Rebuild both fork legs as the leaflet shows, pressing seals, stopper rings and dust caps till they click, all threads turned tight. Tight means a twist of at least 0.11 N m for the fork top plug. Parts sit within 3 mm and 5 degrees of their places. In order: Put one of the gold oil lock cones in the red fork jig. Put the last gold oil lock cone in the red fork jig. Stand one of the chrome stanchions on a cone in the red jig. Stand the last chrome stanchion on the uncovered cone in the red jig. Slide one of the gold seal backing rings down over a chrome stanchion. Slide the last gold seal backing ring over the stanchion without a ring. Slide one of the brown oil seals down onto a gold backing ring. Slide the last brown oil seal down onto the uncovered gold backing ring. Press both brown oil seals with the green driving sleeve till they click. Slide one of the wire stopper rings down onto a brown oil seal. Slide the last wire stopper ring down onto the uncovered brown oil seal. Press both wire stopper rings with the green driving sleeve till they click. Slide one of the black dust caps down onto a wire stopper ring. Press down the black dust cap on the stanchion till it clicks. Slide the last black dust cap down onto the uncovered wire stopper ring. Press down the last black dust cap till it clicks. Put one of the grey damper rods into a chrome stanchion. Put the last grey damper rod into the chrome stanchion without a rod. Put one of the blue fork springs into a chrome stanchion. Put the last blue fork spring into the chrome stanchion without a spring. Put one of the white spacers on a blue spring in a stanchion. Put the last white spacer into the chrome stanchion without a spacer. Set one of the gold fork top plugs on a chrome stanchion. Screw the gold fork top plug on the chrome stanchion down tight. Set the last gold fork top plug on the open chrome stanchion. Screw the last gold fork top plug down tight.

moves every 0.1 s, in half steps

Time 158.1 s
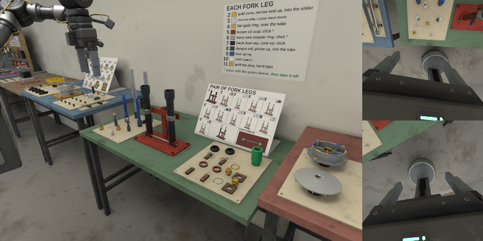C523 R426530423500600500564500423110e427446355 L380549535500600500564500423110e320474516

hold
R500496500 L500496500
R500486500e500486500 L500486500e500486500
R500472500e500470500 L500470500e500470500
R500456498e500456500 L500456498e500456500
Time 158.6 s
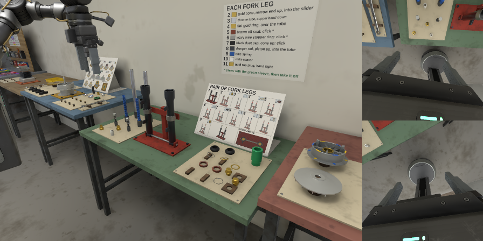C523 R426528423500600500564500423110e426444354 L380547535500600500564500423110e320472516

R498446498e498452498 L500446498e500450498
R500442500e496450497 L500442500e501448496
R500446500e496452497 L500446500e501450496
R500450500e498454500 L500450500e500452498
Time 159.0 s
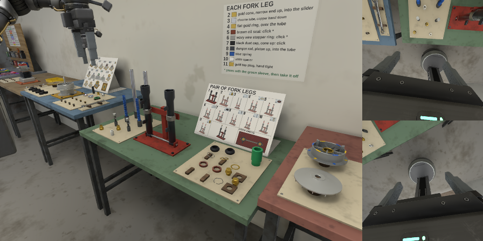C523 R426518423500600500564500423110e426434354 L380536535500600500564500423110e320462515

R500458500e502456500 L500458500e500458502
R500456500e500456500 L500456500e500456502
R500454500e500454500 L500456500e500454500
R500454500e500454500 L500456500e500454500
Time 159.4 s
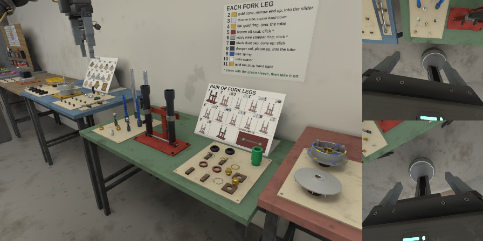C523 R426507423500600500564500423110e426425354 L380526535500600500564500423110e320453515

R500458500e502456500 L498458500e500456502
R500458500e502456500 L498456500e500456502
R500456500e500454500 L500454500e500454500
R500462500e502456500 L500460500e500458502
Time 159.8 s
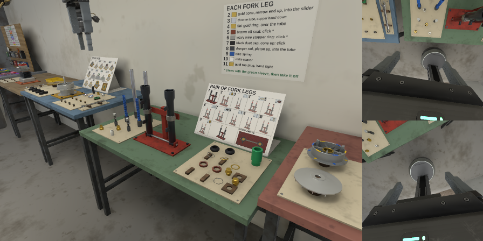C523 R426499423500600500564500423110e426416354 L379517535500600500564500423110e320444516

R500472498e506462503 L500472500e499466506
R500486498
hold
hold
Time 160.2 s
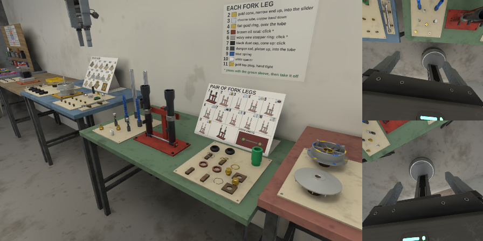C523 R426495423500600500564500424110e427411355 L379514535500600500564500424110e320440516

hold
L500496498
hold
B503500496
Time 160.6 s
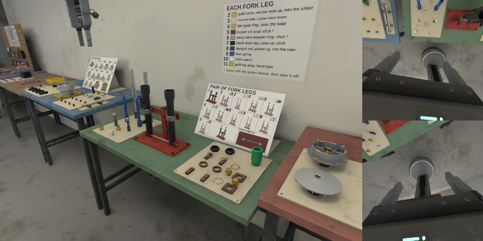C523 R426495423500600500564500423110e427412354 L380514535500600500564500423110e320440516

B512500483
B524499465
L510502501 B536498447
R516506502 L518504503 B543498438
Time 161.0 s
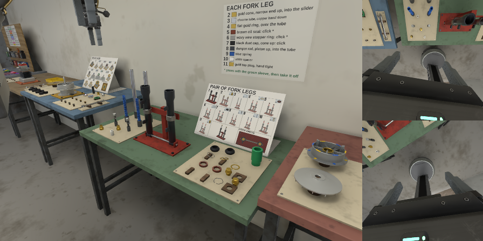C523 R434494420501600500557500418110e430411352 L398513536501600500557499418110e338440523

B547497434
B545497435
L495496495 B540498442
B529499459
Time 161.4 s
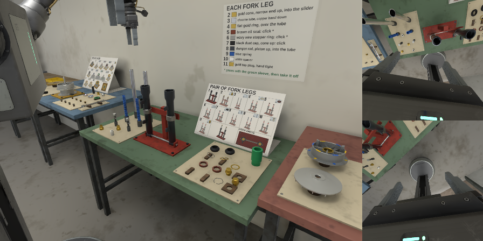C523 R457495413500600500542500409110e438412346 L443514533500600500542500409110e379439530

L490496499 B517499476
B507500495
R490496503 L488498502 B507500514
L490498503 B514500531
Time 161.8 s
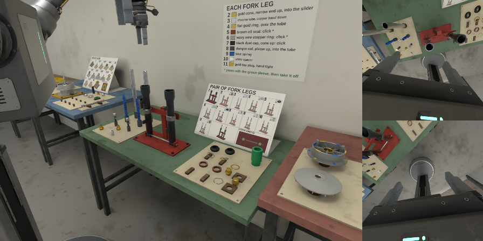C523 R461495411500600500539500408110e442412346 L450514532500600500539500408110e388440532

L497500506 B521501546
R509504507 B527501560
L507506507 B532502568
L497502504 B535502574
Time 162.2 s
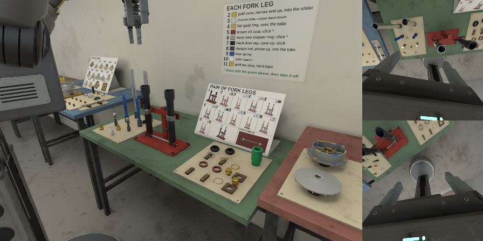C523 R468495431500600500553500415110e458412363 L438514549500600500553500415110e376440539

R496498501 B535502577
B533502572
R496498499 B531502566
B526501556
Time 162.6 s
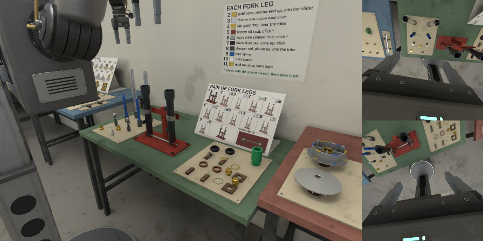C523 R470495456500600500567500426110e475412390 L419514566500600500567500426110e358440544

B520501542
R501498494 L503498494 B513500526
B505500510
R499498492 L503496494
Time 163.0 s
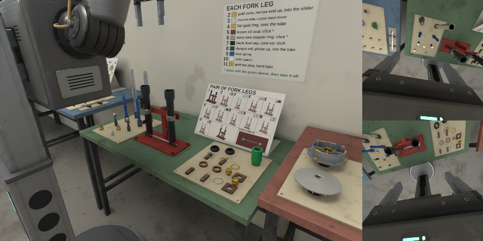C523 R470495470500600500575500434110e481412402 L408514574500600500575500434110e352440546

hold
hold
hold
hold
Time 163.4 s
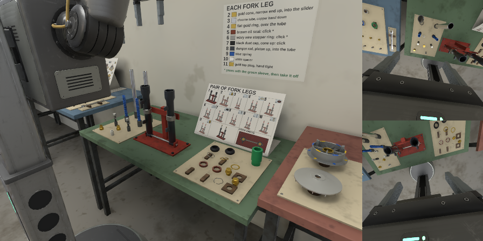C523 R471495469500600500575500434110e481412401 L408514573500600500575500434110e352440546

hold
L498498498
L499498496
hold
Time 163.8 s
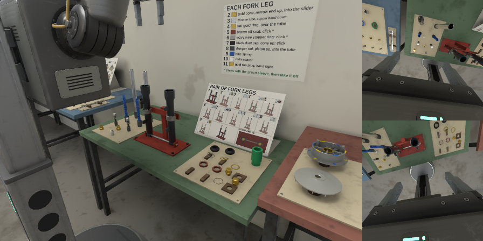C523 R470495469500600500575500434110e481412401 L408514573500600500575500434110e352440546

hold
R510510501500504500500e519508505 L498510498500502500500
R522526499500512500500e543518510 L495522491500504500500
R543558496502524498500e576536521 L495552481500510500500
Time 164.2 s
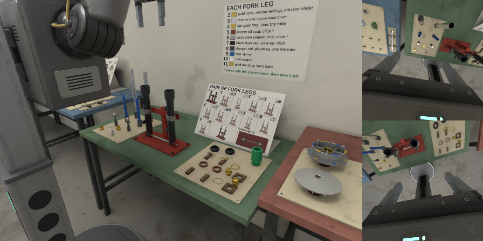C523 R472497469500600500573500431110e485413402 L408516572500600500574500433110e351440546

R561588495505538497500e597554528 L494582475500518500500
R574612495505552497500e600566535 L492612471500526500500
R578624495505564495460 L488628470500534500460
R578628495503572492460 L487634468500538500460e489580547
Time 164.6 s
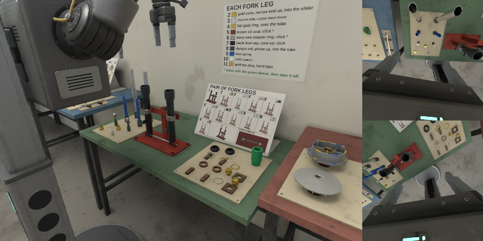C523 R486517468503600502547501411110e503425409 L406536567500600500562500422110e348450553

R576628493503578490460 L485634467498542500460e495588548
R576628493503584490460e570584549 L487632468498544500460e500596544
R576628491504588488465e574600549 L489632468500546500460e504596539
R578632489502592488500e576620549 L489636466500548500460e507604535
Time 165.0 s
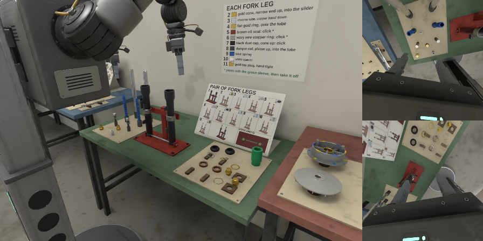C523 R500543467510600500492501400060e517441418 L403563561500600500536500407069e348468562

R578630491500594488500e562618547 L490632468500548498463e510600528
R574632491497596490500e556628543 L489636468500548498500e509608524
R572630488496598489500e545624537 L486636470500546498500e514604518
R570632488496596489500 L486636470500542500500e514606512
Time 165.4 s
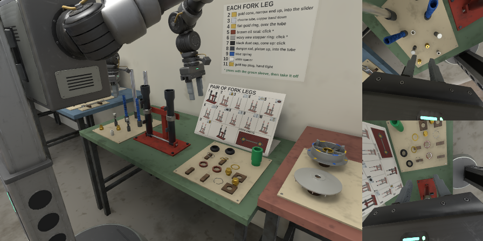C523 R513565465514599492440502420054e528465426 L402586555500600500508500400032e350489567

R570632488493594491500e517568521 L488634470500540500500e513608506
R570632488493588493500e517612525 L490628472500534500500
R568628492491584493500e520638515 L492616475500528498500
R565634487491580495500e519652507 L492592483500520498500
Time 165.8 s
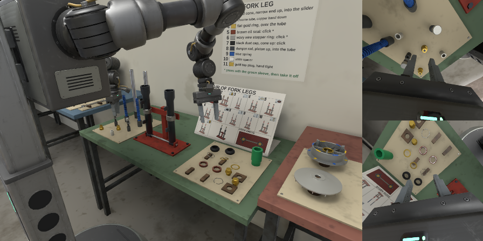C523 R528594462509597477403503477054e532488432 L399615549500600500480500402032e354508567

R567634488492574497500 L496566487500512500500
R562630489494564497500 L499532496
R554618492496554497500e475622517 L500510498
R540596492498540498500 L500500500500500498500
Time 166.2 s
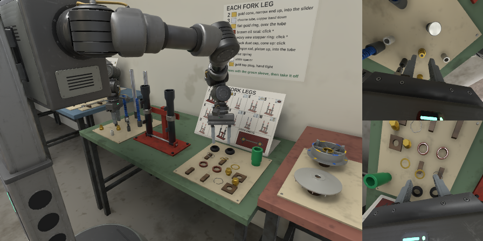C523 R541620460498596470403505522054e530514435 L399624548499600500474500403032e356514566

R525570492500526500500
R514536500
hold
hold
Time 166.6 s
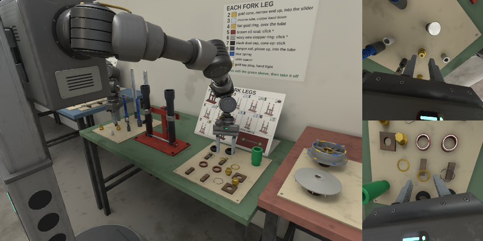C523 R544629459494595470406505533054e526524437 L399624548500600500474500403032e356514566

R500498500500500498500
hold
hold
hold
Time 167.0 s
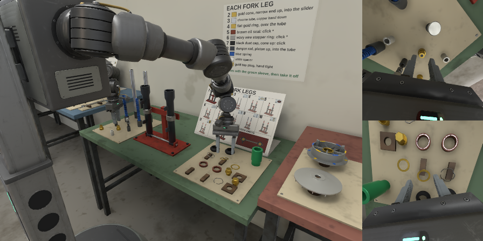C523 R544629459495595471406505533054e527524437 L399624548500600500474500403032e356514566

L502518502502500500500
L501534504
L501538504
L500528502
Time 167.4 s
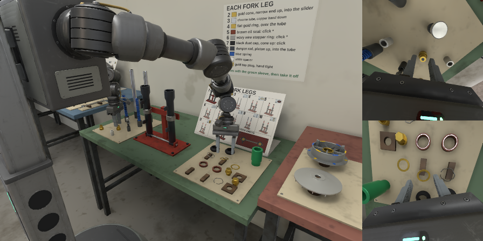C523 R544629459495595471406506533054e527524437 L399629548500600501474500403032e357518566

L500516500
L500506498
hold
L500500500500500500477
L500500500
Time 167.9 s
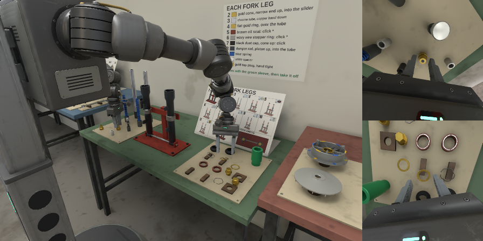C523 R544629459495595471406506533054e527524437 L399631548500600501474501403032e357519565

hold
hold
hold
hold
L500472500
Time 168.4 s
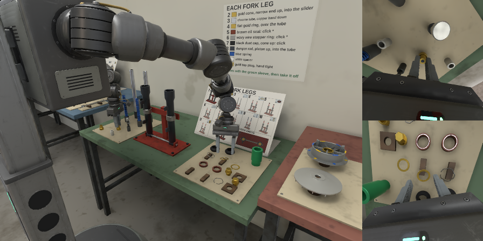C523 R544629459495595471406506533054e527524437 L399631548500600501474501403016e357519565

L500442498500500500504
L505406497
L507384493500502500500e491422509
L518366490e499406508
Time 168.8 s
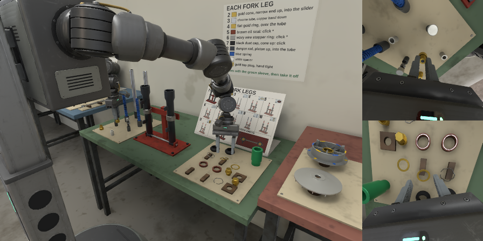C523 R544629459495595471406506533054e526524437 L400615548501600501474501403016e354509567

R500500500e500502500 L524360485500502502500e510402503
L534360477500502502500e523406497
L543364470e533406493
L556370462500504502500e553404485
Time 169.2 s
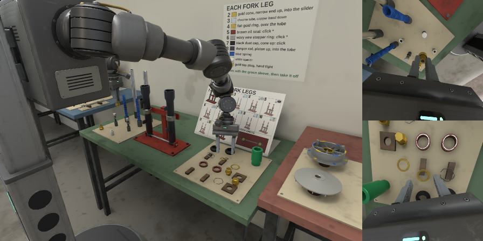C523 R544629459495595471406506533054e526524436 L406587544501600501473501404016e358490567

L567380455
L579390447498504502500
L588400440e584420464
L596412435500502500500e599410448
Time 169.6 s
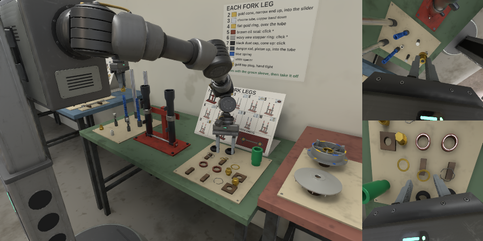C523 R544629459495595471406506533054e526524436 L420565534500600500471500404016e372473561

L603424432500504500500e604418438
L610440427e607442435
L614452424e607464433
L618464422500502500500
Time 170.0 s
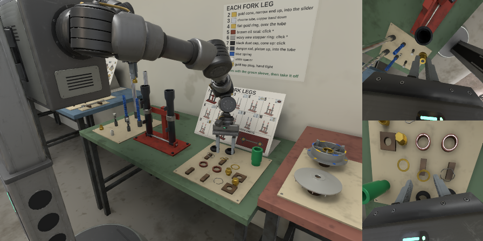C523 R544629459495595471406506533054e526524436 L442552520499600501469500405016e393460549

L618472422500504498500
L621486419
L619496420500502498500e602506410
L617508422500502500500e599514403
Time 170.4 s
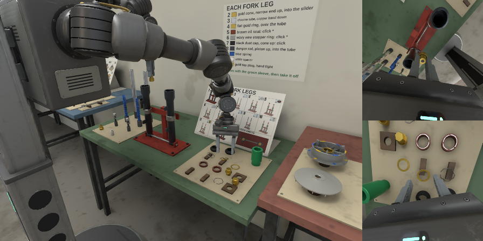C523 R544629459495595471406506533054e526524436 L465549504499600500467500406016e415460532

L605518431e586522408
L581526447500502498500e565528429
L551528467
L524518487
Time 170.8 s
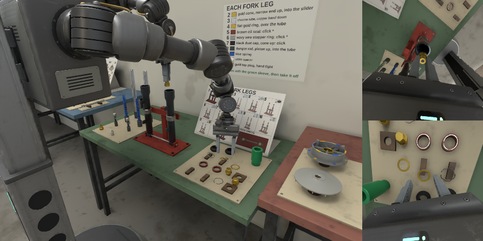C523 R544629459495595471406505533054e526524436 L482553492499600501466500406016e429464517

hold
hold
hold
hold
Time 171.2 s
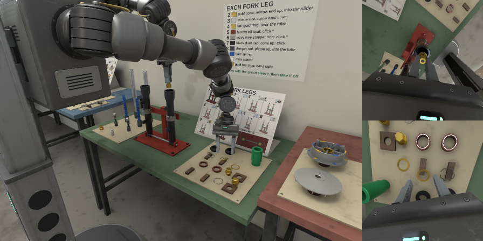C523 R544629459495595471406506533054e526524436 L483554492500600501466500406016e429465516

hold
L500504502
L499508504
L499512504
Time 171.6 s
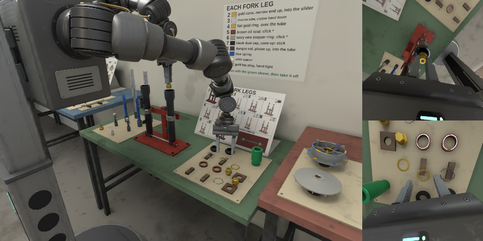C523 R544629459495595471406506533054e526524436 L483555492500600501466500406016e430466516

L499512504
L500512502
L500510502
L500510500
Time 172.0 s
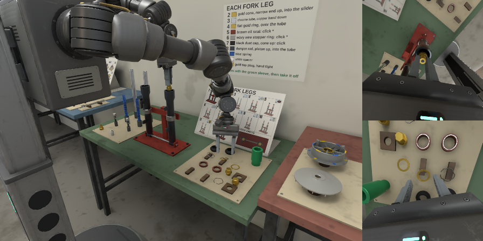C523 R544629459495595471406505533054e526524436 L483557493500600501466500406016e430467517

L500512500
L498512500
L498512500
L500510500
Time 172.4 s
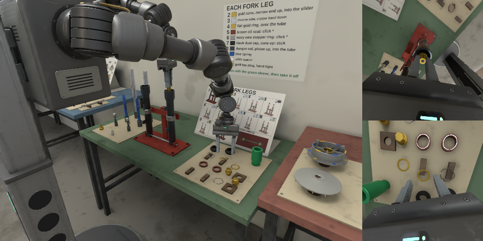C523 R544629459495595471406505533054e526524436 L483560493500600501466501406016e430469517

L500512500
L500512500
L500510500
L500506500
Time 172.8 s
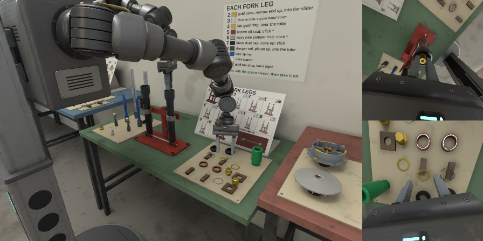C523 R544629459495595471406505533054e526524436 L483562493500600501466500406016e431471517

L500502500500500500517
hold
hold
hold
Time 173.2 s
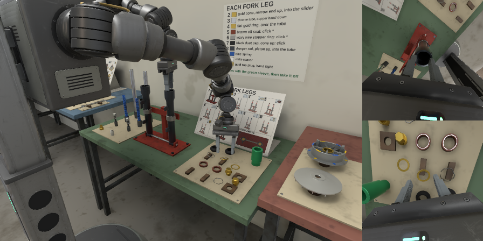C523 R544629459495595471406506533054e526524436 L483562493500600501466500406033e431471517

hold
hold
hold
L492484503
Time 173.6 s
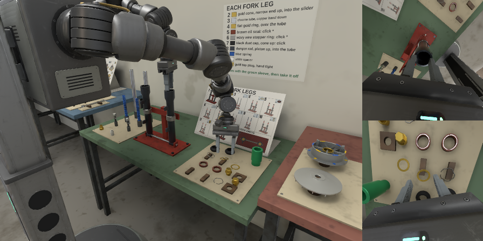C523 R544629459495595471406505533054e526524436 L483562493500600501466500406033e431471517

L481468507
L452460525
L421468541e438462566
L393480557500502500500e417468587
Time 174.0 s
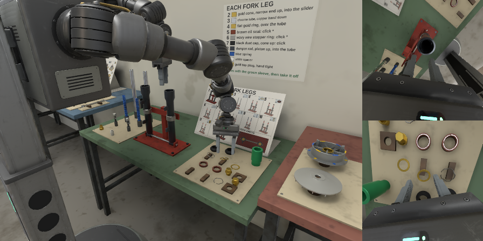C523 R544629459495595471406505533054e526524437 L475556497500600501466501406033e424465525

L378492563e405478593
L369504566e397492596
L369512568500502502500e394498588
L371520566e393506579
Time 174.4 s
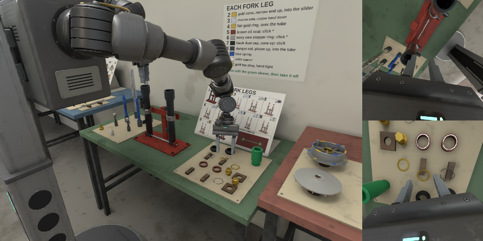C523 R544629459495595471406506533054e526524437 L454556508501600501465501406033e405463542

L373526566500502502500e390512573
L373532564500502502500e387520568
L373538564500504502500e382528564
L376544563e378536557
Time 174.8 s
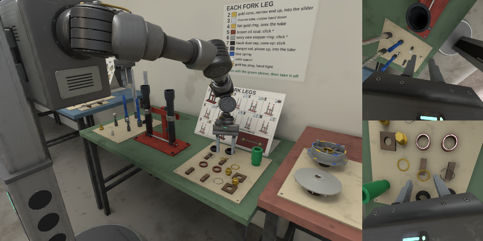C523 R544629459495595471406505533054e526524436 L426562523500600501463501407033e382466556

L380550561500502500500e378546547
L384556558500502500500e375548538
L386562558500504502500
L389572556
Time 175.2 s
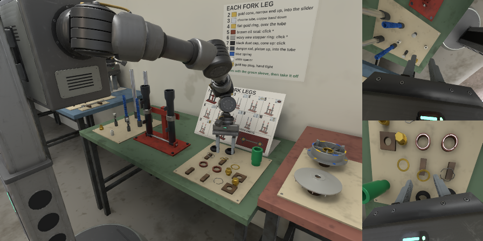C523 R544629459495595471406506533054e526524436 L403573535500600500461500408033e357476564

L395580553500502500500
L402590550500502500500
L410600546e392588494
L422612539502502500500e415590490
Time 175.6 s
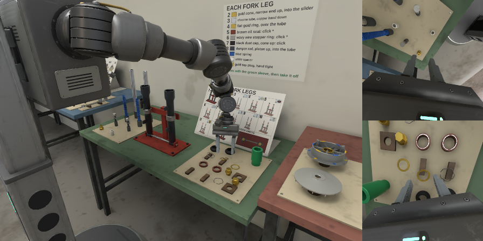C523 R544629459495595471406506533054e526524437 L383591545500600499459499409033e334492565

L437618533502502500500e429592486
L450624525
L467618519
L482596510
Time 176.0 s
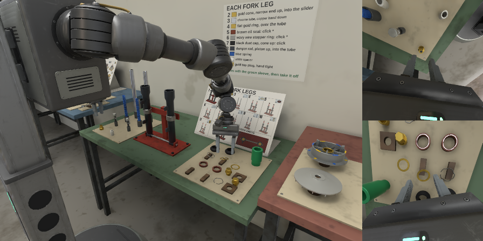C523 R544629459495595471406506533054e527524436 L372614550499600500458499409033e325509563

L493568505500502498500
L502536500
hold
hold
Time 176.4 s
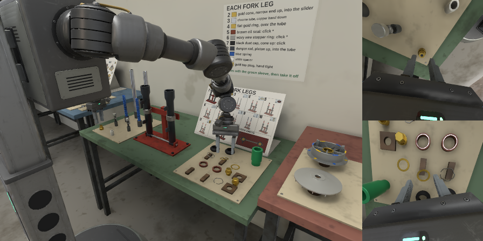C523 R544629459495595471406506533054e527524436 L371624551500600500458500409033e325514562

hold
hold
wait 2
L502518502
L504534503502498500500
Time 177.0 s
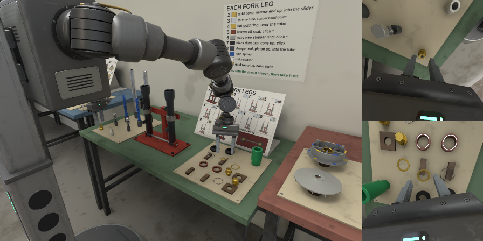C523 R544629459495595471406506533054e527524436 L372626551500600500458500409033e326515562

L502538502
L500528500
L498516500
hold
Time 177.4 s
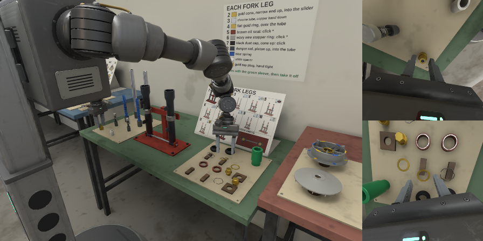C523 R544629459495595471406506533054e527524436 L372631551500600501459501409033e328519562

L500500500
L500500500500500500477
hold
hold
hold
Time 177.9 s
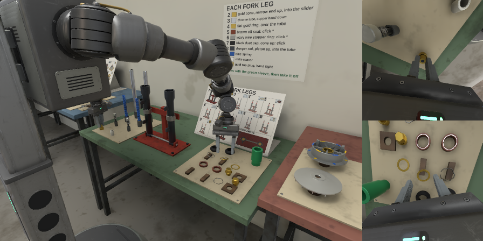C523 R544629459495595471406506533054e527524436 L372631551500600501459501409016e328519562

hold
hold
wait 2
L502472498e500482502
L507442497e495460505
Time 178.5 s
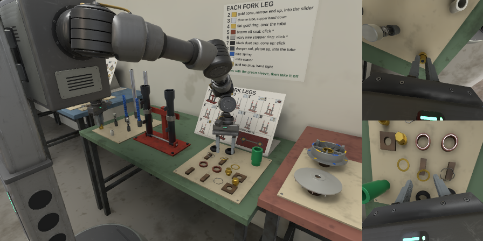C523 R544629459495595471406506533054e527524436 L372629551500600501459500409016e328518562

L519404493
L532382487
L552368479500498502500
L567370473500496502500
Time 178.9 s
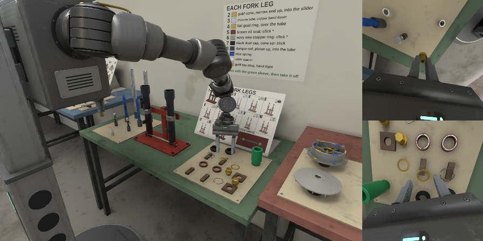C523 R544629459495595471406506533054e526524436 L378608549501600501459501409016e328506564

Re500498500 L579378469e578428518
L588384466500496502500e593422516
L597390462e606420509
L603394458498496500500e618404495
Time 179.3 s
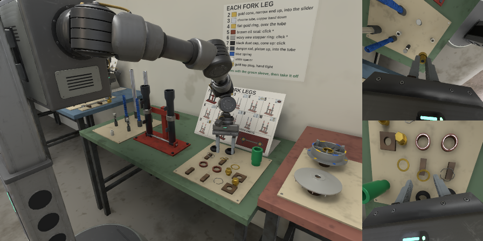C523 R544629459495595471406506533054e527524437 L397582541500600501461501408016e345491567

L608402455498496500500e617400485
L612406456500496500500e617410475
L614414452e616428466
L618418453500496500500e614422454
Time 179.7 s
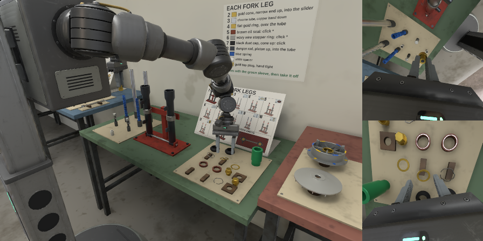C523 R544629459495595471406506533054e527524437 L419564532500600501464501407016e368474562

L620428451e611422444
L622436451e606436439
L618452451498498500500e602462440
L608468455
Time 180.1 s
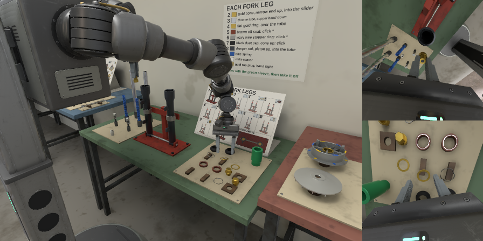C523 R544629459495595471406505533054e526524437 L442552523499600500466500406016e390461551

L577494469500498498500
L545514484
L517518494
hold
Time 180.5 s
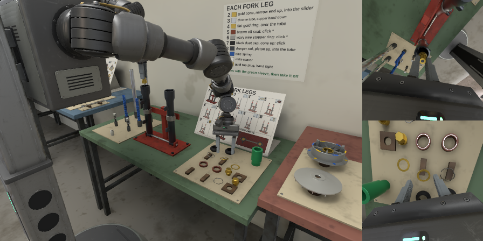C523 R544629459495595471406506533054e526524437 L451554519500600501466500406016e400462546

hold
hold
hold
L500502500
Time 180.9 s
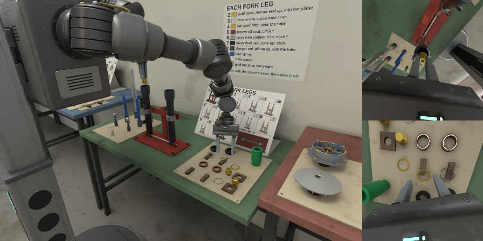C523 R544629459495595471406505533054e526524437 L451554519500600501466501406016e400462546

L500506502
L500510502
L500510502
L500510502
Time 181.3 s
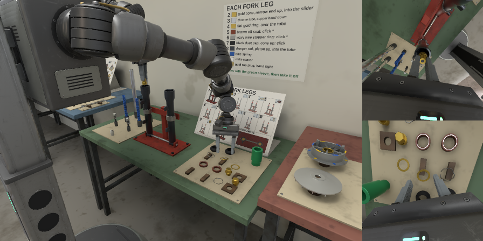C523 R544629459495595471406506533054e526524437 L451556520500600501466501406016e400464546

L500510500
L500512500
L500512500
L500512500
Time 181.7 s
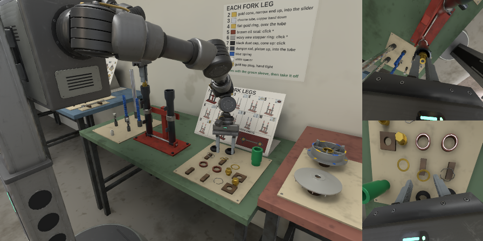C523 R544629459495595471406506533054e526524437 L451558520500600501466501406016e401465546

L500510500
L500510500
L500512500
L500512500
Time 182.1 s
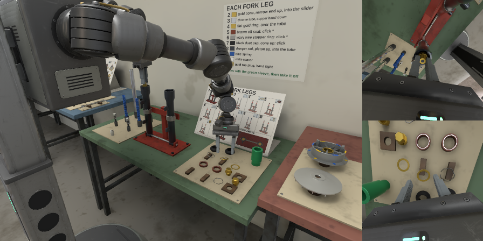C523 R544629459495595471406506533054e526524437 L451561520500600501466501406016e401467547

L498512500
L498508500
hold
L500500500500500500517
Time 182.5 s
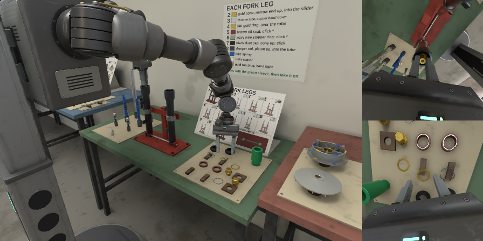C523 R544629459495595471406506533054e526524437 L451562520500600501466501406016e402468547

hold
hold
hold
hold
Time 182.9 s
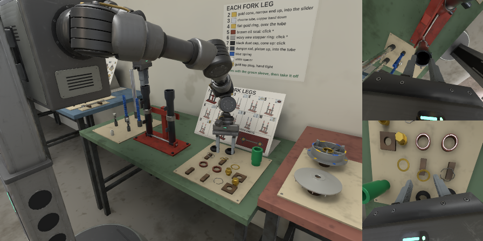C523 R544629459495595471406506533054e526524437 L451562520500600501466501406033e402468547

hold
hold
hold
L499484508
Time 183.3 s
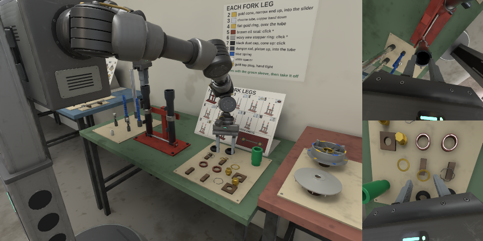C523 R544629459495595471406506533054e526524437 L451562520500600501466500406033e402468547

L497468520498500498500
L495454550497502493500
L490454581496504489518e429474528
L486454611494506485500
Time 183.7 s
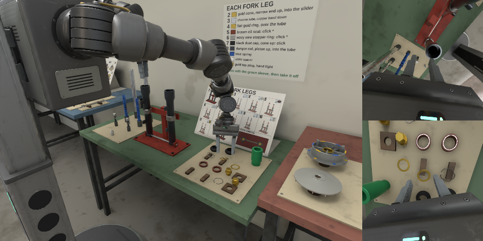C523 R544629459495595471406505533054e526524437 L450553531505600498464500407033e393464550

L485460629492506483500
L484466635493506481500
L484472635493506481500
R500500500 L485480627492506483500
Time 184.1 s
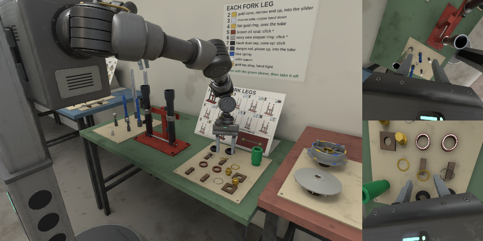C523 R544629459495595471406506533054e526524437 L447547554516598493461500408051e376464557

L487488619494506485500e464510513
L491504588497504490500
L494512558499502494500
L497512524
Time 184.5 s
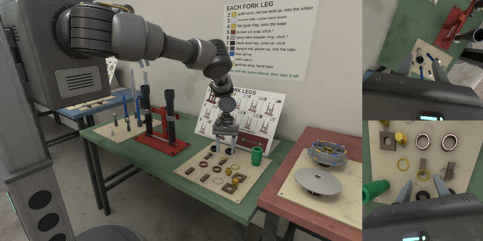C523 R544629459495595471406506533054e526524437 L445547574523597489458499409051e371467560

hold
hold
L500500498
hold
hold
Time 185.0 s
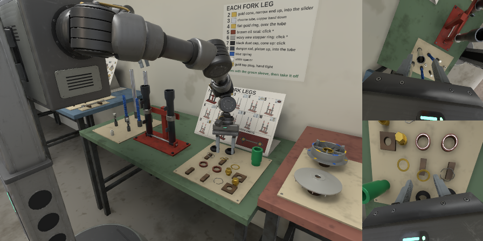C523 R544629459495595471406506533054e526524437 L445548574523597489458500409051e371468560

L502520500
L504540501
L502564502
L502572502
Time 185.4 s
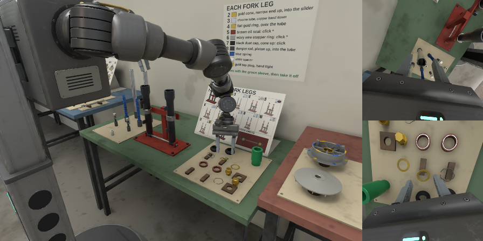C523 R544629459495595471406506533054e526524437 L445555574523597489458500409051e372472561

L500576502
L500568500
L500550500
L498532498
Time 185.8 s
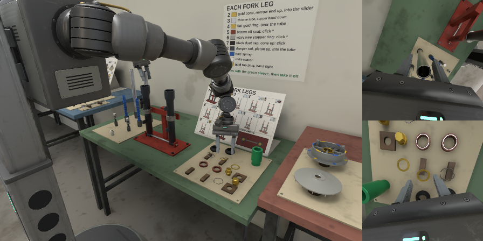C523 R544629459495595471406506533054e526524437 L445567574523597489458499409051e373480563

L500516500
hold
L500500500
hold
L500498500500500500460
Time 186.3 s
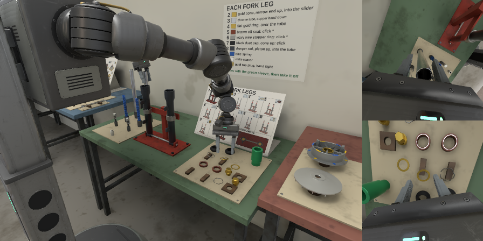C523 R544629459495595471406506533054e526524437 L445570574523597489458500409051e373482563

L500498500500500500460
L500500500502500500460
L500500498500500500461
hold
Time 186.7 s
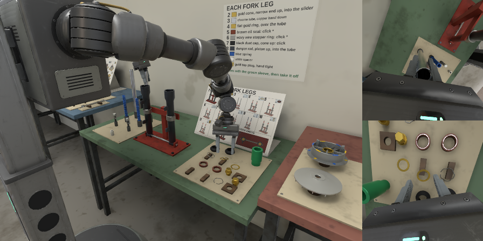C523 R544629459495595471406506533054e526524437 L445570574523597489458500409025e373482563

hold
hold
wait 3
L500472500e497476495
L500444500
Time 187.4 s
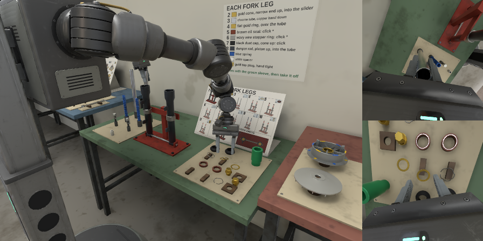C523 R544629459495595471406506533054e526524437 L445570574523597489458500409025e373481563

L500408500
L501390494
L507370481
L517362464502498498500e500418470
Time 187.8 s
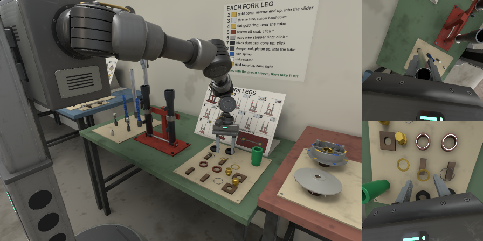C523 R544629459495595470406506533054e526524437 L446546572523597489458499409025e372469560

L528366444e507420465
L537374425502496498500e514426462
L544382407e524432457
L549394398500496500500e533438454
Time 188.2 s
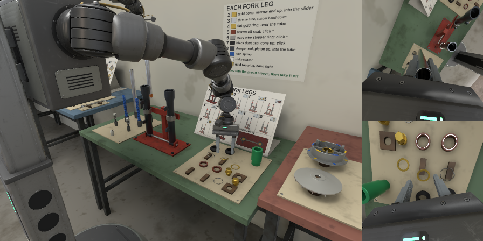C523 R544629459495595471406506533054e526524437 L454522557523597490460500408025e374454552

L552406392e541444451
L557412385500496500500e546446446
L558422383e549452442
L558426377500496498500e552452435
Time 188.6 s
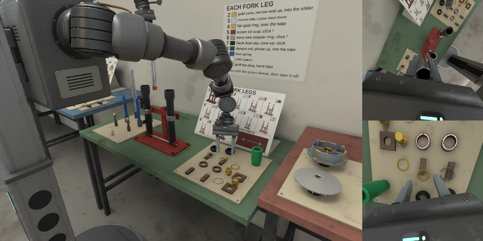C523 R544629459495595471406505533054e526524437 L465506535523597491463500407025e384443542

L559432375e552446423
L561438373500496500500e555450415
L563446372e563460412
L561456372e563474414
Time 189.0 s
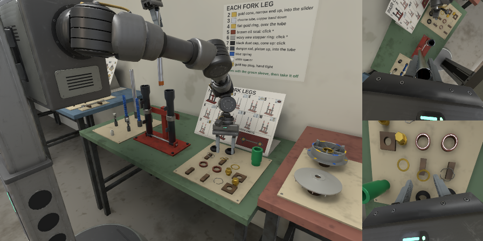C523 R544629459495595471406506533054e526524437 L477495510523597491465500406025e395434526

L558468383502498498500e559482418
L547480402e551490431
L530498436500498498500e534500459
L513512468e518506486
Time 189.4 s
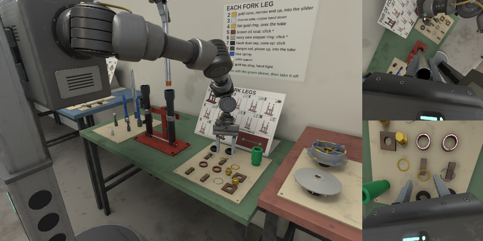C523 R544629459495595471406505533054e526524437 L485492493524597492466501406025e406432512

L501514492
hold
hold
hold
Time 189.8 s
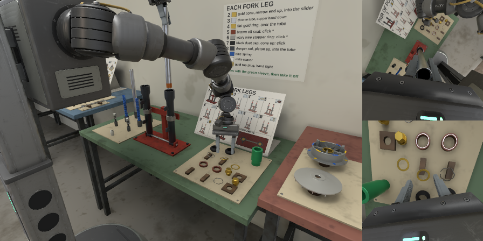C523 R544629459495595471406506533054e526524437 L485494492524597491466500406025e406433513

hold
hold
hold
L498502502
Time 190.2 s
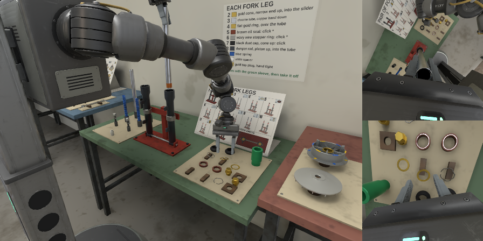C523 R544629459495595471406505533054e526524437 L485494492524597491466500406025e406433513

L498506500
L496508499
L496508499
L498510500
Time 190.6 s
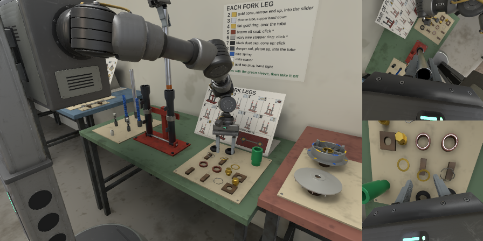C523 R544629459495595471406505533054e526524437 L485496492524597492466500406025e406434514

L498510500
L498510500
L498508500
L498508500
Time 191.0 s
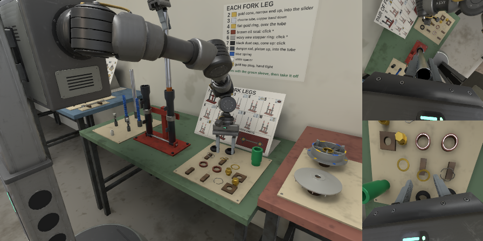C523 R544629459495595471406505533054e526524437 L485499492524597492466500406025e407435516

L498508500
L498510500
L498510500
L498510500
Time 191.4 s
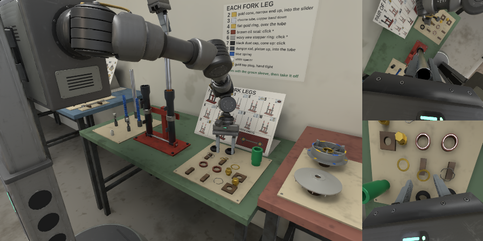C523 R544629459495595471406505533054e526524437 L485501492524597492466500406025e407437517

L498508500
L498508500
L498508500
hold
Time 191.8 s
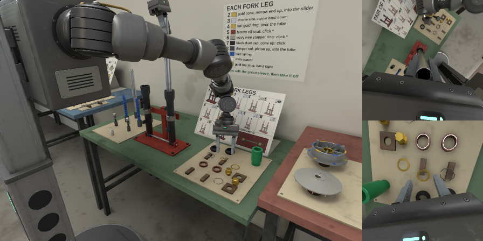C523 R544629459495595471406505533054e526524437 L485503492524597491466500406025e408438518

hold
L498498498
hold
hold
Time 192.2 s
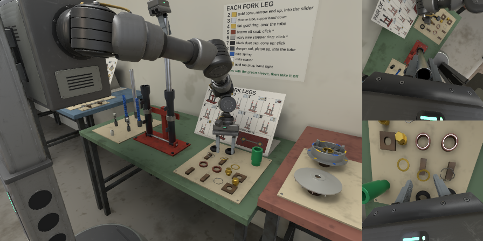C523 R544629459495595471406505533054e526524437 L485504492524597491466500406025e408438518

hold
L498518500
L498546500
L498582500
L498606502e523554536
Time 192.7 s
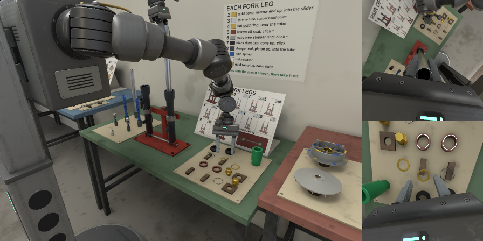C523 R544629459495595471406505533054e526524437 L485510492525597492466501406025e410443522

L500622502e527564534
L498626502e530570531
L498622500e531572525
L496612499e527568520
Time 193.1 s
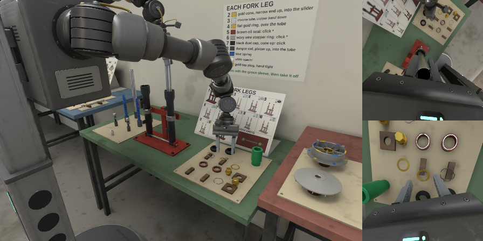C523 R544629459495595471406505533054e526524437 L485538492525596491466500406025e416457529

L498586500e522554513
L498558500e515536506
L496534499e510520501
L496522499e503516505
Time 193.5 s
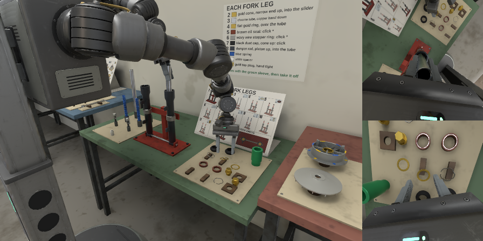C523 R544629459495595471406505533054e526524437 L485552492525597491466500406025e419466531

L496510499e502508502
L498506500500500502529e502502498
Le500496498
hold
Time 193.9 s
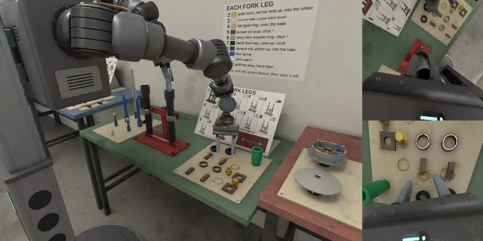C523 R544629459495595471406506533054e526524437 L485554492525596491466500406029e420467531

hold
hold
L500500500500500500500
hold
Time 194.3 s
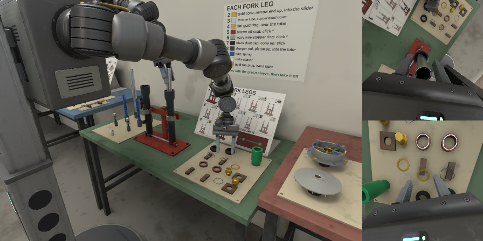C523 R544629459495595471406505533054e526524437 L485554492524597491466500406054e420467531

hold
hold
L485480506
L472462512
L463454519
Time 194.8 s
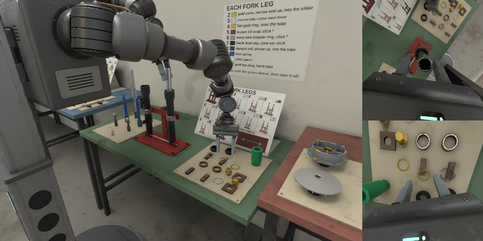C523 R544629459495595471406505533054e526524437 L482549493525597491466500406054e417464533

L459462528
L452472554
L444480581500502500496e423484553
L432486607e406488563
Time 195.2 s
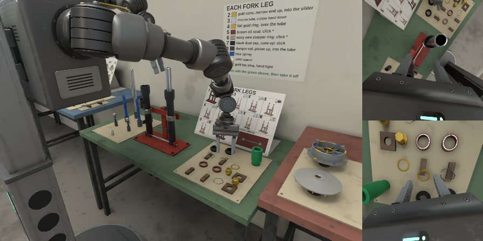C523 R544629459495595471406505533054e526524437 L472544505525596491465500406054e406460540

L426488619500504500500e398496564
L423492624e394502559
L425494624500504502500
L427496625
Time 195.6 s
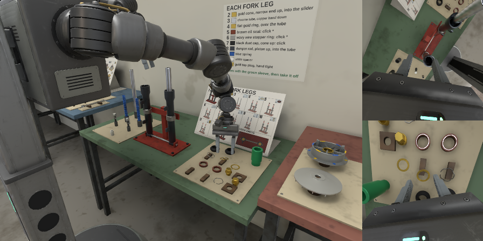C523 R544629459495595471406506533054e526524437 L457542530524596490463500407050e385460552

L429498625500504502500
L427500623e413508526
L427500623502504500500e420506519
L427502625e429506514
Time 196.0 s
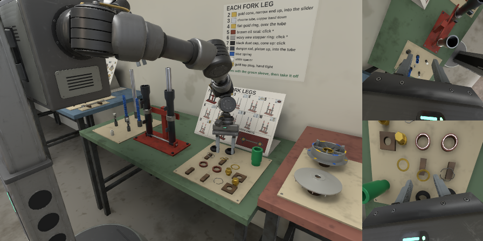C523 R544629459495595471406506533054e526524437 L443542554524597490461500408050e367462558

L429504625502504500500e440510511
L429506625e452510509
L431508623500502500500e467510507
L434512620500502500500e478520509
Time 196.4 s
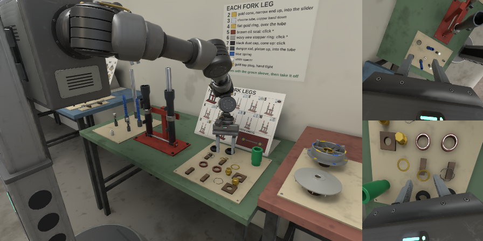C523 R544629459495595471406506533054e526524437 L429544579524596489459500409050e356465560

L437514610e492528511
L451520586502502502500
L470522556
L488514527
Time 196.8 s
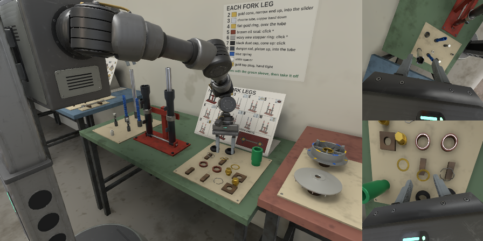C523 R544629459495595471406506533054e526524437 L420547595523597489458500409050e356469562

hold
hold
L500500498
hold
hold
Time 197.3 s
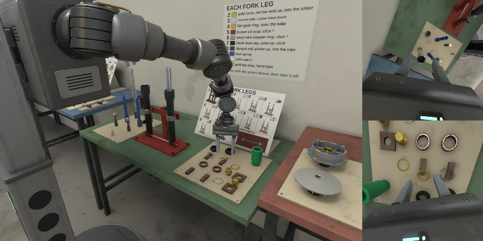C523 R544629459495595471406506533054e526524437 L420548595523597489458500409050e356470562

L502520500500500498500
L502540498
L500564500
L500574500
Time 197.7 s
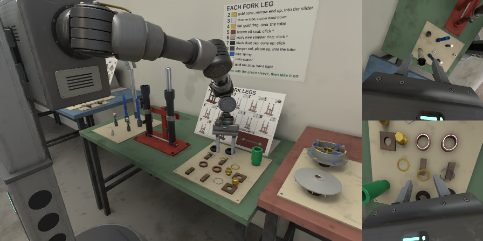C523 R544629459495595471406505533054e526524437 L420553595524597489458500409050e356474564

L500576500
L502568500
L500552500
L500532500
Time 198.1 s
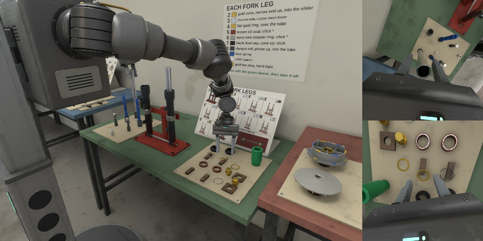C523 R544629459495595471406506533054e526524437 L420568595524597489458500409050e356482566

L500514500
hold
hold
L500500498500500500460
L500500500500500500460
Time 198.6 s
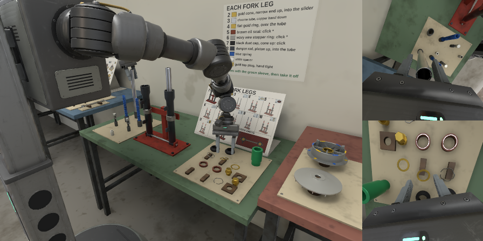C523 R544629459495595471406506533054e526524437 L421570595524597489458500409050e356483566

L498500500500500500460
L498500500500500500460
L500500498500500500467
hold
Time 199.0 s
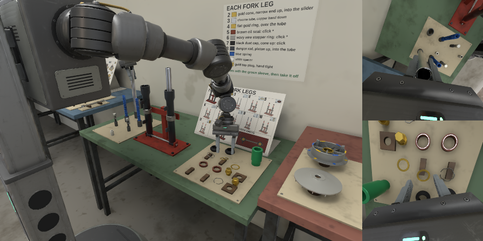C523 R544629459495595471406506533054e526524437 L420570595524597489458500409025e356483566

hold
hold
R497516495498490502500 L500474500
R493530491498482502500 L500446500e495466493
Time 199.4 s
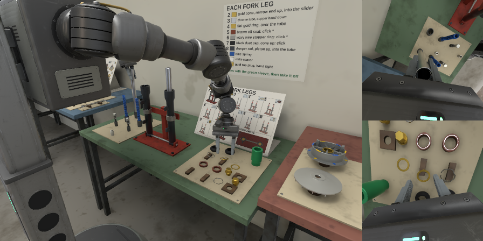C523 R544631458496595469405505529054e526524437 L420568595524597489458500409025e356483566

R494534489e490530501 L500414500e494446489
R497524490500494500500e495526495 L501396496e496440485
R499514492 L506376485500498498500e495432481
R501506496500498500480 L512368471e495428477
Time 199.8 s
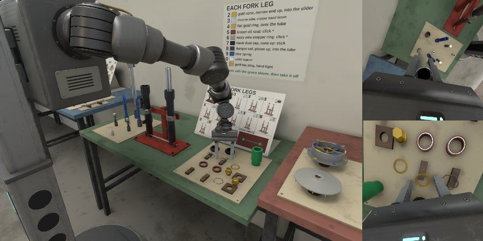C523 R543636457497595469403505525054e524529437 L421547594524596489459500409025e355472563

L521368455500498500500e496428473
L527372437502498500500e496430471
L534380420502496498500e496432469
L540388407500496498500e499432465
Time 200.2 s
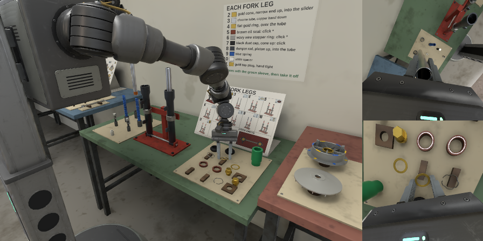C523 R543636457497595469403505524037e524529437 L426524581524597490461501408025e355458557

L541400399e506432460
L546406394500496500500e512434459
L549416388e515432454
L549422384500496500500e521440455
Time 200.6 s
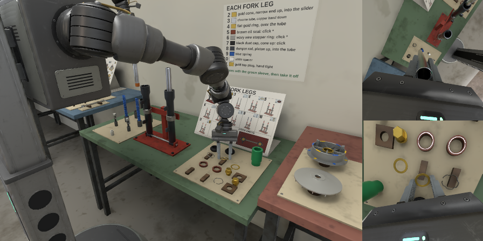C523 R543636457497595469403505524037e524529437 L434508563524597491463500407025e357445550

L550430378500496500500e526448457
L552436376e534458461
L555442375500498498500e540460459
L552450376500498498500e545466458
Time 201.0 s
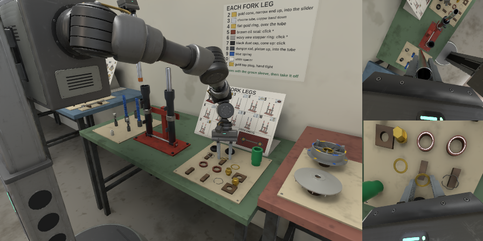C523 R543636457497595469403505524037e524529437 L445495536525597491465500406025e363435541

L547464388500498500500e546472462
L540480405500498500500e543482470
L527500439e530494486
L513514469e516504500
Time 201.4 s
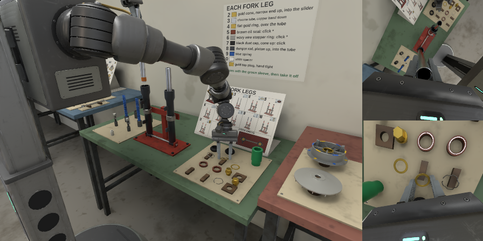C523 R543636457497595469403505524037e524529437 L452492520525597492466501406025e371432535

L503512492e505504505
Le502502502
hold
hold
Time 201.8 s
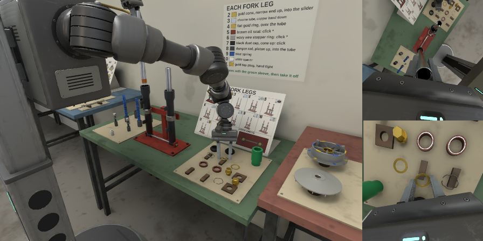C523 R543636457497595469403505524037e524529437 L452494519525596491466500406025e372432536

hold
hold
hold
L498500500
L498504498
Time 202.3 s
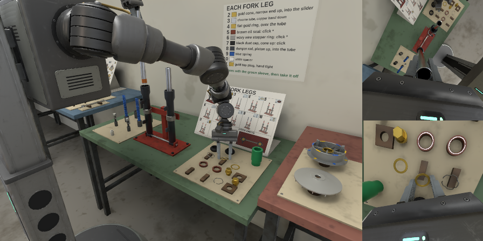C523 R543636457497595469403505524037e524529437 L452494519525596491466500406025e372432536

L498508498
L500508500
L500508500
L500508500
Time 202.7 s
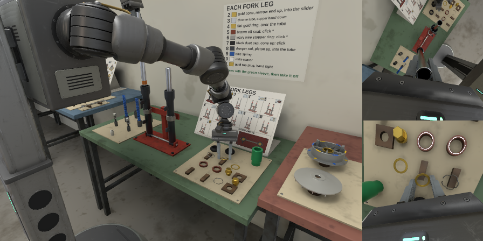C523 R543636457497595469403505524037e524529437 L453496519525596491466500406025e373434537

L498508498
L498508498498500500500
L498508498
L498508500
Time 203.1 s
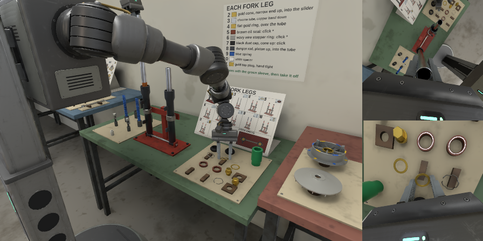C523 R543636457497595469403505524037e524529437 L453498519525596491466500406025e373435539

L498508500
L500508500
L500508500
L500508500
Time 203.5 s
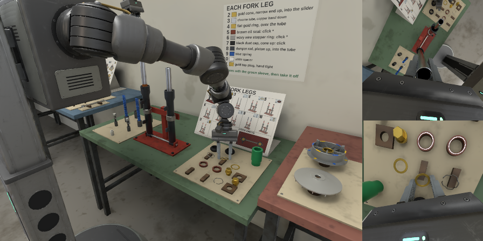C523 R543636457497595469403505524037e524529437 L453501519525596491466500406025e373436540

L498508498
L498508498
L498508500
L500508500
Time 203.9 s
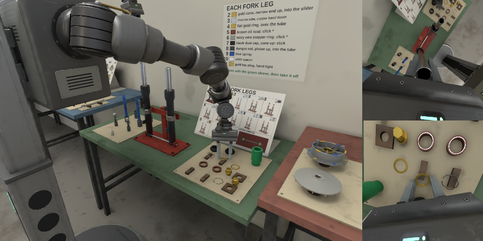C523 R543636457497595469403505524037e524529437 L452503519525596491466500406025e373437541

L500506498
hold
L498498498
hold
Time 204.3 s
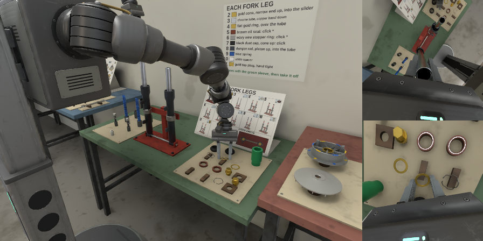C523 R543636457497595469403505524037e524529437 L453504519525596491466500406025e374438541

hold
L498518500e501506504
L500546500e506518513
L500582500
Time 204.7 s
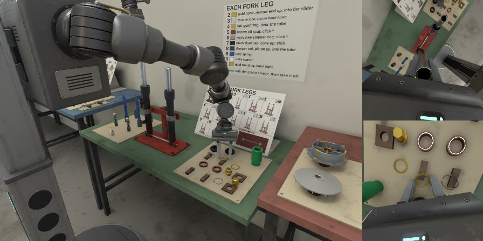C523 R543636457497595469403505524037e524529437 L453510519525596491466500406025e374439542

L500606500
L498622500
L498626500e531568535
L498622498e534566527
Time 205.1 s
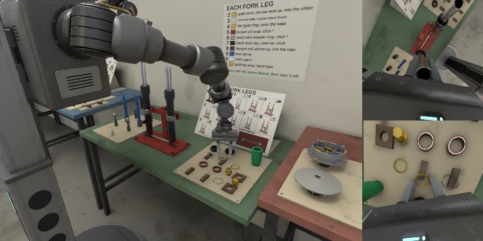C523 R543636457497595469403505524037e524529437 L453535519526596491466500406025e379452550

L498610498e531562523
L498586498e526554518
L498558500e519538511
L498536498e513526506
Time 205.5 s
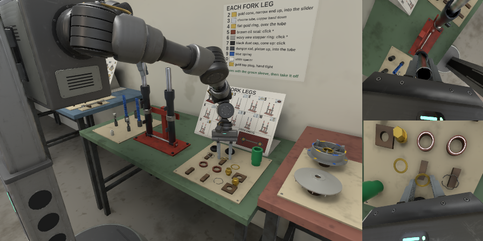C523 R543636457497595469403505524037e524529437 L453550519525596491466500406025e384463554

L498522498e508516503
L498510500e504506501
L498504500500500500529
hold
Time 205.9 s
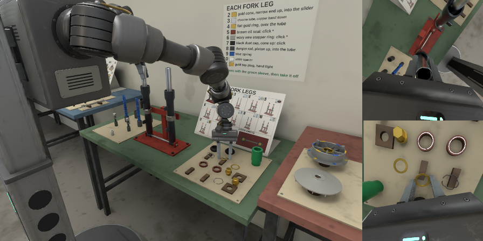C523 R543636457497595469403505524037e524529437 L453554519525596491466500406033e385465555

hold
hold
hold
hold
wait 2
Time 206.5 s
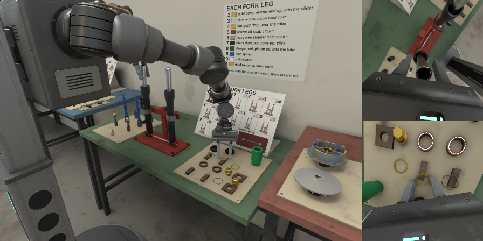C523 R543636457497595469403505524037e524529437 L453554519525596491466500406054e385465555

R499474508500506500500 L487484504
R499444518500512500500 L474468510
R497404534502522500500 L466466513
R492382539500532500500 L463484515
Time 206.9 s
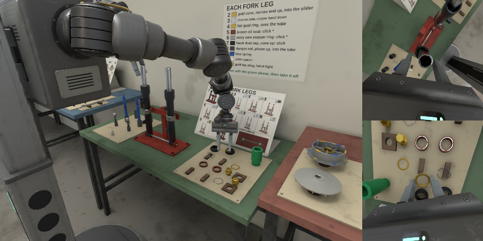C523 R543623461494595470406505534037e526523437 L448549521525596491466500406054e380463556

R489364549500544500500e513406510 L456520522502498502500
R483360550500550502500e508396515 L449556533501494504486
R476358553500556502500e502388514 L440592540501492506500
R468360556502560502500e497392506 L437610543501490506500
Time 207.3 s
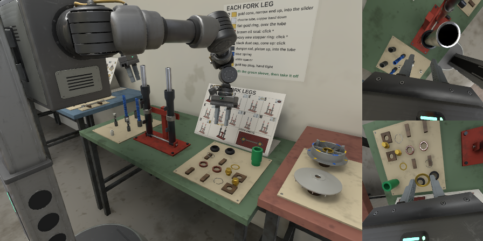C523 R540599470486595474420505560037e529503439 L439558526524597493469500405043e373469560

R459362559502564502500e493396503 L435622543503490508500
R453364558502568502500e493400495 L437622541503490508500
R445368559502572502500e491406491 L442626540503488508500
R437376559502572502500e495420481 L446624539503488508500
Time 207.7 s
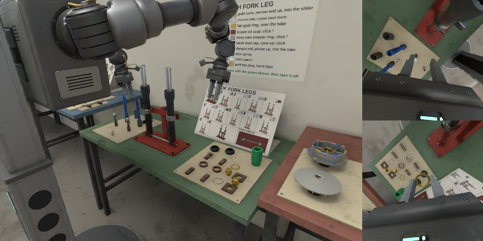C523 R530569483475596486461503592037e528483437 L426586536518598496477500403040e367486565

R426382562502572502500e493424479 L450620535503490507500
R418388561502572502500e493432477 L455614532501492506500
R408394561502574500500e493444479 L466594523501494504500
R400400562502574500500e490452486 L480566513
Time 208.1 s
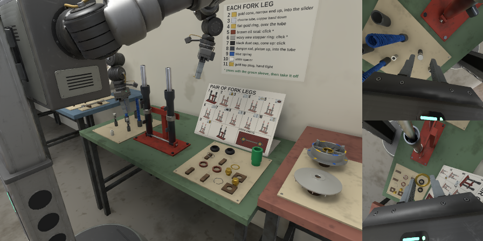C523 R513548495472596501510502599037e527469433 L418607541514599497482500402040e364501567

R390414561502572500500e484462498 L491532505502498500500e490530499
R384426560502568500500
R375438556502566500500
R371448556500564500500
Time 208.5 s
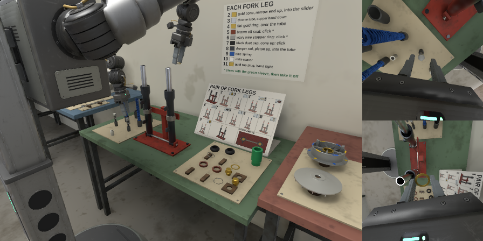C523 R493535506475596513549500587037e522463435 L417610542514599498483500401040e363505567

R365464551500560500500
R362476548500556500500e438486566 L500500500
R362492543502548500500e429488568
R373504538502540500500
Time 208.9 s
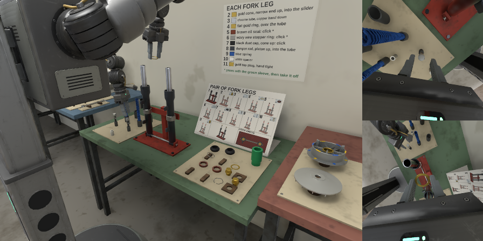C523 R466529515483596522578500563037e511461447 L417610542514599498483500401040e363505567

R403518526500530500500
R435524515500520500500
R471518506
R492508501
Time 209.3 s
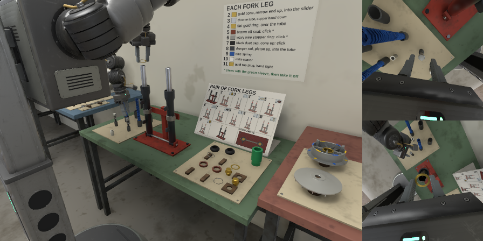C523 R451533519487596524587499550037e501462456 L417610542514599498483500401040e363505567

hold
hold
hold
hold
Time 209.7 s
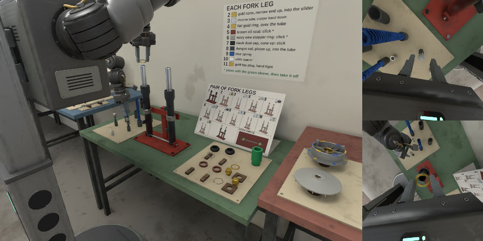C523 R451533519486596524586500550037e501463456 L417610542514599498483500401040e363505567

R498502500
R498504500502500502500
R496508501504500503500
R498510502
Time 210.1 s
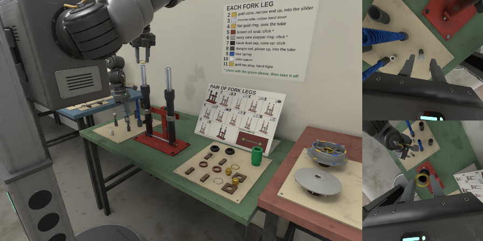C523 R451534519485595526587500550037e502464456 L417610542514599498483500401040e363505567

R498512500
R498510500
R500510500
R500508500
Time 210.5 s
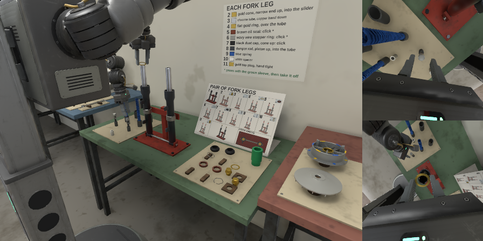C523 R451537520485595526587500550037e502465457 L417610542514599498483500401040e363505567

R500508500
R500506500
R498506502498500498500
R498508502489500492500e465480515
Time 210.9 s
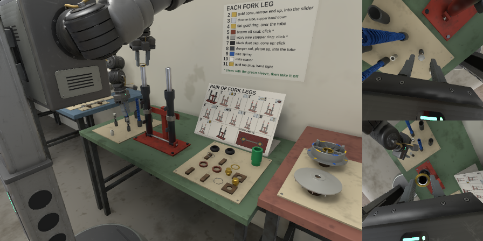C523 R450538520486596525586500550037e502466457 L417610542514599498483500401040e363505567

R498508500476500486500e429458526
R500506500470500482500e409450529
R498506500472500482500e409462529
R500508500480500487500
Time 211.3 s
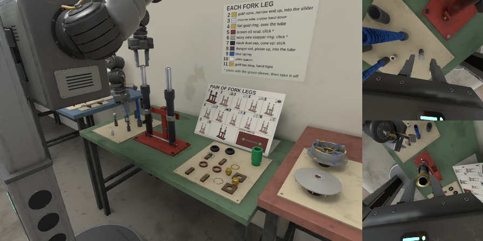C523 R450540520497600507586499550037e487458463 L417610542514599498483500401040e363505567

R500508498487500492500
hold
R500502498498500500500
hold
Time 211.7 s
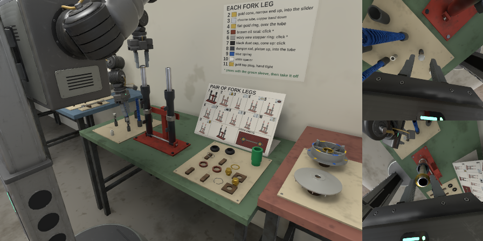C523 R451540520499600503586499550037e482458465 L417610542514599498483500401040e363505567

R500500500
hold
R500508500
R500526500
R500546500
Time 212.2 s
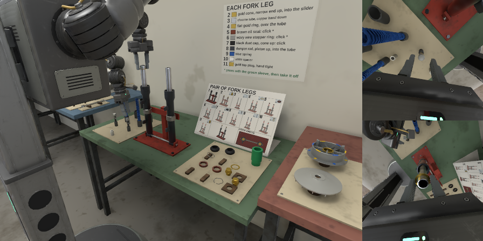C523 R450544520499600503586499550037e482459466 L417609542514599498483500401040e363505567

R500564500
R500566500e506536513
R500556500
R500536498
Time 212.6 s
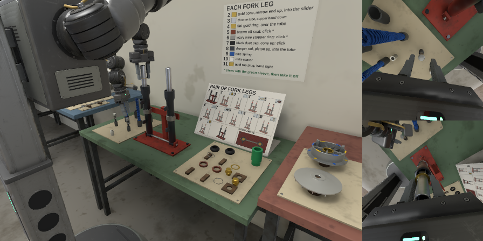C523 R451555520499600502586500550037e483466468 L417610542514599498483500401040e363505567

R500518498
R500504500500500500520
hold
hold
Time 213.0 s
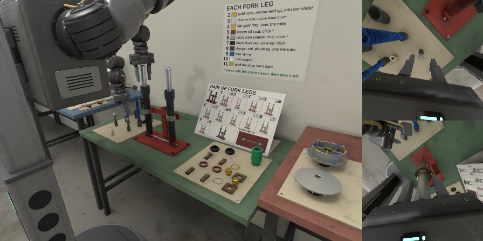C523 R450557520499600502586500550056e484468469 L417610542514599498483500401040e363505567

hold
R500500498
hold
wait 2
R508478485
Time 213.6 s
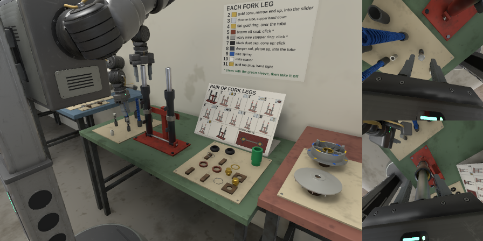C523 R451557520499600502586500550057e484468469 L417610542514599498483500401040e363505567

R519454468
R536424445500502500500
R549408424500504500500e559428432
R564404410500506500500e562408408
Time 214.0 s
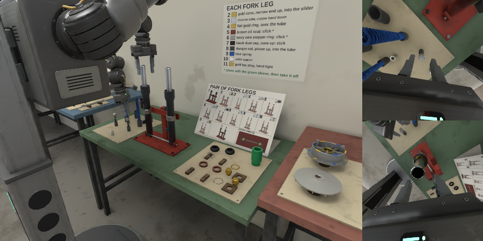C523 R457544510499600503587499549057e492458460 L417610542514599498483500401040e363505567

R573414402498506500500e565418398
R586436395498508500500e578444392
R596462395498508500497e587472391
R606496396498508502500e590496394
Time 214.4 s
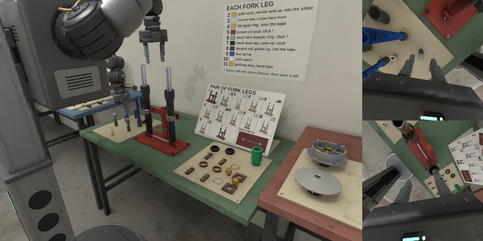C523 R472531491500600503589499545057e507446439 L417610542514599498483500401040e363505567

R612522401498508500500e588516398
R610550409496510499500e584536409
R605568418498510500500e577550418
R600584428498510500500
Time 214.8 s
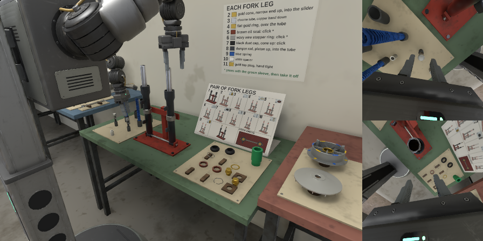C523 R491537474500600502592500540054e524452420 L417609542514599498483500401040e363505567

R596596435498510500500
R591604443498510500500
R591610447498512500500
R586614452500512498500e539578453
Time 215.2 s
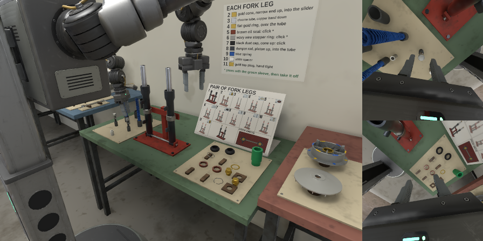C523 R510556462499600501594501534054e536468408 L417610542514599498483500401040e363505567

R583616456500510498500e532576458
R578618461500510498500e527578466
R576622463500510500500e522582471
R574626466500510500500e518596472
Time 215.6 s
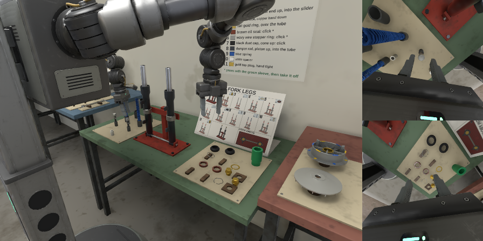C523 R528583452499600500597501526054e542483401 L417609542514599498483500401040e363505567

R573628468500508498500e514602476
R571630472500508498500
R569628474500508498500e502596488
R562630477500506498500
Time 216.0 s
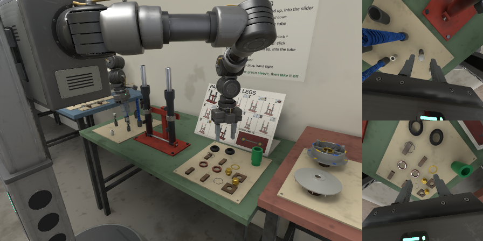C523 R541605447499600500598501521054e544503397 L417609542514599498483500401040e363505567

R555624482502506498500
R542598490502504498500
R527568496
R512534502
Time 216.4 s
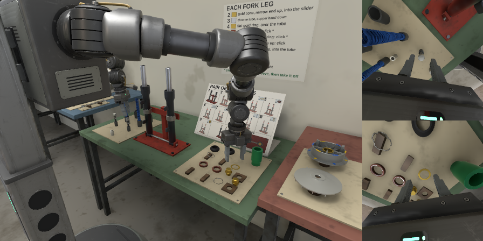C523 R551629443499600499598501518054e542517399 L417609542514599498483500401040e363505567

R504514503
hold
hold
hold
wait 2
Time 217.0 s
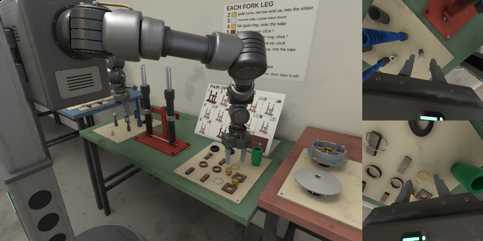C523 R552631443500600500598500518054e542518399 L417610542514599498483500401040e363505567

hold
R500498502
hold
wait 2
R501516496
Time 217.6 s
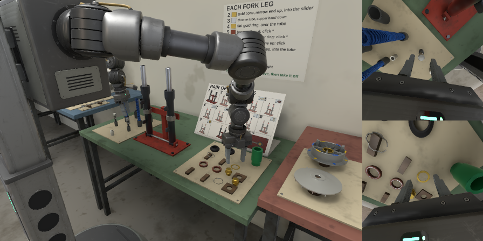C523 R552630443500600500598500518054e542518399 L417610542514599498483500401040e363505567

R503530494
R503536494
R500526498
R500516498
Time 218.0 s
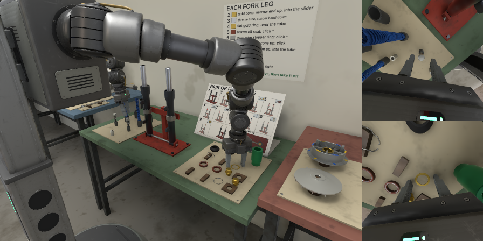C523 R552637442500600500598500518054e541522401 L417610542514599498483500401040e363505567

hold
hold
hold
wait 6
R500502500500502500479
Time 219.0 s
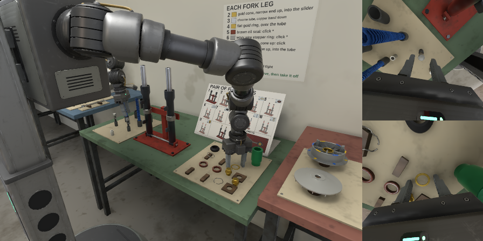C523 R552637442500600500598500518054e541523401 L417610542514599498483500401040e363505567

hold
R500502500500500500500
hold
hold
hold
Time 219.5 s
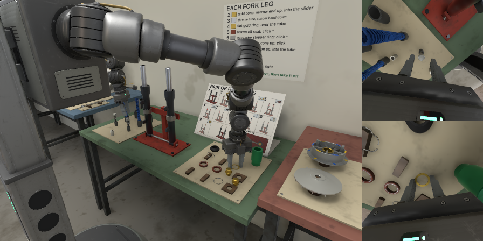C523 R552637442500600500598500517037e541523401 L417610542514599498483500401040e363505567

R496488501500506500500
R491476507500514500500
R479470517500534500500
R468474526500552500500e501492508
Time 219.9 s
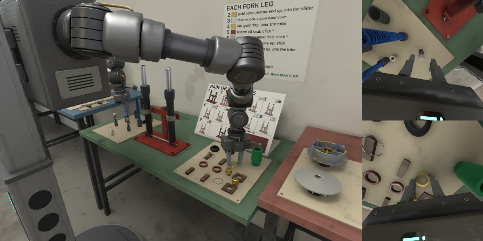C523 R550633444500600500600500507036e541521400 L417610542514599498483500401040e363505567

R457482532500564500500e498500516
R457490534500566500500
R462504527500554502500
R473512518500536502500
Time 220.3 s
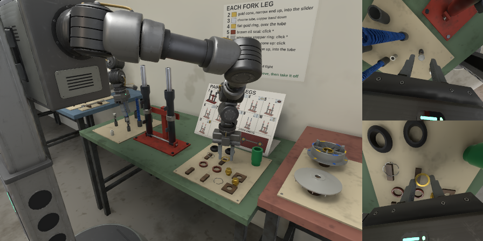C523 R542631450500600500594500465036e540522402 L417610542514599498483500401040e363505567

R486518510500518500500
R495516503
R498512500
R500504500500500500510
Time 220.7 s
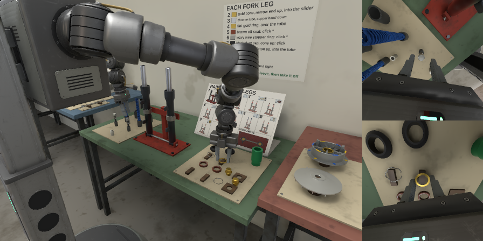C523 R540634451500600500591500458036e539525404 L417610542514599498483500401040e363505567

R500500500500500500507
hold
hold
hold
R500502500
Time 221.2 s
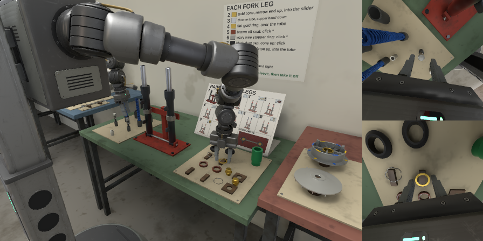C523 R540634451500600500591500458043e539525404 L417610542514599498483500401040e363505567

R500506500
hold
R500502500500500500490
hold
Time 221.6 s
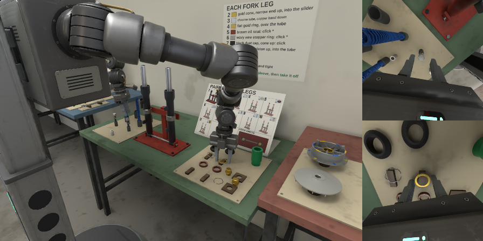C523 R540635451500600500591500458037e539526404 L417610542514599498483500401040e363505567

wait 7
R500500498
hold
hold
hold
R498474502
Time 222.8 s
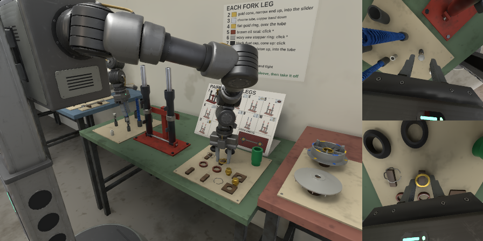C523 R541635451500600500591500458036e539526404 L417610542514599498483500401040e363505567

R493446505500496500500
R482408515502490498500e516440488
R466388523504482499500e516430488
R454372536506476499500e512424498
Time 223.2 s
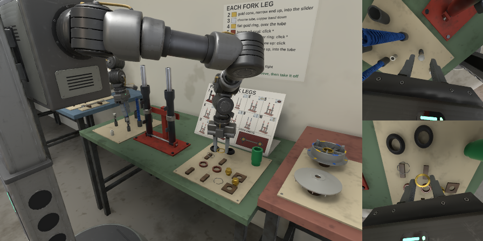C523 R538623453501600501592500462036e542516402 L417609542514599498483500401040e363505567

R448370539506472499500e510422501
R443368542508468499500e506422515
R439370544508466499500
R438370548510462499500
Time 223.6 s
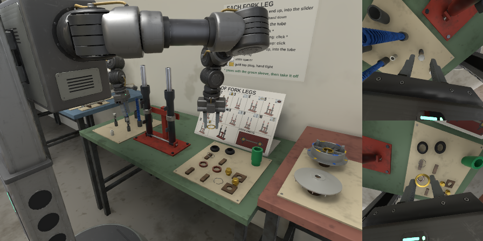C523 R526594461501600508599500484036e543501403 L417610542514599498483500401040e363505567

R436372547510462499500
R435376547510462499500e488416529
R432376549510460501500e481400532
R432376551510460503500e478400527
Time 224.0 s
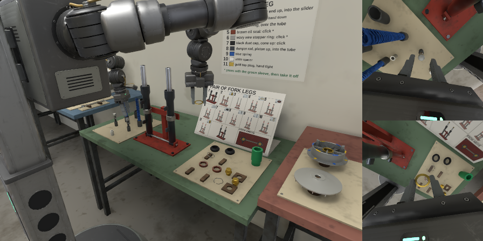C523 R516572469500599515600500506036e541485408 L417609542514599498483500401040e363505567

R428378550510462503500e474414526
R426380552510464503500e469426532
R425382554510466503500e467428534
R425390554510470503500e462434537
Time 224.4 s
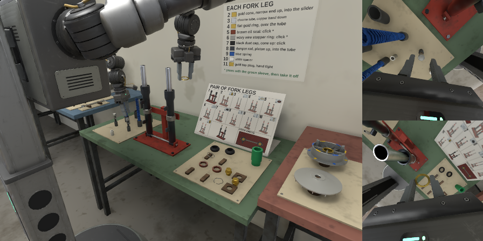C523 R500545481492598521594500534036e535469414 L417610542514599498483500401040e363505567

R425400554508474503500e460440539
R433430547506480503500e464458541
R444462538504486503500e472476538
R464500525502492502500
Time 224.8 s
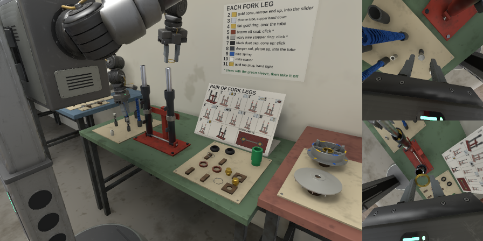C523 R488531489488597523588500547036e528459422 L417609542514599498483500401040e363505567

R482524514502494502500
R495524505
R500512500
hold
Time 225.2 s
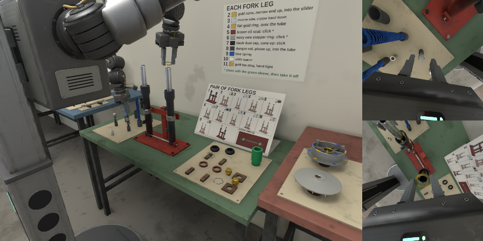C523 R484534492486596524587500550036e528462425 L417610542514599498483500401040e363505567

hold
hold
hold
hold
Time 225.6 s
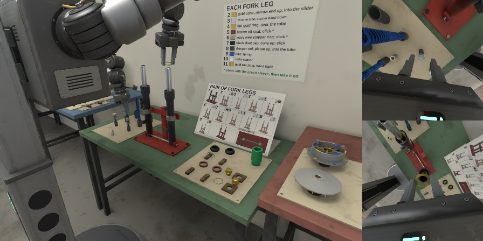C523 R484534492486596524587500550036e528462425 L417610542514599498483500401040e363505567

hold
hold
R500504500502500500500
R500508500
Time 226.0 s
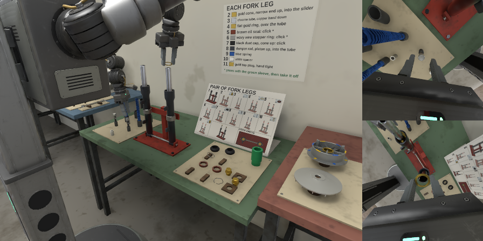C523 R484534492486596524587500550036e528462425 L417610542514599498483500401040e363505567

R500510500502500500500
R500510500
R500510500
R500510500
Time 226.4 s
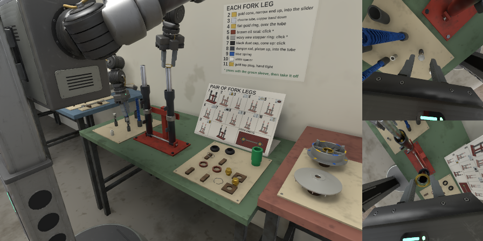C523 R484536492486596525587500550036e529464425 L417610542514599498483500401040e363505567

R500508500
R500508500
R500506502
R498506502498500498500
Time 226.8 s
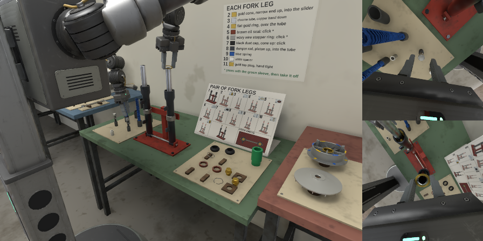C523 R484538492486596525587500550036e529465425 L417610542514599498483500401040e363505567

R498506502487500492500
R498508500476500484500e450460553
R498508502470500482500e432444561
R500508502472500482500e431446555
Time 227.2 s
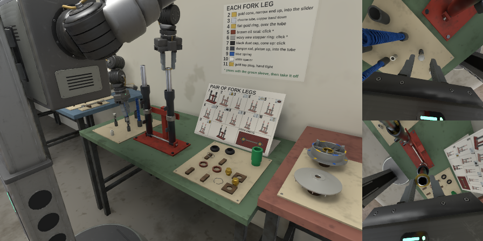C523 R484540493495599510587499550037e521459433 L417610542514599498483500401040e363505567

R500508500480500487500e446464541
R503508496487500492500e464478525
Re482488512
hold
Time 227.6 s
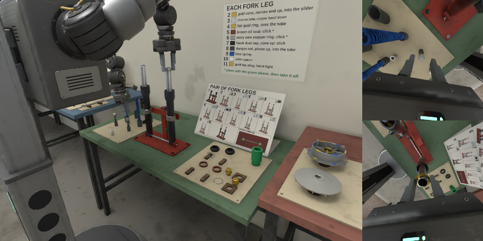C523 R484541492500600502587499550036e513453439 L417609542514599498483500401040e363505567

hold
hold
R498518500
R500536500
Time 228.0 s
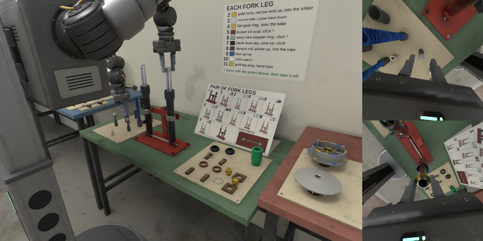C523 R484543492500600502587499550036e513454440 L417610542514599498483500401040e363505567

R500558500
R502566500
R500560500
R500546500
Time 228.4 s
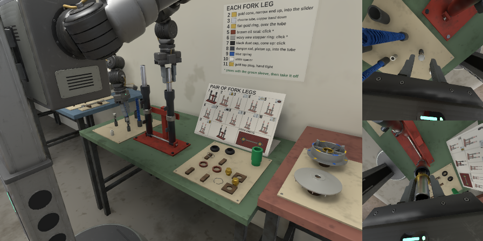C523 R484554492500600502587499550036e515462443 L417610542514599498483500401040e363505567

R498522500
R500508498500500500521
hold
R500500500
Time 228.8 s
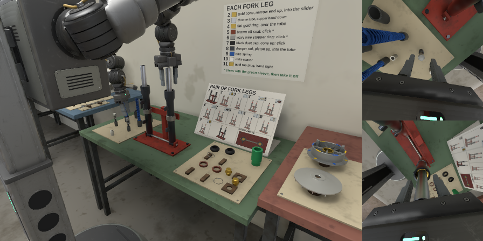C523 R484557492500600502587499550052e516464444 L417609542514599498483500401040e363505567

hold
hold
hold
R506482487
R514468476
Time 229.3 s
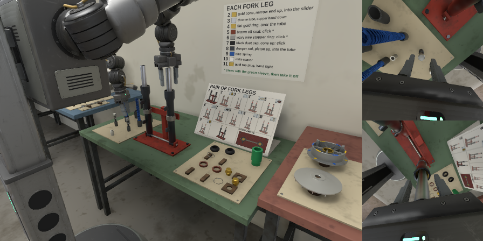C523 R484557492500600502587499550057e516463443 L417610542514599498483500401040e363505567

R521464467
R524478461e518478460
R534506448
R544536434498500500461
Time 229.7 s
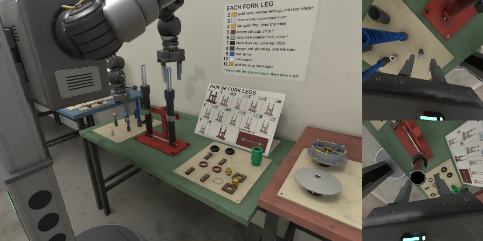C523 R489552484500600502587499550057e520460435 L417609542514599498483500401040e363505567

R554566423
R559584418
R558596420
R554602423e549570444
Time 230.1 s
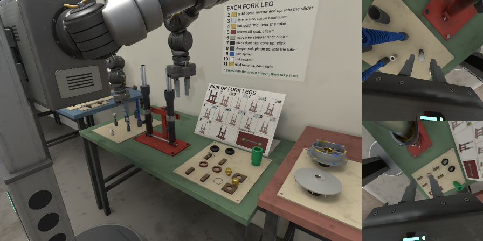C523 R498565471500600501587499550033e532471424 L417610542514599498483500401040e363505567

R549608428e542574450
R544610434e535580453
R541616439
R540622445e527608451
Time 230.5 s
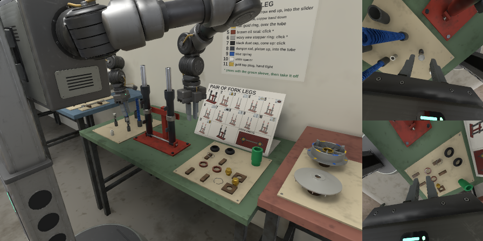C523 R509589455500600501587500550018e540487414 L417610542514599498483500401040e363505567

R535626455500500500500e520610458 Le500498500
R528626462
R520624471
R513616480e494596483
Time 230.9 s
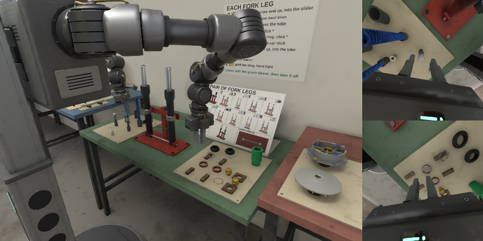C523 R515614447500600500586500550018e542507407 L417609542514599498483500401040e363505567

R508592489500500500500e492582487
R503566496
R502532502
hold
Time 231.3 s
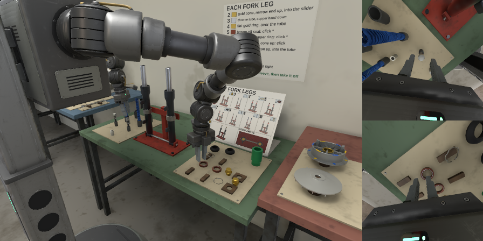C523 R516628446499600500586501550018e541519406 L417609542514599498483500401040e363505567

R500498502500500498500
hold
hold
hold
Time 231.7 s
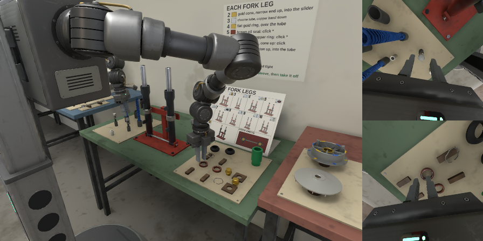C523 R516629446500600500586500550018e540519406 L417610542514599498483500401040e363505567

R498516500
R496532501
R496536501
R498528500
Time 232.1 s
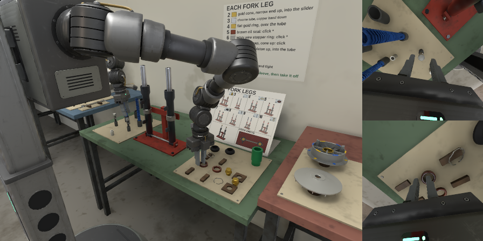C523 R515634446500600500586500550018e539523407 L417610542514599498483500401040e363505567

hold
R498506500
R500500502
R500500502500500500481
hold
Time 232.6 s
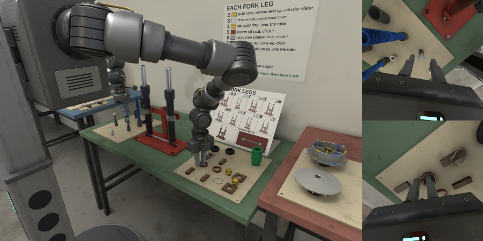C523 R515635446500600500586500550018e539524407 L417610542514599498483500401040e363505567

hold
hold
hold
hold
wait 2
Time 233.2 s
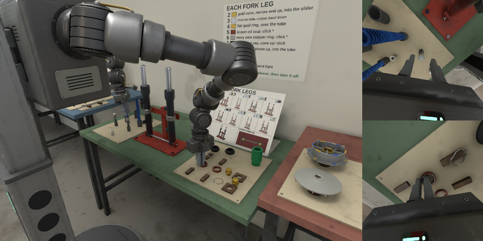C523 R515635446500600500586500550008e539524407 L417610542514599498483500401040e363505567

R500472500502500500500
R500442500
R498404502502500502500e519432483
R493382505502500502500e519418483
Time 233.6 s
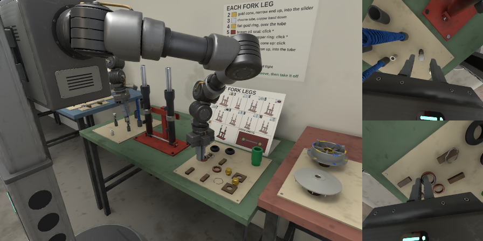C523 R515625446500600501586500550008e541518405 L417610542514599498483500401040e363505567

R490362511504500503500e514408484
R488356514504500503500e513404482
R484356516505500505500e504402484
R479354521505500505500
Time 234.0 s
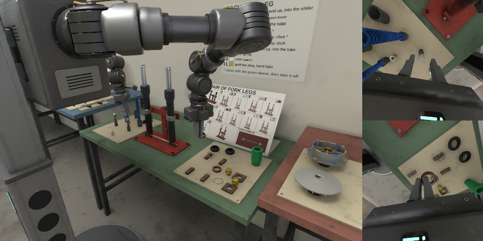C523 R513598449498600505586499550008e544499401 L417610542514599498483500401040e363505567

R472356528505500505500
R467360536505500505500
R459364543505500505500
R452366550505500505500e476408523
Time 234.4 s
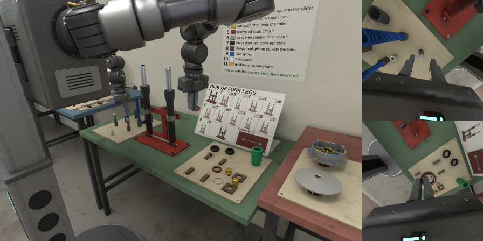C523 R507570455495599510587499550008e542481401 L417610542514599498483500401040e363505567

R445374557505500505500e469408534
R438378566507500505500e464412539
R431388573507500505500e458424550
R426398580507500505500e453432560
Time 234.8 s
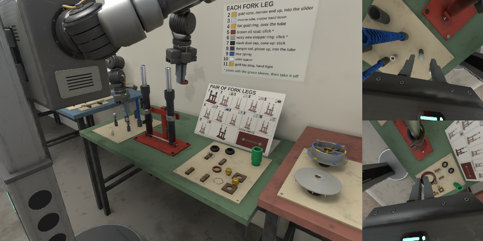C523 R497549466493599514587499550008e535464409 L417609542514599498483500401040e363505567

R419412585507500505500e447440571
R412422590507500505500e442448576
R405436597507500505500e435458587
R402450601507500505500e428468593
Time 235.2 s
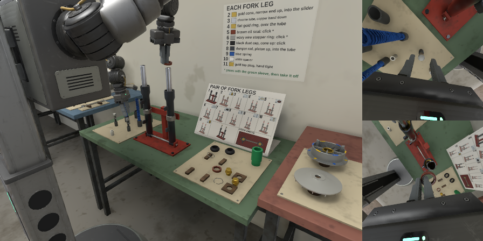C523 R478530485489598518587500550008e523453424 L417610542514599498483500401040e363505567

R400464607507498505500
R400476607508498503500
R402494603506500503500
R409508596506502503500
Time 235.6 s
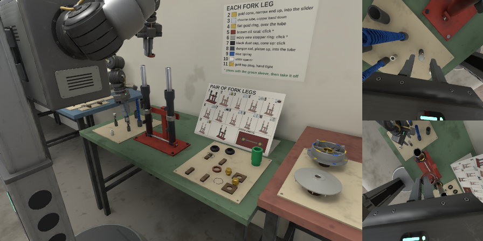C523 R458525506487597522586500550008e507451443 L417610542514599498483500401040e363505567

R431520573e438514566
R455526548504500501500e459514543
R481518521
R497508506
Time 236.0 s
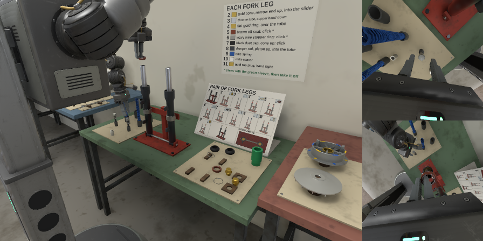C523 R448529517486596523586500550008e497453454 L417610542514599498483500401040e363505567

R504500501
hold
hold
hold
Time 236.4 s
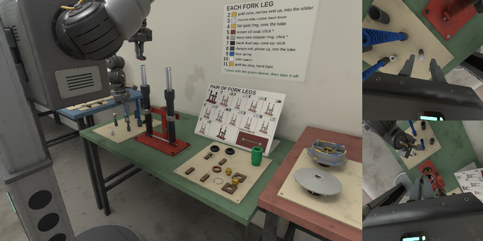C523 R448529517486596524587500550008e497453454 L417610542514599498483500401040e363505567

R500508498
R500516498498500500500
R500524498
R500526500
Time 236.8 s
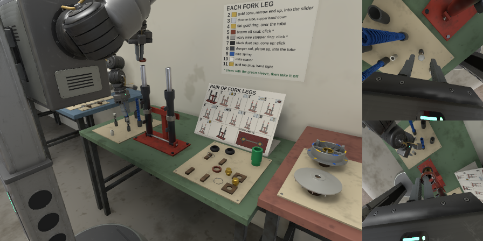C523 R448532517486596523587500550008e498455455 L417609542514599498483500401040e363505567

R500522500
R500516500
R500510500
R498508500
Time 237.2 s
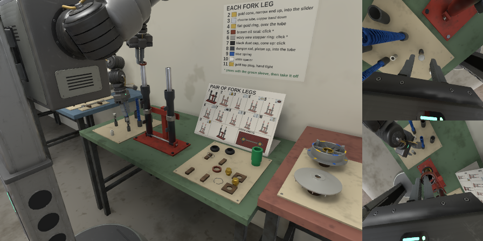C523 R448535517486596523587500550008e498457456 L417610542514599498483500401040e363505567

R498506502
R498506502498498500500
R500506502487498492500
R500506502474500486500
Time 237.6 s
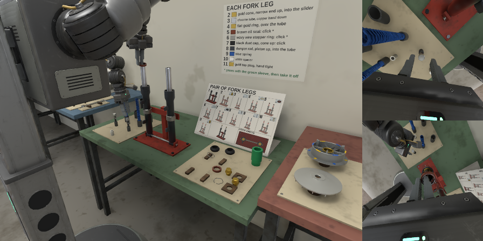C523 R448536517486597522586501551008e496458457 L417610542514599498483500401040e363505567

R498504502466502481500
R496502501467500479500e392476537
R498502500478500485500
R500500500
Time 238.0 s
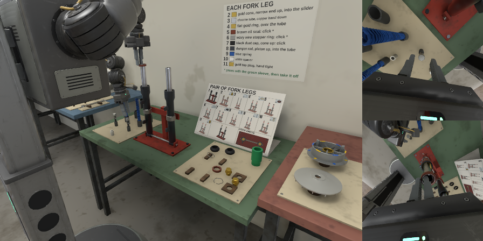C523 R447537518499600501586501551008e478454464 L417610542514599498483500401040e363505567

hold
hold
hold
hold
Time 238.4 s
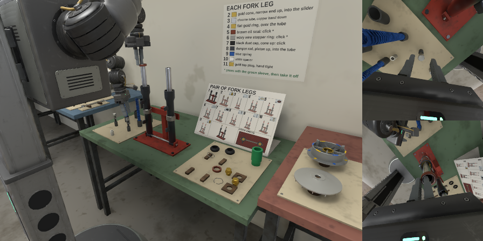C523 R448537518500600499586500550008e477454464 L417609542514599498483500401040e363505567

hold
hold
hold
hold
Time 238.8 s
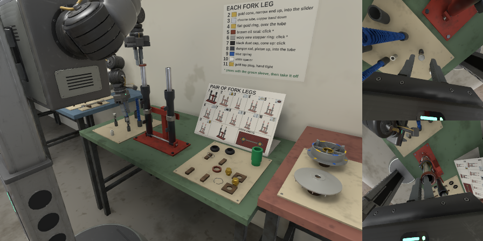C523 R448537518500600499586500550008e477454464 L417610542514599498483500401040e363505567

R500500500500500500510
R498500500500500500508
hold
hold
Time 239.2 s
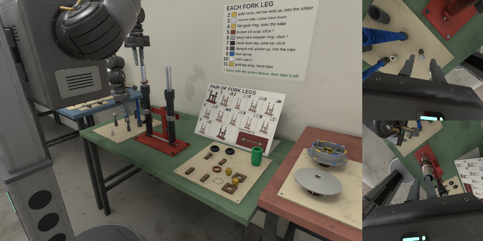C523 R447537518500600499586500550016e477454464 L417610542514599498483500401040e363505567

R502498498
R507486493
R516472484
R540464459
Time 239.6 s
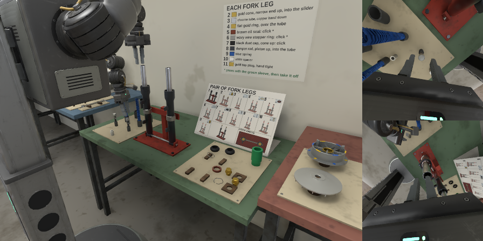C523 R449535517500600499586500550016e479452463 L417610542514599498483500401040e363505567

R566466435e568456437
R590472412e587450416
R600482399e596460407
R605492392e605478402
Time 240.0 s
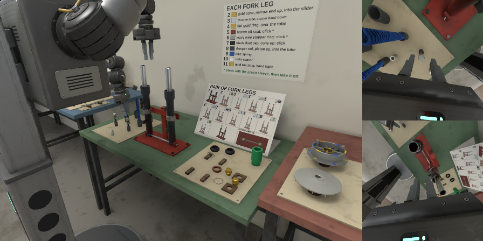C523 R464529501500600500586500550016e495444448 L417609542514599498483500401040e363505567

R606502394500500500503e602494400
R604516396e596506399
R604526396e590516398
R602538398e583524401
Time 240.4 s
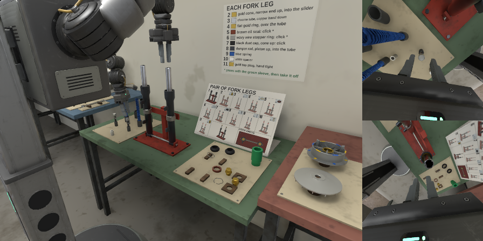C523 R485532481500600500586500550019e514444428 L417610542514599498483500401040e363505567

R600550399e577536404
R593564404e572546411
R590576410e565556415
R583586417
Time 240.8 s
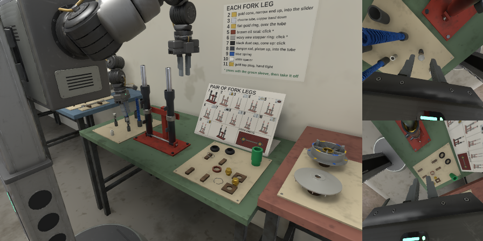C523 R503543462500600500586500550019e529453409 L417609542514599498483500401040e363505567

R576598424
R569608431
R562618438e541586451
R552624447e536592459
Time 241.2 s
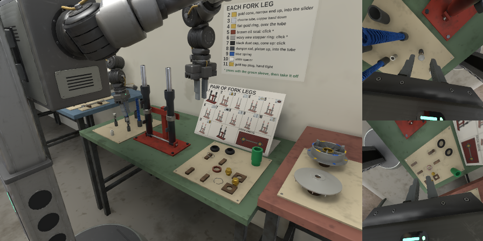C523 R518565448499600500586501550019e539469397 L417609542514599498483500401040e363505567

R545630456e531606468
R537634465e527614470
R533642470e520620475
R526644477e510610487 Le502496500
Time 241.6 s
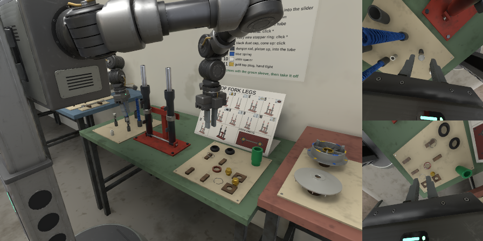C523 R526591440499600499586501550019e544491391 L417609542514599498483500401040e363505567

R518642485e502598502
R512638490e498586512
R507630495e492590513
R502604500e491580505
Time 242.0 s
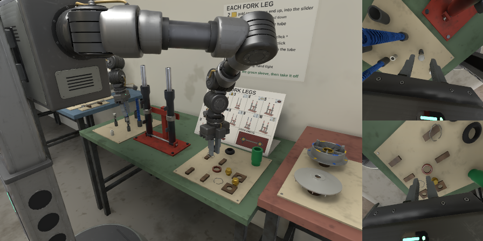C523 R528619437500600499586501550019e544510393 L417610542514599498483500401040e363505567

R502574502
R501538504
hold
hold
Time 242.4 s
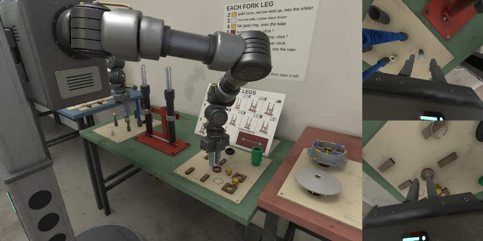C523 R529629437500600499586500550019e543518394 L417609542514599498483500401040e363504567

hold
R500500500502500500500
R500500500
hold
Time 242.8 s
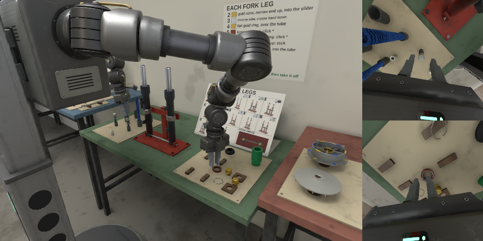C523 R529629437500600500586500550019e543518393 L417610542514599498483500401040e363504567

hold
hold
hold
R500516498
R498530498
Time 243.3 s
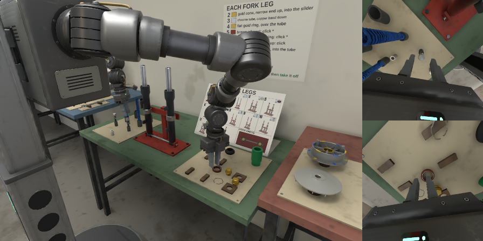C523 R529631437500600500586500550019e543518393 L417609542514599498483500401040e363504567

R498534498498500500500
R500526500
hold
hold
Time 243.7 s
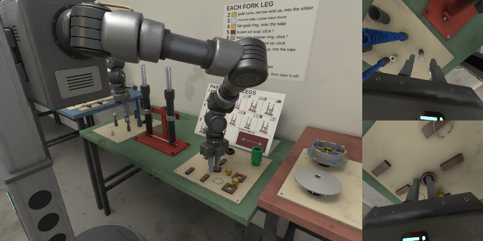C523 R529635437500600500586500550019e542522395 L417610542514599498483500401040e363504567

R500500500
R500500500500500500481
hold
R500500500
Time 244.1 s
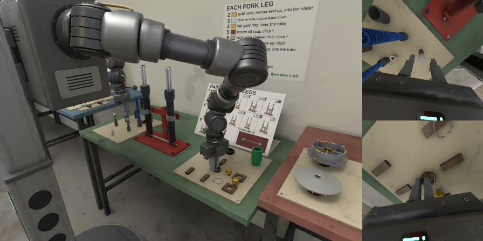C523 R529635437500600500586500550009e542522395 L417609542514599498483500401040e363504567

hold
hold
hold
R500474500502500500500
R498444502
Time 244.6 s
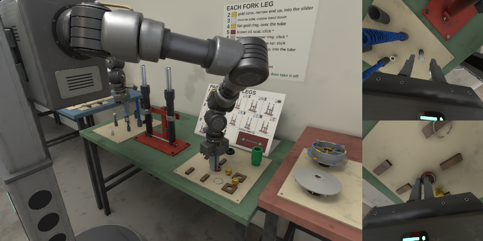C523 R529632437500600500586500550008e542522394 L417610542514599498483500401040e363504567

R495408507504500501500
R488384510504500503500e513426478
R483366518505500505500
R476362525505500505500
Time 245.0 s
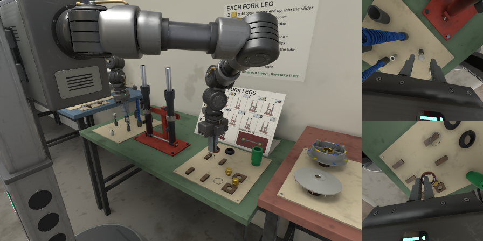C523 R526609439498600504586499550008e544508389 L417610542514599498483500401040e363504567

R471362534505500505500
R466368539505500505500e501424504
R459370547507500507500e495422518
R452372552509500507500e493420519
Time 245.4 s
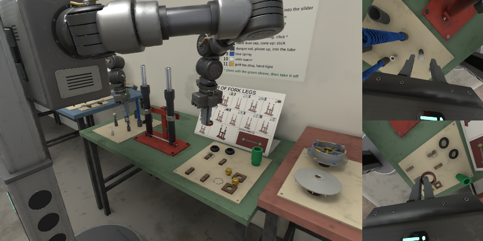C523 R519583447495599509587500550008e544493389 L417610542514599498483500401040e363504567

R447374557509500507500
R444378563507500505500
R440384568507500505500
R435390571507500507500
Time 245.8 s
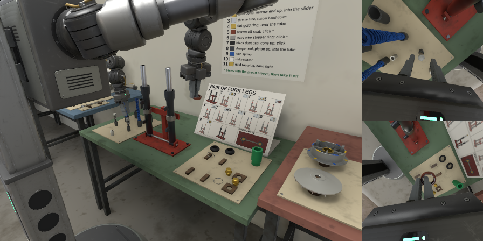C523 R510562458492599514587499550008e542479395 L417609542514599498483500401040e363504567

R432392575509500507500
R430396579509500507500e467430558
R428404580507498505500
R425410584507498505500
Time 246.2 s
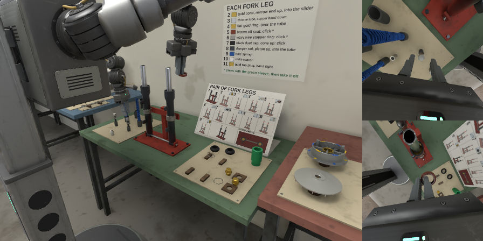C523 R494539475488597520586500550008e536465407 L417609542514599498483500401040e363504567

R425422584
R430438577506500503500
R447464557
R466488538504500503500
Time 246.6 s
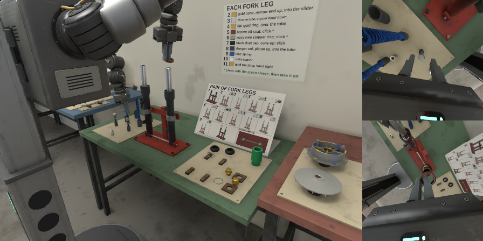C523 R482529489487596523586500551008e527457421 L417610542514599498483500401040e363504567

R486500516
R497502506
hold
hold
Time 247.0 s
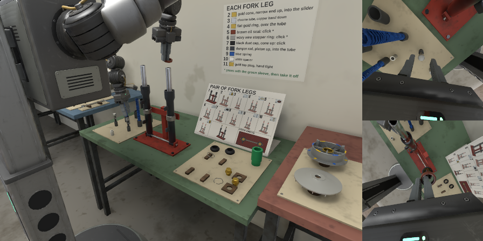C523 R481529490486596523586501551008e526458424 L417609542514599498483500401040e363504567

hold
R500506498e498496500
R501514496498500500500
R501522496
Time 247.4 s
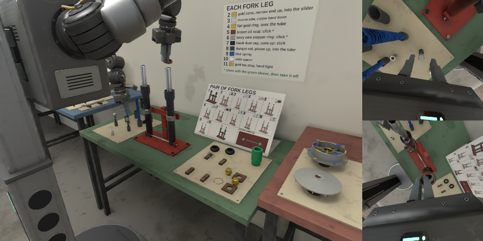C523 R481531490486596523586501551008e526457424 L417609542514599498483500401040e363504567

R500524498
R500522500
R500516500
R500512500
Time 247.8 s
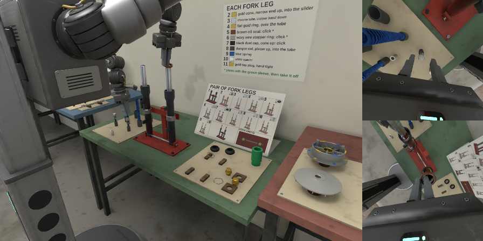C523 R481535490486596522586501551008e527460425 L417610542514599498483500401040e363504567

R500508500
R500508502
R498506502498500500500
R497506504487500494500
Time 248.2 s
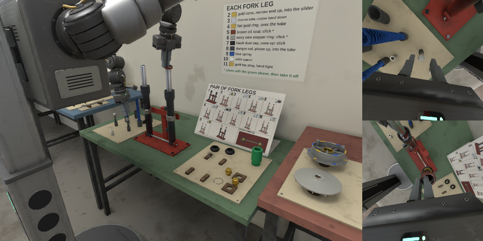C523 R481536490486596522586501551008e527461426 L417610542514599498483500401040e363504567

R497504504474500486500
R497504504467500479500e425452572
R495502503467502479500e415446566
R498500500478502487500
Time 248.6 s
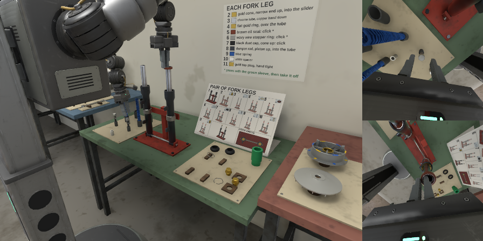C523 R480537491498600501587501550008e515454437 L417610542514599498483500401040e363504567

R500498498491500495500
hold
hold
hold
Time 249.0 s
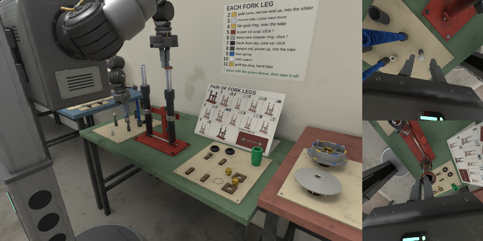C523 R481537490499600499587502550008e512452440 L417609542514599498483500401040e363504567

hold
hold
hold
hold
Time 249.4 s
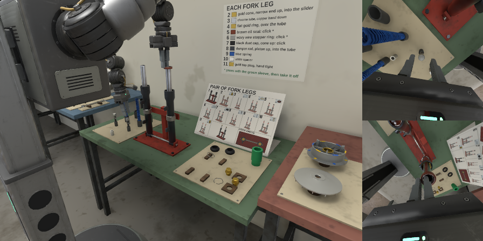C523 R480537491499600499587501550008e512452440 L417610542514599498483500401040e363504567

R500500498500500500510
R500500500500500500508
hold
hold
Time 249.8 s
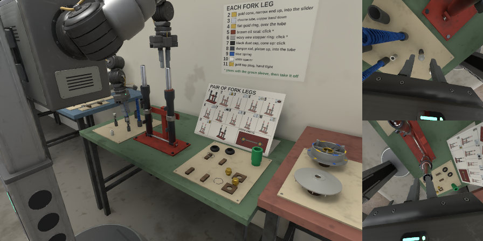C523 R480537491499600499587501550016e512452440 L417610542514599498483500401040e363504567

R502492498e495486495
R509478495e490468484
R529478484e500468470
R557494472e524488457
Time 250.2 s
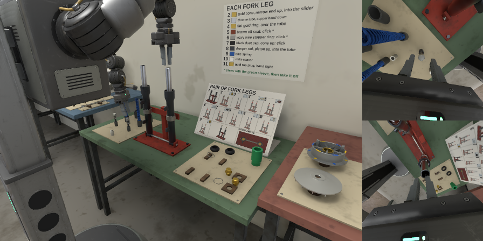C523 R484534489499600499587501550016e511448437 L417610542514599498483500401040e363504567

R587522458e548512446
R612544450
R622560443500500500540
R622568443500500498540
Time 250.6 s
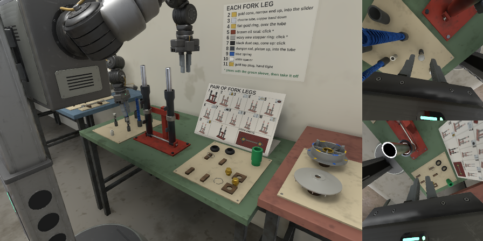C523 R506543479499600499587502550023e522453425 L417610542514599498483500401040e363504567

R617572444500500498540
R613576446500500498534e549550442
R615580446e544552446
R615584448e544564448
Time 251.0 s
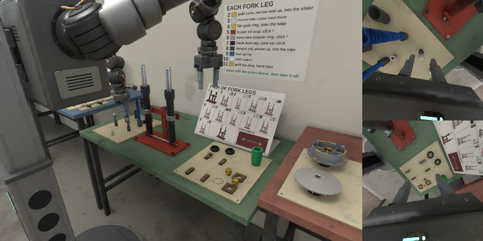C523 R525556470499600499586501550064e533463414 L417610542514599498483500401040e363504567

R613586448e544576450
R609590449502500498500
R608592451e530580460
R604594453e525586467
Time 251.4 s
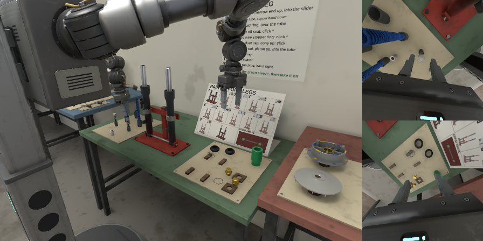C523 R550576458499600500586501550064e540478405 L417610542514599498483500401040e363504567

R600598454e520590475
R599604456
R591610461e508588501
R578612467e500590512
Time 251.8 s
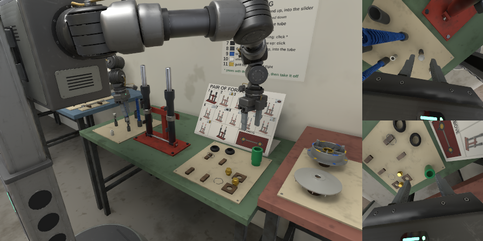C523 R567595450499600500586501550064e543496402 L417609542514599498483500401040e363504567

R558602476
R536584487
R514550498
R502522502
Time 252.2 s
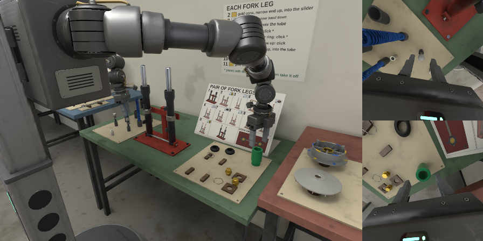C523 R575612446500600500586501550064e542509406 L417610542514599498483500401040e363504567

R500504502
hold
R500500502
hold
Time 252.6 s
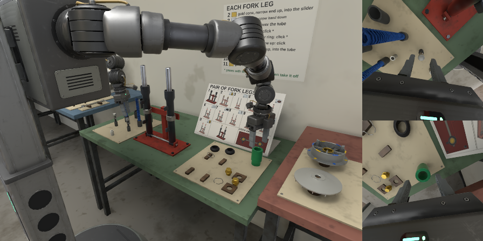C523 R575612447500600500587500550064e542509406 L417609542514599498483500401040e363504567

hold
hold
R500518500
R500538500
R500556500
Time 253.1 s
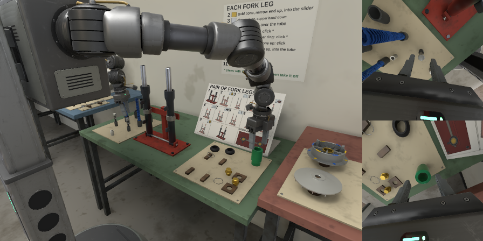C523 R575615447500600500586500550064e541512407 L417609542514599498483500401040e363504567

R502558502
R500548500
R500532502502500498500
R500514500
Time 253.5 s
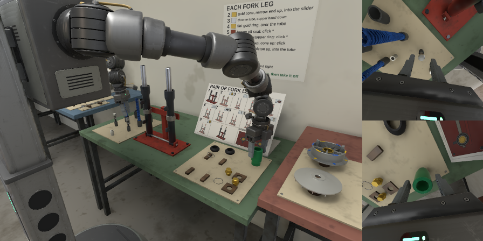C523 R575624447500600500587500550064e539519411 L417610542514599498483500401040e363504567

R500506500
hold
hold
R500498500500500500460
R500498500500500500460
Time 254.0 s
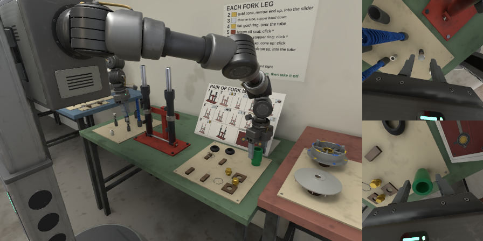C523 R575626447500600501587499550064e539520410 L417610542514599498483500401040e363504567

R500500500500500500460
R498500500
R498500500500500500460
R500500500500500500490
R500500500500500500490
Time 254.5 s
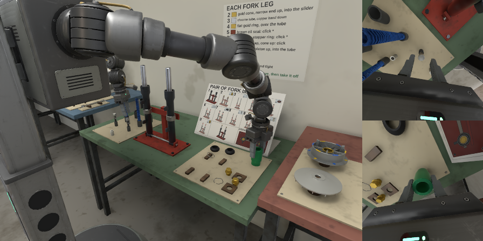C523 R575626447500600501587499550042e539520410 L417610542514599498483500401040e363504567

R500500500500500500490
hold
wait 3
R500472500
R498442500
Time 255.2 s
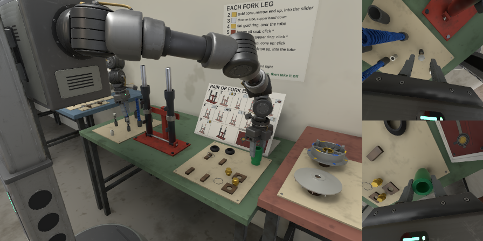C523 R575625447500600500586500550042e540519410 L417610542514599498483500401040e363504567

R495402503502500500500e521422467
R487378506502500502500
R478358511504500503500
R467354517504500503500
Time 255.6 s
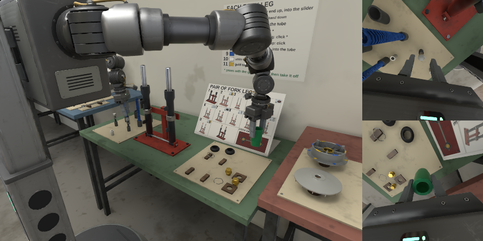C523 R572599449500600503586499550042e543502402 L417610542514599498483500401040e363504567

R456360524503500505500
R447362531505500505500
R434368537505500505500e494426487
R425374540505500505500e489422490
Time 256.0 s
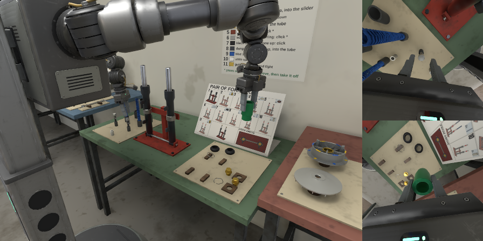C523 R561573455498600506587499550042e543487396 L417609542514599498483500401040e363504567

R418382547505500505500e483416506
R412388550505500505500e480422511
R405394555505500505500e475420521
R399402558505500505500e474430525
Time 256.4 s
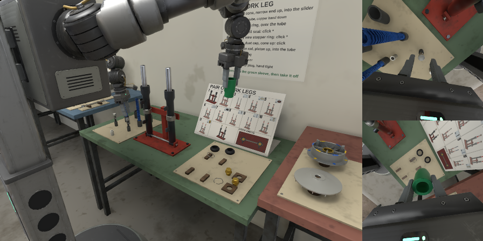C523 R544551464496599510587499550042e540472397 L417610542514599498483500401040e363504567

R394410561507500505500e475442531
R390416563507500505500e470440536
R386422564507500505500e463436543
R383426566507500505500e461442549
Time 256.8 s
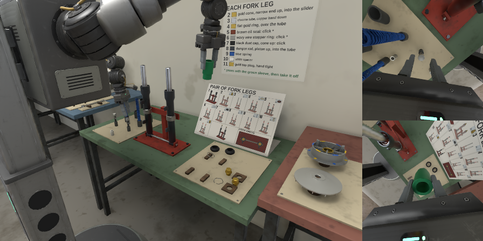C523 R523535477493599515587498550042e534459404 L417610542514599498483500401040e363504567

R379434569507500505500e459454557
R377440569505500505500e458462563
R377448569505500505500e456466568
R376450571505498505500e451470572
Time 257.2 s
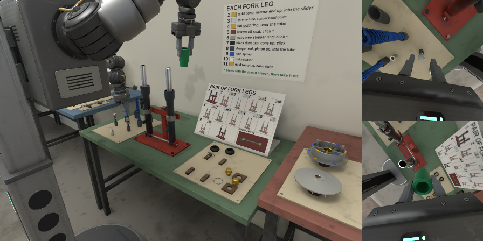C523 R499524490490598519587499550042e525451416 L417609542514599498483500401040e363504567

R374456573507498505500e445472575
R372464572505500505500e438476576
R372472570505500505500e432480579
R372480570506500503500e427486582
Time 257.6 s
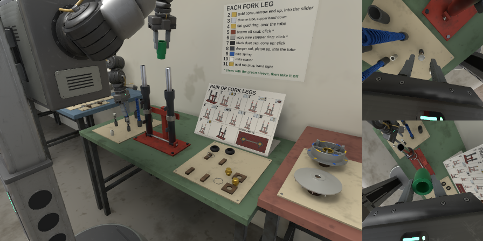C523 R474517505488597522587500550042e513446432 L417610542514599498483500401040e363504567

R377490569506500503500e426494580
R387502564e428502574
R416516546504500503500e447512557
R451524529e470516538
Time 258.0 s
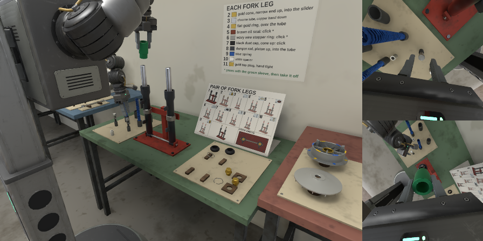C523 R453519516487596524587499550042e499446446 L417610542514599498483500401040e363504567

R480520511e491512519
hold
hold
hold
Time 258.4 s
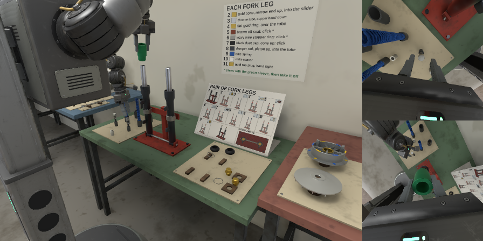C523 R452521517486596525587500550042e498447449 L417610542514599498483500401040e363504567

hold
hold
R502502498
R502506498
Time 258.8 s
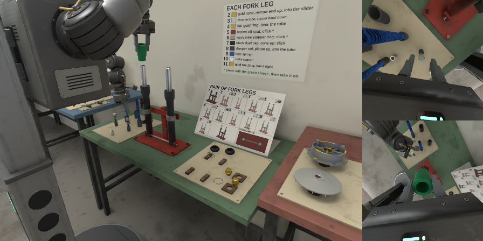C523 R452521517486596525587499550042e498447449 L417610542514599498483500401040e363504567

R502510498500498500500
R500510498
R500510498
R500510500
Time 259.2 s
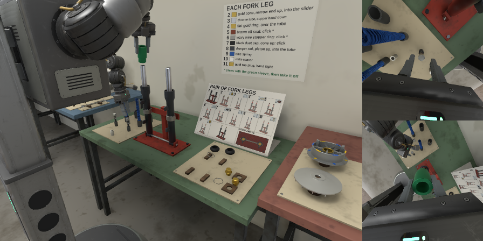C523 R452523517486596524586500551042e499449449 L417610542514599498483500401040e363504567

R500510500
R500510498
R500510498
R500508500
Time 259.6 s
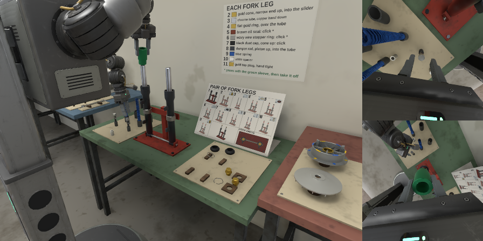C523 R452525517486596524586500551042e499450450 L417610542514599498483500401040e363504567

R500506500
R500506500
R500506500
R498504502
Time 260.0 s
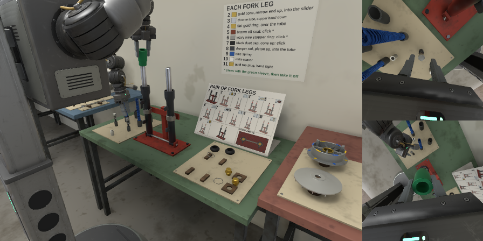C523 R452527517486596524586500551042e499451451 L417610542514599498483500401040e363504567

R497504504495500495500
R497502506487500492500
R495500507483500489500
R493500507483500489500
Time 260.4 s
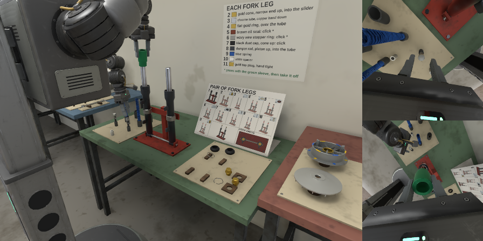C523 R452527518491598516586499551042e493450454 L417610542514599498483500401040e363504567

R495502505485500490500
R497504504485502492500
R497504504485502492500
R497504504485500492500
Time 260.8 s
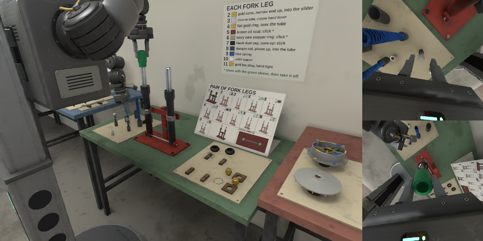C523 R451528519497600506587500550042e483449459 L417610542514599498483500401040e363504567

R497506506489500492500
R497504504493500495500
hold
hold
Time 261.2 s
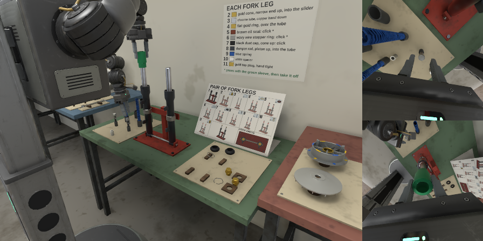C523 R451529520500600501586500550042e476449462 L417610542514599498483500401040e363504567

hold
hold
R498526500
R500554500
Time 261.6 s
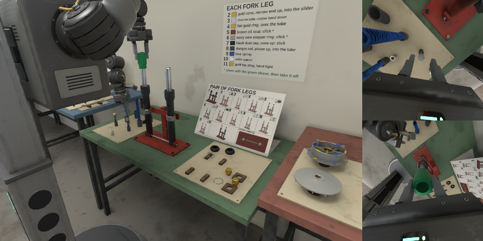C523 R451530520500600501586499550042e477450462 L417609542514599498483500401040e363504567

R500582500e515544520
R502588500
R500584498
R498568498
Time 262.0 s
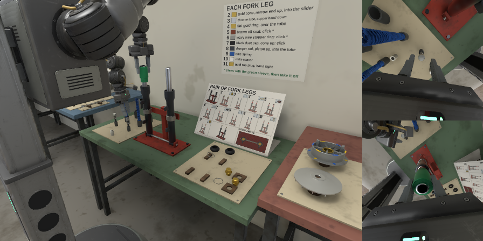C523 R451547520500600501586500550042e480460466 L417610542514599498483500401040e363504567

R498544498
R498526498
R500514500
R500514500
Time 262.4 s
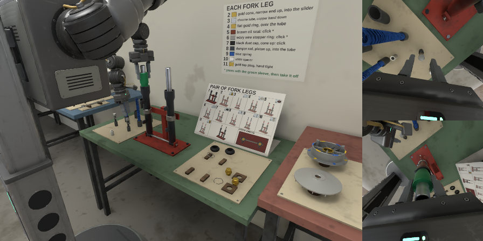C523 R451554520500600501586500550042e481465468 L417610542514599498483500401040e363504567

R500512500
R500516500
R502518500
hold
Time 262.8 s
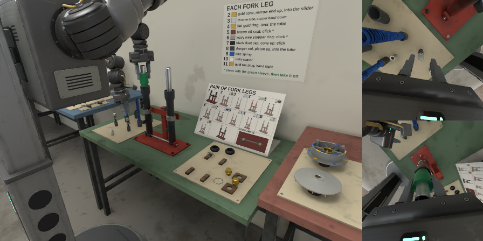C523 R451555520500600501587499550042e481465469 L417609542514599498483500401040e363504567

hold
hold
hold
R500490500
R500458500
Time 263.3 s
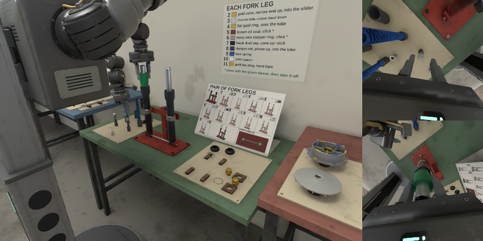C523 R451554520500600501586499550042e481465468 L417610542514599498483500401040e363505567

R500410500e485438476
R500376498
R499368496
R499382496
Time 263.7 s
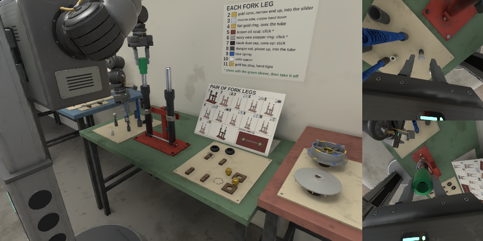C523 R451534520500600501586499550042e478452463 L417609542514599498483500401040e363504567

R507414493500500500500e481442467
R523440483504500503500e508448459
R551458457509500505500e568456435
R579464433515500508500e620470412
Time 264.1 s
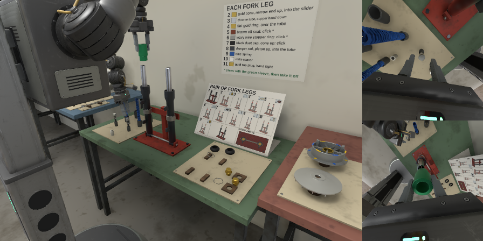C523 R453521518499600503586499550042e480441454 L417610542514599498483500401040e363505567

R600474414520500513500e654486387
R607486406522500515500e660510376
R606498408520500513500
R595506417519500511500
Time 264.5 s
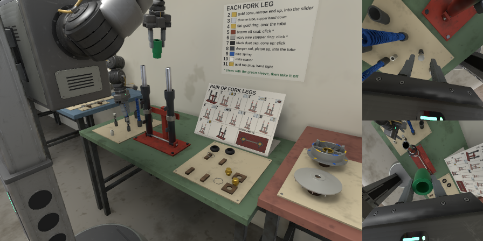C523 R475517499490598519586499550042e510442430 L417609542514599498483500401040e363504567

R570518437513500508500
R544522460507500505500
R519518483
hold
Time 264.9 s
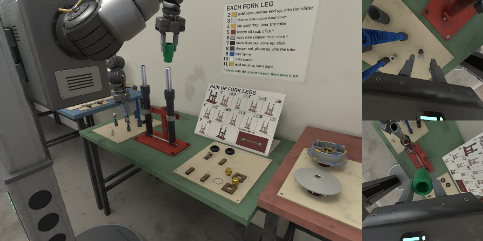C523 R486520489486596525586500550042e523448417 L417609542514599498483500401040e363504567

R498500502
hold
hold
hold
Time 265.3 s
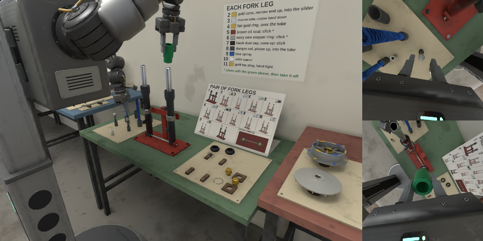C523 R485521490486596524586499550042e523448417 L417610542514599498483500401040e363504567

hold
hold
hold
R500502500
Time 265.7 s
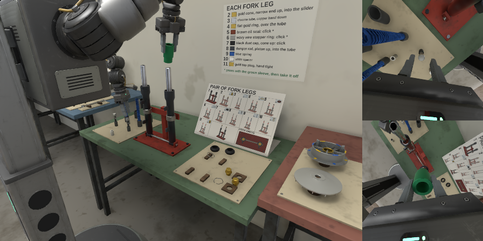C523 R485521490486596524586499550042e523448417 L417610542514599498483500401040e363504567

R500506498
R500510498
R500510500
R500510500
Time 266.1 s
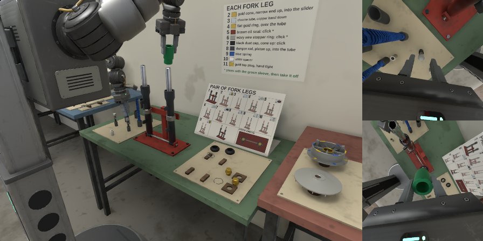C523 R485522490486596525586499550042e524449417 L417610542514599498483500401040e363504567

R500510500
R500510498
R500510498
R500508500
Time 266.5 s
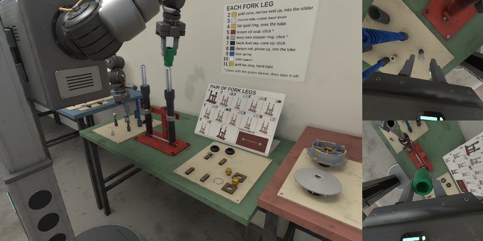C523 R485525490486596525586500550042e524450418 L417610542514599498483500401040e363504567

R500508500
R500508500
R498508500
R498506500
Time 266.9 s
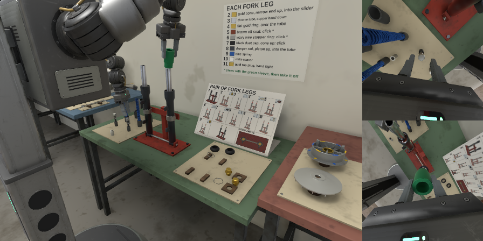C523 R485526490486596525586499550042e525451418 L417610542514599498483500401040e363504567

R498504502
R497504504494500497500
R497502506489500494500
R495500507483500489500
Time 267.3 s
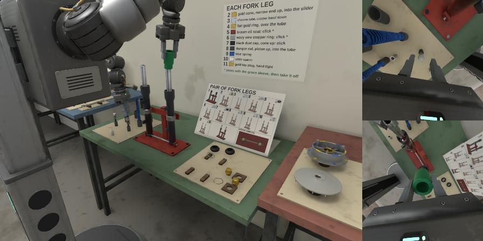C523 R485527490488597521586500550042e523451421 L417609542514599498483500401040e363504567

R495500507483500489500
R495502507483500489500
R497502506485500490500
R497502504483500489500
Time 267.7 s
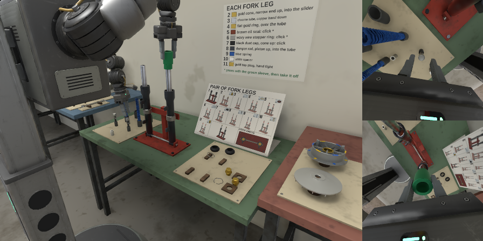C523 R484528492494599511586500550042e516448430 L417610542514599498483500401040e363504567

R497504504485500492500
R495506503489500494500e470490528
R498506502493500495500
hold
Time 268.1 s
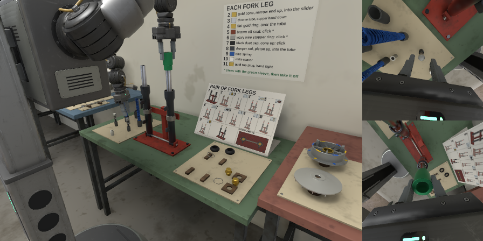C523 R484529493500600501586500550042e510446436 L417610542514599498483500401040e363504567

hold
hold
hold
R498526502
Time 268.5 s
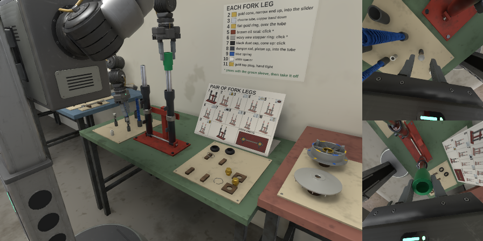C523 R484529492500600501586499550042e509445436 L417610542514599498483500401040e363504567

R498554502
R500582500
R502588500
R502582498
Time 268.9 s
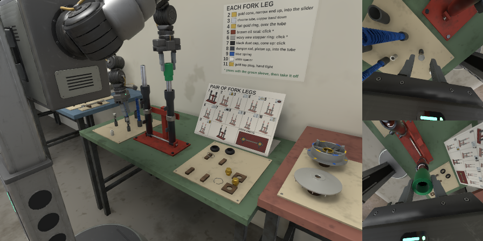C523 R484543493500600501586499550042e513454441 L417610542514599498483500401040e363504567

R498568498e512540518
R498544498e506524511
R498524500e503514507
R500514500e504510503
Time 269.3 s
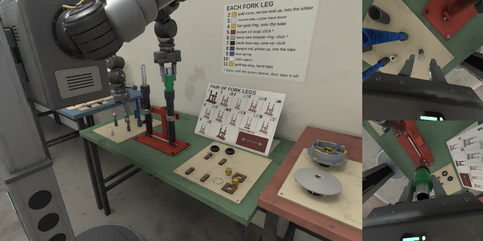C523 R484553493500600501586499550042e514460443 L417609542514599498483500401040e363504567

R500514500e504510503
R502514500e501508504
R500516500
hold
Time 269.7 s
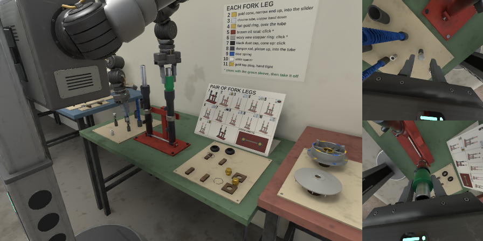C523 R484554493500600501586499550042e514461444 L417609542514599498483500401040e363504567

R502516500
R502516500500500502500
hold
hold
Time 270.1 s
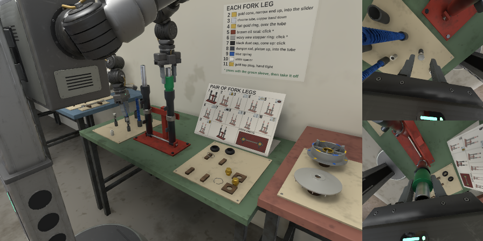C523 R484555493500600501586500550042e514462444 L417609542514599498483500401040e363504567

R502488500
R502458500
R500410500
R498376498e475420464
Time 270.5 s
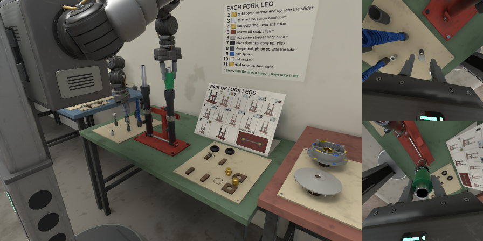C523 R484550493499600501586500550042e514457441 L417610542514599498483500401040e363504567

R498362498e467412461
R500372498e459416462
R511400496e463428460
R524440487e481452463
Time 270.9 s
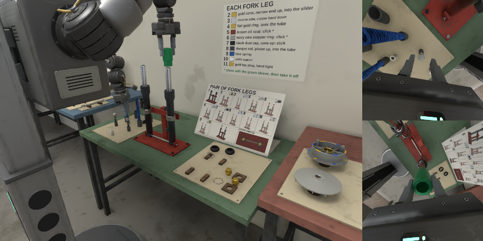C523 R484523492500600501586500550042e507441433 L417610542514599498483500401040e363504567

R550484475e514484462
R576520463e543512458
R596554453e561534454
R607576449e569546454
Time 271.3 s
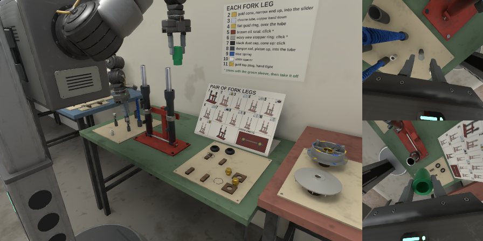C523 R495523487500600501586500550042e513441425 L417610542514599498483500401040e363504567

R605590449e575562456
R600594450
R596596449
R596598451
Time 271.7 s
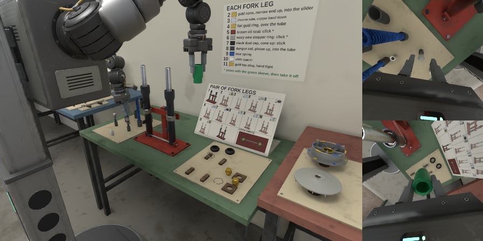C523 R518543476499600501586500550042e527454417 L417610542514599498483500401040e363504567

R594602453
R592602455
R592602455e546592460
R592606455e539592465
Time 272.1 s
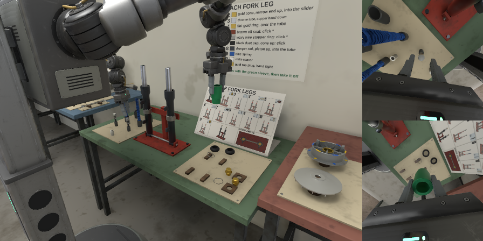C523 R536564467499600501586500550042e537470409 L417610542514599498483500401040e363504567

R592608455e533594468
R589608456e524586475
R587610458
R585610460e511588492
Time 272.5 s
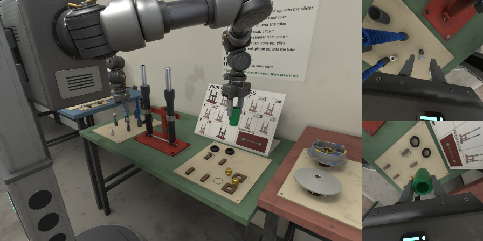C523 R554586458499600501586501550042e542487404 L417610542514599498483500401040e363504567

R584612462e511588496
R580614463e501592504
R574614466e496596516
R563610473
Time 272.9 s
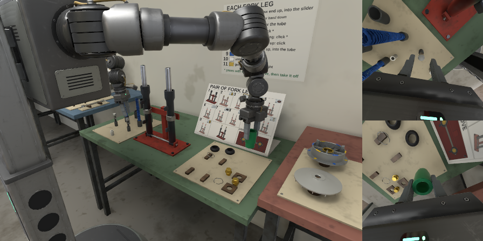C523 R570609450499600501586501550042e543506405 L417609542514599498483500401040e363504567

R541590482
R519566495
R504542503
R497528504
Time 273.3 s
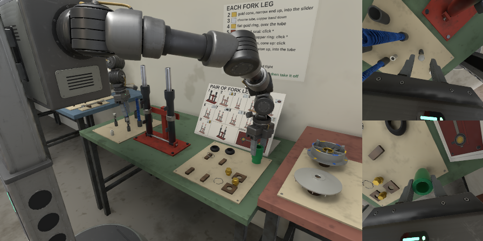C523 R576624447499600501586500550042e540518410 L417610542514599498483500401040e363504567

R500514502
R500506502500500500522
hold
hold
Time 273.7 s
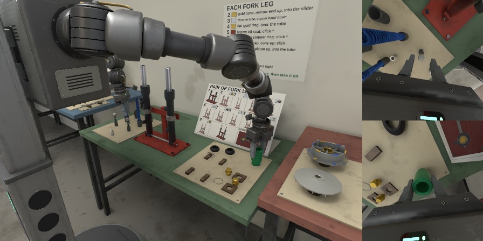C523 R576626447500600501586500550050e539520411 L417609542514599498483500401040e363504567

hold
hold
hold
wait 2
R500474500
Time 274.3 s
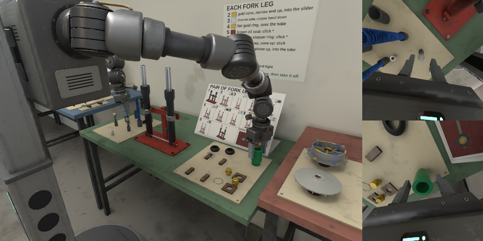C523 R576626447500600501586500550064e539520411 L417610542514599498483500401040e363504567

R498448498
R491432495500504500500
R476440484500508500490
R448458468500514500500
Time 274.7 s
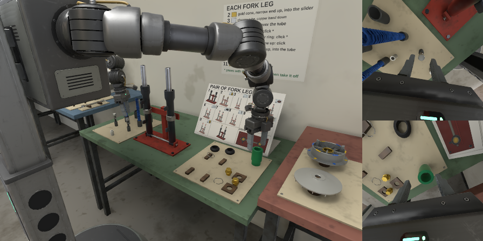C523 R573614446500600501588499547060e542511404 L417610542514599498483500401040e363504567

R416480449500520500500e516470407
R392506434500528502500
R379522428500534502500
R376540425500538502500
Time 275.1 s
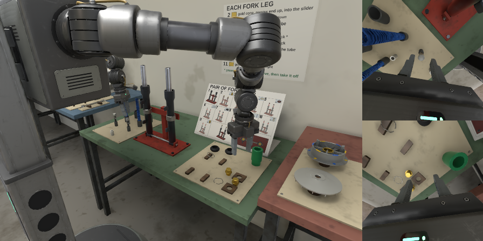C523 R555614435500600501595499532054e544509386 L417609542514599498483500401040e363504567

R379550430500536502500e495528441
R396558440500530502500e493532463
R414558451498522502500e492540475
R446554468500514502500e492540489
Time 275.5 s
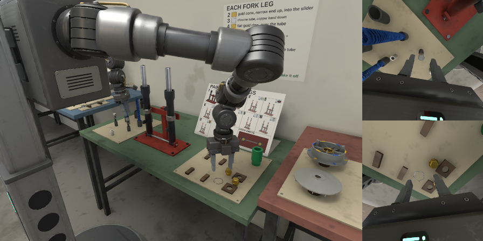C523 R534625423500600500599500512054e543515376 L417609542514599498483500401040e363504567

R474544484
R494526497
R500510500500500500500
hold
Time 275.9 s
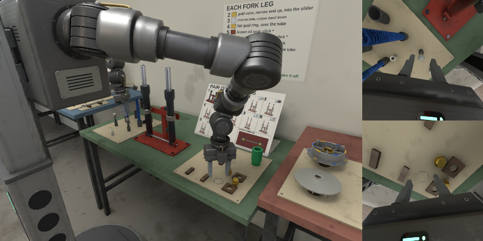C523 R531631421500600501600500509054e542519376 L417610542514599498483500401040e363504567

hold
hold
R498514498
R499530496498498500500
R499534496
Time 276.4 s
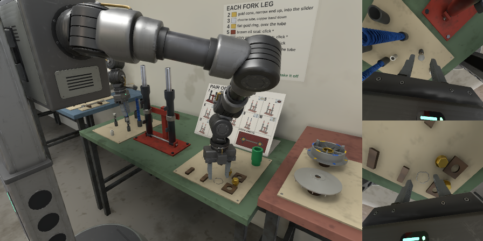C523 R530632420500600500600500509054e542521377 L417609542514599498483500401040e363504567

R500526498
R500514500
hold
hold
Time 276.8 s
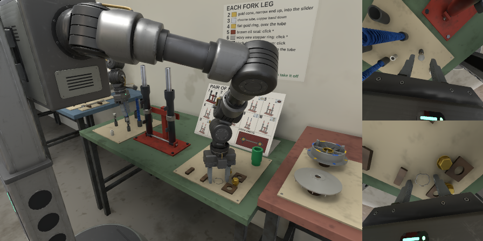C523 R531637420500600500600500510054e541523378 L417609542514599498483500401040e363504567

hold
R500500500
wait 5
R500502500500500500479
hold
hold
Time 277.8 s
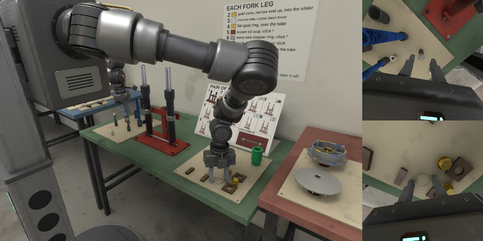C523 R531637420500600500600500510037e541523378 L417609542514599498483500401040e363504567

hold
hold
hold
R496490499500506500500
R492478503500512500500
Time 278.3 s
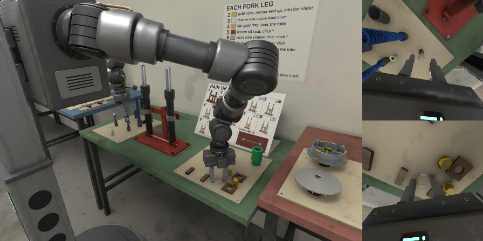C523 R530636420500600500600500507037e541523378 L417610542514599498483500401040e363504567

R479472507500528500500
R464474513500544500500
R453482515500556500500e500504514
R451490517500558500500e499508522
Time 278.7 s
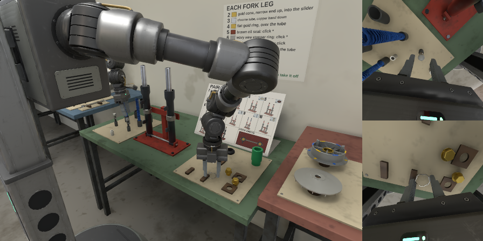C523 R523631422500600500597500477037e542522378 L417609542514599498483500401040e363504567

R460502514500546500500e499512522
R472510510500532500500
R485518504
R494516501500506500500
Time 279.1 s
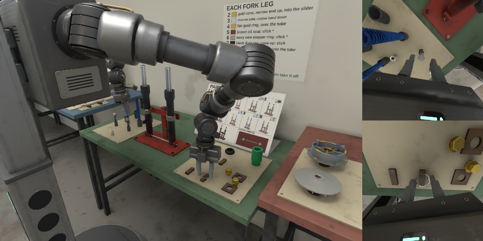C523 R518633424500600500591500459037e541525382 L417610542514599498483500401040e363504567

R498512498
R500504500500500500510
R500500500500500500507
hold
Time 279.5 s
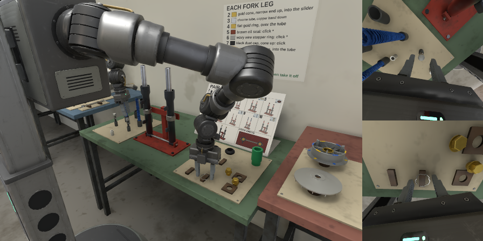C523 R518634424500600500591500458046e541526382 L417610542514599498483500401040e363504567

R500500500
hold
R500504500
R500506500
hold
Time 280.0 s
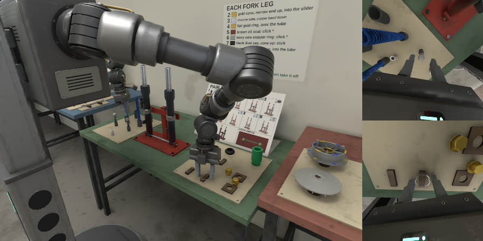C523 R518635424500600500591500458044e541526382 L417610542514599498483500401040e363504567

R500500500500500500490
hold
hold
hold
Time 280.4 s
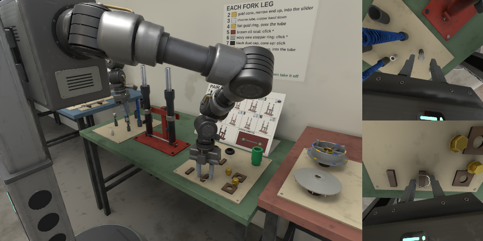C523 R518635424500600500591500458037e541526382 L417610542514599498483500401040e363504567

hold
hold
R498474500500498500500
R498444500502496500500
R497406504502492498500
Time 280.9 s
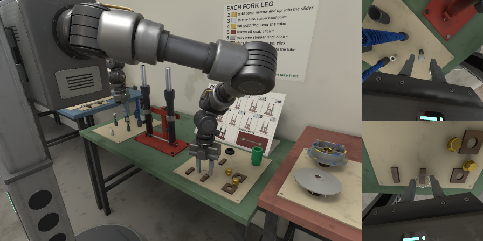C523 R518630424500600500591500459037e542524381 L417610542514599498483500401040e363504567

R497382508502488498500e514428486
R494362515504484499500e511418494
R489360519504482499500e511416494
R484358524504480499500e508418503
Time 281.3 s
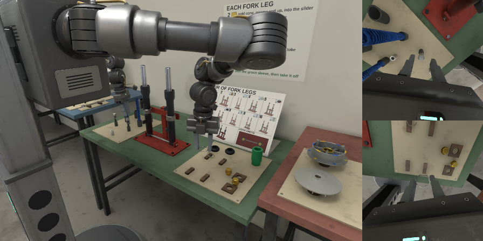C523 R516601427502600504595500470037e544509378 L417610542514599498483500401040e363504567

R480360529504478499500e505402521 Le500502500
R474360539504476499500e501386533
R469364546504476499500e494378540
R461366557506474501500e481376550
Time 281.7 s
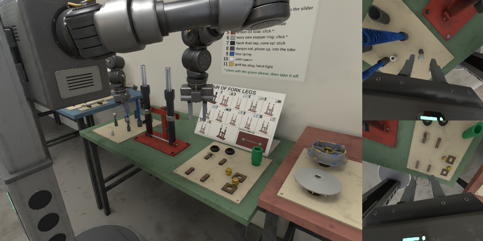C523 R512577434502600508599500484037e544488382 L417609542514599498483500401040e363505567

R455374562506474501500e472374551
R449382571506472501500e468388556
R444388579506472501500e465404560
R437400588508472501500e462418565
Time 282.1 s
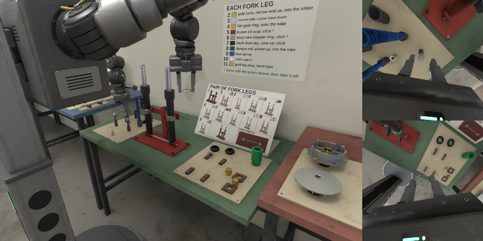C523 R502554447500599512600500502037e538466393 L417609542514599498483500401040e363505567

R432410595508472501500
R426420602508472501500
R424430606508474503500
R421442612508474503500
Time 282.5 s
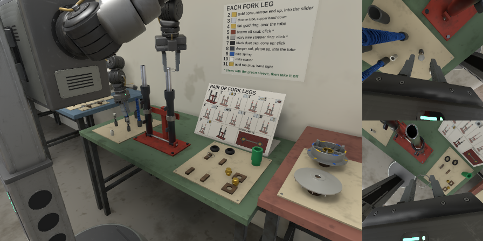C523 R486536469496598517597500523037e529453409 L417610542514599498483500401040e363505567

R419454613508474503500
R416466617508476503500
R414474619508478503500
R414486619508480503500
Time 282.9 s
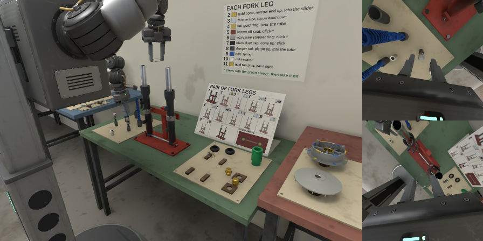C523 R470529492491598520592501538037e517449430 L417610542514599498483500401040e363505567

R414496619508480501500e425504598
R416510615508482501500e424512594
R424518606506486501500e425518586
R444526581504490503500e444524567
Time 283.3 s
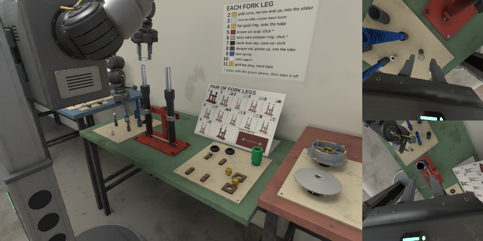C523 R454531514487597522587500549037e502451449 L417609542514599498483500401040e363505567

R466526554504494501500
R486520524
R497508506502500500500
hold
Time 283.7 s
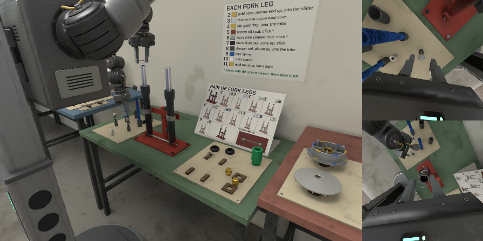C523 R450534519486596523586500551037e497454455 L417610542514599498483500401040e363505567

hold
hold
hold
R502502500
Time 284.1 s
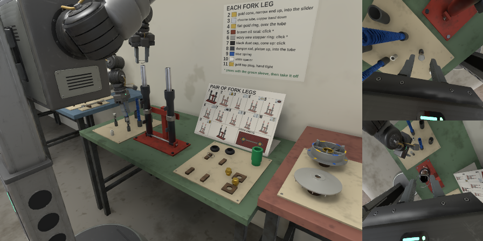C523 R450534519486596523586500551037e497454455 L417610542514599498483500401040e363505567

R502506500500500502500
R502510500
R500510500500500502500
R500510500
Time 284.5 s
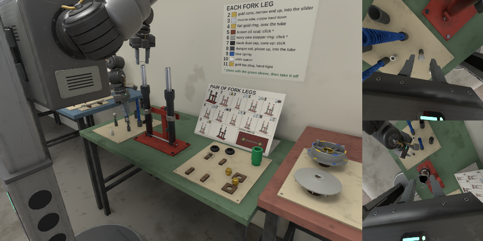C523 R451536519485596523586501551037e498456455 L417610542514599498483500401040e363505567

R500510500
R500508500
R500508500
R500506500
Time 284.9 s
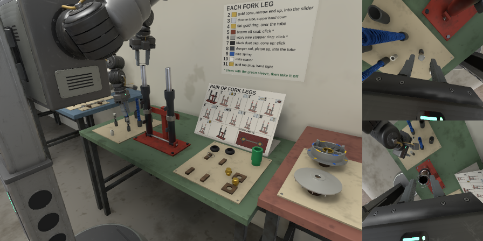C523 R451537520485596523586501551037e498457456 L417610542514599498483500401040e363505567

R498508502
R498506502493500495500
R500508502479500489500
R498508502472500484500
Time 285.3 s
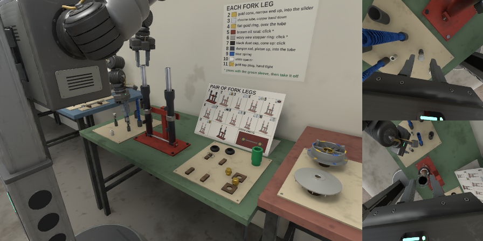C523 R451539520488598517586501551037e494457458 L417609542514599498483500401040e363505567

R498508500470500482500
R498508498476500484500
R500508498483500489500
R502506498
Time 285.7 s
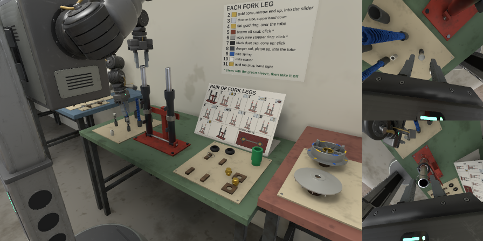C523 R450541520499600500586501550037e480456465 L417610542514599498483500401040e363505567

R502504498496500497500
hold
hold
hold
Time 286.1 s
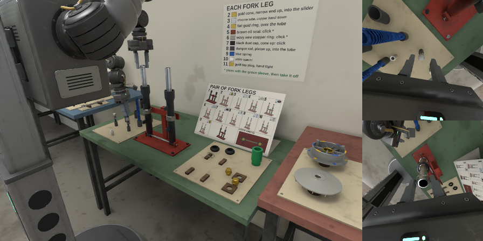C523 R450541520499600499586501550037e478456466 L417610542514599498483500401040e363505567

R500516500
R502536498
R502558498
R500566500e510538514
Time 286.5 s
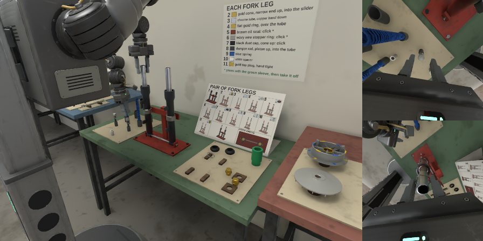C523 R451547520499600499586501550037e480460467 L417609542514599498483500401040e363505567

R500560500e506534513
R498546500e505526509
R500524500
R500508498502500500521
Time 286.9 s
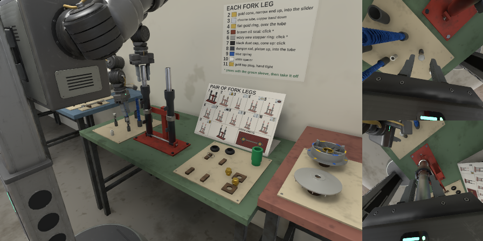C523 R450557520499600499586501550037e480466469 L417610542514599498483500401040e363505567

hold
hold
hold
hold
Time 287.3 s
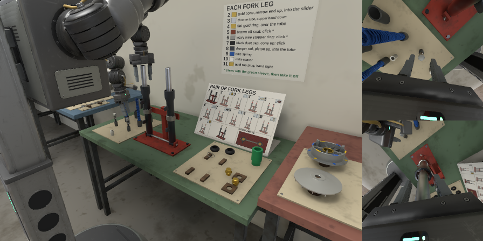C523 R450557520499600500586501550058e481466469 L417610542514599498483500401040e363505567

hold
R500500500
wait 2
R508478485
R519456468
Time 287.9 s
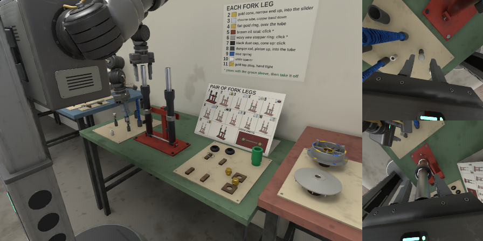C523 R451555518499600500586501550058e482465468 L417610542514599498483500401040e363505567

R534424446
R545410428
R559404414e567424417
R568414405498500500496
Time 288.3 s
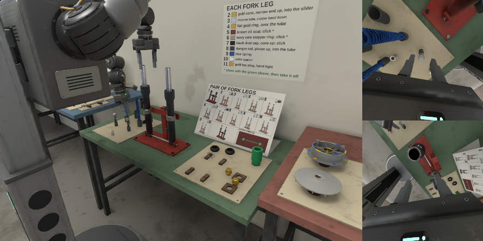C523 R461538504499600500586500550058e493453456 L417610542514599498483500401040e363505567

R583434401
R594462399
R603502404498496500500e589496402
R606536410498488500500e586516411
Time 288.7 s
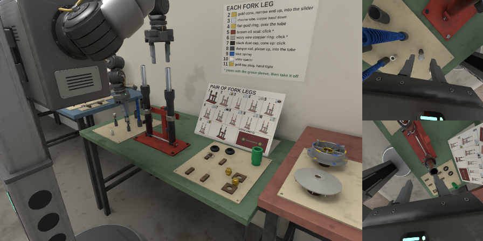C523 R479533485500600500586500552054e510446436 L417610542514599498483500401040e363505567

R604568422498478498500e579536429
R598588436501468496500
R590604451503460494500
R583614458503456494500
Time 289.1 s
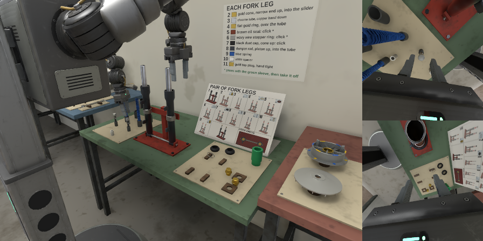C523 R498550473502600501571498570054e525456424 L417610542514599498483500401040e363505567

R578620465503452492500
R575626471505448493500e546584472
R568626478507446495500e540586474
R566632479507446495500e539592469
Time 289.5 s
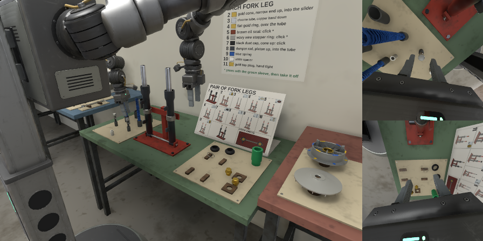C523 R513575467504600505542494590054e535473418 L417609542514599498483500401040e363505567

R561632485509446495500e538610463
R559636486509446495500e532618460
R556636490508450497500e524618461
R552636493508454497500e513614464 Le500502500
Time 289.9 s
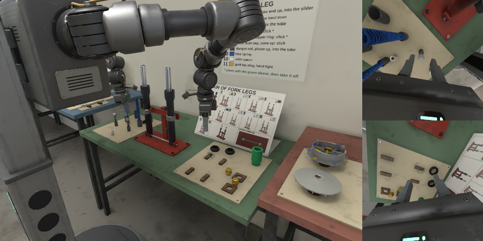C523 R524602464503599511508489599054e541495411 L417609542514599498483500401040e363505567

R545634494508460497500
R539628498507466497500
R528600502506476499500e492584489
R514572504504486501500
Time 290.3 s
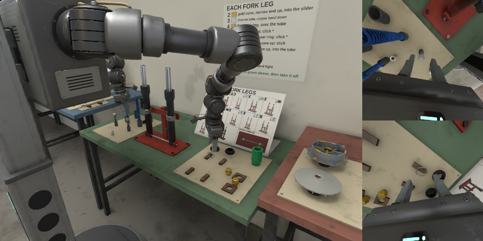C523 R531625464500599515487485598054e541514408 L417609542514599498483500401040e363505567

R506538503504494501500
hold
hold
hold
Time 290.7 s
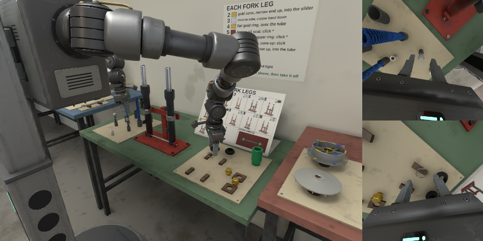C523 R531628464500599516485484598054e540519407 L417610542514599498483500401040e363505567

hold
hold
R493516503498500500500
R489532506494500501500
R485538506
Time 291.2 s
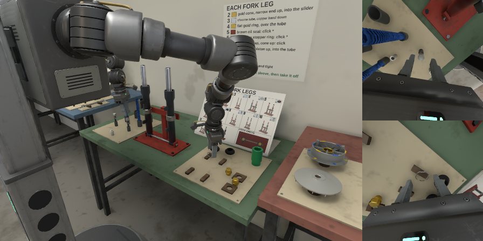C523 R530632465500599514485486598054e539521409 L417609542514599498483500401040e363505567

R489528504
R494516501
hold
hold
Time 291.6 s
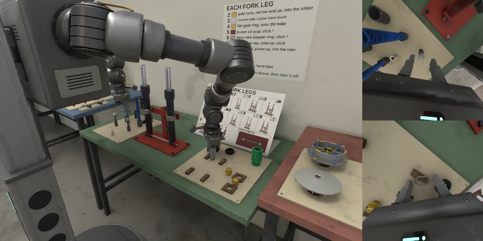C523 R529635465500599514485487598054e538523411 L417609542514599498483500401040e363505567

R500500500500500500479
hold
hold
hold
hold
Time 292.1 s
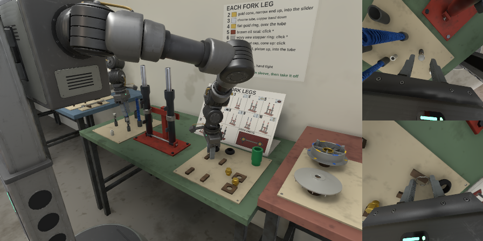C523 R529635465500599514485487598037e538524411 L417610542514599498483500401040e363505567

hold
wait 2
R506474499
R510446499
R505408505
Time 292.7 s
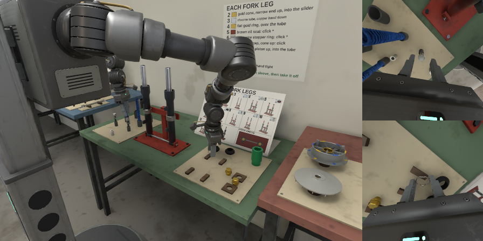C523 R530632465500599514485486598037e539520410 L417610542514599498483500401040e363505567

R494384511e518420488
R481368519e512412500
R470364524e507410509
R461364529498508500500e500410516
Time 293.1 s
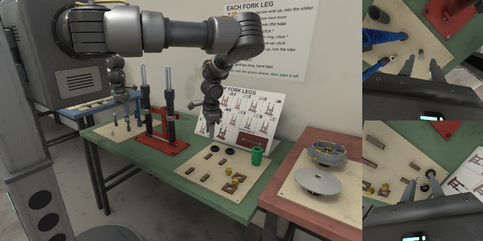C523 R528610467500599514485486598037e542504409 L417609542514599498483500401040e363505567

R456368526496518499500
R451364531496532499500
R447374531494544499500
R445372532492556499500e463402561
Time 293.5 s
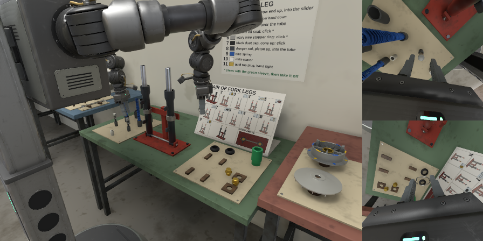C523 R518580474503599512505488599037e540488415 L417610542514599498483500401040e363505567

R440374534490562499500e445380571
R439374533490566499500e429368570
R434374535490570499500e418370565
R430378536490570501500e411382558
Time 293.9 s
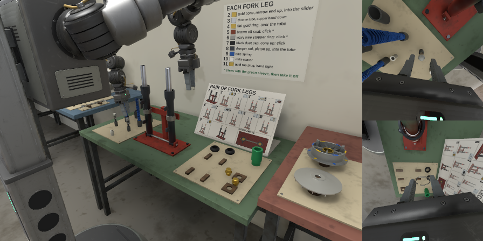C523 R508559479508600505541492591037e527464427 L417610542514599498483500401040e363505567

R428384538490566503500e406392549
R425390540492560503500e407410541
R423404539493550503500e408422535
R432436535495536503500e425450531
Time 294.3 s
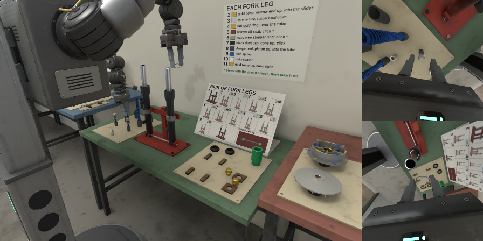C523 R492534488507600495578498562037e509445436 L417610542514599498483500401040e363505567

R445468528498524502500e449476531
R467506517498516502500e480506527
R484526510498512502500
R495526503
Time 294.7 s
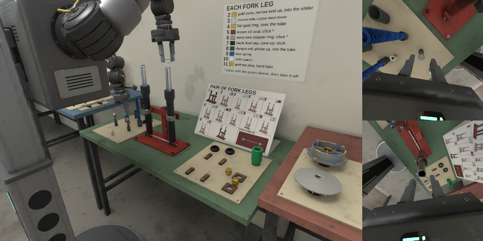C523 R484531492505600492586499552037e502444441 L417609542514599498483500401040e363505567

hold
hold
hold
hold
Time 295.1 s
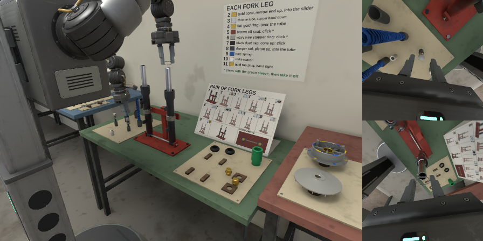C523 R483533492505600492587500550037e503445442 L417609542514599498483500401040e363505567

hold
R502502500
hold
hold
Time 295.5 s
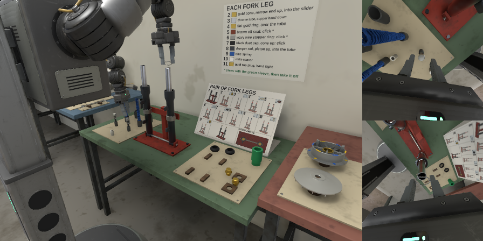C523 R484534492505600492587500550037e503445442 L417610542514599498483500401040e363505567

R500500500
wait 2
R500502498
R501506496
R499510496
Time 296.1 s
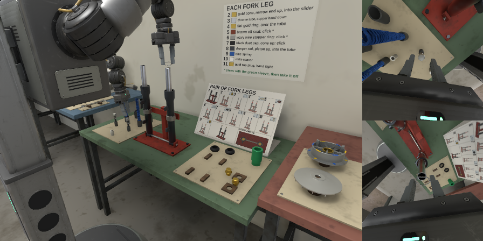C523 R484534492505600492587500550037e503445442 L417610542514599498483500401040e363505567

R500512498
R500512500
R500510500
R500508500
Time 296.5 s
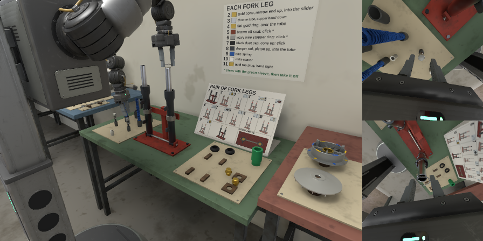C523 R484536492505600492587500550037e504446443 L417610542514599498483500401040e363505567

R500508500
R500508500
R498506500
R498506502495500495500
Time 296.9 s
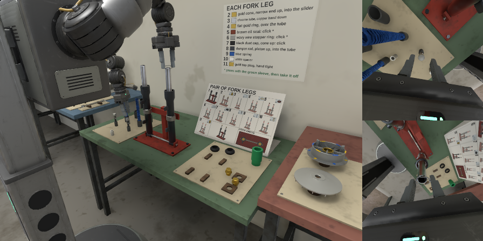C523 R484538492505600492587500550037e504447443 L417610542514599498483500401040e363505567

R498506502483500489500e450494539
R498506502474500484500e419490555
R498506500472500482500e409490555
R500508500476500484500
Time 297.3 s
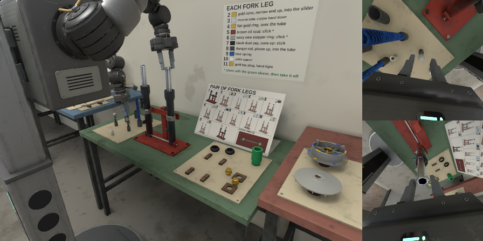C523 R483540492513597478587500550037e492446452 L417610542514599498483500401040e363505567

R502508498481500489500
R503508496489500494500
R503506496495500495500
R500502500498500498500
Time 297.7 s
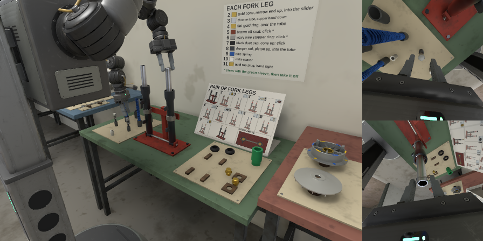C523 R484541492519593469587499550037e484448458 L417610542514599498483500401040e363505567

hold
hold
hold
R502518498
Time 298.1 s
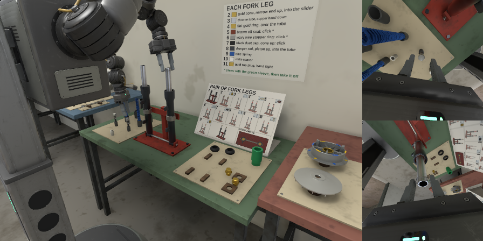C523 R483541492519593469587499550037e483448458 L417610542514599498483500401040e363505567

R502536498
R500556500
R500564500
R500560500
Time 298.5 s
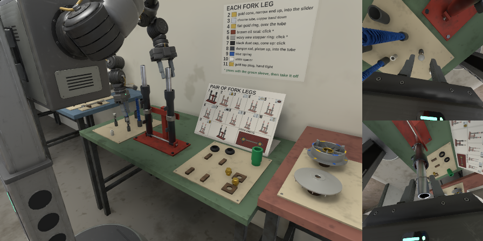C523 R484551492519593469587499550037e486454461 L417610542514599498483500401040e363505567

R500544500e506526513
R500524500e499512508
R498508500500500500521
hold
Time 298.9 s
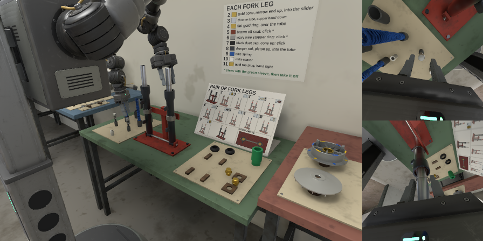C523 R484557492519593469587499550037e487458463 L417610542514599498483500401040e363505567

R500498500
hold
hold
hold
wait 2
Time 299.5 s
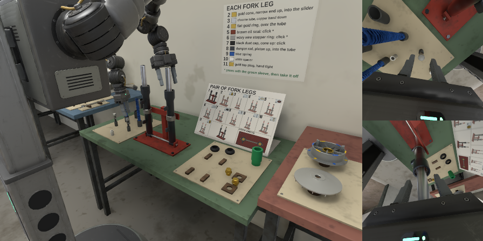C523 R484557492519593469587499550058e487458463 L417610542514599498483500401040e363505567

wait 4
R508480485
R516460472
R526454461502500502500
R534466459506500503500
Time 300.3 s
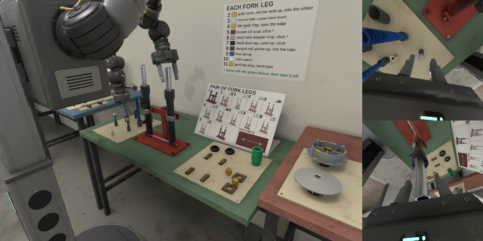C523 R486551488519593469587499550058e490453458 L417610542514599498483500401040e363505567

R559494454511500508500
R584520452519500511506e606496414
R602548450526500516500e633524394
R610560449532500519500e646554376
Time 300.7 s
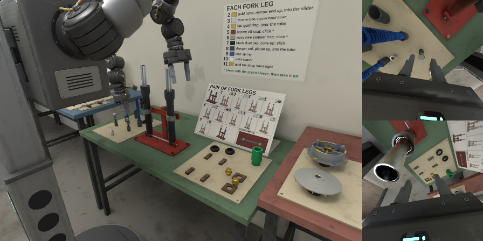C523 R501553479512597480586499550058e509452442 L417610542514599498483500401040e363505567

R612570450532500519500e647586364
R612572452528500516500e623592366
R610576453519500511500e589592390
R610576453511500506500e561586416
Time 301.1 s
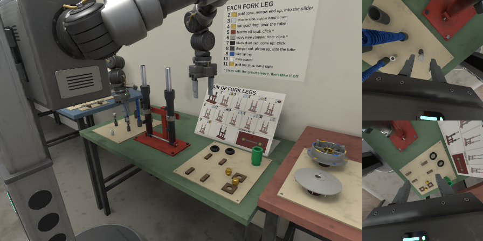C523 R523567469501600499587500550064e534469417 L417609542514599498483500401040e363505567

R608580455e544580436
R608580455e532576450
R608582453e524574461
R608584455e519574466
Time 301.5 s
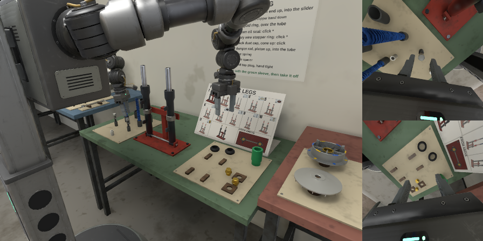C523 R545584460499600500587500550064e541485406 L417610542514599498483500401040e363505567

R607584457e513570478
R605588457
R599588462e503574505
R592586465e498576514
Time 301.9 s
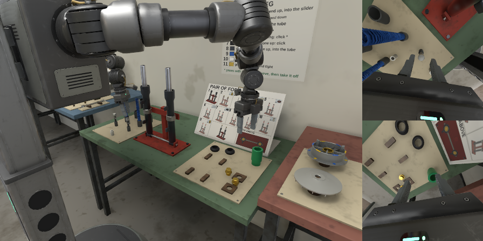C523 R563599452499600500587500550064e543499403 L417609542514599498483500401040e363505567

R568570476
R544552486
R518528499
hold
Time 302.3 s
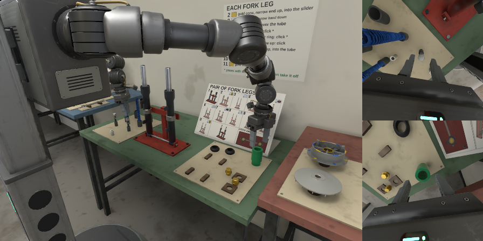C523 R576612447500600500587500550064e542509406 L417609542514599498483500401040e363505567

hold
hold
hold
R500500500
hold
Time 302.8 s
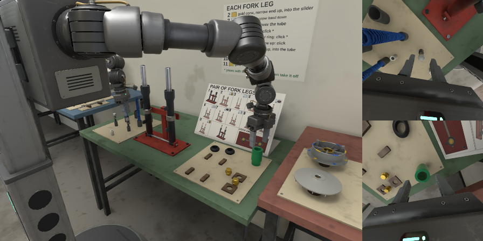C523 R576612447500600501587500550064e542509406 L417610542514599498483500401040e363505567

hold
R498518500
R498538500498500500500
R498554500
R502556502
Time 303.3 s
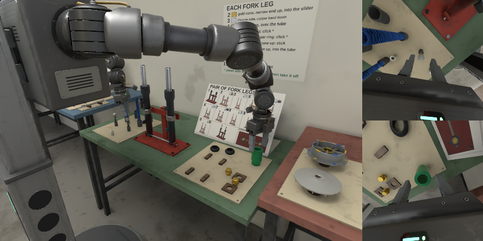C523 R576619447500600500587500550064e541514409 L417609542514599498483500401040e363505567

R500546500
R500532500
R500516500
hold
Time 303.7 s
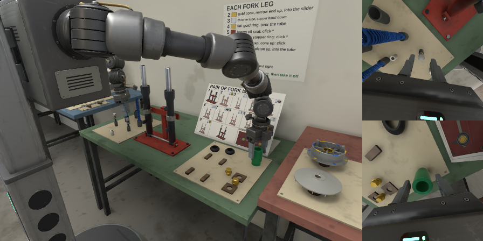C523 R576626447500600500587500550064e539519412 L417609542514599498483500401040e363505567

hold
hold
R500498500500500500460
R500498500500500500460
R500500500500500500460
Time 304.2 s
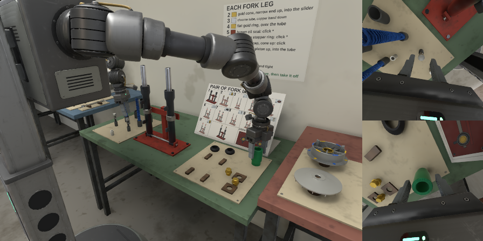C523 R576626447500600500587500550063e539519412 L417610542514599498483500401040e363505567

R500500500500500500460
R500500500500500500460
R500500500500500500490
R500500500500500500490
R498500500500500500490
hold
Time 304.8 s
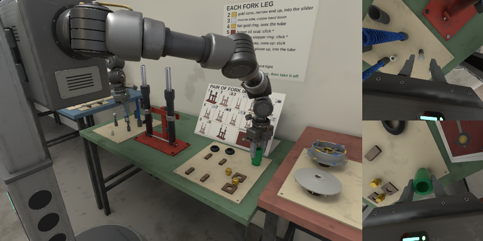C523 R576626447500600500587500550042e539519412 L417610542514599498483500401040e363505567

hold
R500500500
hold
hold
R500474500
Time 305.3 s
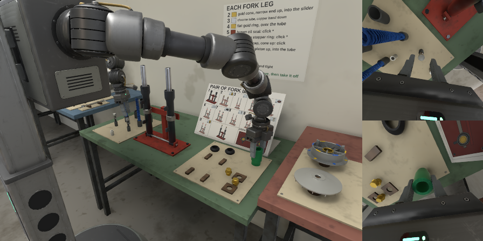C523 R576626447500600500586500550042e539519412 L417610542514599498483500401040e363505567

R498442500
R495402503502500500500
R487376506504500503500
R478360513504500503500e514402458 Le498500500
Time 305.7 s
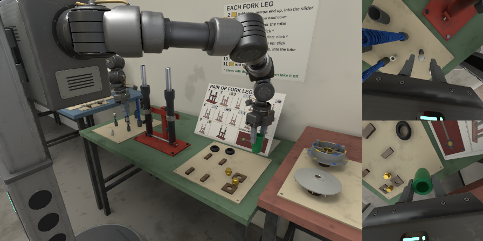C523 R575609448500600501586499550042e543507405 L417610542514599498483500401040e363505567

R467358517504500503500e507406463
R456360526504500503500e503412468
R447362531505500505500e498418475
R436368537505500505500
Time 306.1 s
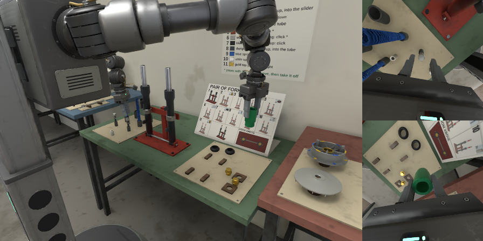C523 R567582452499600504587499550042e543490398 L417609542514599498483500401040e363505567

R427374540505500505500
R416380546505500505500e485426506
R410388551505500505500e480422513
R403394557505500505500e474420523
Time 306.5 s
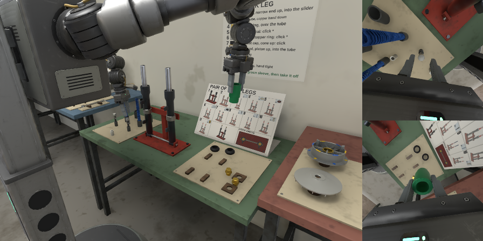C523 R552559461496600508587499550042e541475397 L417610542514599498483500401040e363505567

R399402558505500505500e472426526
R394408559505500505500e471434532
R390416563505498505500e470444538
R386424564507500505500e469454544
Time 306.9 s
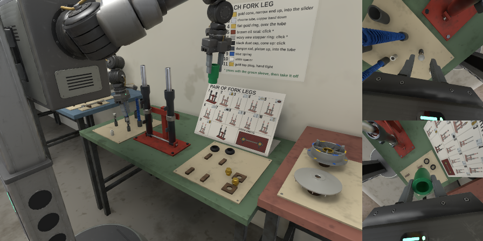C523 R529539474494599513586499550042e535462403 L417610542514599498483500401040e363505567

R383428566507500505500e466456550
R381434567507500505500e464460555
R379440569505498505500e460464563
R377448569505500505500e456468568
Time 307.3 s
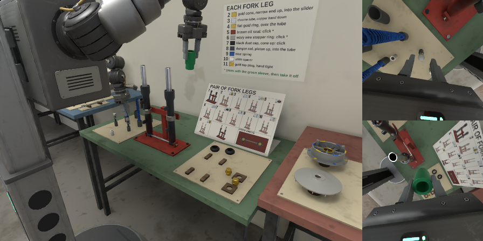C523 R508528485492598516587499550042e528454414 L417610542514599498483500401040e363505567

R372452570505500505500e449468571
R372458570505500505500e445472575
R372464572505500505500e438476578
R372472570506500503500e432482581
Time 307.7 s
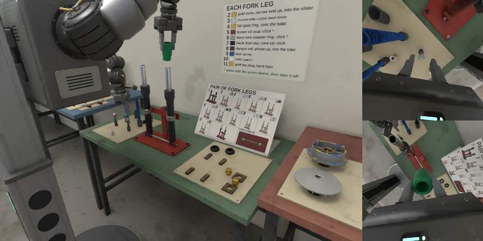C523 R480519501489597520587500550042e517448429 L417610542514599498483500401040e363505567

R372480570506500503500e426486580
R377490569506498503500e426494578
R386502564e426500574
R416516546504500503500e447510557
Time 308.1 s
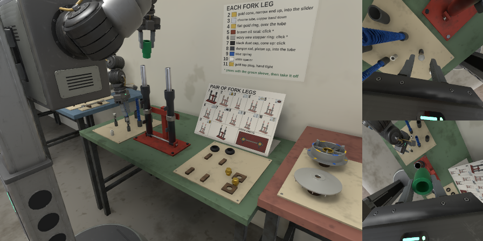C523 R456518514487597522586500551042e502447445 L417610542514599498483500401040e363505567

R450526527
R480520511
hold
hold
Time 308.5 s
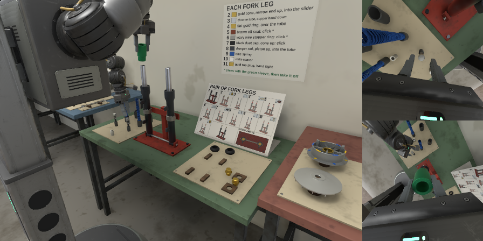C523 R452521517486596523587500550042e498449450 L417610542514599498483500401040e363505567

hold
hold
hold
hold
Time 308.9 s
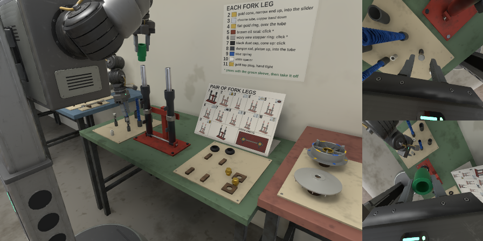C523 R452521517487596523587500550042e498449450 L417610542514599498483500401040e363505567

hold
R501500496
R501502494502500500500
R503504494
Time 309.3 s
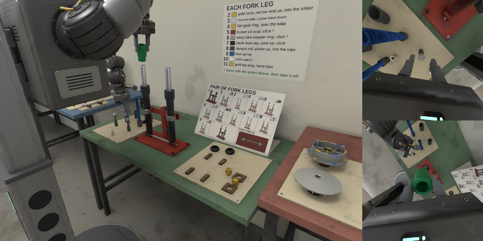C523 R452521516487596524587500550042e498449450 L417610542514599498483500401040e363505567

R503506496
R502508500
R500510500
R498510500
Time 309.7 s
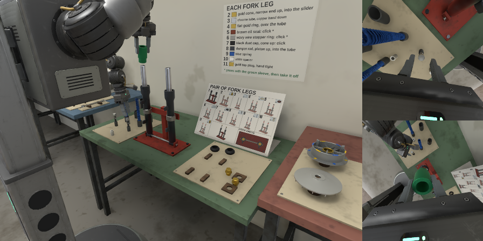C523 R453523516486596524587500550042e499450450 L417610542514599498483500401040e363505567

R498510500
R500510498
R500510498
R500508500
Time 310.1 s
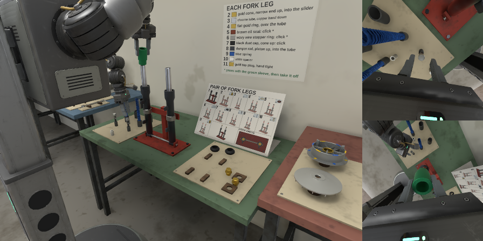C523 R453526516486596524587500550042e500452450 L417610542514599498483500401040e363505567

R500506500
R500506502
R498506502
R497504504496500497500
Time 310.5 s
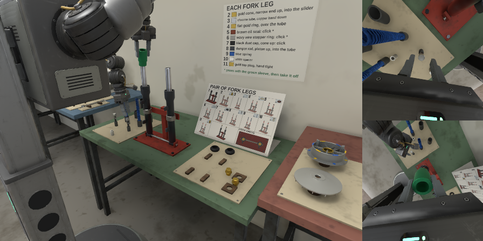C523 R452527517486596524587500550042e500453451 L417610542514599498483500401040e363505567

R497502504491500495500
R495500505487500492500
R495500507483500489500
R495500507483500489500
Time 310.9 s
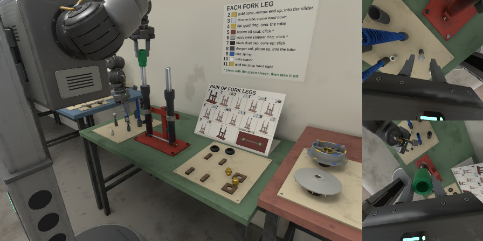C523 R452527518492599514586500550042e493451455 L417610542514599498483500401040e363505567

R497502506483500489500
R497504504485500490500e442490522
R497504504485500490500
R497504504487500492500e445488514
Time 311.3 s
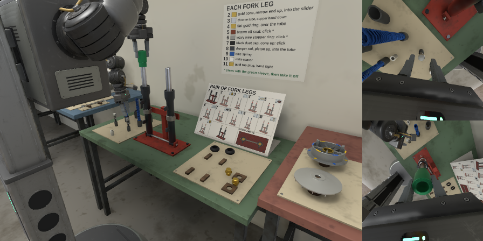C523 R451528519499600504586499550042e482450460 L417610542514599498483500401040e363505567

R495506503491500495500
hold
hold
hold
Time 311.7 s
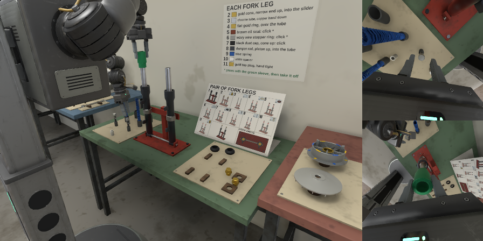C523 R451529519500600501586499550042e476449461 L417610542514599498483500401040e363505567

hold
hold
R500526500498500500500
R500554500e508526513
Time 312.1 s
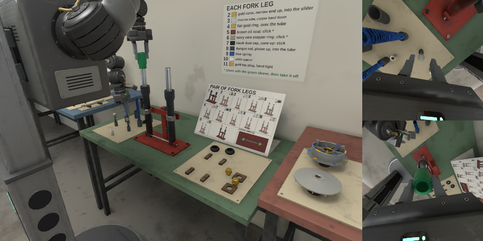C523 R451532519500600500586500550042e477450462 L417609542514599498483500401040e363505567

R502580498
R502588498
R500582498
R498564500
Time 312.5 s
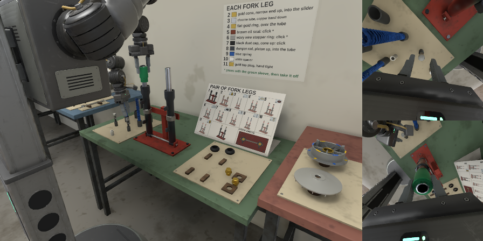C523 R451549519500600500586500550042e480459466 L417610542514599498483500401040e363505567

R498540500
R500524500
R500514498
R500512498
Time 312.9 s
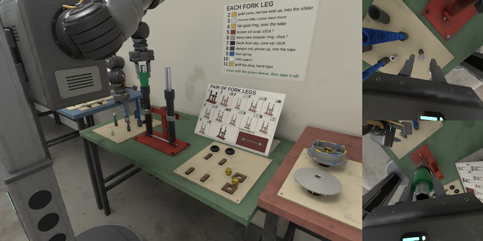C523 R451554519500600500586500550042e481463468 L417610542514599498483500401040e363505567

R500512498
R500516500
R500518500
hold
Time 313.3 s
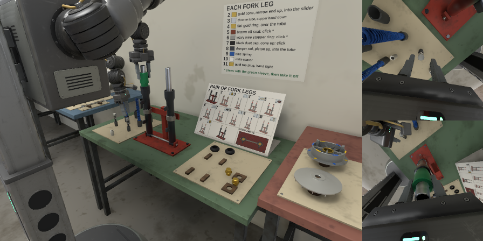C523 R451554519500600500586499550042e481464468 L417609542514599498483500401040e363505567

hold
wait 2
R500490498
R500460498e494468487
R500410498e485438476
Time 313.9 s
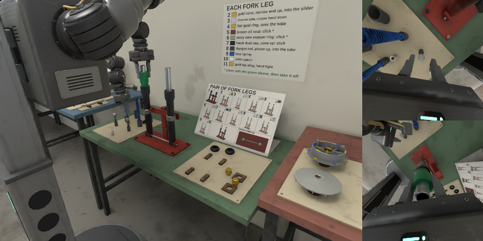C523 R451552520500600500586500550042e481462467 L417610542514599498483500401040e363505567

R498376498e474422468
R497368495
R499386496
R509414493502500500500
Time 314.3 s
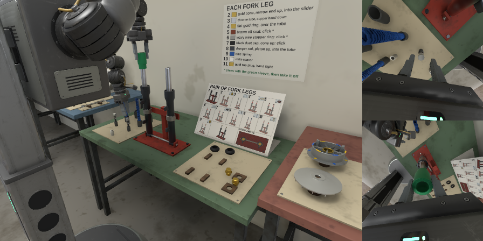C523 R451528519500600501586499550042e476448461 L417609542514599498483500401040e363505567

R523440481504500503500
R551458457509500505500
R579466433515500508500e622474415
R598476413518500513500e650486389
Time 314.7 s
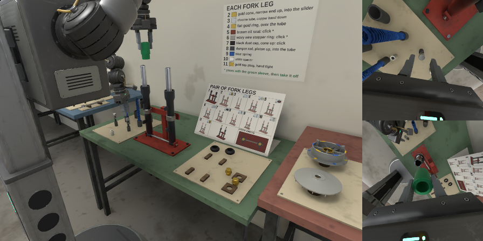C523 R457519514498600505586499551042e488441450 L417610542514599498483500401040e363505567

R605486406522500515500e654504371
R602498408520500513500e645522366
R593506419519500511500e617532376
R570518437513500508500e583532405
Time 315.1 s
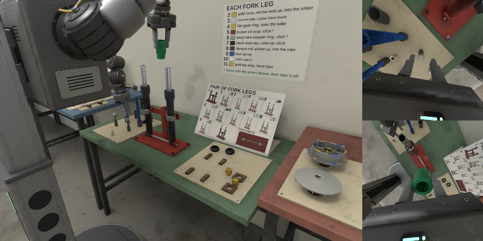C523 R479517494489597521586499550042e516444425 L417609542514599498483500401040e363505567

R542524460507500505500
R519518483
hold
hold
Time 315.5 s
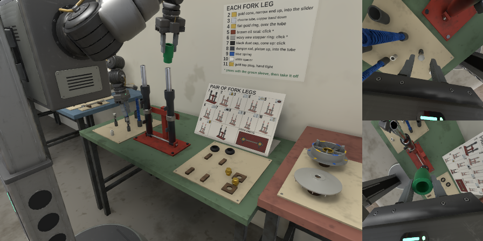C523 R485521489486596524586500550042e523448417 L417609542514599498483500401040e363505567

R498498500
hold
hold
hold
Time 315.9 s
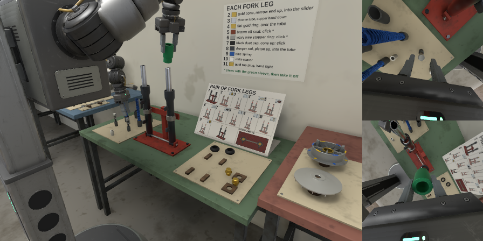C523 R485521489487596524586499550042e523448417 L417609542514599498483500401040e363505567

hold
hold
hold
R500502500
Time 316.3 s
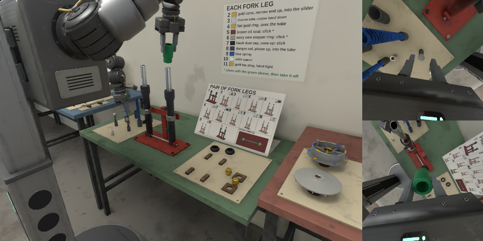C523 R485521489487596524586499550042e523448417 L417610542514599498483500401040e363505567

R500506500
R500508500
R500508500
R500508500
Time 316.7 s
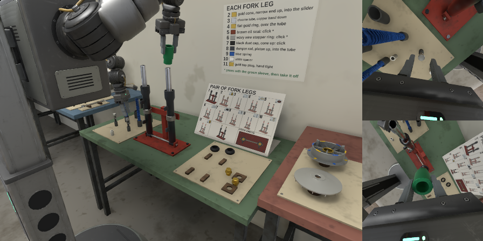C523 R485522489487596524586499550042e523449417 L417610542514599498483500401040e363505567

R500510500
R500510500
R500510500
R498510500
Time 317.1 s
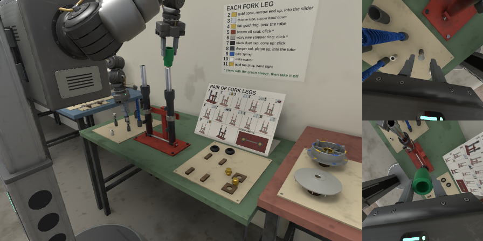C523 R485524489487596524586500550042e524450418 L417610542514599498483500401040e363505567

R498508498
R500508498
R500506500
R500506502
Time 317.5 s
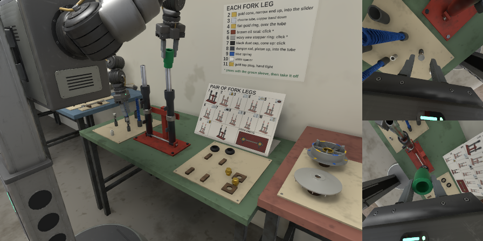C523 R485526489487596524586499550042e525451418 L417610542514599498483500401040e363505567

R498506502
R497506504498502500500
R495504503491502495500
R495500505485500492500
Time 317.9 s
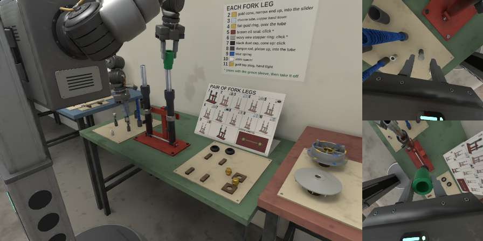C523 R485527490488597522587500550042e524451421 L417609542514599498483500401040e363505567

R495498507483498489500
R495500507483500489500
R495502505483500489500
R495504505485500492500
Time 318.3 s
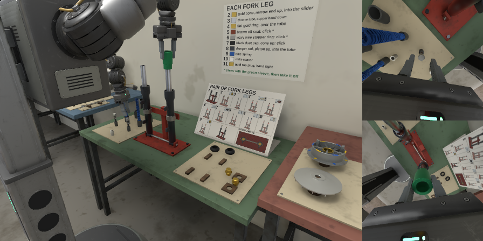C523 R484528491495599509586500550042e516448429 L417610542514599498483500401040e363505567

R497504506485500492500
R497506504487500492500
R497506504491500493500
R500504502495500495500
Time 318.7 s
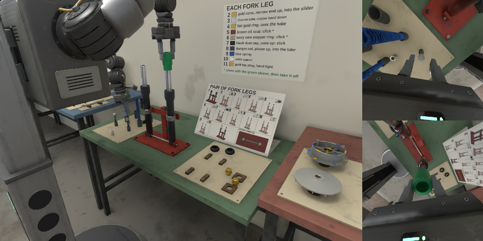C523 R483529493500600501587499550042e510446436 L417610542514599498483500401040e363505567

hold
hold
hold
hold
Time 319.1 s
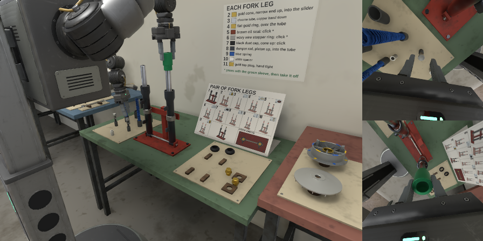C523 R484529492500600500587499550042e509446437 L417610542514599498483500401040e363505567

R498524500
R498552500e512528514
R500580500e517544521
R502588500e519550523
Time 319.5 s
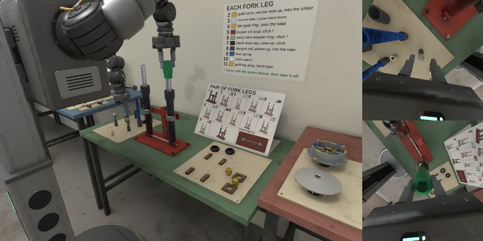C523 R483540493500600500586500550042e511451439 L417610542514599498483500401040e363505567

R500582498e517550523
R498566500e514542518
R498542498e508528511
R500522500e505516507
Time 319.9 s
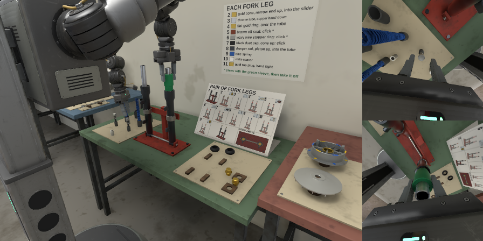C523 R483552492500600500586500550042e514460443 L417610542514599498483500401040e363505567

R500514500e504510503
R500514500e502508502
R500514500
R500516500
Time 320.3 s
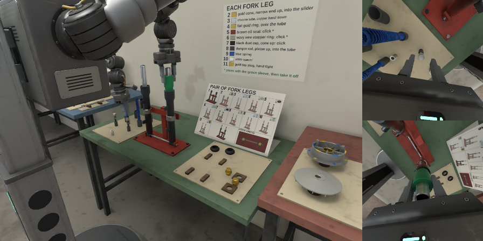C523 R483554493501600501587499550042e514461444 L417609542514599498483500401040e363505567

R500518500
hold
hold
hold
hold
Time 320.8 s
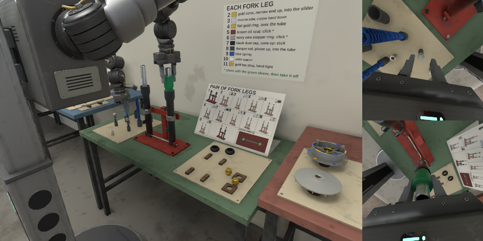C523 R483554492501600500587499550042e514461444 L417609542514599498483500401040e363505567

R500490500
R500460500
R500412500
R500376498
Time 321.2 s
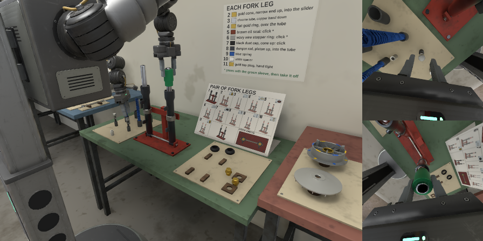C523 R484547493500600500586500550042e513457442 L417610542514599498483500401040e363505567

R499362496e468412459
R501374496e456406457
R511406494e463426460
R526442490e487458464
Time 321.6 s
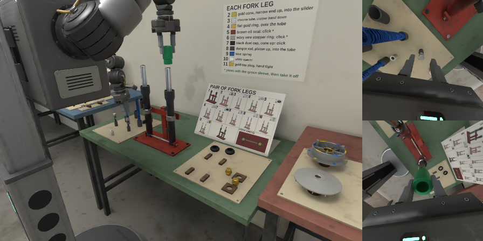C523 R484521492500600501586499550042e506440434 L417609542514599498483500401040e363505567

R554488474e522492463
R578524461e547514458
R598558452e564534453
R605578449e569548454
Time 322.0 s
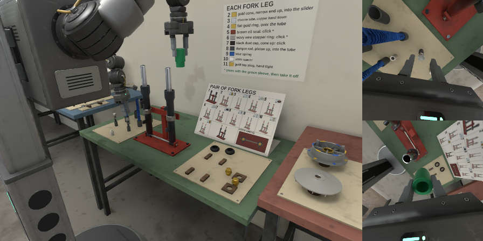C523 R500527484500600501587500550042e513442426 L417610542514599498483500401040e363505567

R605590449e571558454
R600592452e569568458
R596598451e565572459
R596600451e556570460
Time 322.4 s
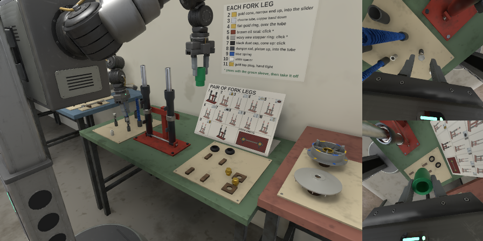C523 R518544476500600500586500550042e527455417 L417610542514599498483500401040e363505567

R594600453e548566463
R594602453e546576464
R592604455e546592462
R592606455e540594463
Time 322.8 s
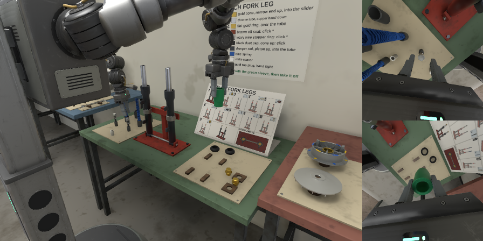C523 R536564466500600500586500550042e537470410 L417610542514599498483500401040e363505567

R589608456e533596466
R589608456e526592472
R587608458e516580484
R587610460e512578490
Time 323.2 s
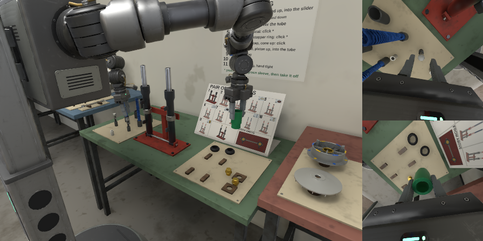C523 R556589456500600500586500550042e542488404 L417610542514599498483500401040e363505567

R584614462e508588497
R580614463
R572614466
R563608473e488592525
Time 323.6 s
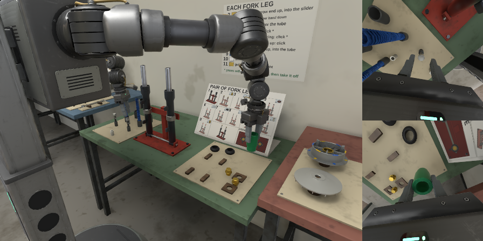C523 R572612449500600500586500550042e542505406 L417609542514599498483500401040e363505567

R541590482
R519566495
R506542503
R499528504
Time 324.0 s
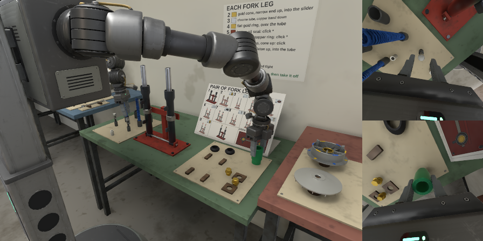C523 R576625447500600500586500550042e540518410 L417610542514599498483500401040e363505567

hold
R498506502500500500522
hold
hold
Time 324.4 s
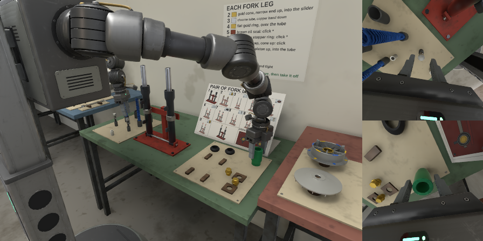C523 R576626447500600500587500550064e539520411 L417610542514599498483500401040e363505567

hold
hold
hold
R500478500
R500456500
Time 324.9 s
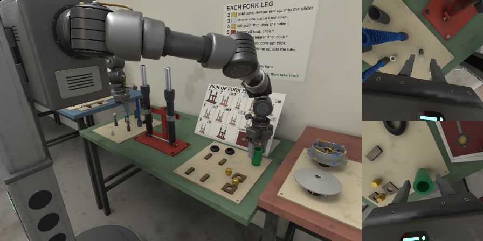C523 R576623447500600500586500550064e539519410 L417610542514599498483500401040e363505567

R493442505
R478448513500500500460
R451460533500500500460
R426474550500500502460
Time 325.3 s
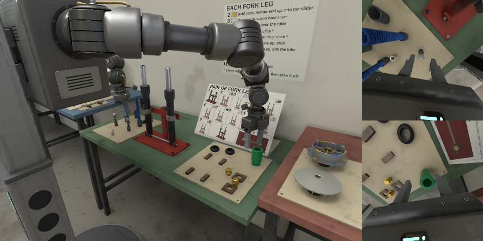C523 R569614451501600501587499550053e542511407 L417609542514599498483500401040e363505567

R406492565500500502463
R397508572e488502541
R390524573
R394532573
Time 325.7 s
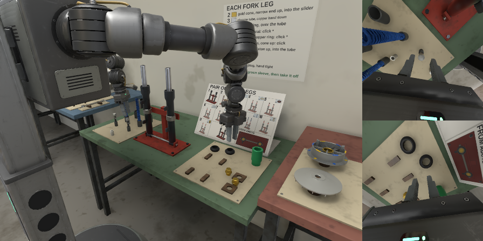C523 R552615463500600500587500550023e540511414 L417609542514599498483500401040e363505567

R399540568
R414544560
R435544543
R460538526
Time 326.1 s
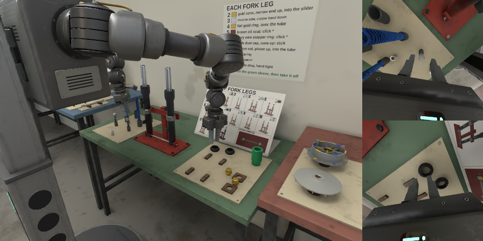C523 R534625476500600500587500550023e534519425 L417610542514599498483500401040e363505567

R484522512
hold
hold
hold
hold
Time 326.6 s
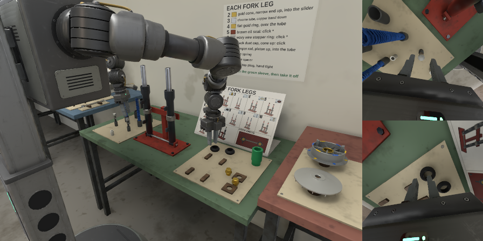C523 R532627477500600500587500550023e533521427 L417610542514599498483500401040e363505567

R498520498
R499538496
R499544496
R500534500500500498500e488516510
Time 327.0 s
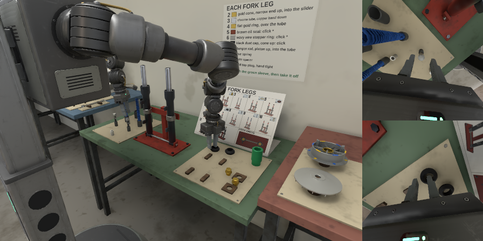C523 R532631477500600500587500550023e531525428 L417610542514599498483500401040e363505567

R500520500
hold
hold
R500498498500500500477
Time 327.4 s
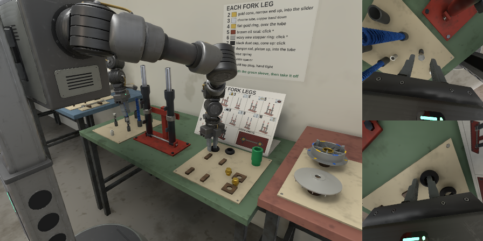C523 R532635476500600500587499550023e530526429 L417610542514599498483500401040e363505567

R500500500
R500500500
hold
hold
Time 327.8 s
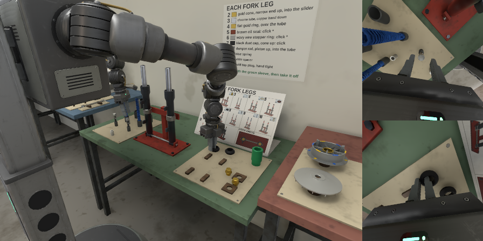C523 R532635476500600500587500550011e530526429 L417610542514599498483500401040e363505567

hold
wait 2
R500474500
R498444500
R497404504502500502500
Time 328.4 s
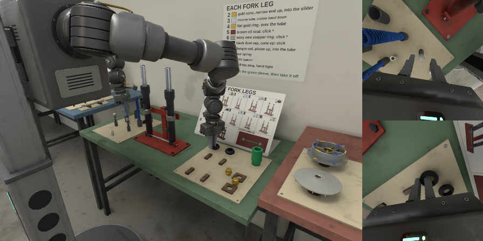C523 R532632477501600501587499550011e532523427 L417610542514599498483500401040e363505567

R492382503504500503500
R489366504504500503500e528410474
R485358506503500505500
R478354511505500505500
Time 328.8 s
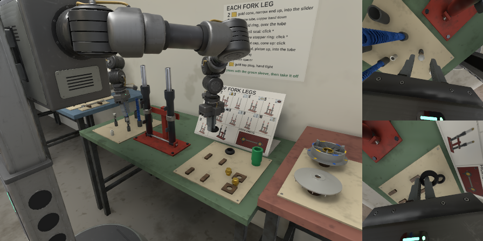C523 R530605477499600504587499550011e537507422 L417610542514599498483500401040e363505567

R474356512505500505500
R465358515505500505500e502410488
R459360518505500505500e492396497
R450364523505500505500e486398502
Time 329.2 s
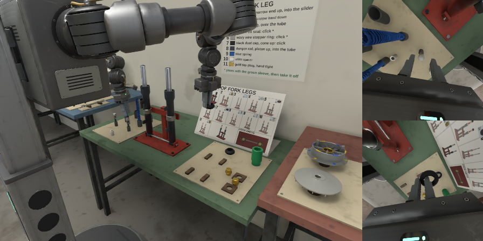C523 R524577480497600508587499550011e538489418 L417609542514599498483500401040e363505567

R441366528507498505500e477396505
R433372533507500507500e472406510
R426378536507500507500e467416517
R415388540507500505500
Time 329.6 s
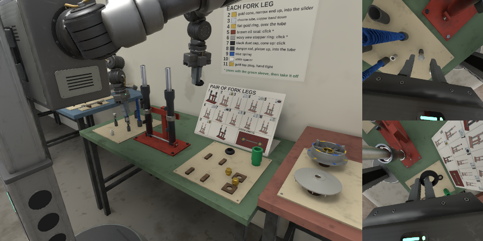C523 R512552486493599513587499550011e533470420 L417609542514599498483500401040e363505567

R407396545507498505500e455426532
R396408549505500505500e446426541
R389418553505500505500e440434548
R381434555507500505500e439454556
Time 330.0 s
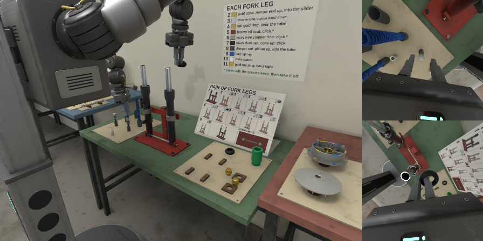C523 R492533496491598517587499550011e523457427 L417610542514599498483500401040e363505567

R376446559507500505500
R374462560507500505500
R372476560
R376494559506500503500
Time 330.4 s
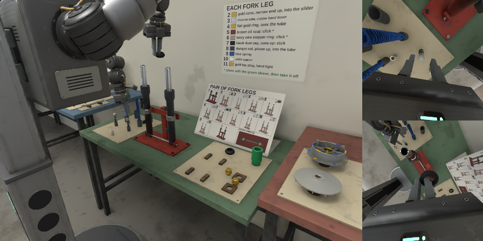C523 R470525506488597521587500550011e510452441 L417610542514599498483500401040e363505567

R383508554506500503500e425500570
R409520541
R444524526
R474518510
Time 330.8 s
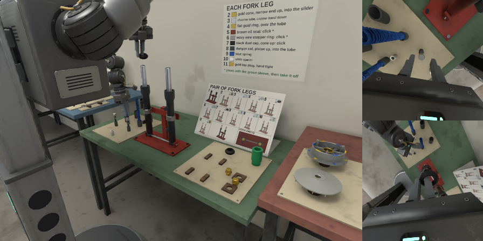C523 R448528516487596523587499550011e498453453 L417610542514599498483500401040e363505567

R493508503
hold
hold
hold
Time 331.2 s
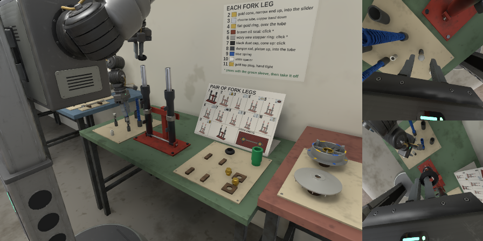C523 R448529516487596524587500550011e497453454 L417610542514599498483500401040e363505567

R500506500499498504500
R502514500497496506500
R504522501
R504526501
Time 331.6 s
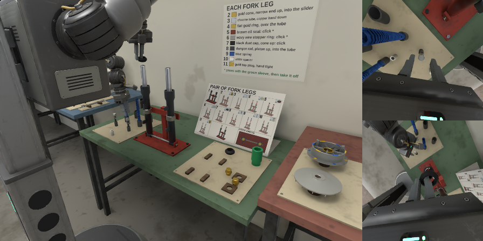C523 R448531517484596522586502551011e499456454 L417610542514599498483500401040e363505567

R500522500
R498516500
R498512500
R500510500
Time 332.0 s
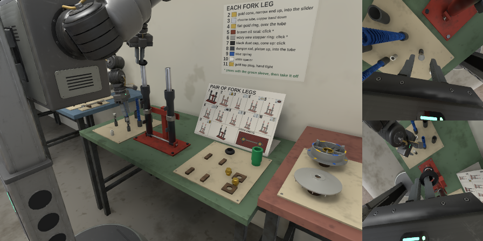C523 R448535517484596522586502551011e499458455 L417610542514599498483500401040e363505567

R500508502
R498508502498500500500
R497508504487500492500
R497506504474500484500
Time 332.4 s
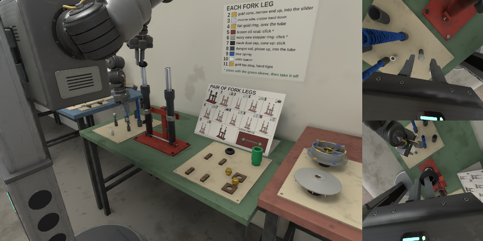C523 R448537517485597520586503551011e497459457 L417610542514599498483500401040e363505567

R497504504465500479500
R496502501467500479500e391474539
R498500500480500487500
R500498498
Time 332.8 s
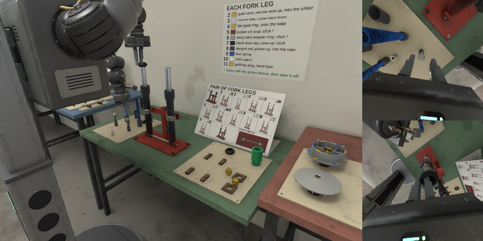C523 R447537518498600499586502551011e479454464 L417610542514599498483500401040e363505567

R505500497498502500500
hold
R500500500500500500500
hold
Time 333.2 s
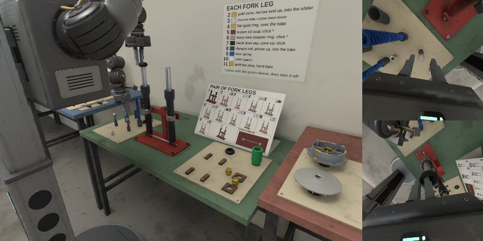C523 R448537517498600498586503550011e478455464 L417609542514599498483500401040e363505567

hold
hold
hold
hold
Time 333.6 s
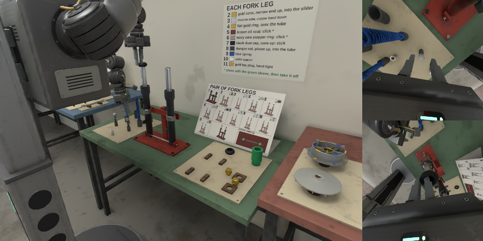C523 R447537518498600498586503550011e478454464 L417610542514599498483500401040e363505567

R500500500500500500510
R500500500500500500509
hold
hold
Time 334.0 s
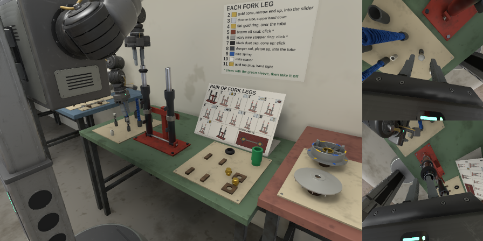C523 R447537518498600498586503550020e478455464 L417610542514599498483500401040e363505567

R500498500500500500518
R501490504506500503500
R505484509513500506500
R512488516529500512500
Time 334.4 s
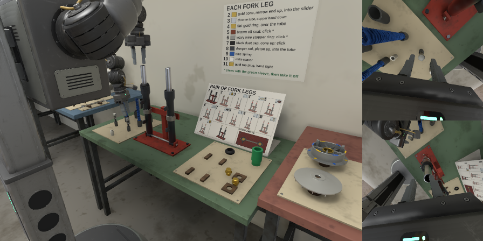C523 R447536518497600501586502551034e481454463 L417610542514599498483500401040e363505567

R517500521540500518493
R514520516545500523500e614538456
R507538507543500524500
R500564500547500527500
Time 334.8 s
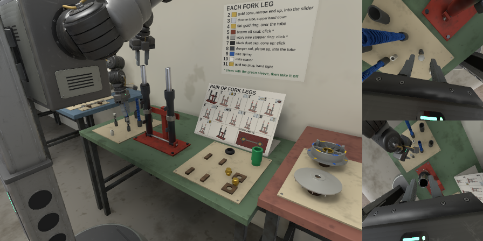C523 R450537522485595526586499551031e501460455 L417610542514599498483500401040e363505567

R498578500550500530500
R501580496539500524500
R503568496522500515500
R500550498509500505500e521552493
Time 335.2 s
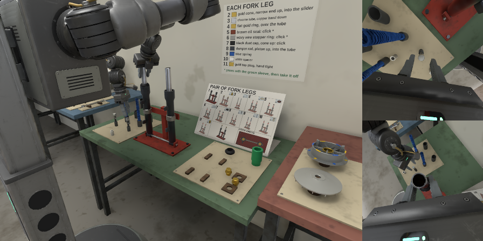C523 R450553521469580552586500551031e518482449 L417609542514599498483500401040e363505567

R498532500504500503500e508526497
R496520499
R498516500
R502516498
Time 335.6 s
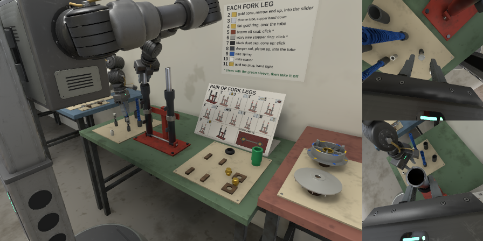C523 R450558521469579553586500551031e519486449 L417610542514599498483500401040e363505567

R502514498
R502514498
hold
hold
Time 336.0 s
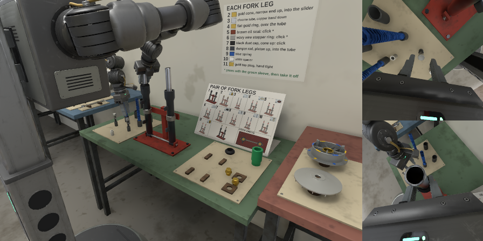C523 R450559521468578554586500551031e520487449 L417609542514599498483500401040e363505567

hold
hold
R507492491
R513470482
R516446474498500498500
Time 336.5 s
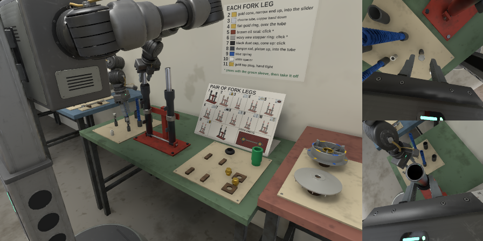C523 R451555519469578554586500551031e521485447 L417610542514599498483500401040e363505567

R518432470
R524422463496500497500
R535418457494500497500e514424447
R554414445491500495500
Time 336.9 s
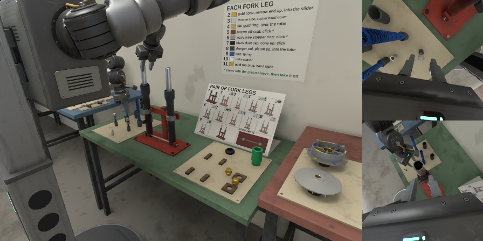C523 R457540512470580552586499550031e524473439 L417609542514599498483500401040e363505567

R576416436489500494500
R600434428487500494500
R614460426487500492492e538470392
R626492429485500492500e535490402
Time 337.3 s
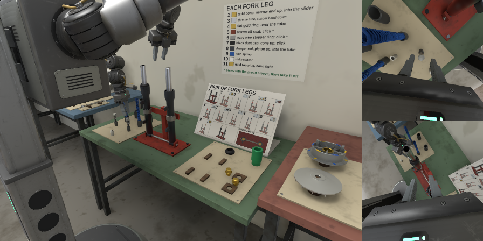C523 R476529498474585545586499550031e530462420 L417609542514599498483500401040e363505567

R629520434483500491500e533506414
R628546442483500491500e530524432
R623562447483500489500e524528449
R620580451481500489500e521534465
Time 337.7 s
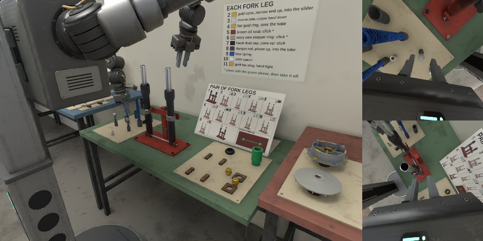C523 R501538487479591536586500551023e536466405 L417610542514599498483500401040e363505567

R614588456481500489500e517536480
R607598461481500489500e515538492
R598604464483500489500
R594612467483500489500
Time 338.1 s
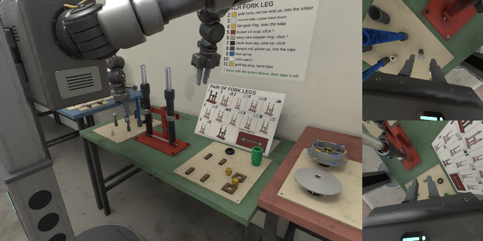C523 R522557479485596524586500551023e539473403 L417609542514599498483500401040e363505567

R588616468483502489500
R581620473484502487500
R572624476486500488500e503556535
R566628479485500490500e500562540
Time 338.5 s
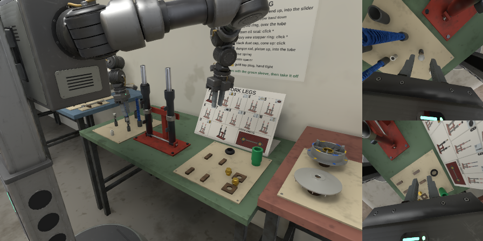C523 R537581474492599513586500551023e541485407 L417609542514599498483500401040e363505567

R559630482485500490500e498568544
R551636485487500490500e490578551
R542638488489500490500
R531634492491500493500e483600544
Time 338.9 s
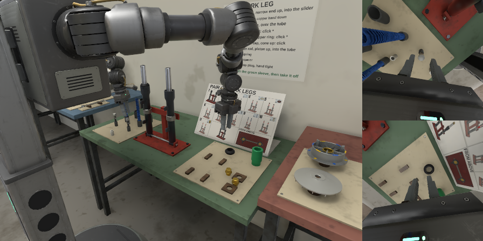C523 R547607471497600504586500551023e540499417 L417610542514599498483500401040e363505567

R521626495491500493500e478604541
R510602497e479582535
R504574499497500495500
R502536502
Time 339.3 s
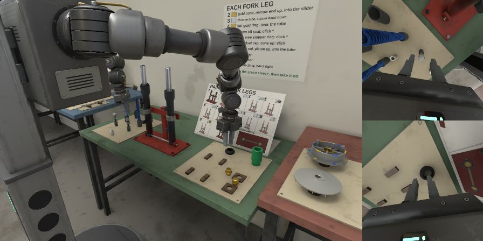C523 R549625470499600500586500551023e536515424 L417610542514599498483500401040e363505567

hold
R500500502
hold
R500500500
hold
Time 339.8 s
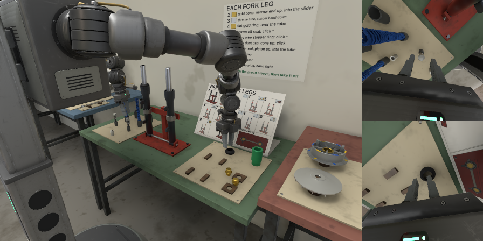C523 R549627470500600500586500551023e535517424 L417609542514599498483500401040e363505567

hold
R500520498500502500500
R499540496
R497546495
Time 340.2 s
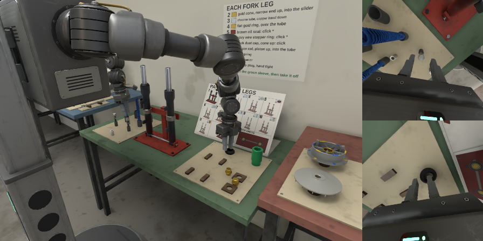C523 R549631469500600500587500550023e534520425 L417610542514599498483500401040e363505567

R500534500
R500518500
hold
hold
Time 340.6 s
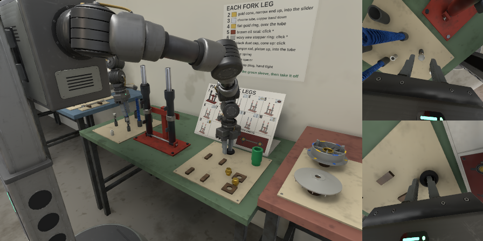C523 R549635469500600500587500550023e533524426 L417610542514599498483500401040e363505567

hold
R500500500500500500477
hold
hold
hold
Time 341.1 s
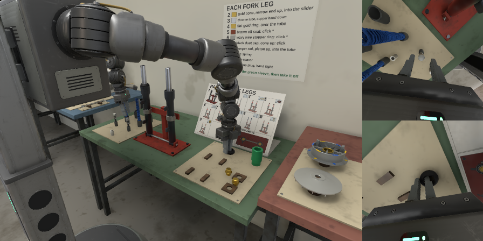C523 R549635469500600500587500550012e533524426 L417610542514599498483500401040e363505567

hold
hold
R500474500 L502518502
R498444500502500500500 L502534502
R493406503504500503500 L500538502
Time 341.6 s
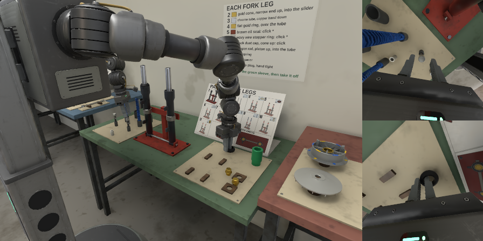C523 R549630469500600501587499550012e535520424 L417613542514599498483500401040e363507566

R485384504503500505500e527412466 L498528502
R476366509505500505500 L500516500
R468362510505500505500 L500506498500500500474
R458364512507500505500
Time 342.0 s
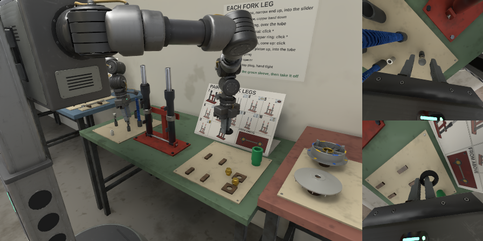C523 R545606471498600505587499550012e540503416 L417617542514599498483500401036e364510566

R449362515507500505500
R441368518507500505500e501420476
R434372521507500507500e496422483
R426374524507500507500e494426485
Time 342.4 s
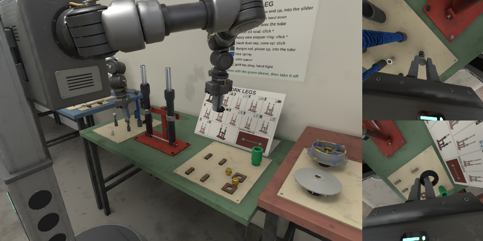C523 R534579474495599511587499550012e541487410 L417617542513599498483500401019e364510566

R420380525509500507500e489434492 L498500500500500500495
R413384526509500507500
R409388525507500507500
R403392528507500505500
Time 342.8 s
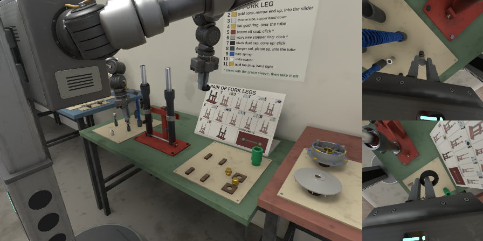C523 R518556479491598517587499550012e538474409 L417617542513599498483500401019e364510566

R399396530507500505500
R392402533507498507500e469440530
R390408532507498507500e463438535
R392424531505500505500
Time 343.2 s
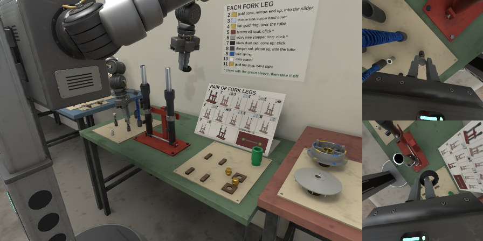C523 R500539484489597521587499550012e532462415 L417617542513599498483500401019e364510566

R401438528506500503500
R424464521
R451486515502500502500
R477500507
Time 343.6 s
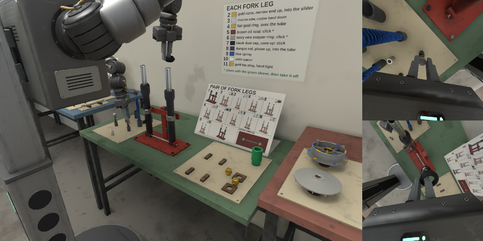C523 R482528489487596524587499550012e526456422 L417617542514599498483500401019e364510566

hold
hold
hold
hold
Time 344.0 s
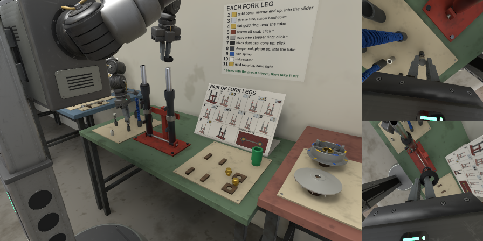C523 R481529490486596524587500550012e526457423 L417617542513599498483500401019e364510566

R498508500498498502500
R498516498495498503500
R498524498
R500526500
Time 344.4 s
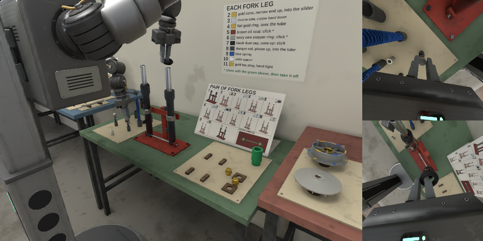C523 R480531489485596522586502550012e526458424 L417617542513599498483500401019e364510566

R500522500
R500516500
R498512500
R498510500
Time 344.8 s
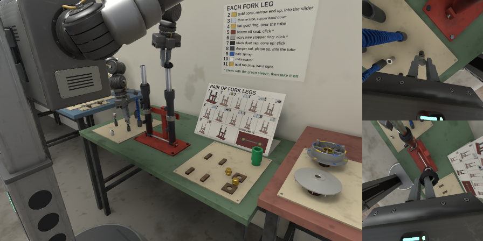C523 R480535490485596522586502550012e527461425 L417617542513599498483500401019e364510566

R498508500
R500508502498498500500
R499506504487498492500
R497506504474500484500e449466557
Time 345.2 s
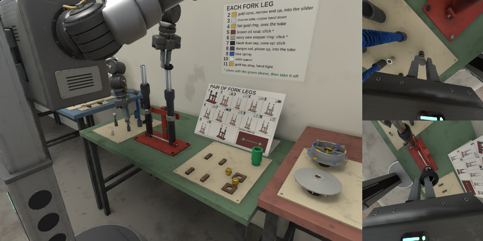C523 R480537490487598517586502551012e526461427 L417617542513599498483500401019e364510566

R495502503467500479500e425450572 L500500502
R495502503467500479500e417446567
R498500502478500487500
R502500498
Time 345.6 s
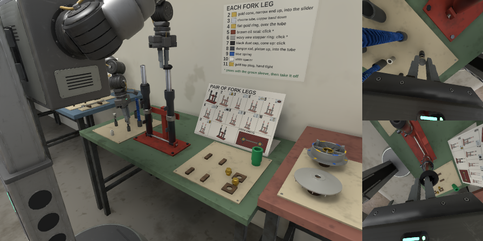C523 R479537491499600499586502551012e512452440 L417617542514599497483500401019e364510566

L500500498500500500500
hold
hold
hold
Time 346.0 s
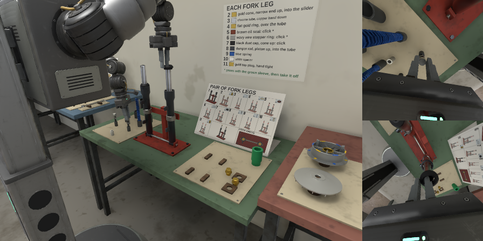C523 R480537490498600498586502551012e512452440 L417617542514599497483500401019e364510566

hold
L500500500
R500500498500500500510
R500500500500500500508
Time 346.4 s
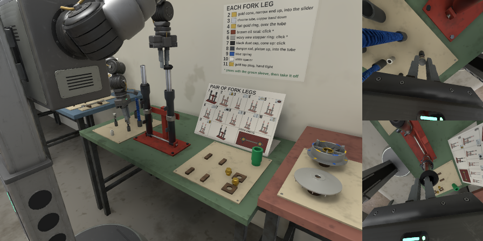C523 R480537490498600498586502551012e512452440 L417617542514599497483500401019e364510566

hold
hold
R502494502504500501518
R503486505508500503500
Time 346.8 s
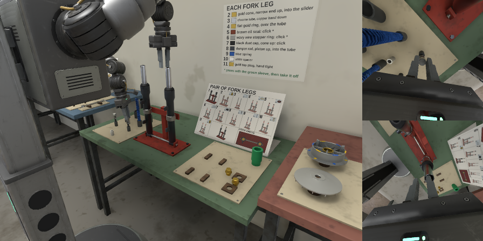C523 R480537491498600500586502551020e512452440 L417617542514599497483500401019e364510566

R508484511519502509500
R513492520534502517500
R515510520543500522493
R510530512545500525500e585566419
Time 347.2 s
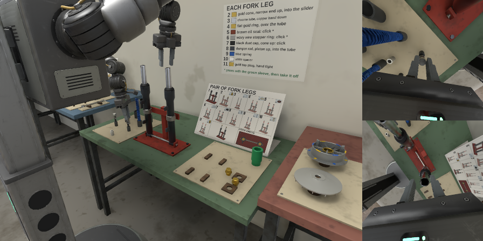C523 R482536494487597522586500550038e522457430 L417617542514599497483500401019e363510566

R506552503547500527500
R500574498550500530500
R501582496547500527500
R501576496532500519500
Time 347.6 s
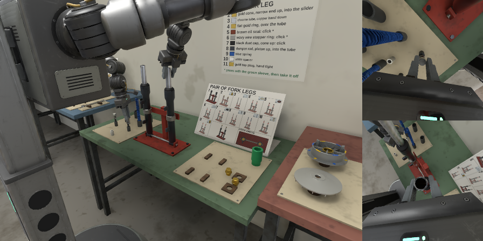C523 R482548494472584547586500550031e538478413 L417617542514599497483500401019e363510566

R500558498517500509500
R496542499508500503500
R496526501
R500518500
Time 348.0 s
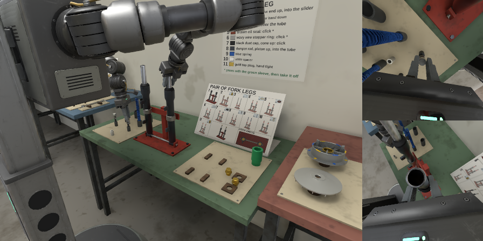C523 R482558494469579553586500550031e541490409 L417617542514599497483500401019e364510566

R502514500
R502514500
R500516500
hold
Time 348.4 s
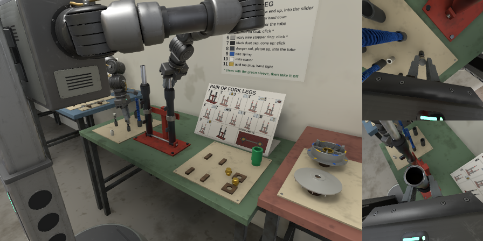C523 R482559494469578554586499550031e541491409 L417617542514599497483500401019e364510566

hold
hold
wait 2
R505492491e501482490 L502474502
R511472481 L502444502
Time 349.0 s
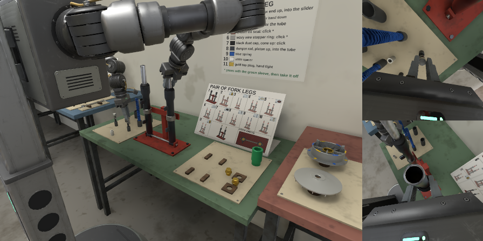C523 R483558493469578554586500550031e541491408 L417614543514599497483500401019e363510566

R514454476498498500500 L502408500e487432506
R517458470498492500500 L501388496
R529482456496478497500 L503368494500502500500
R545516442493460495500 L505360495500504500500e487398492
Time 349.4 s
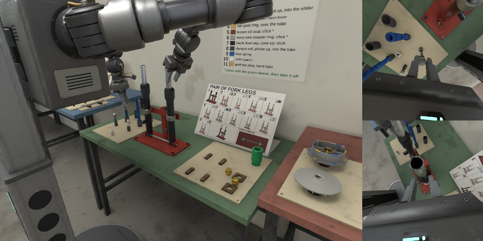C523 R487552486465580549581500558031e542485401 L417591542515599497482500402019e360495567

R564546424489434490500 L513352494500504500500
R574564410488412486503 L516352490500506502500
R576570406488398482500e498486512 L520352485500506502500
R572570411491392478500e491472545 L525354481500506502500
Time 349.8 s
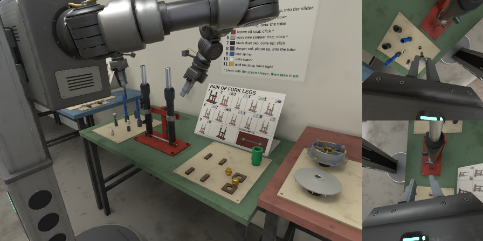C523 R500563471453586522542499591034e543486395 L420565540514599497479500402019e358474564

R568568421496392475500e484470566 L532358476500506502500
R568568425498392475500e484474568 L539360471498506500500
R569570429502392474500e487494559 L550362463498506500500
R569570431508390475500e492508541 L561366456500506500500
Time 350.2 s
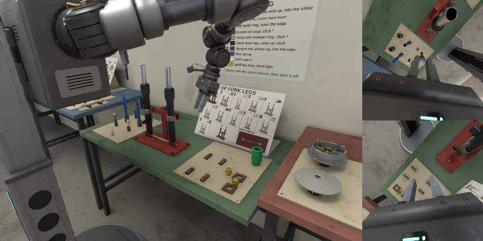C523 R515578455466593488463499593034e541482407 L428535534514599496475500403019e360456556

R568574435511392477500e499524518 L571378446500506502500
R570574439515390480500e504528501 L582386437500506500500
R567578445519392483500e512542475 L591404430500506500500
R566580447520390487500e517556450 L600420426500506500500
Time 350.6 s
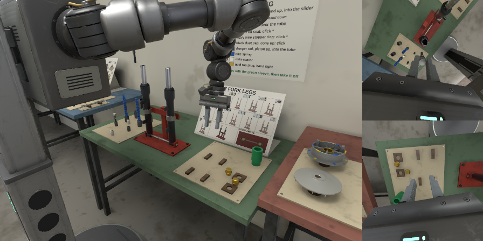C523 R526590444487597481414499551034e542488407 L442515523513599496472500404019e373441544

R564590449524392491500e519572426 L609442419500506500500
R562598450523392495500e515584409 L616458414e565482453
R555608454523400497500e509584410 L618480412500504500500e612486413
R546610460520412501500e501582423 L618500414500504500500e613500405
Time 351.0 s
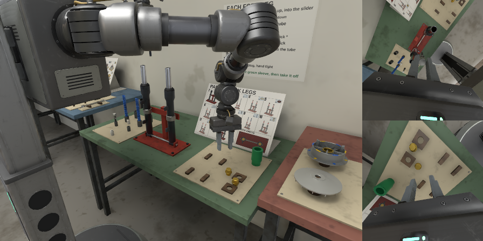C523 R539612433500600494403499474034e544503392 L467506505512599495468499405019e394435529

R532592476516436502500 L609520419502504500500
R518570486510458501500 L593532431500504498500
R504536499506480499500 L561538456
R498514502502492498500 L531536480
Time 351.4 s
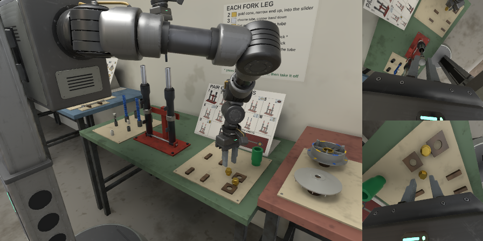C523 R543624430500600500413499450034e544512386 L483511492512599495466500406019e413439513

R497498504 L508524497
hold
L498500500
hold
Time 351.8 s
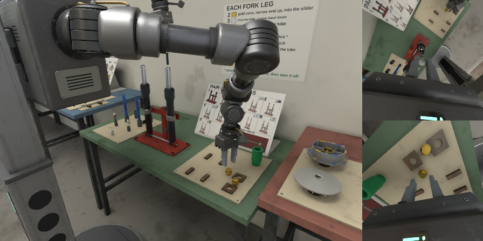C523 R542624431500600500414500450034e544513386 L484514492513599495466500406019e414441514

hold
hold
hold
hold
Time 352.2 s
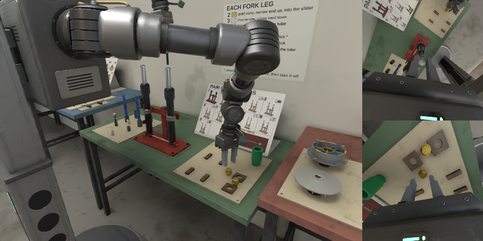C523 R542624431500600500414500450034e544513386 L484514492513599495466500406019e414441514

R500500500
L500512500
L498532502502500502500
L497558504
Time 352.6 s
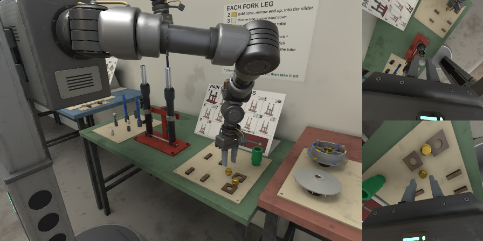C523 R542624431500600500413500450034e544513386 L484518492512599496466500406019e415443515

L498578502
L500582500e519542525
L500570500e515534518
L498550500
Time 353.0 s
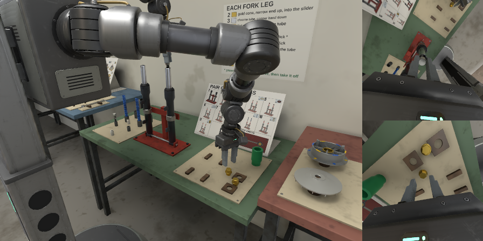C523 R542624431500600500414500450034e544512386 L484532492512599496466500406019e419450519

L498530500
L498516500
hold
hold
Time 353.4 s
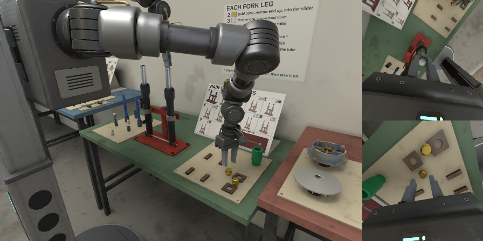C523 R542624431500600500414500450034e544512386 L484537492512599496466500406019e420453520

hold
hold
hold
L500500500500500500521
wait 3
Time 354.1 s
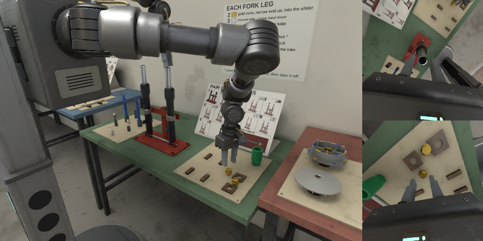C523 R542624431500600500414500450034e544512386 L484537492512599496466500406040e420453520

hold
hold
L495492503
L489480506
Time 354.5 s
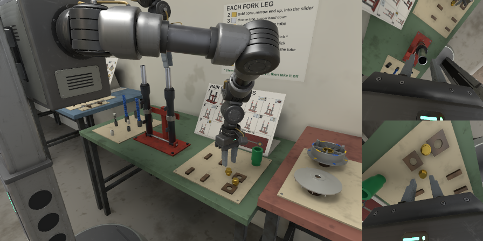C523 R542624431500600500414500450034e544512386 L484537492512599496466500406040e420453520

L469470522
L441470544500498500500
L413476568
L393484583500496500500e397482580
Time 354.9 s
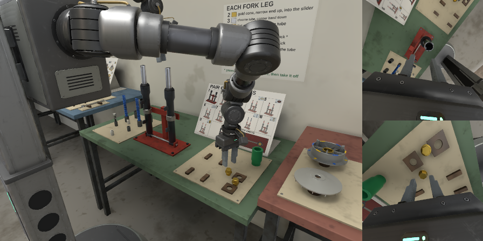C523 R543624431500600500413500450034e544512386 L477531498512599496467500406040e410449529

L384494588500496500500e387486581
L382502588500496500500e382496578
L384510586500496502500e382508572
L384518588500496502500e379518565
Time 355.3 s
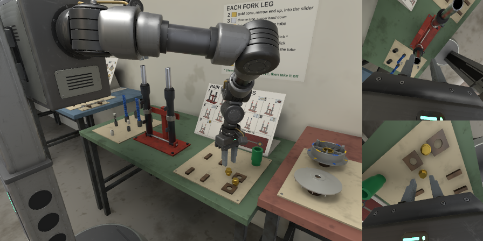C523 R542624431500600500414500450034e544513386 L454530515513599496469501405040e387448544

L386528588500494502500e380524559
L386538588500494500500e379532553
L389546585500494500500e382542545
L393556581500494500500e385552540
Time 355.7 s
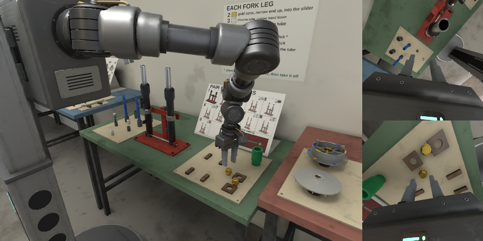C523 R542624431500600500414500450034e544513386 L429538535513599497473500404040e363454555

L398568578500494502500e394560533
L404578573500494502500e401564528
L411590568e412572523
L416600563502494500500e420576519
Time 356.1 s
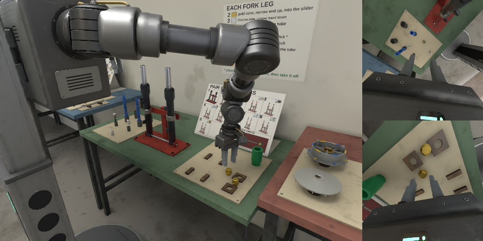C523 R542624431500600500413500450034e544512386 L410553549513599496476500403040e342468561

L427612554502494500500e435580515
L438620548500494500500e450578511
L450628539500496500500e460588510
L459634532502496500500e470594510
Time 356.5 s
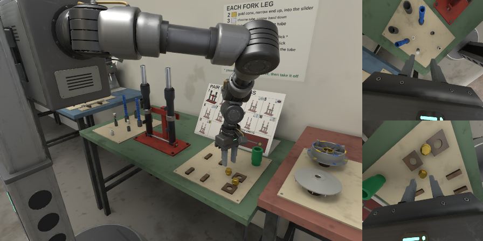C523 R542624431500600500414500450034e544513386 L397576559513599497480499402040e332484564

L470634524502496498500e491586507
L479636517e503578507
Re500500498 L491616509502496498500e508574503
L497586504e508562501
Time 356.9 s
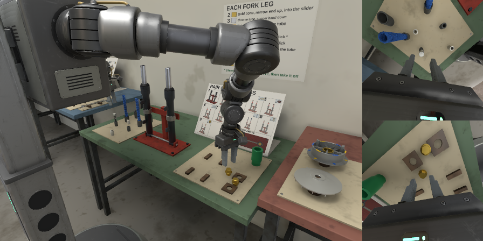C523 R542624431500600500414500450034e544512386 L392603563513599498482500402040e331500565

L502552500e504538501
L502522500e502514500
Le498504500
hold
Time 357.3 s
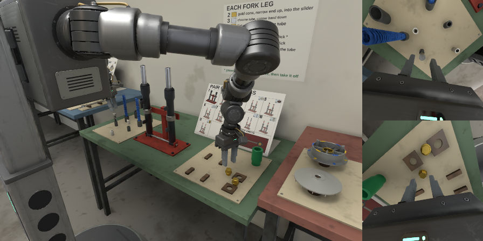C523 R542624431500600500413500450034e544513386 L392609563514599498483501401040e332505565

hold
hold
L502518500498500500500
L502536498
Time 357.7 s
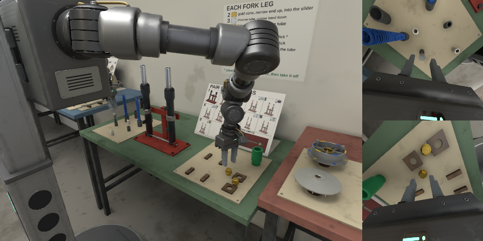C523 R542624431500600500414500450034e544513386 L392609563514599498483501401040e332506565

L500542498498500502500
L500532500
hold
hold
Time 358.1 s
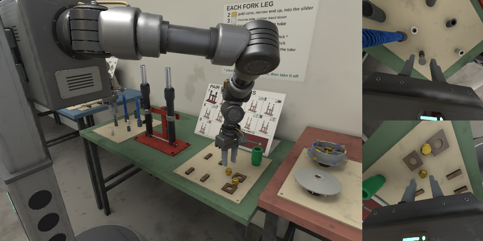C523 R542624431500600500414500450034e544513386 L392617563513599497483499401040e334510565

hold
L500500500500500500474
hold
hold
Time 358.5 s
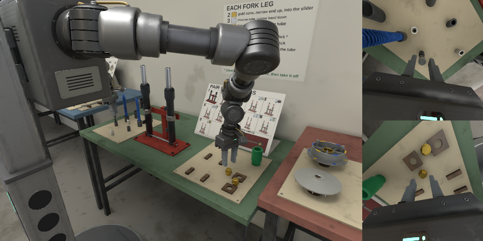C523 R542624431500600500414500450034e544513386 L392617563513599497483499401024e334510565

hold
hold
hold
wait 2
L500476500
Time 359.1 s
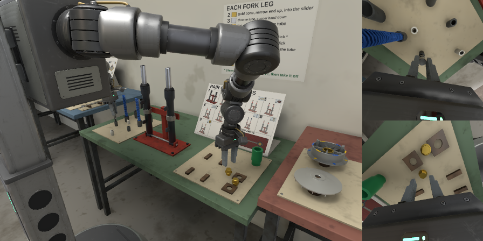C523 R542624431500600500414500450034e544513386 L392617563513599497483499401019e334510565

L500448500
L502416500
L502396498500502500500e478442499
L509378495e480430497
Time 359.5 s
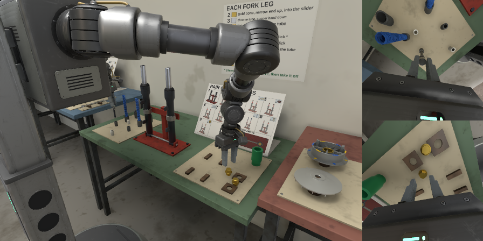C523 R542624431500600500413500450034e544513386 L393599563514599497482500402019e330502565

L514368490500504500500e491428495
L523362483500504500500
L530364476500506502500
L541368470498506502500
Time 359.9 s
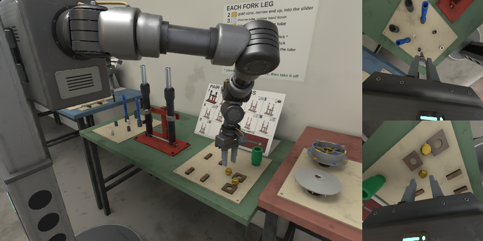C523 R542624431500600500413500450034e544513386 L396576560514599497480500402019e329488564

L550370465498506502500e539418496
L558376460500506500500e550404489
L565380455500508500500e561400483
L570386448500508502500e566396475
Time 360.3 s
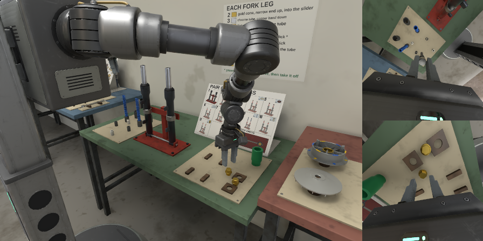C523 R542624431500600500414500450034e544513386 L409549551513599497475500403019e338471562

L575392444498508502500e571400468
L581400441500506500500e576412465
L586406438500506500500e580426463
L588412434500506500500e585434460
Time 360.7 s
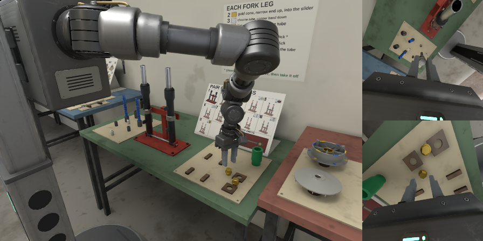C523 R542624431500600500414500450034e544513386 L425529540513599496471500404019e353453555

L593418433498506500500e587440456
L597426429500506500500e592446451
L597436429500506498500e593454447
L588454434e586466450
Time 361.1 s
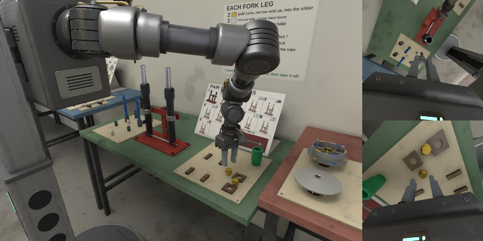C523 R542624431500600500414500450034e544513386 L444515526512599496467500406019e372442545

L573472446
L545496466498502500500
L520512485
L505514497
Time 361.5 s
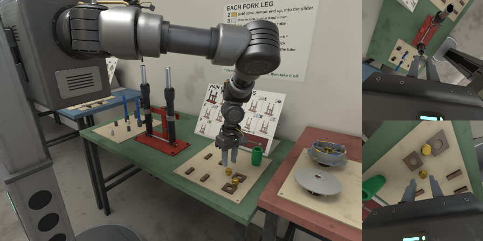C523 R542624431500600500414500450034e544513386 L452514519512599495466499406019e382440540

hold
L500500500
hold
hold
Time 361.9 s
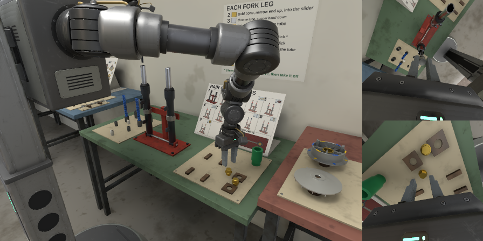C523 R542624431500600500414500450034e544513386 L452515519512599494466499406019e383441540

hold
hold
hold
hold
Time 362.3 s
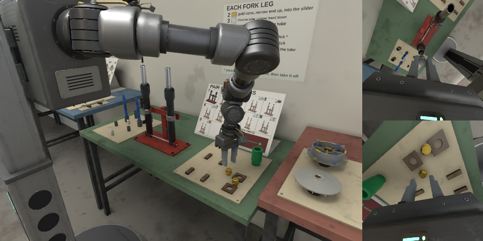C523 R542624431500600500414500450034e544513386 L452515519512599494466499406019e383441540

L498520500
L498546502502500500500
L497572504
L499582504
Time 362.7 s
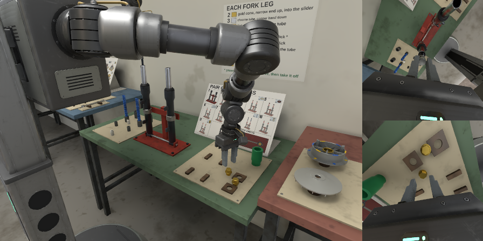C523 R542624431500600500414500450034e544513386 L452525520512599495466500406019e384445543

L498578502e515540522
L498560500
L498538498
L498522498
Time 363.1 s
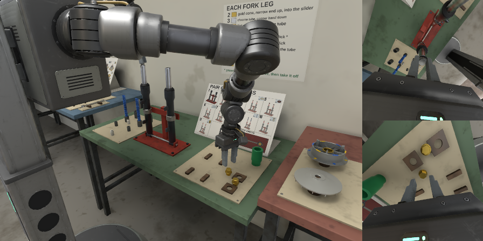C523 R542624431500600500414500450034e544513386 L452536520512599495466500406019e387452546

L500510500
hold
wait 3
L500500500500500500521
hold
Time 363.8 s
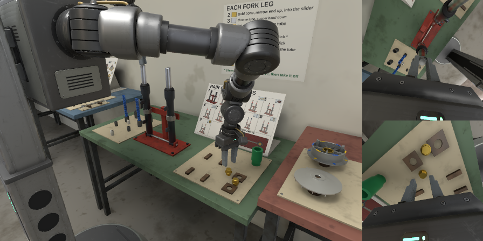C523 R542624431500600500413500450034e544513386 L452537520512599495466500406019e388453547

hold
hold
hold
hold
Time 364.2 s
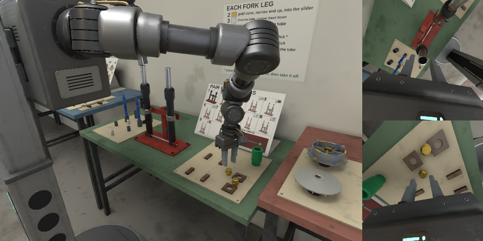C523 R542624431500600500414500450034e544513386 L452537520512599495466500406040e388453547

L498490502
L495472505500500498500
L489462519
L476470537
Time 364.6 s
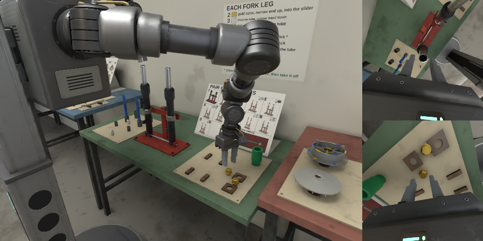C523 R542624431500600500414500450034e544513386 L451532521513599495466500406040e385450547

L465494562498502498500
L453522586499504496500e427524540
L447552597497504493500e425542546
L445574597497504493500
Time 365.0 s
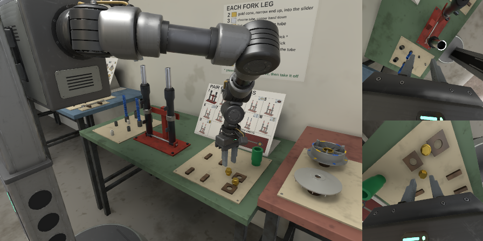C523 R542624431500600500414500450034e544513386 L444534534515599494464500407040e372454553

L451590586499504494500
L459600575499504494500
L465610562499504494500
L470620552499506492500e467580530
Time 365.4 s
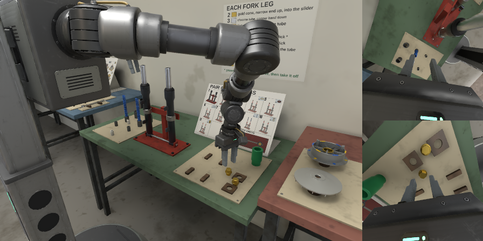C523 R542624431500600500413500450034e544513386 L434555551519598491461500408040e362469562

L478622541499504494500e480576523
L484620528499504494500e489574519
L492602515
L497578508501502496500
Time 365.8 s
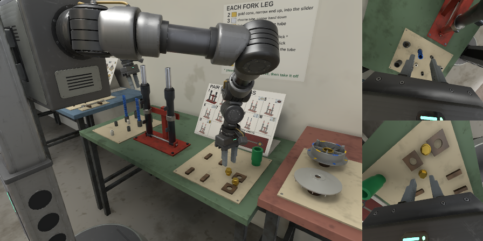C523 R542624431500600500414500450034e544513386 L431578558523597490458500409040e359484566

L502546502
L500520500
hold
hold
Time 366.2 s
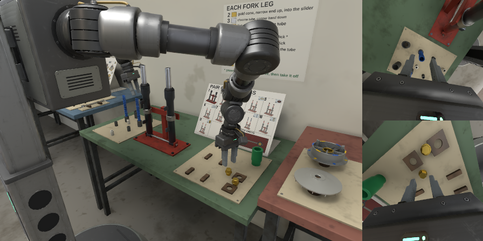C523 R542624431500600500414500450034e544513386 L431584558524597490458501409040e359488566

hold
hold
L500516500498500500500
L500532498
L500546498
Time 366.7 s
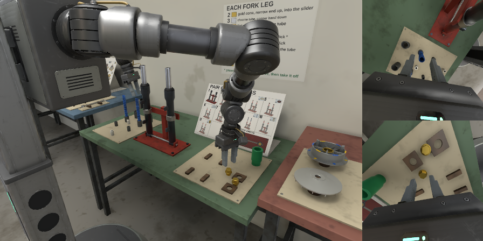C523 R542624431500600500414500450034e544513386 L431587558524596489458500409040e360490567

L500546500
L500538500
L500526500
hold
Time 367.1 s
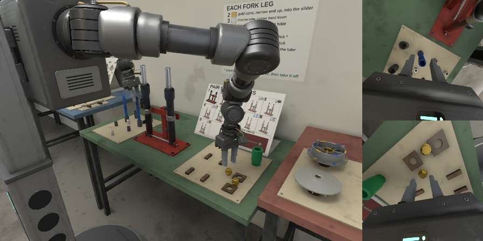C523 R542624431500600500414500450034e544513386 L431594558524597489458500409040e361495567

L498504500
hold
L500500500500500500472
hold
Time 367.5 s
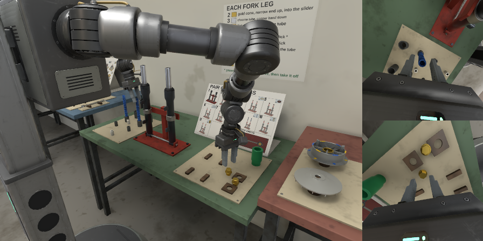C523 R542624431500600500414500450034e544513386 L431595558524596489458500409040e361496567

hold
hold
hold
hold
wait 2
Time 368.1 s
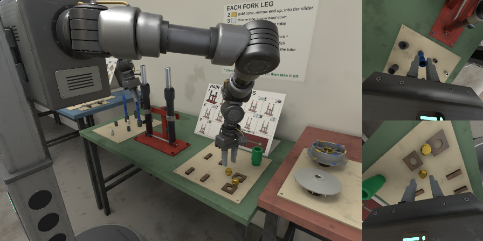C523 R542624431500600500414500450034e544513386 L431595558524597489458500409018e361496567

L500474500e500478498
L500446500e494458497
L500414500
L498398498
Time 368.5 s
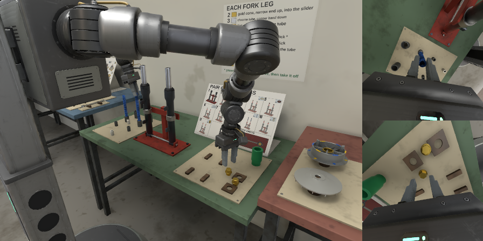C523 R542624431500600500413500450034e544513386 L431583558524596489458500409018e360489566

L503376496500498500500
L505364495e484418484
L509354491e489412478
L512354486500498502500e494414475
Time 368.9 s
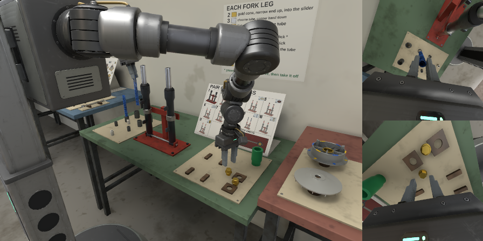C523 R542624431500600500414500450034e544513386 L432557557524597490459500409018e356474564

L515354482e498416471
L520354477500498500500e503416466
L524354471498498500500e511418463
L532358464498496500500e520420458
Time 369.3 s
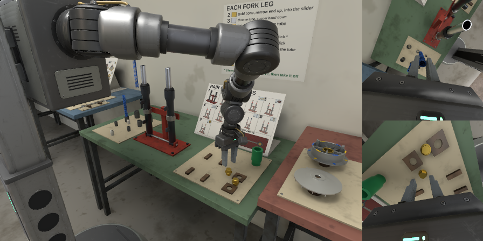C523 R542624431500600500414500450034e544513386 L435532553524597490460500408018e356458557

L539364455e529422454
L544370446500498500500e538424447
L552376435500498500500e549428442
L559386428500496500500e553420429
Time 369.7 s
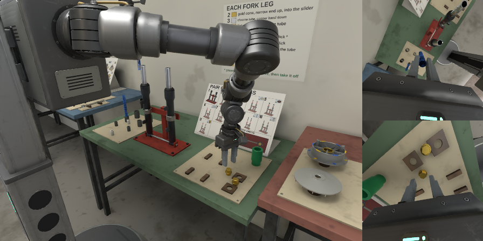C523 R542624431500600500414500450034e544513386 L443506543524597490462499407018e363442547

L569402417e560426422
L576416408502498498500e568440421
L582434399500498498500e577458426
L586452393
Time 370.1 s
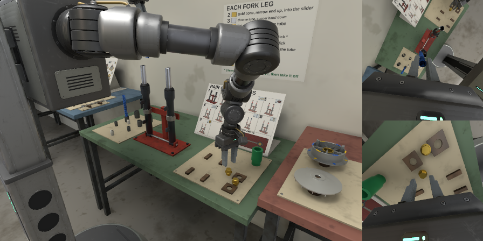C523 R542624431500600500414500450034e544513386 L460487522524597490464500407018e377430532

L589474392500498500500
L591492390500498500500
L589512392
L581526401500498498500
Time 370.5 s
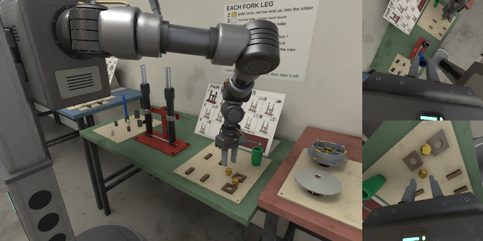C523 R542624431500600500414500450034e544513386 L478487501524597491465500406018e396428518

L559534426500498498500
L535532455e537514481
L515522482e515508494
L503508496
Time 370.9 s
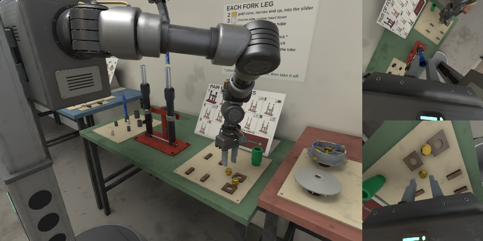C523 R542624431500600500414500450034e544513386 L485492492525597491466500406018e405431512

hold
hold
hold
L500500500
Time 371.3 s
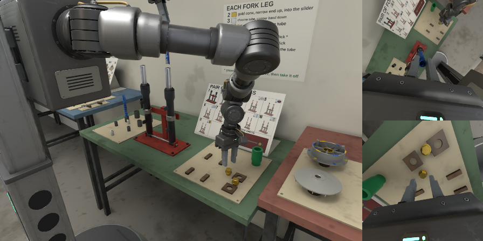C523 R542624431500600500414500450034e544513386 L485492492525596491466500406018e405432512

L498504500
L498508500
L498510500
L500510500
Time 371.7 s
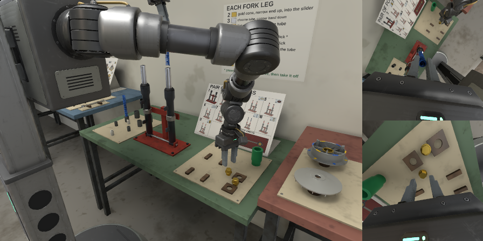C523 R542624431500600500414500450034e544513386 L485494492525596491466500406018e405432513

L500510500
L500508500
L498508500
L498510500
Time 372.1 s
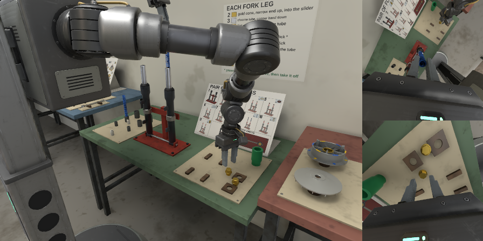C523 R542624431500600500413500450034e544513386 L485496492525596491466500406018e405433514

L498510500
L500510500
L500506500
hold
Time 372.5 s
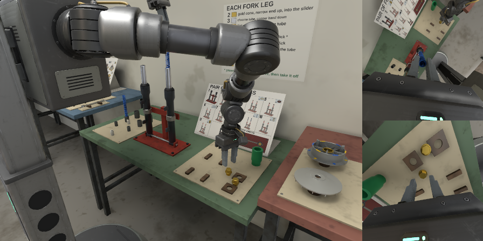C523 R542624431500600500414500450034e544513386 L485498492525596491466500406018e406434516

hold
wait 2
L498526500
L500558500
L500592500
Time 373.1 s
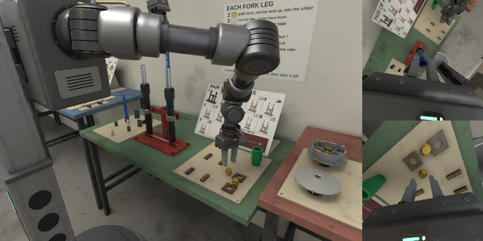C523 R542624431500600500414500450034e544513386 L485505492525596491466500406018e407437518

L500612502e524554540
L498622502e527560538
L498618500e528562532
L498598498
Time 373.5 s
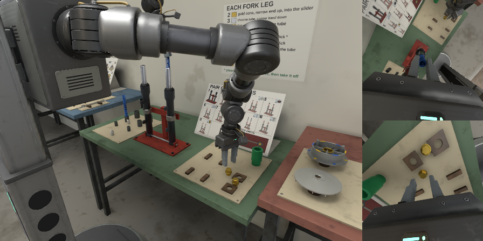C523 R542624431500600500414500450034e544513386 L485526492525596491466500406018e412448526

L498572500
L498536500
L498514500500500500526
hold
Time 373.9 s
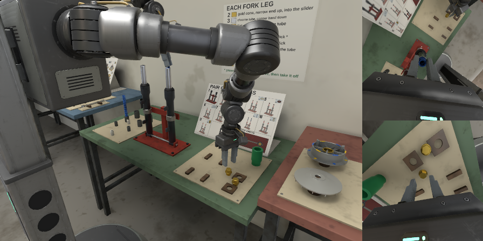C523 R542624431500600500413500450034e544513386 L485536492525596491466500406028e414454528

hold
hold
hold
hold
hold
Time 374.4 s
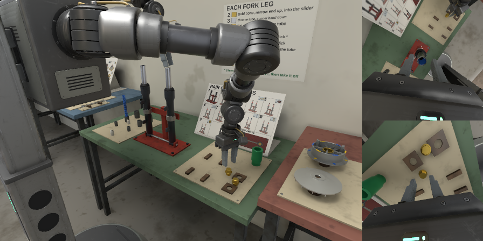C523 R542624431500600500413500450034e544513386 L485536492525596491466500406044e414454528

L498484502
L493468507
L474462528
L450470553
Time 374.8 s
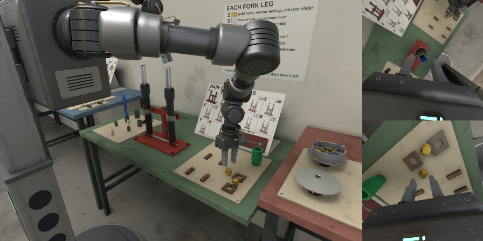C523 R542624431500600500414500450034e544513386 L483531494525596491466500406044e411452529

L423478582500502500500e416482561
L408486602500502500496e397486568
L401492611500502500500e386496572
L399500609500502502500e387508566
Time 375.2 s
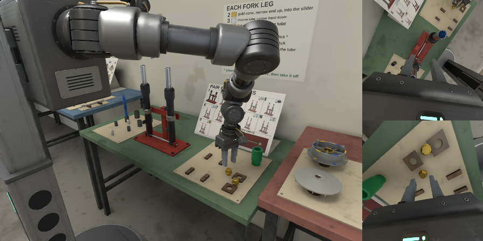C523 R542624431500600500414500450034e544513386 L467528512525596491465500406040e392450542

L401506609500504502500e386512560
L401514609e385518552
L401520609e386524546
L399528609500502500500e392530537
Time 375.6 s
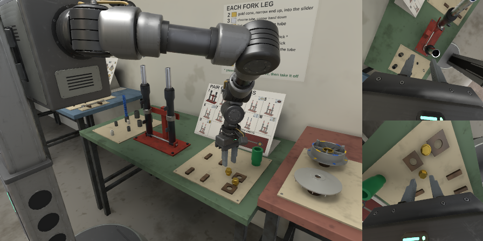C523 R542624431500600500413500450034e544513386 L447530534525596490463500407040e369453553

L402534605500504500500
L404544605502504502500
L408554602502504502500
L413564598
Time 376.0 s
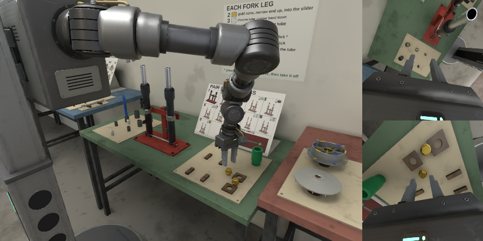C523 R542624431500600500414500450034e544513386 L428538555524597490461500408040e350462559

L416578591500502500500e433550514
L421590585
L433604573502502500500
L445616561502502500500e471580518
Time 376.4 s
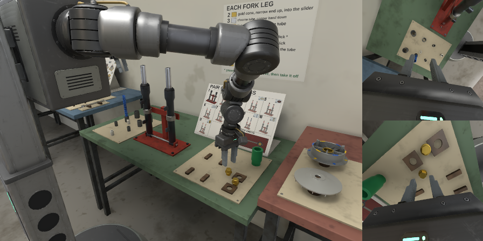C523 R542624431500600500414500450034e544513386 L413556571524596489459500409040e338473562

L459626547502502500500
L471624532
L486602516
L495572505
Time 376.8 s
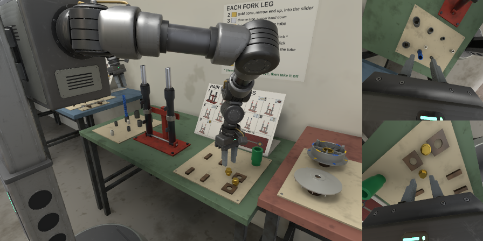C523 R542624431500600500414500450034e544512386 L406580579523597489458500409040e337487565

L502536500
hold
L502500498500502500500
hold
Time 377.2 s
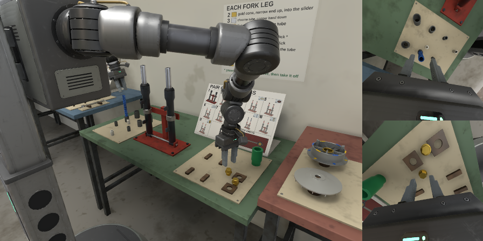C523 R542624431500600500414500450034e544512386 L406584579523597489458500409040e337490566

L500500500500500500500
hold
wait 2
L502526500
L502550500
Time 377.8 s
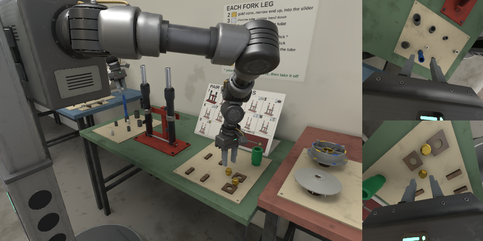C523 R542624431500600500414500450034e544512386 L406585579524597489458500409040e338491566

L502560500
L502544502
L500524500
hold
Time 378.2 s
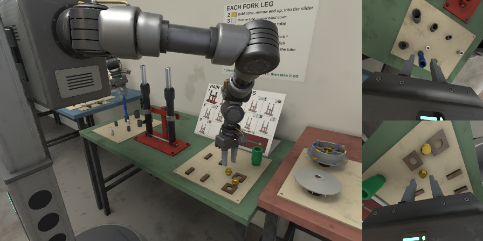C523 R542624431500600500414500450034e544512386 L406595579523597489458500409040e340496566

hold
hold
L500500502500500500472
hold
hold
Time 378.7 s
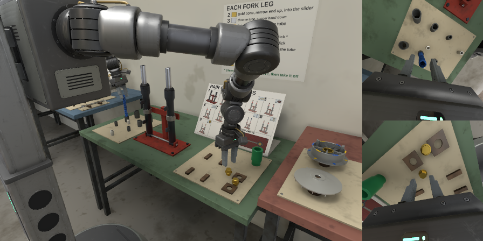C523 R542624431500600500414500450034e544512386 L406595579523597489458500409033e340496566

hold
hold
hold
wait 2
L500472500e494476499
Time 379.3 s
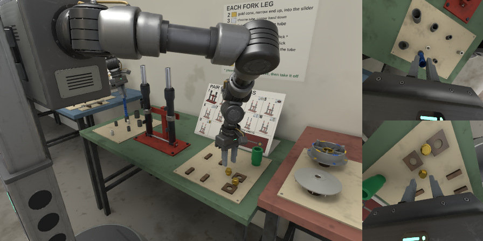C523 R542624431500600500414500450034e544512386 L406595579523597489458500409018e340496566

L500442498
L500412498
L503396492
L512374486
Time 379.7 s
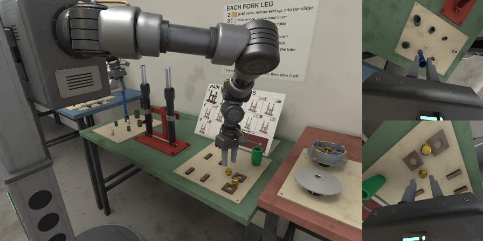C523 R542624431500600500414500450034e544512386 L406580579524597489458500409018e337488565

L522362473500498500500e494426485
L532358460
L538360449500498500500
L545364440500498500500
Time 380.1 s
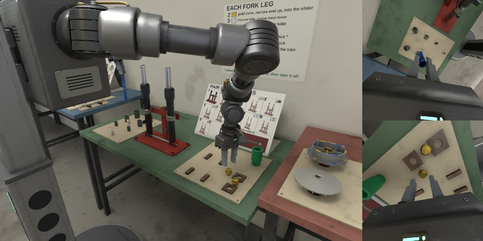C523 R542624431500600500413500450034e544513386 L412553572524597490459501409018e337474562

L550370435500496500500e531426480
L555376429e540422476
L559378426498496500500e546422472
L562382420e552420465
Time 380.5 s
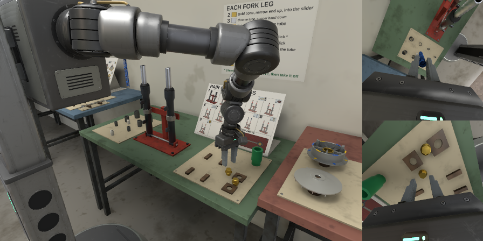C523 R542624431500600500414500450034e544513386 L420531560524597491461501408018e343459558

L565384417500496500500e555410454
L565392415e558414448
L568394411500498500500e562422446
L570402407498498500500e569434445
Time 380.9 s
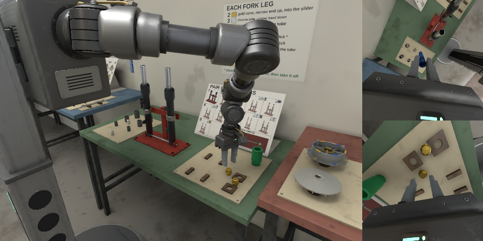C523 R542624431500600500414500450034e544513386 L433509544524597491464501407018e355443548

L572410405e571440442
L572426409500498500500e569450443
L564446418500498498500e564462451
L545478440
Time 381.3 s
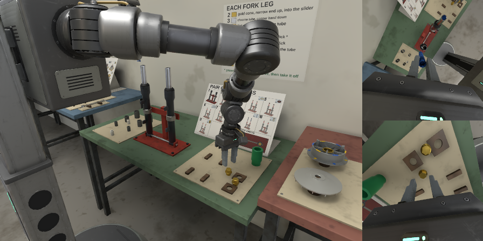C523 R542624431500600500414500450034e544513386 L449491524524597491465500406018e369432537

L525504465
L510512489
L502506500
hold
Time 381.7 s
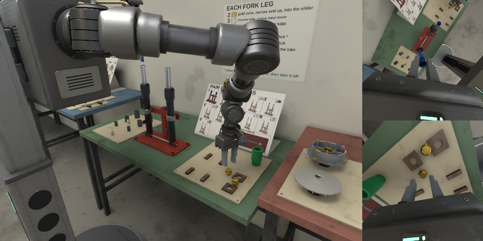C523 R542624431500600500414500450034e544513386 L452492519525597491466500406018e372432536

hold
hold
hold
hold
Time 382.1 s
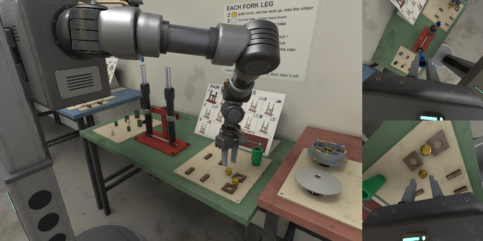C523 R542624431500600500414500450034e544513386 L452492519525596491465500406018e372432536

L498504500
L498508500
L498512498
L498512500
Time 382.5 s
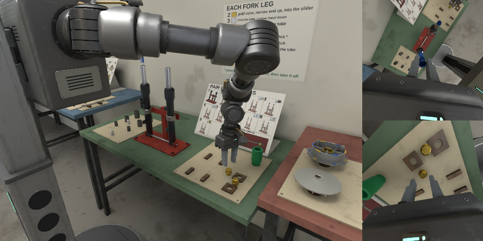C523 R542624431500600500414500450034e544513386 L452494519525596491465500406018e372433537

L500510500
L500510500
L500510500
L498510500
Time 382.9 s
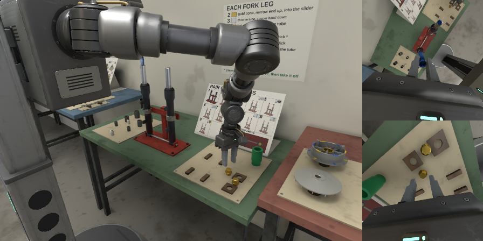C523 R542624431500600500414500450034e544513386 L452496519525596491465500406018e373434538

L498510500
L498510500
L500508500
hold
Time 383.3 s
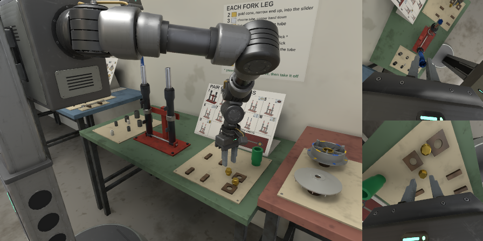C523 R542624431500600500414500450034e544513386 L452498519525597491465500406018e373435539

hold
hold
L498524500
L498556500
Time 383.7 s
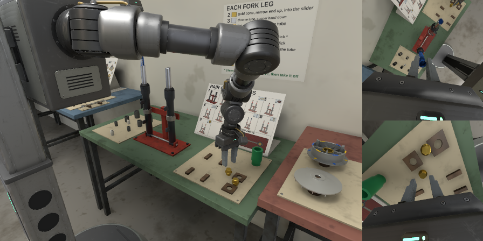C523 R542624431500600500414500450034e544513386 L452501519525597491465501406018e373436540

L498592500e513544534
L500612502e519552537
L500622502e523560538
L498620500e525564536
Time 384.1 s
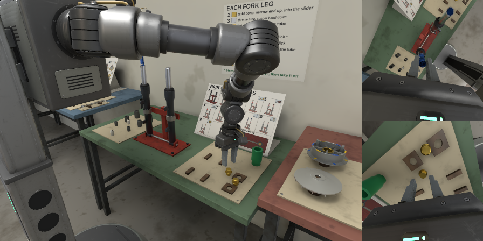C523 R542624431500600500414500450034e544513386 L452523520525597491465500406018e376446547

L498596498
L498570498
L498536500
L498514500500500500526
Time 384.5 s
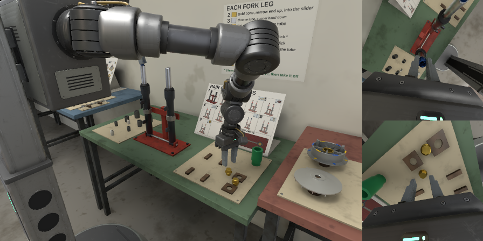C523 R542624431500600500414500450034e544513386 L452536519525596491465500406018e380455551

hold
hold
hold
hold
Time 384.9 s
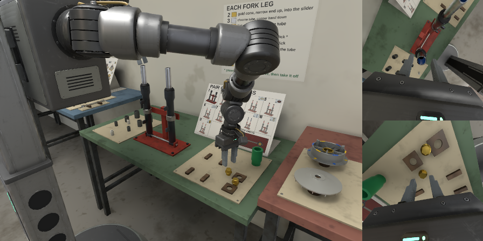C523 R542624431500600500414500450034e544513386 L452536519525596491465500406044e380455551

hold
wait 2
L498486500
L492474501
L471480506
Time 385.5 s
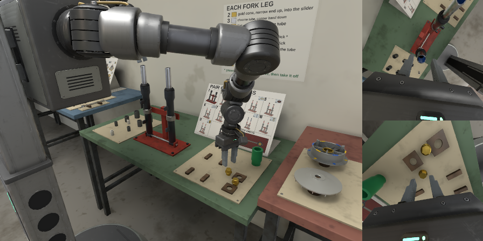C523 R542624431500600500414500450034e544513386 L451533519525596491465500406044e379454551

L444504510502500502500
L413540516501500506500
L392566521503502508492e433530533
L386588522503502508500e434544535
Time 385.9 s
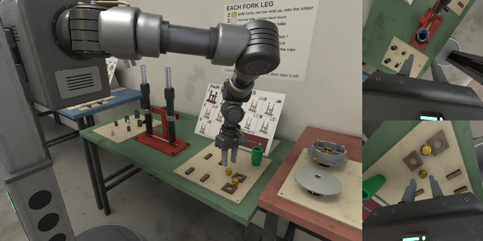C523 R542624431500600500414500450034e544513386 L434541523521597493465501406044e368457556

L390598520503504508500e443554532
L396608517504504511500
L405612516504504513500
L413622516504504513500
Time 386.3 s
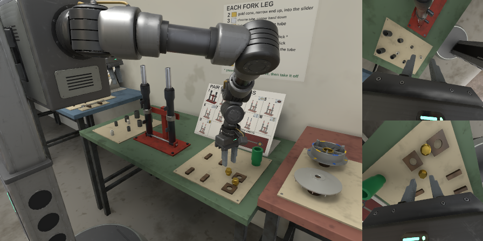C523 R542624431500600500414500450034e544513386 L416560526515599494463500407036e358470562

L421626515504504513500
L431630514504504511500e497594518
L440634511504502511500
L450640509504502511500
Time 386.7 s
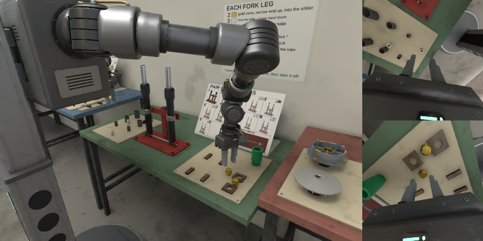C523 R542624431500600500414500450034e544512386 L400590529506600497460499408036e356489567

L459640506504504511500
L469638506505504509500
L479630505505502507500e501612492
L488606502
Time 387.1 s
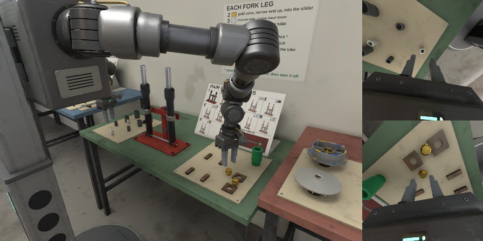C523 R542624431500600500414500450034e544512386 L395617530500600499458499409036e357511566

L494574501
L500536500502500500500
hold
hold
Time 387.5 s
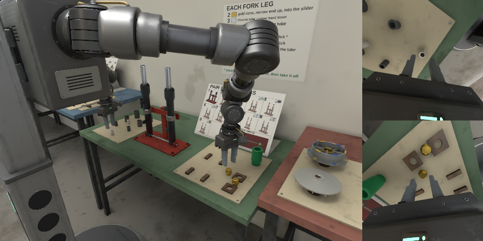C523 R542624431500600500414500450034e544513386 L394624530499600500458500409036e358520565

hold
hold
L504520503498500498500
L506540503498502498500
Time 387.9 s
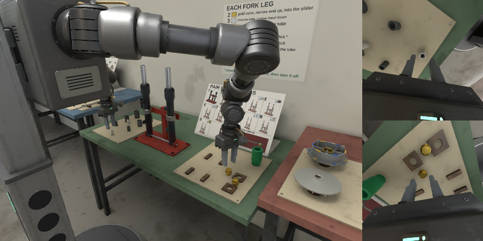C523 R542624431500600500414500450034e544513386 L395624530500600500458500409036e357520565

L502546500
L502534500
L500518500
hold
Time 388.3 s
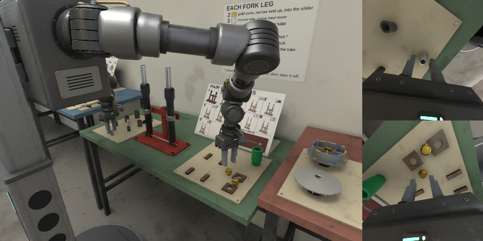C523 R542624431500600500414500450034e544513386 L395632530500600499458500409036e357525564

hold
L500500500
L500500500500500498478
hold
hold
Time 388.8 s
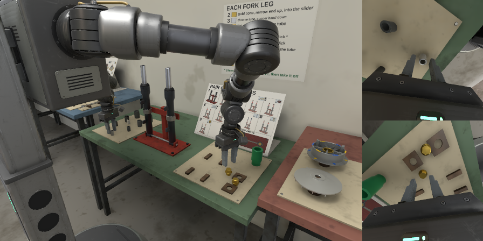C523 R542624431500600500414500450034e544513386 L395632530501600500458500409036e357525564

hold
hold
hold
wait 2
L500474500
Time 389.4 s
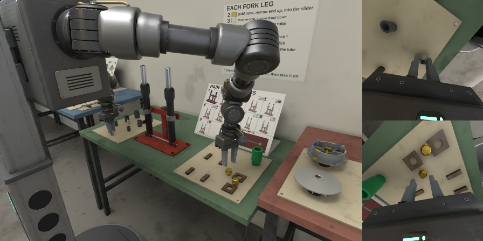C523 R542624431500600500414500450034e544513386 L395632530501600500458500409019e357525564

L502444500
L504408499e506434513
L507386497500498502500e512418514
L513368494e520400513
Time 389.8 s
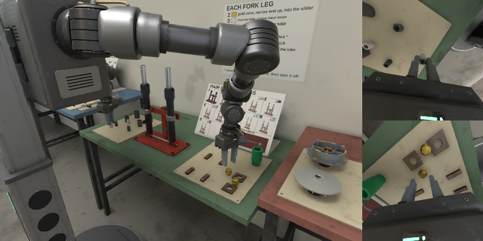C523 R542624431500600500414500450034e544513386 L396616530502600500458500409019e357514566

L520364491500498502500e525396508
Re500498500 L528362488500498502500e532390501
L537364485e537386493
L545366480500498502500
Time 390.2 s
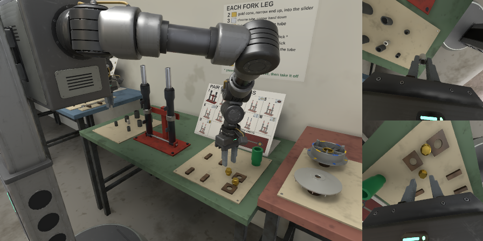C523 R542624431500600500413500450034e544512386 L400592528501600500459500409019e362493567

L554368476500496500500
L563374473
L571378468
L580384465498498502500e555398454
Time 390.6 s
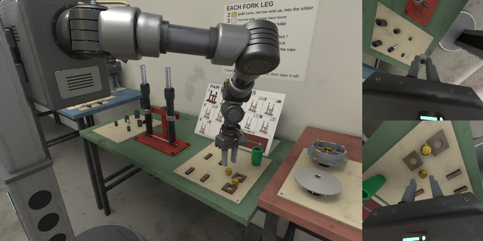C523 R542624431500600500413500450034e544512386 L412564523501600500461501408019e371472561

L586390462498496500500
L595398459
L597408456500498500500
L606416455500498500500
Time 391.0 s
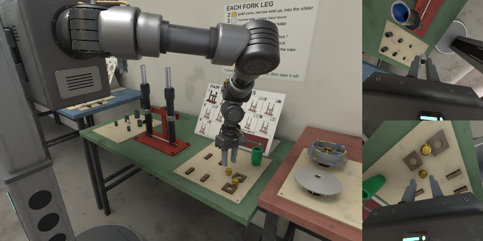C523 R542624431500600500414500450034e544512386 L430544515501600500463500407019e383456551

L610420451500498500500e575430418
L614432450500498500500e574434410
L619440449500496498500e578452408
L623452447e586478411
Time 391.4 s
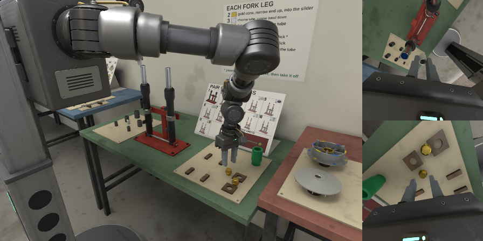C523 R542624431500600500414500450034e544513386 L450530506500600500464500407019e399444534

L623464449e590490408
L618482451e590504408
L610498453500498498500e583516413
L580518465e564524439
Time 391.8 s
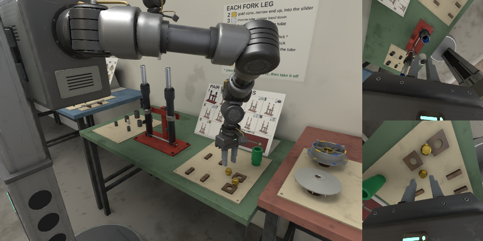C523 R542624431500600500414500450034e544512386 L474524496501600499465500406019e416444515

L545528482
L517522496
L504510503
hold
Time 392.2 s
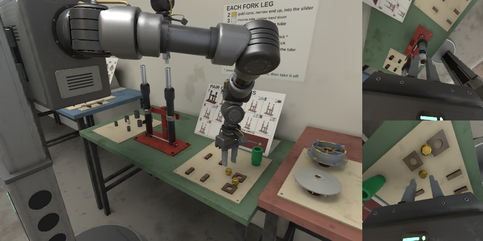C523 R542624431500600500414500450034e544512386 L483528492502600500466500406019e421447511

hold
hold
hold
hold
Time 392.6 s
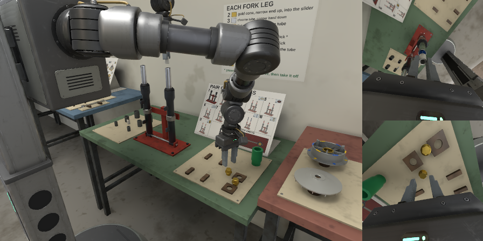C523 R542624431500600500414500450034e544512386 L483528492502600500466500406019e421447511

hold
hold
hold
L500504500
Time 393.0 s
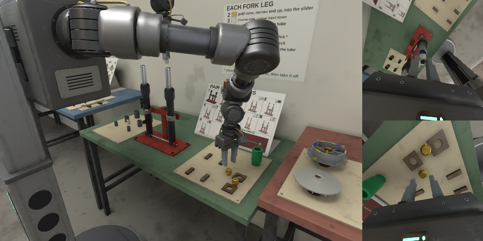C523 R542624431500600500414500450034e544512386 L482528492502600500466500406019e421447511

L500508500500500502500
L502512500
L502512500500500502500
L502512500
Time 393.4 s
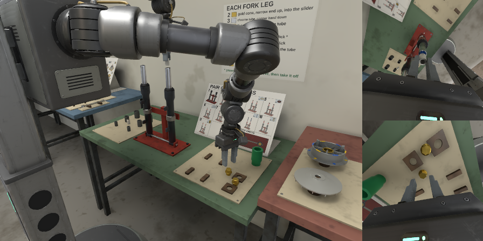C523 R542624431500600500414500450034e544512386 L483530492500600499466500406019e423448511

L500512500
L500512500
L500512500
L500512500500500502500
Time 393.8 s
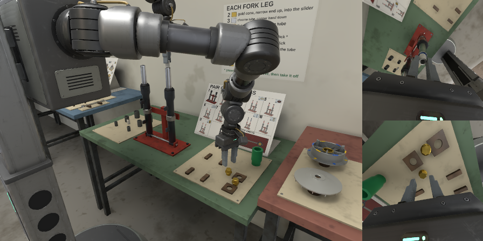C523 R542624431500600500414500450034e544512386 L483533492500600499466500406019e423450511

L500512500
L498512500
L498512500
L498512500
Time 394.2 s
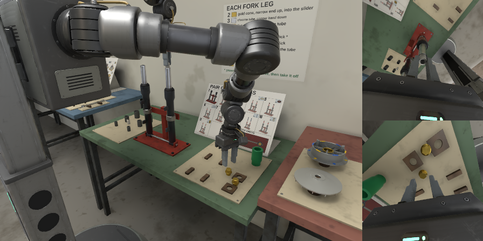C523 R542624431500600500414500450034e544512386 L483535492499600499466499406019e424451512

L500510502
L500506500
L500502500500500500517
hold
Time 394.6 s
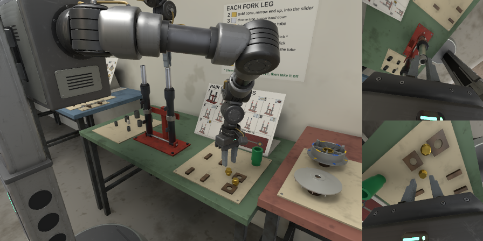C523 R542624431500600500414500450034e544512386 L483537492500600499466499406019e425452512

hold
hold
hold
hold
L493486507
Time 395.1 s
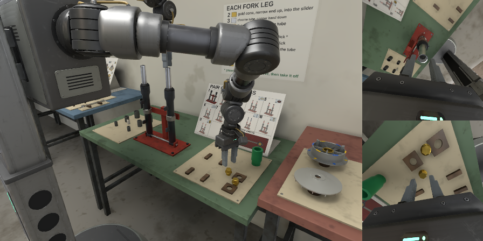C523 R542624431500600500414500450034e544512386 L483537492500600499466499406036e425452512

L481470517500502500500
L457458544
L431458571500504500500e429460558
L409468596500508500500
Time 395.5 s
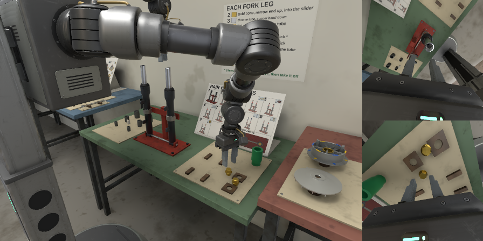C523 R543624431500600500413500450034e544512386 L476530500500600500464499407036e417447519

L398478606500510500500
L395492610500510500500
L395502608500510500500e394492575
L395518608500512502500e395502569
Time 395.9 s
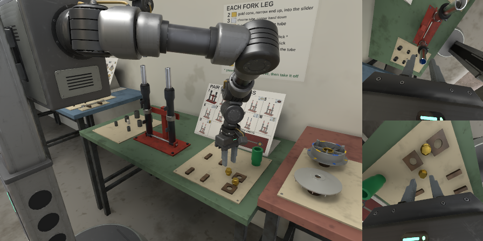C523 R542624431500600500414500450034e544512386 L456528521500600500458500409036e396444536

L396532604500512502500e399514566
L400550605502512500500e406528565
L404564601502514500500e412538560
L412580592500514502500e425548554
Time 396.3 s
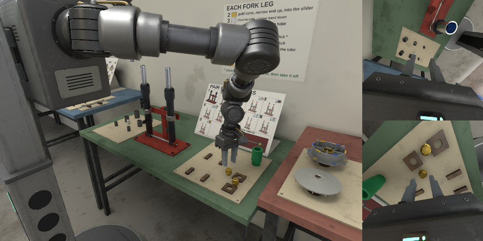C523 R542624431500600500414500450034e544512386 L436536542501600500450500413036e376448549

L417592585500514502500
L426606574500512500500
L434618567502514500500e450594553
L443628558502514500500e461606549
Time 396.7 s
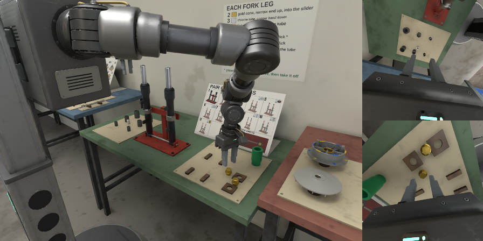C523 R542624431500600500414500450034e544512386 L421557557500600499442499418036e364463559

L452636552502512500500e468614542
L462638541500512500500
L469642532500512498500e491608523
L478646523502510498500e495612518
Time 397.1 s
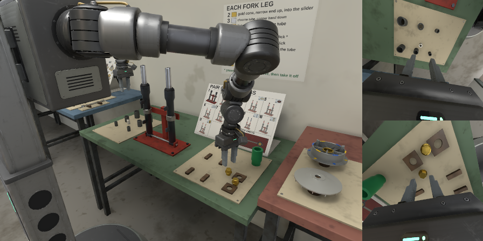C523 R542624431500600500413500450034e544512386 L412584566499600499435499424036e360484566

L483648518502510498500e501620510
L488648512502508498500e508616503
L493638509500508498500e517602496
L499610504
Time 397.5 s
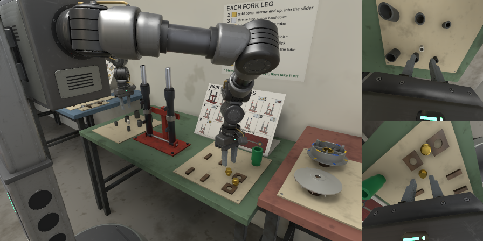C523 R542624431500600500414500450034e544512386 L409613569499600499430499428036e361506567

L502576500
L504540499502502498500
hold
hold
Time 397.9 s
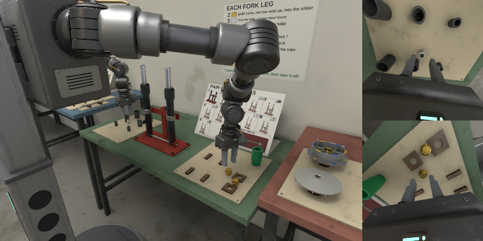C523 R542624431500600500414500450034e544512386 L409624569500600500429500429036e363513566

hold
hold
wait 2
L502520502
L504538503500498500500
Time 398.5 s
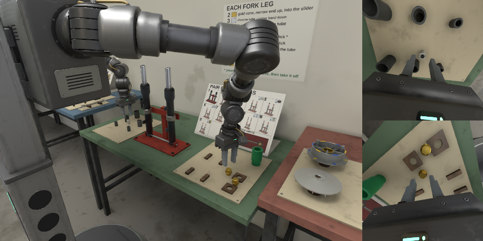C523 R542624431500600500414500450034e544512386 L409626569500600500429500429036e363514565

L502546502
L502534500
L500518500
hold
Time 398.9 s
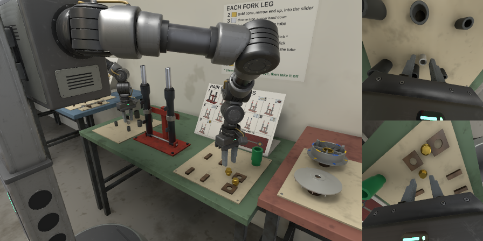C523 R542624431500600500414500450034e544512386 L410632570500600500430500429036e366519564

hold
L500500500500500500478
hold
hold
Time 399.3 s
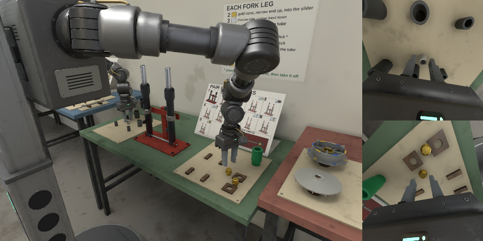C523 R542624431500600500413500450034e544512386 L410632570500600500430500429033e366519564

hold
hold
hold
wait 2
R498520498500506500500 L500474498
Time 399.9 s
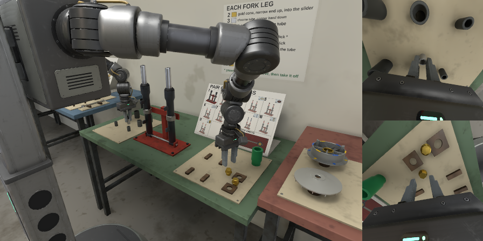C523 R542624431500600500413500450034e544512386 L410632570500600500430500429019e366519564

R499538496500512502500 L503444494500498500500
R499544496 L514408484500496500500e488440512
R500532498 L525386469500492502500e499426510
R500518500 L536370459500490502500e509418505
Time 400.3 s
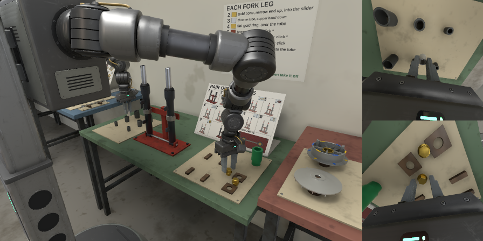C523 R542632430499600500411499455034e543517387 L413613566500600500432500426019e364509566

R500506500502500498466e498506498 L539366453500486500500e512418502
Re501504496 L542370450498486500500e520422499
R498502498500500500500 L542372448498484502500e523424495
L546366446498484502500e532414489
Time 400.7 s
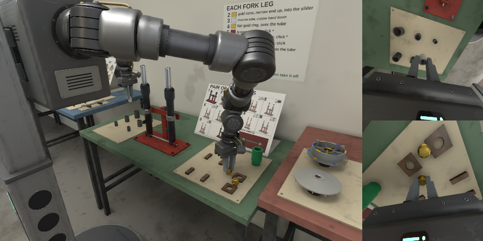C523 R542632430500600500411500455018e543518387 L421587556501600500440501420019e366494566

R500500500 L547372444500482502500e541400480
L547372442500482502500e545396472
L549372440500482502500e548386461
L549372439498482500500e543390454
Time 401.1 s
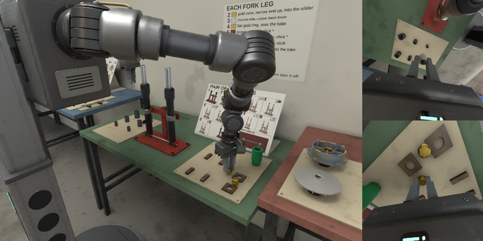C523 R542632430499600500411500455018e543518388 L429565546500600500449500414019e374474561

L552374437498482500500e540390445
L552376435498484500500e539396439
L554380435500484502500e540408437
L556386433500486500500e540416433
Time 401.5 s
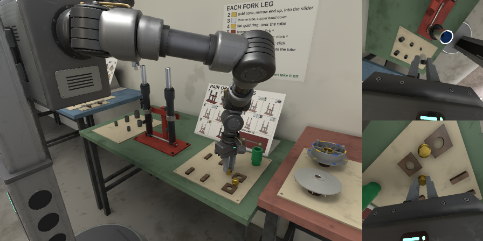C523 R542632430499600500411500454018e543518388 L439541534500600500459500409019e382453549

L554398433500488500500e539420427
L549426440498492500500e536440436
L539460453498494500500
L524500471
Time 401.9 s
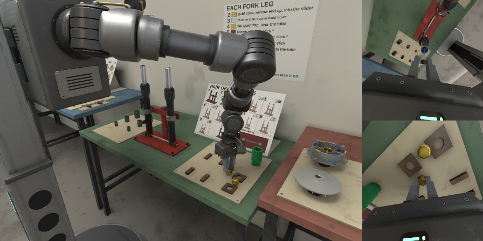C523 R542632430499600500411500454018e543518388 L450525521500600500466500406019e389441537

L514524486500498500500
L505526497
hold
hold
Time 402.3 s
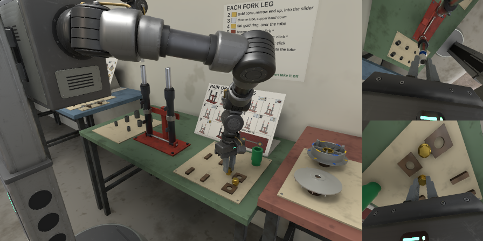C523 R542632430499600500411500454018e543518388 L451529520500600500466500406019e392443537

hold
hold
L500500500
hold
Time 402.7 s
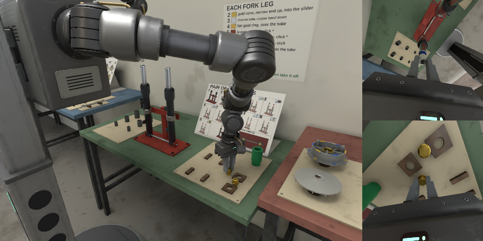C523 R542632430499600500411500454018e543518388 L451529520500600500466500406019e392443537

hold
hold
L498504500
L498508500
L500512500
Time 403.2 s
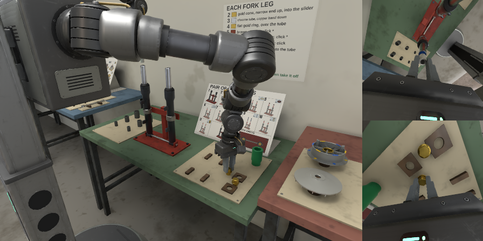C523 R542632430499600500411500454018e543518388 L451529520500600500466500406019e393444538

L500512500500500502500
L498512500
L498510500
L500510500
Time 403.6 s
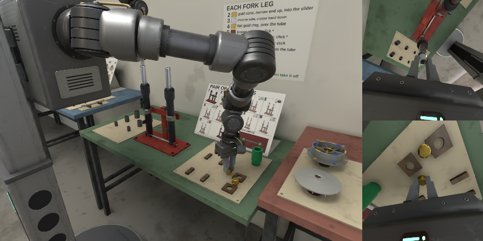C523 R542632430499600500411500454018e543518388 L451532520499600500466500406019e394445538

L500512500
L500512500
L498512500
L498510500
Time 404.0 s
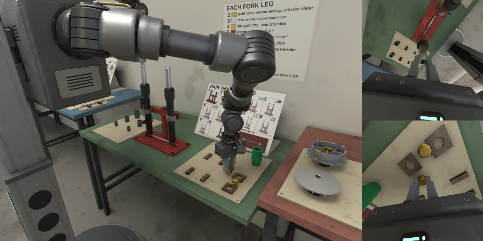C523 R542632430499600500411500454018e543518388 L451534520499600500466500406019e394447539

L498512502
L500512502
L500510500
L500506500
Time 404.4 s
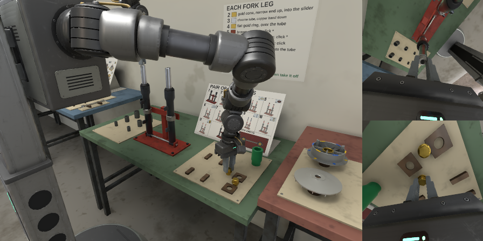C523 R542632430499600500411500454018e543518388 L451537520499600500466500406019e395448540

L500502500500500500518
hold
hold
L498500500
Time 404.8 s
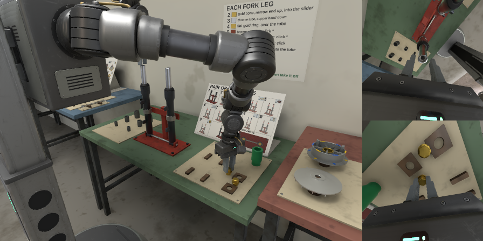C523 R542632430499600500411500454018e543518388 L451537520499600500466500406037e395448540

hold
hold
R500472500 L498480500497500490500
R500442500500498500500 L496464501493500479500
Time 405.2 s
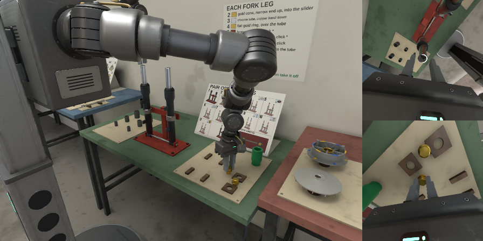C523 R542631430499600500411499454018e543517387 L451536520501600499466500406037e393448541

R497404504500492500500 L483470506487500464500e397504552
R491382505500486500500 L470492512483500451518
R488364510500482500500 L464518513474500429500
R486362514498480500500 L466532511468500414500
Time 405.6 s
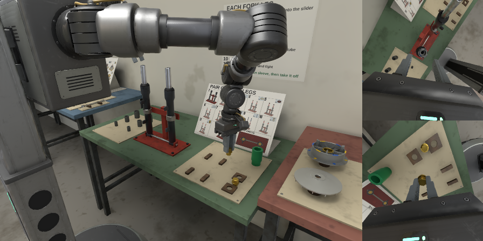C523 R541606431500600501416501446018e544504381 L446534521540591486466500406055e368455554

R481368517498478500500e499424494 L471542508465500408500
R479376521498478500500e498428500 L477540507465500408500
R474378525500476502500e495428509 L485542504466500412500
R467374532500474502500e491424521 L496542501471498419500
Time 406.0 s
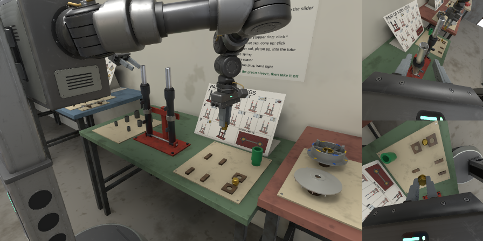C523 R536581436500600501425501434018e544490380 L442542522582548469465499406055e330493564

R460372539498470502500e487408534 L517542496478498432500
R452372550498468500500e479394547 L544534488483498449500
R445380557498466500500e469388558 L561522483490498470500
R436388563500466502500e463396561 L564516479496500485500
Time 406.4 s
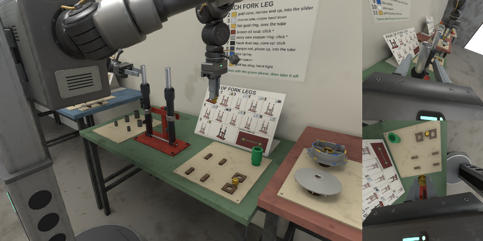C523 R528559444500600501439501421018e540471387 L449548521592520467466500406055e328515563

R429394568500466502500e458406569 L547508481
R421402573500466502500e446406577 L524504487
R413408582500466500500e441414584 L507502497500498500460
R408420588500466500500e439430586 L498502502500498500460
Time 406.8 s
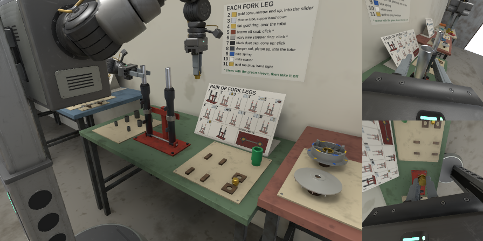C523 R511538461500600500462500408018e530452402 L455549518593517467466501406053e335518564

R405430593500466500500e438444590 L498500502498500500460
R405442593500466502500e434454593 L500500500500500500460
R403452595500468502500e428462595 L502500498500500500468
R399462596500468500500 L500500498
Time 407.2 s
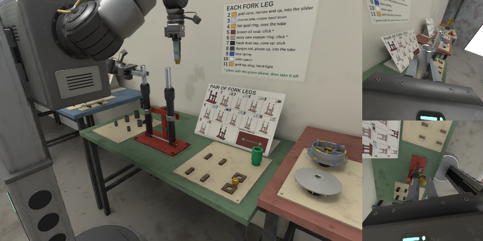C523 R492527479499600500484499401018e517442420 L455549518593517467466500406025e335518564

R397470598502470500500
R396478600502470500500
R398486600502472502500
R398496600500476500500
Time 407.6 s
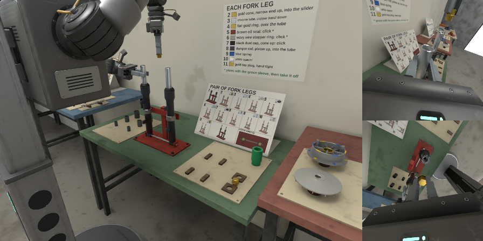C523 R472523499499600500504500400018e500440440 L455549518593517467466500406025e335518564

R399504598500478500500
R401514597502480500500
R417520581502484500500
R441524558502490500500
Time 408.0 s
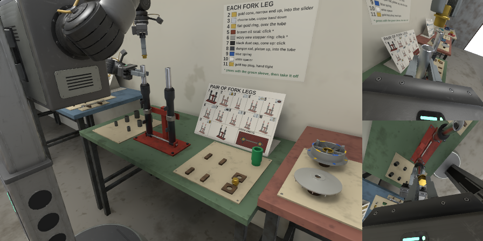C523 R453525517500600499516499401018e479443456 L455549518593517467466500406025e335518564

R469520532
R490512511502498500500
hold
hold
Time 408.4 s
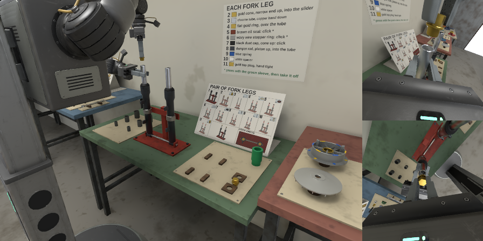C523 R451528519499600500518500402018e474446460 L455549518593517467466500406025e335518564

hold
R500498500
hold
hold
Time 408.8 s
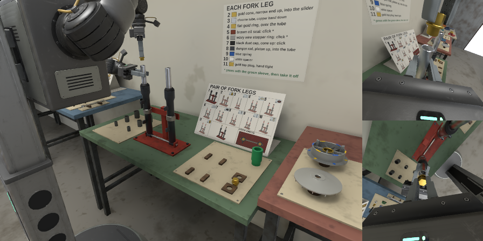C523 R451528520499600500518500402018e474446460 L455549518593517467466500406025e335518564

hold
R500502500
R500506500
R500510500
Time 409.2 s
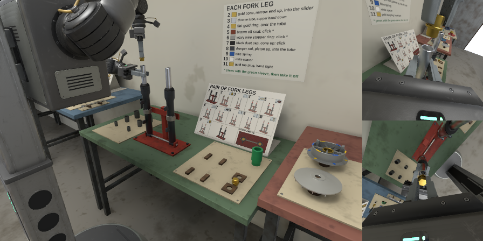C523 R451528520499600500518500402018e474446460 L455549518593517467466500406025e335518564

R500512500
R500512500
R500512498
R500512498
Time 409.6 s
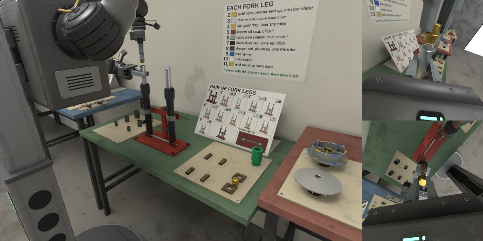C523 R451531520500600500518500402018e475447461 L455549518593517467466500406025e335518564

R500510500
R500510500
R500510500
R500512500
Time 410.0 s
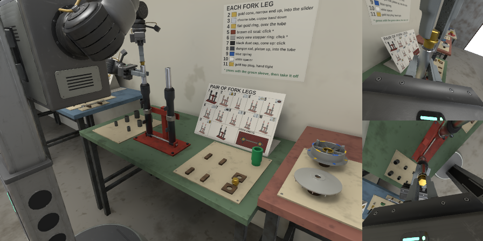C523 R451533520499600500518500402018e475449462 L455549518593517467466500406025e335518564

R502512500
R500512498
R500510498
R500508498
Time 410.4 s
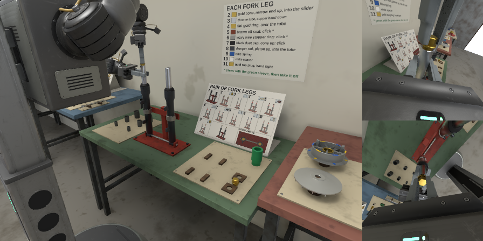C523 R451535520499600500518500402018e476450462 L455549518593517467466500406025e335518564

R500504500
R500502500
hold
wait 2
R500504500500508500500
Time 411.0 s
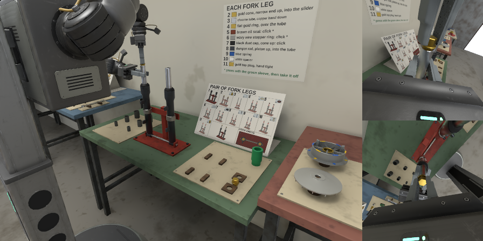C523 R451535520499600500518500402018e476450462 L455549518593517467466500406025e335518564

R500504500500548500500
R500504500500594500500
R502504500498622500500e511520510
R502504500498628500500e505512507
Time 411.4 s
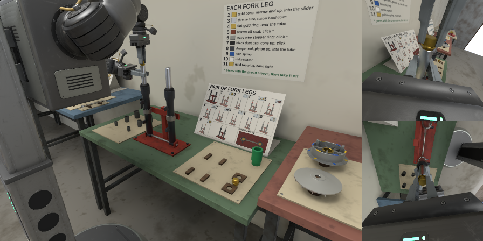C523 R451536520499600500457500410018e478453464 L455549518593517467466500406025e335518564

R502504498498628500500e500504502
R500504498498628498500e498502500
R500504498498630498500e498502502
R500504500498630500500e497502504
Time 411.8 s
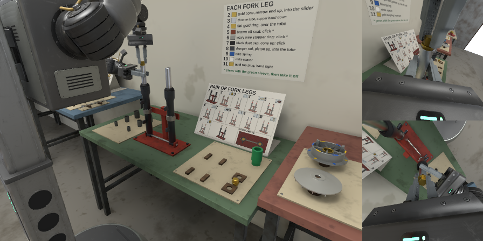C523 R451536520499600500403500475018e478453464 L455549518593517467466500406025e335518564

R500504500498630500500e496500501
R500504498498630500500e496502501
R500504498498630500500e498504502
R500504498498630500500e498502502
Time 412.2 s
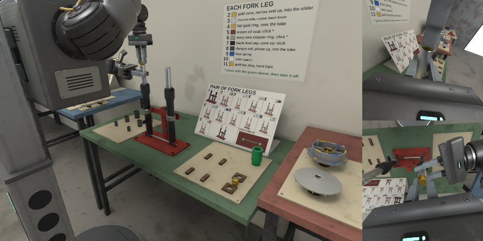C523 R451536520500600501419499558018e478453464 L455549518593517467466500406025e335518564

R500504500498628500500e495500503
R500504498498628500500e497504504
R500504498498630502500e497504504
R500504498498630502500e499506504
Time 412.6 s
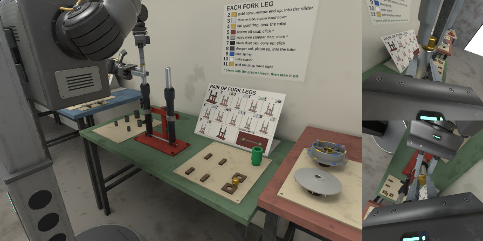C523 R451536520500600501482499598018e478453464 L455549518593517467466500406025e335518564

R500504500498628502500e499504504
R500504500498630502500e497502504
R500504500498628500500e498502502
R500504498498628500500e500504502
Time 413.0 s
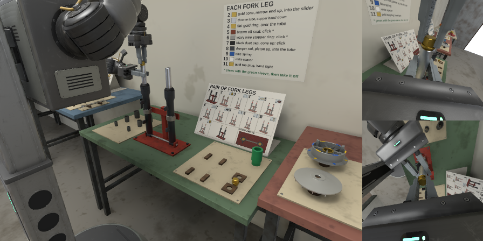C523 R451536520500600500571500570018e478453464 L455549518593517467466500406025e335518564

R500504498498630502500e500504502
R500504498498628502500e498502502
R500504500498630500500e499506504
R498504500498622500500
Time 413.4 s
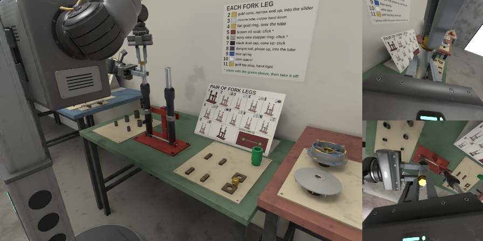C523 R451536520500600500600500491018e478454464 L455549518593517467466500406025e335518564

R500504500498580500500
R500504498500536502500
R502504498
hold
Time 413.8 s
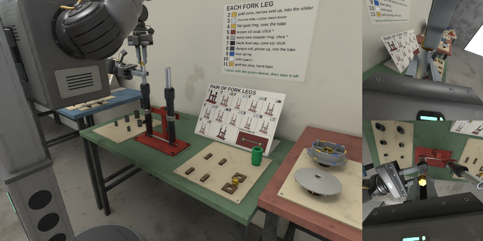C523 R451536519500600500594500466018e480456465 L455549518593517467466500406025e335518564

hold
R500500500500500500500
hold
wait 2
R500500500500500500518
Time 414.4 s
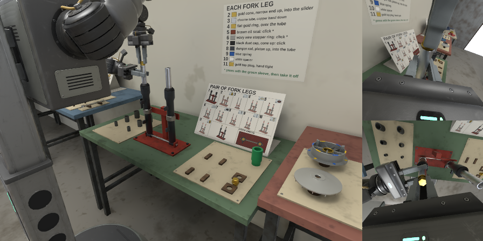C523 R451536520500600500594500466018e480456465 L455549518593517467466500406025e335518564

hold
hold
hold
hold
hold
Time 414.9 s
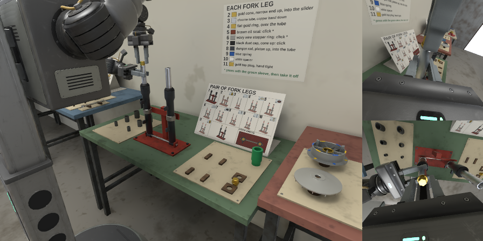C523 R451536520500600500594500466036e479456465 L455549518593517467466500406025e335518564

R500500498500482500500
R500502500498438500500
R500504500500396500500
R500504500500376500500e483474489
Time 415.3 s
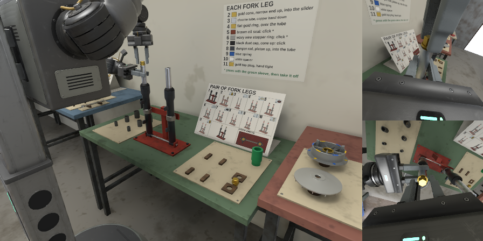C523 R451536520500600500600500502036e478454464 L455549518593517467466500406025e335518564

R500502500500374500500
R500500498500372500500
R500498498500372502500
R500498500500372500500e480470487
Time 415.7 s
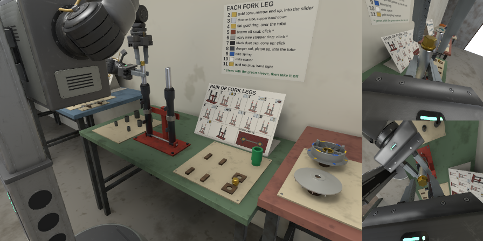C523 R451536520500600500563501578036e475449462 L455549518593517467466500406025e335518564

R500500500500372500500
R500500500502372500500e473470488
R500500500502372502500
R500498498500372502500e491490495
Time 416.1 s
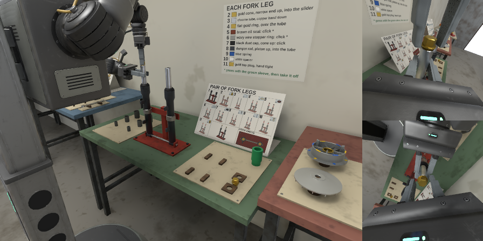C523 R451536520500600500481500598036e470444460 L455549518593517467466500406025e335518564

R500500498500372500500e498498498
R500500500502374500500e502500500
R502500500502374500500e502500500
R500498500500374500500e504502501
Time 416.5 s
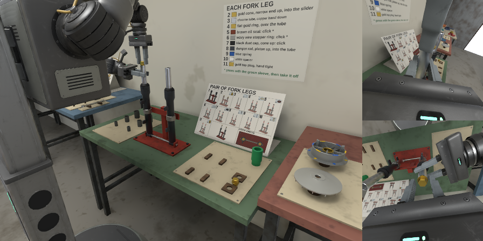C523 R451536520500600500412500548036e470443460 L455549518593517467466500406025e335518564

R500500500500372500500
R500500500500372500500e498498500
R500500500500372500500e502500498
R500500500500374502500e506504499
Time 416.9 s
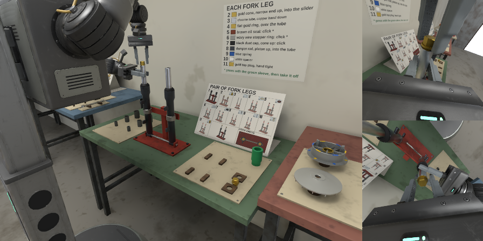C523 R451536520500600500407500464036e469443460 L455549518593517467466500406025e335518564

R502500500500372502500e500500498
R500500498502374500500e500498498
R500498500502372500500e500498498
R500500500500370500500e502500500
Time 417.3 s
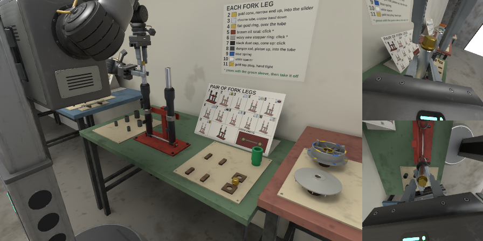C523 R451536520500600500468500405036e470443460 L455549518593517467466500406025e335518564

R500500500500390500500e504504503
R500500498500436500500
R500500498500478500464
hold
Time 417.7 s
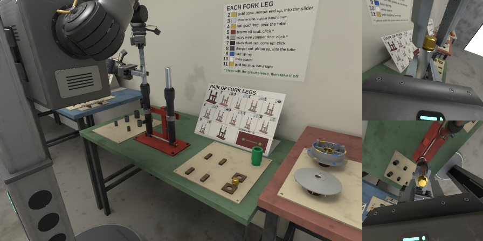C523 R451536520500600500518500402035e470443460 L455549518593517467466500406025e335518564

R500500500500500500500
hold
hold
hold
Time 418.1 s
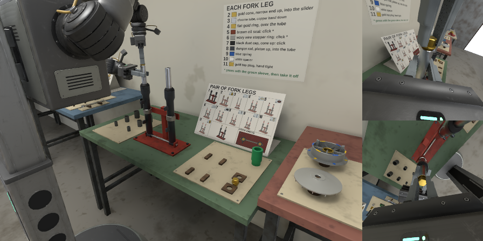C523 R451536520500600500518500402018e470443460 L455549518593517467466500406025e335518564

R500502500500518500500
R500502500500564500500
R500502500500606500500
R500502500500626500500
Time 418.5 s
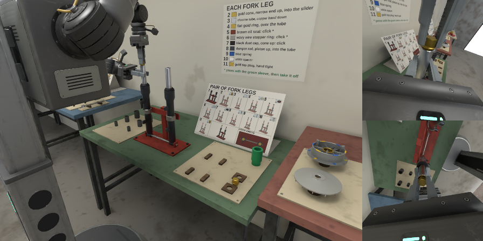C523 R451536520500600500471500404018e472445461 L455549518593517467466500406025e335518564

R502502500500628500500
R500502500498628500500
R500502498498628500500
R500502498498630500500
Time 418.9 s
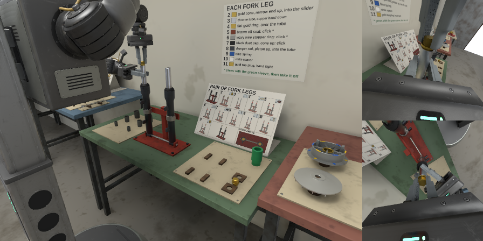C523 R451536520500600500408500461018e476451463 L455549518593517467466500406025e335518564

R500502498498630500500e513524510
R502502498498628500500e503512507
R500502498498628500500e500504502
R500502498498628500500e496500501
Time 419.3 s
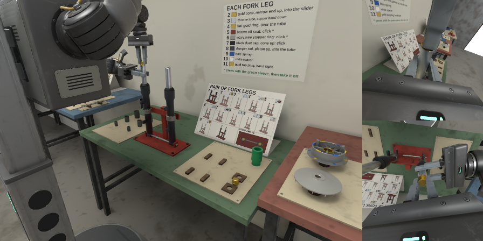C523 R451536520500600500411499545018e479454464 L455549518593517467466500406025e335518564

R498502498498628500500e496500501
R500502500498628500500e498502502
R500502500498626500500e496500501
R500502500498628500500e496500501
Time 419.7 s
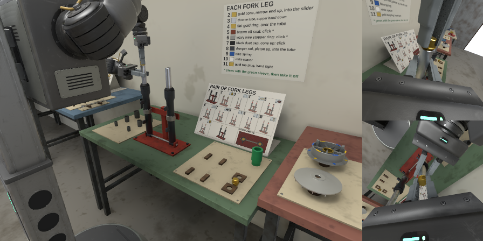C523 R451536520500600500467499594018e478454464 L455549518593517467466500406025e335518564

R500502498498628500500e498502502
R500502498498628500500e498502502
R500502498498626502500e498500502
R500502500498626502500e500504502
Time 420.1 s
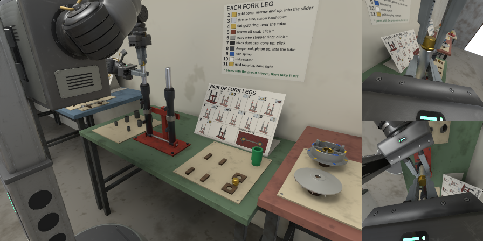C523 R451536520500600500560500580018e478453464 L455549518593517467466500406025e335518564

R500502500498628502500e500504502
R498502500498630500500e500504502
R498502500498628500500e502504500
R500502500498628500500
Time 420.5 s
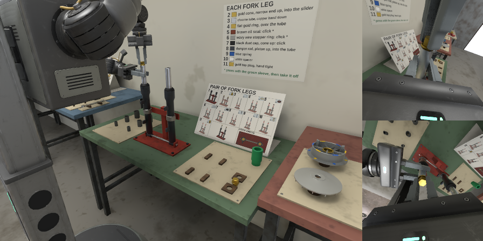C523 R451536520500600500600500505018e478454464 L455549518593517467466500406025e335518564

R500502498500608502500e504506503
R500502498500564502500
R500502498500524502500
hold
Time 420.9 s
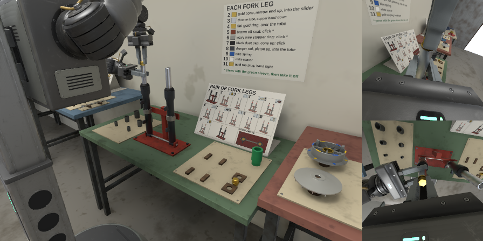C523 R451536519500600500594500466018e479455464 L455549518593517467466500406025e335518564

hold
R500502500498498500518
hold
hold
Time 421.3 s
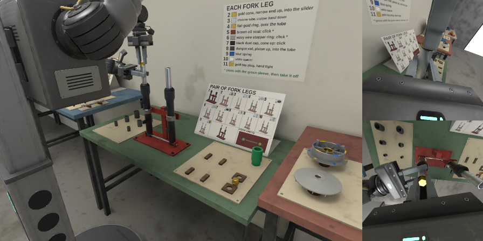C523 R451536520500600500594500466024e478455465 L455549518593517467466500406025e335518564

hold
hold
R500500500
R500500500500496500500
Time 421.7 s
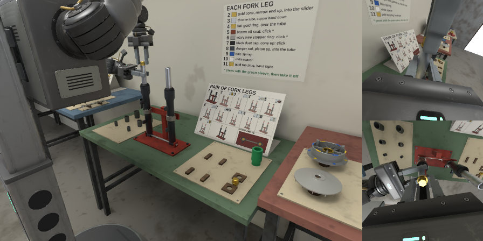C523 R451537520500600499594500466036e478455465 L455549518593517467466500406025e335518564

R500500500500460500500
R500500500502414500500e491478491
R500500498502382500500
R500498498500374502500
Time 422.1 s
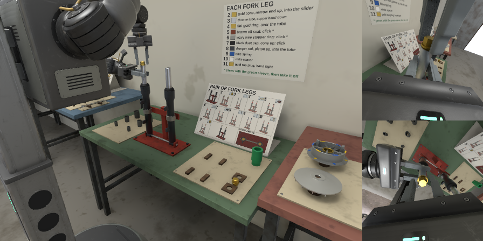C523 R451537520500600500597500523036e477452463 L455549518593517467466500406025e335518564

R500498500500372500500e479472489
R500500500500372500500
R500500498500372500500
R500500500500372500500e476472486
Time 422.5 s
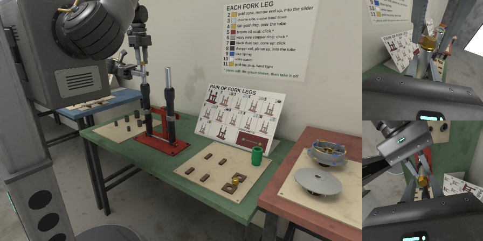C523 R451537520500600499553501585036e473447461 L455549518593517467466500406025e335518564

R500500500502374500500
R500498500502372500500e485484492
R500498500500372502500e498496498
R502500500500372502500e502502500
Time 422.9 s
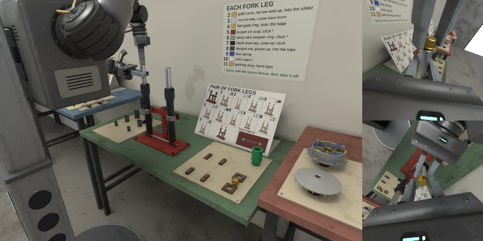C523 R451537520500600499459500591036e470443460 L455549518593517467466500406025e335518564

R502500500500374500500e504502501
R500500498502374500500e500498498
R498498498502374500500e500498500
R500500498500372500500e500500500
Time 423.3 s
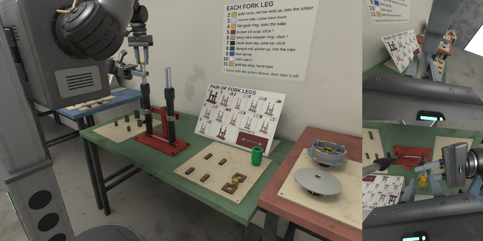C523 R451537519500600500408500539036e470443460 L455549518593517467466500406025e335518564

R500500500500372500500e502504502
R502502500500372500500e502502500
R500500500502372500500e500500500
R500500500500372500500e500498498
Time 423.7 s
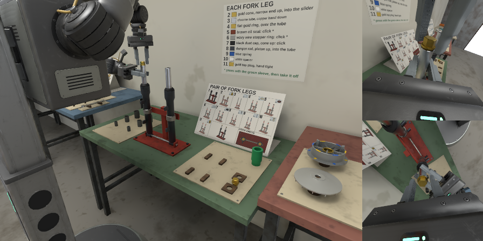C523 R451537520500600500417500444036e470443460 L455549518593517467466500406025e335518564

R500498500500374500500e500500500
R500500500500372500500e500500500
R500500500500372502500e500500498
R502500500500376502500e500500500
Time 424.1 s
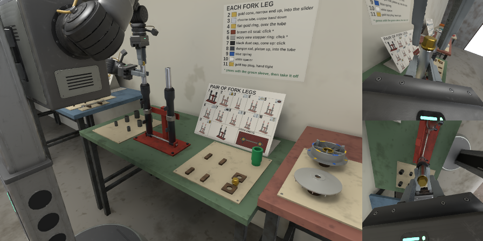C523 R451537520500600500489499401036e470443460 L455549518593517467466500406025e335518564

R500500500500412500500e504502501
R500500498500458500464
R498500498500490500500
hold
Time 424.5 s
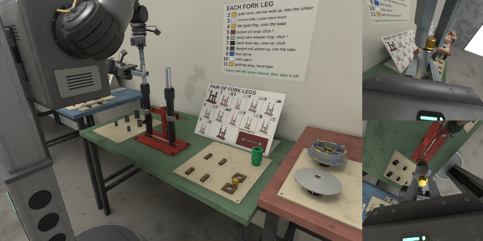C523 R451537520500600500518500402026e470444460 L455549518593517467466500406025e335518564

hold
R500500500500504500500
R502500500500540500500
R500500500500586500500
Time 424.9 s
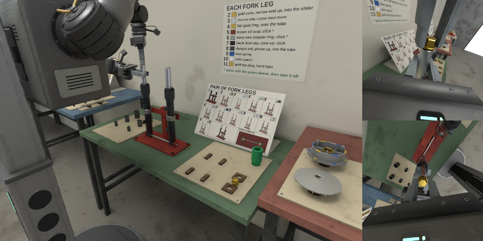C523 R451537520500600500501500400025e471444460 L455549518593517467466500406025e335518564

R500500500500618500500
R500500500500626500500
R500500500498626500500
R500500498498628500500
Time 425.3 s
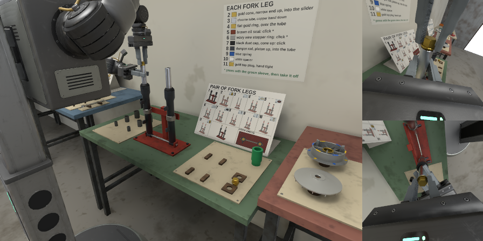C523 R451537520499600500425499434025e475449462 L455549518593517467466500406025e335518564

R500500500498628500500
R500500500500628498500
R500502498498628500500e507516505
R500502498500626500500e502506502
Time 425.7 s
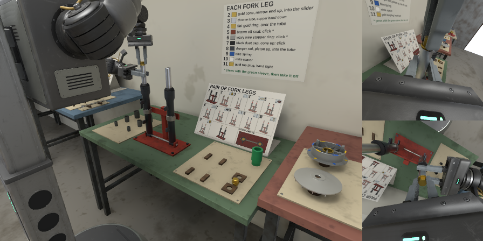C523 R451536520500600500401500515020e478454464 L455549518593517467466500406025e335518564

R500502500500628500500e500502500
R500502500498626500500e500502502
R500502500498628500500e498498500
R500502500498626500500e500500500
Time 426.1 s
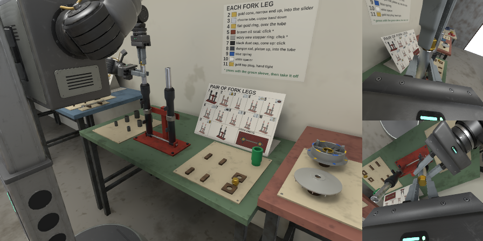C523 R451536520499600500448500586020e478454464 L455549518593517467466500406025e335518564

R500502498498626500500e498500500
R500502498498626500500e496500501
R500502498498628500500e498502502
R500504500498628500500e498502502
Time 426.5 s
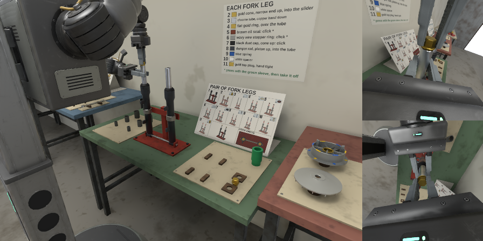C523 R451537520499600500531500595020e479454464 L455549518593517467466500406025e335518564

R500504500498628500500e496500501
R500504500498628500500e496500501
R500504498498626500500e500502502
R500504500498628500500e500502502
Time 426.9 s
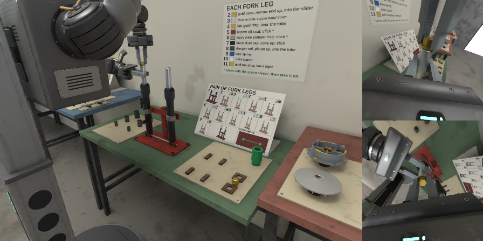C523 R451537520500600500593500537020e478454464 L455549518593517467466500406025e335518564

R500504500498628500500
R500504500498624500500e507518507
R500504500500588500500
R502502498500542500500
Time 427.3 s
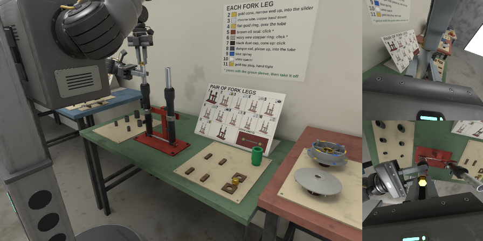C523 R451537520499600500594500467020e479456465 L455549518593517467466500406025e335518564

hold
hold
R500502500
R500500500500500500500
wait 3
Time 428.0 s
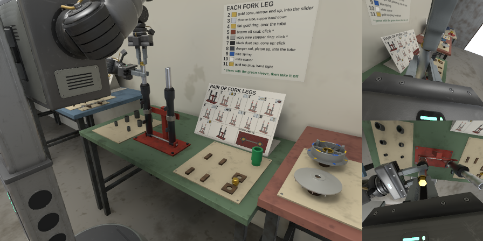C523 R451537520499600500594501466020e480456465 L455549518593517467466500406025e335518564

R500500500500500500516
hold
hold
hold
R500500498500488500500
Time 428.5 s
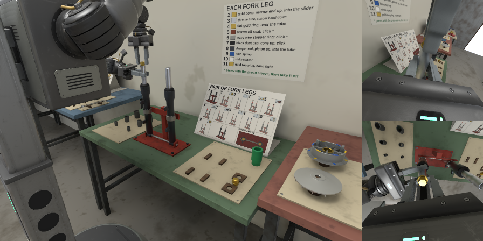C523 R451537520499600500594501466036e480456465 L455549518593517467466500406025e335518564

R500502498500446500500
R500502500500402500500
R500502500500378500500e481472491
R498500500500374500500
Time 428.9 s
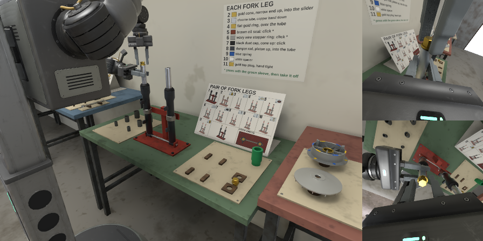C523 R451537520499600500598501519036e478454464 L455549518593517467466500406025e335518564

R500498498502372500500
R500498500502372500500
R502500500502374500500e478470487
R500500500500372500500
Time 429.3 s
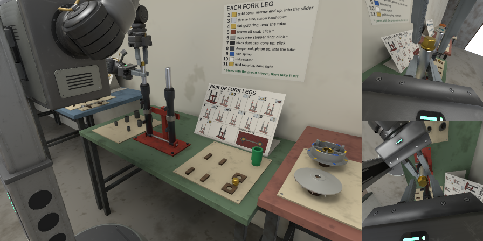C523 R451537520500600500548500588036e474448462 L455549518593517467466500406025e335518564

R500500498500372500500
R498500498500372500500
R500500500502374500500e491488495
R502498500502374500500e498496498
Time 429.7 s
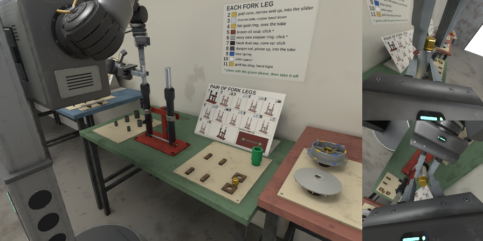C523 R451537520500600500463500593036e470444460 L455549518593517467466500406025e335518564

R502500500500374502500e504502501
R502500500500372500500e500500500
R500500500500372500500e500500500
R498500500502374500500e502500500
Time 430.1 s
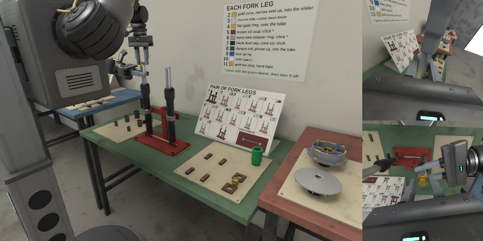C523 R451537520500600500405500533036e470444460 L455549518593517467466500406025e335518564

R498500498500372500500e500500500
R502500498500372500500e500498498
R502500498500372500500e500500500
R500500500500372502500e502502500
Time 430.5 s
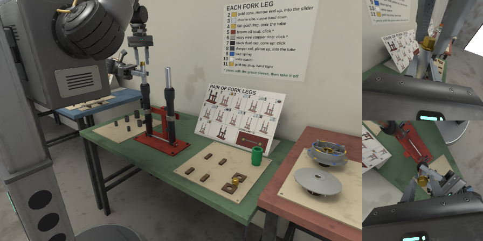C523 R451537519500600500415500448036e470444460 L455549518593517467466500406025e335518564

R498500500500372502500e500500500
R500500500500374500500e498498498
R500498500502372500500e500498498
R500498500502382500500e504504501
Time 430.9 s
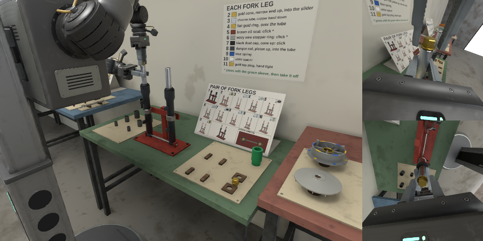C523 R451537520500600500485500401036e470443460 L455549518593517467466500406025e335518564

R500498500500426500500
R500500500500470500464
hold
hold
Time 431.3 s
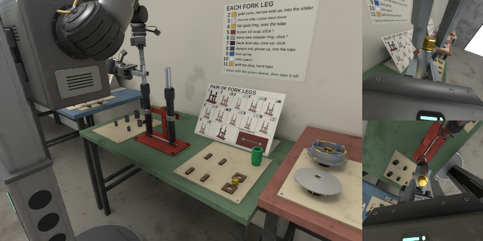C523 R451537520500600500518500402036e470444460 L455549518593517467466500406025e335518564

hold
hold
hold
R502500500500512500500
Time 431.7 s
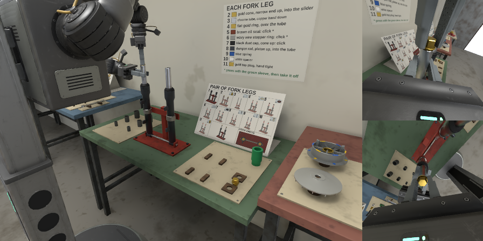C523 R451537520500600500518500402025e470444460 L455549518593517467466500406025e335518564

R500500500500554500500
R500500500500598500500
R500500500500622500500
R500500498498628500500
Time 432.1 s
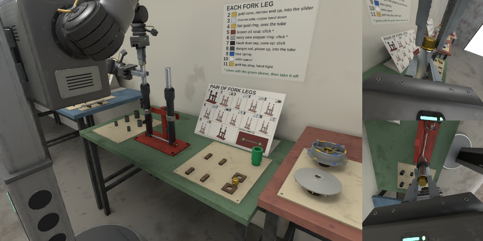C523 R451537520500600500464500407025e473447461 L455549518593517467466500406025e335518564

R500500498498626500500
R500502500500628500500
R500500500500628500500
R500500500500628500500e513522510
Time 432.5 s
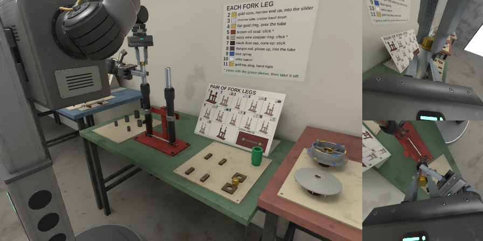C523 R451537520499600500410500457025e478453464 L455549518593517467466500406025e335518564

R500500498498628500500e505512507
R500500498498626500500e500502502
R500500498498626500500e498498500
R500500500500628498500e498500500
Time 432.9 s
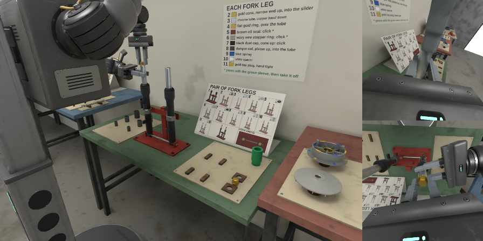C523 R451537520499600500414499552025e478454464 L455549518593517467466500406025e335518564

R500500500500626498500e498500502
R500500500500628500500e500502502
R500500500498628500500e500504502
R500500498498628500500e500502502
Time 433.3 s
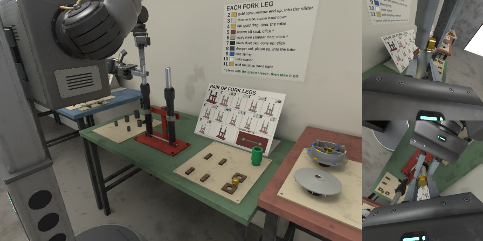C523 R451537520500600500473500596025e479454464 L455549518593517467466500406025e335518564

R500500498500628500500e500498500
R500500500500628500500e500500500
R500500500500628500500e498500500
R500500500498628500500e496498499
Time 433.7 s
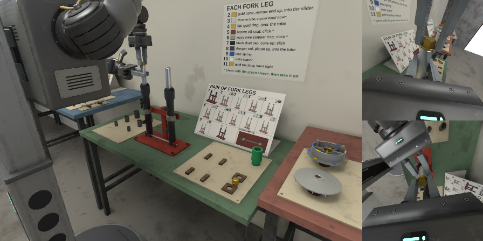C523 R451537520500600500566500575025e479455464 L455549518593517467466500406025e335518564

R500500500500626500500e500500500
R500500500500626500500e502502500
R500500498500628500500
R500500498500618500500e505510505
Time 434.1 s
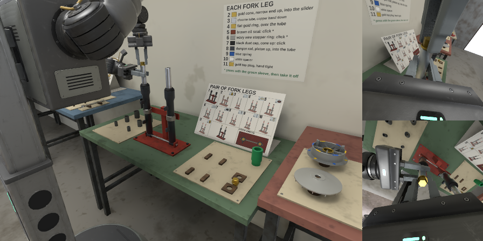C523 R451537520500600500600500499025e479455465 L455549518593517467466500406025e335518564

R500500500500576500500
hold
R500500500500506500500
hold
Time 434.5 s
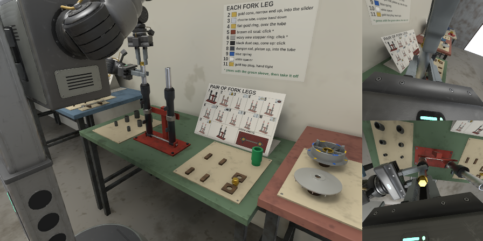C523 R451537520500600500594500466025e479456465 L455549518593517467466500406025e335518564

hold
R500500498500500500511
hold
hold
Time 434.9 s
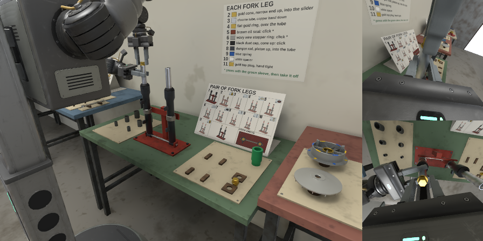C523 R451537520500600500594500466036e479456465 L455549518593517467466500406025e335518564

R500500500
hold
R500500500500470500500
R500500500500422500500
R500500500500386500500e483472489
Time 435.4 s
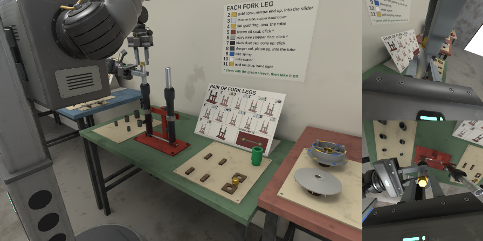C523 R451537520500600500599500487036e479455465 L455549518593517467466500406025e335518564

R500500498500372500500
R500498498500372500500
R500498500500372500500e479470489
R500500500500372502500
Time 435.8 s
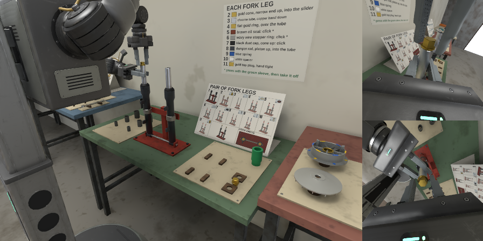C523 R451537519500600500581500559036e475449462 L455549518593517467466500406025e335518564

R502500500500374502500
R500500500502374500500e476474486
R500500500502372500500e479480489
R500498498502372500500e489488494
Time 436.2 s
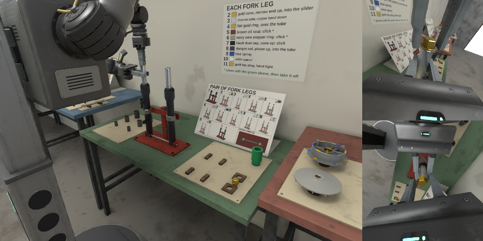C523 R451537520500600500495500600036e470444460 L455549518593517467466500406025e335518564

R500498500500374500500e498496498
R502500500500374500500e500498500
R500500500500374500500e502502500
R500500498500372500500e502500500
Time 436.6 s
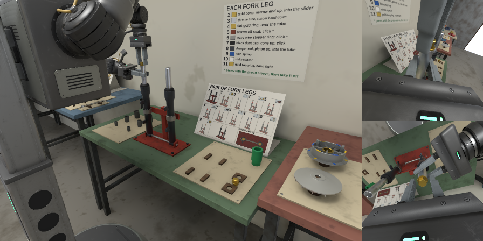C523 R451537520500600500421500562036e470444460 L455549518593517467466500406025e335518564

R500500498500370500500e502500498
R500500500500372502500e500500498
R500500500500374502500e500498498
R500500500502374500500e500498498
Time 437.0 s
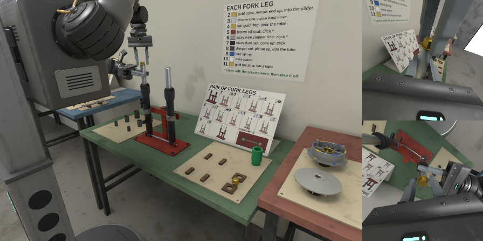C523 R451537520499600499402499479036e470444460 L455549518593517467466500406025e335518564

R500500500502372500500e502500500
R500500500500372500500e502502500
R500498500500372500500e498498500
R500500500500372500500e498498500
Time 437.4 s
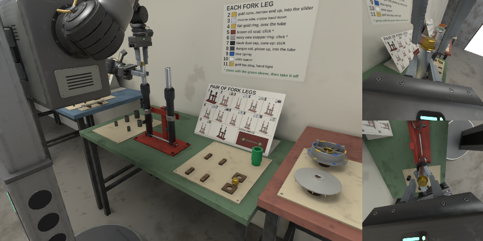C523 R451537520500600500444500417036e470444460 L455549518593517467466500406025e335518564

R500500498500372500500e500500498
R500500498500404502500
R500500500500450502464
R502500500500486500500
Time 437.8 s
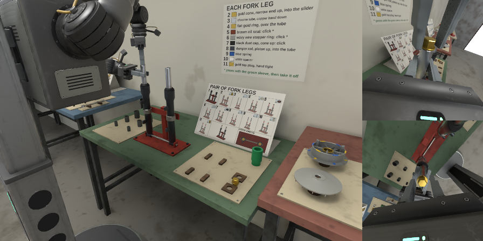C523 R451537520499600500517500401036e470444460 L455549518593517467466500406025e335518564

R500500500
hold
hold
hold
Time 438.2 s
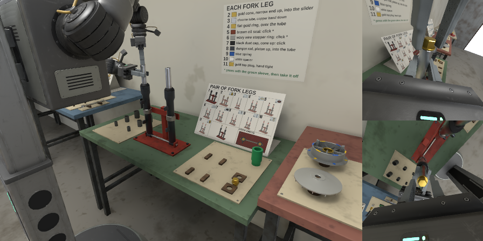C523 R451537520500600500518500402036e469443460 L455549518593517467466500406025e335518564

hold
hold
hold
R500500500500530500500
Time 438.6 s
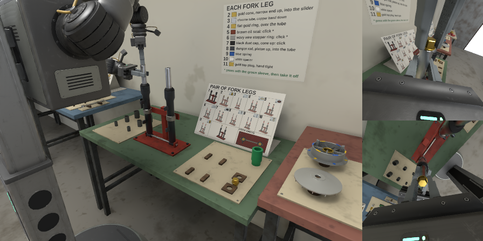C523 R451537520500600500518500402025e469443460 L455549518593517467466500406025e335518564

R500500500500576500500
R500500500500612500500
R500500500500624500500
R500500498500624500500
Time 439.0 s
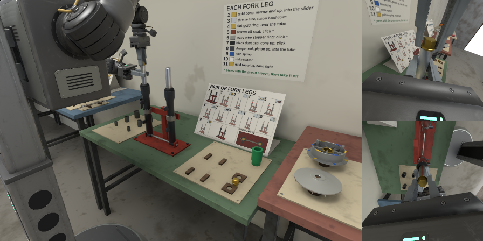C523 R451537520500600500465500407025e473447461 L455549518593517467466500406025e335518564

R500500498500624500500
R500500498500626500500
R500500500498624500500
R500500500498624500500
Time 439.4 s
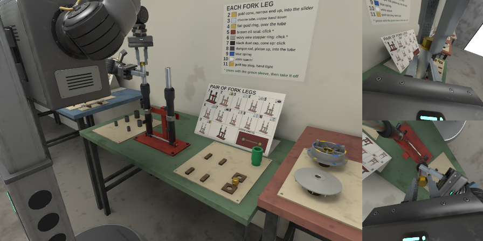C523 R451537520499600500403499476025e478453464 L455549518593517467466500406025e335518564

R500500500498624500500e505512507
R500500498500626500500e500500502
R500500498500624500500e498496500
R500500498498624498500e498500500
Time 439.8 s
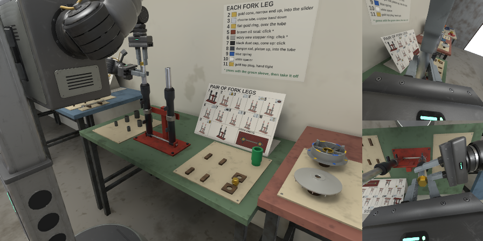C523 R451537520499600500413499548025e479454464 L455549518593517467466500406025e335518564

R500500500498624500500e496498501
R500500500498626500500
R500500498498626500500e496500501
R500500498498624500500e494496499
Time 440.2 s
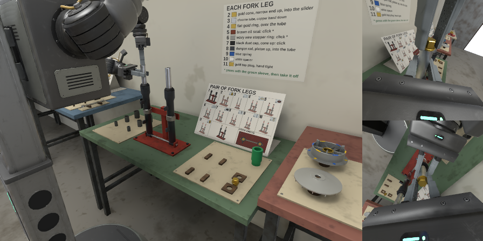C523 R451537520499600500490500599025e479455465 L455549518593517467466500406025e335518564

R500500498498624500500e496498499
R500500498498614500500e496500501
R500500500498594500500
R500500498498570500500e498502502
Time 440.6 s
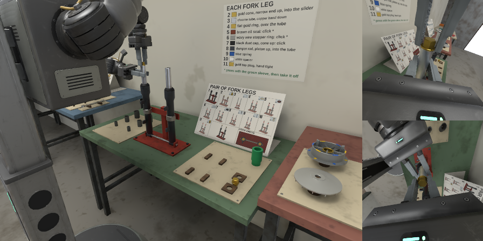C523 R451538520500600500555500583025e479455464 L455549518593517467466500406025e335518564

R500500498498554500500e496496499
R500500498500534500500
hold
hold
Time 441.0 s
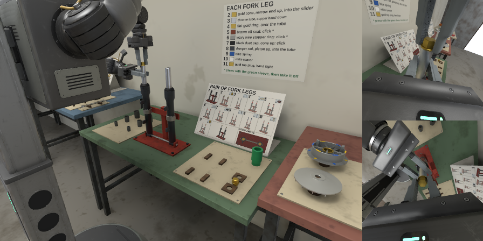C523 R451538520500600500579500561025e478454464 L455549518593517466466500406025e335518564

R500500500500502502515
hold
hold
hold
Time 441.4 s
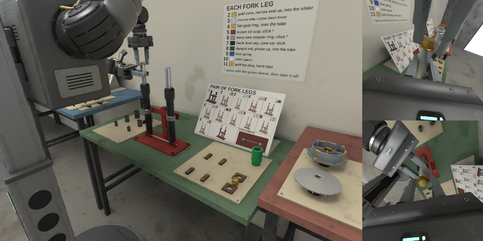C523 R451538520499600500580500560040e479454464 L455549518593517467466500406025e335518564

hold
R500484500
R500460498
R510442489500498500500
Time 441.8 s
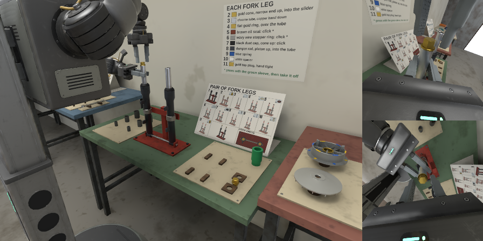C523 R451533519499600500580501560040e478453463 L455549518593517467466500406025e335518564

R522442471500496500500
R549456444500494500500e548456448
R575476418500492500500e574450424
R594498399498490500500e596462413
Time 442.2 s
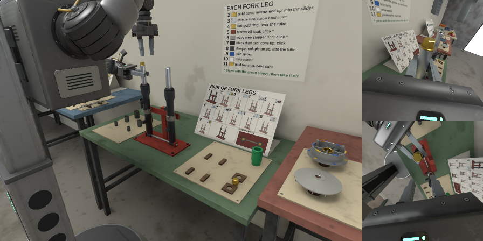C523 R462526508500600500577500564040e486444453 L455549518593517467466500406025e335518564

R599516389498488500494e606482410
R597530389500488500500e608502411
R595540393500486500500e602514410
R592546394498486500500e594522413
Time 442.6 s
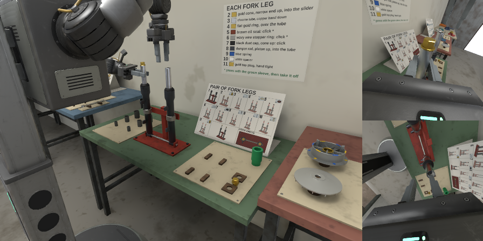C523 R481532486500600501571500570034e508443435 L455549518593517467466500406025e335518564

R592552394498484500500e588528412
R590558396498484500500e580534411
R590564398500484500500e574542408
R587568402500484500500e568548407
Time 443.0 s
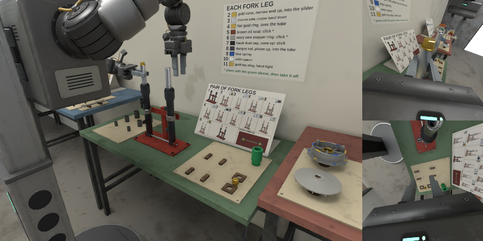C523 R498543466500600500563500578034e524449417 L455549518593517467466500406025e335518564

R587572402500482500500e562554406
R585576401498482500500
R583578405498482498500
R580584409500484498500
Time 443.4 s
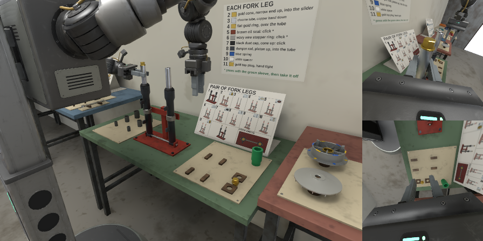C523 R515559447500600500553500585034e536462398 L455549518593517467466500406025e335518564

R578590412500484498500e541592403
R575596414500484500500
R573600418500484500500e519596414
R570606423500484498500e512592419
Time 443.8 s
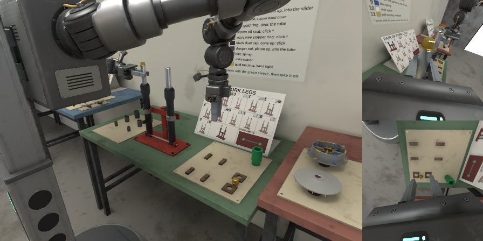C523 R530578430499600500543500590034e542480379 L455549518593517467466500406025e335518564

R563610430500486498500e505600426
R558618436500486498500e500592441
R551628443500488498500e496590457 Le500500500
R543628456500490498500
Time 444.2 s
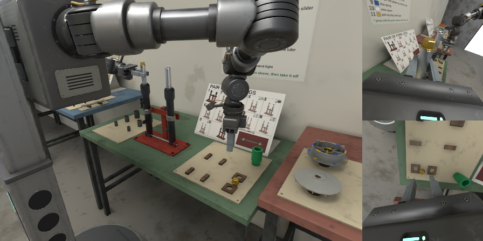C523 R540599419499600500535500594034e543498367 L455549518593517467466500406025e335518564

R531632466500490498500
R521612483502492498500
R509586493e498550514
R504550501502498498500e497538508
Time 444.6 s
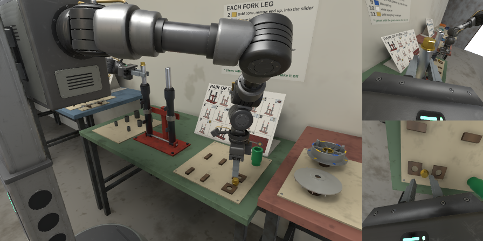C523 R545622413499600499530501595034e542510368 L455549518593517467466500406025e335518564

R500522502
hold
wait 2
R500500502
hold
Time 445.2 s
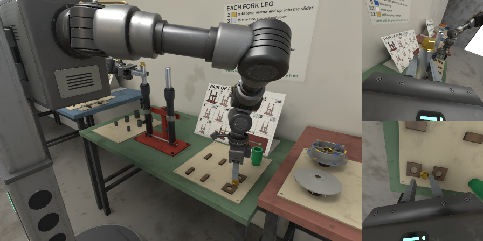C523 R545625413500600500530500595034e542513368 L455549518593517467466500406025e335518564

R500500502
R500500502
hold
R500500502
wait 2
R500502500 L500500500500500500529
R504518501500496500500
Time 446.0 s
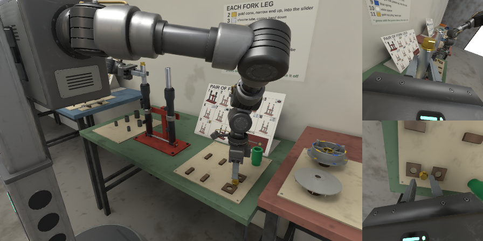C523 R545625414500600500530500595034e542513369 L455549518593517467466500406025e335518564

R506534503500494500500 L496500501
R506538501500494500500 L476496509
R502530500 L453490517
L435486519
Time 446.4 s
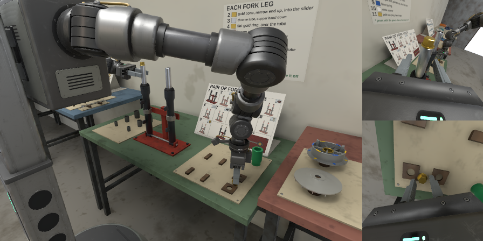C523 R546631414500600500526500596034e542517372 L451548520593517467466500406054e330517563

R498504500500500500466 L430488510
L450494483500502500500
L477500452500504500500
L501504423
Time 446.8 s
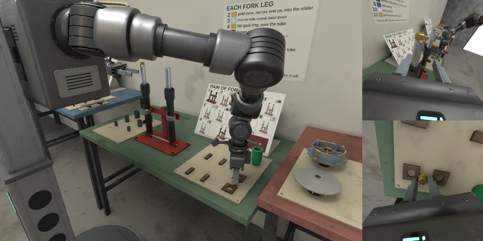C523 R545632414500600500526500596020e542517372 L441547517593517466466500406054e320515560

L517504414500498500500e551530511
L540502417500490500500e583548514
L560498432500480500500e608566510
L578496449500474500500
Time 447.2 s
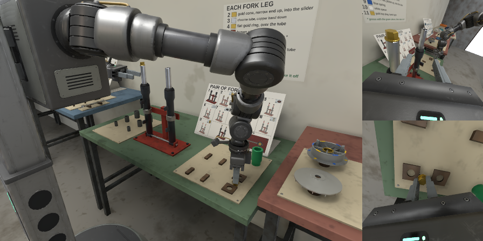C523 R546632414500600500527500596018e542517372 L446547503594517470469500405054e334524562

L587494458500468502500
L592494467500468500500
L589496471500470500500
L586500480500476500500
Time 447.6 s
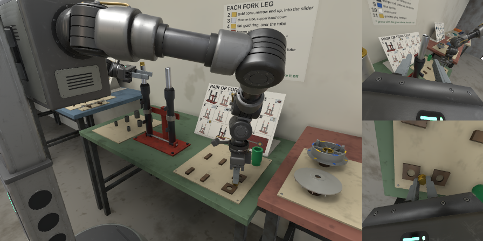C523 R546632414500600500526500596018e542517372 L465546494598517491491500400054e361544556

L579504487500484500500
L576508495e574512475
L573510499500496500500e566488489
L566510502e557476496
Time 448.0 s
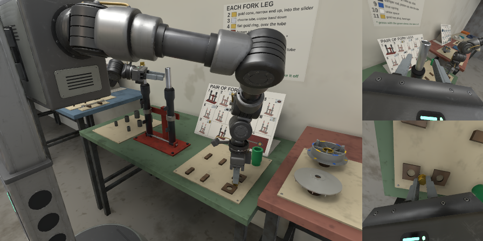C523 R546632414500600500526500596018e542517372 L480548492598517498498500400054e377549550

L554510502e543480496
L532506501e527486498
L512502500
hold
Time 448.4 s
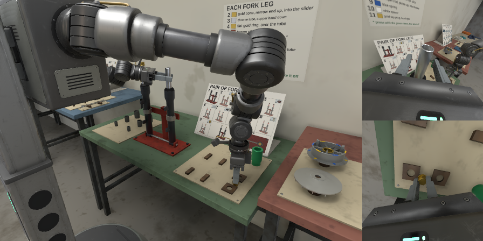C523 R546632414500600500526500596018e542517372 L488549492598518499499500400054e382546549

hold
hold
L500500500500500500460
L500500500500500500460
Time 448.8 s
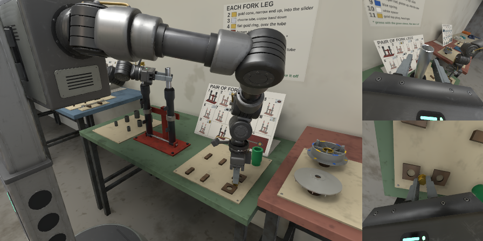C523 R546632414500600500526500596018e542517372 L488549493598518499499500400052e382546549

L500500500500500500460
L500500500500500500463
hold
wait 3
R500476500500496500500
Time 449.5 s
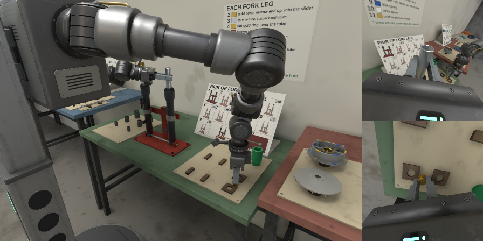C523 R546632414500600500526500596018e542517372 L488549493598518499499500400026e382546549

R500448502500490500500
R497410508500472500500
R490386513500452500500
R483370522500434500500e503432482
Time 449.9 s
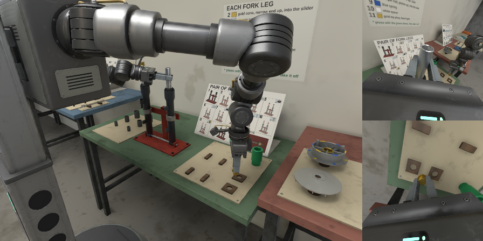C523 R545617415500600500509500600018e542509367 L488549492598518499499500400026e382546549

R475366531500420500500e505428495
R468370542500410502500
R461374549498404502500
R453380556498398500500
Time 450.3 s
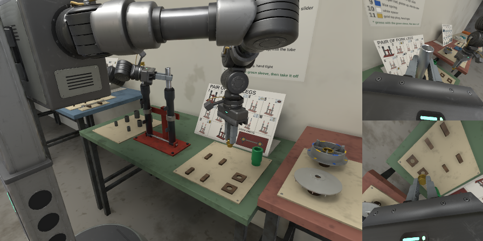C523 R539591423500600501453499588018e543496368 L488549493598518499499500400026e382546549

R451386561498394500500e502428557
R448396567500392502500e496414570
R445402569500392502500e491412574
R443406572500392500500e484410579
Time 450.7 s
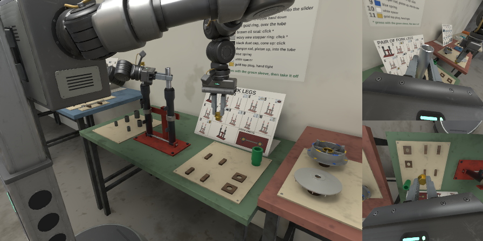C523 R529570435500600500406500534018e542480379 L488549493598518499499500400026e383546550

R441412574500392500500e478412580
R438416576498392500500e471416585
R438420578498394502500e466424582
R435422583500394502500
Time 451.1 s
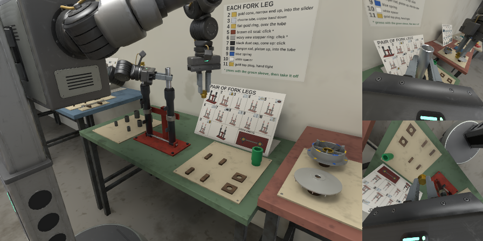C523 R517553450500600500407500462018e537464396 L488549493598518499499500400026e382546549

R431424587500394502500
R426428590500396500500
R426430594500400500500
R423434598502406500500e433444587
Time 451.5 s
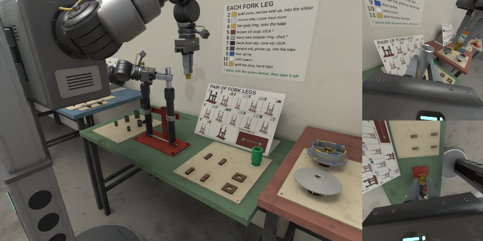C523 R503538467500600499455500411018e527452414 L488549493598518499499500400026e382546549

R423438600502414500500e425448586
R424450594500426500500e423458584
R429460587500440500500e426472578
R446480567500458500500e445486559
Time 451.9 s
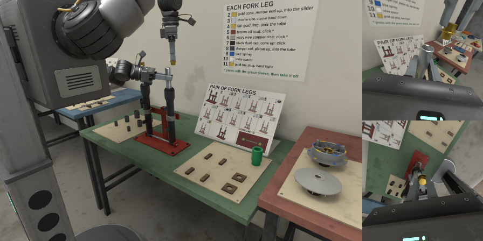C523 R488528486501600500506500400018e512443430 L488549493598517499499500400026e382546549

R465496543502476500500e466496538
R485504520502488500500
R497502506
hold
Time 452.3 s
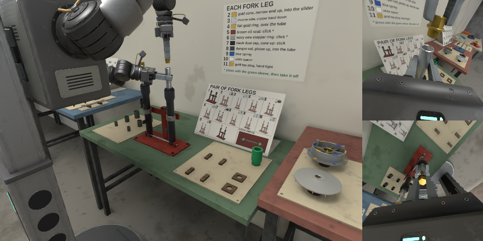C523 R484528492501600500518500402018e507443436 L488549493598517499499500400026e382546549

hold
hold
hold
R500504500
R500508500
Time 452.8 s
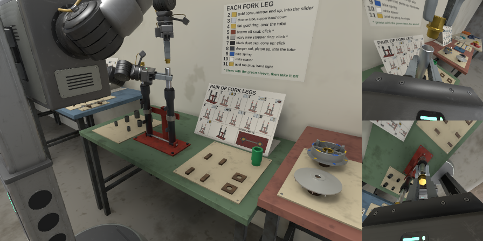C523 R484528492500600500518500402018e507443436 L488549493598517499499500400026e382546549

R500510500498500502500
R500510502
R500510502
R498510502
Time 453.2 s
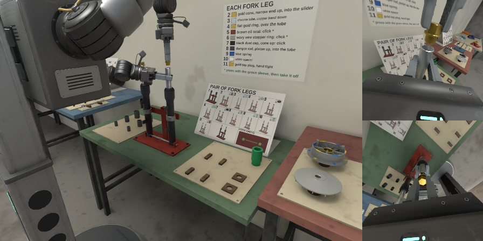C523 R484530493500600499518499402018e508444437 L488549493598517499499500400026e382546549

R498510500
R500510500
R500510500
R500512500
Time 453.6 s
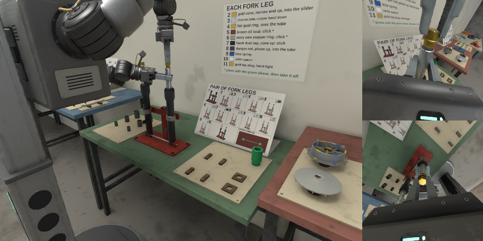C523 R483532493500600500518500402018e508446438 L488549493598518499499500400026e382546549

R500512500
R500512500
R500510500
R500510498
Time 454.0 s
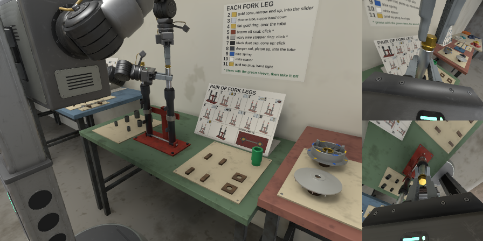C523 R483535493500600500518500402018e509447438 L488549493598518499499500400026e382546549

hold
hold
R500500500 L500500500
hold
hold
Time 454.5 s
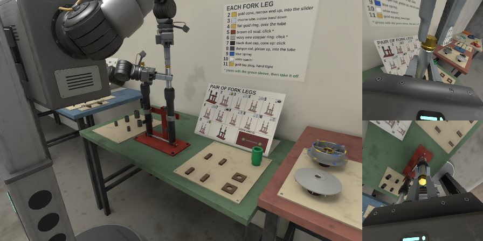C523 R483535493500600500518500402018e509447438 L488549493598518499499500400026e383546549

hold
hold
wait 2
R500502500500508500500
R500502500498548500500
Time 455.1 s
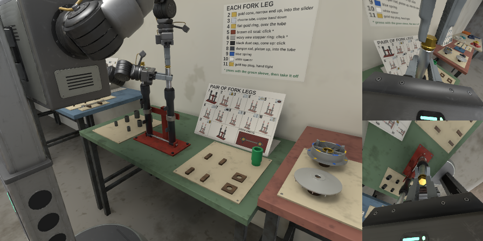C523 R483535493500600500514500401018e509447438 L488549493598518499499500400026e382546549

R500502498498594500500
R500502498500622498500e502504502
R502502498500628498500e498498500
R500502498498628500500
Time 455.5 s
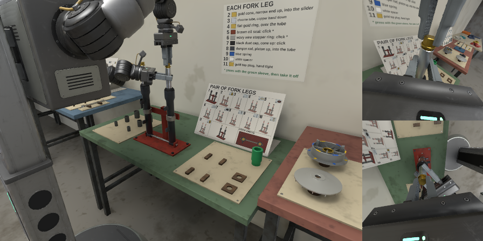C523 R483535492500600500447500415018e510448439 L488549492598518498498500400026e383546549

R500502498498628500500e498500502
R500502500498628500500
R498502498498628498500e499502504
R498502498498626498500e496496501
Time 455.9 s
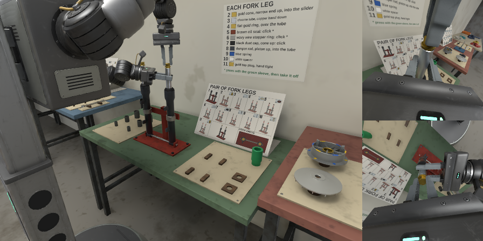C523 R483535492500600500401500486018e511449439 L488549492598518498498500400026e382546549

R498502498498628500500
R498502500498628500500e499504504
R498502500498626500500e495498503
R498502500498628498500
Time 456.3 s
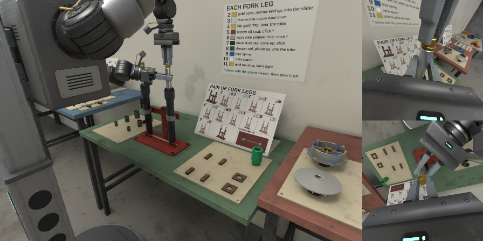C523 R483535493500600500434500575018e510449439 L488549493598518498498500400026e382546549

R498502500498628498500e499502504
R498502500498628500500e496496501
R498502500500628500500
R498502500500628500500e496496501
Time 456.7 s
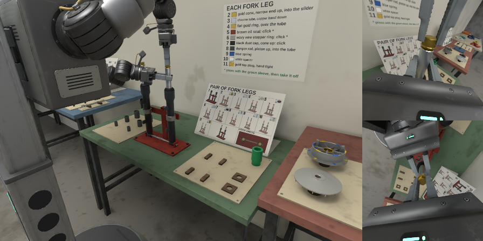C523 R483535493500600500504500600018e510449439 L488549493598517498498500400026e382546549

R500502500498626500500e495498503
R500502502498626500500
R500502502498626500500e497502504
R500502500500628500500e498500502
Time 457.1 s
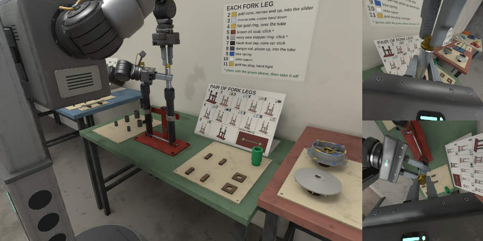C523 R483535493500600499585500553018e510449439 L488549493598518499499500400026e382546549

R500502500500630498500
R500502500500628498500e504508503
R502502500500622500500e498498502
R502502500500580500500
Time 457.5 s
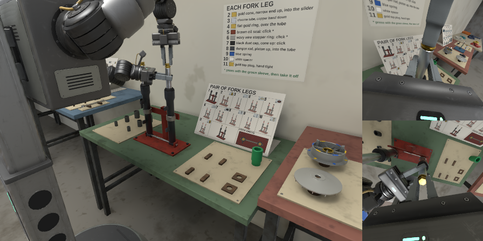C523 R483535493500600499596500472018e510449439 L488549493598518499499500400026e382546550

R500502500
R500502500500506500500
hold
hold
R500500500
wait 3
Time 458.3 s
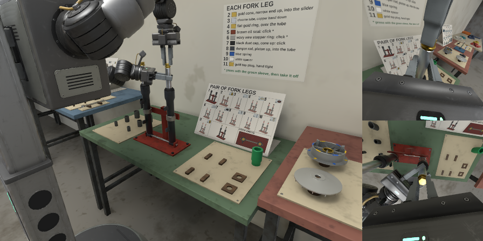C523 R483535493500600500594500466018e510449439 L488549493598518499499500400026e382546549

R500500500500500500518
hold
hold
hold
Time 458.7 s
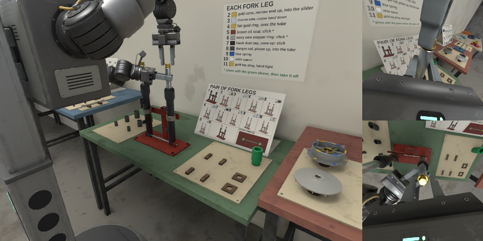C523 R483535493500600500594500466036e510449439 L488549493598518499499500400026e382546549

R500500500500482500500
R500502500500436500500
R500502500500396500500e486484500
R500500500500376500500
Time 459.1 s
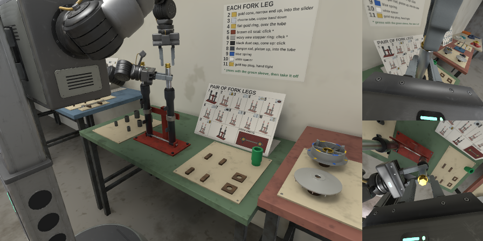C523 R483535493500600500599500512036e509448439 L488549493598518499499500400026e382546549

R498500500500372502500
R498500500500372502500e484480498
R500500500500372500500
R500498500500372500500
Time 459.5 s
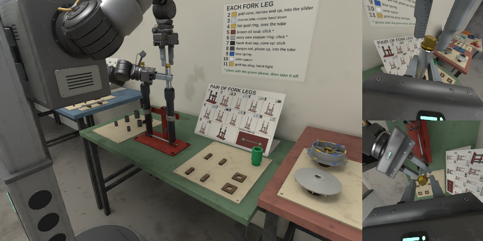C523 R483535493500600499554500584036e506444438 L488549493598518499499500400026e382546549

R498500498500372500500e482480497
R500500498500372502500
R500500498500372502500
R500500500500374502500e481480495
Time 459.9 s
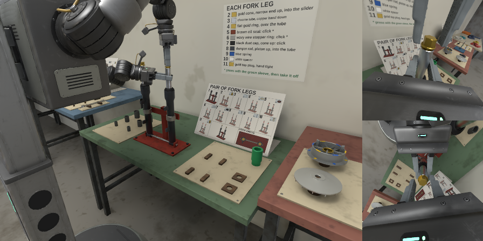C523 R483535492500600499470501595036e503440438 L488549493598518499499500400026e382546549

R500500500502372500500
R500498498502372500500
R500498498500372500500
R502500500500374502500
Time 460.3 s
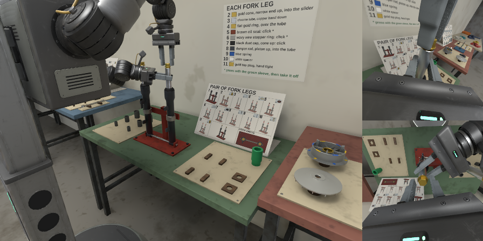C523 R483535492500600499412501548036e499436437 L488549493598518499499500400026e382546549

R502500500500374502500e492492499
R502500500500372502500
R500500500500372500500e500500500
R500500500500374500500
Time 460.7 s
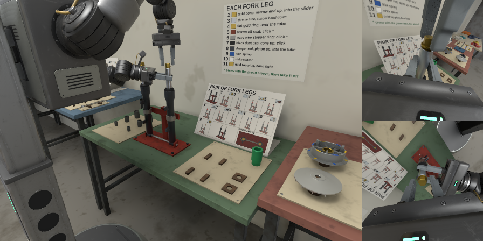C523 R483535492500600499411500454036e498435437 L488549493598518499499500400026e382546549

R502500500500372502500e508506499
R502500500500372502500
R502500502500372502500e506504499
R500500502500374500500
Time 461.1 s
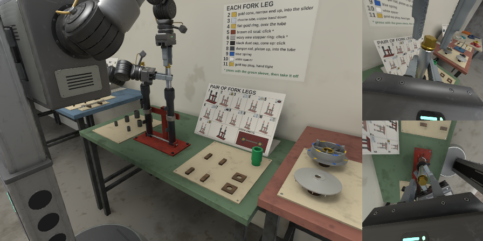C523 R484535493500600499479499402036e498435437 L488549493598518499499500400026e382546549

R500500500500392502500
R498500500500436500500
R500500500500476500464
hold
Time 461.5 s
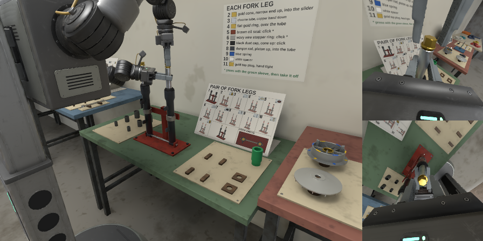C523 R483535493500600499518499402036e497435437 L488549493598518499499500400026e382546549

hold
hold
hold
hold
R500498500500518500500
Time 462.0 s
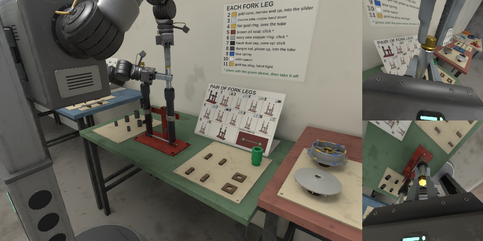C523 R484535493500600499518499402018e497435437 L488549493598518499498500400026e382546549

R500500500500564500500
R500500498500604500500
R500500498500624500500
R500500498500628498500
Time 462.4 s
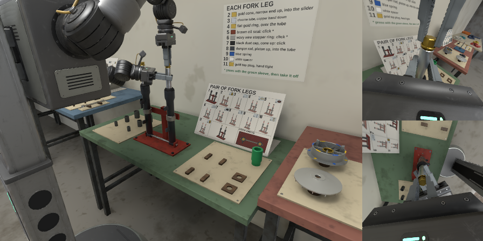C523 R484535493500600499471499404018e500437437 L488549493598518499498500400026e382546549

R498500498500628498500
R498500500500626498500
R498500500500626498500e514516504
R500500500500628498500
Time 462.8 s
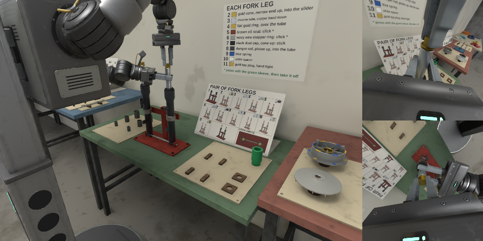C523 R483535492500600499408500461018e505442437 L488549493598517499499500400026e382546549

R500500500500628498500
R500500500500630498500e514518504
R500500500500628498500
R498500500498628500500
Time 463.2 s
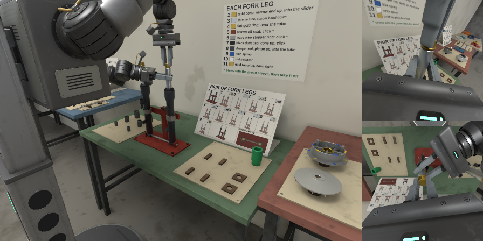C523 R483535492500600500411500546018e508445438 L488549493598518499499500400026e382546549

R498500500498628500500e509516507
R500500500498630498500
R500500500498628498500
R500500500498626498500e501508504
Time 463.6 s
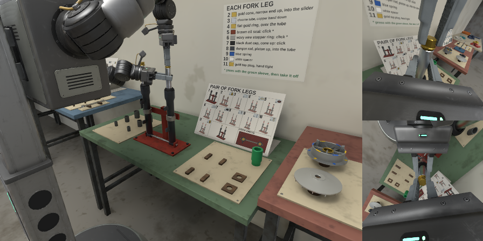C523 R483535493500600500489500599018e510449439 L488549493598517499499500400026e382546549

R500500500498626500500e496498501
R500500500498626500500
R500500500498628498500e497498504
R500500500498628500500e496496501
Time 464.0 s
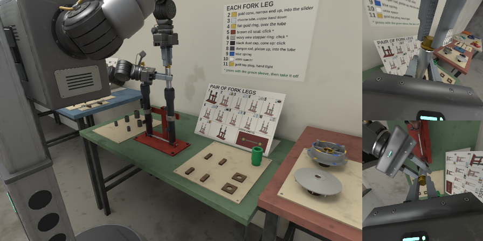C523 R483536493500600500569500572018e510450439 L488549493598517499499500400026e382546549

R500500500498626500500
R500500498498626500500e498498502
R500500498500628500500
R500500498500610500500e500500500
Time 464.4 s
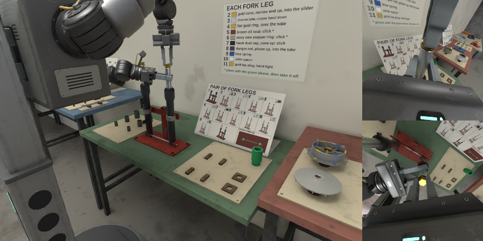C523 R483536493500600500600500505018e510449439 L488549493598518499498500400026e382546549

R500500500498566500500
R500500500
hold
hold
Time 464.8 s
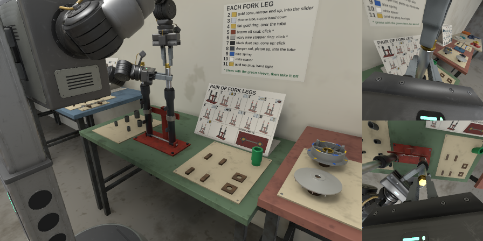C523 R483536493500600499594500466018e510450439 L488549493598517499499500400026e382546549

R500500498500500500500
hold
R500500500500500500518
hold
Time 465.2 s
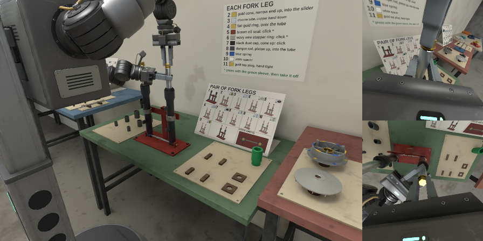C523 R483536493500600500594500466018e511450439 L488549493598518499499500400026e382546549

hold
hold
hold
hold
R500500500500482500500
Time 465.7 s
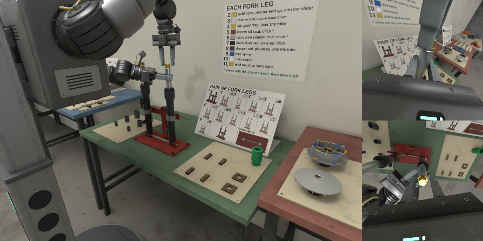C523 R483536493500600500594500466036e510450439 L488549493598518499499500400026e382546549

R500500500500438500500
R498500500500396500500
R498498500500376500500e486480496
R498500500500372502500
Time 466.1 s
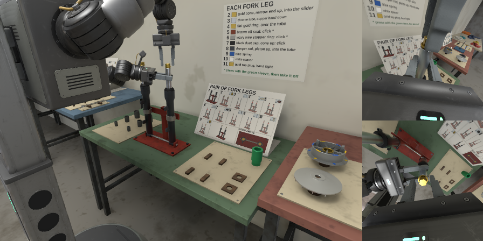C523 R483536493500600500597500523036e509448439 L488549493598518499499500400026e382546549

R500500498500372502500
R500500498500372500500e482478495
R500500498500372500500
R498498500500372500500
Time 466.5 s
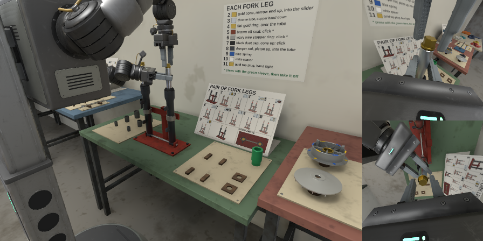C523 R483536493500600499554501584036e506443438 L488549493598518499499500400026e383546549

R498498500500372502500e482480497
R500498500500374502500
R502500498500372502500
R500500498502374500500e482480495
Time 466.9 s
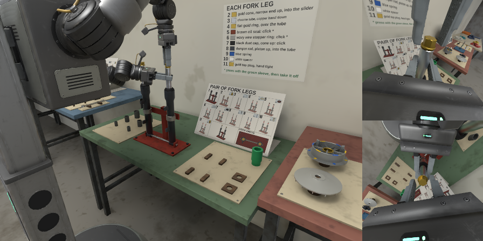C523 R483535493500600499459501591036e503440438 L488549493598517499499500400026e382546549

R500500498502374500500
R500500500500374500500
R502500500500374502500e478482499
R502500500500372502500e490492499
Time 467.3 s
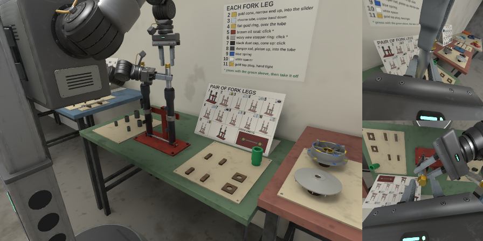C523 R483536492500600499408501538036e499436437 L488549493598517499499500400026e382546549

R502498498500372502500
R502500500500374500500e504502501
R502500500502374500500
R500500500500374502500e500500500
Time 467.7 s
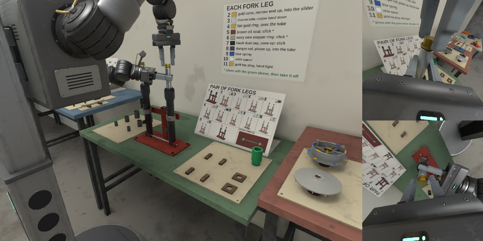C523 R484536492500600499417500445036e498436437 L488549493598518499499500400026e382546549

R500500500500372502500e502502500
R500500502500372502500
R500500502500372500500e502504500
R500500500500392500500
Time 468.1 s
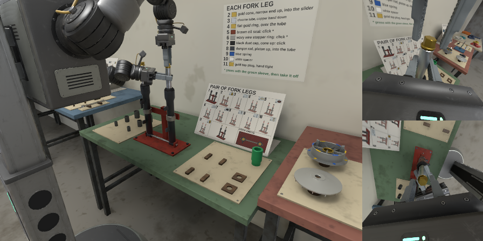C523 R484536493500600499478499402036e498435437 L488549493598518499499500400026e382546549

R500500500500434500500
R500500500500476500464
R500500500
hold
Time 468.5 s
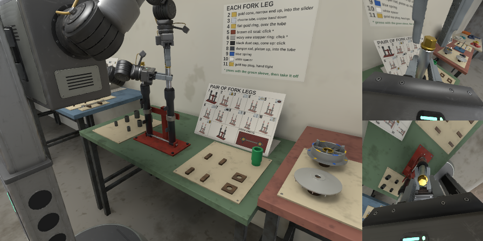C523 R483536493500600499518499402029e498436437 L488549493598518499499500400026e382546549

hold
hold
hold
R500500500500518500500
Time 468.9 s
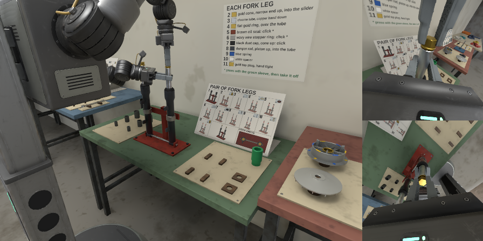C523 R484536493500600499518499402018e498436437 L488549493598518499498500400026e382546549

R500500500500562500500
R500500500500604500500
R500500498500624500500
R500500498500626500500
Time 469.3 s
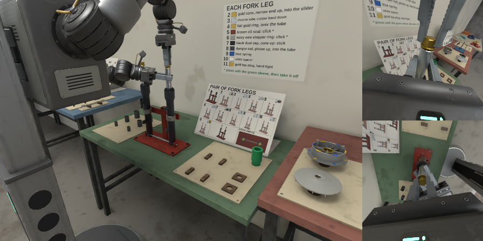C523 R483536493500600499470499404018e501439437 L488549493598517499499500400026e382546549

R500500498500628498500e516516502
R498500500500628498500
R498500500498628498500
R498500500498628500500
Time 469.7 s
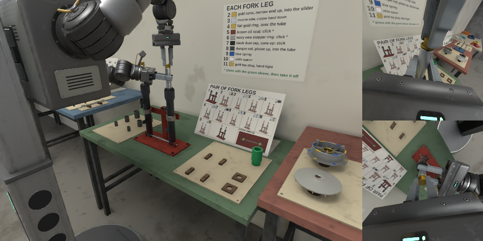C523 R483536492500600499404500471018e505442438 L488549493598517499499500400026e382546549

R500500498500628500500e514516504
R500500498500626498500
R498500498498628498500
R498500500498626500500
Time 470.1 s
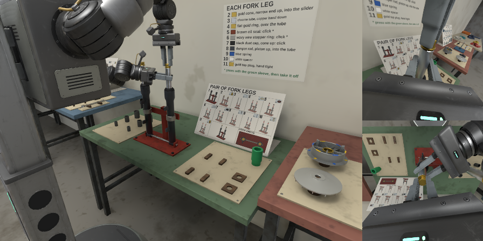C523 R483536492500600500416500555018e508446438 L488549492598517499498500400026e382546549

R500500502498628500500e509516505
R500500500498628500500
R498500500500628498500
R498500500498626498500e497500504
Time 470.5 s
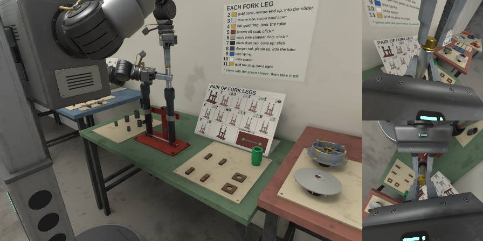C523 R483536493500600500488500599018e511450439 L488549493598517498498500400026e382546549

R500500500498628500500
R500500500498626500500e498498502
R500500500498628500500e496496501
R500500500498628500500
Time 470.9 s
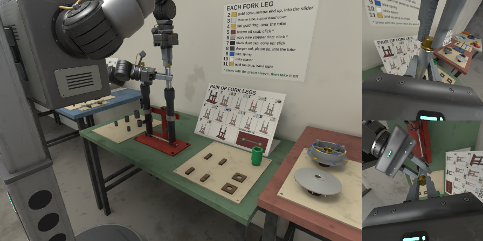C523 R483536493500600500561500580018e510449439 L488549493598517499499500400026e382546549

R500500500498628500500e498500502
R500500500500628500500e496498499
R500500500500628500500
R500500498498610500500
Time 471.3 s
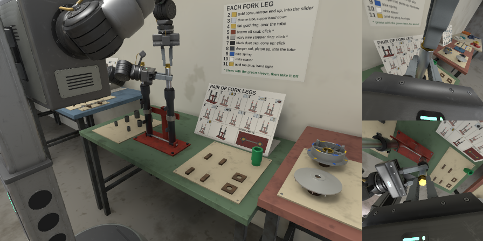C523 R483536493500600500600500494018e510450439 L488549493598517499499500400026e382546549

R500500500498564500500
R500500500498522500500
hold
hold
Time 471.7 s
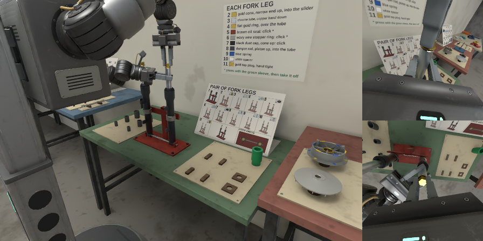C523 R483536493500600499594500466018e511451440 L488549493598517499499500400026e382546549

R500500500500500500500
R500500500500500500518
hold
R500500500
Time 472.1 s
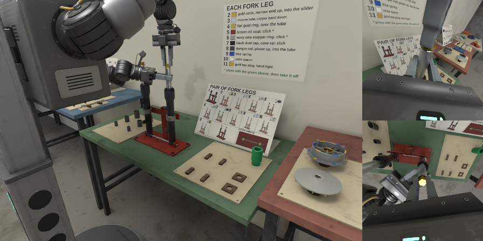C523 R483536493500600499594500466018e511451440 L488549493598517499499500400026e382546549

hold
hold
hold
R500500500500498500500
R500500500500462500500e494488497
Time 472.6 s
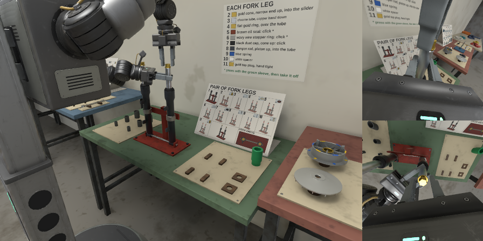C523 R483536493500600499594500466036e511451440 L488549493598518499499500400026e383546549

R500500500500414500500
R498500498500382500500
R498500498500374502500e486480496
R500498500500372502500
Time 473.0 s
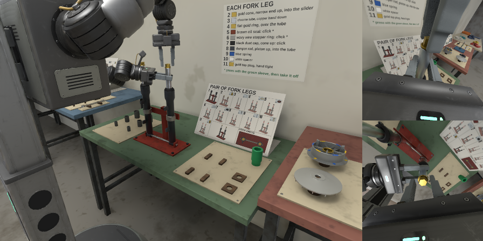C523 R483536493500600499594500534036e509448439 L488549493598517499499500400026e382546549

R500498500500372500500
R498500500500372500500e484480496
R498500498500372500500
R500498500500372502500
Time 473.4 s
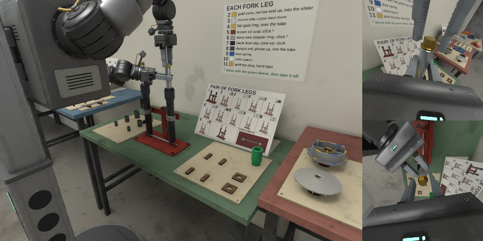C523 R483536493500600499535501594036e506444438 L488549493598517499499500400026e382546549

R500500500500372502500e482478495
R502500498500374502500
R500500498500372500500
R500500498502374500500
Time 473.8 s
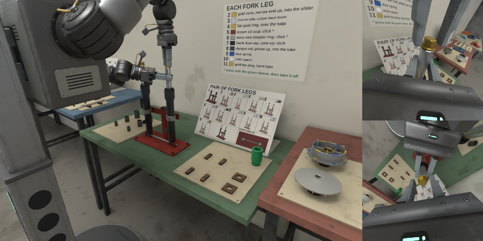C523 R483536492500600499450501586036e503440438 L488549493598517499499500400026e382546549

R500500500502374500500e481480495
R502500500500372502500
R500498500500372502500
R500498500500372502500e492492499
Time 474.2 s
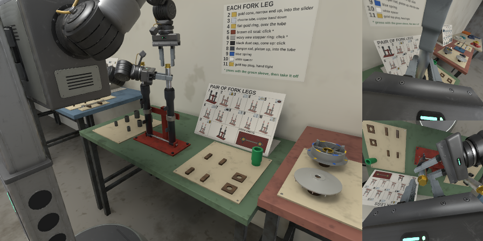C523 R483536492500600499401500517036e499437437 L488549493598517499499500400026e382546549

R502500498500374500500
R502500500500374500500e498498500
R500500500500374502500
R500500502500372502500e502500500
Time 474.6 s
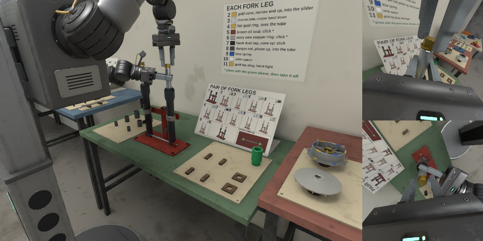C523 R483536492500600499423499436036e498436437 L488549493598517499499500400026e382546549

R502500500500372502500e504502501
R500500500500372500500
R500500500500376500500e504504501
R500500500500410500500
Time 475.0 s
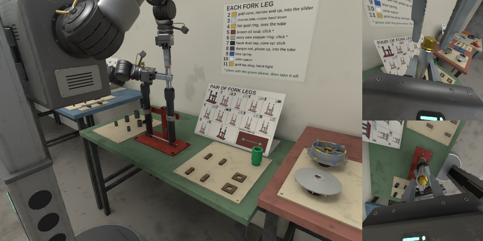C523 R484536492500600499488499401036e498435437 L488549493598518499499500400026e382546549

R500500500500458502464
hold
hold
hold
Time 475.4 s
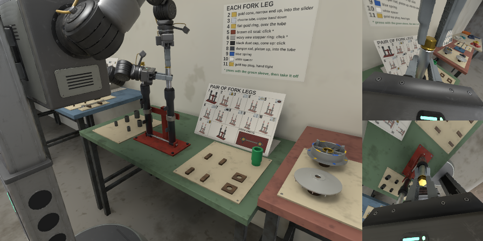C523 R484536493500600499518499402018e499436437 L488549493598518499498500400026e382546549

hold
R500500500500500500500
R500500500500502500500
R500500500500538500500
R500500500500586500500
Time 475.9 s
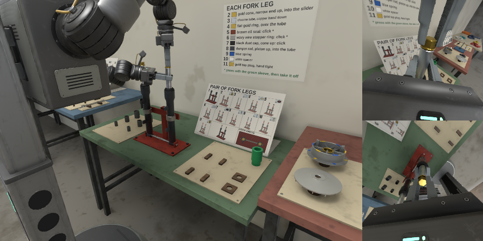C523 R483536493500600499510499400018e499436437 L488549493598517499498500400026e382546549

R500500500500618498500
R500500498500626498500
R500500498500628498500
R500500498500628498500e516516502
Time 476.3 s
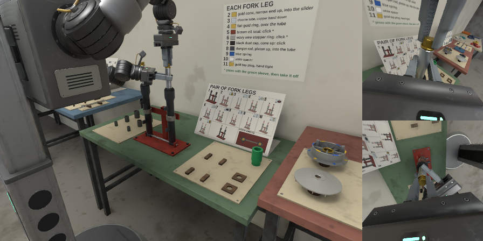C523 R483536492500600499433499426018e504441438 L488549493598517499498500400026e382546549

R500500498500628498500
R498500500498628498500
R498500500498628498500
R498500500500628500500e512518504
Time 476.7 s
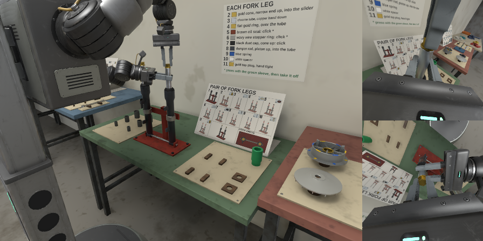C523 R483536492500600499400500504018e507444438 L488549493598517499499500400026e382546549

R500500500500626500500
R500500500500628500500
R500500500498628500500
R500500500498628498500e507516507
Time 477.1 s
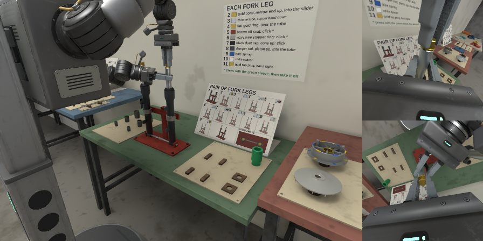C523 R483536493500600500439500579018e510449439 L488549493598517499499500400026e382546549

R498500500498628498500e503508505
R498500500498628498500e495496503
R498500500498626500500
R500500500498626500500e498500502
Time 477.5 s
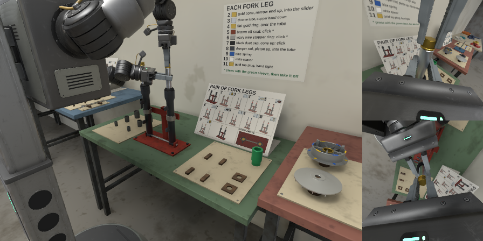C523 R483536493500600500520500598018e511450439 L488549493598517499499500400026e382546549

R500500500498628500500e494496501
R500500500498630500500
R500500500498628500500e498500502
R500500500498628500500e496496501
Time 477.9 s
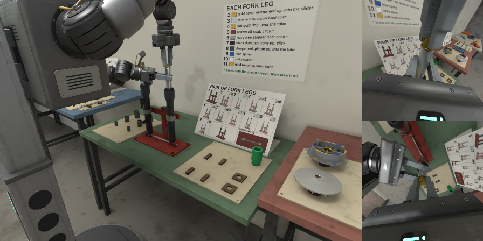C523 R483536493500600500588500547018e510450439 L488549493598517499499500400026e382546549

R500500500498628500500
R500500498500626500500
R500500498500588500500e508512503
R502500498498542500500
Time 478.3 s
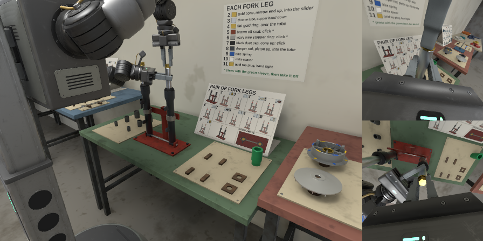C523 R483536493500600500595500470018e512451440 L488549493598517499498500400026e382546549

R500500500
hold
R500500500500500500500
hold
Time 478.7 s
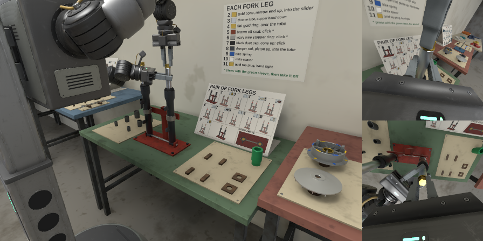C523 R483536493500600499594500466018e511451440 L488549493598517499499500400026e382546549

hold
R500500500500500500518
hold
hold
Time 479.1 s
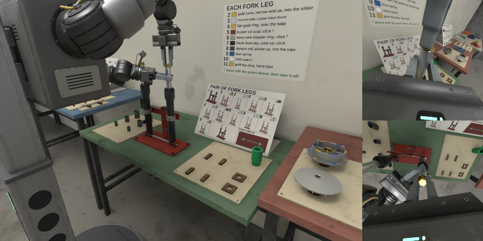C523 R483536493500600500594500466022e511451440 L488549493598518499498500400026e382546549

hold
hold
hold
R500500500500482500500
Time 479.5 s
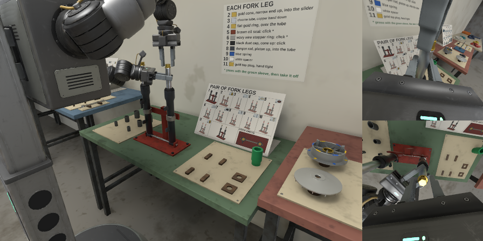C523 R483536493500600500594500466036e511451440 L488549493598518499499500400026e382546549

R498500500500438500500
R498500500500396500500e488484498
R498500500500376500500
R500500498500372502500
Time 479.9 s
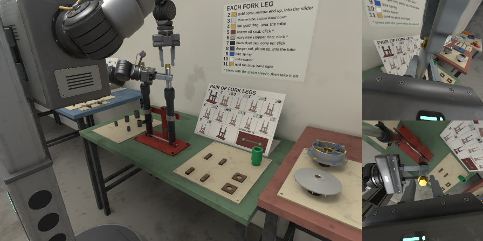C523 R483536493500600500594500534036e510449439 L488549493598517499499500400026e382546549

R500498498500374502500e484478496
R500500498500372500500
R498500500500372500500
R498500500500372500500e484480498
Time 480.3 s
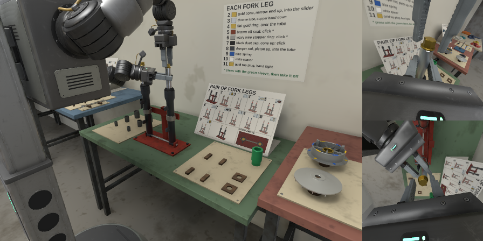C523 R483536493500600499534501594036e507445439 L488549493598517499499500400026e382546549

R500498500500372502500
R502498498500372502500
R500500498500372502500e482480495
R500500498502372500500
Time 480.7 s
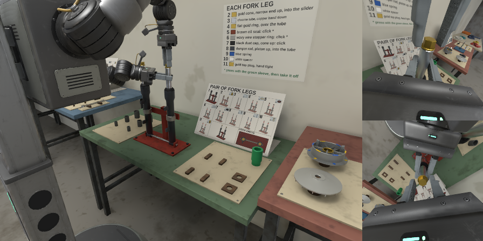C523 R483536492500600499450501587036e504441438 L488549493598518499499500400026e382546549

R500500500502372500500
R500500500500374500500e480480497
R502500500500372500500
R502498500500372502500
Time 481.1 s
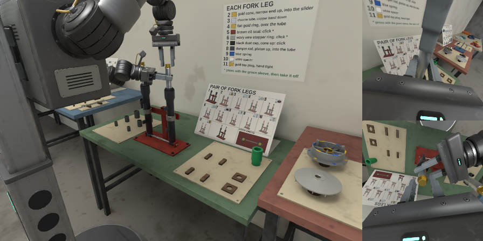C523 R483536492500600499402500517036e500437438 L488549493598517499499500400026e382546549

R502498500500372502500
R502500500500372502500e492494499
R500500500500372500500e500500500
R500500500500372500500
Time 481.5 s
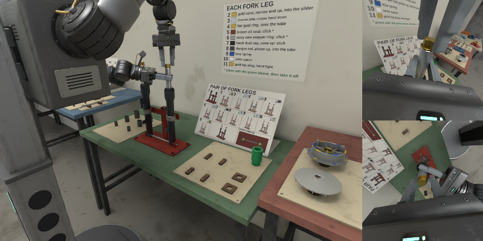C523 R483536492500600499417500444036e498436437 L488549493598517499499500400026e382546549

R500500500500372502500e498498500
R500500500500374502500e504504499
R500500500500374502500
R502500500500390500500e500500500
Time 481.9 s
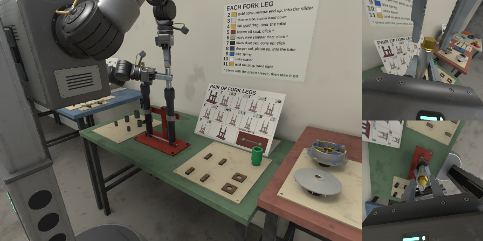C523 R484536492500600499499499400036e498436437 L488549493598518499499500400026e382546549

R500500500500434500500
R500500500500476500464
R500500500
hold
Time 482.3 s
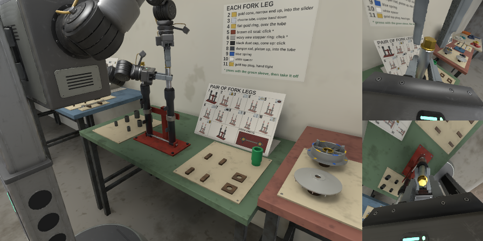C523 R484536493500600499518499402026e498436437 L488549493598517499499500400026e382546549

hold
hold
hold
R500500500500518500500
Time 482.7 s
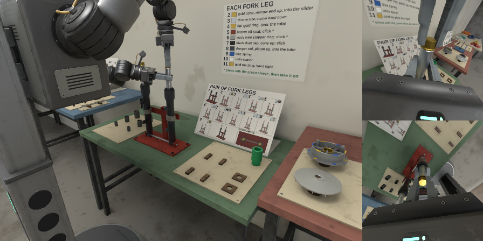C523 R484536493500600499517499402018e498436437 L488549493598518498498500400026e382546549

R500500500500562500500
R500500500500602500500
R500500498500622500500
R500500498500624500500
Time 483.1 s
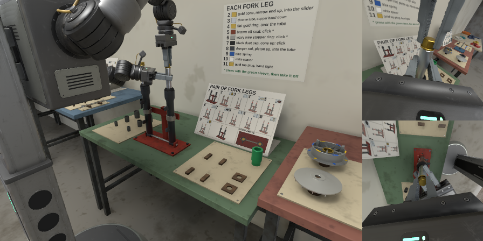C523 R484536493500600499461499408018e502439437 L488549493598517499499500400026e382546549

R498500498500624498500e516516502
R498500500500626498500
R498500500500626498500
R500500500498626500500e514516504
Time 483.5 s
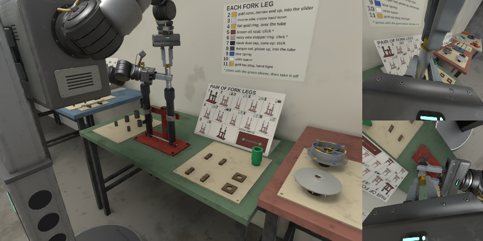C523 R483536492500600500402500480018e505443438 L488549493598517499498500400026e382546549

R500500500498626500500
R500500500498624498500
R498500500498624498500
R498500500500624498500
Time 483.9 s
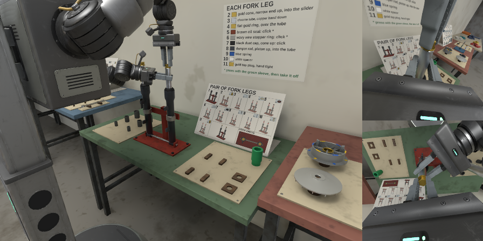C523 R483536492500600499420500560018e508446439 L488549493598517499499500400026e382546549

R500500500500626498500e510516503
R500500500500626500500
R500500500498626500500
R500500500498624500500e497500504
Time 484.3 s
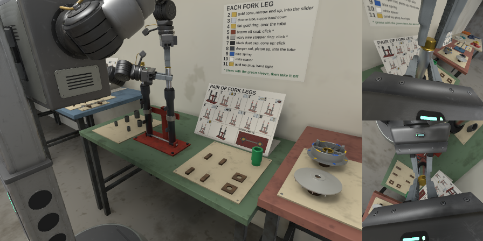C523 R483536493500600500483500599018e511450439 L488549493598517499499500400026e382546549

R500500500498624500500
R498500500498618498500e497500504
R498500500498598498500
R500500500498578500500e494494501
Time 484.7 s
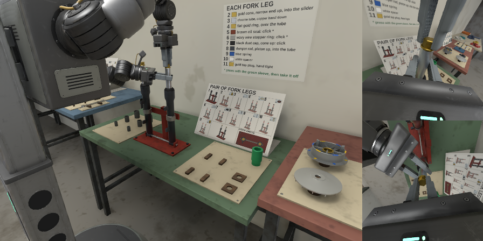C523 R483536493500600500562500578018e511450440 L488549493598517498498500400026e382546549

R500500500498558500500e490488499
R500500500500542500500
R500500500500522500500
hold
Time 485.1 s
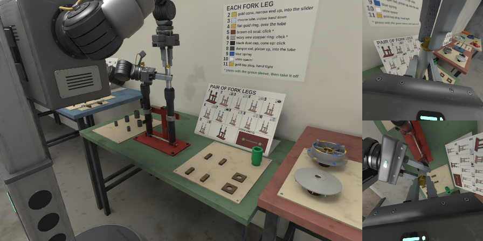C523 R483536493500600500579500561018e510449439 L488549493598518498498500400026e382546550

hold
R500500500
R500500500500502500522 L500500500500498500529
hold
R500500500
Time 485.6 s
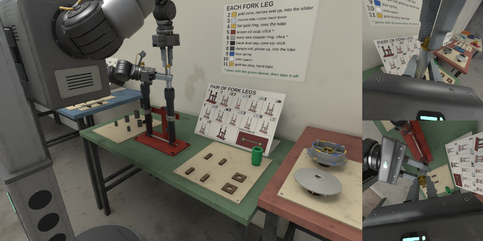C523 R483536493500600500580500560020e510449439 L488549493598518499499500400037e382546549

L500498500500500500500
hold
hold
hold
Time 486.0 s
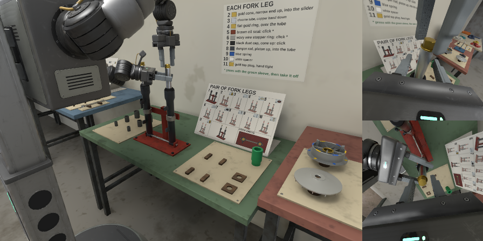C523 R483536493500600499580500560040e510449439 L488549493598518499498500400055e383546550

R500482498 L484500502
R500458498 L460500500
R508440489 L430500498
R518436476e492450456 L410500495
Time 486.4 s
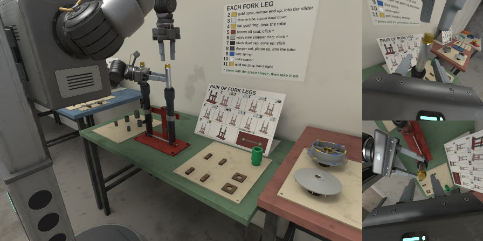C523 R484528492500600500580500560040e509446437 L479549493598518498498500400055e377549549

R541446451e502446432 L405514486
R561460428e523458414 L413528475
R576476412e540482405 L436536468
R580480411e542490403 L457530474
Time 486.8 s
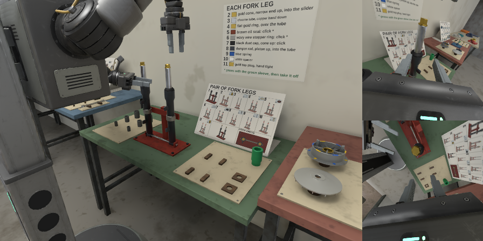C523 R496521478500600500580500560040e513438421 L463554488598518498498500400055e360565540

R568486425 L478520483
R548488446 L489508494
R524494473
R509498491
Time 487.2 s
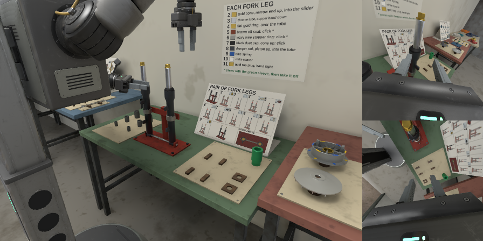C523 R505519468500600500580500560040e518437408 L461556486598518499499500400055e356571535

hold
R500500500
hold
hold
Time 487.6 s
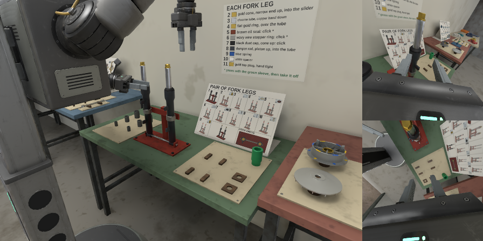C523 R505519468500600499580500560040e518437408 L461556487598518499499500400055e356571535

hold
hold
R500498500
R500498498
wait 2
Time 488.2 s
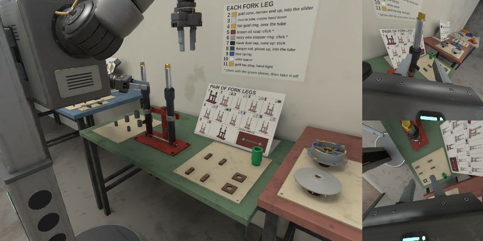C523 R505519468500600499580500560040e518437408 L461556487598518499499500400055e356571535

hold
hold
hold
hold
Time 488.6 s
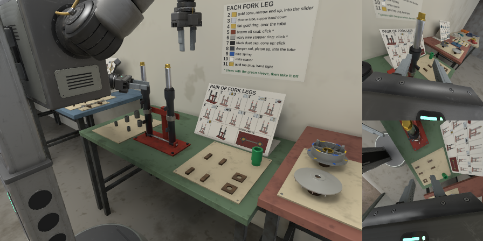C523 R505519468500600499580500560040e518437408 L461556487598518499499500400055e356571535

hold
hold
hold
hold
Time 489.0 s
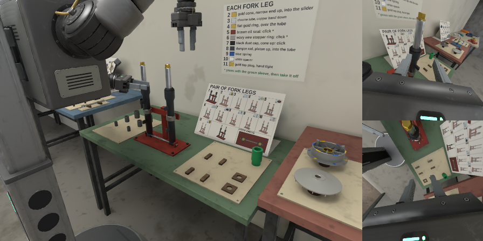C523 R505519468500600499580500560040e518437408 L461556487598518499499500400055e356571535

done
